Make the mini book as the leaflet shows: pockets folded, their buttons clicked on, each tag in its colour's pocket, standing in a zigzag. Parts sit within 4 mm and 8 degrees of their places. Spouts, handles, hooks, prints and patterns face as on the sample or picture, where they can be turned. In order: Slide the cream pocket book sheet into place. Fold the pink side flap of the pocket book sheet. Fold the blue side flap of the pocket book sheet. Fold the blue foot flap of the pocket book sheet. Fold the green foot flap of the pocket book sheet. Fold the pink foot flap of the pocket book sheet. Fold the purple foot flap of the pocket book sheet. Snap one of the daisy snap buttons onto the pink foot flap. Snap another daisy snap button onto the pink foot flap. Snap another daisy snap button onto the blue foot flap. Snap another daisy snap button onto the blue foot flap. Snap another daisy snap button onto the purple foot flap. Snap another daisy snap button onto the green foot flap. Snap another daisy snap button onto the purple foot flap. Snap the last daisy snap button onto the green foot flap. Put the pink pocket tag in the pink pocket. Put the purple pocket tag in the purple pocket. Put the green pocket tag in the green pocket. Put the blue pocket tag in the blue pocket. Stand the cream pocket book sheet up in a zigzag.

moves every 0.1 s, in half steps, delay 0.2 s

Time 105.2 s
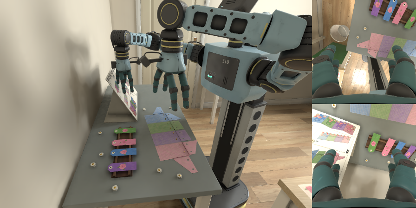C527 R462574445500600500540500409112t519434631i519566631m481566631r481434631e498530512 L511552367500600500460500591112t519566631i519434631m481434631r481566631e583511345

R502498501 L502498501
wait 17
R504500499t500501500i500499500m500499500r500501500 L502502501t500499500i500501500m500501500r500499500
R509504494t500512500i500488500m500488500r500512500 L504506507t500488500i500512500m500512500r500488500
R514506488 L505512513
R512506491t500511499i500489499m500489499r500511499 L505510511t500489500i500511500m500511500r500489500
Rt500511499i500490499m500490499r500510499 L504506507t500489500i500511500m500511500r500489500
Rt500512496i500489498m500489498r500511498 Lt500489497i500511499m500511499r500489499
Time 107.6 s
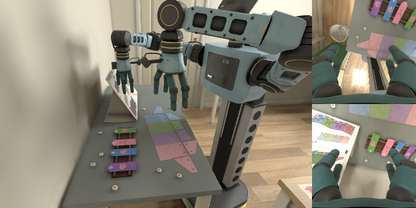C527 R464575443500600500540500409094t519445631i519556632m481556632r481444632e497530511 L511554368500600500460500591095t519555631i519444631m481444631r481556631e583511344

Rt500513489i500488492m500488492r500512492 Lt500489493i500511495m500511495r500489495
Rt500518482i500486486m500486486r500514486 Lt500485485i500511488m500511488r500488488
Rt500514485i500484483m500484483r500516483 Lt500485483i500516482m500516482r500483482
Rt500509490i500487486m500487486r500513486 Lt500488487i500514485m500514485r500486485
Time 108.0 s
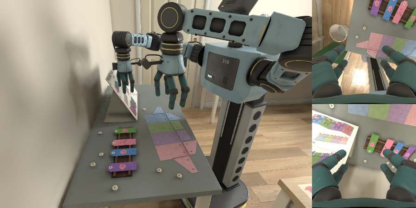C527 R464575443500600500540500409065t519461624i519542627m481542627r481458627e497531511 L511554369500600500460500591068t519541627i519457629m481457629r481543629e583511344

Ri500494494m500494494r500506494 Lt500496494i500510489m500510489r500490489
R504498501i500496496m500496496r500504496 L504498501t500498497i500504495m500504495r500496495
Rt500502499i500496498m500496498r500504498 Lt500498499i500503499m500503499r500498499
Rt500507497i500489495m500489495r500511495 Lt500491496i500512495m500512495r500488495
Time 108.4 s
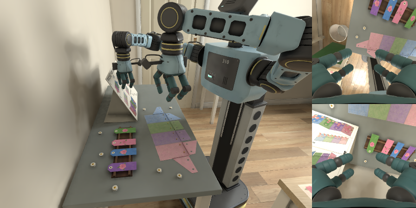C527 R464575443500600500540500409039t519473611i519528613m481528613r481472613e497531511 L511554369500600500460500591039t519527612i519472612m481472612r481527612e583511344

R502498501t500502499i500497499m500497499r500503499 Lt500500499i500501499m500501499r500500499
Rt500498501i500502500m500502500r500498500 Lt500502501
hold
Lt500502501
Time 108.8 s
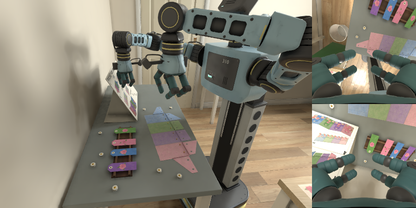C527 R464575443500600500540500409029t519477609i519522610m481522610r481478610e497531512 L512554369500600500460500591029t519523609i519478610m481478610r481522610e583511344

hold
R502496501 L502496501
R502488501e499488496 L502488501e496488501
R502474501e499474496 L502474501e496474501
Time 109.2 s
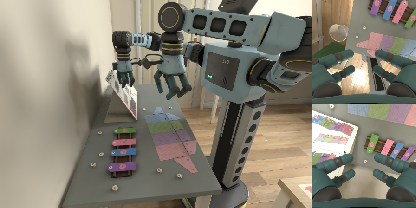C527 R464575443500600500540500409036t519474611i519526611m481526611r481474611e497531512 L511554369500600500460500591036t519526611i519474610m481474610r481526610e583511344

R502458501e499458496 L502458501e496458501
R502446501e499450496 L502446501e497450503
R502434501e501444494 L502434501e497444505
R502436500e501446494 L502436501e497446503
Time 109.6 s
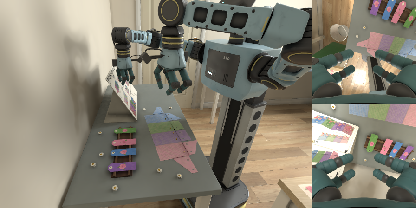C527 R464569443500600500540500409036t519474611i519526611m481526611r481474611e497525512 L511548369500600500460500591036t519526611i519474610m481474610r481526610e583505344

R502440500e499446496 L502440501e497448503
R502446500e499448496 L502446500e496448501
R502446501e500448498 L502446500e496448501
R502446501e500448498 L502446500e496448501
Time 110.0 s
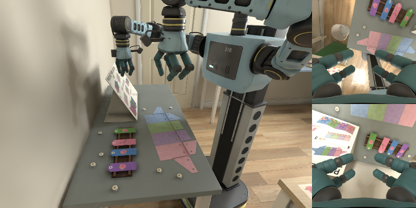C527 R464559443500600500540500409036t519474611i519526611m481526611r481474611e497515511 L511538369500600500460500592036t519526611i519474610m481474610r481526610e583496345

R502446501e500448498 L502446501e496448501
R502444501e499446496 L502444501e496446501
R502442501e499444496 L502444501e496444501
R502442501e499444496 L502444501e496444501
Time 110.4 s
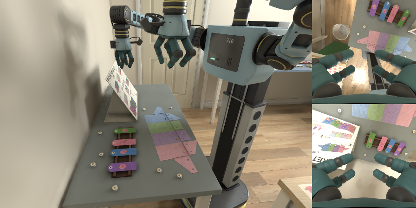C527 R464550443500600500540500409036t519474611i519526611m481526611r481474611e497506511 L511528369500600500460500591036t519526611i519474610m481474610r481526610e583487345

R502442501e499444496 L502442501e496444501
R502444501e499444496 L502442501e496444501
R502448501e500446498 L502448501e498446500
R502460501e500452498 L502460501e498452499
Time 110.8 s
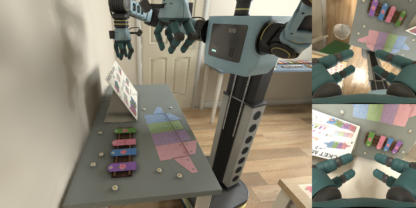C527 R464540443500600500540500409036t519474611i519526611m481526611r481474611e497496511 L511519369500600500460500591036t519526611i519474610m481474610r481526610e583477345

R502474501 L502474501e498468499
hold
hold
hold
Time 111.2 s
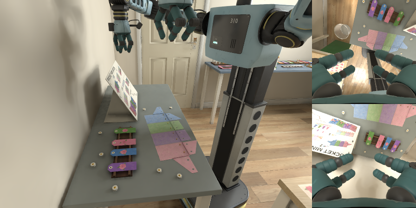C527 R464535443500600500540500409036t519474611i519526611m481526611r481474611e497489512 L511513369500600500460500591036t519526611i519474610m481474610r481526610e583470344

hold
hold
L504498501 B501499501
B505494509
B512485524
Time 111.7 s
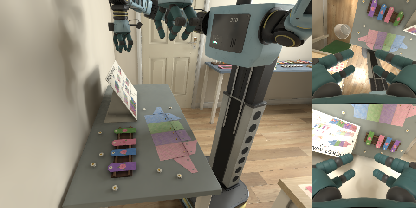C527 R464535443500600500541500409036t519474611i519526611m481526611r481474611e497489512 L511513369500600500460500591036t519526611i519474610m481474610r481526610e583470344

B522474542
B530466555
B535461564
B537459567
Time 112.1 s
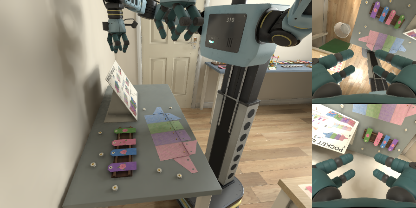C527 R456534433500600500550500414036t519474611i519526611m481526611r481474611e480490505 L511513364500600500450500586036t519526611i519474610m481474610r481526610e583470348

B535461565
B531465557
B524473545
B516482530
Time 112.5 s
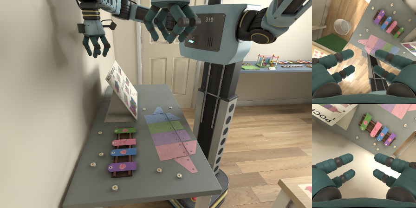C527 R440535414501600500566499425036t519474611i519526611m481526611r481474611e453489489 L508514357501600500434500575036t519526611i519474610m481474610r481526610e585470355

B507492513
hold
hold
hold
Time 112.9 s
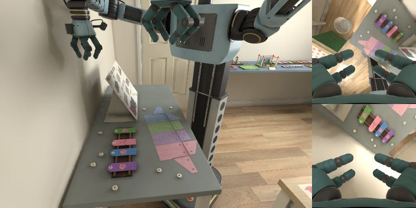C527 R438535408500600500570500428036t519474611i519526611m481526611r481474611e445489484 L508513355500600500430500572036t519526611i519474610m481474610r481526610e585470356

hold
hold
hold
hold
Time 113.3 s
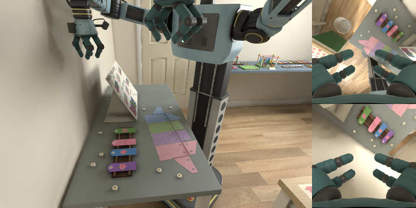C527 R438535408500600500570500428036t519474611i519526611m481526611r481474611e446489483 L509513355500600500430500572036t519526611i519474610m481474610r481526610e584470356

hold
hold
L499506506502498501500
L491522514511496503500
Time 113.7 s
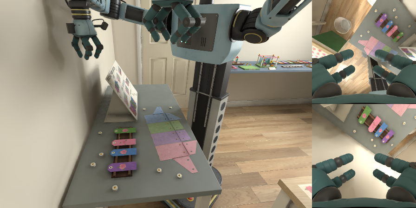C527 R439534408500600500570500428036t519474611i519526611m481526611r481474611e446489484 L509513355500600500430500572036t519526611i519474610m481474610r481526610e584470356

L479544532522490505500
L469566551537484508500
L460588573552474510500e485550479
L453602594566462511500e486564475
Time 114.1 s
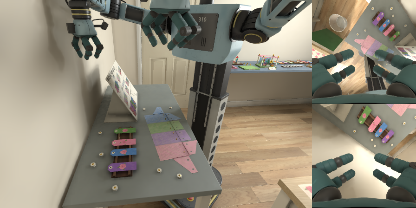C527 R438535408500600500570500428036t519474611i519526611m481526611r481474611e446489484 L505520359498599511427491568036t519526611i519474610m481474611r481526610e583474355

L449610613582448507500e487578472
L446612626597430499500e491596471
L443608629608414488500e498610474
L441604621617396474500
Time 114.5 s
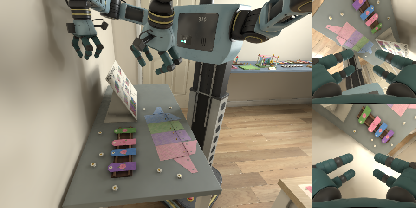C527 R438535408500600500570500428036t519474611i519526611m481526611r481474611e446489484 L495540381483582555411463527036t519527611i519474611m481474611r481526611e581486350

L443606602625380455500
L448622574630366433500
L464650548631358413500
L488686528628354393500
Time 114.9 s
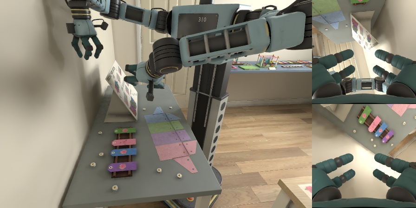C527 R438535408500600500570500428036t519474611i519526611m481526611r481474611e446489484 L485555397455544578411490455036t519527611i519474611m481474611r481526611e582507347

L522714523616356383500
L555720530597364382500
L581704546573378387500
L601674560553394397500
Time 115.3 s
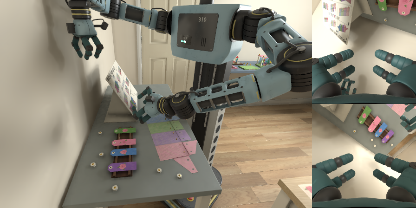C527 R438534408500600500570500428036t519474611i519526611m481526611r481474611e446489484 L484588401423537551489572431036t519527611i519474611m481474611r481526611e590529351

L613638567536408405500
L622604569526418411500
L627576566517428418500
L634552562510434423500e524556550
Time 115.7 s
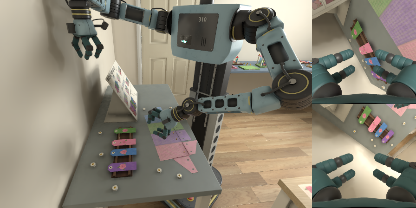C527 R438534408500600500570500428036t519474611i519526611m481526611r481474611e446489484 L502615411433571522564570468036t519527611i519474611m481474611r481526611e598545360

L637534555505442429500e529552551
L636516549502448434500e531546552
L627502541499456438500e528538549
L616492536497462445500e525532545
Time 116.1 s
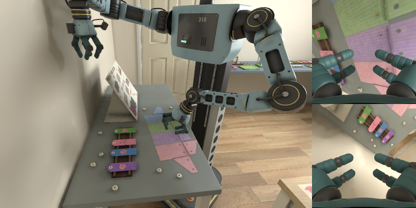C527 R438535408500600500570500428036t519474611i519526611m481526611r481474611e446490483 L525622420463593507593537501036t519527611i519474611m481474611r481526611e603554369

L600488529497470453500e520526538
L584486523495476462500e516522533
L566486517495482470500e512516526
L546488511497488478500e509512518
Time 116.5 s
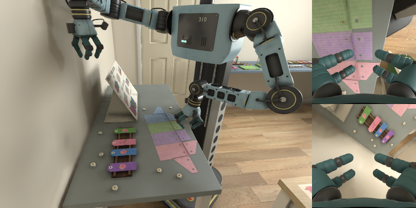C527 R438535408500600500570500428036t519474611i519526611m481526611r481474611e446489483 L544621425490600502598509519036t519527611i519474611m481474611r481526611e607559375

L524492506
hold
hold
hold
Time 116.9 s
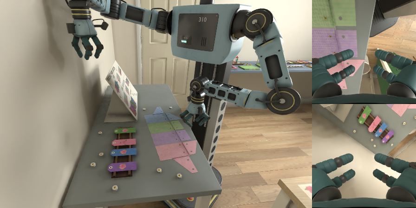C527 R438534408500600500570500428036t519474611i519526611m481526611r481474611e446490483 L550620427500600500597500525036t519527611i519474611m481474611r481526611e609560378

R502500501
R505514495500498502500
R509546479503492505500
R523596457505482511500e505548453
R544652434504470517500e512576431 L502500500
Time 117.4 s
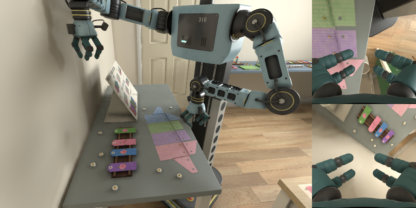C527 R439537407499600500571501429036t519474611i519526611m481526611r481474611e446490482 L550620427500600500597500524036t519527611i519474611m481474611r481526611e608560378

R576702416503456520500e525608416 Le500498498
R619736407497444521500e542636410
R671750407490432517500e563656413
R724742415480424509500e585668426
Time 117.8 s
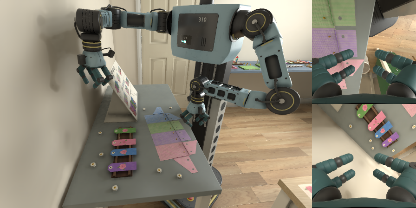C527 R449568394489599502584511447036t519474611i519526611m481526611r481474611e449506469 L550620426500600500597500524036t519527611i519474611m481474611r481526611e608560378

R767714429471422501500e603664442
R789672446465426492500e614652460
R785622462464434486500e614628476
R751576476465448484500e602600489
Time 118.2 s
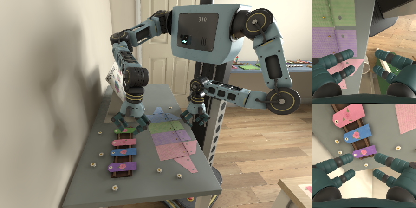C527 R489606380488598485599509486036t519474611i519526611m481526611r481474611e466534457 L550620426500600500597500524036t519527611i519474611m481474611r481526611e608560378

R693540488471462484500e578568500
R620518495481478488500e548540503
R558506500
R519500502495496497500
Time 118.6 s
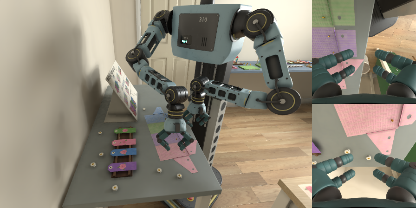C527 R524616377502595468600501510036t519474611i519526611m481526611r481474611e481547455 L550620426500600500597500524036t519527611i519474611m481474611r481526611e608560378

hold
R502498501
hold
R500498502 L499500502t500498499i500502499m500502499r500498499
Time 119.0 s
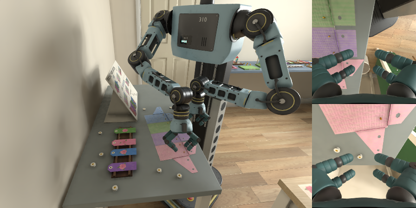C527 R527616376504594466599500512036t519474611i519526611m481526611r481474611e481548455 L550620426500600500597500524036t519527611i519474611m481474611r481526611e608560378

R482498500 L476506510t500490498i500510498m500510498r500489498
R458496496 L445514518t500490499i500510499m500510499r500489499
R428496491 L404524528t500498499i500503499m500503499r500497499
R405496488 L375534535t500495496i500508495m500508495r500492495
R405498488 L379544536498500500500t500498499i500503499m500503499r500497499
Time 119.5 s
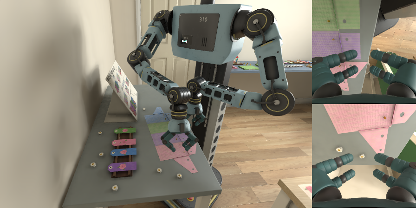C527 R521616375504594466599500512036t519474611i519526611m481526611r481474611e479547457 L543622428500600500597500524020t519518609i519482609m481482609r481518609e601563381

R418502491 L402550530t500492497i500510495m500510495r500490495
R445504495 L441540519t500491494i500513491m500513491r500487491
Lt500500501i500501501m500501501r500499501
R492500500 L492508502t500504504i500494505m500494505r500506505
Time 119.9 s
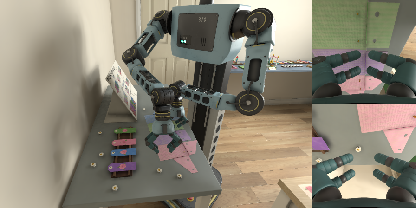C527 R507616373504594466599500512036t519474611i519526611m481526611r481474611e473545459 L525630433501600499597499524004t519511606i519491604m481491604r481509604e586568390

L500502500
hold
hold
L500510502
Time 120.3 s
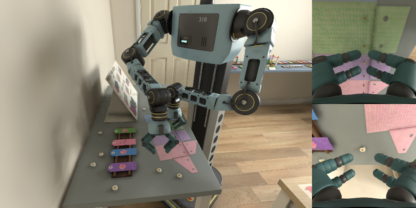C527 R506616373504594466599500512036t519474611i519526611m481526611r481474611e473545459 L524631433500600500597500524013t519515609i519486609m481486609r481514609e586568390

L502520501
L502524501502500500500
L502520501
L500516502
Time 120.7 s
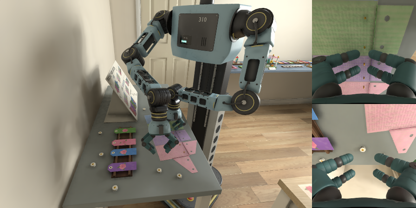C527 R506616373504594466599500512036t519474611i519526611m481526611r481474611e473545459 L524633433500600500597500524014t519515609i519485609m481485609r481515609e586568391

L500514502
hold
hold
hold
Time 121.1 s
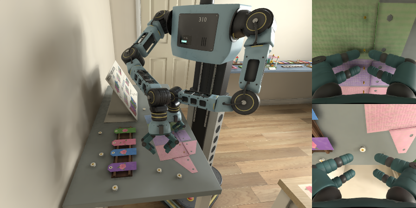C527 R506616373504594466599500512036t519474611i519526611m481526611r481474611e473545459 L524636434500600500597500524014t519515609i519485609m481485609r481515609e586569391

Lt500495500i500505500m500505500r500495500
hold
Lt500495500i500505500m500505500r500495500
Lt500495500i500505500m500505500r500495500
Lt500495500i500505500m500505500r500495500
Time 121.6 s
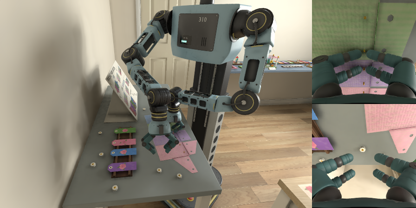C527 R506616373504594466599500512036t519474611i519526611m481526611r481474611e473545459 L524636434500600501597500524005t519510609i519490609m481489609r481510609e586569391

Lt500495500i500505500m500505500r500495500
Lt500498497i500503497m500503497r500497497
Li500503497m500503497
Lt500499498
Lt500498500i500503499m500503499r500497499
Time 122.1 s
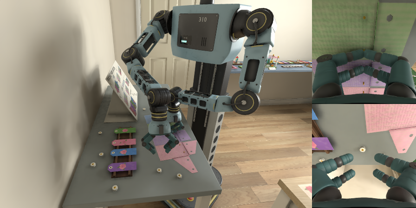C527 R506616373504594466599500512036t519474611i519526611m481526611r481474611e473545459 L524636434500600501597500524000t519506608i519495608m481494608r481506607e586568391

L502500500
L508498492500504500500i500503499
L516498480498506500500t500498499i500504498m500504498r500496498
L523498466498510500500i500505497m500505497r500496497
L528498456500512500500t500497498i500505496m500505496r500495496
L531498451500512500500i500506496m500506495r500494496
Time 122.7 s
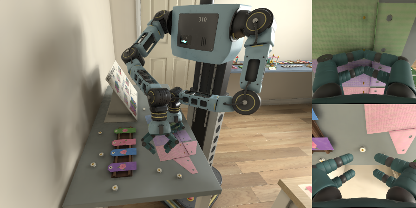C527 R506616373504594466599500512036t519474611i519526611m481526611r481474611e473545459 L525636432500600500597500522000t519505608i519495609m481495609r481505608e588568389

L532498453500512500500t500496497i500506495r500494495e530478456
L529500458500512500500i500507495m500507494r500493495
L523502466500510500500
L516502480t500495497i500508494m500508493r500492494
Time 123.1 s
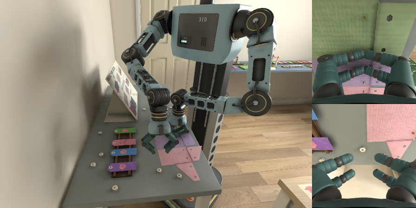C527 R506616373504594466599500512036t519474611i519526611m481526611r481474611e473545459 L530636423500600500599500515000t519505608i519495609m481495609r481505608e593564382

hold
Lt500494496i500509493m500509492r500491493
Li500510491m500510491r500490492
hold
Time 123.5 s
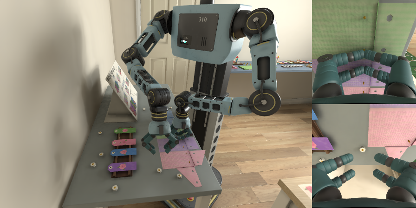C527 R506616373504594466599500512036t519474611i519526611m481526611r481474611e473545459 L533636420500600501599500512000t519505609i519495609m481495609r481505608e595563380

Lt500493495i500511491m500511490r500489491
hold
Lt500493494i500512489m500512489r500488490
L500502502
hold
Lt500492494m500513488r500488489
Lt500491493i500514487m500514487r500486488
Lm500514486r500486487
Li500515486
Lt500490492i500515485m500515485r500485486
Rt500510498i500490498m500490498r500510498 Lt500495496i500508493m500508493r500492493
Lt500500499i500499500m500500501r500500501
Rr500509499 Lt500502500i500498500m500498500r500502500
Rt500501499i500499499m500499499r500501499 Lt500505500i500495500m500495500r500505500
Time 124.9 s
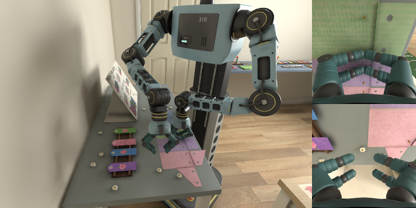C527 R506616373504594466599500512023t519481610i519520610m481520610r481480610e473545459 L533636420500600501599500512000t519505608i519495609m481495609r481505608e595563380

Rt500504498i500494497m500494497r500506497 Lt500511500i500489500m500488500r500512500
Rt500501500i500499500m500499500r500501500 Lt500520502i500479502m500478502r500521502
Rt500504498i500494497m500494497r500506497 Lt500516502i500483502m500483502r500517502
Rt500499501i500501501m500501501r500499501 Lm500490501r500512502
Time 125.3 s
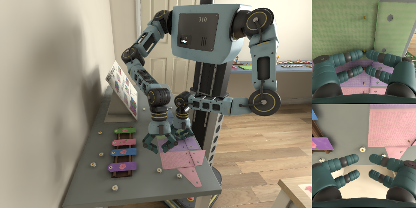C527 R506616373504594466599500512014t519485608i519515608m481515608r481485608e473545459 L532636420500600501599500512016t519517609i519484609m481484609r481516609e595563380

Rt500499501 Lt500506501m500495500r500508501
Ri500502502m500502502 L500502500t500504501i500499500m500497500r500506501
Lm500499500
Lt500503501
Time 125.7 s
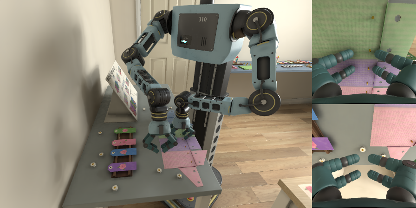C527 R506616373504594466599500512015t519484609i519515609m481515609r481485609e473545459 L532636420500600501599500512036t519526610i519474610m481474610r481526610e595563380

L500492502
L502476501r500505501
L503462495498504500500r500503501
L503458487498510500500t500501500r500501500
L506464472500522500500t500500499
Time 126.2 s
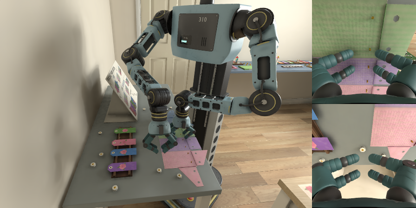C527 R506616373504594466599500512015t519484609i519515609m481515609r481485609e473545459 L533633420500600501599500511037t519527611i519474610m481474610r481527611e595563379

L508474457500536502500r500500499
L511482442500546502500r500499500
L511486434501552504500r500500501
L514490429502552501500r500500501
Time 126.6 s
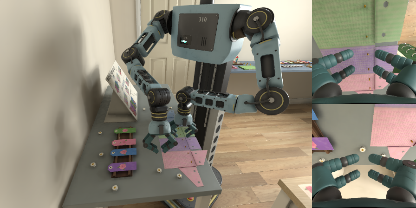C527 R506616373504594466599500512015t519484609i519515609m481515609r481485609e473545459 L534628413499600501600501493036t519526610i519474610m481474610r481526610e598558373

L515492426502554501500
L514496422502554501500
L514496421503554503500r500500499
L513498419503554503500
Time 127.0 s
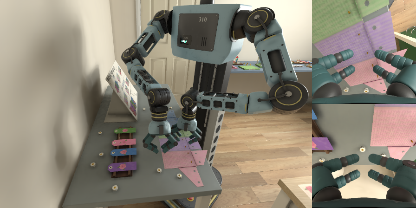C527 R506616373504594466599500512015t519484609i519515609m481515609r481485609e473545459 L536626400498600503593503462036t519526610i519474610m481474610r481526611e602551365

L515498418500554502500
L516498420500554502500
L516500420502554501500
L514500421502554501500
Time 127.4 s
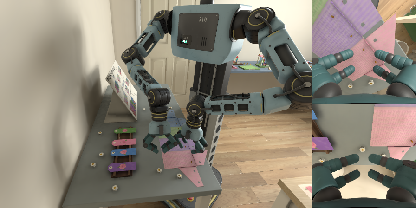C527 R506616373504594466599500512015t519484609i519515609m481515609r481485609e473545459 L538626386498600505576505435036t519526610i519474610m481474610r481526610e607543360

L514502421502554501500
R506502507 L512502423502554500500
R518506514 L513504425502554500500
R533514525 L512506429502554500500
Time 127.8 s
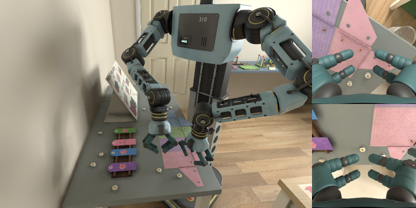C527 R506616373504594466599500512015t519484609i519515609m481515609r481485609e473545459 L541627372499600507552507415036t519526610i519474610m481474610r481526610e609537357

R545522534 L513510433502554501500
R558530544 L511514442502548500500
R568536549498498499500 L509522453502538500500
R570536551 L505520470500526500500
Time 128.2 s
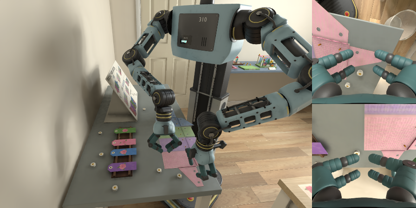C527 R513620378504594466599500512015t519484609i519515609m481515609r481485609e474548461 L543628360501600509523509403036t519526610i519474610m481474610r481526610e608535356

R568538549 L503514485
R555540540
R538540530
R521536518
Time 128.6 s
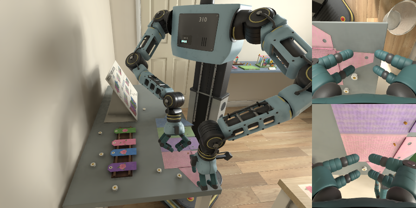C527 R524627386504594465599500512015t519484609i519516609m481515609r481485609e478553464 L544631356502600510512509401036t519526610i519474610m481474610r481526610e607536356

R511532510
R503526503
R501522504
R500520502
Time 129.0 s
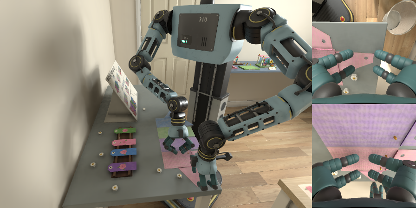C527 R527633388504594466599500512015t519484609i519516609m481515609r481485609e481555464 L544631356502600509512509401036t519526610i519474610m481474610r481526610e607536356

R500518502
R499518502
hold
Rt500500502i500501502
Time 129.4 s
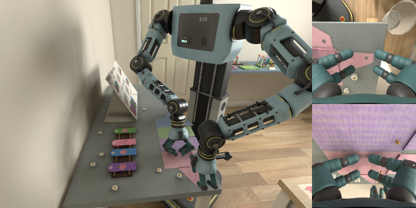C527 R527634388505594466599500513014t519484607i519515607m481515609r481485609e482556464 L544631356502600509512509401036t519526610i519474610m481474610r481526610e607536356

Rt500500501i500499501m500497499r500503499
Rt500503499i500495498m500493496r500507496
Rt500505498i500491496m500490493r500510494
Rt500505498i500492496
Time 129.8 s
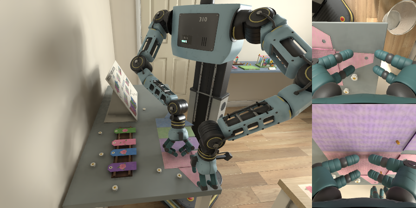C527 R527635387504594466599500513013t518485606i519514606m481513608r481487608e483556464 L544632356502600509512509401036t519526610i519474610m481474610r481526610e607536356

Rt500498503i500504503m500506503r500494503
Rt500497504i500507505 L500496502
Rt500496505
Rt500496505i500505504 L500496502
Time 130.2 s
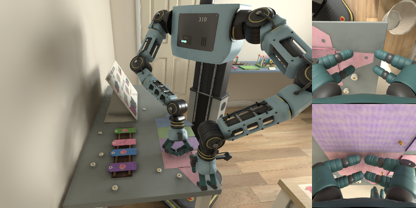C527 R526635387504594466599500513008t518487606i519511606m481512607r481488607e482556464 L544631356502600509512509401036t519526610i519474610m481474610r481526610e607536356

Ri500506504
Rt501496506i500506505
R500500502500500500500t501495506i500507505
Ri500507505
Rt499495506i500506504
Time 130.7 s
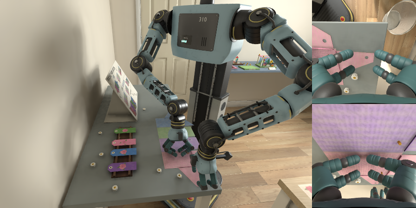C527 R527635387504594466599500513011t520486607i519513607m481516609r481485609e482556464 L544631356502600509512509401036t519526610i519474610m481474610r481526610e607536356

Ri500505503
Rt499495505
R498508500i500504503
R496516501496502499500
R494524501
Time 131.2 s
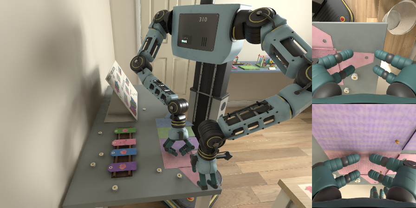C527 R527634388504594467599500513016t519485610i519517610m481516609r481484609e482555464 L544631356502600509512509401036t519526610i519474610m481474610r481526610e607536356

R494526501t499494504i500502502
hold
hold
hold
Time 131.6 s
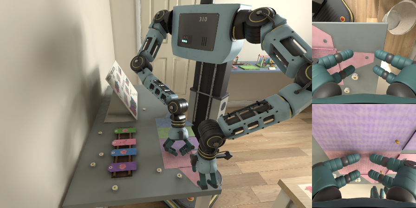C527 R527634388504594466599500512016t519485609i519517609m481516609r481484609e483556464 L544631356502600509512509401036t519526610i519474610m481474610r481526610e607536356

Ri500502504
Ri500501504
Rt500494506
Ri500501505 L498500499
hold
Ri500501505
Rt500495506i500501505
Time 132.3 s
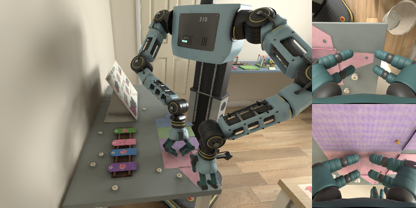C527 R527634388504594467599500512016t519484608i519516608m481516609r481484609e483556464 L544631356502600509512509401036t519526610i519474610m481474610r481526610e607536356

hold
Rt500495506i500501505
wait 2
Ri500501505 L502508500
Rt500496506 L507522502500502498500
L509528504
L507528504
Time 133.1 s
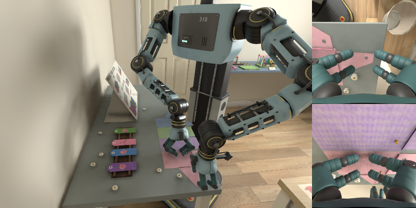C527 R527634388504594467599500512016t519484609i519516609m481516609r481484609e483556464 L544632356502600509511509401036t519526610i519474610m481474610r481526610e607536356

Ri500500505 L503518505
L499510506
Ri500500504 L498504509t500501501
L497502511r500501501
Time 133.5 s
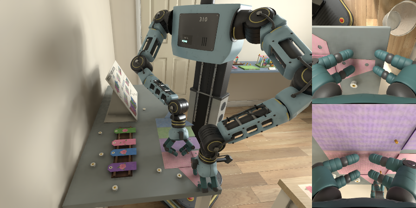C527 R527634388504594467599500512016t519484610i519516610m481516609r481484609e483555464 L545636357503600509511508401036t519526610i519474610m481474610r481526610e606538357

Rt500496505 L497502511
Lr500501501
hold
Rt500497504 L498502509
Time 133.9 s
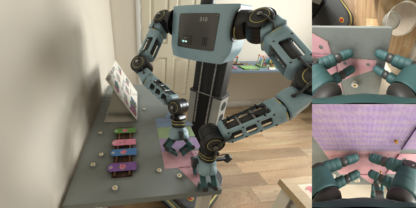C527 R527634388504594467599500512016t518484610i519516610m481516609r481484609e483555464 L545635358502600508511508401037t519527611i519474610m481474610r481527611e606538357

L498498507
Ri500500503 L498494507504502499500r500499499
L498486507506502501500
L498478507510502500500r500497498
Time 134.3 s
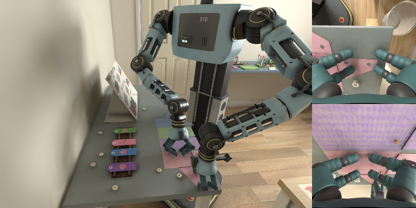C527 R527634388504594467599500512015t519484610i519516610m481516609r481484609e482556464 L545635358503600508511508401037t519527611i519474610m481474610r481529613e607538357

L498468509513500501500r500496497
L497462511515500501500r500496496
L496458515517500502500r500495496
L496458519519502502500r500495495
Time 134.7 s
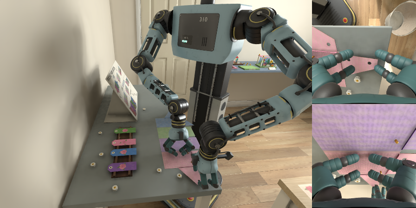C527 R527634388504594467599500512015t519484609i519515609m481516609r481484609e482556464 L545630358502599514511514402037t519527611i519474610m481474610r481529613e608535356

L496458526519502502500r500494495
L495458530519502502500r500494494
L495468530515502501500
hold
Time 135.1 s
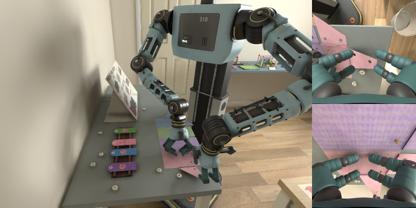C527 R527634388504594467599500512015t519484609i519515609m481516609r481484609e482556464 L545622361501597524511523403037t519527611i519474610m481474610r481527611e611532355

Rt500497504
Ri500501503 L498502507r500501501
Lr500502503
Lr500503505
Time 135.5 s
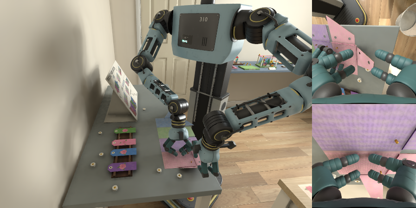C527 R527634388504594467599500512015t518484609i519515609m481516609r481484609e482556464 L545620363500596527511527404037t519527611i519474610m481474610r481522605e611532355

L498506500r500504505
L500512490r500504505
R492520502 L501518479r500504505
R492508502 L502524473r500503504
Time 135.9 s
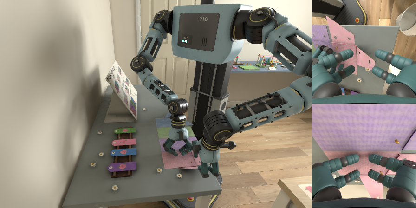C527 R527634388504594467599500512015t519484609i519516609m481516609r481484609e482556464 L545620362500596527511527404037t519527611i519474610m481474610r481525609e611532355

R490496500498502499500 L503526468
R480488501509500494500 L502530475r500500499
R465486500520500491500 L502532483r500499498
R453490501536498485500t500498501i500500499 L502534491
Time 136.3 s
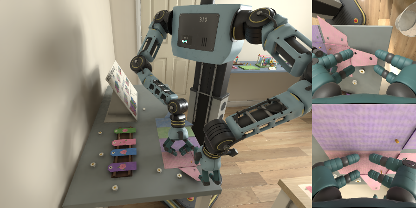C527 R526633388505595468599499512017t519483612i519516611m481516609r481484609e481555464 L545625357501596528510528405037t519527611i519474610m481474610r481528613e609534355

R449496500545498483500t500502497 L502536493r500499499
R454502499541498484500i500499497 L501534496
R473502498526498489500t500502497 L501522498
L500510502
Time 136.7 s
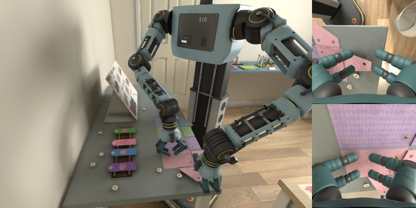C527 R517633388513599491599488511016t519483611i519516610m481516609r481484609e482551459 L545631355501596528510528404037t519527611i519474610m481474610r481527611e607536356

hold
R499500504500500500500
hold
hold
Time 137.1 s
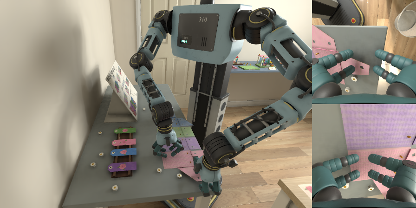C527 R516633388515599496598485511015t519484609i519515609m481516609r481484609e483550457 L545632356501596528510528404037t519527611i519474610m481474610r481527611e607537356

R495500503506500499500 L500504502
R493500504512500497500 L501510504
R493506504512500497500 L502510516
R497514503 L499502529
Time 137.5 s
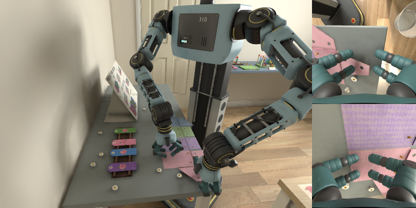C527 R515633388516599499598484510015t519484609i519515609m481516609r481484609e484550456 L545633355501596528510527404037t519527611i519474610m481474610r481527611e607537357

R499522504 L498486542
R499524504 L497470548
R501516504 L496458550
L494452553
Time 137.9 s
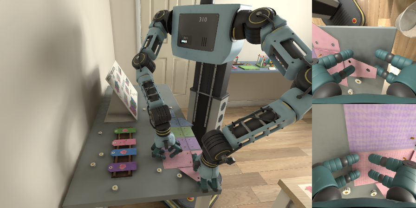C527 R515636388517599502598483510014t519485608i519515609m481516609r481485608e487550454 L545631361501596527511527404037t519527611i519474610m481474610r481527611e608537357

R503510503r500499502 L494452559504502501500
Rt500498503r500498503 L494458567506502501500
L494468576508500500500
Rt500497504r500497504 L493478580511500502500
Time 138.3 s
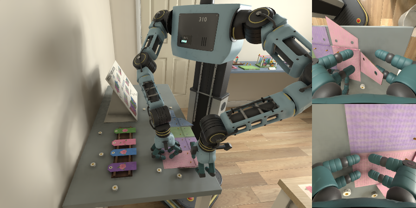C527 R514636388517599502598483510013t519486607i519515609m481516609r481486607e488550454 L544624371501596528510528405037t519527611i519474610m481474610r481527611e611534356

L493494580513500501500
Rt500497505r500497505 L492510578517500502500
L494532567517500502500
Rt500496505r500496505 L494546551517500502500
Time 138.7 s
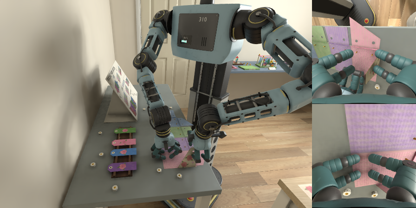C527 R515636388516599502598484510013t519486607i519515609m481516609r481486607e488550454 L543622384500594535510534407037t519527611i519474610m481474610r481527611e611536357

L488548517513500503500
Rr500495505 L479542489507498504500
Rt500495505 L470532462499498506500
Rr500495505 L468522452495498505500
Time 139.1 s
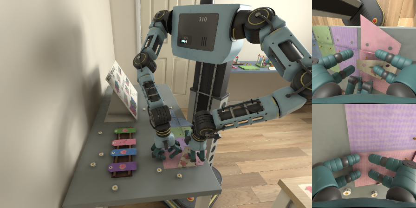C527 R515636388516599502598484510013t519486608i519515609m481516609r481486608e487550454 L541629389499591542509542410037t519527611i519474610m481474610r481526611e607541359

L476512463495498503500
Rt500495505r500494505 L487504479
hold
Rt500494504
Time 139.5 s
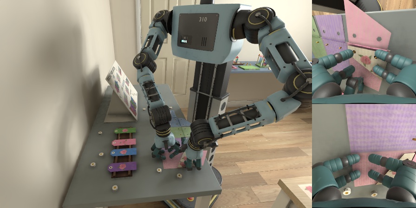C527 R515636388516599501598484510014t519486609i519515609m481516609r481485609e487550454 L536632383496591541509541409036t519526611i519474610m481474610r481526611e604543359

Rt500494504
hold
Rt500494504r500495505 L499502494
Rt500494505 L498504484498502500500
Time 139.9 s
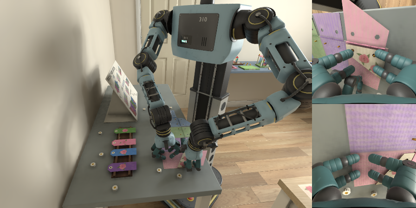C527 R515636388516599501598484510014t519485609i519515609m481516609r481485609e488550454 L536632383496591540509540409036t519526611i519474610m481474610r481526611e604543359

L497504480496504499500
L498504482
Rr500495505 L497512488494502499500t500501500
Rt502493505m500501501 L498524492492500500500
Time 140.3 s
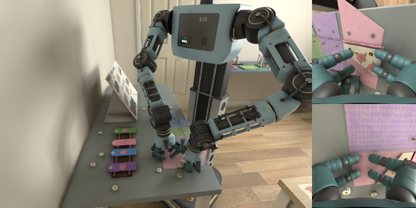C527 R515636388516599502598484509014t517485609i519515609m481515609r481485609e488550454 L536632380497592539508539408036t519526611i519474610m481473611r481526610e603543359

L497528497492498500500r500502501
Rm500502501 L498524499t500504502
Rt501493505m500503501 Lt500507504r500506504
Rt501493505 L498518500501500498500t500508505r500508505
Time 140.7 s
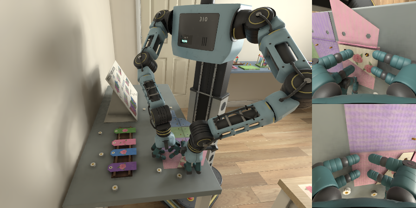C527 R515636388516599501598484509014t518485609i519515609m481514609r481485609e488550454 L536634379496594534508534406031t519521607i519474610m481474611r481521607e603543359

Rt500493505 Lt500509505r500509505
Rm500504501 Lt500510506r500510506
Lt500511506r500511506
L498518500t500513507r500512507
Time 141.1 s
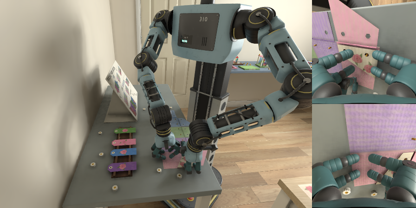C527 R515636388516599501598484509014t519485609i519515609m481514609r481484609e488550454 L536634379497594533508533406032t518521607i519474610m481474610r481521608e603543359

Rm500504500 Lt500514507r500513507
Rm500504500r500495504 Lt500515507r500514507
Rm500504500 L498520500t500515507r500515507
Lt500516508m500499501r500516508
Rt499492505 Lt500517508r500517508
Lt500517508r500517508
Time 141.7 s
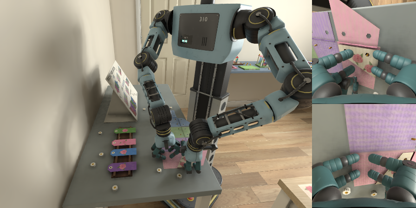C527 R515636388516599501598484510014t519485609i519515609m481515609r481484609e488550454 L536634379497595533508533406033t519523608i519474610m481474610r481523608e603543359

Lt500518508r500518508
Lt500518508
Rr500496503 L497516497t500519507r500519507
L497500497t500519507r500519507e497494495
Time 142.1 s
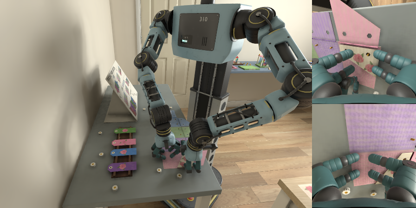C527 R515635388516599502598483510015t520484609i519515609m481516609r481484610e488550453 L536633380497595532508532406034t519524609i519474610m481474611r481524610e603543359

R503508503 L499482496t500519507r500519507
R507492504 L499462494t500518506
R509486504500500500500r500497502 L497458497t500507503i500503499m500502499r500506503
R507488504t499495502m500499500r500499500 L494464499t500486493i500514493m500515492r500482491
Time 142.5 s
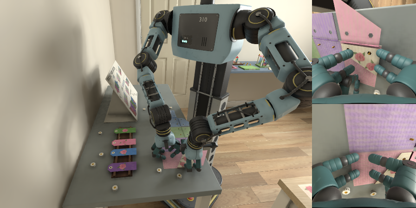C527 R515634388518598502598482509019t519480612i519515609m481519609r481481612e487550454 L536630379498594533507533406045t519535617i519474610m481472613r481534617e604541358

Rt500500499m500498500r500503497 Lt500474483i500523484m500526482r500467477
Rt500505496m500498500 Lt500496496i500496502m500499499r500496496
Rt500506496m500498500 Lt500506501m500492501r500508501
Rt500505497r500502499 Lt500510504m500483506
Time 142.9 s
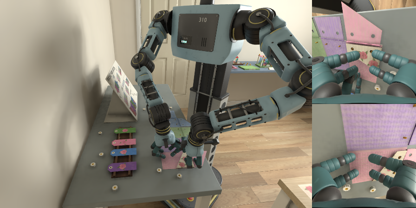C527 R516633388519598502598481509020t519479612i519515609m481516609r481483610e485550455 L536626379497594533507533406011t519516607i519489603m481487605r481512605e605539357

Lm500486505
Lm500487504
R505494505500502502500t500495500i500506500m500508500r500494499 L502500510t500496499i500503499m500500503r500496499
R510480524500514502500t500490502i500511502m500515502r500489501 L517498529497510503500t500490498i500509498m500503501r500490499
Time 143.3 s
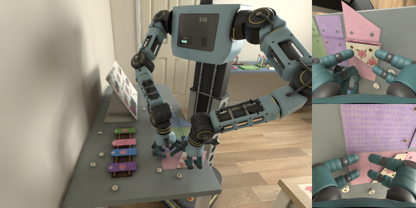C527 R516633388518598502598482510015t519484609i519515609m481514609r481484610e485550455 L536626378497594534508535407036t519526611i519474611m481477609r481526610e605539357

R515464552500528502500m500517502 L537496551493522506500m500504501
R521458596500548502500m500516501 L555498581490542509500i500506499m500504501r500494499
R526466634503566503500m500512500 L563496606487558513500t500497500i500504500m500504501r500497500
R528478658503574503500t500499500m500503500 L558496628488568517500t500498499i500503498m500503498r500497498
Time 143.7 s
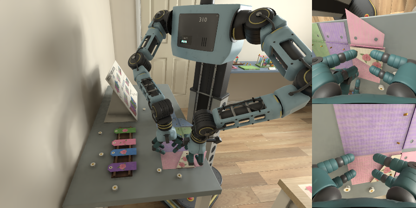C527 R517629395517599499599483497034t519475611i519525611m481527611r481474610e478552462 L541626385498595532496532405019t519517609i519482609m481480609r481517609e609538357

R532486665505576503500m500501500 L546496637489574521500t500495497i500508495m500507495r500492495
R532490665504574501500m500501500e469522627 L524500642493576522500t500500501i500501500m500502500r500499500
R532494665504574501500m500501500 L505500641495576524500t500501501r500502501
R532496665504572501500m500499500 L485500640497576523500
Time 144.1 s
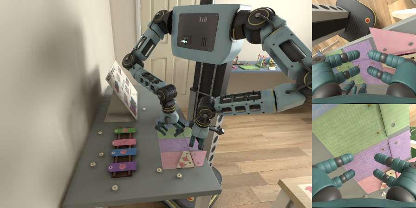C527 R522626422513599494589486456036t519474611i519526611m481526611r481474610e469557484 L549625407499597526454522414010t519513608i519488607m481486607r481512607e611541360

R532498667504572501500m500499500 L467502636500576525500i500498501m500499501
R532500667504572501500m500499500 L447504630502576524500r500501501
R532502667504574501500m500501500 L431506622506576525500
R532506665506576501500m500501500 L412510610508576525500
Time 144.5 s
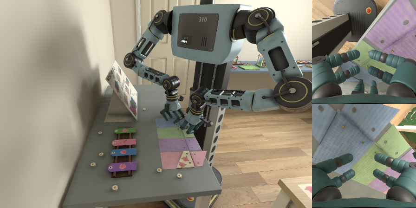C527 R527626449509599491562487423036t519474611i519526611m481526611r481474610e468558507 L544626430497597526419513443014t519515609i519485609m481485609r481515609e599551365

R531512659506576501500 L401514594510570522500
R527520636504568499500 L408522570508556517500
R522526608504554499500 L423526546507540513500
R514522567502534500500 L450528524506522507500
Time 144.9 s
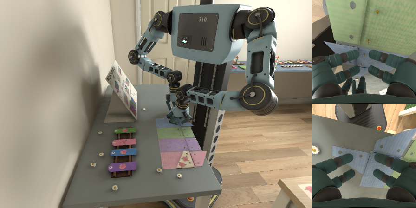C527 R532628476505599491523490403036t519474611i519526611m481526611r481474610e473554529 L529628447497595532402503482015t519515609i519485609m481485609r481516609e578557373

L475526508
L494524501
L501522498
L502520500
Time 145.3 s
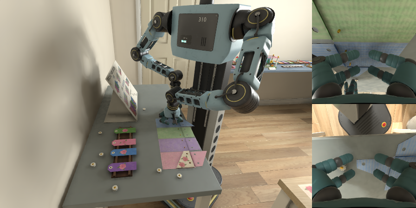C527 R533631485504600491508491401036t519474611i519526611m481526611r481474610e474552535 L522633450498594534400501492015t519515609i519485609m481485609r481516609e572558377

L502518500
L502516500i500500501
R502500500 Lt500501502
hold
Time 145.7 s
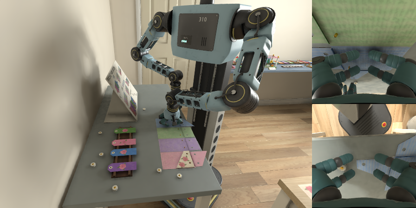C527 R533631485504600491509491401036t519474611i519526611m481526611r481474610e474552534 L522635450497594534400500492014t519515607i519485607m481485609r481516609e572558378

Lt500501503i500499503
Li500499504
Lt500502504
hold
Li500499505
R500500498 Lt500502505
R499502496 Lt500503505
Li500499505
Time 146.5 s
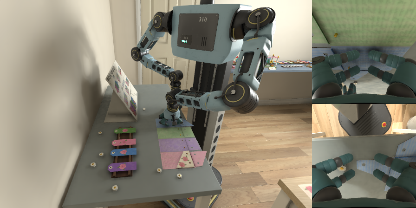C527 R533631485504600491509491401036t519474611i519526611m481526611r481474610e474552534 L522635450497594533400500492014t518515609i519485608m481485609r481516609e572558378

R500500498
hold
Li500498505
hold
R500506498
R497520495502502500500e499508488 Lt501503503
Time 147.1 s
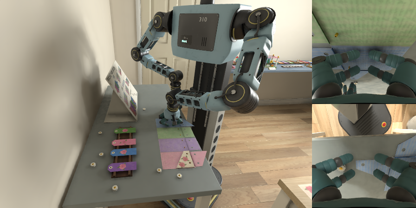C527 R533631484504600491509491401036t519474611i519526611m481526611r481474610e474552534 L522634450497594533400500492014t518515609i519485609m481485609r481516609e572558378

R496528493e500510484
R496526493 Li500497505
R496518493500502500500 Lt499504504
R500510492
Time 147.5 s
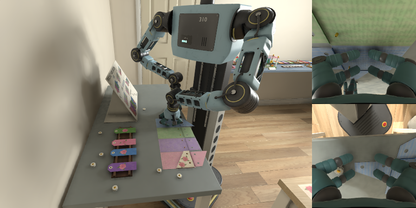C527 R533635483504600492508492401036t519474611i519526611m481526611r481474610e475553532 L522634450497594533400499492013t520514609i519485609m481485609r481516609e572558378

R500504490 Lt499505504
R502502489 Li500496505
R500502490r500499501
R500502490
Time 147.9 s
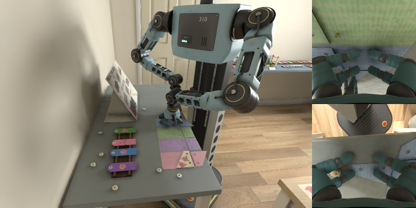C527 R533635482504600492507492401036t519474611i519526611m481526611r481474610e475554531 L522634450497594533400500492013t518515609i519486609m481485609r481516609e572558378

R500500492 Li500495505
R500500492
R500496492
R501492494 Lt500505504i500494505
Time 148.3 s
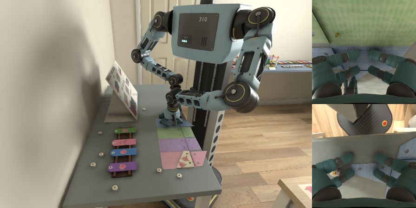C527 R533635482504600492507492401036t519474611i519526611m481526611r481473612e475554531 L522634450497594533400500492013t518515609i519486609m481485609r481516609e572558378

R501486494496498499500 Li500494506
R501478494491498498500r500503498
R500468492487500499500r500503497
R499462488485500499500r500504497
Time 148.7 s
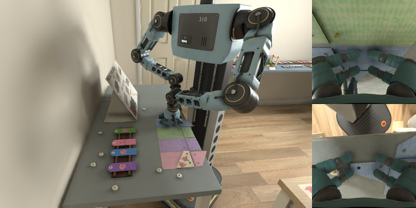C527 R533633481504599490507490401036t519474611i519526611m481526611r481471613e475554532 L522634450497594533400500492014t518515609i519485608m481485609r481516609e572558378

R500458484484500500500r500505496
R501456479483500498500r500505495 Lt500505505i500493507
R502456475481498498500
R501458471481498498500r500506495 Lt500506505
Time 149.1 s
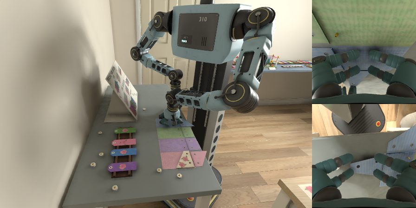C527 R533626480505598482506482402036t519474611i519526611m481526611r481471613e473550535 L522634450497594533400500492013t519515608i519485609m481485609r481516609e572558378

R501466471485498499500r500505495
Rr500504496 Lt498507505
R498494484
Rr500500501 Lt499507505i500492506
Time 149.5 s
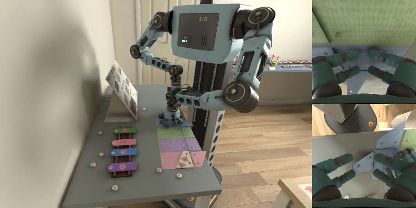C527 R533620477505597474507474404036t519474611i519526611m481526611r481476607e473549537 L522634450497594533400499492013t519515609i519485609m481485609r481516609e572558378

Rr500498503 Li500492506
hold
Rr500497504 Li500491506
R499502494498500499500r500497504
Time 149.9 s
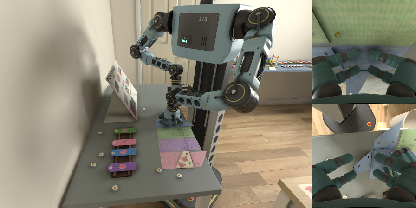C527 R533620476505596474507474404036t519474611i519526611m481526611r481477607e473548537 L522634450497594533400499492014t519515609i519486609m481485609r481516609e572558378

Rr500497504
R499504494r500497503
Rr500498503 Li500491506
hold
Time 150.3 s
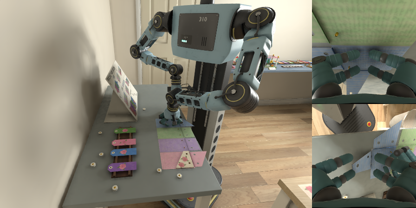C527 R533619476505596474506473404036t519474611i519526611m481526611r481474611e473548537 L522634450497594533400499492014t519515609i519485609m481485609r481516609e572558378

Li500490506
Lt500507506
Rr500501500
R499504496
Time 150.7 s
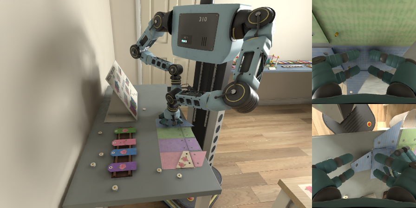C527 R533620477505596474506473404036t519474611i519526611m481526611r481472613e473548537 L522634450497594533400499492014t519515609i519485609m481485609r481516609e572558378

R500510508r500502499 Li500490507
R499518521 L504514499
R499524529r500502499 L504500499
R499526531r500502499 L500488500501500498500
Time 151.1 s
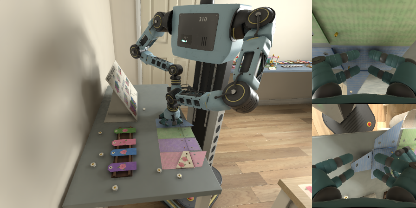C527 R533621478505596473506473404036t519474611i519526611m481526611r481473612e473547538 L522634450497594533400499492014t519515609i519485609m481485609r481516609e572558378

R500530527500500500500r500501499 L485482497492500492500t500507505
R500534518 L466482494480502486500i500494503
R501536514 L446488490466504479500t500497498i500503498
R500536510e500508492 L436498489457506475500t500494495i500507495
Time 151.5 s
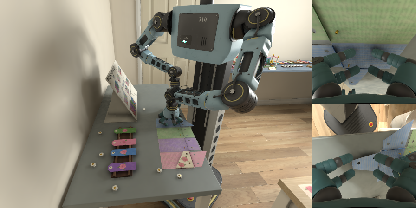C527 R533626482505596473506473404036t519474611i519526611m481526611r481474611e473546540 L520632449501596529400503492030t519522615i519476615m481485609r481516609e568557379

R500536508 L438506490457506475500i500508495
R500534502 L449510492464504480500t500497497
R503522487 L470514495i500503498
R506506472 L489520497
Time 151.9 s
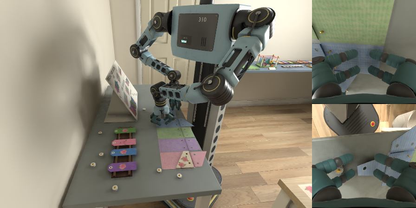C527 R533632484505596473506473404036t519474611i519526611m481526611r481474611e473548538 L510633447515599506401516493017t519516610i519483610m481485609r481516609e552555392

R507486459 L501524498
R507470453 L504524499498500500500
R505458452 L502518501
R504452450
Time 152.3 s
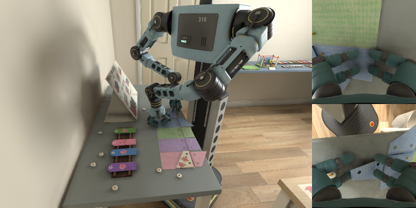C527 R533631478505596473506473404036t519474611i519526611m481526611r481474611e474550535 L508636447517598502402517493015t519515608i519484609m481485609r481515608e550555396

R504454441498500500500
R506460433494500501500 Lt500502503
R506468424492500500500 Lt500503504r500503504
R508480422490500500500 Lr500504504
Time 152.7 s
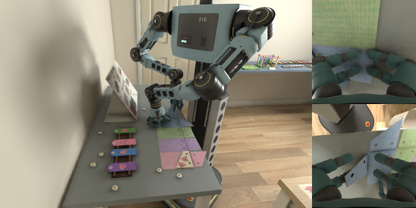C527 R534623468506596472506472404036t519474611i519526611m481526611r481474611e474554531 L508637447517599501402517493013t519514607i519484609m481485609r481513606e550555397

R507496420487500499500e508528455 Lt500504505r500504505
R508514424484500500500e508526457 Lr500505505
R505532435481500498500 Lt500505505r500505505
R501546454484500500500 Lt500505505r500506505
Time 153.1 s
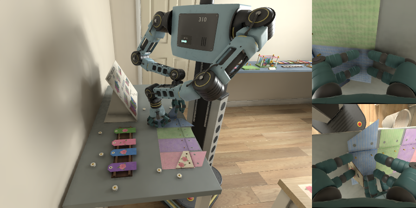C527 R535622455506594466506465406036t519474611i519526611m481526611r481474611e476559524 L508636447517599501402517493013t519514607i519484609m481485609r481514607e550555397

R490548484488500501500 Lr500506506
R477540514492502502500 Lt500506506
R464530538499502504500 Lr500506506
R462520546503502505500 Lr500507506
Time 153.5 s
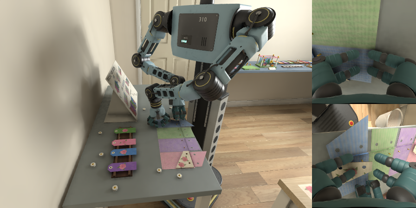C527 R533629450505591459506458409036t519474611i519526611m481526611r481474611e477560523 L508636447517599501402517493014t519514608i519484609m481485609r481514608e550555397

R473512533 L504512501
Lt500506506r500507506
Lt500507506
R500500502 Lr500508506
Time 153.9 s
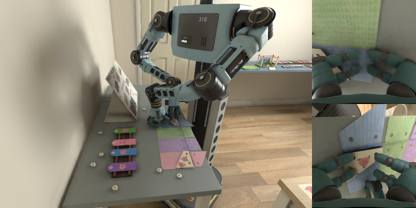C527 R528632456503591460506460409036t519474611i519526611m481526611r481474611e474556527 L508636447517599501402517492014t519514608i519484609m481485609r481514608e550555397

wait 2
Lt500507505r500508506
R500500502 Lt500508505
R502502510
R502504516502500500500 Lr500508506
R500506516504500501500t500499500 Lr500508506
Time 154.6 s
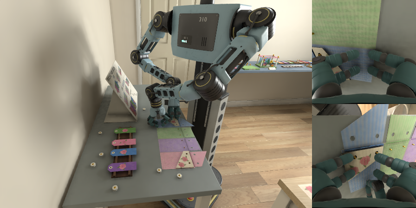C527 R528632456503592460506460409036t519474611i519526611m481526611r481474611e474556527 L508636447516599501402516492014t518515609i519484609m481485609r481515609e550555396

R499508513506500501500r500499500 Lt501508506
R499518506508500500500
R500528502508500500500r500498501 Lt500508506r500509506
R500526500506500501500t500496502
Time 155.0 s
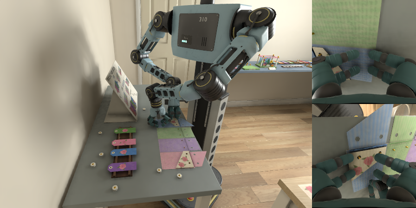C527 R528633458503593462506462408035t519475610i519526611m481526611r481475610e474556528 L508636447516599501402516492015t518515609i519484609m481485609r481515609e550555396

Rr500495504
Rt500493505r500493505 Lt499509506
Rt500492505r500492506
Rt500491506r500491506
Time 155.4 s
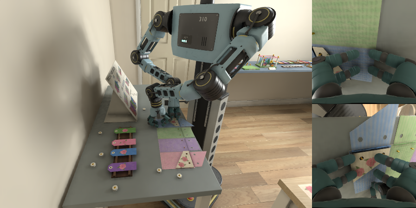C527 R528634459503594466506466406032t519478607i519526611m481526611r481478607e474557526 L508636447516599500402516492015t520515609i519484609m481485609r481515609e550555396

Rt499490506r500490507
Rt500489507r500489508
Rt500488507r500488508
Rt499487507r500488508
Rt500486507r500487508
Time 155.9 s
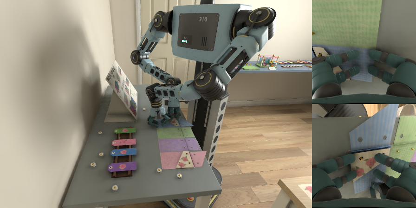C527 R529634458503594467506467406032t519477608i519526611m481526611r481477608e475557526 L508636447516599501402516492015t519515609i519484609m481485609r481515609e550555396

Rt500485508r500486509
Rt501485508r500486509 Lt500509506
Rt501484508r500485509
Rr500485508
Rt501483507r500484508
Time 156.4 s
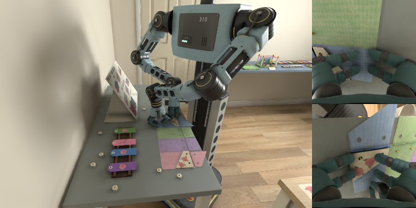C527 R529633458503594467507467406034t518476609i519526611m481526611r481476609e475557526 L508636447516599501402516492015t518515609i519484609m481485609r481516609e550555396

R499522502t501483507
R499508502r500484508 Lr500508505
R497490503t501482507r500484508 L502512500
R497472505r500484507e491490506 L506498501
R499460506498496500500t500494502i500498499m500498499r500495502 L510484498
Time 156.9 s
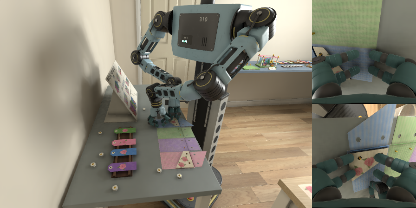C527 R529632458503594467507467406037t518473612i519526611m481526611r481473612e474557526 L508636447516599501402516493015t517515609i519484609m481485609r481516610e550555396

R510460498504474501500t500512493i500489495m500488495r500516492 L507476494t501508505r500506504
R520470489511452502500t500523485i500479486m500478486r500531479 L503476487t500505502r500501500
R531484484517432504500t500504497i500503501m500502501r500504496 L500486484t500496497r500495497
R537494485520424505500t500495501r500493501 L500500482t500492495r500493496
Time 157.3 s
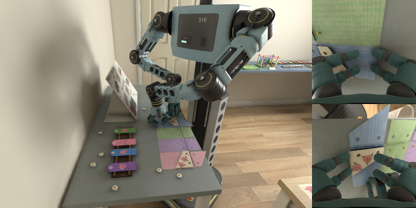C527 R529626458505595468514468406031t519474612i519520608m481521609r481474613e472556525 L509633447517598501402517492023t519524615i519484609m481485609r481523614e550554394

R539498484521420509500e492522409 L501512487r500494496
R542500486521420511500e500524399 L501520494t500496497
R543500483520418514500 L502522500
R545502483518418514500 L502522501
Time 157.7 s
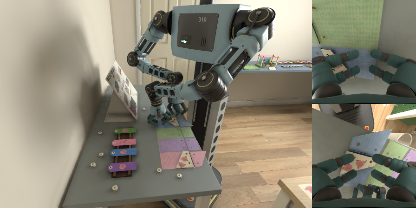C527 R535625456512598483554479419034t519474610i519524610m481524610r481475610e471559511 L509633444518598501402518493016t519517610i519484609m481485609r481516610e551554393

R545504483516418517500m500501500 L504520499
R546506485513420519500 L504518499
R544508485511420520500 L504514499
R540512488509422520500 L504512499
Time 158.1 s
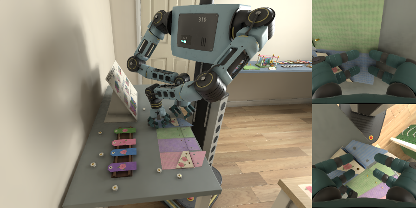C527 R542626454507600498588493452036t519474610i519526610m481526611r481474611e475563493 L508636444517598501402517493015t519515608i519484609m481485609r481515608e551555394

R534522488507430519500 Lt500501502
R529530491504442516500 Lt500502503r500502503
R517524494500464510500 Lt500502504r500503504
R510512498 Lt500503504
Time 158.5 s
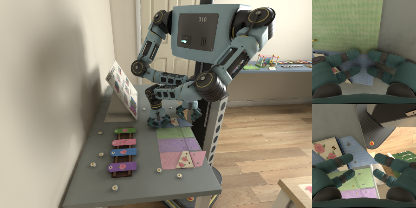C527 R549629452494600503600506499036t519474610i519526610m481526611r481474611e483564479 L508636444517599501402517493013t519514607i519484609m481485609r481514607e551555395

hold
Lt499504505r500504505
R502500501500500500500
Lr500505505
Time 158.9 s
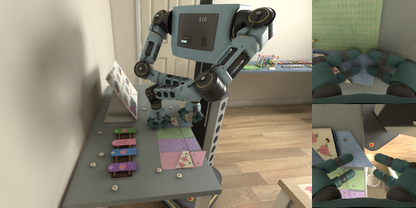C527 R550631451491600502599509506036t519474610i519526610m481526611r481474611e485564478 L508636444517599501402517493014t519514607i519484609m481485609r481514607e551555395

R499510502 Lt501505505r500505505
R497522503500498500500
R495530503 Lt502506505r500505504
R495526503 Lr500506505
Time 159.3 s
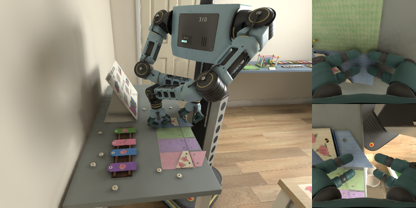C527 R550632451491600503599509507036t519474610i519526610m481526611r481474611e485564478 L508636444517599501402517493013t517514608i519484609m481485609r481514609e551555394

R495518503 Lt501506506
R494508501 Lt500506505
R492504500 Lt499507506r500506505
R489500498 Lr500506505
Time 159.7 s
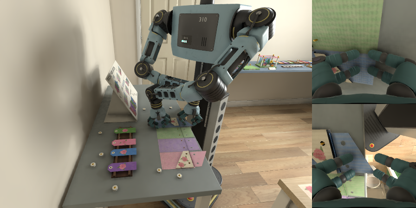C527 R549636452491600503599509507036t519474610i519526610m481526611r481474611e485565479 L508636444516599501402516493014t520514608i519484609m481485609r481515609e551555394

R490500500 Lr500507505
Lt498508506
hold
R496498499
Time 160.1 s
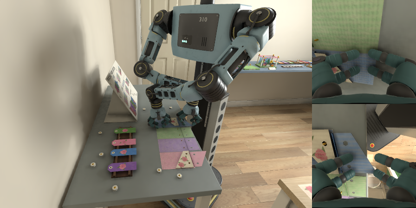C527 R548635452491600502599508508036t519474610i519526610m481527611r481474611e484564479 L508636444516599501402516493014t520515609i519484609m481485609r481515609e551555394

R496496501
R496494501m500499499
R496488501501500504500 Lt499508506
R496482499500500508500m500498498
R496474499501500512500
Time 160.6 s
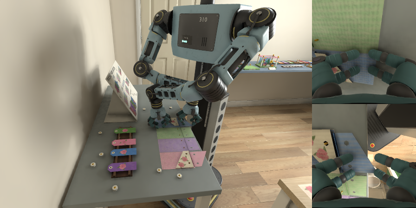C527 R548634452491600502599509508036t519474610i519526610m481528612r481474611e484564479 L508636444516599501402516493015t519515609i519484609m481485609r481515609e551555394

R492468500499500515500
R489464498500500516500m500497497
R485462499498500517500 Lr500506504
R481462498498502517500
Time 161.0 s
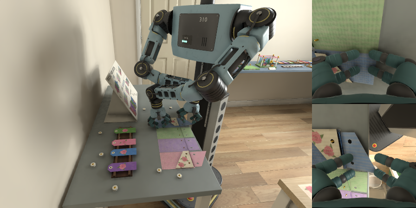C527 R547630452485599502598515508036t519474610i519526610m481528612r481474611e485564477 L509636444516599501402516493015t518515609i519484609m481485609r481516609e551555394

R479462499498502517500
R479470499499502515500
Rm500498498
hold
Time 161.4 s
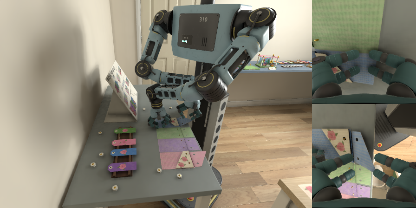C527 R545624451476597501597524508036t519474610i519526610m481526610r481474611e486563475 L509636444516599501402516493015t518516609i519484609m481485609r481516609e551555394

Lt500508505
hold
Rm500500501
R500502500 Lt499508505
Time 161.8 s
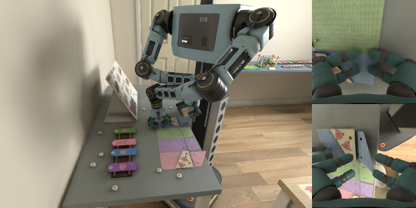C527 R543622451473596501596527508036t519474610i519526610m481525609r481474611e486563474 L509636444516599501402516493015t519516609i519484609m481485609r481516609e551555394

R510508500m500501501
R523514501m500501501 L502512500
R529520501 L508498500
R530522503 L511486495
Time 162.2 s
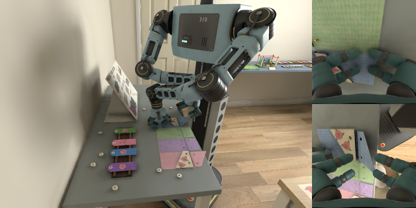C527 R544623451473596501596527508036t519474610i519526610m481526610r481474611e488564474 L509636444516599501402516492015t519516609i519484609m481485609r481516609e551555394

R523524503e523502492 L508478482r500504504
R517524502 L503478462501500496500t500503502r500501501
R513526503 L501482436501500494500t500496498r500496497
R509528502 L499492420501500494500t500494496
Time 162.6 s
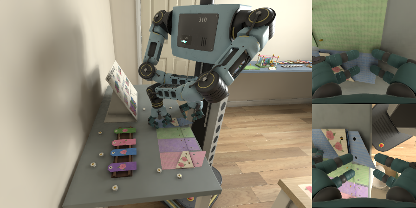C527 R549627452472596502596527507036t519474610i519526610m481526610r481474611e492565473 L510633442517599501402517493022t519523614i519484609m481485609r481521613e552554390

R509528502 L498502422t500494496r500496497
R505526503 L497510439501500496500
R498520500 L500518465
R488514501 L501522485
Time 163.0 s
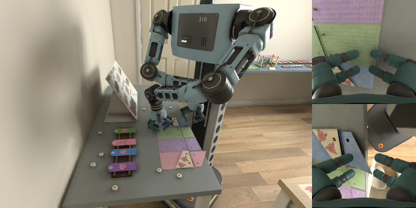C527 R550631452472596502596527507036t519474610i519526610m481526610r481474611e494565473 L509632430520598502402520493016t519517610i519484609m481485609r481517610e554552384

R477506499 L501524498
R471498499 L502524501
R465482498
R456470498
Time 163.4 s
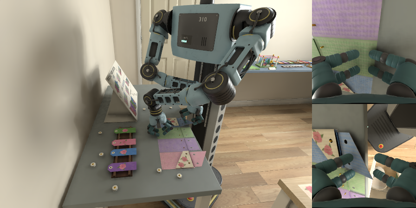C527 R548633452473596502596527507036t519474610i519526610m481526610r481474611e491565474 L509636426521598502403521493015t519515609i519484609m481485609r481515609e555552385

R448460496500500502500 L505510503
R441460496499500504500 Lt500502503r500502503
R433464496500500508500 Lt500503504
R429474497499500513500 Lr500503504
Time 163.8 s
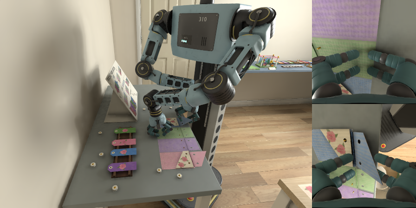C527 R540628451473596502596527508036t519474610i519526611m481526610r481474611e483562475 L509636426521598502402521493013t519514607i519484609m481485609r481514607e555552385

R427490495500500516500 Lt500504505r500504505
R429508497498500519500
R442528500499500521500 Lt500505505r500505505
R465540507496500519500 Lt500505505r500505505
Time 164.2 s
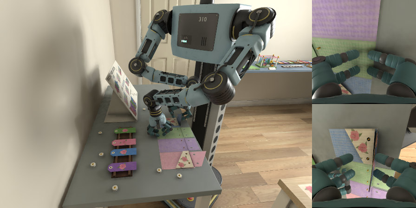C527 R528624450466594501594534507036t519474610i519526611m481526610r481474611e476559476 L509636426521598502402521493013t519514607i519484609m481485609r481514607e555552385

R500538518494498510500 Lt500506505
R527528528494498499500 Lr500506506
R530516523m500501501 Lt500506506
R518506514
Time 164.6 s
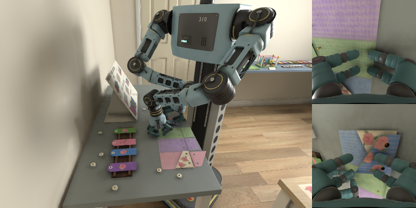C527 R523630451458591499591542507036t519474610i519526611m481526610r481474611e477560477 L509636426520598502402520493013t519514608i519484609m481485609r481514608e555552385

Lt500507506r500506506
hold
Lr500507505
Rm500502501
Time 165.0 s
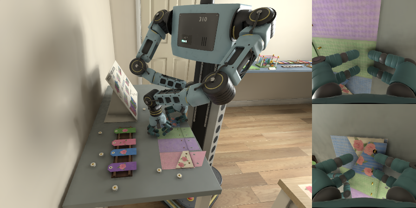C527 R526632454460592497591540507036t519474610i519526610m481526610r481474611e478561478 L509636427520598502402520493014t519514609i519484609m481485609r481514609e555552384

Lt500508506
hold
R500502502 Lr500508506
Rm500502501 Lt501509506
Lt501509506
hold
Rm500503501
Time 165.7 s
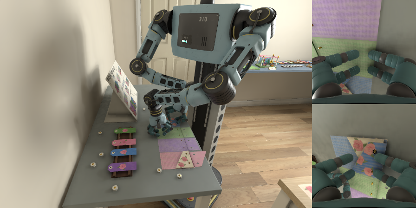C527 R526632454460591497591540507036t519474610i519526610m481526611r481474611e478561478 L509636427520598502402520493014t517514609i519484609m481485609r481515609e555552384

Lt501509506
Lt501510506r500508505
R502500501500498500500
R511502502500498498500 L502514501500500498500
R513504501499498496500
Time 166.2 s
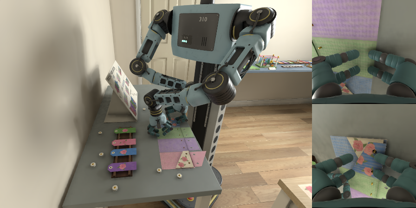C527 R526632454460592497591540507036t519474610i519526610m481526611r481474611e478561478 L509636427520598502402520493015t519515609i519484609m481485609r481515609e555552384

R513504501499500494500 L502514501
R506512501501500494500
R502524501500500492500
R498528500500500492500i500502501m500504502
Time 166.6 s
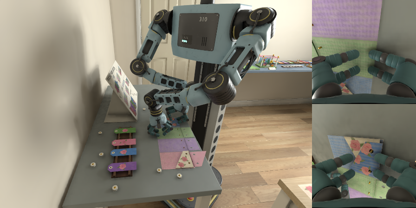C527 R528632454462592497592538507036t519474610i519525610m481526610r481474611e479561478 L509636427520598502402520492015t519515609i519484609m481485609r481515609e555552384

Ri500504503m500506504
Ri500507505m500509506
Ri500509506m500511507
Ri500511507m500512508
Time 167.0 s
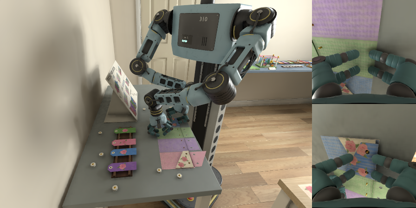C527 R529634454467594496594533507031t519474610i519520606m481521606r481474611e478561479 L509636427520598501402520492015t519516609i519484609m481485609r481516609e555552384

Ri500512508m500514509
R492514500501500504500i500513509m500515509
Ri500514509m500516510
R494506499i500516509m500517510
R494490499i500517509m500518510
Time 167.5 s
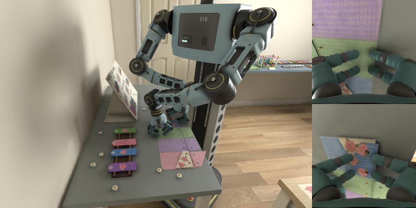C527 R529634454467594497594533508031t519474610i519521607m481521607r481474611e477561479 L509636427520598501402520492015t519516609i519484609m481485609r481516609e555552384

R494472501i500517509m500519509
R498456500i500516507m500518507e491492490
R513456485501500498500
R531466459501500487500i500497497m500497497
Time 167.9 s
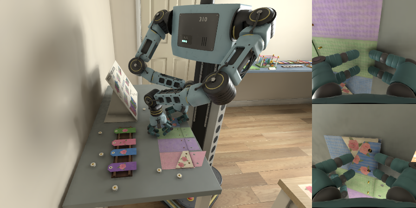C527 R528631454467594497594533508041t519474610i519531615m481532615r481474611e476560479 L509636427520598502402520492015t519516609i519484609m481485609r481516609e555552384

R554484427503500477500i500493494m500493494
R574498400503500468500i500493494m500492494
R576516397502500467500
R565532412501500469500m500498498 Lr500507506
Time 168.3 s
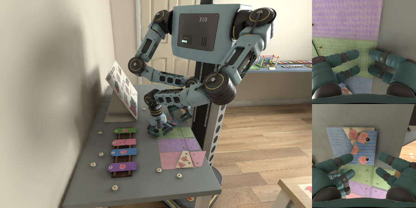C527 R534626446474597498596526508039t519474610i519529613m481530614r481474611e479560474 L509636427520598501402520492015t519516609i519484609m481485609r481516609e555552384

R543534440501500477500
R522524470
hold
hold
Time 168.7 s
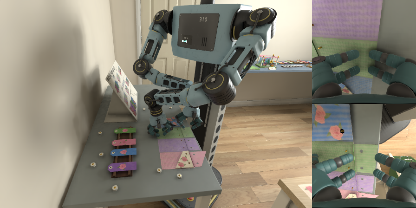C527 R545630432490599500599510508037t519474610i519527611m481527611r481474611e486561469 L509636427520598502402520492015t519516609i519484609m481485609r481516609e555552384

hold
R498502500
R498514500498500500500
R496526499498502500500
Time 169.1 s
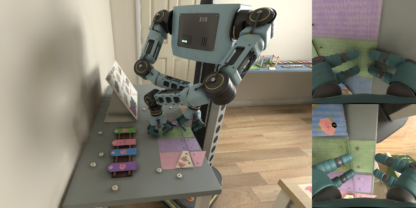C527 R545631431491600500599509508037t519474610i519526611m481526611r481474611e486561469 L509636427520598502402520492015t519516609i519484609m481485609r481516609e555552384

R496530499
R496524501 Lt500509506
R494514501
R492506502
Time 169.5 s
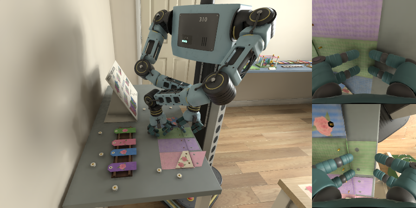C527 R545635431491600499599509507037t519474610i519526611m481526611r481474611e487561470 L509636427520598502402520492015t519516609i519484609m481485609r481516609e555552384

R488504501
R488502501
R488502501500500500500 Lr500507506
hold
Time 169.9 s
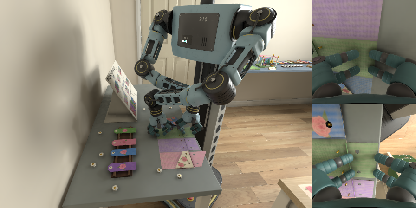C527 R544635431492600499599508507036t519474610i519526610m481526611r481474611e486561471 L509636427520598502402520492015t519516609i519484609m481485609r481516609e555552384

R490502500
R492498500
R492494500499500504500m500499499
R492486500498500509500i500499499 Lt500508506
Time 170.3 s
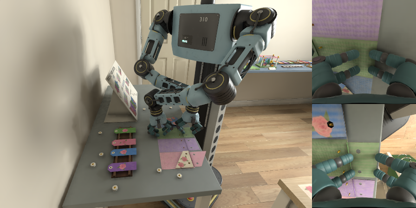C527 R544635431492600499599508507037t519474610i519527611m481527612r481474611e485561471 L509636427520598502402520492016t519516609i519484609m481485609r481516609e555552384

R490476500497500515500m500498498
R485466499499500521500i500498498
R479460499498500527500
R475458498498500527500m500497497
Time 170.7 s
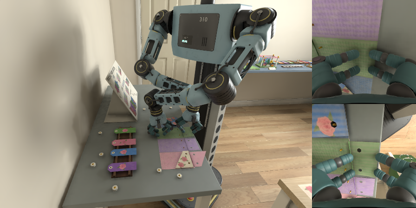C527 R544632431487599498599513508038t519474610i519528612m481528612r481474611e486561469 L509636427520598502402520492016t519516609i519484609m481485609r481516609e555552384

R477472499499502521500i500497497 Lr500506505
R481486498 Lt500507505
R487498499 Lr500505505
hold
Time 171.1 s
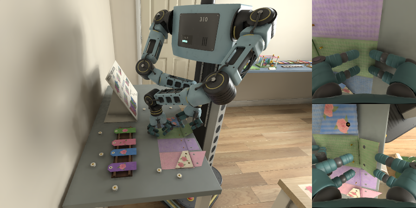C527 R541626431474596497596526507036t519474610i519525610m481525609r481474611e488560466 L509635427520598502402520492016t519516610i519484609m481485609r481516610e555552384

Lt500506505
Ri500501501m500501501 Lr500505505
R498508500
R511512502500500502500m500502502
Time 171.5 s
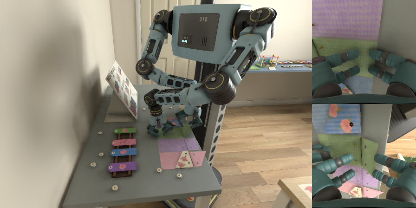C527 R541625431473596497596527507035t519474610i519525609m481525609r481474611e488560466 L509635427520598501402520492016t519516610i519484609m481485609r481516610e555552384

R519518502i500501501 L506508501
R521520503m500502502 L513494501t500506504r500505504
R519518504m500501501 L514484490
R517518502 L511478469
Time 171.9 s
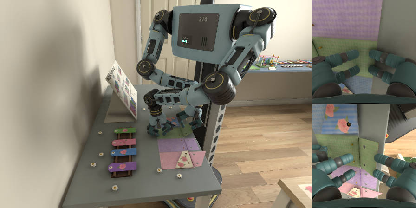C527 R543628431473596497596528507036t519474610i519526610m481526611r481474611e491561466 L509635427520598502402520492017t519517611i519484609m481485609r481517611e555552384

R513518503 L506480441r500499500
R509518502 L503486413t500496497r500496497
R507518502 L502498405t500495496r500496496
R502518501 L502506415
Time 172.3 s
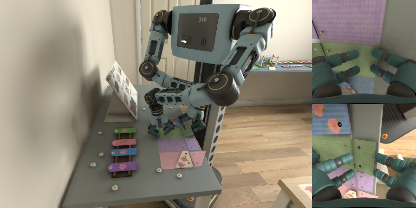C527 R545631431472596498596528507036t519474610i519526610m481527611r481474611e494562466 L511632420521598502402521493021t519521613i519484609m481485609r481520613e558550377

R498514500 L502512440t500497498r500498498
R490510500 L501518469
R484504502 L499522488
R482500500 L500526500
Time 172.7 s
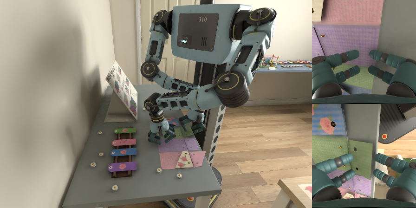C527 R545633431473596498596528507036t519474610i519526610m481527611r481474611e494562466 L511633406521598502403521493016t519516609i519484609m481485609r481516609e561548373

R477494499 L500522502
R469488499e469488499
R458478498499500502500 Lt500502502r500502502
R448470498499500504500
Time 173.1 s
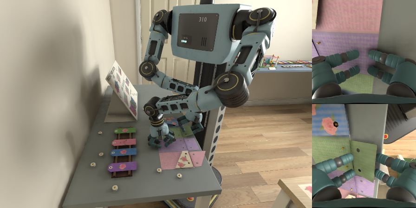C527 R542633431473596497596527507036t519474610i519526610m481527611r481474611e491561466 L510636406521598502402521493013t519514607i519484609m481485609r481514607e561549374

R437472497498500511500 Lt500503503r500503503
R429482497498500519500 Lt500504504r500504504
R441502496499500521500
R465520498500500518500 Lt500505505r500504505
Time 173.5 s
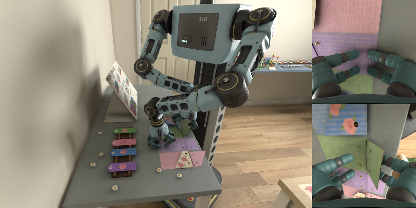C527 R533629430469595496595531507036t519474610i519526611m481527611r481474611e483558467 L510636406520598501402520493013t519513607i519484609m481485609r481513607e561549374

R490528500499500513500 Lr500505505
Lt500506505
Lt500506505r500506505
Lt500506505r500506505
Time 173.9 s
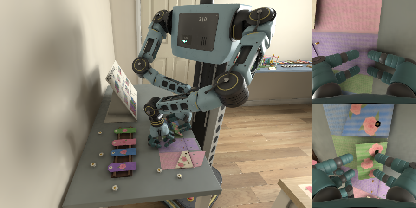C527 R527631430460592496591540507036t519474610i519526610m481526611r481474611e485558466 L510636406520598501402520492013t519514607i519484609m481485609r481514607e561549374

Lt500507506r500506506
hold
Ri500501501 Lr500507506
R504504501501500498500 Lt500507506r500507506
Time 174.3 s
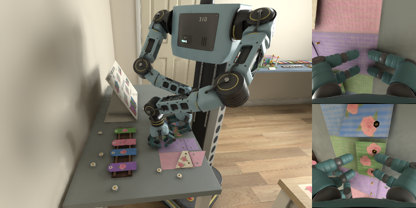C527 R527632430460591496591541507036t519474610i519526610m481526611r481474611e485558466 L510636406520598501402520492014t518514608i519484609m481485609r481514608e561549374

R511506502503500497500 Lt500508506
R513506501503500495500 Lr500507506
R511508502502498493500m500501500
R504518501502498491500i500502501 Lr500508506
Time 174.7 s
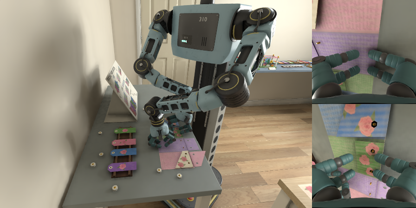C527 R528632430461592497592539507035t519474610i519525610m481525610r481474611e486559466 L511636406520598501402520492014t519514608i519484609m481485609r481515608e561549374

R500526502500500492500 Lt500509506
R499526502501500494500i500505502m500504502
Ri500507504m500507504 L502514501
Ri500510506m500509506 Lr500508506
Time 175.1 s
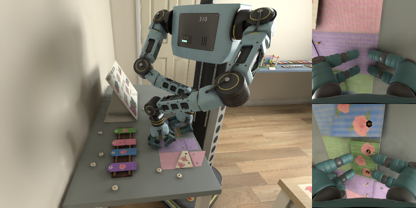C527 R530635430466594497594534508030t519474610i519520606m481520606r481474611e485559467 L511636406520598501402520492014t518515609i519484609m481485609r481515609e561549374

Ri500512508m500511508 Lt501509506
Ri500513509m500512509
Ri500515509m500514509 Lt501510506
Ri500516510m500515510
R494514501i500517510m500517510
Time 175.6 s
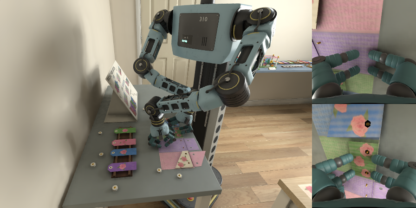C527 R530634430467595497594533508030t519474610i519520606m481520606r481474611e484559467 L511636406520598501402520492014t518515609i519484609m481485609r481515609e561549374

R494500501i500519510m500518510
R494484501i500520510m500519510 L502512501r500509506
R496466501i500520509m500519509 L507498502
R500454502m500517506 L511484502t500510506
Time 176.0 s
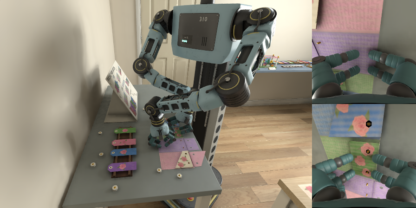C527 R529633430467594497594533508033t519474610i519523610m481523610r481474611e483558467 L511636406520598501402520492014t518515609i519484609m481485609r481515609e561549374

R500462500i500508501m500506501 L509482502t500510506
Ri500495495m500495495 Lt500506503r500505503
R500492502i500492494m500492494 Lt500502501r500496498
Ri500493494m500494495 L503498503t500497498r500493495
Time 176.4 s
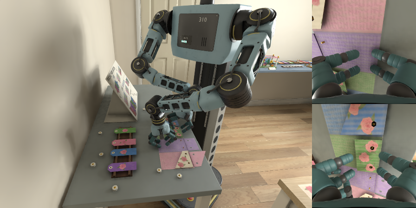C527 R529627430467594497594534508045t519474610i519535617m481534617r481474611e482558467 L512634406520598502402520493023t518523614i519484609m481485609r481523614e562549372

Lt500492495
Lt500492495
hold
Lr500499499
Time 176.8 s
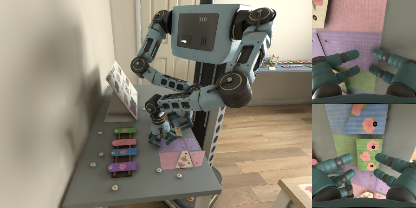C527 R529626430466594498594534508037t519474610i519527611m481527611r481474611e482557467 L512633406521598502402521493019t518519611i519484609m481485609r481517610e562548372

R503502503 L503502503
hold
hold
hold
hold
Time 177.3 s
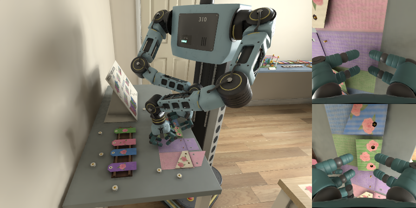C527 R529627430466594498594534508036t519474610i519526610m481527611r481474611e482557467 L512633406521598502403521493016t519516609i519484609m481485609r481516609e562548372

Rt500510499i500489499m500490498r500510499 L506486499t500510501i500489501m500489502r500510501e501490487
Rt500511499 L513474495500498502500r500510502
L528466489499498506500i500491501
Rt500501499i500498499m500498499r500502499 L545468483498500511500
Rt500503498i500495497m500494497r500506497 L564474476497500513500r500502500
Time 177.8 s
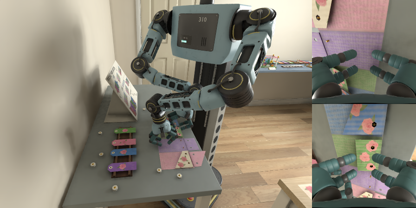C527 R529627430466594498594534508019t519483610i519518610m481519610r481481610e482558467 L513631406520598502402520492032t519524610i519476610m481476610r481523610e564547369

Rt500501500i500499500m500498500r500502500 L575482471497500513500
Rr500501500 L583488468497500515500
L583492468497500515500
L585496469497500515500
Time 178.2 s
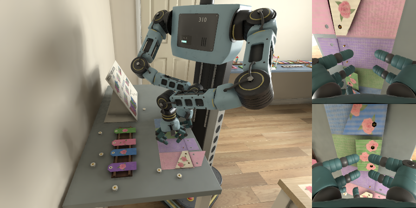C527 R529627430466594498594534508013t519485609i519514608m481515608r481485609e482558467 L524627401512599500401512492036t519526610i519474610m481474611r481526611e578543360

L585500469497500513500
L585502469497500513500
L583506468495498514500
L577510469496498515500
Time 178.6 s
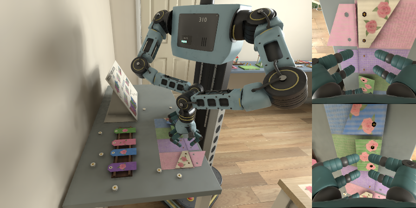C527 R529627430466594498594534508014t519485609i519515609m481516609r481485609e482558467 L538626395503600499400503492036t519526610i519474610m481474611r481526611e595539356

R497498497500500498500 L570514473497500515500
R485496471501500487500 L553522483498500511500
R470494437502500475500 L536524487498500507500
R451494399503502460500 L517520496
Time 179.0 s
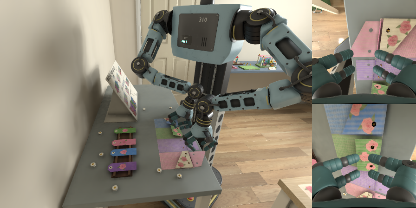C527 R529626429467594498594533508014t519485609i519515609m481516609r481485609e482557467 L551628390494600497401493491036t519526610i519474611m481474611r481526611e610534355

R437498369503502452500
R429504353503500446500 L502504501
R431510352501500446500
R443526374501500452500
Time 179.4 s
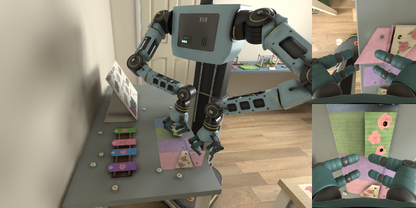C527 R521626412488599501599512508014t519485609i519515609m481516609r481485609e476553464 L554631388492600496401491491036t519526610i519474611m481474611r481526611e611534356

R456540406499502463500
R475540446499500478500
R488534476
R497526497497500497500
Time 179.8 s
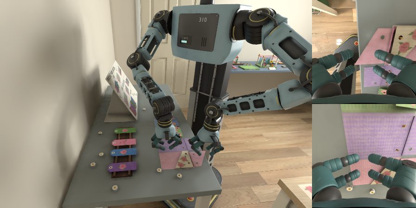C527 R513631391515599503599485508014t519485609i519515609m481516609r481485609e482551457 L554631388492600496401491491036t519526610i519474611m481474611r481526611e612534356

R499522502
R499520504
R500518502
R500516502t500499501
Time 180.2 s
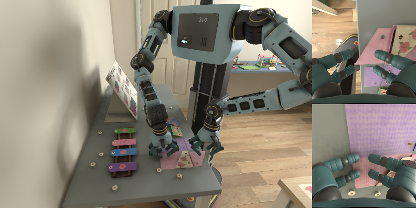C527 R512636390518598502598482508013t519486609i519515609m481516609r481485608e485551457 L554631389492600496401491491036t519526610i519474611m481474611r481526611e612534356

Rt500497502
Rr500497504
Rt500496504r500496505
Rt500495505r500495505
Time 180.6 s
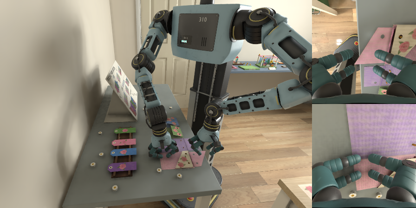C527 R511637389517599502598483508012t519487606i519515609m481516609r481487606e486551456 L554631389492600496401491491036t519526610i519474611m481474611r481526611e611534356

Rr500495506
Rt499494506r500494506
Rr500494507
Rt500493507r500493507 L498498500
L498498499
Rt501492507r500493507
hold
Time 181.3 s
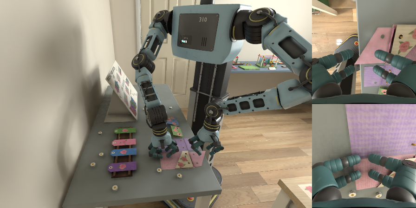C527 R512636389517599502598483508012t517486607i519515609m481516609r481486608e485551456 L554631389492600496401491491036t519526610i519474611m481474611r481526611e611534356

Rr500492507
R501516504t499491507
hold
Rr500492506 L498508500
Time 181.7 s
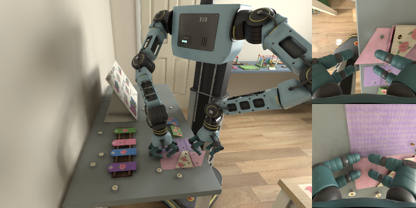C527 R512636389517599502598483508013t520486608i519515609m481516609r481486609e485551456 L554631389492600496401491491036t519526610i519474611m481474611r481526611e611534356

Rt500491506 L498520500
L496528499
Rr500492506 L496526499
Rt501491506r500492506 L494518499
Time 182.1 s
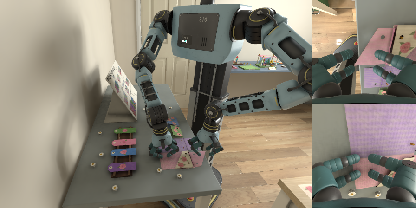C527 R512636389517599502598483508014t518485609i519515609m481516609r481485609e485551456 L554634389492600496401492491036t519526610i519474611m481474611r481526611e610535356

Rt501490506 L492510500
L489504498
L489500498
L489500498
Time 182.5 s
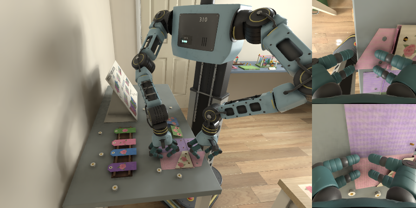C527 R512636389516599502598484508014t518485609i519515609m481516609r481485609e485551456 L553636389492600496401492491036t519526610i519474611m481474611r481526611e609537357

Rt501490507r500492506
L491500498
L493498498
L493496498
L494494499
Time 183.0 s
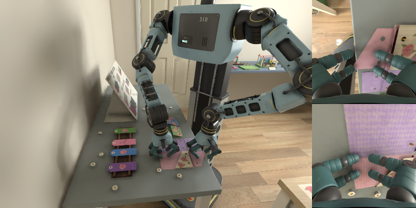C527 R512636389516599501598484508015t518484609i519515609m481516609r481484609e485551456 L552636388492600496401492491036t519526610i519474611m481473611r481526611e608537356

L494490499501500504500
Rt500491507 L494482499500500508500m500502498
L491474498499500513500
L489468498497500515500m500503497
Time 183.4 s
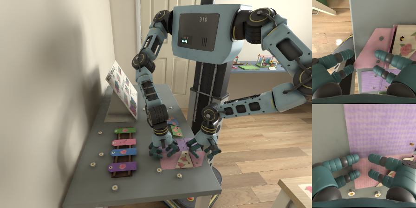C527 R512636389516599501598484508015t518484609i519515609m481516609r481484609e485551456 L552634388491600496401491491036t519526610i519474611m481472612r481526611e609536356

L487464499499500515500
Rr500493507 L483462498500498516500
L479460497500498516500m500503497
Rr500493506 L477460497498498517500m500503497
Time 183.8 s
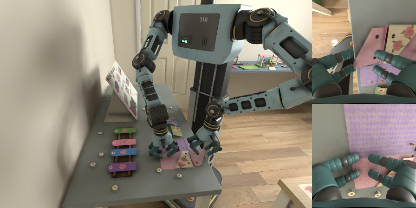C527 R512636389516599502598484508015t519484609i519515609m481516609r481484609e485551456 L551629388483598495402483492036t519526610i519474611m481473612r481526611e614532356

L477468497497500515500
hold
Rt499492506 Lm500502498
Lm500501499
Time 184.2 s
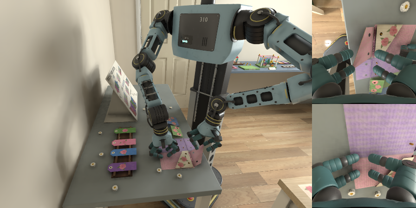C527 R512636389516599502598484508015t519484609i519515609m481516609r481484609e485551456 L549623388474596494404474492036t519526610i519474611m481474610r481526611e617530356

Rt499492506r500494506
L494502499m500499501
L496502499
Rt499491506 L506508501m500498502
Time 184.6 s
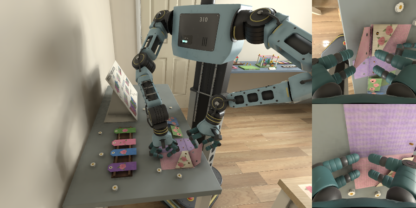C527 R512636389516599502598484508014t519485609i519515609m481516609r481484609e485551456 L548622388473596495404473492036t519526610i519474611m481476608r481526611e617530356

R499516504 L519514502m500498502
R503504503 L527520502m500498502
R506490507 L529522501
R505482521t500492505r500494505e471498517 L523524503
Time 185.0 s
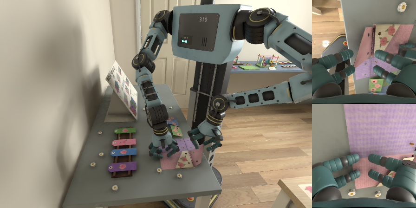C527 R512635389516599502598483508015t519484610i519515609m481516609r481484610e485551456 L550624388473596494404473492036t519526610i519474611m481474610r481526611e619530357

R499480539499500496500 L517526504
R492484568501500494500t500499500r500500499 L510526506
R488492585501498494500t500506496r500504496 L508526506
R487502581501498494500t500507495r500505495 L507526504
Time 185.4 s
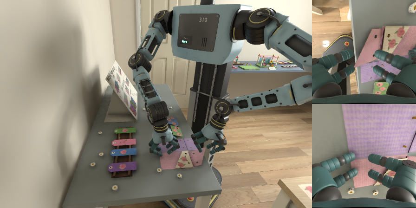C527 R512632396518598502598482508022t519477614i519515609m481516609r481480614e478552461 L554629388473596494404473492036t519526610i519474611m481473611r481526611e620531358

R491508564t500506496r500504496 L507526502
R495516538 L498522500
R498522519 L489516498
R500526508 L477506499
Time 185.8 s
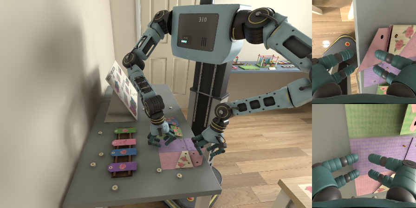C527 R510633406520598501598480509015t519484610i519515609m481516609r481484610e472553471 L555633388473596494404473492036t519526610i519474611m481473611r481526611e619533358

R499524504 L471496499
R499518504 L463482499
L456470498
R503512503r500498503 L448460498500500502500
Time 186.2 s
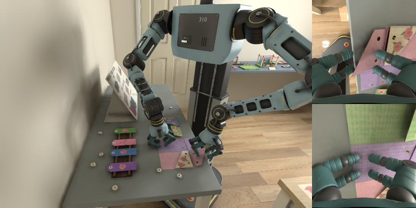C527 R510636406520598502598480509013t519486607i519515609m481516609r481486607e472554471 L550633388473596494404473492036t519526610i519474611m481473611r481526611e616534358

Rt500497504r500497504 L441458496
Rt500496504 L433462496499500506500
Rt500496505r500496505 L429472495498500511500
Rt500495505 L425488496499500515500
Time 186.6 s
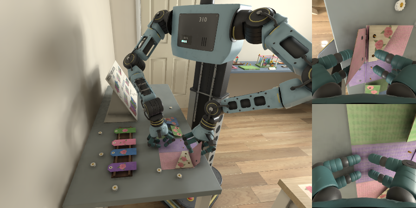C527 R510636406520598502598480509012t519487606i519515609m481516609r481487606e473554471 L540626387472596494405471492036t519526610i519474611m481473611r481526611e611534356

Rr500495506 L427504495498500519500
Rt500494506r500495506 L441526494499500521500
Rr500494507 L463540491500500518500
Rt500493506 L500540484502502510500
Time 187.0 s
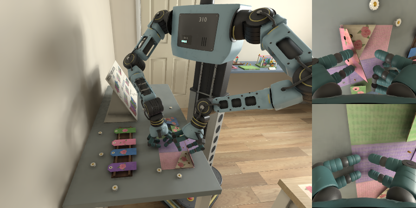C527 R510636406520598502598480509012t519487607i519515609m481516609r481486607e473554471 L528626386463593494408462492036t519526610i519474611m481473611r481526611e606537356

R503514503501500498500t500493506 L530530478505502503500
Rr500493507 L533516482
Rt500492506 L520508491504500499500
Lm500499500
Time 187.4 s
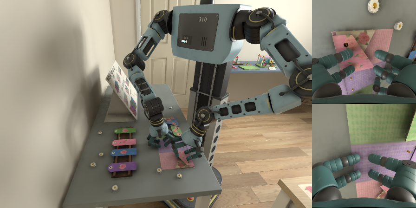C527 R510636406520598502598480508013t519486608i519515609m481516609r481486608e473554471 L529631383459591496409459492036t519526610i519474610m481475610r481526611e608537357

Rt500492506r500493507 Lm500499500
Rr500493507
Rt500491507r500492507 Li500499501
L504502499500500498500
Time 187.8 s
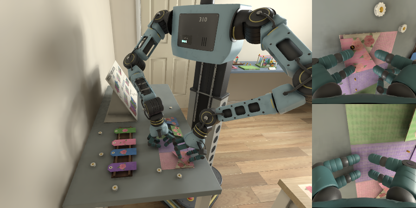C527 R510636406520598502598480508013t519486608i519515609m481516609r481486608e473554471 L530632383459591497409459491036t519526610i519474610m481474610r481526611e608537357

L512504499499502496500
Rr500492507 L516504500499502494500
Rt500490506 L515504501499500494500i500498501
Rr500491507 L511512502501500494500m500499501
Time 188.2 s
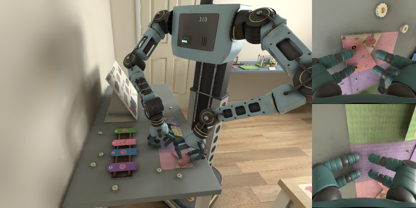C527 R510636406520598502598480508013t519486609i519515609m481516609r481485609e473554471 L532632383461592496408461492035t519526610i519475610m481474610r481526611e608537357

Rt500490506 L504524501500500492500
R501518504 L500528502502500491500
L498524500501500494500i500495503m500496503
Li500492505m500493505
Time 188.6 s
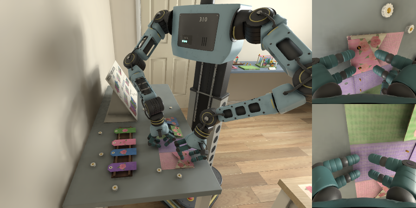C527 R510635406520598502598480508015t518484609i519515609m481516609r481484609e473554471 L534634383465594496407465492031t519526610i519478607m481478607r481526611e607537356

Li500490507m500491507
Li500489508m500490508
Rr500493506 Li500487508m500489508
Li500486509m500487509
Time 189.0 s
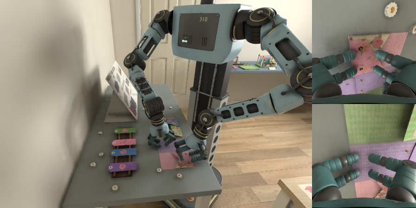C527 R510635406520598501598480508015t519484609i519515609m481516609r481484609e473554471 L534634383467594497406467492031t519526610i519479607m481479606r481526611e606537356

Li500485509m500486509
L496508501i500484510m500485510
Rt500492506 L496494501i500483509m500484510
L498476500i500482509m500484510
Rr500494506 L500460502m500485508
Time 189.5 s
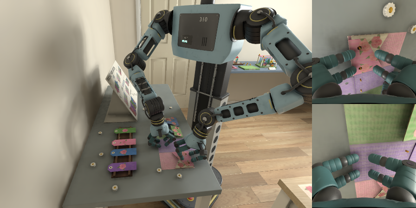C527 R510635406520598502598480508015t519484609i519515609m481516609r481484609e473554471 L533633383467594497406467492034t519526610i519476610m481476610r481526611e606536356

Rr500493506 L510456516500498498500m500488504
L521464542502500489500i500502497m500502497e499488494
L539482577503500477500i500507494m500507494
L554498610503500468500i500507494m500507494
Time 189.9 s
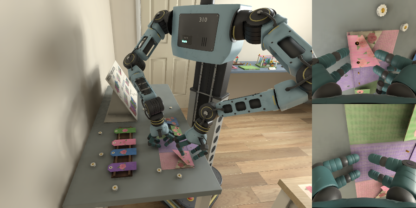C527 R510635406520598502598480508014t519485609i519515609m481516609r481485609e472554471 L535626385469595497405469492044t519526610i519466617m481466617r481526611e608534355

L557514616502500467500i500504496m500504496
L551532601503500470500m500502498
L535536568503500479500
L519526537501500487500
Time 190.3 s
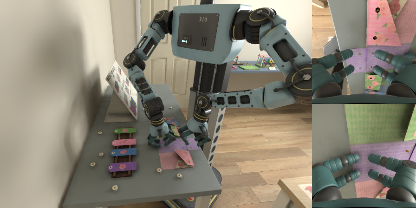C527 R510635406520598502598480508014t519485609i519515609m481516609r481485609e473554471 L545629405488599498401488491036t519526610i519473611m481473611r481526611e602540357

hold
Rt500491505
hold
L498500500
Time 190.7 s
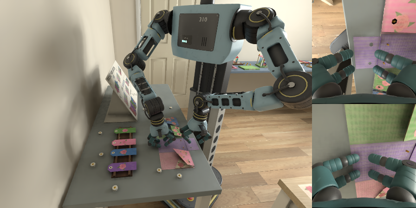C527 R510635406520598502598480508015t519484609i519515609m481516609r481484609e473554471 L547631408491600499401491491036t519526610i519474611m481473611r481526611e599543359

L498502500
L496514501
L496526501502500500500
L494530501
L496524501
L494514499
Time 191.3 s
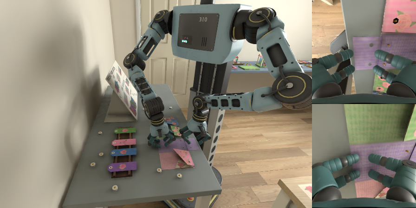C527 R510635406520598502598480508015t519484609i519515609m481516609r481484609e473554471 L546634408492600499401492491036t519526610i519474611m481473611r481526611e598545360

L492506500
L487504499
L487504499
Li500499501
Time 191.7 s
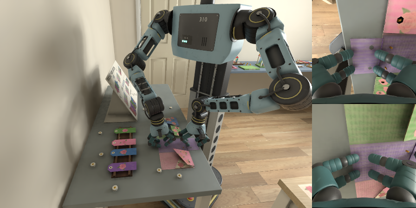C527 R510635406520598502598480508015t519484609i519515609m481516609r481484609e473554471 L545636408492600499401492491036t519526610i519474610m481474610r481526611e597545360

L489504498
Rt500493506 L489502498
L489498498
L489494498499500506500
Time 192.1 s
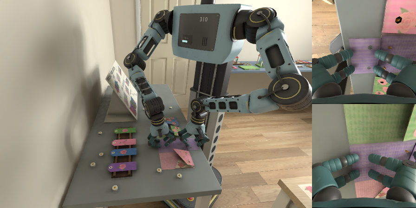C527 R511635406520598502598480508015t519484609i519515609m481516609r481484609e473554471 L545636408492600499401492491036t519526610i519473611m481473611r481526611e597546360

L489488498500500508500
L489476498500500516500
L487464499499500521500i500502498m500502498
L481456498498500527500i500503497
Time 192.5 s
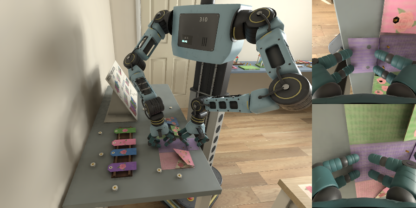C527 R510635406520598502598480508015t519484609i519515609m481516609r481484609e472554471 L545634408490599499401490491038t519526610i519472613m481472613r481526611e598545360

L475456498496500528500m500503497
Rt500493505r500494506 L477470497i500504497m500504497
L479484497498500511500i500504497m500504497
Li500503497m500503497
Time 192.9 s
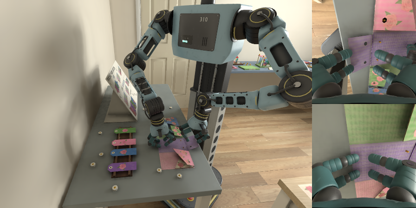C527 R510635406520598502598480508015t519484609i519515609m481516609r481484609e473554471 L543627408476597498403476491038t519526610i519472612m481472612r481526611e604542359

hold
Lm500501500
Li500500501m500499501
Li500499502
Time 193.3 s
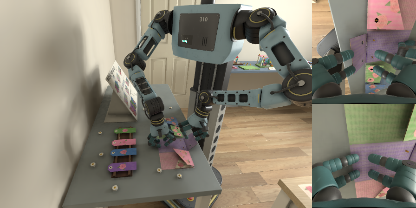C527 R510635406520598502598480508015t519484609i519515609m481516609r481484609e473554471 L542626408474596498404474491034t519526610i519476608m481476608r481526611e604542359

L498508500i500498502m500498502
Rr500495506 L510514500i500498502m500498502
R503510503 L519518502i500498502m500498502
R507496504 L523520501
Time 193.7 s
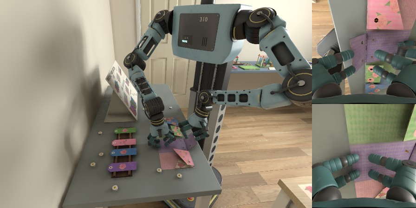C527 R510635406520598502598480508015t519484609i519515609m481516609r481484609e472554471 L542626408474596498404473491035t519526610i519475609m481475609r481526611e605542359

R508486517 L521518501i500499501m500499501
R503480536 L517518502
R495482565t500498501r500498502 L511516503
R489486591t500504497r500502497 L507518504
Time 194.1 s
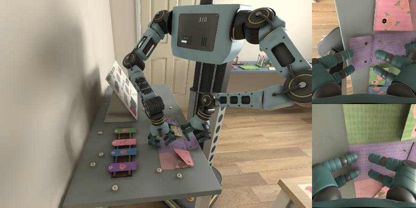C527 R511634407520598502597479508020t519479613i519515609m481516609r481481614e471554473 L546629407473596498404473491037t519526610i519473611m481473611r481526611e607542359

R487496600t500506496r500504495 L505518505
R487506590t500505496r500504495 L503518503
R491514564 L499514502
R496520536 L490510500
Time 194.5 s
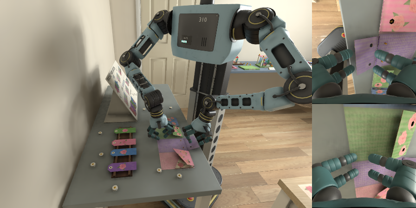C527 R509632421521598502597479509017t519482611i519515609m481516609r481483611e464553486 L547632408473596498404473491037t519526610i519473611m481473611r481526611e607543360

R500524516 L485504499
R501526504 L481500498
R500522502 L477494499
R500516502t500500501 L469488499
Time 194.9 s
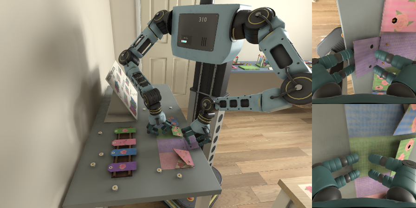C527 R508635428521598502597479509015t519484609i519515609m481516609r481484609e464554489 L545634408473596498404473491037t519526610i519473611m481473611r481526611e605544360

L460478497500500502500
Rr500497504 L448470496499500506500i500501499m500501499
Rt500497504 L437472495499500513500
Rt500496505r500496505 L431482494498500519500
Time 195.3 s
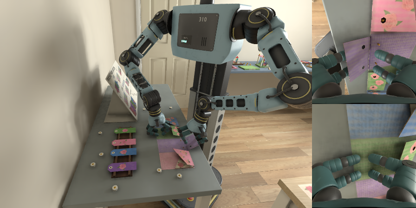C527 R508636427521598502597479509012t519487606i519515609m481516609r481487606e464554489 L540632407473596498404472491037t519526610i519473611m481473611r481526611e602544360

Rr500495506 L441500496499500521500
Rt500495506 L467520498498500517500
Rr500494506 L488526501499500513500
Rt500494506 L500520500
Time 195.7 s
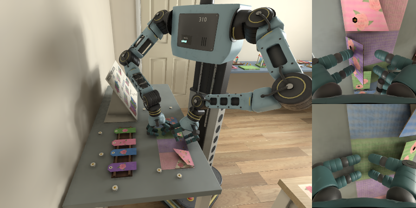C527 R508636427521598502597479509012t519487607i519515609m481516609r481487607e464554489 L529629406463593497407463492036t519526610i519474611m481474610r481526611e599546361

Rr500493507
Rt500494506 Li500499501m500499501
Rt500493506r500492507
hold
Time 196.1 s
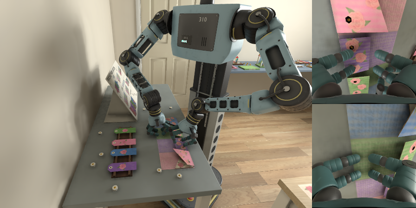C527 R508636427520598502598480509013t519486608i519515609m481516609r481486608e464554489 L528632406460591497409459492035t519526610i519474610m481474610r481526611e599547361

Rr500492507 Li500499501
Rt501492507 L502500501
Rr500491507 L511502502500500498500
L517504502499498496500m500499501
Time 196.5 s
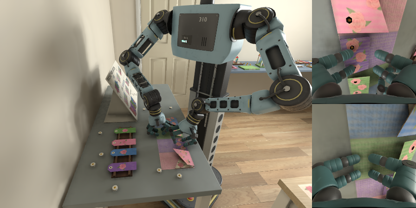C527 R508636427520598502598480509013t518486608i519515609m481516609r481486608e464554489 L528632406460591497409459492036t519526610i519474611m481474611r481526611e599547361

R502516501t500491506 L517504502i500498501
Rr500490507 L513508501501500494500
L508518500500500492500m500498501
Rt499491506 L502528500502500489500m500497501
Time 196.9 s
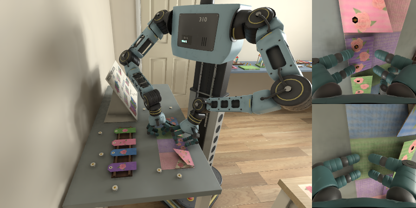C527 R508636427520598502598480509014t519485609i519515609m481516609r481485609e464554489 L531633406462592496408461491035t519526610i519475610m481475610r481526611e600547361

L500526500i500495502m500495502
Li500493504m500493504
Rr500491506 L498518499i500491506m500491506
Li500489507m500489507
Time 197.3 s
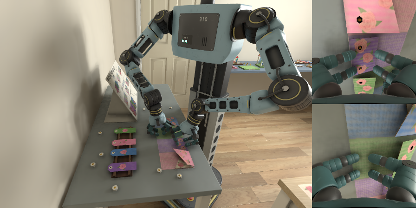C527 R508635427520598502598480508014t519484609i519515609m481516609r481484609e464553489 L531634407466594497406466491031t519526610i519479606m481479606r481526611e598547361

Li500488508m500488508
Li500487508m500486508
Li500485509m500485509
L498514499i500484509m500484509
L498500499i500483510m500482510
R500516502t500491507 L500484500i500482510m500482510
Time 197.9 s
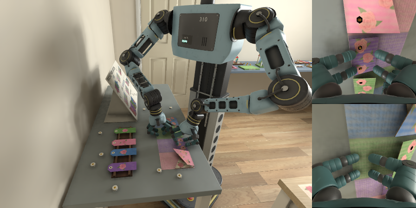C527 R508635427520598502598480509015t519484609i519515609m481516609r481484609e464554489 L531634407467594497406467491031t519526610i519478607m481479607r481526611e598547361

R504504501 L500466500i500483509m500482508
R509488502e494492499 L504456499i500485506m500484506
R509474502t501492506r500492506 L500462500i500495501m500495501
R505466503 Li500505495m500505495
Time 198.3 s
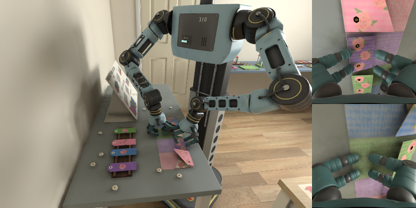C527 R509635427520598502598480509016t518483610i519515609m481516609r481483610e463553489 L531630407467594497406467491043t519526610i519467616m481467616r481526611e599545360

R503470503t500500499r500502499 Li500508494m500508494
Rt499506495r500507495 Li500506495m500506495
R500494502t500507495
Rt500505496r500505496 L502500501
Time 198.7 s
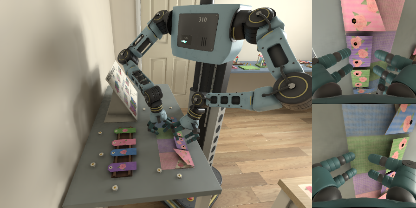C527 R510630428521598502597479509021t519478614i519515609m481516609r481478614e462552489 L531627406466594497406466491038t519526610i519471613m481472613r481526611e600544359

Li500501499
Rt500501499
L500500502
L499500496500500498500t500496499i500504498m500504498r500496498
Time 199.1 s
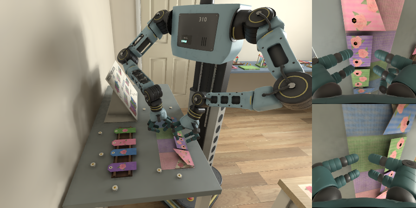C527 R510630428521598502597479509015t519484609i519515609m481516609r481484609e462551489 L531626406466594497406466491036t519526610i519474611m481473611r481526611e600544359

L493496471504492493500i500509498m500509498r500491498
L485494438509482486500i500503499r500494499
L475494399515474478500t500495499i500506499m500505499r500495499
L468496370520468472500t500498499i500502499m500502499r500498499
L464498352523464470500t500495498i500507497m500505497r500494497
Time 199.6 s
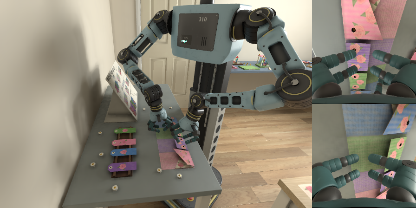C527 R510630428521598502597479509015t519484609i519515609m481516609r481484609e462551489 L529626398473596498405473482026t519521609i519479609m481481609r481520609e599540357

L464502352526464471500t500499500i500502499m500503499r500498499
L467510374525466477500t500496498i500505497m500506497r500494497
L476520403520472483500t500499500i500501500m500501500r500499500
L486518442512482489500t500500501i500499502m500498502r500502502
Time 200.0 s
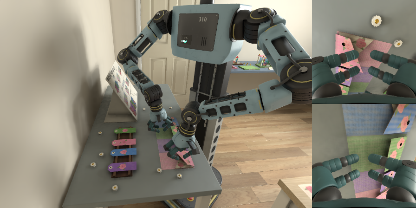C527 R510630427521598502597479509015t519484609i519515609m481516609r481484609e462551489 L524627373489599509408493461018t519518608i519484607m481485607r481516607e594534353

hold
hold
hold
Li500499500m500499500
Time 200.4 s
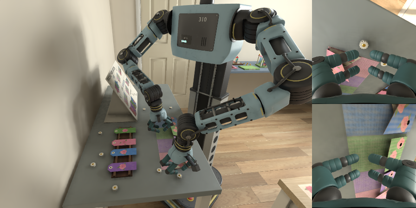C527 R510630428521598502597479509015t519484609i519515609m481516609r481484609e462551489 L522629365493599514412500453018t519518609i519483609m481483609r481517609e591535354

hold
hold
hold
L502500501
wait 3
L500514502
L502528501502500500500
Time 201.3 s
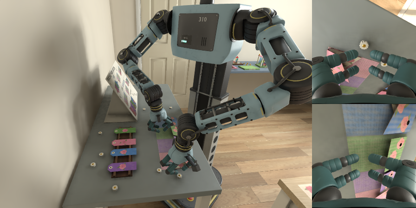C527 R510630428521598502597479509015t519484609i519515609m481516609r481484609e462551489 L522629365493599513412500453019t519518609i519482609m481482609r481517609e591535354

L502532501
L500526502
L500516502
hold
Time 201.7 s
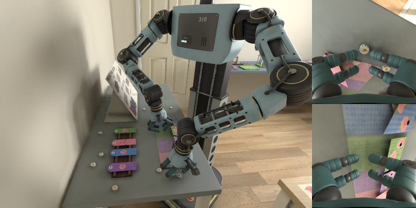C527 R510630428521598502597479509015t519484609i519515609m481516609r481484609e462551489 L522634365493599514412501453019t519518609i519482609m481482609r481517609e590537355

hold
hold
Lt500495500i500505500m500505500r500495500
L500498502
Lt500495500i500505500m500505500r500495500
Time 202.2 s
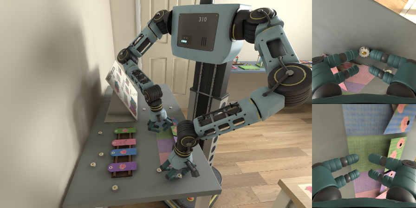C527 R510630428521598502597479509015t519484609i519515609m481516609r481484609e462551489 L522635365493599514412500453017t519517609i519483609m481483609r481517609e589538355

Lt500501500i500499500m500505500r500495500
Li500499499m500505500r500495500
Lm500505500r500495500
Lm500505500r500495500
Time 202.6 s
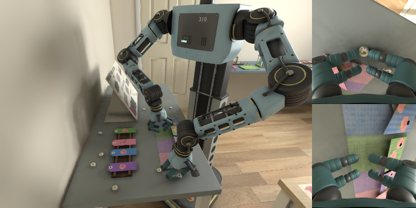C527 R510630428521598502597479509015t519484609i519515609m481516609r481484609e462551489 L522635365493599514412500453016t519516610i519483610m481490609r481510609e589538355

Lm500505500r500495500
Lt500497498i500505497m500503497r500497497
Lt500494496i500509495m500506494r500494494
Lt500492494i500512492m500509491r500491491
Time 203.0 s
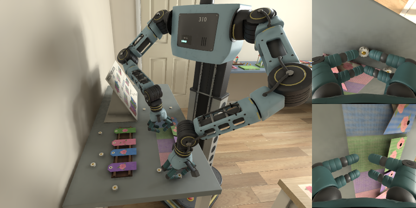C527 R510630428521598502597479509015t519484609i519515609m481516609r481484609e462551489 L522635365493599514412500453016t519516609i519484609m481493609r481506610e589538355

Lt500495497i500507496m500506495r500494495
L500500502t500498500i500503499m500504497r500496497
L500490502m500504498
L502480508t500499501i500502500m500503499r500497499
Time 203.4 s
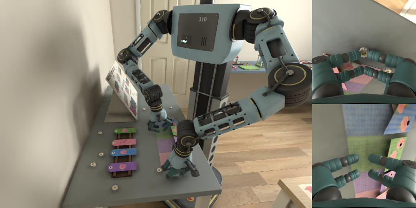C527 R510630428521598502597479509015t519484609i519515609m481516609r481484609e462551489 L522635365493599514412500453009t519513607i519487607m481494607r481506607e589538355

L511462526
L521450553
L536454596t500497499i500504499m500505497r500495497
L548470628t500497498i500504498
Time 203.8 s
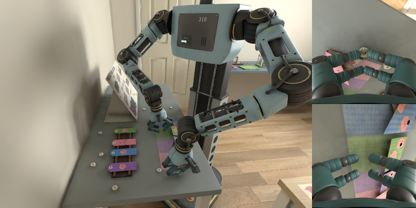C527 R510630427521598502597479509015t519484609i519515609m481516609r481484609e462552489 L523630369493599514412500453009t519513608i519488608m481494608r481506608e592535354

L551490634t500496498i500505497m500506496r500494496
L545504617t500496497i500506496m500507495r500493495
L529506575t500495497i500507496
L514504540i500508495m500508495r500492495
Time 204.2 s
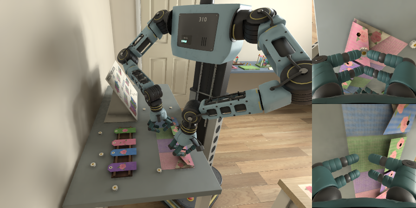C527 R510630428521598502597479509015t519484609i519515609m481516609r481484609e462551489 L531627389493599514412500453009t519512608i519487608m481494608r481506608e597537355

Lm500508494r500492494
Lt500494496i500509493m500509493r500491493
hold
Lt500493496i500511493m500510493r500490493
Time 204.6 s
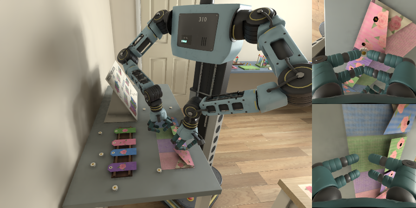C527 R510630428521598502597479509015t519484609i519515609m481516609r481484609e462551489 L533627394493599514412500453009t519512608i519487609m481495608r481505608e597538355

L502504500t500493495i500511492m500510492r500489492
L501510498i500512491m500511491r500489491
L503516495t500492495r500488491
L503520495t500492494i500513490m500512490r500488490
L503520497499500502500
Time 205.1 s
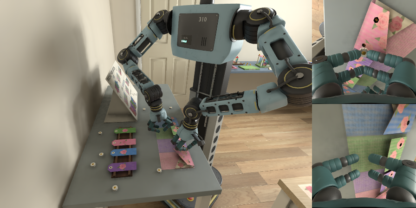C527 R510630428521598502597479509015t519484609i519515609m481516609r481484609e462551489 L533629394493599514412501453009t519512608i519487609m481495608r481505608e597538356

L502518500t500491494i500514489m500513489r500487489
L502518500
L500520502t500490493i500515488m500514488r500486488
L500522502i500516487r500486487
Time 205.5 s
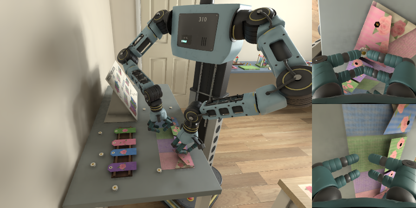C527 R510630428521598502597479509015t519484609i519515609m481516609r481484609e462551489 L533632393492599514412500453008t519512608i519487609m481495608r481505608e597540356

L500528502m500515487r500485487
L502530501t500489492i500517487m500515486r500485486
hold
L502520501m500516485r500484485
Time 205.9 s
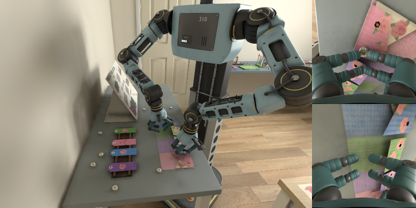C527 R510630428521598502597479509015t519484609i519515609m481516609r481484609e462551489 L533633393492599513412499453009t519512606i519486606m481495608r481505608e596540357

L502510501e495498497
L502500501e499492494
L502490501e503492495
L502486501
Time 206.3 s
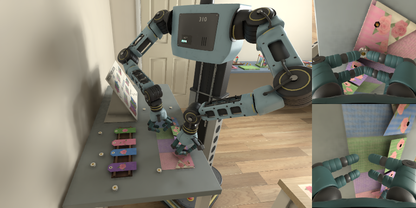C527 R510630428521598502597479509015t519484609i519515609m481516609r481484609e462552489 L533633393493599512412499453009t519512606i519486606m481495608r481505608e595540356

Lt500489492i500518487
hold
Lt500488491i500518485
hold
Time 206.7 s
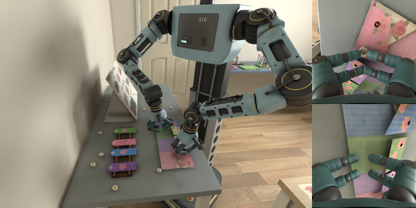C527 R509630428521598502597479509015t519484609i519515609m481516609r481484609e462552489 L533632393492599514412500453009t519512608i519487608m481495608r481505608e596539356

hold
L500504502t500494496i500510493m500509493r500491493
L500508502t500500499i500501500m500499500r500499500
Lt500502500i500498500m500498500r500502500
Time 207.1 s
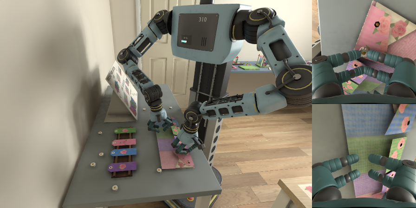C527 R510630428521598502597479509015t519484609i519515609m481516609r481484609e462552489 L533632393492599514412499453009t519512608i519487608m481495608r481505608e596539356

L500502502t500505500i500495500m500496499r500504499
L500488502t500507500i500492500m500490499r500511499
L498474499t500503501i500495501m500491500r500510500
L483464488t500501501i500499501m500493501
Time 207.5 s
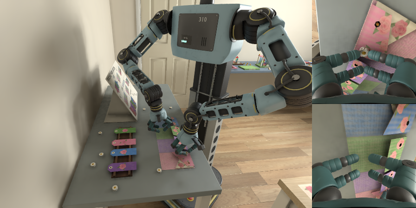C527 R510630428521598502597479509015t519484609i519515609m481516609r481484609e462552489 L533632393492599514412499453017t519516608i519483608m481490608r481510608e596539356

L460464473
L429472452
L401482433i500501500m500499500r500501500
L385492423
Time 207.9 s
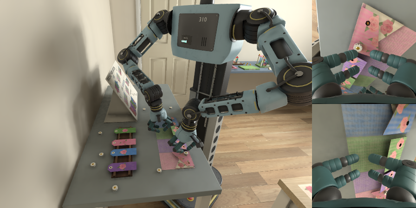C527 R510630428521598502597479509015t519484609i519515609m481516609r481484609e462552489 L528627389492599514412499453019t519517609i519482609m481483609r481517609e594537355

L384502421
L399512432
L424520449
L456518470
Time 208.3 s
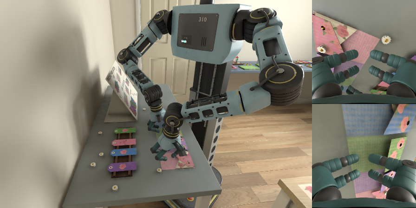C527 R509630428521598502597479509015t519484609i519515609m481516609r481484609e462552489 L508627376493599514412500453019t519517609i519482609m481483609r481517609e580538357

hold
hold
L502500500498500500500
hold
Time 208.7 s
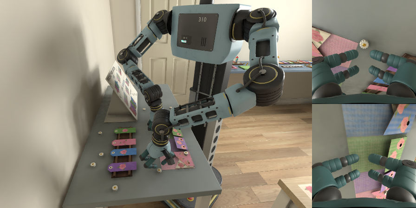C527 R510630428521598502597479509015t519484609i519515609m481516609r481484609e462552489 L502629372492599514412500453019t519517609i519482609m481483609r481517609e575539359

hold
L500514500
L502528500
L502534500
L502528501
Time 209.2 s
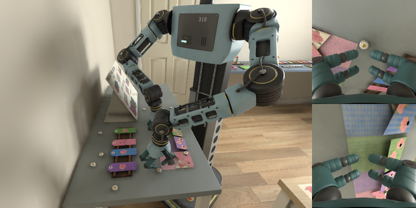C527 R510630428521598502597479509015t519484609i519515609m481516609r481484609e462552489 L503630371492599514412500453019t519517609i519482609m481483609r481517609e574540360

L502518501
hold
hold
hold
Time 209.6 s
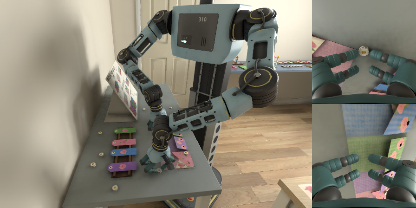C527 R509630428521598502597479509015t519484609i519515609m481516609r481484609e462552489 L503635371493599514411500453019t519517609i519482609m481483609r481517609e573542361

L500498502
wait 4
L500496502
hold
hold
hold
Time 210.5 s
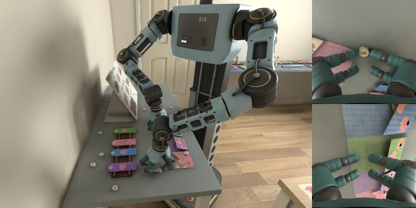C527 R510630428521598502597479509015t519484609i519515609m481516609r481484609e462552489 L503635371492599514411500453019t519517609i519482609m481483609r481517609e573542361

Lt500495500i500505500m500505500r500495500
hold
Lt500495500i500505500m500505500r500495500
Lt500501500i500500499m500505500r500495500
Lm500505500r500495500
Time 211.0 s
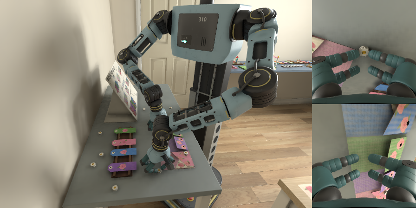C527 R510630428521598502597479509015t519484609i519515609m481516609r481484609e462552489 L503635371492599514412500453013t519514609i519485610m481486609r481514609e573542361

Lm500505500r500495500
Lm500505500r500495500
Lm500505500r500495500
Lt500497498i500504498m500503498r500497498
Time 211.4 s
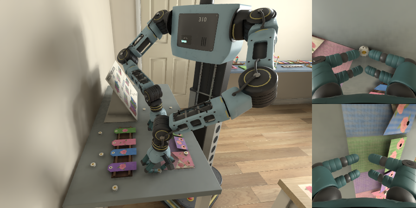C527 R509630428521598502597479509015t519484609i519515609m481516609r481484609e462552489 L503635371492599514412500453015t519515609i519485609m481492609r481508609e573542361

Lm500502497r500498497
Lt500496498i500505498m500503497r500497497
L502500500
L502500500
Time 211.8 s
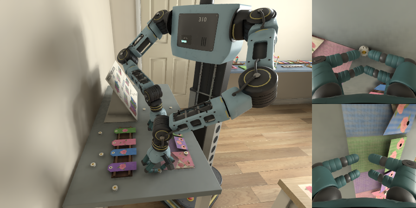C527 R510630428521598502597479509015t519484609i519515609m481516609r481484609e462552489 L503635371492599514412500453010t519513608i519487608m481494608r481506608e573542361

L502492500i500503499m500503498r500497498
L505480503t500498499i500504498m500504497r500496497
L525462508500490500500t500497499i500505498m500505497r500495497
L556448517500478500500t500496498i500505497m500505496r500495496e557468463
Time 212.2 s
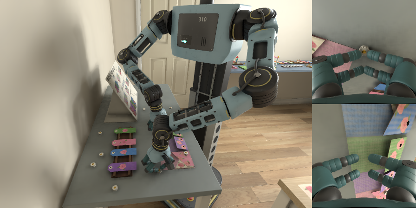C527 R509630428521598502597479509015t519484609i519515609m481516609r481484609e462552489 L503634371493599514411500453008t519513608i519488608m481494608r481506608e574541361

L600454529500462500500i500506497m500506496r500494496e597466460
L635470539502452500500t500495497i500507495m500507495r500493495
L640490542502450500500i500508495
L621504539502456500500i500508494m500508495r500492495
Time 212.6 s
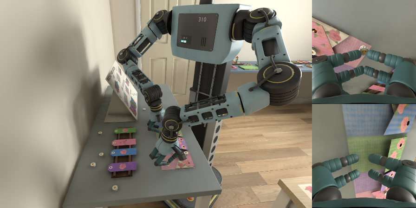C527 R509630428521598502597479509015t519484609i519515609m481516609r481484609e462552489 L516626375490599511421499438008t519512608i519488608m481494608r481506608e588536355

L578508526501470498500
Lt500494496i500510493m500509493r500491493
hold
hold
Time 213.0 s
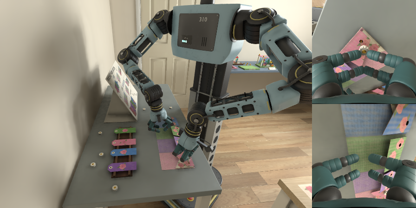C527 R510630428521598502597479509015t519484609i519515609m481516609r481484609e462552489 L532627380488599510436500423008t519512608i519488608m481495608r481505608e602535354

hold
hold
L502506501t500492495i500513491m500511491r500489491
L502514501t500491494i500513490m500512490r500488490
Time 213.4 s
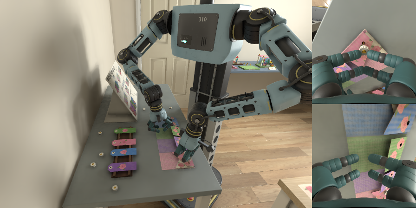C527 R510630428521598502597479509015t519484609i519515609m481516609r481484609e462552489 L532627380488599510436500423008t519512608i519488608m481495608r481505608e602535354

L505520503500500502500i500514489
L505520503m500513489r500487489
L504518501t500490493i500515487
L502516501m500513488r500486488
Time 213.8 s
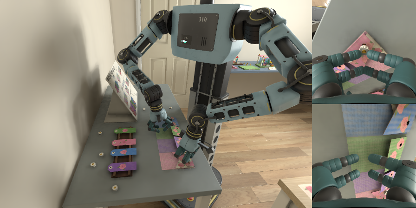C527 R510630428521598502597479509015t519484609i519515609m481516609r481484609e462552489 L533630380488599510436500423008t519512608i519488609m481495608r481505608e602536355

L500518502i500516486m500514487
L500520502
L500522502t500489491i500517485m500515486r500485486
L500528502
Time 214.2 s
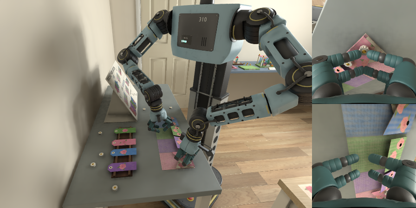C527 R510630428521598502597479509015t519484609i519515609m481516609r481484609e462551489 L533632380488599510436500423008t519512608i519488608m481495608r481505608e601537355

L500526502
hold
L502514501
L502504501
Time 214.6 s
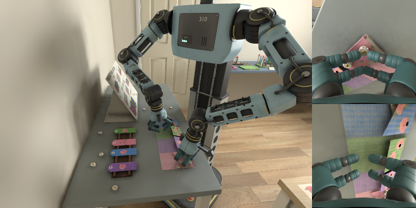C527 R510630428521598502597479509015t519484609i519515609m481516609r481484609e462551489 L533633380488599509436499423009t519512606i519487605m481495608r481505608e600538356

L502494501
L502486501
L500486502
hold
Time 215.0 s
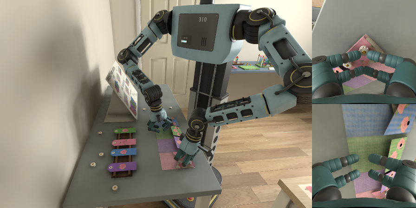C527 R509630427521598502597479508015t519484609i519515609m481516609r481484609e462552489 L533633380488599510436500423008t519512607i519488607m481495608r481505608e601537355

hold
hold
hold
R509488527497500503500t500498500i500503500m500502500r500498500 L502504501t500491493i500514489m500512489r500488489
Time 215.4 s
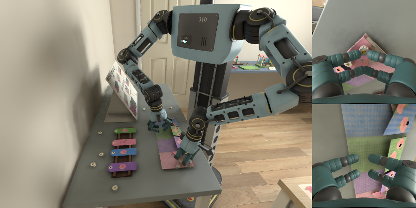C527 R510630428521598502597479509015t519484609i519515609m481516609r481484609e462552489 L533631380488599510436500423008t519512607i519488608m481495608r481505608e601537355

R518478557495500505500 L502508501t500497498i500505497m500504497r500496497
R528476598492500508500t500499500 Lt500501500i500499500m500499500r500501500
R537482627490502511500 L501500504t500503500i500497500m500497500r500503500
R541488644488502511500 L499488504t500506500i500494500m500495500r500505500
R545492652489502513500 L500476502t500505501i500495501m500490500r500510500
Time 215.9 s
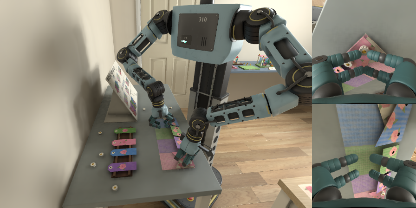C527 R512627438517598499598483509019t519482609i519518609m481518609r481482609e459550500 L533633380488599510436500423009t519513607i519488608m481494608r481506608e601537355

R545496652491500513500 L500478500t500502501i500497501
R545500652491500513500 Lt500500501
R545504652490500511500
R544506648490502511500 L500498502m500498500
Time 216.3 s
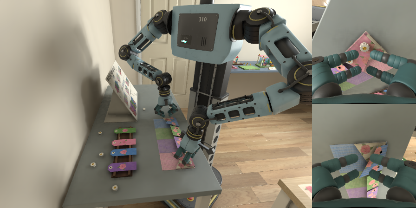C527 R519626463510599492599491509019t519483609i519518609m481518609r481482609e461548519 L533630380488599510436500423019t519518608i519483608m481485609r481515609e602536355

R538514629490502511500
R531520602492500510500
R519518561
hold
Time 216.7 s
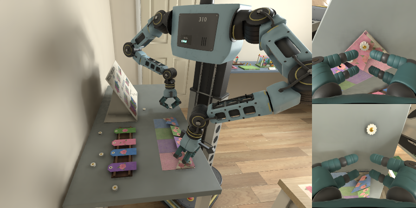C527 R526627487504599486600498508019t519483609i519518609m481518609r481482609e465544533 L533629380488599510436500423019t519517609i519483609m481483609r481517609e602536355

R502504510498500500500
R500500502
hold
hold
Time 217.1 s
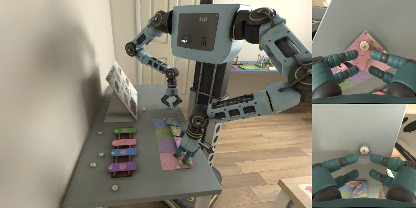C527 R527629492502599485600500509019t519483609i519518609m481518609r481482609e466543535 L533629380488599510436500423019t519517609i519483609m481482609r481517609e602536355

hold
R502514500500500502500
R503528497
R503534497
R502528500
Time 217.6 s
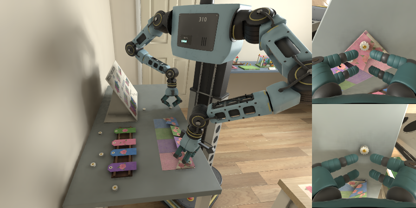C527 R527630492501599485600500509019t519483609i519518609m481518609r481482609e467545534 L533629380488599510436500423019t519517609i519483609m481482609r481517609e602536355

R500518500
hold
hold
hold
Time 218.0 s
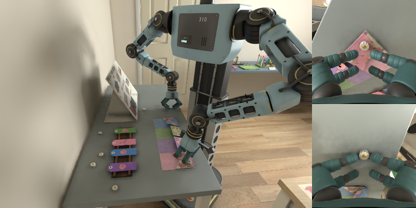C527 R528635492501599485600500509019t519483609i519518609m481518609r481482609e467546533 L533629380488599510436500423019t519517609i519483609m481482609r481517609e602536355

Rt500505500i500495500m500495500r500505500
hold
Rt500505500i500495500m500495500r500505500
Rt500499500i500500499m500495500r500505500
Rm500495500r500505500
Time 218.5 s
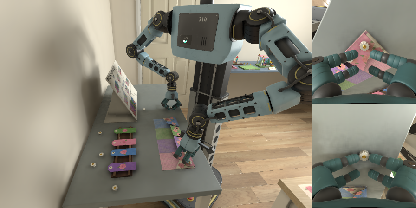C527 R528635492501599485600500509014t519486610i519516610m481514609r481486609e467546533 L533629380488599510436500423019t519517609i519483609m481482609r481517609e602536355

Rm500495500r500505500
R502500501m500495500r500505500
Rm500495500r500505500
Rt500503498i500495497m500497497r500503497
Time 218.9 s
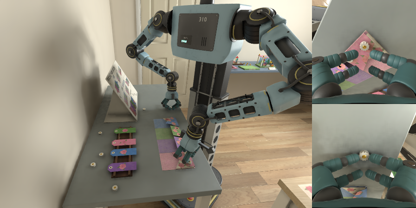C527 R528635492501599485600500509016t519484610i519516609m481509609r481491609e467546533 L533629380488599510436500423019t519517609i519483609m481482609r481517609e602536355

Rt500506496i500491495m500494494r500506494
Rt500508494i500489492m500491491r500509491
Rt500505497i500494496m500495495r500506495
R500500502t500504499i500495498
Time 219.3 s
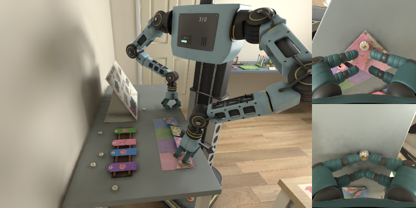C527 R528635492501599485600500509009t519487607i519512607m481506608r481494608e467546533 L533629380488599510436500423019t519517609i519483609m481482609r481517609e602536355

R500492502m500495496
R501480498t500504498i500494497m500494496r500506496
R502466481t500505497i500492496m500493495r500507495e490496492
R502454458
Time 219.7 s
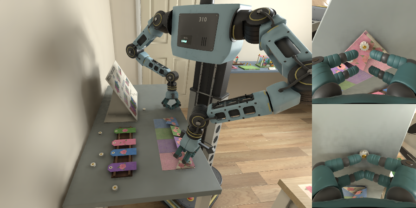C527 R528634492501599485600500509008t519488608i519513608m481506607r481494607e467546533 L533629380488599510436500423019t519517609i519483609m481482609r481517609e602536355

R503460421t500506496i500491494m500491494r500509494
R506470387
R506484365
R507492358
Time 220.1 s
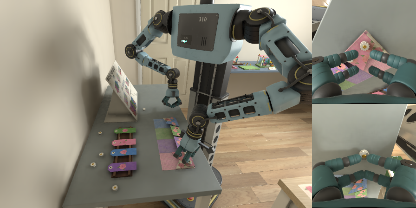C527 R528627481501599485600500509008t519488608i519512608m481505607r481495608e466549527 L533629380488599510436500423019t519517609i519483609m481482609r481517609e602536355

R507500375i500490493r500509493
R506506400
R504508439
R502504473
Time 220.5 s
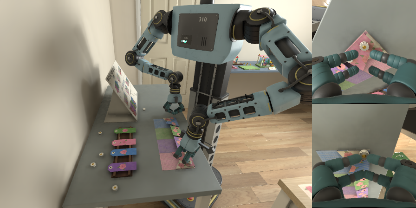C527 R529627459501599485600500509008t519488608i519512608m481505607r481495608e469558512 L533629380488599510436500423019t519517609i519483609m481482609r481517609e602536355

hold
R500500500
hold
hold
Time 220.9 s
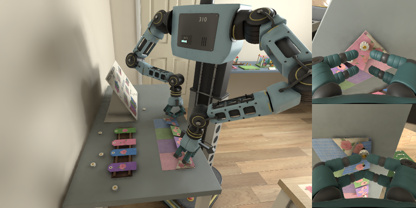C527 R529627455501599485600500509008t519488608i519512608m481505607r481495608e470559509 L533629380488599510436500423019t519517609i519483609m481482609r481517609e602536355

R499506502t500509494i500485488m500487489r500513489
R498514500t500511493i500483486m500485487r500515487
R496520501t500511492i500483485m500485486r500515486
R498520500m500485486r500516486
R498518500
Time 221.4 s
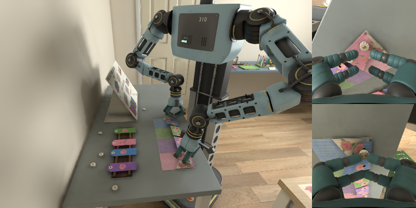C527 R529629455501599485600500509008t519488608i519512609m481505607r481495608e470559509 L533629380488599510436500423019t519517609i519483609m481482609r481517609e602536355

R500518502
R500520502
R500522502
R500522502
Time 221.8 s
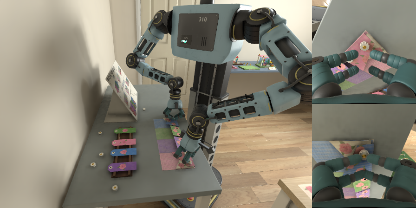C527 R528632455501599485600500509008t519488608i519512609m481505607r481495608e470559509 L533629380488599510436500423019t519517609i519483609m481482609r481517609e602536355

R500528502
R500528502
R500524502
R500514502
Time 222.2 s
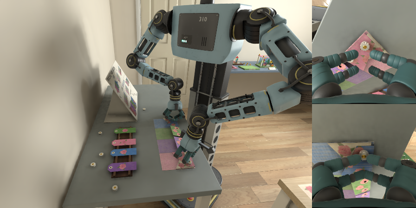C527 R528633454501599485600500509009t519488606i519512606m481505607r481495608e471559509 L533629380488599510436500423019t519517609i519483609m481482609r481517609e602536355

R500504502
R500494502
R500488502
R500488502
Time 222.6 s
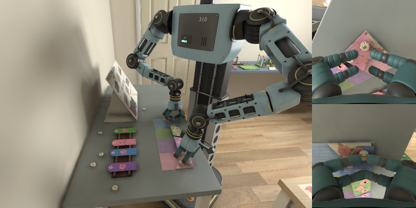C527 R528633455501599486600500509008t519488607i519512607m481505607r481495608e470560509 L533629380488599510436500423019t519517609i519483609m481482609r481517609e602536355

Rt500512491
hold
hold
hold
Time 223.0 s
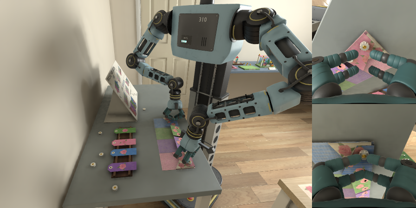C527 R528632455501599485600500509008t519488608i519512608m481505607r481495608e470559509 L533629380488599510436500423019t519517609i519483609m481482609r481517609e602536355

hold
R500504502t500509493i500486489m500488490r500512489
R500508502t500503498i500495497m500496497r500504497
Rt500499500i500501500m500501500r500499500
R502502501t500497500i500503500m500503500r500497500
R502488501t500494500i500506500m500505499r500495499
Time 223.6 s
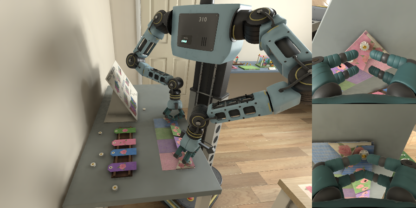C527 R528632455501599485600500509008t519488608i519512608m481506608r481494608e470559509 L533629380488599510436500423019t519517609i519483609m481482609r481517609e602536355

R497474505500498500500i500506501m500510500r500490500
R480466517500488500500t500498501i500502501m500509501
R455466536500474500500r500493501
R424474560500458500500t500500501i500500501
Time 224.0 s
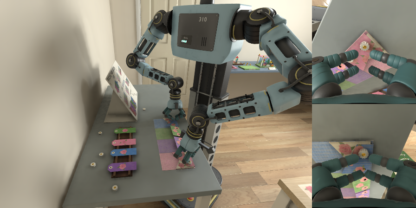C527 R528630455501599485600500510019t519483608i519517608m481513608r481487608e469558510 L533629380488599510436500423019t519517609i519483609m481482609r481517609e602536355

R398482580500446500500
R384492592500440500500
R378496598500438500500
R380502597500438500500
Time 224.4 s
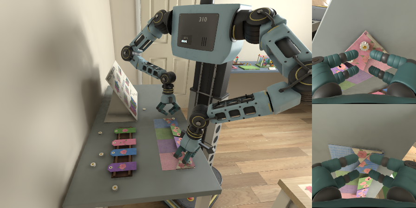C527 R515626465505599485594500534019t519483609i519517609m481517609r481483609e458542523 L533629380488599510436500423019t519517609i519483609m481482609r481517609e602536355

R383506594500440500500
R398514580500446500500
R419522563500456500500
R450518539500472500500
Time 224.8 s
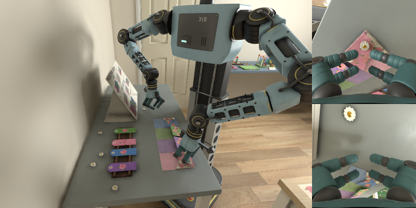C527 R495626481510599488576500565019t519483609i519518609m481517609r481483609e456522538 L533629380488599510436500423019t519517609i519483609m481482609r481517609e602536355

hold
R495502505500494502500
hold
R502500500
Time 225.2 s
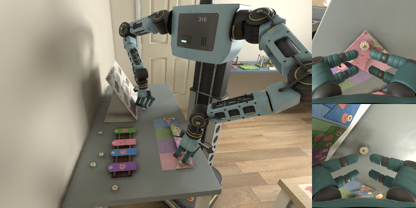C527 R486629488512599489564500577019t519483609i519518609m481517609r481483609e457519540 L533629380488599510436500423019t519517609i519483609m481482609r481517609e602536355

hold
R502508500
R506522499
R508530498
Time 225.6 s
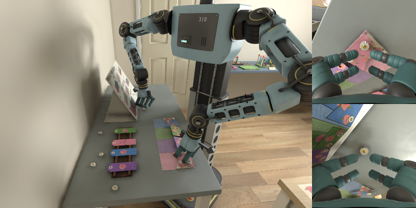C527 R486629487512599490564500577019t519483609i519518609m481517609r481483609e457519540 L533629380488599510436500423019t519517609i519483609m481482609r481517609e602536355

R508530498502500500500
R504522499
hold
hold
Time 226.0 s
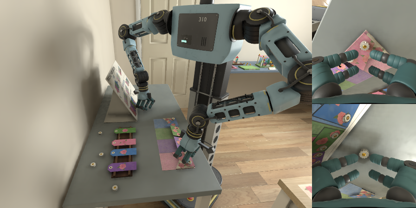C527 R487634487512599490564500577019t519483609i519518609m481517609r481483609e456523537 L533629380488599510436500423019t519517609i519483609m481482609r481517609e602536355

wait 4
R502498500
hold
hold
Rt500505500i500495500m500495500r500505500
hold
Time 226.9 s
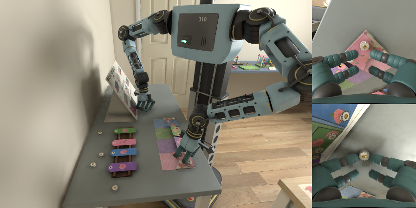C527 R487635487512599491564500577019t519483609i519518609m481517609r481483609e456523537 L533629380488599510436500423019t519517609i519483609m481482609r481517609e602536355

Rt500505500i500495500r500505500
Rt500499499i500500499m500495500r500505500
Rt500499499i500501499m500495500r500505500
Rr500505500
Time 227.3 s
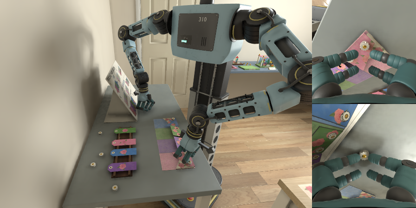C527 R487635487512599491564500577013t519486610i519515610m481512609r481488609e456523537 L533629380488599510436500423019t519517609i519483609m481482609r481517609e602536355

Rm500495500r500505500
Rm500495500r500505500
Rt500502499i500496498m500498498r500502498
Rm500498497r500502497
Rt500503499i500495498m500497497r500503497
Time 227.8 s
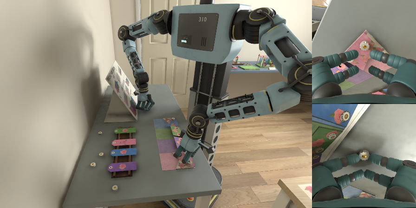C527 R487635487512599491564499577015t519485609i519516609m481506609r481493609e456523537 L533629380488599510436500423019t519517609i519483609m481482609r481517609e602536355

hold
R502494501
R502486501t500502499
R509474494i500497499r500503498
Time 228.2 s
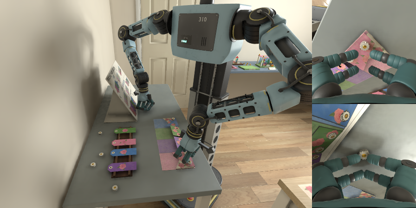C527 R487634487512599491564500577009t519487608i519512607m481506608r481494608e456523537 L533629380488599510436500423019t519517609i519483609m481482609r481517609e602536355

R523462478t500502499m500496498r500504498
R549460455t500503499i500496498e488512476
R576466430t500503498i500495497m500495497r500505497
R596476411t500504498i500494496m500494496r500506496
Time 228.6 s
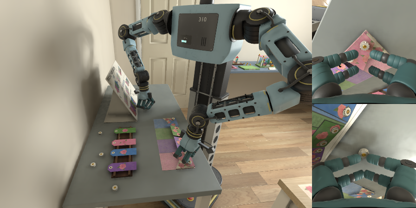C527 R489630485512599491564500577008t519488608i519512608m481506608r481494608e455523537 L533629380488599510436500423019t519517609i519483609m481482609r481517609e602536355

R608484402
R611490399t500505497i500493495m500493495r500507495
R613494398i500492495r500508495
R611498397t500506496m500492494r500508494
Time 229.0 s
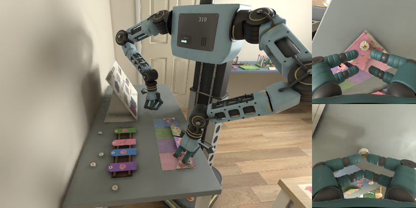C527 R505626470512599491564499577008t519488608i519512608m481506608r481494608e453536521 L533629380488599510436500423019t519517609i519483609m481482609r481517609e602536355

R611500399i500491494r500509494
R603502407498500500500i500490493m500491493r500509493
R588506421
R563506446
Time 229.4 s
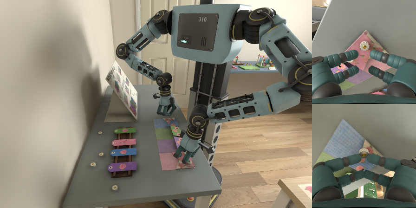C527 R523626453512599491564499577008t519488608i519512608m481506608r481495608e460551500 L533629380488599510436500423019t519517609i519483609m481482609r481517609e602536355

R536504471
R514502490
hold
hold
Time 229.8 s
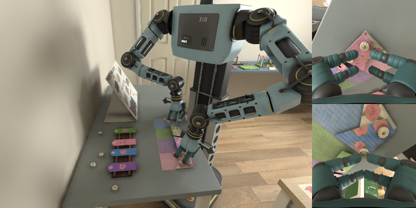C527 R534627444511599491564500577008t519488608i519512608m481505608r481495608e466556491 L533629380488599510436500423019t519517609i519483609m481482609r481517609e602536355

hold
hold
hold
R499500502
hold
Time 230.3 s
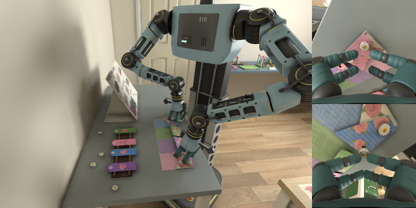C527 R534627443512599491564500577008t519488608i519512608m481505608r481495608e466556491 L533629380488599510436500423019t519517609i519483609m481482609r481517609e602536355

hold
hold
R502512501t500508495i500487491m500489491r500511491
R504524501498500500500t500511491i500483485m500485486r500515486
R504528501m500484486r500516485
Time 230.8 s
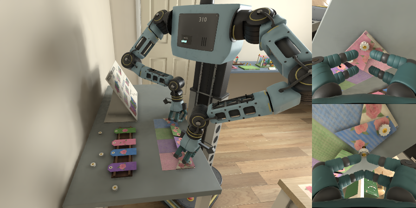C527 R533628443512599490564500577008t519488608i519512608m481505608r481495608e466556492 L533629380488599510436500423019t519517609i519483609m481482609r481517609e602536355

R502524501t500512491i500482484
R500522502
R499522502
R500522502
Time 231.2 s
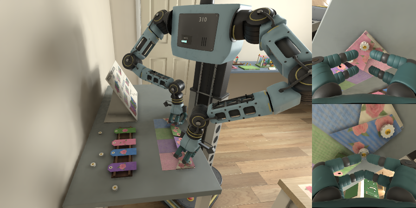C527 R534632443512599490564500577008t519488608i519512608m481505608r481495608e468558492 L533629380488599510436500423019t519517609i519483609m481482609r481517609e602536355

R499528502
R499528502i500483486
R499524502
R499514504
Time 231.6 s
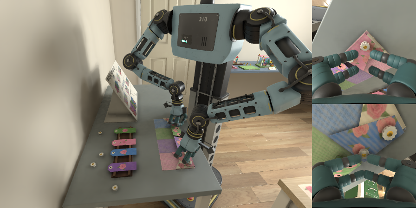C527 R534633443511599490564501577009t519488606i519513606m481505608r481495608e468558491 L533629380488599510436500423019t519517609i519483609m481482609r481517609e602536355

R499504504
R499494504
R499488504
R499488504
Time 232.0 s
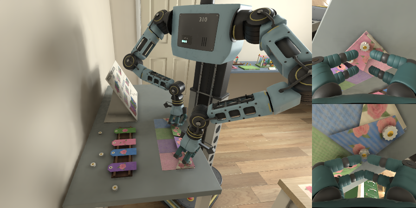C527 R534633443511599490564500577008t519488607i519513607m481505608r481495608e468558491 L533630380488599510436500423019t519517609i519483609m481482609r481517609e602536355

R500490502
hold
hold
hold
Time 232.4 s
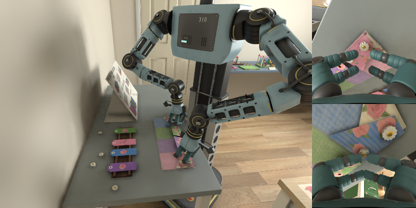C527 R534631443512599490564500577008t519488608i519512608m481505608r481495608e467557492 L533629380488599510436500423019t519517609i519483609m481482609r481517609e602536355

R500504502t500509493i500486490m500488490r500512490
R500508502t500503498i500495497m500496497r500505497
R500508502t500499500i500501500m500501500r500499500
R500502502t500497500i500504500m500503500r500497500
R500488502t500494500i500506500m500505499r500495499
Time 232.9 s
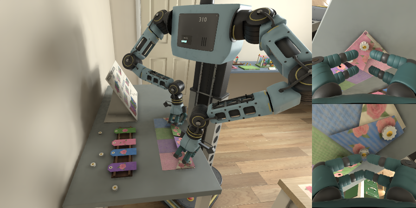C527 R534632443512599490564500577008t519488608i519513608m481506608r481494609e468557492 L533629380488599510436500423019t519517609i519483609m481482609r481517609e602536355

R500476502m500510500r500490500
R500478502t500497501i500502501
Rr500493501
hold
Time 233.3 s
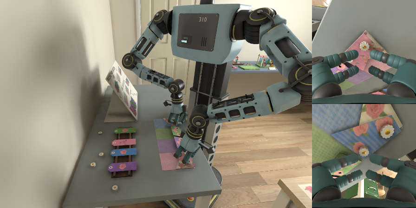C527 R534630443512599490564500577019t519482608i519518608m481514608r481486609e467557492 L533629380488599510436500423019t519517609i519483609m481482609r481517609e602536355

hold
B500500499
B501499492
B502498480
B504496465
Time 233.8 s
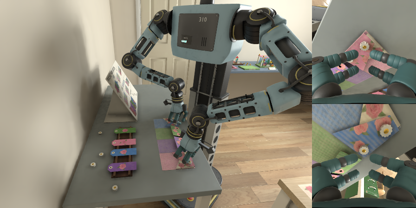C527 R534629443512599490564500577019t519482609i519517609m481517609r481483609e467557492 L533629380488599510436500423019t519517609i519483609m481482609r481517609e601536355

B506494451
B507493440
B508492432
B508492428
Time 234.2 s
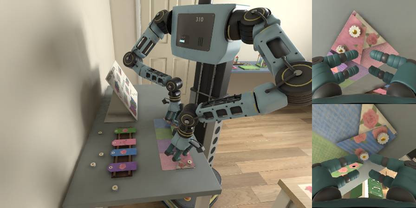C527 R528629447510599489573500569019t519482609i519517609m481517609r481483609e468557506 L520629384489599512427500431019t519517609i519483609m481482609r481517609e582536351

B508492426
B508492428
B508492433
B507493442
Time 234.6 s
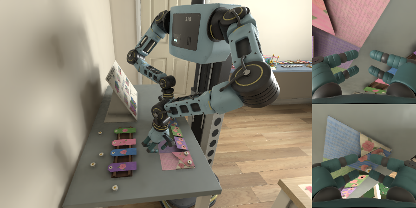C527 R519629456508599487586500552019t519482609i519517609m481517609r481483609e473557526 L497629396492599514414500449019t519517609i519483609m481482609r481517609e551536350

B505495453
B504496467
B502498481
hold
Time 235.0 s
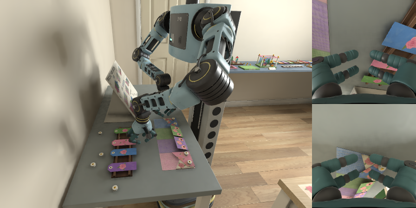C527 R514629464506599485593500537019t519482609i519517609m481517609r481483609e478557539 L482629409494599515407500463019t519517609i519483609m481482609r481517609e530536353

hold
hold
hold
hold
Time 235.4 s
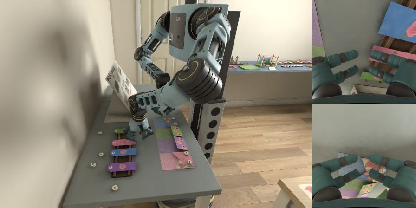C527 R513629464505599485594500535019t519482609i519517609m481517609r481483609e479557540 L481629410494599515406500465019t519517609i519483609m481482609r481517609e529536354

L492488477500484500500
L483478448500468500500
L472476410500448500500
L463482383500434500500
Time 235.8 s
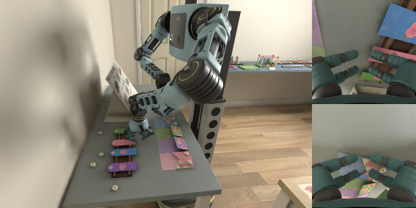C527 R513629465505599485594500535019t519482609i519517609m481517609r481483609e479557540 L480628408494599515408500461019t519517609i519483609m481482609r481517609e530534352

L457490364498426500500
L453494359498426500500
L453496357498426500500
L453498357498426500500
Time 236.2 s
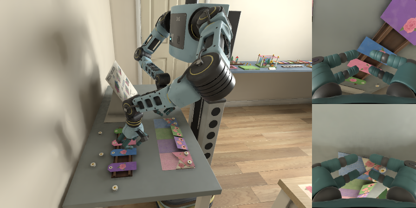C527 R513629464505599485594500535019t519482609i519517609m481517609r481483609e479557540 L474626388489599511429500429019t519517609i519483609m481482609r481517609e536530349

L453502359500424500500
L454506363498426500500
L461514382498434500500
L470520409498446500500
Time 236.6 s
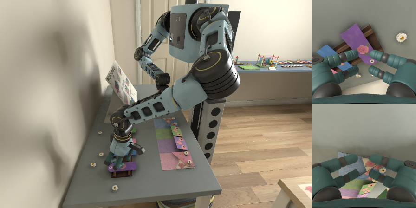C527 R513629464505599485594500535019t519482609i519517609m481517609r481483609e479557540 L465626363486599506466501406019t519517609i519483609m481482609r481517609e536529349

L482516445498464500500
L492508475
hold
hold
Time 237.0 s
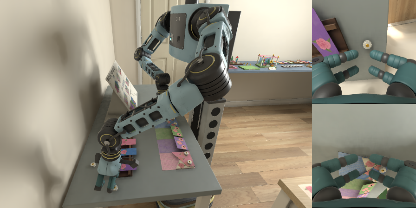C527 R513629464505599485594500535019t519482609i519517609m481517609r481483609e479557540 L460629348485599501496501400019t519517609i519483609m481482609r481517609e532532351

hold
hold
hold
L501500504
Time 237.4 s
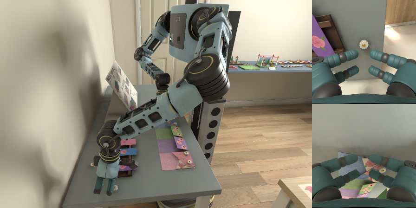C527 R513629464505599485594500535019t519482609i519517609m481517609r481483609e479557540 L460629348485599501497500400019t519517609i519483609m481482609r481517609e532532351

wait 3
L502512501
L502526501
L504530501
L502526501e488508509
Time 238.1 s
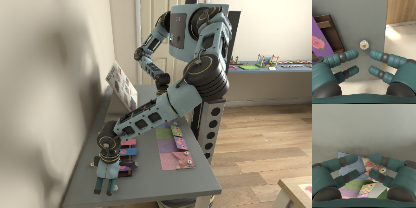C527 R513629464505599485594500535019t519482609i519517609m481517609r481483609e479557540 L460631348485599501496500400019t519517609i519483609m481482609r481517609e532533351

hold
L500506502
hold
hold
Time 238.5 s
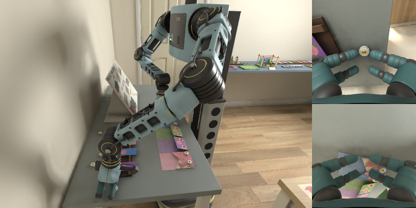C527 R513629464505599485594500535019t519482609i519517609m481517609r481483609e479557540 L460635348485599501497500400019t519517609i519483609m481482609r481517609e530534352

hold
Lt500495500i500505500m500505500r500495500
hold
Lt500495500
Lt500501500i500499500m500505500r500495500
hold
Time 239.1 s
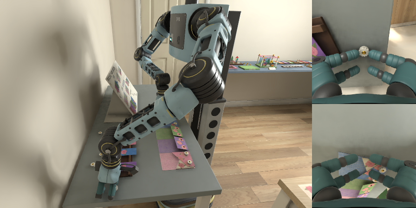C527 R513629464505599485594500535019t519482609i519517609m481517609r481483609e479557540 L460635348485599500497500400013t519514609i519485609m481486609r481513609e530534352

Lm500505501r500495501
Lm500505501r500495501
Lm500505500r500495500
Lt500499499i500502499m500501499r500499499
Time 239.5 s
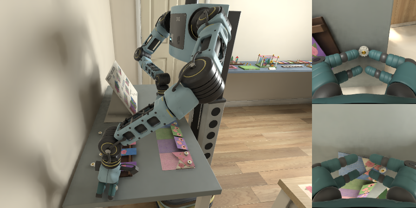C527 R513629464505599485594500535019t519482609i519517609m481517609r481483609e479557540 L460635348485599500497500400015t519515609i519484609m481491609r481508609e530534352

Lt500496497i500506496m500504495r500496495
Lt500497498i500505497m500503496r500497496
Li500504499m500503498r500497498
L502496501t500499501
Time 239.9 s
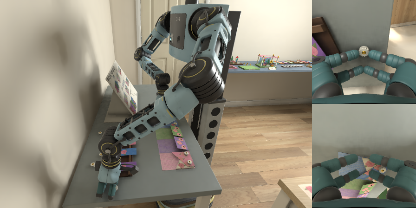C527 R513629464505599485594500535019t519482609i519517609m481517609r481483609e479557540 L460635348485599500497500400012t519514607i519486608m481493608r481506608e530534352

L502490501t500499501i500501500
L505480505t500498500i500502499m500504498r500496498
L521462518t500497499i500503498m500505497r500495497
L543450535i500504498m500506497
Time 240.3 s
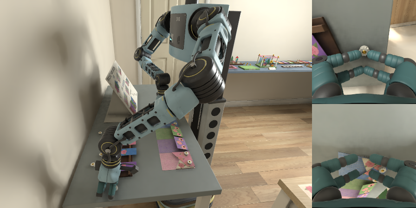C527 R513629464505599485594500535019t519482609i519517609m481517609r481483609e479557540 L461634348485599500497500400009t519513608i519488607m481493608r481506608e531533352

L578452559t500496498i500505497m500506496r500494496
L608462581i500506497m500507496r500493496
L628476596t500495497i500507496m500507495r500493495
L635484605m500508495r500492495
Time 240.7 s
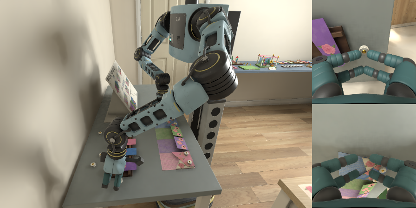C527 R513629464505599485594500535019t519482609i519517609m481517609r481483609e479557540 L469627354484599500497499400008t519512608i519488608m481494608r481505608e541527346

L637490607i500508495m500509494r500491494
L637494607t500494496i500509494m500509493r500491493
L637498607
L637500607t500493495i500510493m500510492r500490492
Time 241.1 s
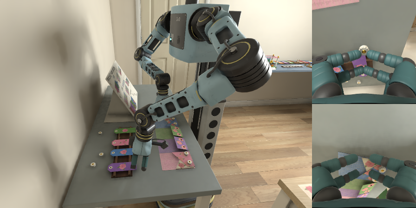C527 R513629464505599485594500535019t519482609i519517609m481517609r481483609e479557540 L491624371484599500497499400008t519512608i519488608m481494609r481505609e554521344

L637504605
L632506602
L614514589
L592520574
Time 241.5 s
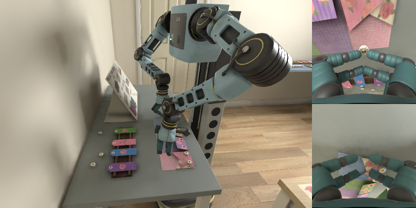C527 R513629464505599485594500535019t519482609i519517609m481517609r481483609e479557540 L514625388484599500497499400008t519512608i519488608m481494608r481505608e560520345

L558516545
L530508523
hold
hold
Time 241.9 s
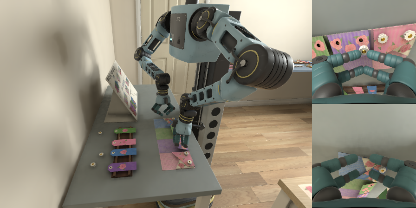C527 R513629464505599485594500535019t519482609i519517609m481517609r481483609e479557540 L529628400484599500497500400008t519512608i519488608m481494608r481505608e561525346

L500500502
hold
L500508502t500490492i500515488m500514487r500486487
L500520500500502502500t500489491i500517486m500516485r500484485
L500528500
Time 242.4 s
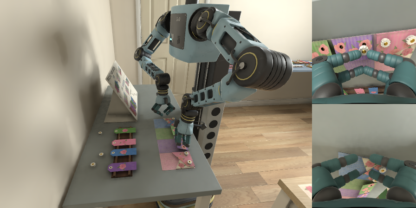C527 R513629464505599485594500535019t519482609i519517609m481517609r481483609e479557540 L529628400485599501497500400008t519512608i519488608m481494608r481505608e561525346

L500526500m500516485r500484485e486514503
L502522500t500488491i500517485
L500520502
L500520502
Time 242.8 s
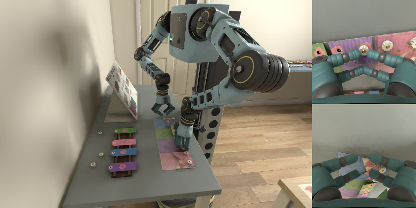C527 R513629464505599485594500535019t519482609i519517609m481517609r481483609e479557540 L529632400484599501496500400008t519512608i519488608m481495608r481504608e559528347

L502526501
L502528501
hold
L502520501t500489494i500517489
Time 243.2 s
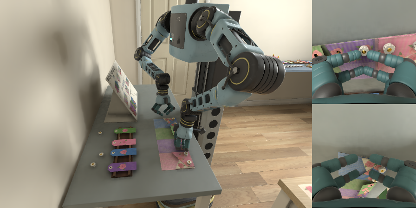C527 R513629465505599485594500535019t519482609i519517609m481517609r481483609e479557540 L529634400485599501495500400008t519512606i519488606m481495608r481504608e558528347

L502510501
L502500501
L502490501
L502488501
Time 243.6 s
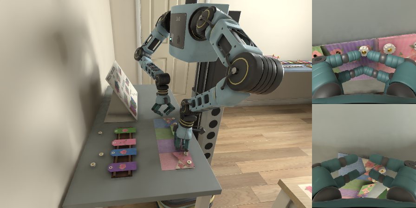C527 R513629465505599485594500535019t519482609i519517609m481517609r481483609e479557540 L529634400486599501495500400009t519512606i519488606m481495608r481504608e558528347

L502488501t500488492i500517486
hold
hold
hold
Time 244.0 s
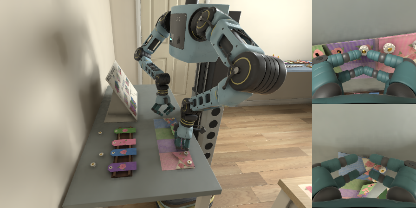C527 R513629464505599485594500535019t519482609i519517609m481517609r481483609e479557540 L529632400484599501496500400008t519512608i519488609m481495608r481504608e559527347

hold
L500504502t500494496i500510493m500509493r500491493
L500508502t500501500i500500499m500501500r500501500
L500508502t500502500i500498500m500498500r500502500
L500502502t500504500i500495500m500496499r500504499
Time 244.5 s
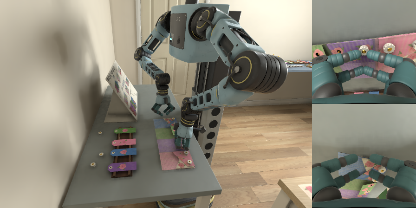C527 R513629464505599485594500535019t519482609i519517609m481517609r481483609e479557540 L529632400484599501496500400008t519512608i519488609m481494608r481505608e559528347

L502488501t500506500i500493500m500490499r500510499
L497474503t500503501i500495501m500490500r500510500
L475468508i500498501
L444468516t500500501
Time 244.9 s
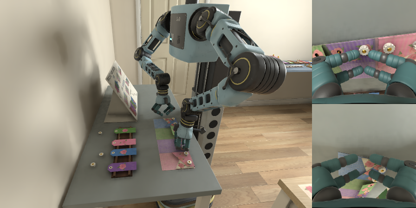C527 R513629464505599485594500535019t519482609i519517609m481517609r481483609e479557540 L529632400484599501496500400018t519517608i519483608m481488608r481512608e559527346

L406474527
L375480535
L357488539
L351492540
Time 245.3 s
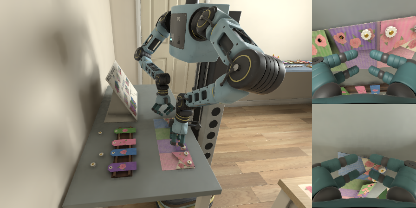C527 R513629464505599485594501535019t519482609i519517609m481517609r481483609e479557540 L518627403484599501496500400019t519517609i519482609m481483609r481517609e554530347

L350492543
L350494543e395542544
L350494543
L347496541
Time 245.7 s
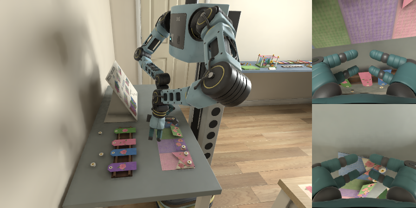C527 R513629464505599485594500535019t519482609i519517609m481517609r481483609e479557540 L493626409484599501496500400019t519517609i519482609m481482609r481517609e538539353

L349496541
L349498541
L349498541
L351500540
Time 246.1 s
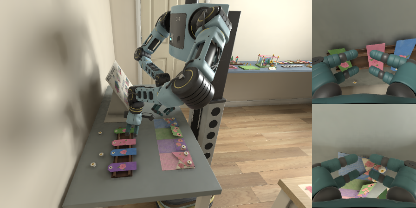C527 R513629464505599485594500535019t519482609i519517609m481517609r481483609e479557540 L467626416485599501496500400019t519517609i519482609m481482609r481517609e520544364

L351502540
L355506537
L374512533
L401518526
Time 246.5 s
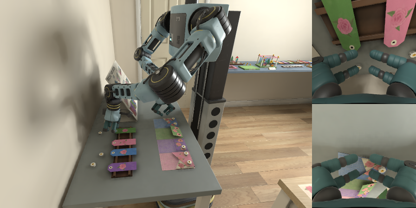C527 R513629465505599485594500535019t519482609i519517609m481517609r481483609e479557540 L441626423485599501496500400019t519517609i519482609m481482609r481517609e504545381

L442516516
L473508507
hold
hold
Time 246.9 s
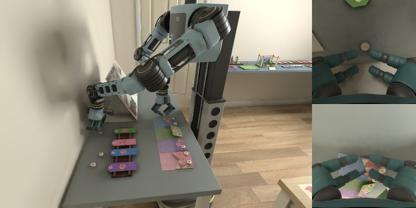C527 R513629465505599485594500535019t519482609i519517609m481517609r481483609e479557540 L424629427485599501496501400019t519517609i519482609m481482609r481517609e497544396

hold
hold
hold
L504500499
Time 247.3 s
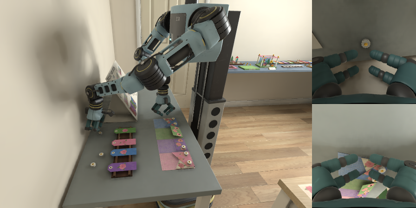C527 R513629465505599485594500535019t519482609i519517609m481517609r481483609e479557540 L424629427484599501496500400019t519517609i519482609m481482609r481517609e496544397

L505500495
hold
hold
hold
hold
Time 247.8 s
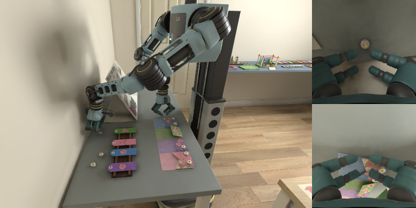C527 R513629465505599485594500535019t519482609i519517609m481517609r481483609e479557540 L424629426484599501496500400019t519517609i519482609m481482609r481517609e497544396

L504514499500498500500
L504526499
L504532499
L504526501
L504518499
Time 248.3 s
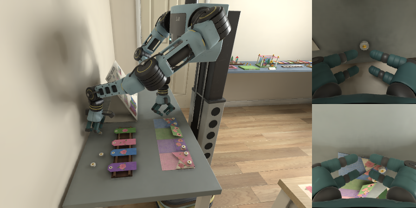C527 R513629465505599485594500535019t519482609i519517609m481517609r481483609e479557540 L424632426484599501497500400019t519517609i519482609m481482609r481517609e497545398

hold
hold
L502498500
hold
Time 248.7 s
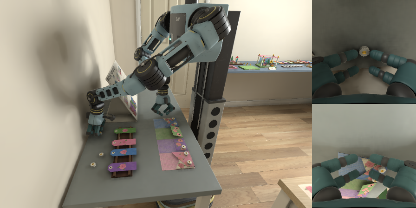C527 R513629465505599485594500535019t519482609i519517609m481517609r481483609e479557540 L424635426484599501497500400019t519517609i519482609m481482609r481517609e497546400

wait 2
Lt500495500i500505500m500505500r500495500
hold
Lt500495500i500505500m500505500
Lt500501499i500500499m500505500r500495500
Lt500501499m500505500r500495500
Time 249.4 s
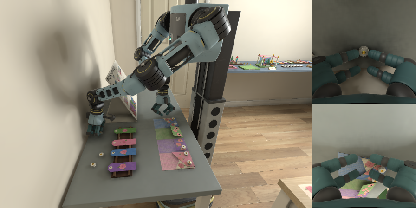C527 R513629465505599485594500535019t519482609i519517609m481517609r481483609e479557540 L424635426484599501497500400013t519514610i519484610m481487609r481513609e497546400

Lm500505500r500495500
Lm500505500r500495500
Lm500505500r500495500
Lt500498499i500503498m500501498r500499498
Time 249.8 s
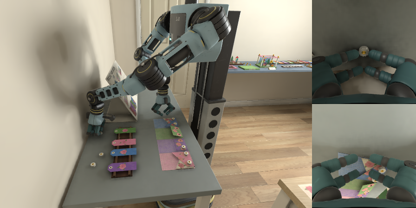C527 R513629465505599485594500535019t519482609i519517609m481517609r481483609e479557540 L424635426484599501497500400015t519515609i519484609m481492609r481508609e497546400

Lt500497498i500505497m500502497r500498497
Li500505498m500503497r500497497
hold
L502498500t500499500
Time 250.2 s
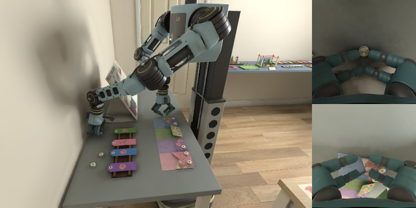C527 R513629465505599485594500535019t519482609i519517609m481517609r481483609e479557540 L424635426484599501497500400010t519513607i519487607m481493608r481506608e497546400

L502490500t500499500
L506480501t500498500i500503499m500503498r500497498
L528464504m500504497r500496497
L557452507t500497499i500504498m500505497r500495497e523494416
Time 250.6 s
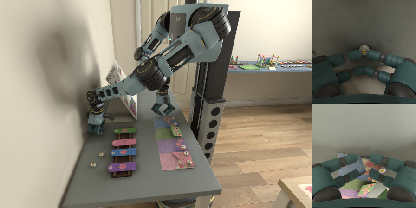C527 R513629465505599485594500535019t519482609i519517609m481517609r481483609e479557540 L424634426484599501497500400009t519513608i519488607m481494608r481506608e497546399

L601454510t500496498i500505497m500506497r500494497e542498393
L639464512500500498500i500506496m500506496r500494496
L662478516t500495497i500507496m500507496r500493496
L671484516i500508495m500507495r500493495
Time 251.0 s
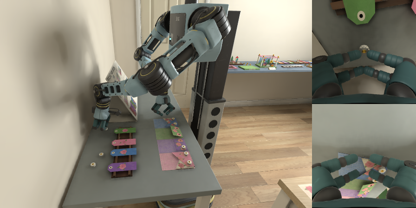C527 R513629465505599485594500535019t519482609i519517609m481517609r481483609e479557540 L438626428483599500497500400008t519512608i519488608m481494608r481506608e503545383

L673490518m500508494r500492494
L673494518t500494496i500509494m500509494
L674496520i500510493m500509493r500491493
L672498520
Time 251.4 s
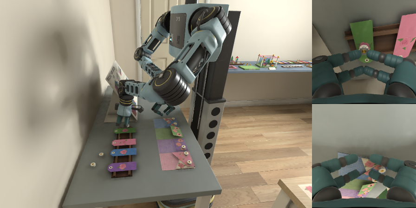C527 R513629465505599485594500535019t519482609i519517609m481517609r481483609e479557540 L467624430484599500497499400008t519512608i519488608m481495608r481505608e516547370

L674500520e567510469
L673504518e564512476
L671506518
L667508517
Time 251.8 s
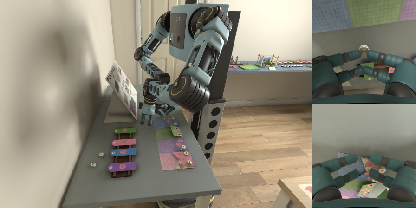C527 R513629465505599485594500535019t519482609i519517609m481517609r481483609e479557540 L499624434484599500497500400008t519512608i519488608m481495608r481505608e528549364

L646514518
L619518514
L574516509
hold
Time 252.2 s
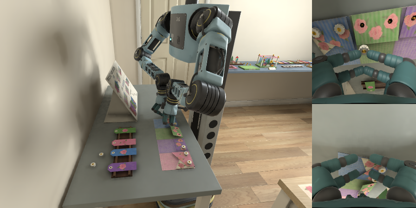C527 R513629465505599485594500535019t519482609i519517609m481517609r481483609e479557540 L523627436484599500497500400008t519512608i519488608m481495608r481505608e539553363

hold
hold
L502500501
hold
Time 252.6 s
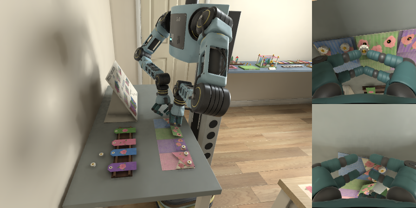C527 R513629465505599485594500535019t519482609i519517609m481517609r481483609e479557540 L525627437485599500497500400008t519512608i519488608m481495608r481505608e541553363

L502504501t500490493i500515488m500514488r500486488
L500512500t500489491i500517486m500516486r500484486
L498518500i500517485m500516485r500484485
L498520499t500488491
L500520498
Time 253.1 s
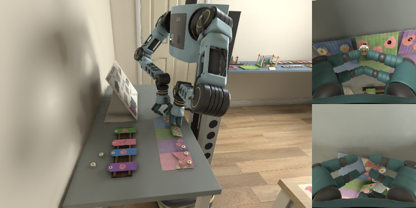C527 R513629465505599485594500535019t519482609i519517609m481517609r481483609e479557540 L525629437485599500497500400008t519512608i519488608m481495608r481505608e541554364

L500518500
L500518502
L502520501
L502522500
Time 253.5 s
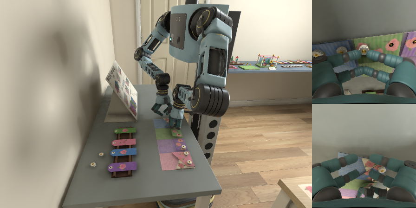C527 R513629465505599485594500535019t519482609i519517609m481517609r481483609e479557540 L525633436485599500497500400008t519512608i519488608m481495608r481505608e541554364

L502528500
L502530500
hold
L502520500t500489494i500517489
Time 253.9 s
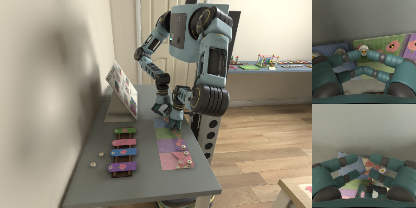C527 R513629465505599485594500535019t519482609i519517609m481517609r481483609e479557540 L525634436486599501496500400009t519512606i519487606m481495608r481505608e541554365

L502510500
L502500500
L502490500
L502488500
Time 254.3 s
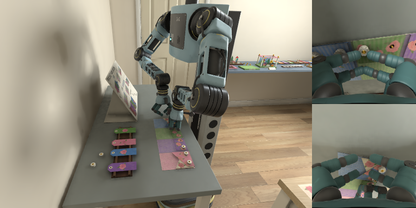C527 R513629465505599485594500535019t519482609i519517609m481517609r481483609e479557540 L525634436486599500496500400009t519512606i519487606m481495608r481505608e541555365

L502488500501500504500
Lt500488490i500517485
hold
hold
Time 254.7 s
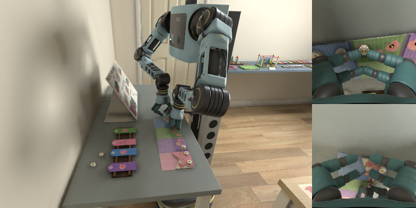C527 R513629465505599485594500535019t519482609i519517609m481517609r481483609e479557540 L525632436484599501496500400008t519512608i519488608m481495608r481505608e542554364

hold
hold
L500500502
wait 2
L500500502
L500502502t500494496i500510493m500509493r500491493
L500506502t500500501i500500499m500499500r500499500
L502508501t500502500i500498500m500498500r500502500
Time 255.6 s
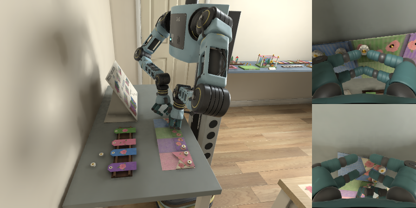C527 R513629465505599485594500535019t519482609i519517609m481517609r481483609e479557540 L525632436484599501497500400008t519512608i519488608m481495608r481505608e541554364

L502506501t500505500i500495500m500496500r500504500e492500502
L502496501t500506500i500493501m500491500r500510500
L500482502t500503501i500497501m500491500r500510500
L488470493
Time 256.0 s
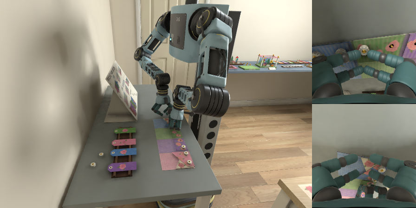C527 R513629465505599485594500535019t519482609i519517609m481517609r481483609e479557540 L525633437484599501497500400016t519516608i519484608m481490609r481509609e541554364

L465466476m500496500
L433470454
L401478433
L382486420i500499500
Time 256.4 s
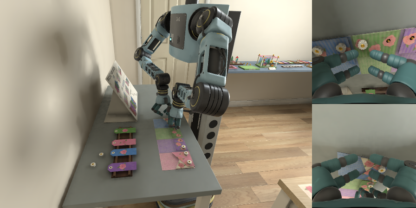C527 R513629465505599485594500535019t519482609i519517609m481517609r481483609e479557540 L521629434484599501496500400018t519517609i519483609m481483609r481517609e539550361

L370490412
L368492413
L368494413
L367496411e466462488
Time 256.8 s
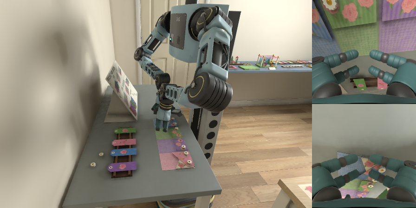C527 R513629464505599485594500535019t519482609i519517609m481517609r481483609e479557540 L501626421485599501496500400019t519517609i519482609m481483609r481517609e536541355

L367496411e460468495
L365496411
L367498411
L367498411
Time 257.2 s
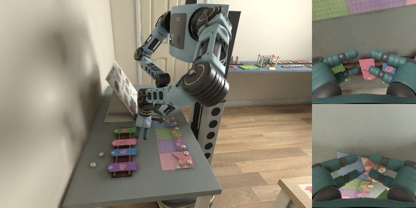C527 R513629464505599485594500535019t519482609i519517609m481517609r481483609e479557540 L479626405485599501496500400019t519517609i519482609m481483609r481517609e530536353

L367500411
L368502413
L370504412
L380510420
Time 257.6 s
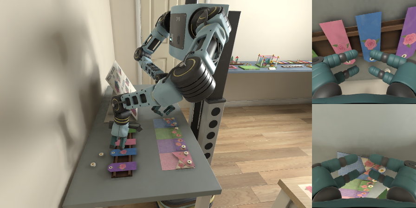C527 R513629464505599485594500535019t519482609i519517609m481517609r481483609e479557540 L455626390485599501496501400019t519517609i519482609m481483609r481517609e521535357

L397516432
L431518453
L463512476
hold
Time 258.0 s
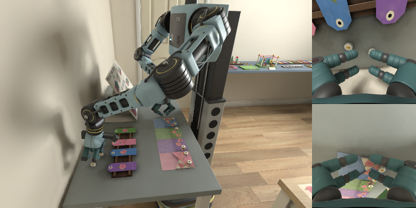C527 R513629464505599485594500535019t519482609i519517609m481517609r481483609e479557540 L435628376485599502496501400019t519517609i519482609m481483609r481517609e509538367

hold
L504500499
hold
L504502501
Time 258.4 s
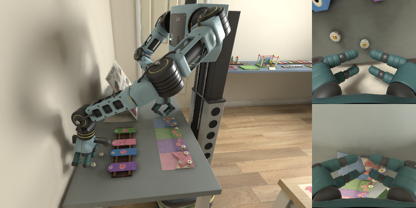C527 R513629464505599485594500535019t519482609i519517609m481517609r481483609e479557540 L432629374484599501496501400019t519517609i519482609m481483609r481517609e508538369

L504514501
L506526501498500500500
L506530501
L504526501
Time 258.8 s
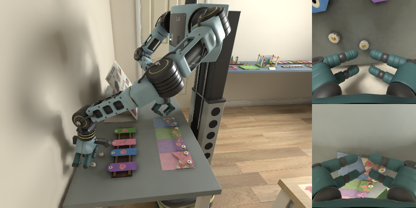C527 R513629464505599485594500535019t519482609i519517609m481517609r481483609e479557540 L432632374484599501497500400019t519517609i519482609m481483609r481517609e508539370

hold
L502506501
hold
hold
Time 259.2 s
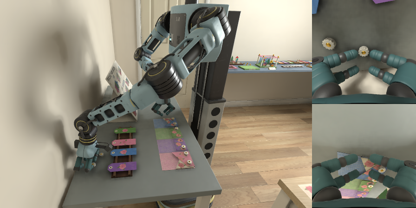C527 R513629464505599485594500535019t519482609i519517609m481517609r481483609e479557540 L433635374484599500496500400019t519517609i519482609m481483609r481517609e507541372

hold
Lt500495500i500505500m500505500r500495500
hold
Lt500495500i500505500m500505500
Lt500501499i500499499m500505500r500495500
Lt500501499i500499499m500505500
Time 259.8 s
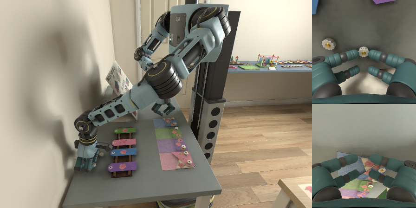C527 R513629464505599485594500535019t519482609i519517609m481517609r481483609e479557540 L433635374484599500496500400014t519514610i519484610m481486609r481513609e507541372

Lm500505500r500495500
Lm500505501r500495501
Lm500505500
Lt500499499i500502499m500501499r500499499
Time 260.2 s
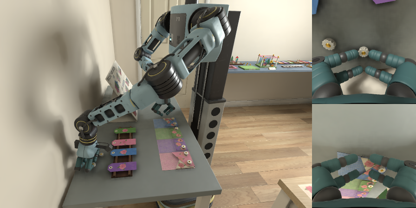C527 R513629464505599485594500535019t519482609i519517609m481517609r481483609e479557540 L433635374484599500496500400016t519515609i519483609m481492609r481509609e507541372

Lt500496497i500507496m500504495r500496495
Lt500493496i500511493m500508492r500492492
hold
Lt500497500i500504499m500505497r500495497
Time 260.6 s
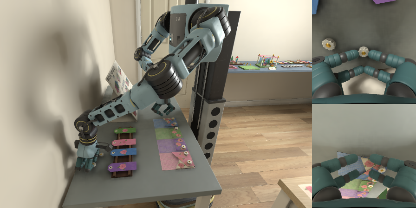C527 R513629464505599485594500535019t519482609i519517609m481517609r481483609e479557540 L433635374484599500496500400012t519514608i519485608m481494608r481506608e507541372

Lt500497499i500505498m500506496r500494496
L502496501t500496499
L502488501t500496498i500507497m500508495r500492495
L516474506
L541462517t500494496i500509495m500509494r500491494e534472444
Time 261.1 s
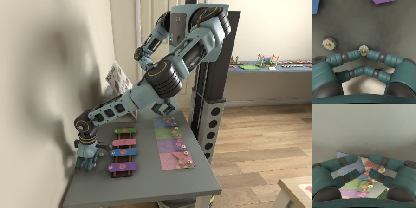C527 R513629465505599485594500535019t519482609i519517609m481517609r481483609e479557540 L433635374484599500496499400008t519512608i519487607m481495607r481506607e507541372

L577460531
L617466548
L644476558i500510493m500510493r500490493
L658484565
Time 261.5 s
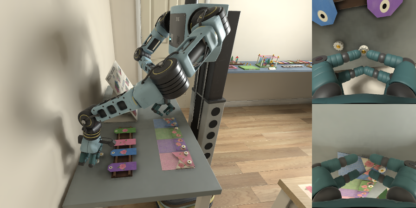C527 R513629464505599485594500535019t519482609i519517609m481517609r481483609e479557540 L440629377484599499497499400008t519511608i519487609m481495608r481506608e516536360

L660490566
L661494568
L661496568
L660498566e567488480
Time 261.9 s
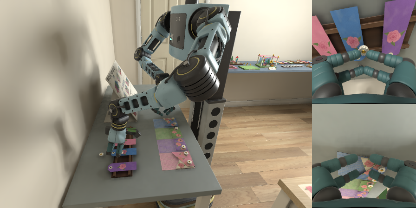C527 R513629464505599485594500535019t519482609i519517609m481517609r481483609e479557540 L466626387483599499497499400008t519511608i519487609m481495608r481505608e532533351

L660498566
L658500566
L659502568
L658502566
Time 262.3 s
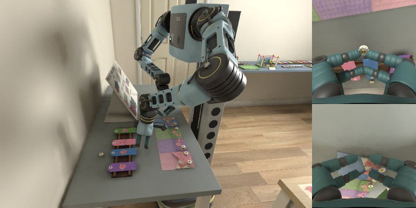C527 R513629464505599485594500535019t519482609i519517609m481517609r481483609e479557540 L496626399484599500497499400008t519511608i519487609m481495608r481505608e544531348

L647504561
L626508554
L592510539
L551506523
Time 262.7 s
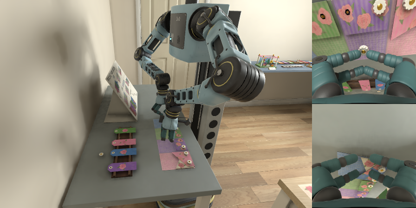C527 R513629464505599485594500535019t519482609i519517609m481517609r481483609e479557540 L519627409484599500497499400008t519511608i519487609m481495608r481505608e552533349

hold
L505500505
hold
L502500501
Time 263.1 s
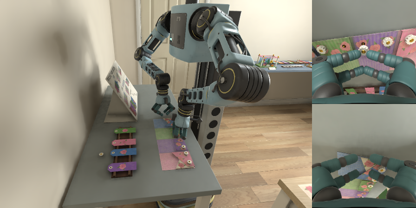C527 R513629464505599485594500535019t519482609i519517609m481517609r481483609e479557540 L528628413484599500497499400008t519511608i519487609m481495608r481505608e554535349

L502502501t500493495i500512490m500512490r500488490
L500512502t500490493i500517486m500516486r500484486
L499524502501500498500i500517485m500516485r500484485
L499528502t500489492i500518484r500484485
L500524500
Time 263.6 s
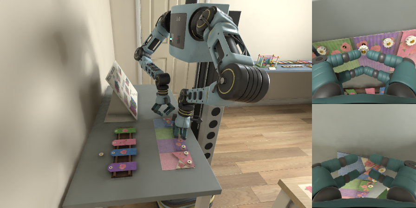C527 R513629464505599485594500535019t519482609i519517609m481517609r481483609e479557540 L528629413484599500496500400008t519511608i519487609m481495608r481505608e553536350

L500520500e489510505
L500520502
L500522502
L500528502t500488491i500517486
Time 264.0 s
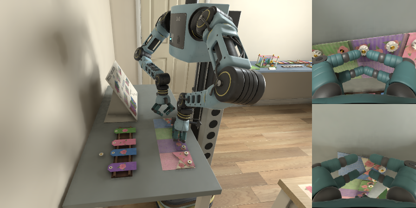C527 R513629464505599485594500535019t519482609i519517609m481517609r481483609e479557540 L528633413485599501496500400008t519512608i519488608m481495608r481505608e552537351

L502526500
hold
L502512500
L502504500
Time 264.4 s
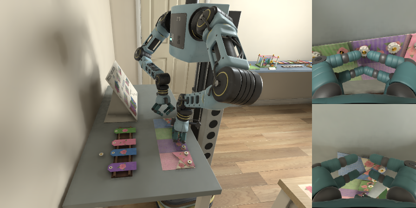C527 R513629465505599485594501535019t519482609i519517609m481517609r481483609e479557540 L528634413486599501496500400009t519512606i519488606m481495608r481505608e551538351

L500494500
L500486500
L500486502
hold
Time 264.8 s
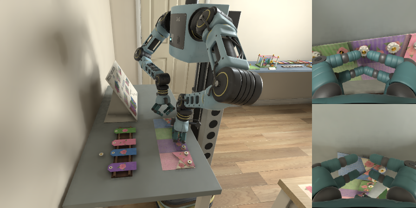C527 R513629464505599485594500535019t519482609i519517609m481517609r481483609e479557540 L528634413486599501496500400008t519512607i519487607m481495608r481505608e552538350

hold
hold
hold
hold
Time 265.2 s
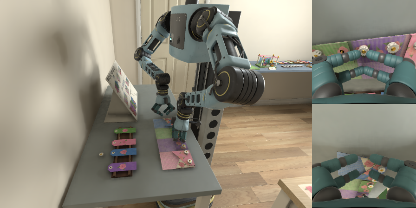C527 R513629464505599485594500535019t519482609i519517609m481517609r481483609e479557540 L528632413485599501497500400008t519511608i519487608m481495608r481505608e552537350

L502504500t500494496i500510493m500509493r500491493
L502508500t500501500i500500499m500499500r500499500
Lt500502500i500498500m500498500r500502500
L500502502t500504500i500495500m500496499r500504499
L500488502t500506501i500493501m500490500r500510500
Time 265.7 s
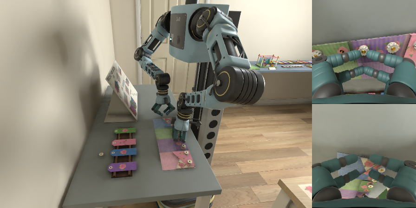C527 R513629464505599485594500535019t519482609i519517609m481517609r481483609e479557540 L528633413485599501497500400009t519512608i519487608m481494609r481506609e552537350

L496476501t500504501i500497501r500510500
L476468494
L445466487m500496500
L408474475
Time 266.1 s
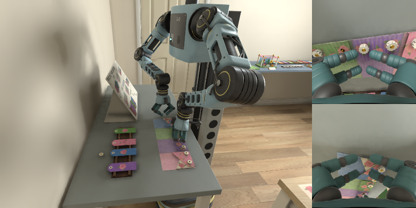C527 R513629464505599485594500535019t519482609i519517609m481517609r481483609e479557540 L527631413485599501496500400019t519517609i519482609m481485609r481515609e552536350

L377482468
L360488464
L351492462e437496505
L348494461e432498508
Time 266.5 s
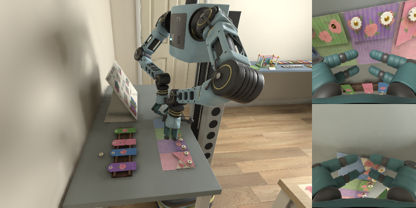C527 R513629464505599485594500535019t519482609i519517609m481517609r481483609e479557540 L511627408485599501496500400019t519517609i519482609m481483609r481517609e547534349

L350494460e429500513
L351496462
L351498462
L350500460
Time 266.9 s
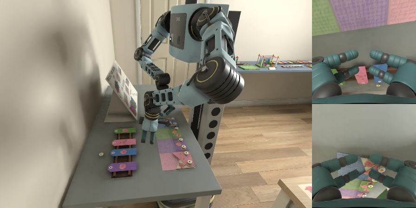C527 R513629464505599485594500535019t519482609i519517609m481517609r481483609e479557540 L485626401486599501496500400019t519517609i519483609m481482609r481517609e535534351

L350500460
L352502460
L357506463
L375514469
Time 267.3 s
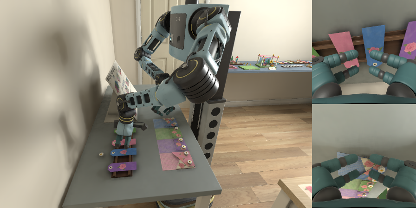C527 R513629464505599485594500535019t519482609i519517609m481517609r481483609e479557540 L459627394486599501496501400019t519517609i519483609m481482609r481517609e521536357

L403520474
L440516484
hold
hold
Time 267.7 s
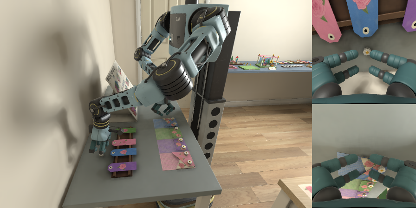C527 R513629465505599485594500535019t519482609i519517609m481517609r481483609e479557540 L439629389486599502496501400019t519517609i519483609m481482609r481517609e510539367

hold
hold
hold
L502514501499500502500
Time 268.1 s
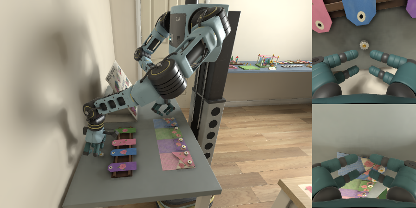C527 R513629464505599485594500535019t519482609i519517609m481517609r481483609e479557540 L437630388485599501496500400019t519517609i519483609m481482609r481517609e510539368

L504526501
L504530501499500502500
L502524501
L502514501
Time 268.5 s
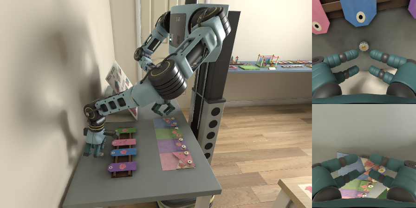C527 R513629465505599485594500535019t519482609i519517609m481517609r481483609e479557540 L437633388484599500496500400019t519517609i519483609m481482609r481517609e510541369

hold
hold
hold
Lt500495500i500505500m500505500r500495500
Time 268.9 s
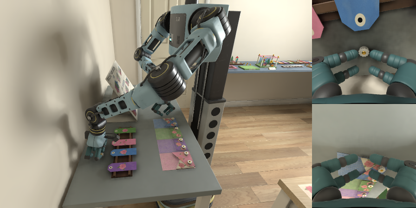C527 R513629465505599485594500535019t519482609i519517609m481517609r481483609e479557540 L437635388484599500496500400019t519517609i519483609m481482609r481517609e509542370

hold
Lt500495500i500505500m500505500
Lt500501500i500499500m500505500r500495501
Lm500505500
Lm500505500r500495500
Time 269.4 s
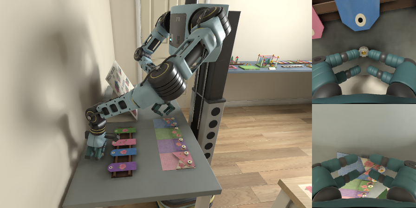C527 R513629465505599485594500535019t519482609i519517609m481517609r481483609e479557540 L437635388484599500496500400013t519514610i519485610m481487609r481513609e509541370

Lm500505500r500495500
Lm500505500r500495500
Lt500498499i500503498m500501498r500498498
Lt500495497i500508495m500505495r500495495
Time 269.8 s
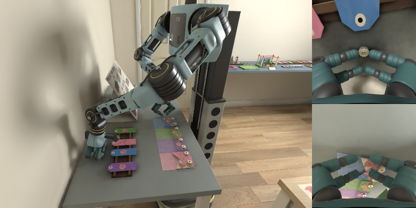C527 R513629464505599485594500535019t519482609i519517609m481517609r481483609e479557540 L437635388484599500496500400016t519516609i519484609m481493609r481507609e509542370

Lt500493495i500511493m500508492r500492492
Lt500495496i500509495m500507494r500493494
Lt500497499i500504499m500505497r500495497
Lr500495497
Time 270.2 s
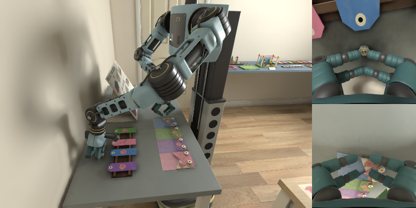C527 R513629465505599485594500535019t519482609i519517609m481517609r481483609e479557540 L437635388484599500496500400009t519513607i519488607m481495607r481506607e509541370

Lt500496499i500505498m500506497r500494496
L502492500t500496498i500506497m500507495
L505482503t500495498i500507497r500493495e501486487
L525468510t500495497i500508496m500508494r500492494
L552460520
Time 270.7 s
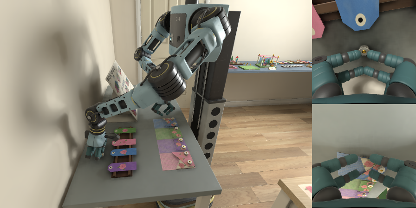C527 R513629465505599485594500535019t519482609i519517609m481517609r481483609e479557540 L437634388484599500496500400008t519512608i519488608m481495607r481506608e509541369

L591464535t500494496i500510493m500509493r500491493
L621472549
L642482558
L650488560
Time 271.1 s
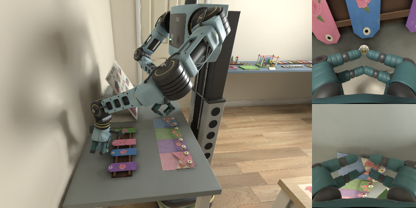C527 R513629465505599485594500535019t519482609i519517609m481517609r481483609e479557540 L447629392484599500496499400008t519512608i519488609m481495607r481506608e517537360

L653494562
L653496562
L651498562e555500482
L651500562
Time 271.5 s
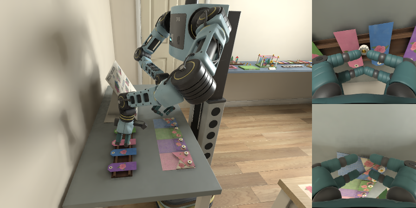C527 R513629464505599485594500535019t519482609i519517609m481517609r481483609e479557540 L471627402483599500496499400008t519512608i519488609m481495607r481506608e530536354

L651500562
L651502562
L651502562
L647504561
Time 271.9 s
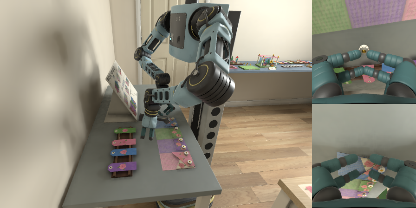C527 R513629464505599485594500535019t519482609i519517609m481517609r481483609e479557540 L497627412483599500496499400008t519512608i519488609m481495607r481506608e539538352

L628506553
L603510543e524528515
L566508527
hold
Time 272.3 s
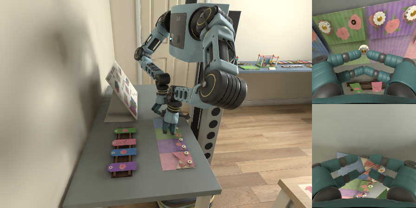C527 R513629464505599485594500535019t519482609i519517609m481517609r481483609e479557540 L520628422484599500497499400008t519512608i519488609m481495607r481506608e546543354

hold
hold
hold
L500510502t500491494i500515488m500513489r500486489
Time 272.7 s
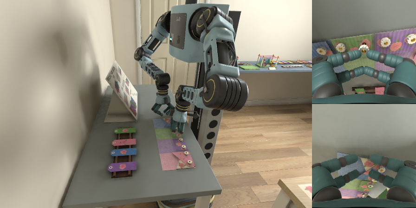C527 R513629464505599485594500535019t519482609i519517609m481517609r481483609e479557540 L526628424484599500497500400008t519512608i519488609m481495607r481506608e547544355

L500522502t500489492i500517485m500515486r500484486
L500526502501500498500
L500522502
L500520500
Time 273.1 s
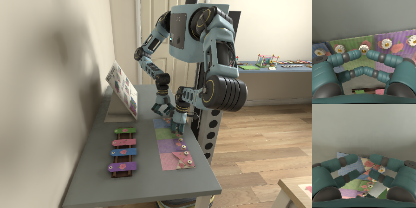C527 R513629464505599485594500535019t519482609i519517609m481517609r481483609e479557540 L526631424484599500496500400008t519512608i519488609m481495607r481505607e546545356

L502520500
L502522501
L502528500
hold
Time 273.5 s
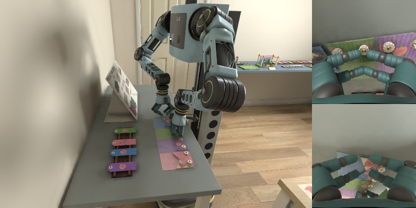C527 R513629465505599485594500535019t519482609i519517609m481517609r481483609e479557540 L526634424485599501496501400008t519512607i519488607m481495607r481505607e546546356

hold
L502514500
L502504500
L502494500
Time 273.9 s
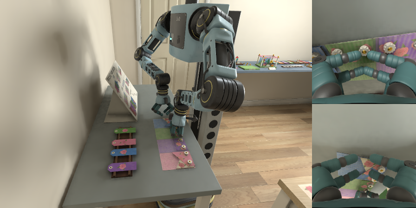C527 R513629465505599485594500535019t519482609i519517609m481517609r481483609e479557540 L526634424487599501496500400009t519513606i519488606m481495607r481505607e546546356

L502488500
L502488500499500504500
L502490501
hold
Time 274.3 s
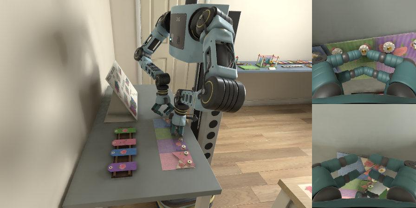C527 R513629464505599485594500535019t519482609i519517609m481517609r481483609e479557540 L526633424485599501496500400008t519512608i519488608m481495607r481505607e546545356

hold
hold
R502486501 L500504502t500491493i500514489m500512490r500488490
R502472501 L500508502t500497498i500505497m500504497r500496497
R500466502 Lt500501500i500499500m500499500r500501500
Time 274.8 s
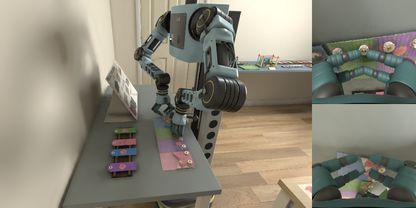C527 R513629464505599485594500535019t519482609i519517609m481517609r481483609e479557540 L526632424485599501496500400008t519512608i519488608m481495607r481505607e546545356

R500470502 Lt500503500i500496500m500497500r500503500
R502480501 L502488500t500506500i500494500m500495499r500505499
L498474499t500513503i500487503m500482501r500518501
L478464495500498502500t500511502i500490502m500483502r500517502
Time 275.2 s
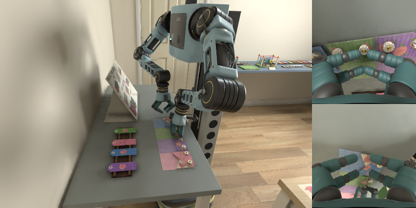C527 R513624465505599485594500535019t519482609i519517609m481517609r481483609e478556540 L526633424485599501496500400012t519514608i519486608m481493608r481508608e546546356

L452464489499496504500m500486502
L415470480500494508500
L384478473500492510500i500498500
L364484467501492512500r500502500e457480494
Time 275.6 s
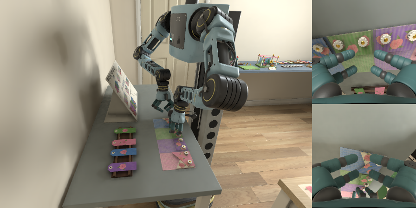C527 R513623465505599485594500535019t519482609i519517609m481517609r481483609e478556540 L521627423483599500498500400034t519526610i519476610m481476610r481524610e545543354

L358490465499492513500e452484497
L356492465499492515500e450488504
L356494465499492513500
L358496465499492513500
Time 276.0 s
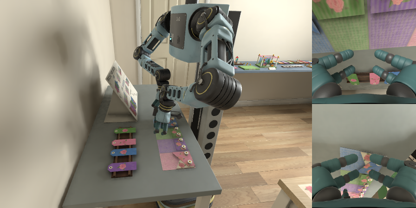C527 R513623465505599485594500535019t519482609i519517609m481517609r481483609e478556540 L498625417477597500502500400035t519526610i519474610m481475610r481526610e538540353

L356498465499492513500
L358500465499492515500
L362502466499492515500
L379504470499492513500
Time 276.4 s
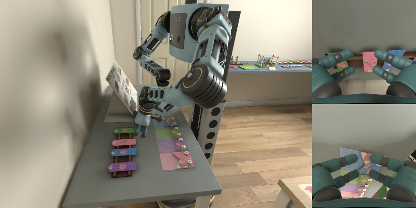C527 R513623465505599485594500535019t519482609i519517609m481517609r481483609e478556540 L473625410470595498507500400035t519526610i519474610m481475610r481526610e529540356

L404508476498492511500
L441506486
L474504494
hold
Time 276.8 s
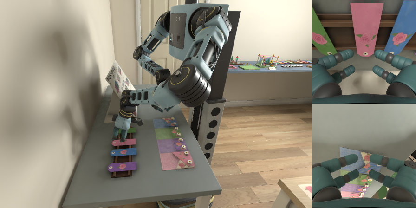C527 R513623465505599485594500535019t519482609i519517609m481517609r481483609e478556540 L453626405464593496512500401035t519526610i519474610m481475610r481526610e522541360

hold
L502500501
hold
L502506501
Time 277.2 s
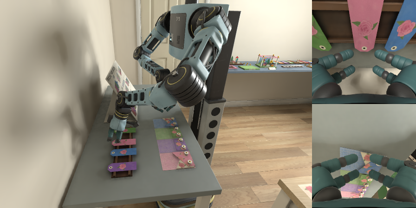C527 R513623465505599485594500535019t519482609i519517609m481517609r481483609e478556540 L451626405463593496512500401035t519526610i519474610m481475610r481526610e522541361

L504518501499502502500
L504528501
L504528499
L502520501
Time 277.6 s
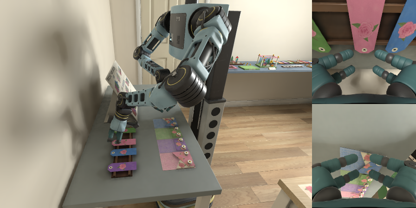C527 R513623465505599485594500535019t519482609i519517609m481517609r481483609e478556540 L451629405463593495512500401035t519526610i519474610m481475610r481526610e522543362

hold
L502504501
R500500500 Li500499501
Lt500501501
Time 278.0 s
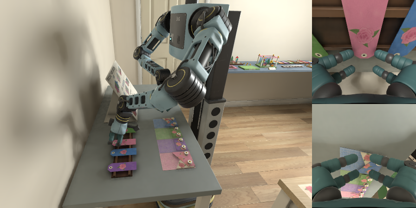C527 R513623465505599485594500535019t519482609i519517609m481517609r481483609e478556540 L451631405463593495511500401034t519525610i519475609m481475610r481526610e522543362

hold
Lt500496500i500504500m500504499r500496499
hold
Li500505500m500504500
Lt500499499i500501499m500501499r500499499
Lt500497498i500504498m500503498r500497498
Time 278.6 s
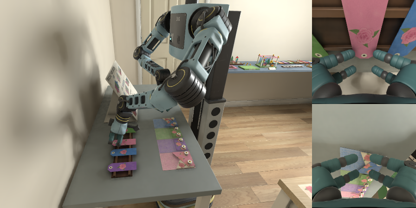C527 R513623465505599485594500535019t519482609i519517609m481517609r481483609e478556540 L451631405463593495511500401029t519523609i519477609m481478609r481522609e522543362

Lt500496497i500506497m500505497r500494497
Lt500495498i500508497m500506497r500494497
L502492500
L506478499e501486487
L520464489501500504500r500499500e516476473
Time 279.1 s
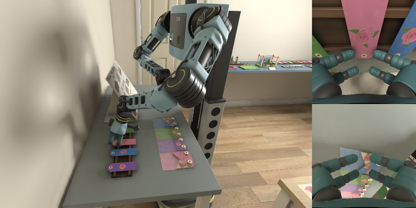C527 R513623465505599485594500535019t519482609i519517609m481517609r481483609e478556540 L451631405463593495511500401029t519523609i519477609m481483606r481517606e522543362

L543456475499500506500t500496498i500506497m500498501r500502501
L579462454500500508500t500497499i500505498
L608474437498500509500i500506497
L628486426498500511500t500496498m500500501r500500501
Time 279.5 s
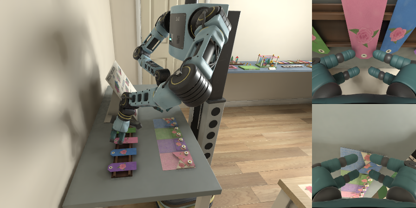C527 R513623465505599485594500535019t519482609i519517609m481517609r481483609e478556540 L457625401460592495511500401029t519522609i519477609m481483606r481517606e528539356

L635496422498500511500t500495498i500507496m500501500r500499500
L635504422498500511500t500495497i500508495m500502499r500498499
L632512425498500511500
L610524436498500509500
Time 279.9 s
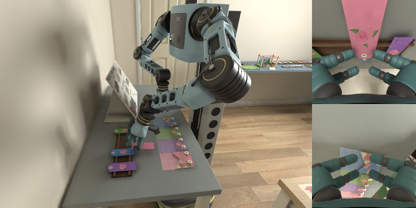C527 R513623464505599485594500535019t519482609i519517609m481517609r481483609e478555540 L479623388454589495511500401029t519522609i519477609m481483607r481517607e547529347

L585534453499500506500t500496498i500507496m500499500
L551530473t500497499i500505498m500497502r500503502
Lt500498499i500504498
hold
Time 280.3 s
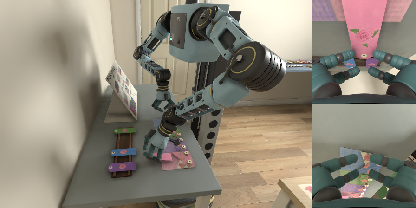C527 R513623464505599485594500535019t519482609i519517609m481517609r481483609e478555540 L494628378450587494511500401029t519522609i519477609m481483606r481516606e558524345

hold
hold
L504506501501500496500
L509514502502500491500
L513516503502500489500
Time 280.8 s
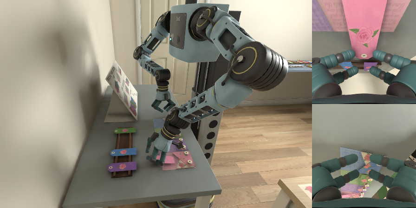C527 R513623464505599485594500535019t519482609i519517609m481517609r481483609e478555540 L495629378450587494512500401029t519523609i519477609m481481608r481519608e558524345

L520512505501500487500
L524510506501500487500
L530510505501500487500
L534510506501500487500
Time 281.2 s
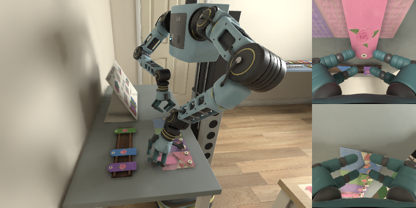C527 R513623464505599485594500535019t519482609i519517609m481517609r481483609e478555540 L498631378456590495512500401029t519523609i519477609m481481608r481519608e557524345

L538508505502500489500
L541506507500500492500
L543504506501500494500
L543502506
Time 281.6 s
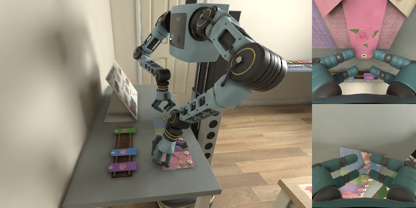C527 R513623464505599485594500535019t519482609i519517609m481517609r481483609e478555540 L504633379462592496512500401029t519523609i519477609m481481608r481519608e558524345

L543500506
L538500505
L531500507
L520500505
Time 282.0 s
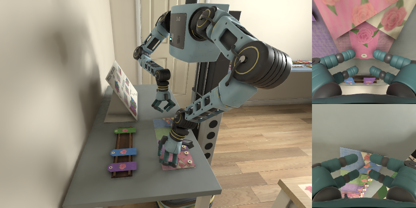C527 R513623464505599485594500535019t519482609i519517609m481517609r481483609e478555540 L511634380464593496512500401029t519523609i519477609m481481608r481519608e560522345

hold
L504498501
hold
hold
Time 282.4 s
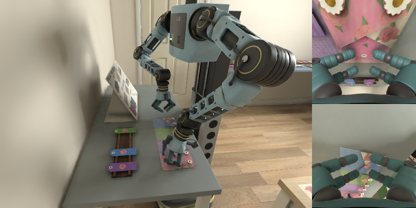C527 R513623464505599485594500535019t519482609i519517609m481517609r481483609e478555540 L514634380464593496512500401029t519523609i519477609m481481608r481519608e561522345

Lt500499500i500502499
Lt500499500i500499500
Lt500502500i500498500m500498500r500502500
Lt500504501i500497501m500496500r500504500
Lt500503501m500494502r500506502
Lt500502501m500495502
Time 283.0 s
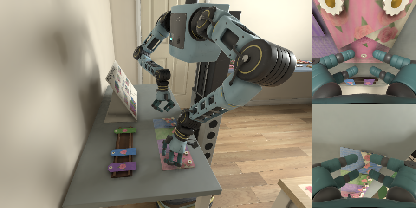C527 R513623464505599485594500535019t519482609i519517609m481517609r481483609e478555540 L514634380464593496512500401031t519523609i519476609m481480608r481520608e561522345

hold
hold
L500490502
L500470502
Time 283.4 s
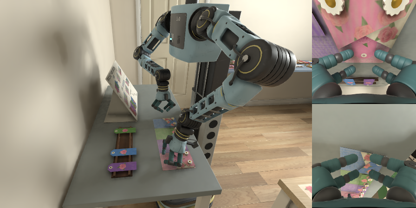C527 R513623464505599485594500535019t519482609i519517609m481517609r481483609e478555540 L514634380464593496512500401035t519525610i519474610m481475610r481525610e561522345

L485456499
L457454494m500499500
L416462485
L379472478
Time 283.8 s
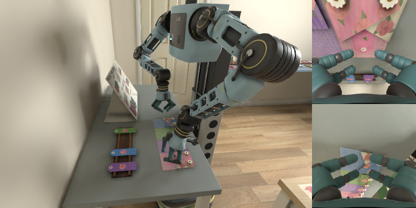C527 R513623464505599485594500535019t519482609i519517609m481517609r481483609e478555540 L511628380464593496512500401035t519526610i519474610m481475610r481525610e562518344

L353482472499500502500r500501501
L340490469e427536503
L336494470e414540509
L334494468
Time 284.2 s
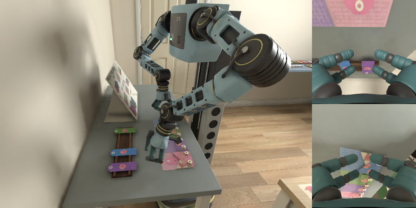C527 R513623464505599485594500535019t519482609i519517609m481517609r481483609e478555540 L489625375464593496512500401035t519526610i519474610m481474610r481525610e555522345

L347498473499500502500
L369504476
L407506483
L449504492
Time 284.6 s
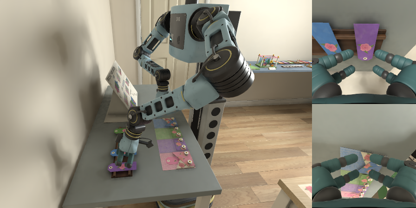C527 R513623464505599485594500535019t519482609i519517609m481517609r481483609e478556540 L462625369463593496511500401035t519526610i519474610m481474610r481526611e539529348

hold
hold
hold
hold
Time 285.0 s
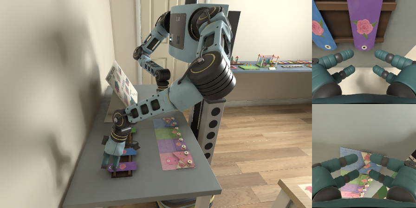C527 R513623464505599485594500535019t519482609i519517609m481517609r481483609e478556540 L455626368463593495511500401035t519526610i519474610m481474610r481526611e534530349

L504514501
L504528501
L506532501
L504526501500498502500
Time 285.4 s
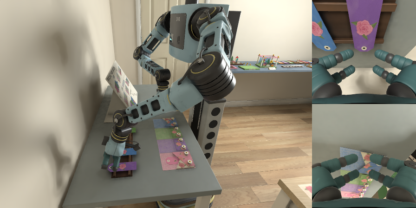C527 R513623464505599485594500535019t519482609i519517609m481517609r481483609e478556540 L456628368463593495511500401035t519526610i519474610m481474610r481526611e534531350

L503516503
L503508503
L503506503500500500500
hold
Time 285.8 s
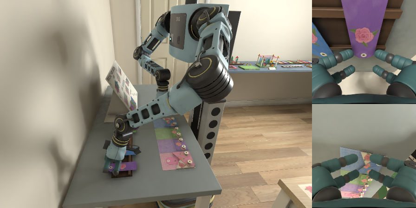C527 R513623465505599485594501535019t519482609i519517609m481517609r481483609e478556540 L456631368462592495512500401035t519526610i519475610m481474610r481526611e534533351

hold
Lt500496499i500504499m500504499r500497498
hold
Lt500495500i500505500m500504500r500497499
Lt500496501i500505501m500505500r500495500
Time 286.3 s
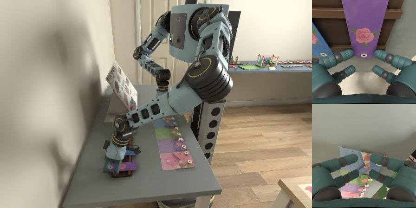C527 R513623465505599485594500535019t519482609i519517609m481517609r481483609e478556540 L456631368463593495512500401030t519523609i519477609m481477609r481524609e533533351

Lt500499499i500502499m500502499r500498499
Lt500497498i500505497m500503498r500496498
L500504500t500496496i500507495m500505496r500495496
L502492500t500495498m500504497
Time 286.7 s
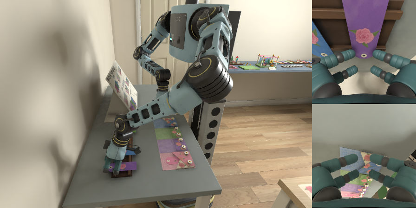C527 R513623465505599485594500535019t519482609i519517609m481517609r481483609e478556540 L456631368463593495512500401029t519523609i519477609m481480608r481520608e533533351

L505478503i500508497m500504498r500496498
L520462516i500507497m500501500r500499500
L541456535499500504500t500497499i500505499m500498502r500502502
L573462563500500508500i500504498m500497502r500503502
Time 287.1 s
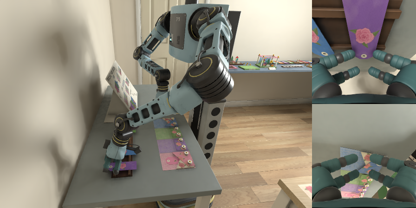C527 R513623464505599485594500535019t519482609i519517609m481517609r481483609e478556540 L457628368462593495512500401029t519522609i519477609m481485606r481516606e535532350

L596474584498500511500i500505498m500498501r500502501
L614486598498500511500t500496498i500506497
L620494605498500511500i500507497m500501499r500499499
L623502606499500513500t500495498i500508496m500502499r500498499
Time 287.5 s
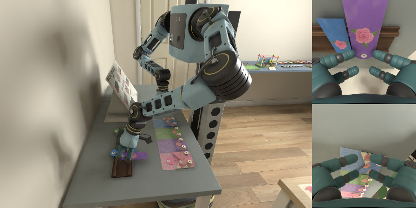C527 R513623464505599485594500535019t519482609i519517609m481517609r481483609e478556540 L471623380458591494512499401029t519522609i519477609m481482607r481518607e545529347

L618510603501500512500m500503499r500497499
L600524589500500510500m500502499e520534516
L576534568500500508500
L547528540t500496498i500506497m500498500r500502500
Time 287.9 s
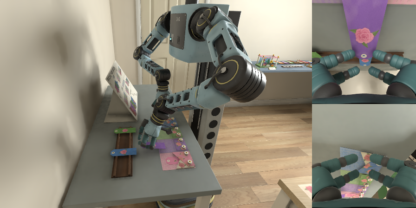C527 R513623464505599485594500535019t519482609i519517609m481517609r481483609e478556540 L490625397452587494512500401029t519522609i519477609m481485606r481516606e551533348

Lt500498499i500504498m500496502r500504502
L508504506
Lm500498501r500502501
hold
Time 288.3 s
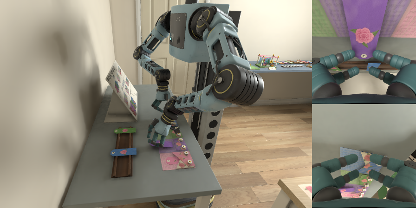C527 R513623464505599485594500535019t519482609i519517609m481517609r481483609e478555540 L496629402450586494512500401029t519522609i519477609m481482607r481518607e552537350

hold
L504508501503500495500
L508516500504500491500
L515518501503500487500
L519514504501500487500
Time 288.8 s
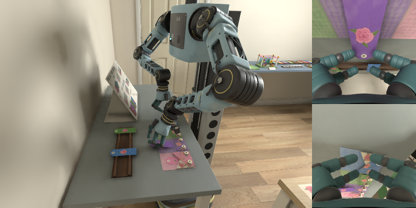C527 R513623465505599485594500535019t519482609i519517609m481517609r481483609e478555540 L496630402452588495512501401029t519522609i519477609m481481608r481519608e552537350

L526512504501500487500
L530510505501500487500
L536510506501500487500
L541508507502500489500
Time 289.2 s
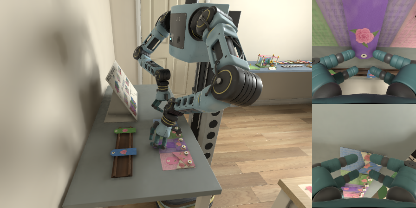C527 R513623464505599485594500535019t519482609i519517609m481517609r481483609e478555540 L500632403459591496513501401029t519522609i519477609m481481608r481519608e551537351

L543506506502500491500
L543504506501500494500
L538500505
L532500505
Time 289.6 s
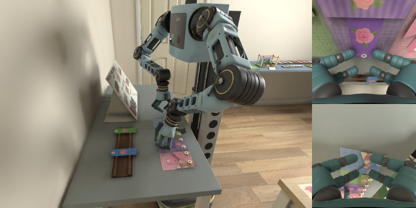C527 R513623464505599485594500535019t519482609i519517609m481517609r481483609e478555540 L507634403464593496512501401029t519522609i519477609m481481608r481519608e553537350

hold
L511500503
hold
hold
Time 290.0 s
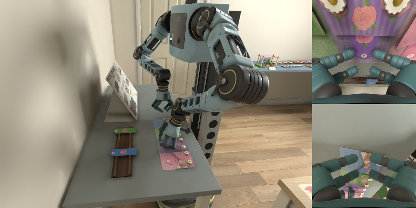C527 R513623464505599485594500535019t519482609i519517609m481517609r481483609e478555540 L511634404465593496512501401029t519522609i519477609m481481608r481519608e554536350

hold
R502496501 Li500503498
R502494501 L500496500t500499500i500501500
R500496502 L500480500t500501500i500499500m500499500r500501500
R500502502 L497462503t500503501i500497501m500497500r500503500
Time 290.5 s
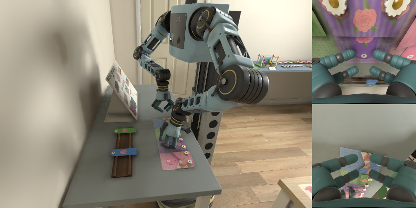C527 R513623464505599485594500535019t519482609i519517609m481517609r481483609e478555540 L511634404465593496512501401029t519522609i519477609m481481608r481519608e555536350

L478454512t500504501m500495501r500505501
L450458522m500494502r500505502
L412470536r500504502
L384480547e424544525
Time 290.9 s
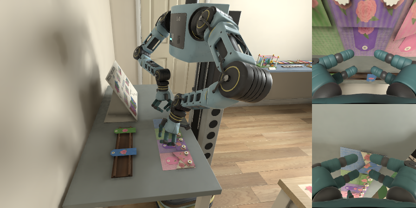C527 R513623464505599485594500535019t519482609i519517609m481517609r481483609e478555540 L508627405465593496513501401035t519526610i519475610m481477608r481523608e554534349

L365488553499500502500e408552537
L358490557m500499501e400550547
L356492558e400544555
L358494559
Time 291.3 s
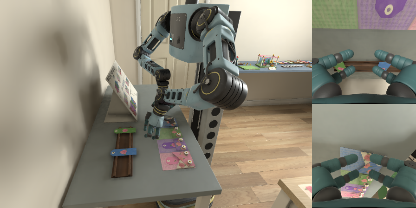C527 R513623464505599485594500535019t519482609i519517609m481517609r481483609e477556540 L483625414464593496513500401035t519526610i519474610m481475610r481525610e540543355

L359498557500502502500
L363500556
L378504548
L403506540
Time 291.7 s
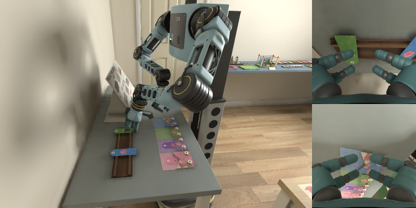C527 R513623465505599485594500535019t519482609i519517609m481517609r481483609e478556540 L462625423464593496512500401035t519526610i519474610m481474610r481525610e523549366

L440506525
hold
hold
hold
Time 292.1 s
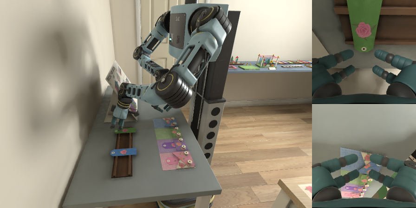C527 R513623465505599485594500535019t519482609i519517609m481517609r481483609e478556540 L448626428464593496512500401035t519526610i519474610m481474610r481525610e515550374

L502500500
hold
L502508500499500502500
L504520499
L504528499
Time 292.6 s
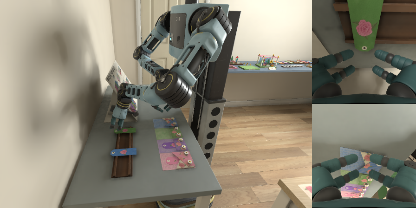C527 R513623465505599485594500535019t519482609i519517609m481517609r481483609e478556540 L448626428463593496512500401035t519526610i519474610m481474610r481525610e515550374

L504528499
L504522499
hold
L502506501
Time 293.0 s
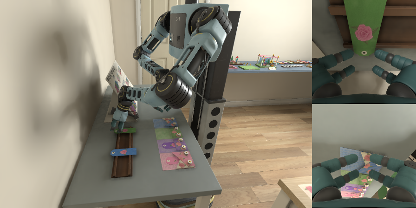C527 R513623465505599485594500535019t519482609i519517609m481517609r481483609e478556540 L449631427463593495512500401035t519526610i519474610m481474610r481525610e516552376

hold
hold
Lt500496500i500504500m500504499r500496500
hold
Lt500496500i500505500
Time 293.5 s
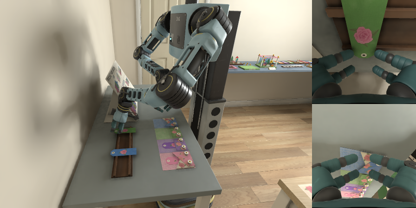C527 R513623465505599485594500535019t519482609i519517609m481517609r481483609e478556540 L449631427463593496512500401035t519525610i519475610m481474610r481525610e515552376

Lt500497500i500503500m500503499r500498499
Lt500498499i500503498m500503498r500497498
Lt500496498i500506497m500506497r500495497
L502502500t500495497i500508496m500506496r500493496
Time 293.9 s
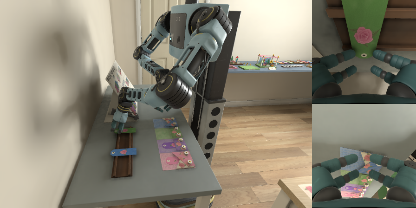C527 R513623465505599485594500535019t519482609i519517609m481517609r481483609e478556540 L449631428463593496512500401029t519522609i519477609m481479609r481521609e515552376

L502492501r500495497
L508480500499500502500
L531462499499500504500i500507497m500500501r500500501
L563454497499500506500t500497499i500505498m500498502r500502502
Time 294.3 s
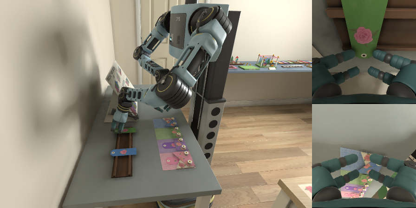C527 R513623465505599485594500535019t519482609i519517609m481517609r481483609e478556540 L449629428462592495512500401029t519522609i519477609m481484605r481515605e516552375

L608462496498500511500r500503502e555490446
L645476494499500513500r500501501
L667492492497498515500t500496498i500506497m500501500
L669506494499498515500i500507497r500499499
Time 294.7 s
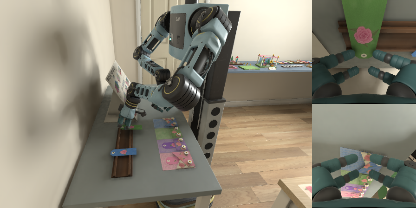C527 R513623465505599485594500535019t519482609i519517609m481517609r481483609e478556540 L467623427457590495511500401029t519522609i519477609m481483607r481517607e524550367

L647524495499498513500t500495498i500508496m500502499r500498499
L614536497498500509500m500502499
L570530499499500506500t500495497r500498499
L535518500t500496498i500506497m500499500r500501500
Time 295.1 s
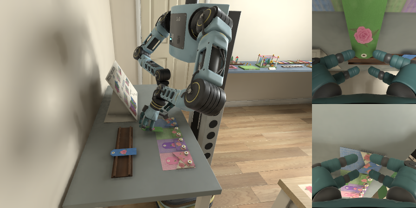C527 R513623465505599485594500535019t519482609i519517609m481517609r481483609e478556540 L490627426450587494512500401029t519522609i519477609m481485606r481515606e539551362

L513506501t500497499i500504498m500497501r500503501
hold
hold
L504506501501500494500
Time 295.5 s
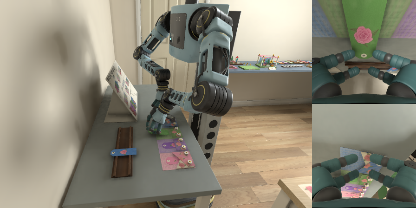C527 R513623465505599485594500535019t519482609i519517609m481517609r481483609e477556540 L493629426450586494512500401029t519522609i519477609m481483607r481517607e542552362

L509512502500500490500
L513514503501500487500
L519514504501500487500
L526512504501500487500
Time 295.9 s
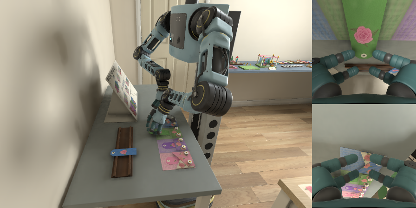C527 R513623465505599485594500535019t519482609i519517609m481517609r481483609e478556540 L494630426453588494512500401029t519522609i519477609m481482607r481518607e541552362

L532512505501500485500
L536510504501500487500
L540508505502500489500
L542506504e505498497
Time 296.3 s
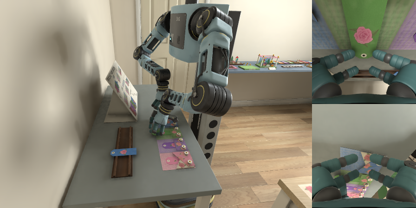C527 R513623465505599485594500535019t519482609i519517609m481517609r481483609e478556540 L499633426460592495512499401029t519522609i519477609m481482607r481518607e542552362

L541504507501500494500e506498499
L536502506e508500498
L530500505
L521498503
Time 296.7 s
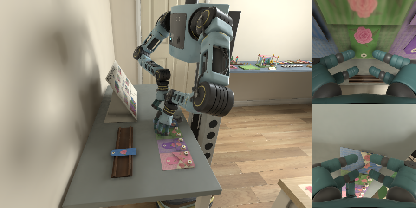C527 R513623465505599485594500535019t519482609i519517609m481517609r481483609e478555540 L506634427464593495512500401029t519522609i519477609m481482607r481518607e543552362

L511498502
hold
hold
Lt500498499i500503498
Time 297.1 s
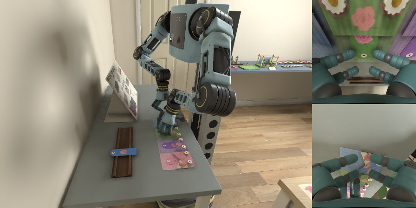C527 R513623465505599485594500535019t519482609i519517609m481517609r481483609e477556540 L508634427464593495512500401029t519522609i519477609m481482607r481518607e544552362

Lt500499500i500501500
Lt500501500i500499500m500499500r500501500
Lt500503500i500497501m500497500r500503500
Lt500504502i500496502m500495501r500505501
Lt500503501i500498501m500494502r500506502
Lm500495502r500505502
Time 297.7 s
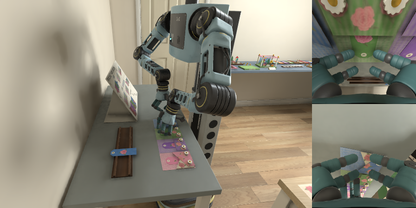C527 R513623465505599485594500535019t519482609i519517609m481517609r481483609e478556540 L508634427464593495512500401035t519525610i519474610m481479608r481521608e544552362

Lr500504502
L502496501m500498501
L502480501
L502466501m500499501
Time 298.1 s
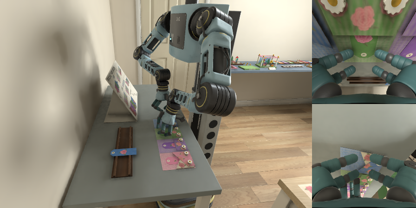C527 R513623465505599485594500535019t519482609i519517609m481517609r481483609e477556540 L508633427464593495512500401036t519526611i519474611m481475609r481525610e544552362

L500468500
hold
L500492502
hold
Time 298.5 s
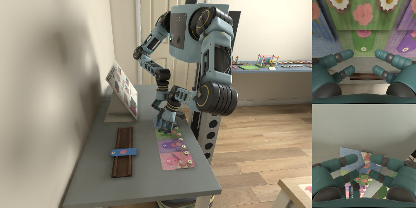C527 R513623465505599485594500535019t519482609i519517609m481517609r481483609e478556540 L508629427464593495512500401036t519526611i519474611m481474610r481526610e544551360

hold
hold
B500501503
B500504514
B499509528
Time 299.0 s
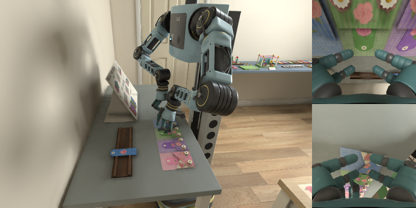C527 R513623465505599485594500535019t519482609i519517609m481517609r481483609e477556540 L508628427464593495512500401036t519526611i519474611m481474610r481526610e545551360

B498513543
B498517554
B498519564
B497521570
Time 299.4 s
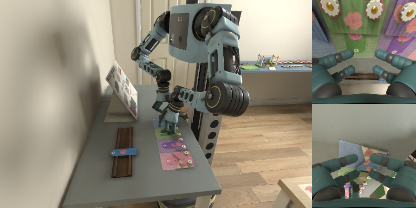C527 R516623457507599486590500544019t519482609i519517609m481517609r481483609e472556526 L514628420465593492522499402036t519526611i519474611m481474610r481526610e560551356

B497522573
B497523572
B497521569
B497519563
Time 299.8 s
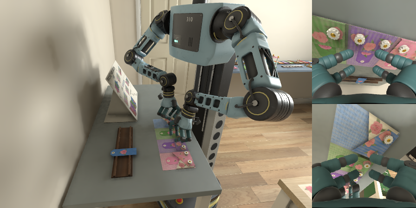C527 R523623441509599488579500562019t519482609i519517609m481517609r481483609e466556499 L530629404468593485541500409036t519526611i519474611m481474610r481526610e588551351

L500500502 B498516553
B499512540
B499508526
B500504512
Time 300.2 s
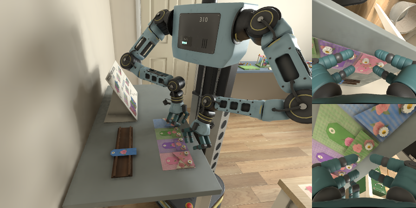C527 R533623429511599489567500575019t519482609i519517609m481517609r481483609e466556478 L546629394471593479557500418036t519526611i519474611m481474610r481526610e610551352

hold
hold
hold
hold
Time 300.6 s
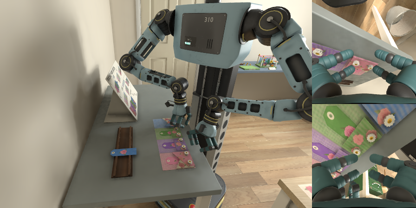C527 R535623427512599490564500577019t519482609i519517609m481517609r481483609e466556475 L548629392471593478559500420036t519526611i519474611m481474610r481526610e613551352

hold
R477498489498524499500t500492501i500508501m500509501r500491501
R447498478497548497500
R420500466495570495500i500507501m500507501
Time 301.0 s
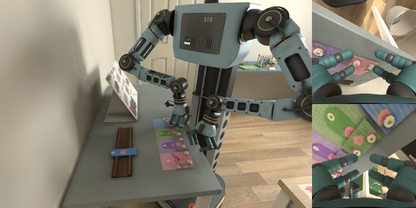C527 R535623427512599490565500576020t519482609i519518609m481517609r481483609e466555476 L549629392471593478559500420036t519526611i519474611m481474610r481526610e613551352

R406500459493582496500
R396502455491590498500
R391502450491592498500
R387502449490592500500
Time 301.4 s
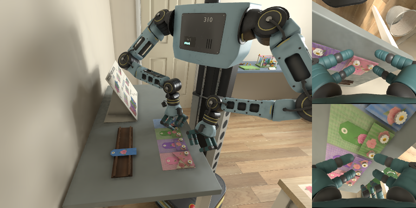C527 R519623420508598482592500538035t519474610i519525610m481525610r481474610e463554484 L548629392471593478559500420036t519526611i519474611m481474610r481526610e613551352

R384502446490592500500
R382502446490592502500
R382500444488592503500
R383500444489592505500
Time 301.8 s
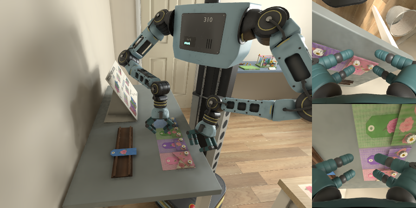C527 R501624411498597476600500491035t519474610i519525610m481525610r481474610e463553488 L548629392471593478559500420036t519526611i519474611m481474610r481526610e613551352

R383500444491592506500
R385502443492592508500
R387500443494592508500
R394502445494592510500
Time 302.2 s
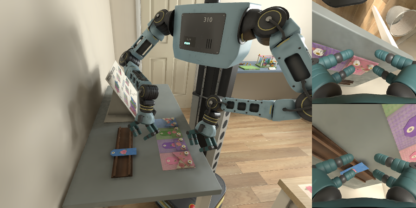C527 R481624401483596476581500441035t519474610i519525610m481525610r481474610e465555484 L548629392471593478559499420036t519526611i519474611m481474610r481526610e613551352

R399502448494590510500
R411506454494584510500
R425508461496572509500
R451506475498548507500
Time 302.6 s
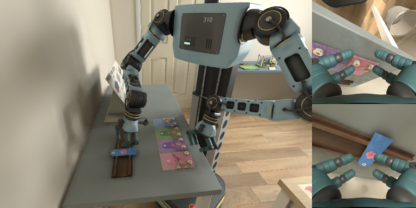C527 R462625392468594487538500408035t519474610i519525610m481525610r481474610e470558472 L548629392471593478559499420036t519526611i519474611m481474610r481526610e613551352

hold
hold
hold
hold
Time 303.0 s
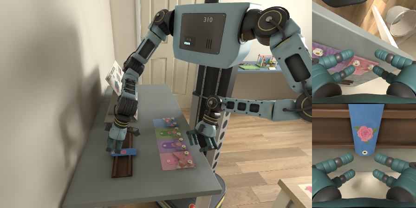C527 R453626388463593495512500401035t519474610i519525610m481525610r481474610e472558466 L548629392471593478559500420036t519526611i519474611m481474610r481526610e613551352

hold
hold
R502512500
R502524500500502500500
R502530500
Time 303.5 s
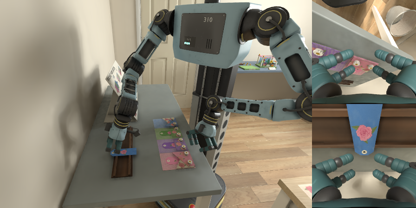C527 R453626388463593495512500401035t519474610i519525610m481525610r481474610e472558465 L548629392471593478559500420036t519526611i519474611m481474610r481526610e613551352

R502526501
R502516501
hold
hold
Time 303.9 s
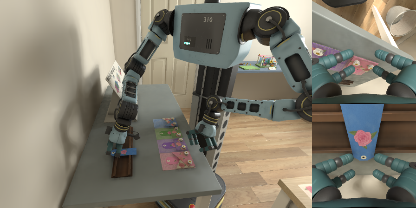C527 R453631388463593496511500401035t519474610i519525610m481525610r481474610e474559464 L548629392471593478559500420036t519526611i519474611m481474610r481526610e613551352

hold
Rt500504499i500496499m500496499r500504499
hold
Rt500504499i500496499m500496499
Rt500501500i500499500m500499500
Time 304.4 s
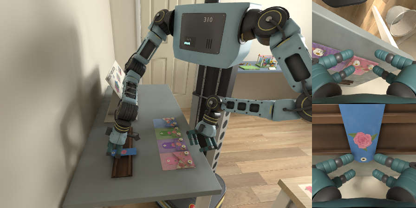C527 R454631388463593496511500401030t519477609i519523609m481523609r481476610e474559464 L548629392471593478559500420036t519526611i519474611m481474610r481526610e613551352

Rt500502499i500497499m500497499r500503498
Rt500504498i500494497m500495497r500505497
Rt500505497i500493496m500494496r500506496
hold
R500496502i500492497m500497499r500503499
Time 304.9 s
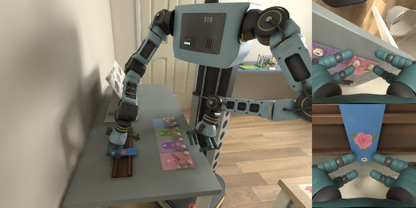C527 R454631388463593496511500401029t519478609i519523609m481518607r481482607e474559464 L548629392471593478559500420036t519526611i519474611m481474610r481526610e613551352

R500484502
R508470515500500502500t500504498i500493497m500500501r500500501e485494514
R521458536t500503499i500495497m500503502r500498502
R539460569501500504500i500495498r500497502
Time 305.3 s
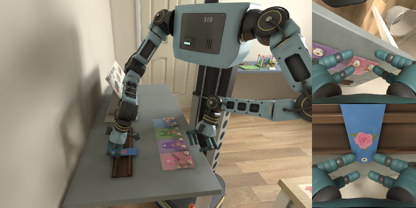C527 R454628389462593496511500401029t519478609i519523609m481515606r481484606e473558465 L548629392471593478559500420036t519526611i519474611m481474610r481526610e613551352

R558470603499500506500i500494497m500502501r500498501
R570480629500500508500m500499500r500500499
R578488642500500510500t500504498i500493496r500502499
R581494645500500510500t500505498i500492496m500498499
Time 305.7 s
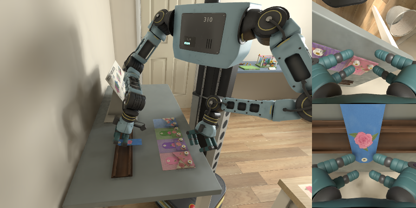C527 R463623406459591495512500401029t519478609i519523609m481517607r481482607e470559480 L548629392471593478559500420036t519526611i519474611m481474610r481526610e613551352

R583498645500500508500m500498499r500502499
R583504645500500508500e509482603
R583510645500500508500i500491495e511478594
R573518632500502508500
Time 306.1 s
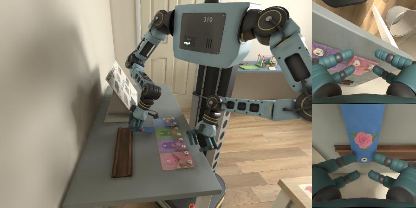C527 R475623427455589494512500401029t519478609i519523609m481515606r481484606e471558499 L548629392471593478559500420036t519526611i519474611m481474610r481526610e613551352

R561530609500502508500
R543532576
R524522541t500504498i500494497m500502501r500498501
Rt500502499i500496498m500504502r500497502
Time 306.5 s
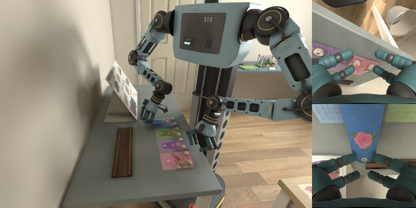C527 R486627447451587494512500401029t519478609i519523609m481515606r481485606e474555511 L548629392471593478559500420036t519526611i519474611m481474610r481526610e613551352

hold
Rm500502501
hold
R500500500
R502510500501500494500
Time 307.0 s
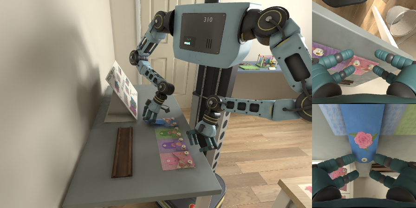C527 R487628449450587494512500401029t519478609i519523609m481518608r481482608e475555512 L548629392471593478559500420036t519526611i519474611m481474610r481526610e613551352

R502518501500502490500
R509518504501502487500
R517514504500502490500
R526512504502500489500
R530512503501500487500
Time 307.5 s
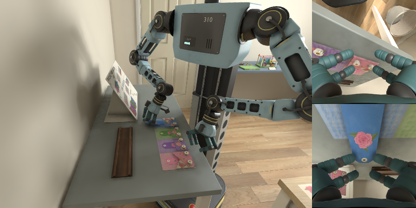C527 R488631449455589495511500401029t519478609i519523609m481518608r481482608e475555512 L548629392471593478559500420036t519526611i519474611m481474610r481526610e613551352

R534512504501500487500
R538508505501500487500
R543506506
R545504508501500494500
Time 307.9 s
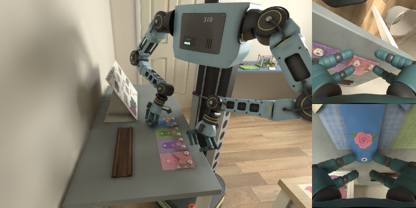C527 R493633449461592496511500401029t519478609i519523609m481518608r481482608e476556512 L548629392471593478559500420036t519526611i519474611m481474610r481526610e613551352

R545502506501500496500
R543502506
R538500505
R530500505
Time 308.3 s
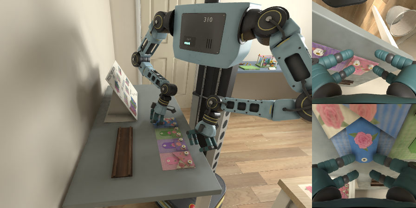C527 R501634450465593496511500401029t519478609i519523609m481518608r481482608e479558512 L548629392471593478559500420036t519526611i519474611m481474610r481526610e613551352

R519500504
hold
hold
hold
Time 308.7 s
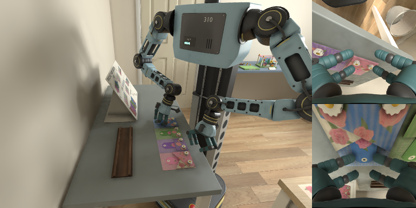C527 R505634451465594496511500401029t519478609i519523609m481518608r481482608e481560511 L548629392471593478559500420036t519526611i519474611m481474610r481526610e613551352

hold
Rt500501500i500498499
Rt500501500i500501500
Rt500498500i500502500m500502500r500498500
Rt500496501i500503501m500505500r500495500
Rm500506502r500494502
Rm500505502r500495502
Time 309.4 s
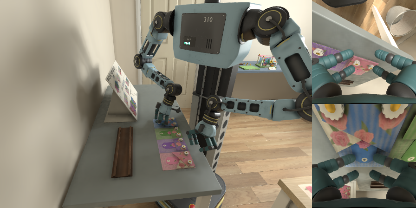C527 R505634451465594496511500401031t519477609i519524609m481519608r481481608e481560511 L548629392471593478559500420036t519526611i519474611m481474610r481526610e613551352

Rm500504502r500496502
hold
R500488500
R500470500
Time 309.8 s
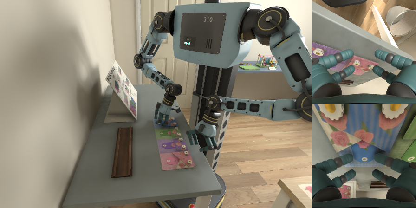C527 R505634451465594496511500401036t519474610i519526610m481525610r481475610e481560511 L548629392471593478559500420036t519526611i519474611m481474610r481526610e613551352

R500464500
R502474501
hold
hold
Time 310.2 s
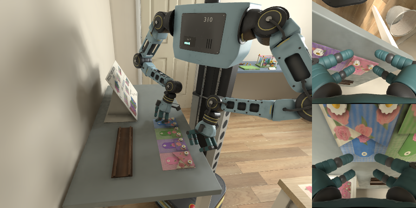C527 R505629451465594496511500401036t519474610i519526610m481526610r481474610e480559512 L548629392471593478559500420036t519526611i519474611m481474610r481526610e613551352

hold
R500498500
R500492500e495492495 L500492500e500492500
R500480500e495478495 L500480500e500480500
R500464502e495462497 L500464500e500464500
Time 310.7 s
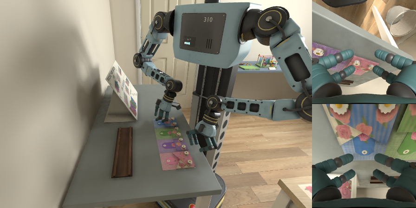C527 R505628451465594496511500401036t519474610i519526610m481526610r481474610e480559512 L548628392471593478559500420036t519526611i519474611m481474610r481526610e613551352

R500450502e498452500 L500448502e500452500
R500436500e499446502 L500436502e501444498
R500434500e499444502 L502434501e501442498
R500440500e498444500 L502440501e501444498
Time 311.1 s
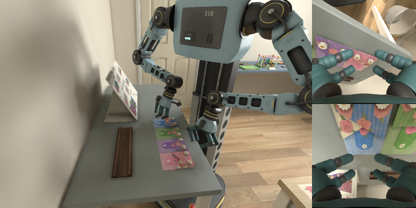C527 R505620451465594496511500401036t519474610i519526610m481526610r481474610e479551512 L548620392471593478559500420036t519526611i519474611m481474610r481526610e613543352

R500446502e500446500 L502446501e500446500
R500448502e500446500 L500448500e500448500
R500448502e500448500 L500448500e500448500
R502448500e500448500 L500448500e500448500
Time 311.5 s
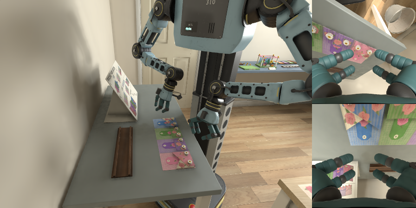C527 R505610451465594496511500401036t519474610i519526610m481526610r481474610e479542512 L548610392471593478559500420036t519526611i519474611m481474610r481526610e613534352

R502448500e500448500 L500448502e500448500
R502446500e500446500 L500446502e500448500
R500446502e500446500 L500446502e500448500
R500452502e500448500 L500452502e500448500
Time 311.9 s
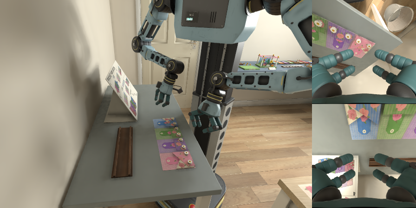C527 R505601451465594496511500401036t519474610i519526610m481526610r481474610e479533512 L548601392471593478559500420036t519526611i519474611m481474610r481526610e613525352

R500464502e502452500 L502464501e499454502
hold
hold
L500498500
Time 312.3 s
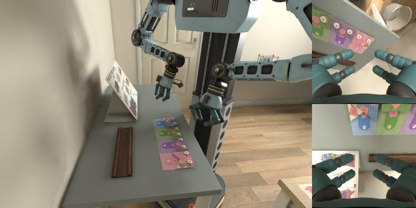C527 R505595451465594496511500401036t519474610i519526610m481526610r481474610e480525512 L548595392471593478559499420036t519526611i519474611m481474610r481526610e613517352

hold
hold
B499500495
B497499483
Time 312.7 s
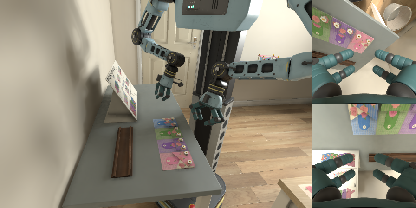C527 R505595451465594496511500401036t519474610i519526610m481526610r481474610e480525512 L548595392471593478559500420036t519526611i519474611m481474610r481526610e613517352

B495497465
B493496449
B491496439
B490496436
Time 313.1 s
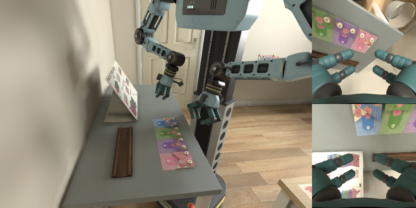C527 R506595458465594500501500400036t519474610i519526610m481526610r481474610e486525521 L544595396469593481552500414036t519526611i519474611m481474610r481526610e604517350

B491496440
B492496449
B494498464
B497499483
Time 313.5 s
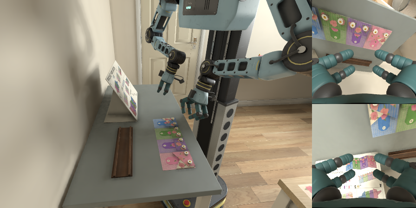C527 R510595473465594506484500401036t519474610i519526610m481526610r481474610e501525538 L536595405467593487536499407036t519526611i519474611m481474610r481526610e587517349

hold
hold
hold
hold
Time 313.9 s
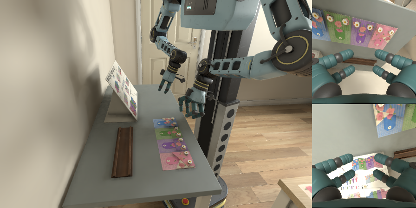C527 R511595475465594507481500402036t519474610i519526610m481526610r481474610e504525541 L534595406466593488533500406036t519526611i519474611m481474610r481526610e584517349

hold
R497514486507524494500r500499501 L500516516501476498500t500498499i500502499m500502499r500497499
R490530469513550487500 L497534532503450495500t500491498i500508498m500504499r500496499
R484548452518572479500 L492552545505430495500t500497499i500503499
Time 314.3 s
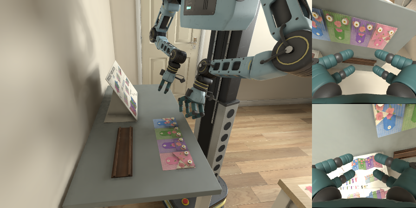C527 R510595475466594509478501402036t519474610i519526610m481526610r481474610e504525540 L534595407467593487536500407035t519526610i519474610m481474610r481525610e584518349

R483556447519580475500 L492562551504422493500t500495499i500504499m500504499r500495499
R482560443518582471500 L491566556505418495500t500497500i500504500m500505500r500495500
R482560443513582470500 L492568560507416494500t500496498i500506497m500506497r500495497
R480560443509582469500 L492566562507416496500t500498500i500503500m500503500r500498500
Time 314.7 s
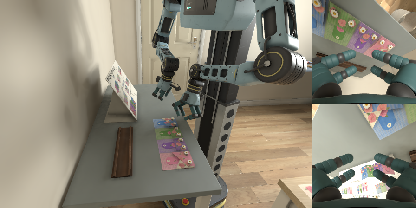C527 R508605467488595530440517422036t519474610i519526610m481526610r481474611e509534524 L533605414478595477572500431023t519519609i519480609m481479609r481520609e581530364

R480558445505582468500 L494566561509418496500t500495497i500507496m500507496r500493496e485538598
R481558447500584467500 L493564557508418498500t500500501i500500501m500499501r500501501e483528593
R482556451497582470500 L492562553508420500500m500499501r500501501
R486558458493574473500 L494562545508430500500i500497502
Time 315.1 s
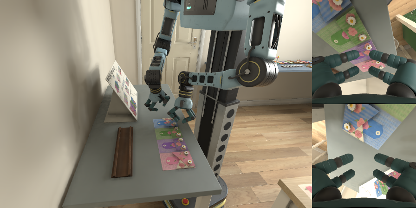C527 R505615457522592532415534460036t519474610i519526610m481526610r481474611e512538508 L532617424493596474596499473014t519515607i519485607m481485607r481515607e578537382

R488556468491560480500 L496558536506442501500
R493540481493538487500 L499540523504464501500
L501520512r500500501
R501506498
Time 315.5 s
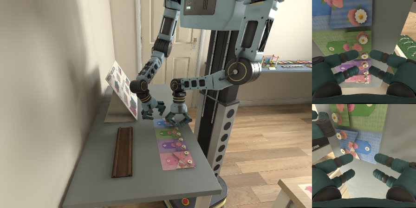C527 R503625450545588516412547493036t519474610i519526610m481526610r481474611e511537499 L531628431503597477599499511018t519517609i519483609m481483609r481517608e576539394

hold
hold
R502500501500500500500
R500500502
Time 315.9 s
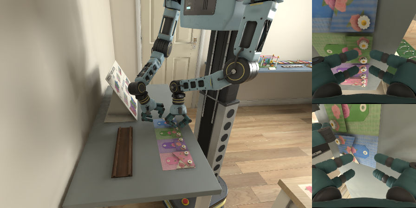C527 R503625450545588515412547494036t519474610i519526610m481526610r481474611e511537498 L531628431503597477599500512018t519517609i519483609m481483609r481517609e576539395

hold
hold
R500498500 L502512500
R500498498 L502524500
L500528500502498501500
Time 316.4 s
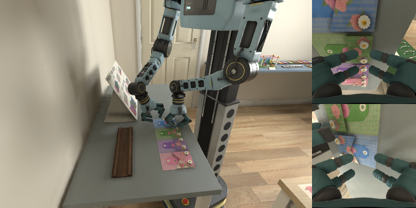C527 R503625450546588515412547494036t519474610i519526610m481526610r481474611e511537498 L531628431503597477599500512018t519517609i519483609m481483609r481517609e575539395

L500524500
L502514500
L504506499500500500500
L502502501
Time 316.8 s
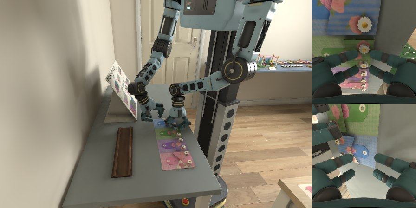C527 R502625450546588515412547494036t519474610i519526610m481526610r481474611e510537498 L531633431503598478599500512018t519517609i519483609m481483609r481517609e574539396

hold
hold
hold
hold
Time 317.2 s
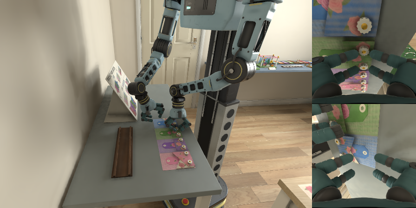C527 R502625450546588515412547494036t519474610i519526610m481526610r481474611e510537498 L531633431503598478599500512018t519517609i519483609m481483609r481517609e574539397

hold
R502498500
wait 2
Lt500495500i500505500m500504501r500495500
R502500500
Lt500495500i500505500m500505500r500495500
Lt500501500i500499500m500505500r500495500
Lm500505500r500495500
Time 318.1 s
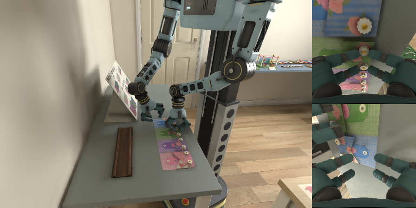C527 R502625450546588515412547494036t519474610i519526610m481526610r481474611e510537498 L531633431503598478599500512012t519514610i519486610m481486609r481513609e574539396

Lm500505500r500495500
Lm500505500r500495500
Lm500505500r500495500
Lt500497498i500505497m500503497r500496497
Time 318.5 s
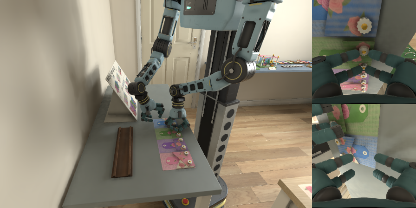C527 R502625449546588515412547494036t519474610i519526610m481526610r481474611e510537498 L531633431503598478599500512015t519515609i519484609m481492609r481508609e574539396

hold
Lt500496498i500505498m500503497
Li500503499
L502496500502500501500
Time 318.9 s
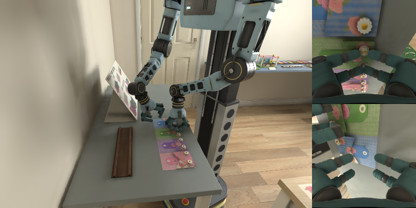C527 R502625449546588515412547494036t519474610i519526610m481526610r481474611e510537498 L531633431503598478599500512009t519513608i519488607m481493608r481506608e574539396

L502492500506500501500i500503499r500497498
L501484498513500501500t500498499i500504498m500504497r500496497
L503478495517500502500t500497498i500505497m500505497r500495497
L503472495521500503500
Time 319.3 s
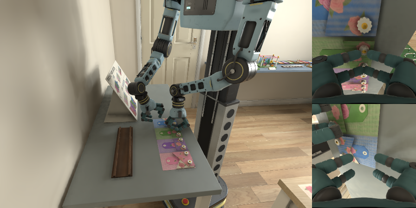C527 R502625450546588515412547494036t519474610i519526610m481526610r481474611e510537498 L531632431502598481599500512009t519513608i519488608m481493608r481506608e576539394

L503472495521500503500t500496498i500506496m500506496r500494496
L503476495519500502500i500507496
L501482496513500503500t500495497m500507495r500493495
L501488498i500508495m500508495
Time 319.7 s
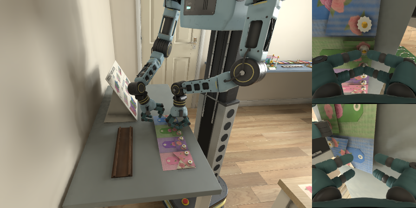C527 R502625449546588515412547494036t519474610i519526610m481526610r481474611e510537498 L531627430501600493599500512009t519512608i519488608m481494608r481505608e580538387

Lt500494496i500509494m500508494r500492494
L502498501502500500500m500509494r500491494
Lt500493496i500510493m500509493r500491493
Lt500493495i500511492r500490492
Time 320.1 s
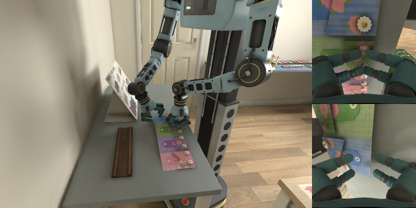C527 R502625449546588515412547494036t519474610i519526610m481526610r481474611e510537498 L531626430500600497599500512009t519512608i519488608m481494608r481505608e582538385

Lm500510492
R502500500498502500500 Lt500492494i500512491m500511491r500489491
R502512500494502501500
R502524500492500500500 Lt500491494i500513490m500512491
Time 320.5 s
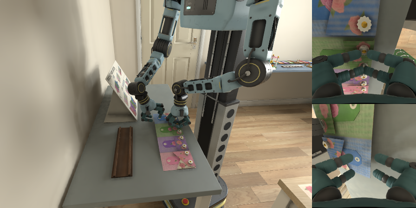C527 R502625449546588515412547494036t519474610i519526610m481526610r481474611e510537498 L531626430500600497599500512008t519512608i519488608m481494608r481505608e581538385

R504528501492500500500 Li500514489m500512490r500488490
R509522502
R517512504 Lt500490493i500515488m500513489r500487489
R528504506
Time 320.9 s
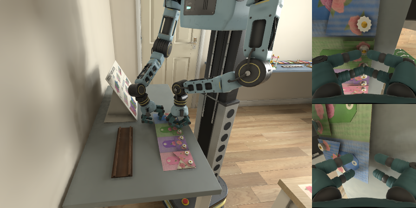C527 R503629449546588511412547493036t519474610i519526610m481526610r481474611e511537497 L531626430500600497599500512008t519512608i519488608m481495608r481505608e581538385

R536498506 Lt500489492i500516487m500514488r500486488
R538494505 L502500501499500502500
R530490505499500502500 L502504501493500512500t500489491i500517485m500515486r500485486
R519490504497500505500 L505510503487498522500
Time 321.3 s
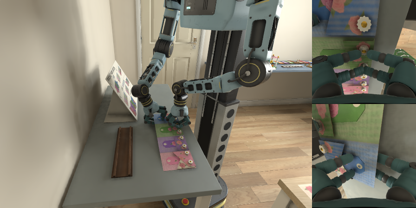C527 R508629450546588510412546493036t519474610i519526610m481526610r481474611e514538500 L531626430500600497599500512008t519512608i519488608m481495608r481505608e582538385

R514488505496500507500 L505514505482496529500
R510488506494500508500 L508514506481496533500t500488490i500518484m500516485r500484485
R512488505494500508500i500501501 L508514506479496534500e515502519
R509488504492498508500 L508514506479496534500t500487490i500519483m500517484r500483484
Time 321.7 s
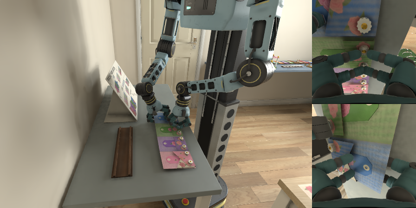C527 R511627451542590509410543492036t519474610i519526610m481526610r481474611e517539505 L531628430486598488598516513008t519512608i519488608m481495608r481504608e585538388

R509488504494498508500 L508516506479496534500t500487489i500520482m500517483r500483483
R509488504494500508500e507500529 L506514507481498531500
L505510505487498522500i500520481m500518482r500482482
hold
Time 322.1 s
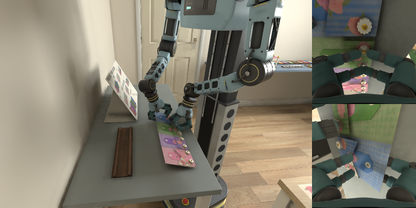C527 R512625451538592505408538489037t519474610i519527611m481526610r481474611e519539510 L532631431468591476592536512008t519512608i519488608m481495608r481504608e586539392

Ri500499499 Li500519482m500517483r500483483
Li500520481
Lt500486489i500521480m500518482r500482482
hold
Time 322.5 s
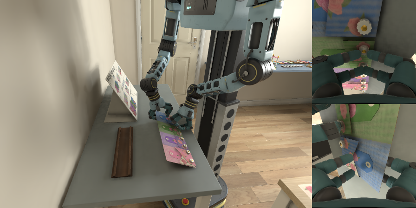C527 R512625451537593504408537490037t519474610i519527611m481526610r481474611e519539511 L532631431463589473590541512008t519512608i519488608m481495608r481504608e587539394

R498500500t500511499m500489499r500510498 Lt500493495i500512491m500510492r500490492
R494502499 Lt500500499i500500499m500499500r500501500
R492500500t500510499m500490499 L505490503t500502500i500498500m500498500r500502500
R494494499t500506499m500497499r500506499 L514468507t500505500i500496500m500496499r500504499
R500486500t500505500m500502500r500505500 L525440500505502495500t500511501i500489501m500487500r500514500
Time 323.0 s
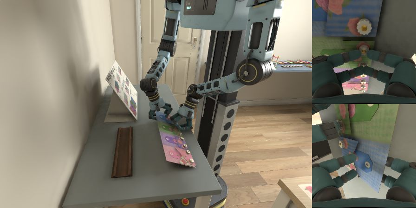C527 R512625451537593504408538490027t519483610i519526611m481518610r481481609e519539511 L532631431463589473591541512009t519512608i519487608m481493608r481506609e587539394

R506476501t500503500r500505500 L533416482511502485500t500511501i500489501m500483501r500518501
R515468503t500501499i500497499m500497498r500502499 L538400462515504478500t500508501
R521460501t500505496i500488494m500487493r500508494 L539392449518504473500e540464402
R529458501t500510491i500480487m500480486r500515487 L536396436520504471500
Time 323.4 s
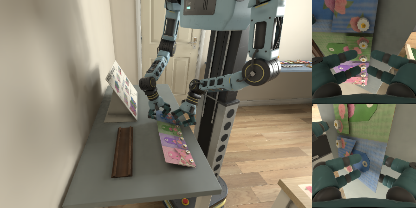C527 R511623451537593504408537489021t519489609i519526611m481518610r481487609e519539512 L536621431467592477593536512029t519523609i519478609m481481609r481519609e594536385

R534456504t500513489i500478482m500479482r500519483 L526408420518504471500
R541460507t500509494i500487490m500485489r500514490 L513430402516504473500
R545464506t500492507i500500508m500505506r500494507 L497454387513504478500m500499500
R547470507500500508500t500490508i500502510m500507507r500493507 L487474380512502483500
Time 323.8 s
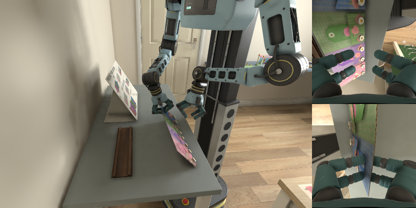C527 R516615452537593504408537489000t519496603i519510602m481507604r481494604e522538517 L542604419482598488597519513034t519525609i519475609m481475609r481525609e599528368

R549476507499500521500t500489508i500503510m500508507r500492507 L482484375510502483500
R549482507497500532500t500496502i500502504m500504503r500496503 L480490375511502485500
R547486505495500538500t500501499i500500499m500500499r500500499 L480490375511502485500
R538490505494500536500t500503498 L483490397507500488500
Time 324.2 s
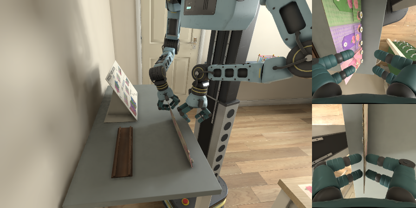C527 R524610453530595504405531489009t519486611i519512611m481512611r481488611e528537522 L540600399493600496599507513034t519525609i519475609m481475609r481525609e599518354

R530494505495500530500 L489492437504500493500
R521496503497500521500t500501499
Rm500499500
hold
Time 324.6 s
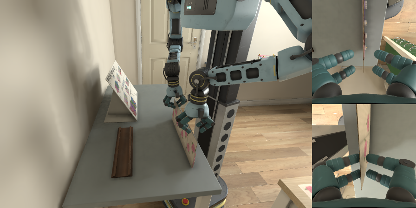C527 R530609453510600501401510489006t519489610i519511609m481512609r481488609e533535526 L538598383500600501599500512034t519525609i519475609m481475609r481525609e598512348

hold
hold
hold
R500500502
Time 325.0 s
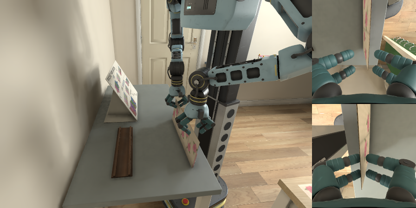C527 R531609453508600501401508489006t519489609i519511609m481511609r481488609e534535527 L538598383500600500599500512034t519525609i519475609m481475609r481525609e598512348

hold
R499500504
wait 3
R496502501499500504500 L498518500t500495500i500505500m500505500r500495500
R492502500498500509500 L496534499498498499500
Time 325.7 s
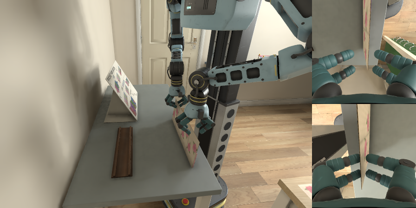C527 R530609454508600501401508489006t519489609i519511609m481511609r481488609e534535527 L538598383500600500599500512034t519525609i519475609m481475609r481525609e598512348

R487502499499498513500 L496544499t500495500
R487500499499498513500 L496540501t500495500i500505500m500505500r500495500
L498538500t500495500i500505500m500505500r500495500
R496500501499500504500 L499534502t500495500i500505500m500505500r500495500
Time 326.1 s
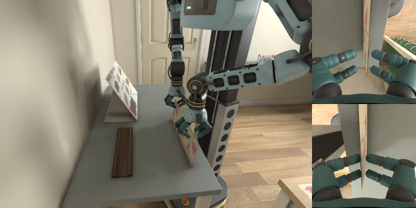C527 R529609453502600500401502488006t519489609i519511609m481511609r481488609e534535527 L537605383501600500599499513023t519519609i519480609m481480609r481520609e597516350

L500524502t500495500i500505500m500505500r500495500
Lt500495500i500505500m500505500r500495500
Lt500495500i500505500m500505500r500495500
Lt500495500i500505500m500505500r500495500
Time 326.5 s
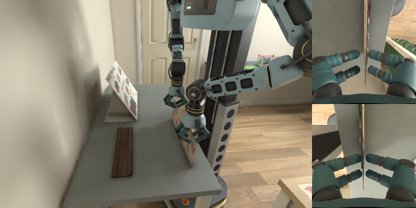C527 R528609453500600500401500488006t519489609i519511609m481511609r481488609e534535527 L537609383500600500599500513010t519513609i519486609m481486609r481514609e596518352

Lt500495500i500505500m500505500r500495500
Lt500495500i500505500m500505500r500495500
Lt500496500i500505500m500505500r500495500
Lt500498498i500504497m500504497r500496497
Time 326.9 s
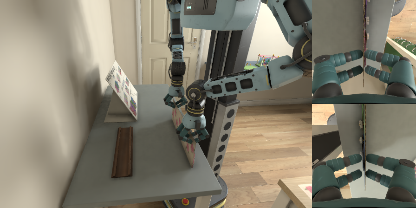C527 R528609453500600500401500488006t519489609i519511609m481511609r481488609e534535527 L537610383500600500599500513000t519507610i519492610m481492609r481508609e596518352

Lt500493493i500512489m500511490r500489490
Lt500488488i500518481m500517482r500483482
Lt500488487i500518480m500518481r500482481
Lt500488489i500517482m500517483r500483483
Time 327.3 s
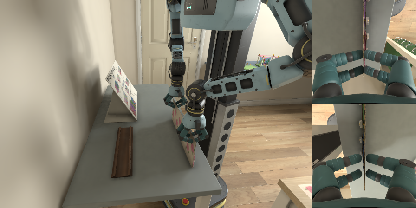C527 R528609453500600500401500488006t519489609i519511609m481511609r481488609e534535527 L537610383500600500599500513000t519505608i519494608m481494607r481505607e596518352

Lt500489490i500517483m500516484r500484484
hold
R500500502500508500500t500505500i500495500m500495500r500505500 L500498502500492500500
R500500502500520500500 L500498500500480502500
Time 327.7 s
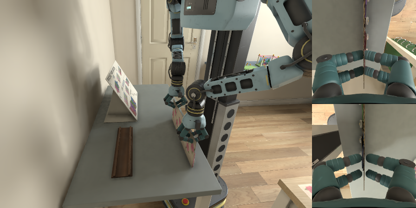C527 R528609453500600500401500488006t519489609i519511609m481511609r481488609e534535527 L537610383500600499599500513000t519505607i519494607m481495607r481505607e596518352

R500500502500530500500t500505500i500495500m500495500r500505500 L500498502500470502500
R500498500500536500500t500500499i500499499m500499499r500501499 L500498502500462500500e504500501
R502498500500536500500t500505495i500492493m500492493r500508493 L501496504500462500500
R501498498500532502500t500510490i500485485m500485485r500515486 L501496504500468500500
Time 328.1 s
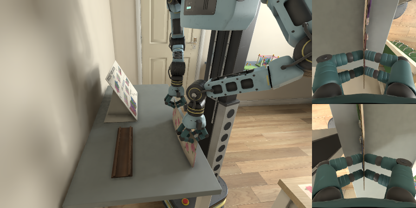C527 R528609453500600500400500502000t519493610i519507610m481507610r481493609e537535527 L537609383500600500596500527000t519505607i519494607m481495607r481505607e597518353

R501498496500528500500t500513488i500482481m500481480r500518481 L499498506500474500500
R501498496500526500500t500512490i500483484m500483483r500517484 L500498508500476500500
R501498494498524500500t500511491e508502492 L498498511500476500500
R502500491498522500500 L499498513500478500500
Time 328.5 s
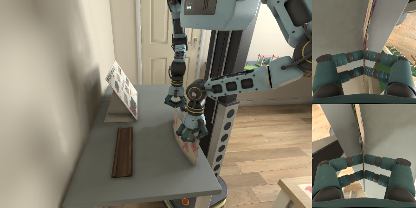C527 R528609452500600500402500520000t519494607i519505607m481505607r481495607e540535525 L537609383500600500590500544000t519505607i519494607m481495607r481505607e597519353

R502500489500520500500 L499500515500478500500
R503500489500520500500 L499500515500480500500
R503498487500520500500 L497500515500480500500
R503498485500520502500 L498498517500480500500
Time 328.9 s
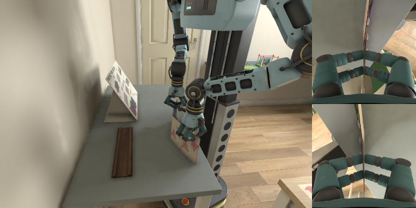C527 R528609451500600500405500533000t519494607i519505607m481505607r481495607e542535523 L537609385500600500583500555000t519505607i519494607m481495607r481505607e598520355

R503498485500520502500 L498498519500480500500
R502500483500520500500 L499498521500480500500
R502500483498518500500 L499500521500482500500
R502500483498516500500 L497500521498484500500
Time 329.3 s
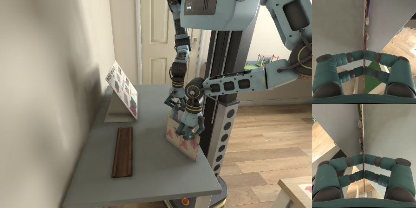C527 R529609448500600500410500544000t519494607i519505607m481505607r481495607e544535520 L536609388500600500576500565000t519505607i519494607m481495607r481505607e598522357

R502498483500514500500 L496500519498488500500
R502498483500512500500 L498498519500490500500
R501498487500502500500 L499498515500498500500
R501500498500486500500 L499498506500512500500
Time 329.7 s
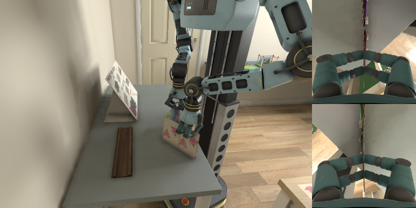C527 R529609445500600500414500552000t519494607i519505607m481505607r481495607e546535517 L536609391500600500570500571000t519505607i519494607m481495607r481505607e598524359

R501500506500468500500 L500500498500530500500
R499500513498452500500 L501500494500548500500
R499500515498442500500 L502500491500558500500
R499498515500436500500 L502498491500564500500
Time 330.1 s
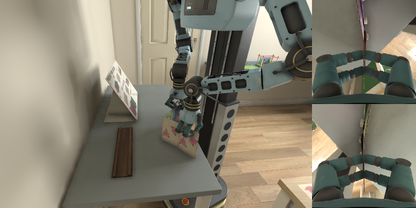C527 R529609445500600500408500540000t519494607i519505607m481505607r481495607e544536518 L536609391500600500579500561000t519505607i519494607m481495607r481505607e597523358

R499498513500434500500e453504518 L502498491500566500500
R498500511500434500500e452504516 L502498491500566500500
R500500508500446500500e462504511 L502500493500554500500
R499500506e477502506
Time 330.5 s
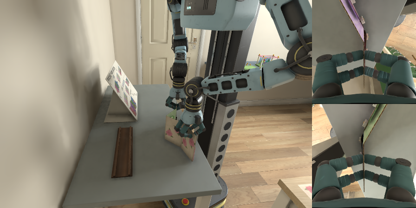C527 R529609447499600500400499498000t519494607i519505607m481505607r481495607e537537521 L536609389500600500597500523000t519505607i519494607m481495607r481505607e595520355

L500500500500514500500
R500500502500496500500
hold
hold
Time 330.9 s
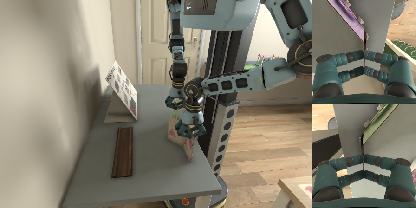C527 R529609447499600500401499489000t519494607i519505607m481505607r481495607e534537522 L536609388500600500599500514000t519505607i519494607m481495607r481505607e595520354

R500498502500480500500 L500498502500520500500
R500498502500458500500 L500498502500542500500
R500498502500442500500 L500498502500558500500
R500500502500438500500 L499500504500562500500
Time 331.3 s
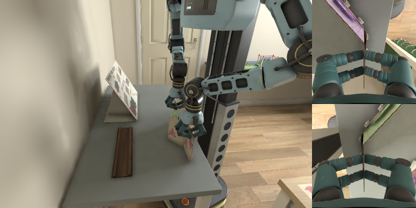C527 R529609447499600500402499479000t519494607i519505607m481505607r481495607e532537522 L536609388500600500600500504000t519505607i519494607m481495607r481505607e594519353

R501500498500440498500 L499498504500560500500
R501500496500442498500 L500500508500558500500
R501500494500446500500 L498498511500554500500
R500500492500446500500 L499500513500552500500
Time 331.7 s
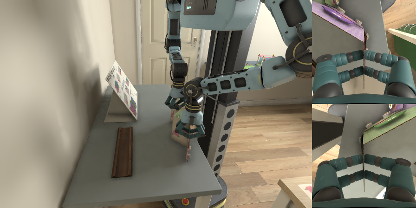C527 R529609447500600500416500446000t519494607i519505607m481505607r481495607e527537521 L536609389500600500595500469000t519505607i519494607m481495607r481505607e592518351

R502500491500448500500 L499498513500552500500
R502500489500448500500 L499498515500552500500
R503498489500448500500 L497498515500552500500
R503498487500448498500 L498500517502552500500
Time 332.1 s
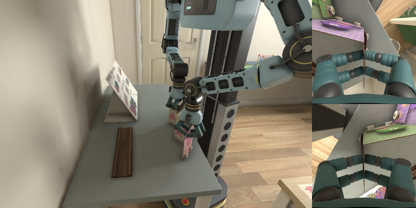C527 R529609445499600500437499422000t519494607i519505607m481505607r481495607e522538519 L536609391500600500581500441000t519505607i519494607m481495607r481505607e590518351

R503498485500448498500 L498500517502554500500
R503500485500450500500 L500500518500550500500e478498495
R502500489500464500500 L499498513500536500500
R501500498500484500500 L499498506500516500500
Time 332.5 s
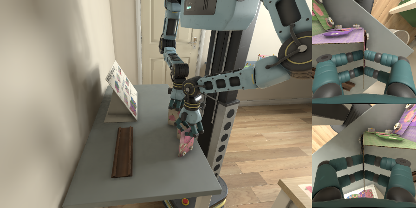C527 R529609442500600500464500407000t519494607i519505607m481505607r481495607e517538516 L535609393500600500558500419000t519505607i519494607m481495607r481505607e587518350

R500500508500512500500 L501498496500488500500
R500500518500534500500e509498518 L505500486500466500500
R500500525500550500500 L505500480500450500500
R498500525498556500500 L505500478500444500500
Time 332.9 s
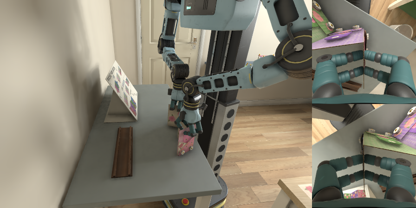C527 R529609443500600500463500407000t519494607i519505607m481505607r481495607e517538516 L535609393500600500559500419000t519505607i519494607m481495607r481505607e586518350

R498500525498558500500 L503500479500442500500
R497500523500558500500 L504500483500442500500
R499500521500558500500 L504500483500442500500
R498502519500554500500 L504500485500446500500
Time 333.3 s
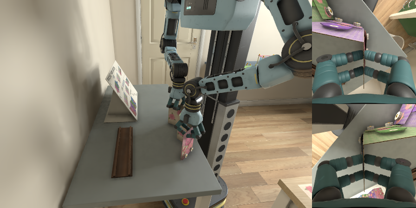C527 R529609447500600500435500424000t519494607i519505607m481505607r481495607e521537521 L536609389500600500582500443000t519505607i519494607m481495607r481505607e589517350

R501502512500538500500 L503502489500462500500
R500504508 L503504495i500517482m500516485r500484485
hold
R500502502
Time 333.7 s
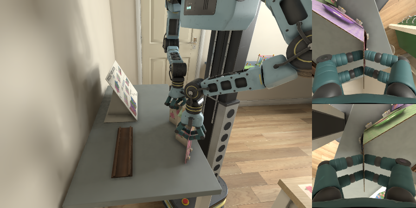C527 R528610449500600500418500443000t519494607i519505607m481505607r481495607e525537523 L536610387500600500594500465000t519505607i519494607m481495607r481505607e591517350

hold
hold
Rt500508493i500487488m500487488r500513489 Lt500492493i500514487m500513489r500487489
Rt500503498i500495497m500495497r500505497 Lt500497498i500505496m500505497r500495497
Rt500499500i500501500m500501500r500499500 Lt500501500i500499500m500499500r500501500
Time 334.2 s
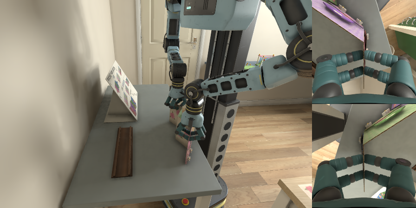C527 R528610449500600500418500443000t519494607i519505607m481505607r481495607e526537523 L536610387500600500594500465000t519505607i519494607m481495607r481505607e592517350

Rt500497500i500503500m500503500r500497500 Lt500503500i500497500m500497500r500503500
Rt500495499i500505499m500505499r500495499 Lt500505499i500495499m500495499r500505499
Rt500489500i500512500m500511500r500489500 Lt500512500i500489500m500489500r500511500
Rt500490501m500510501r500490501 Lt500511501i500490501m500490501r500511501
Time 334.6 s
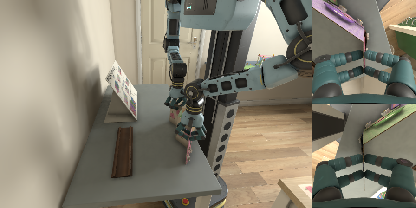C527 R528610449500600500418500443001t519491607i519508608m481509608r481491607e526537523 L536610387500600500594500465001t519508607i519491608m481491607r481508607e592517350

Rt500494501i500507501m500507501 Lt500506501i500494501m500493501r500507501
Rt500499501r500497501 Lt500501501i500498501r500503501
Rt500500501m500501501 Lt500500501m500499501
Ri500500501
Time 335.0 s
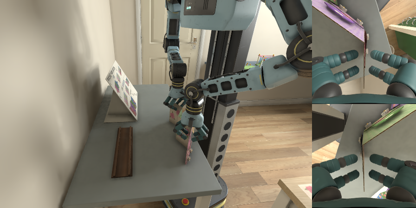C527 R528610449500600500418500443020t519482609i519518609m481518609r481482609e525537523 L536610387500600500594500465020t519518609i519482609m481482609r481518609e592517350

R500500502
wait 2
R500482502t500492502i500508502m500508502r500492502 L500482502t500508502i500491502m500492502r500508502
R500464502 L500464502
R500446502i500507501m500507501 L500446502
R500436502 L500436502
R500424502 L500422502i500499500
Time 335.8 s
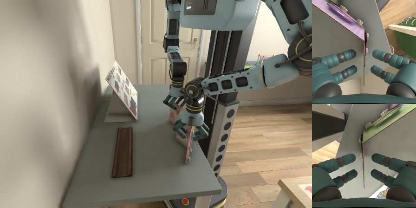C527 R528606449500600500418500443033t519475611i519524611m481524611r481476610e525537524 L536607387500600500594500465033t519525611i519475610m481476611r481524610e592515349

R502420501 L500418502
R502438501e495500503 L500438502
L500466502
hold
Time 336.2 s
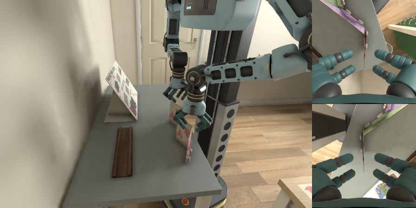C527 R528594449500600500418500443036t519474611i519526611m481526611r481474611e525536525 L536594387500600500594500465036t519526611i519474611m481474611r481526611e594510345

hold
hold
hold
hold
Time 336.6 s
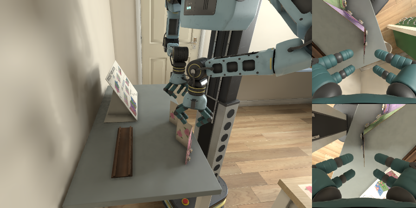C527 R529591449500600500418500443036t519474611i519526611m481526611r481474611e525536525 L536591387500600500594500465036t519526611i519474611m481474611r481526611e594510345

hold
hold
hold
hold
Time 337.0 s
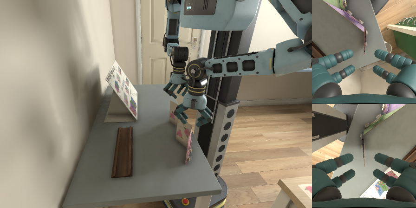C527 R529591449500600500418500443036t519474611i519526611m481526611r481474611e525536525 L536591387500600500594500465036t519526611i519474611m481474611r481526611e594510345

hold
hold
hold
hold
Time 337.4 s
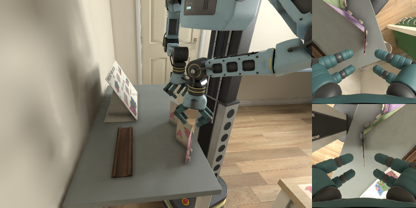C527 R529591449500600500418500443036t519474611i519526611m481526611r481474611e525536525 L536591387500600500594500465036t519526611i519474611m481474611r481526611e594510345

done
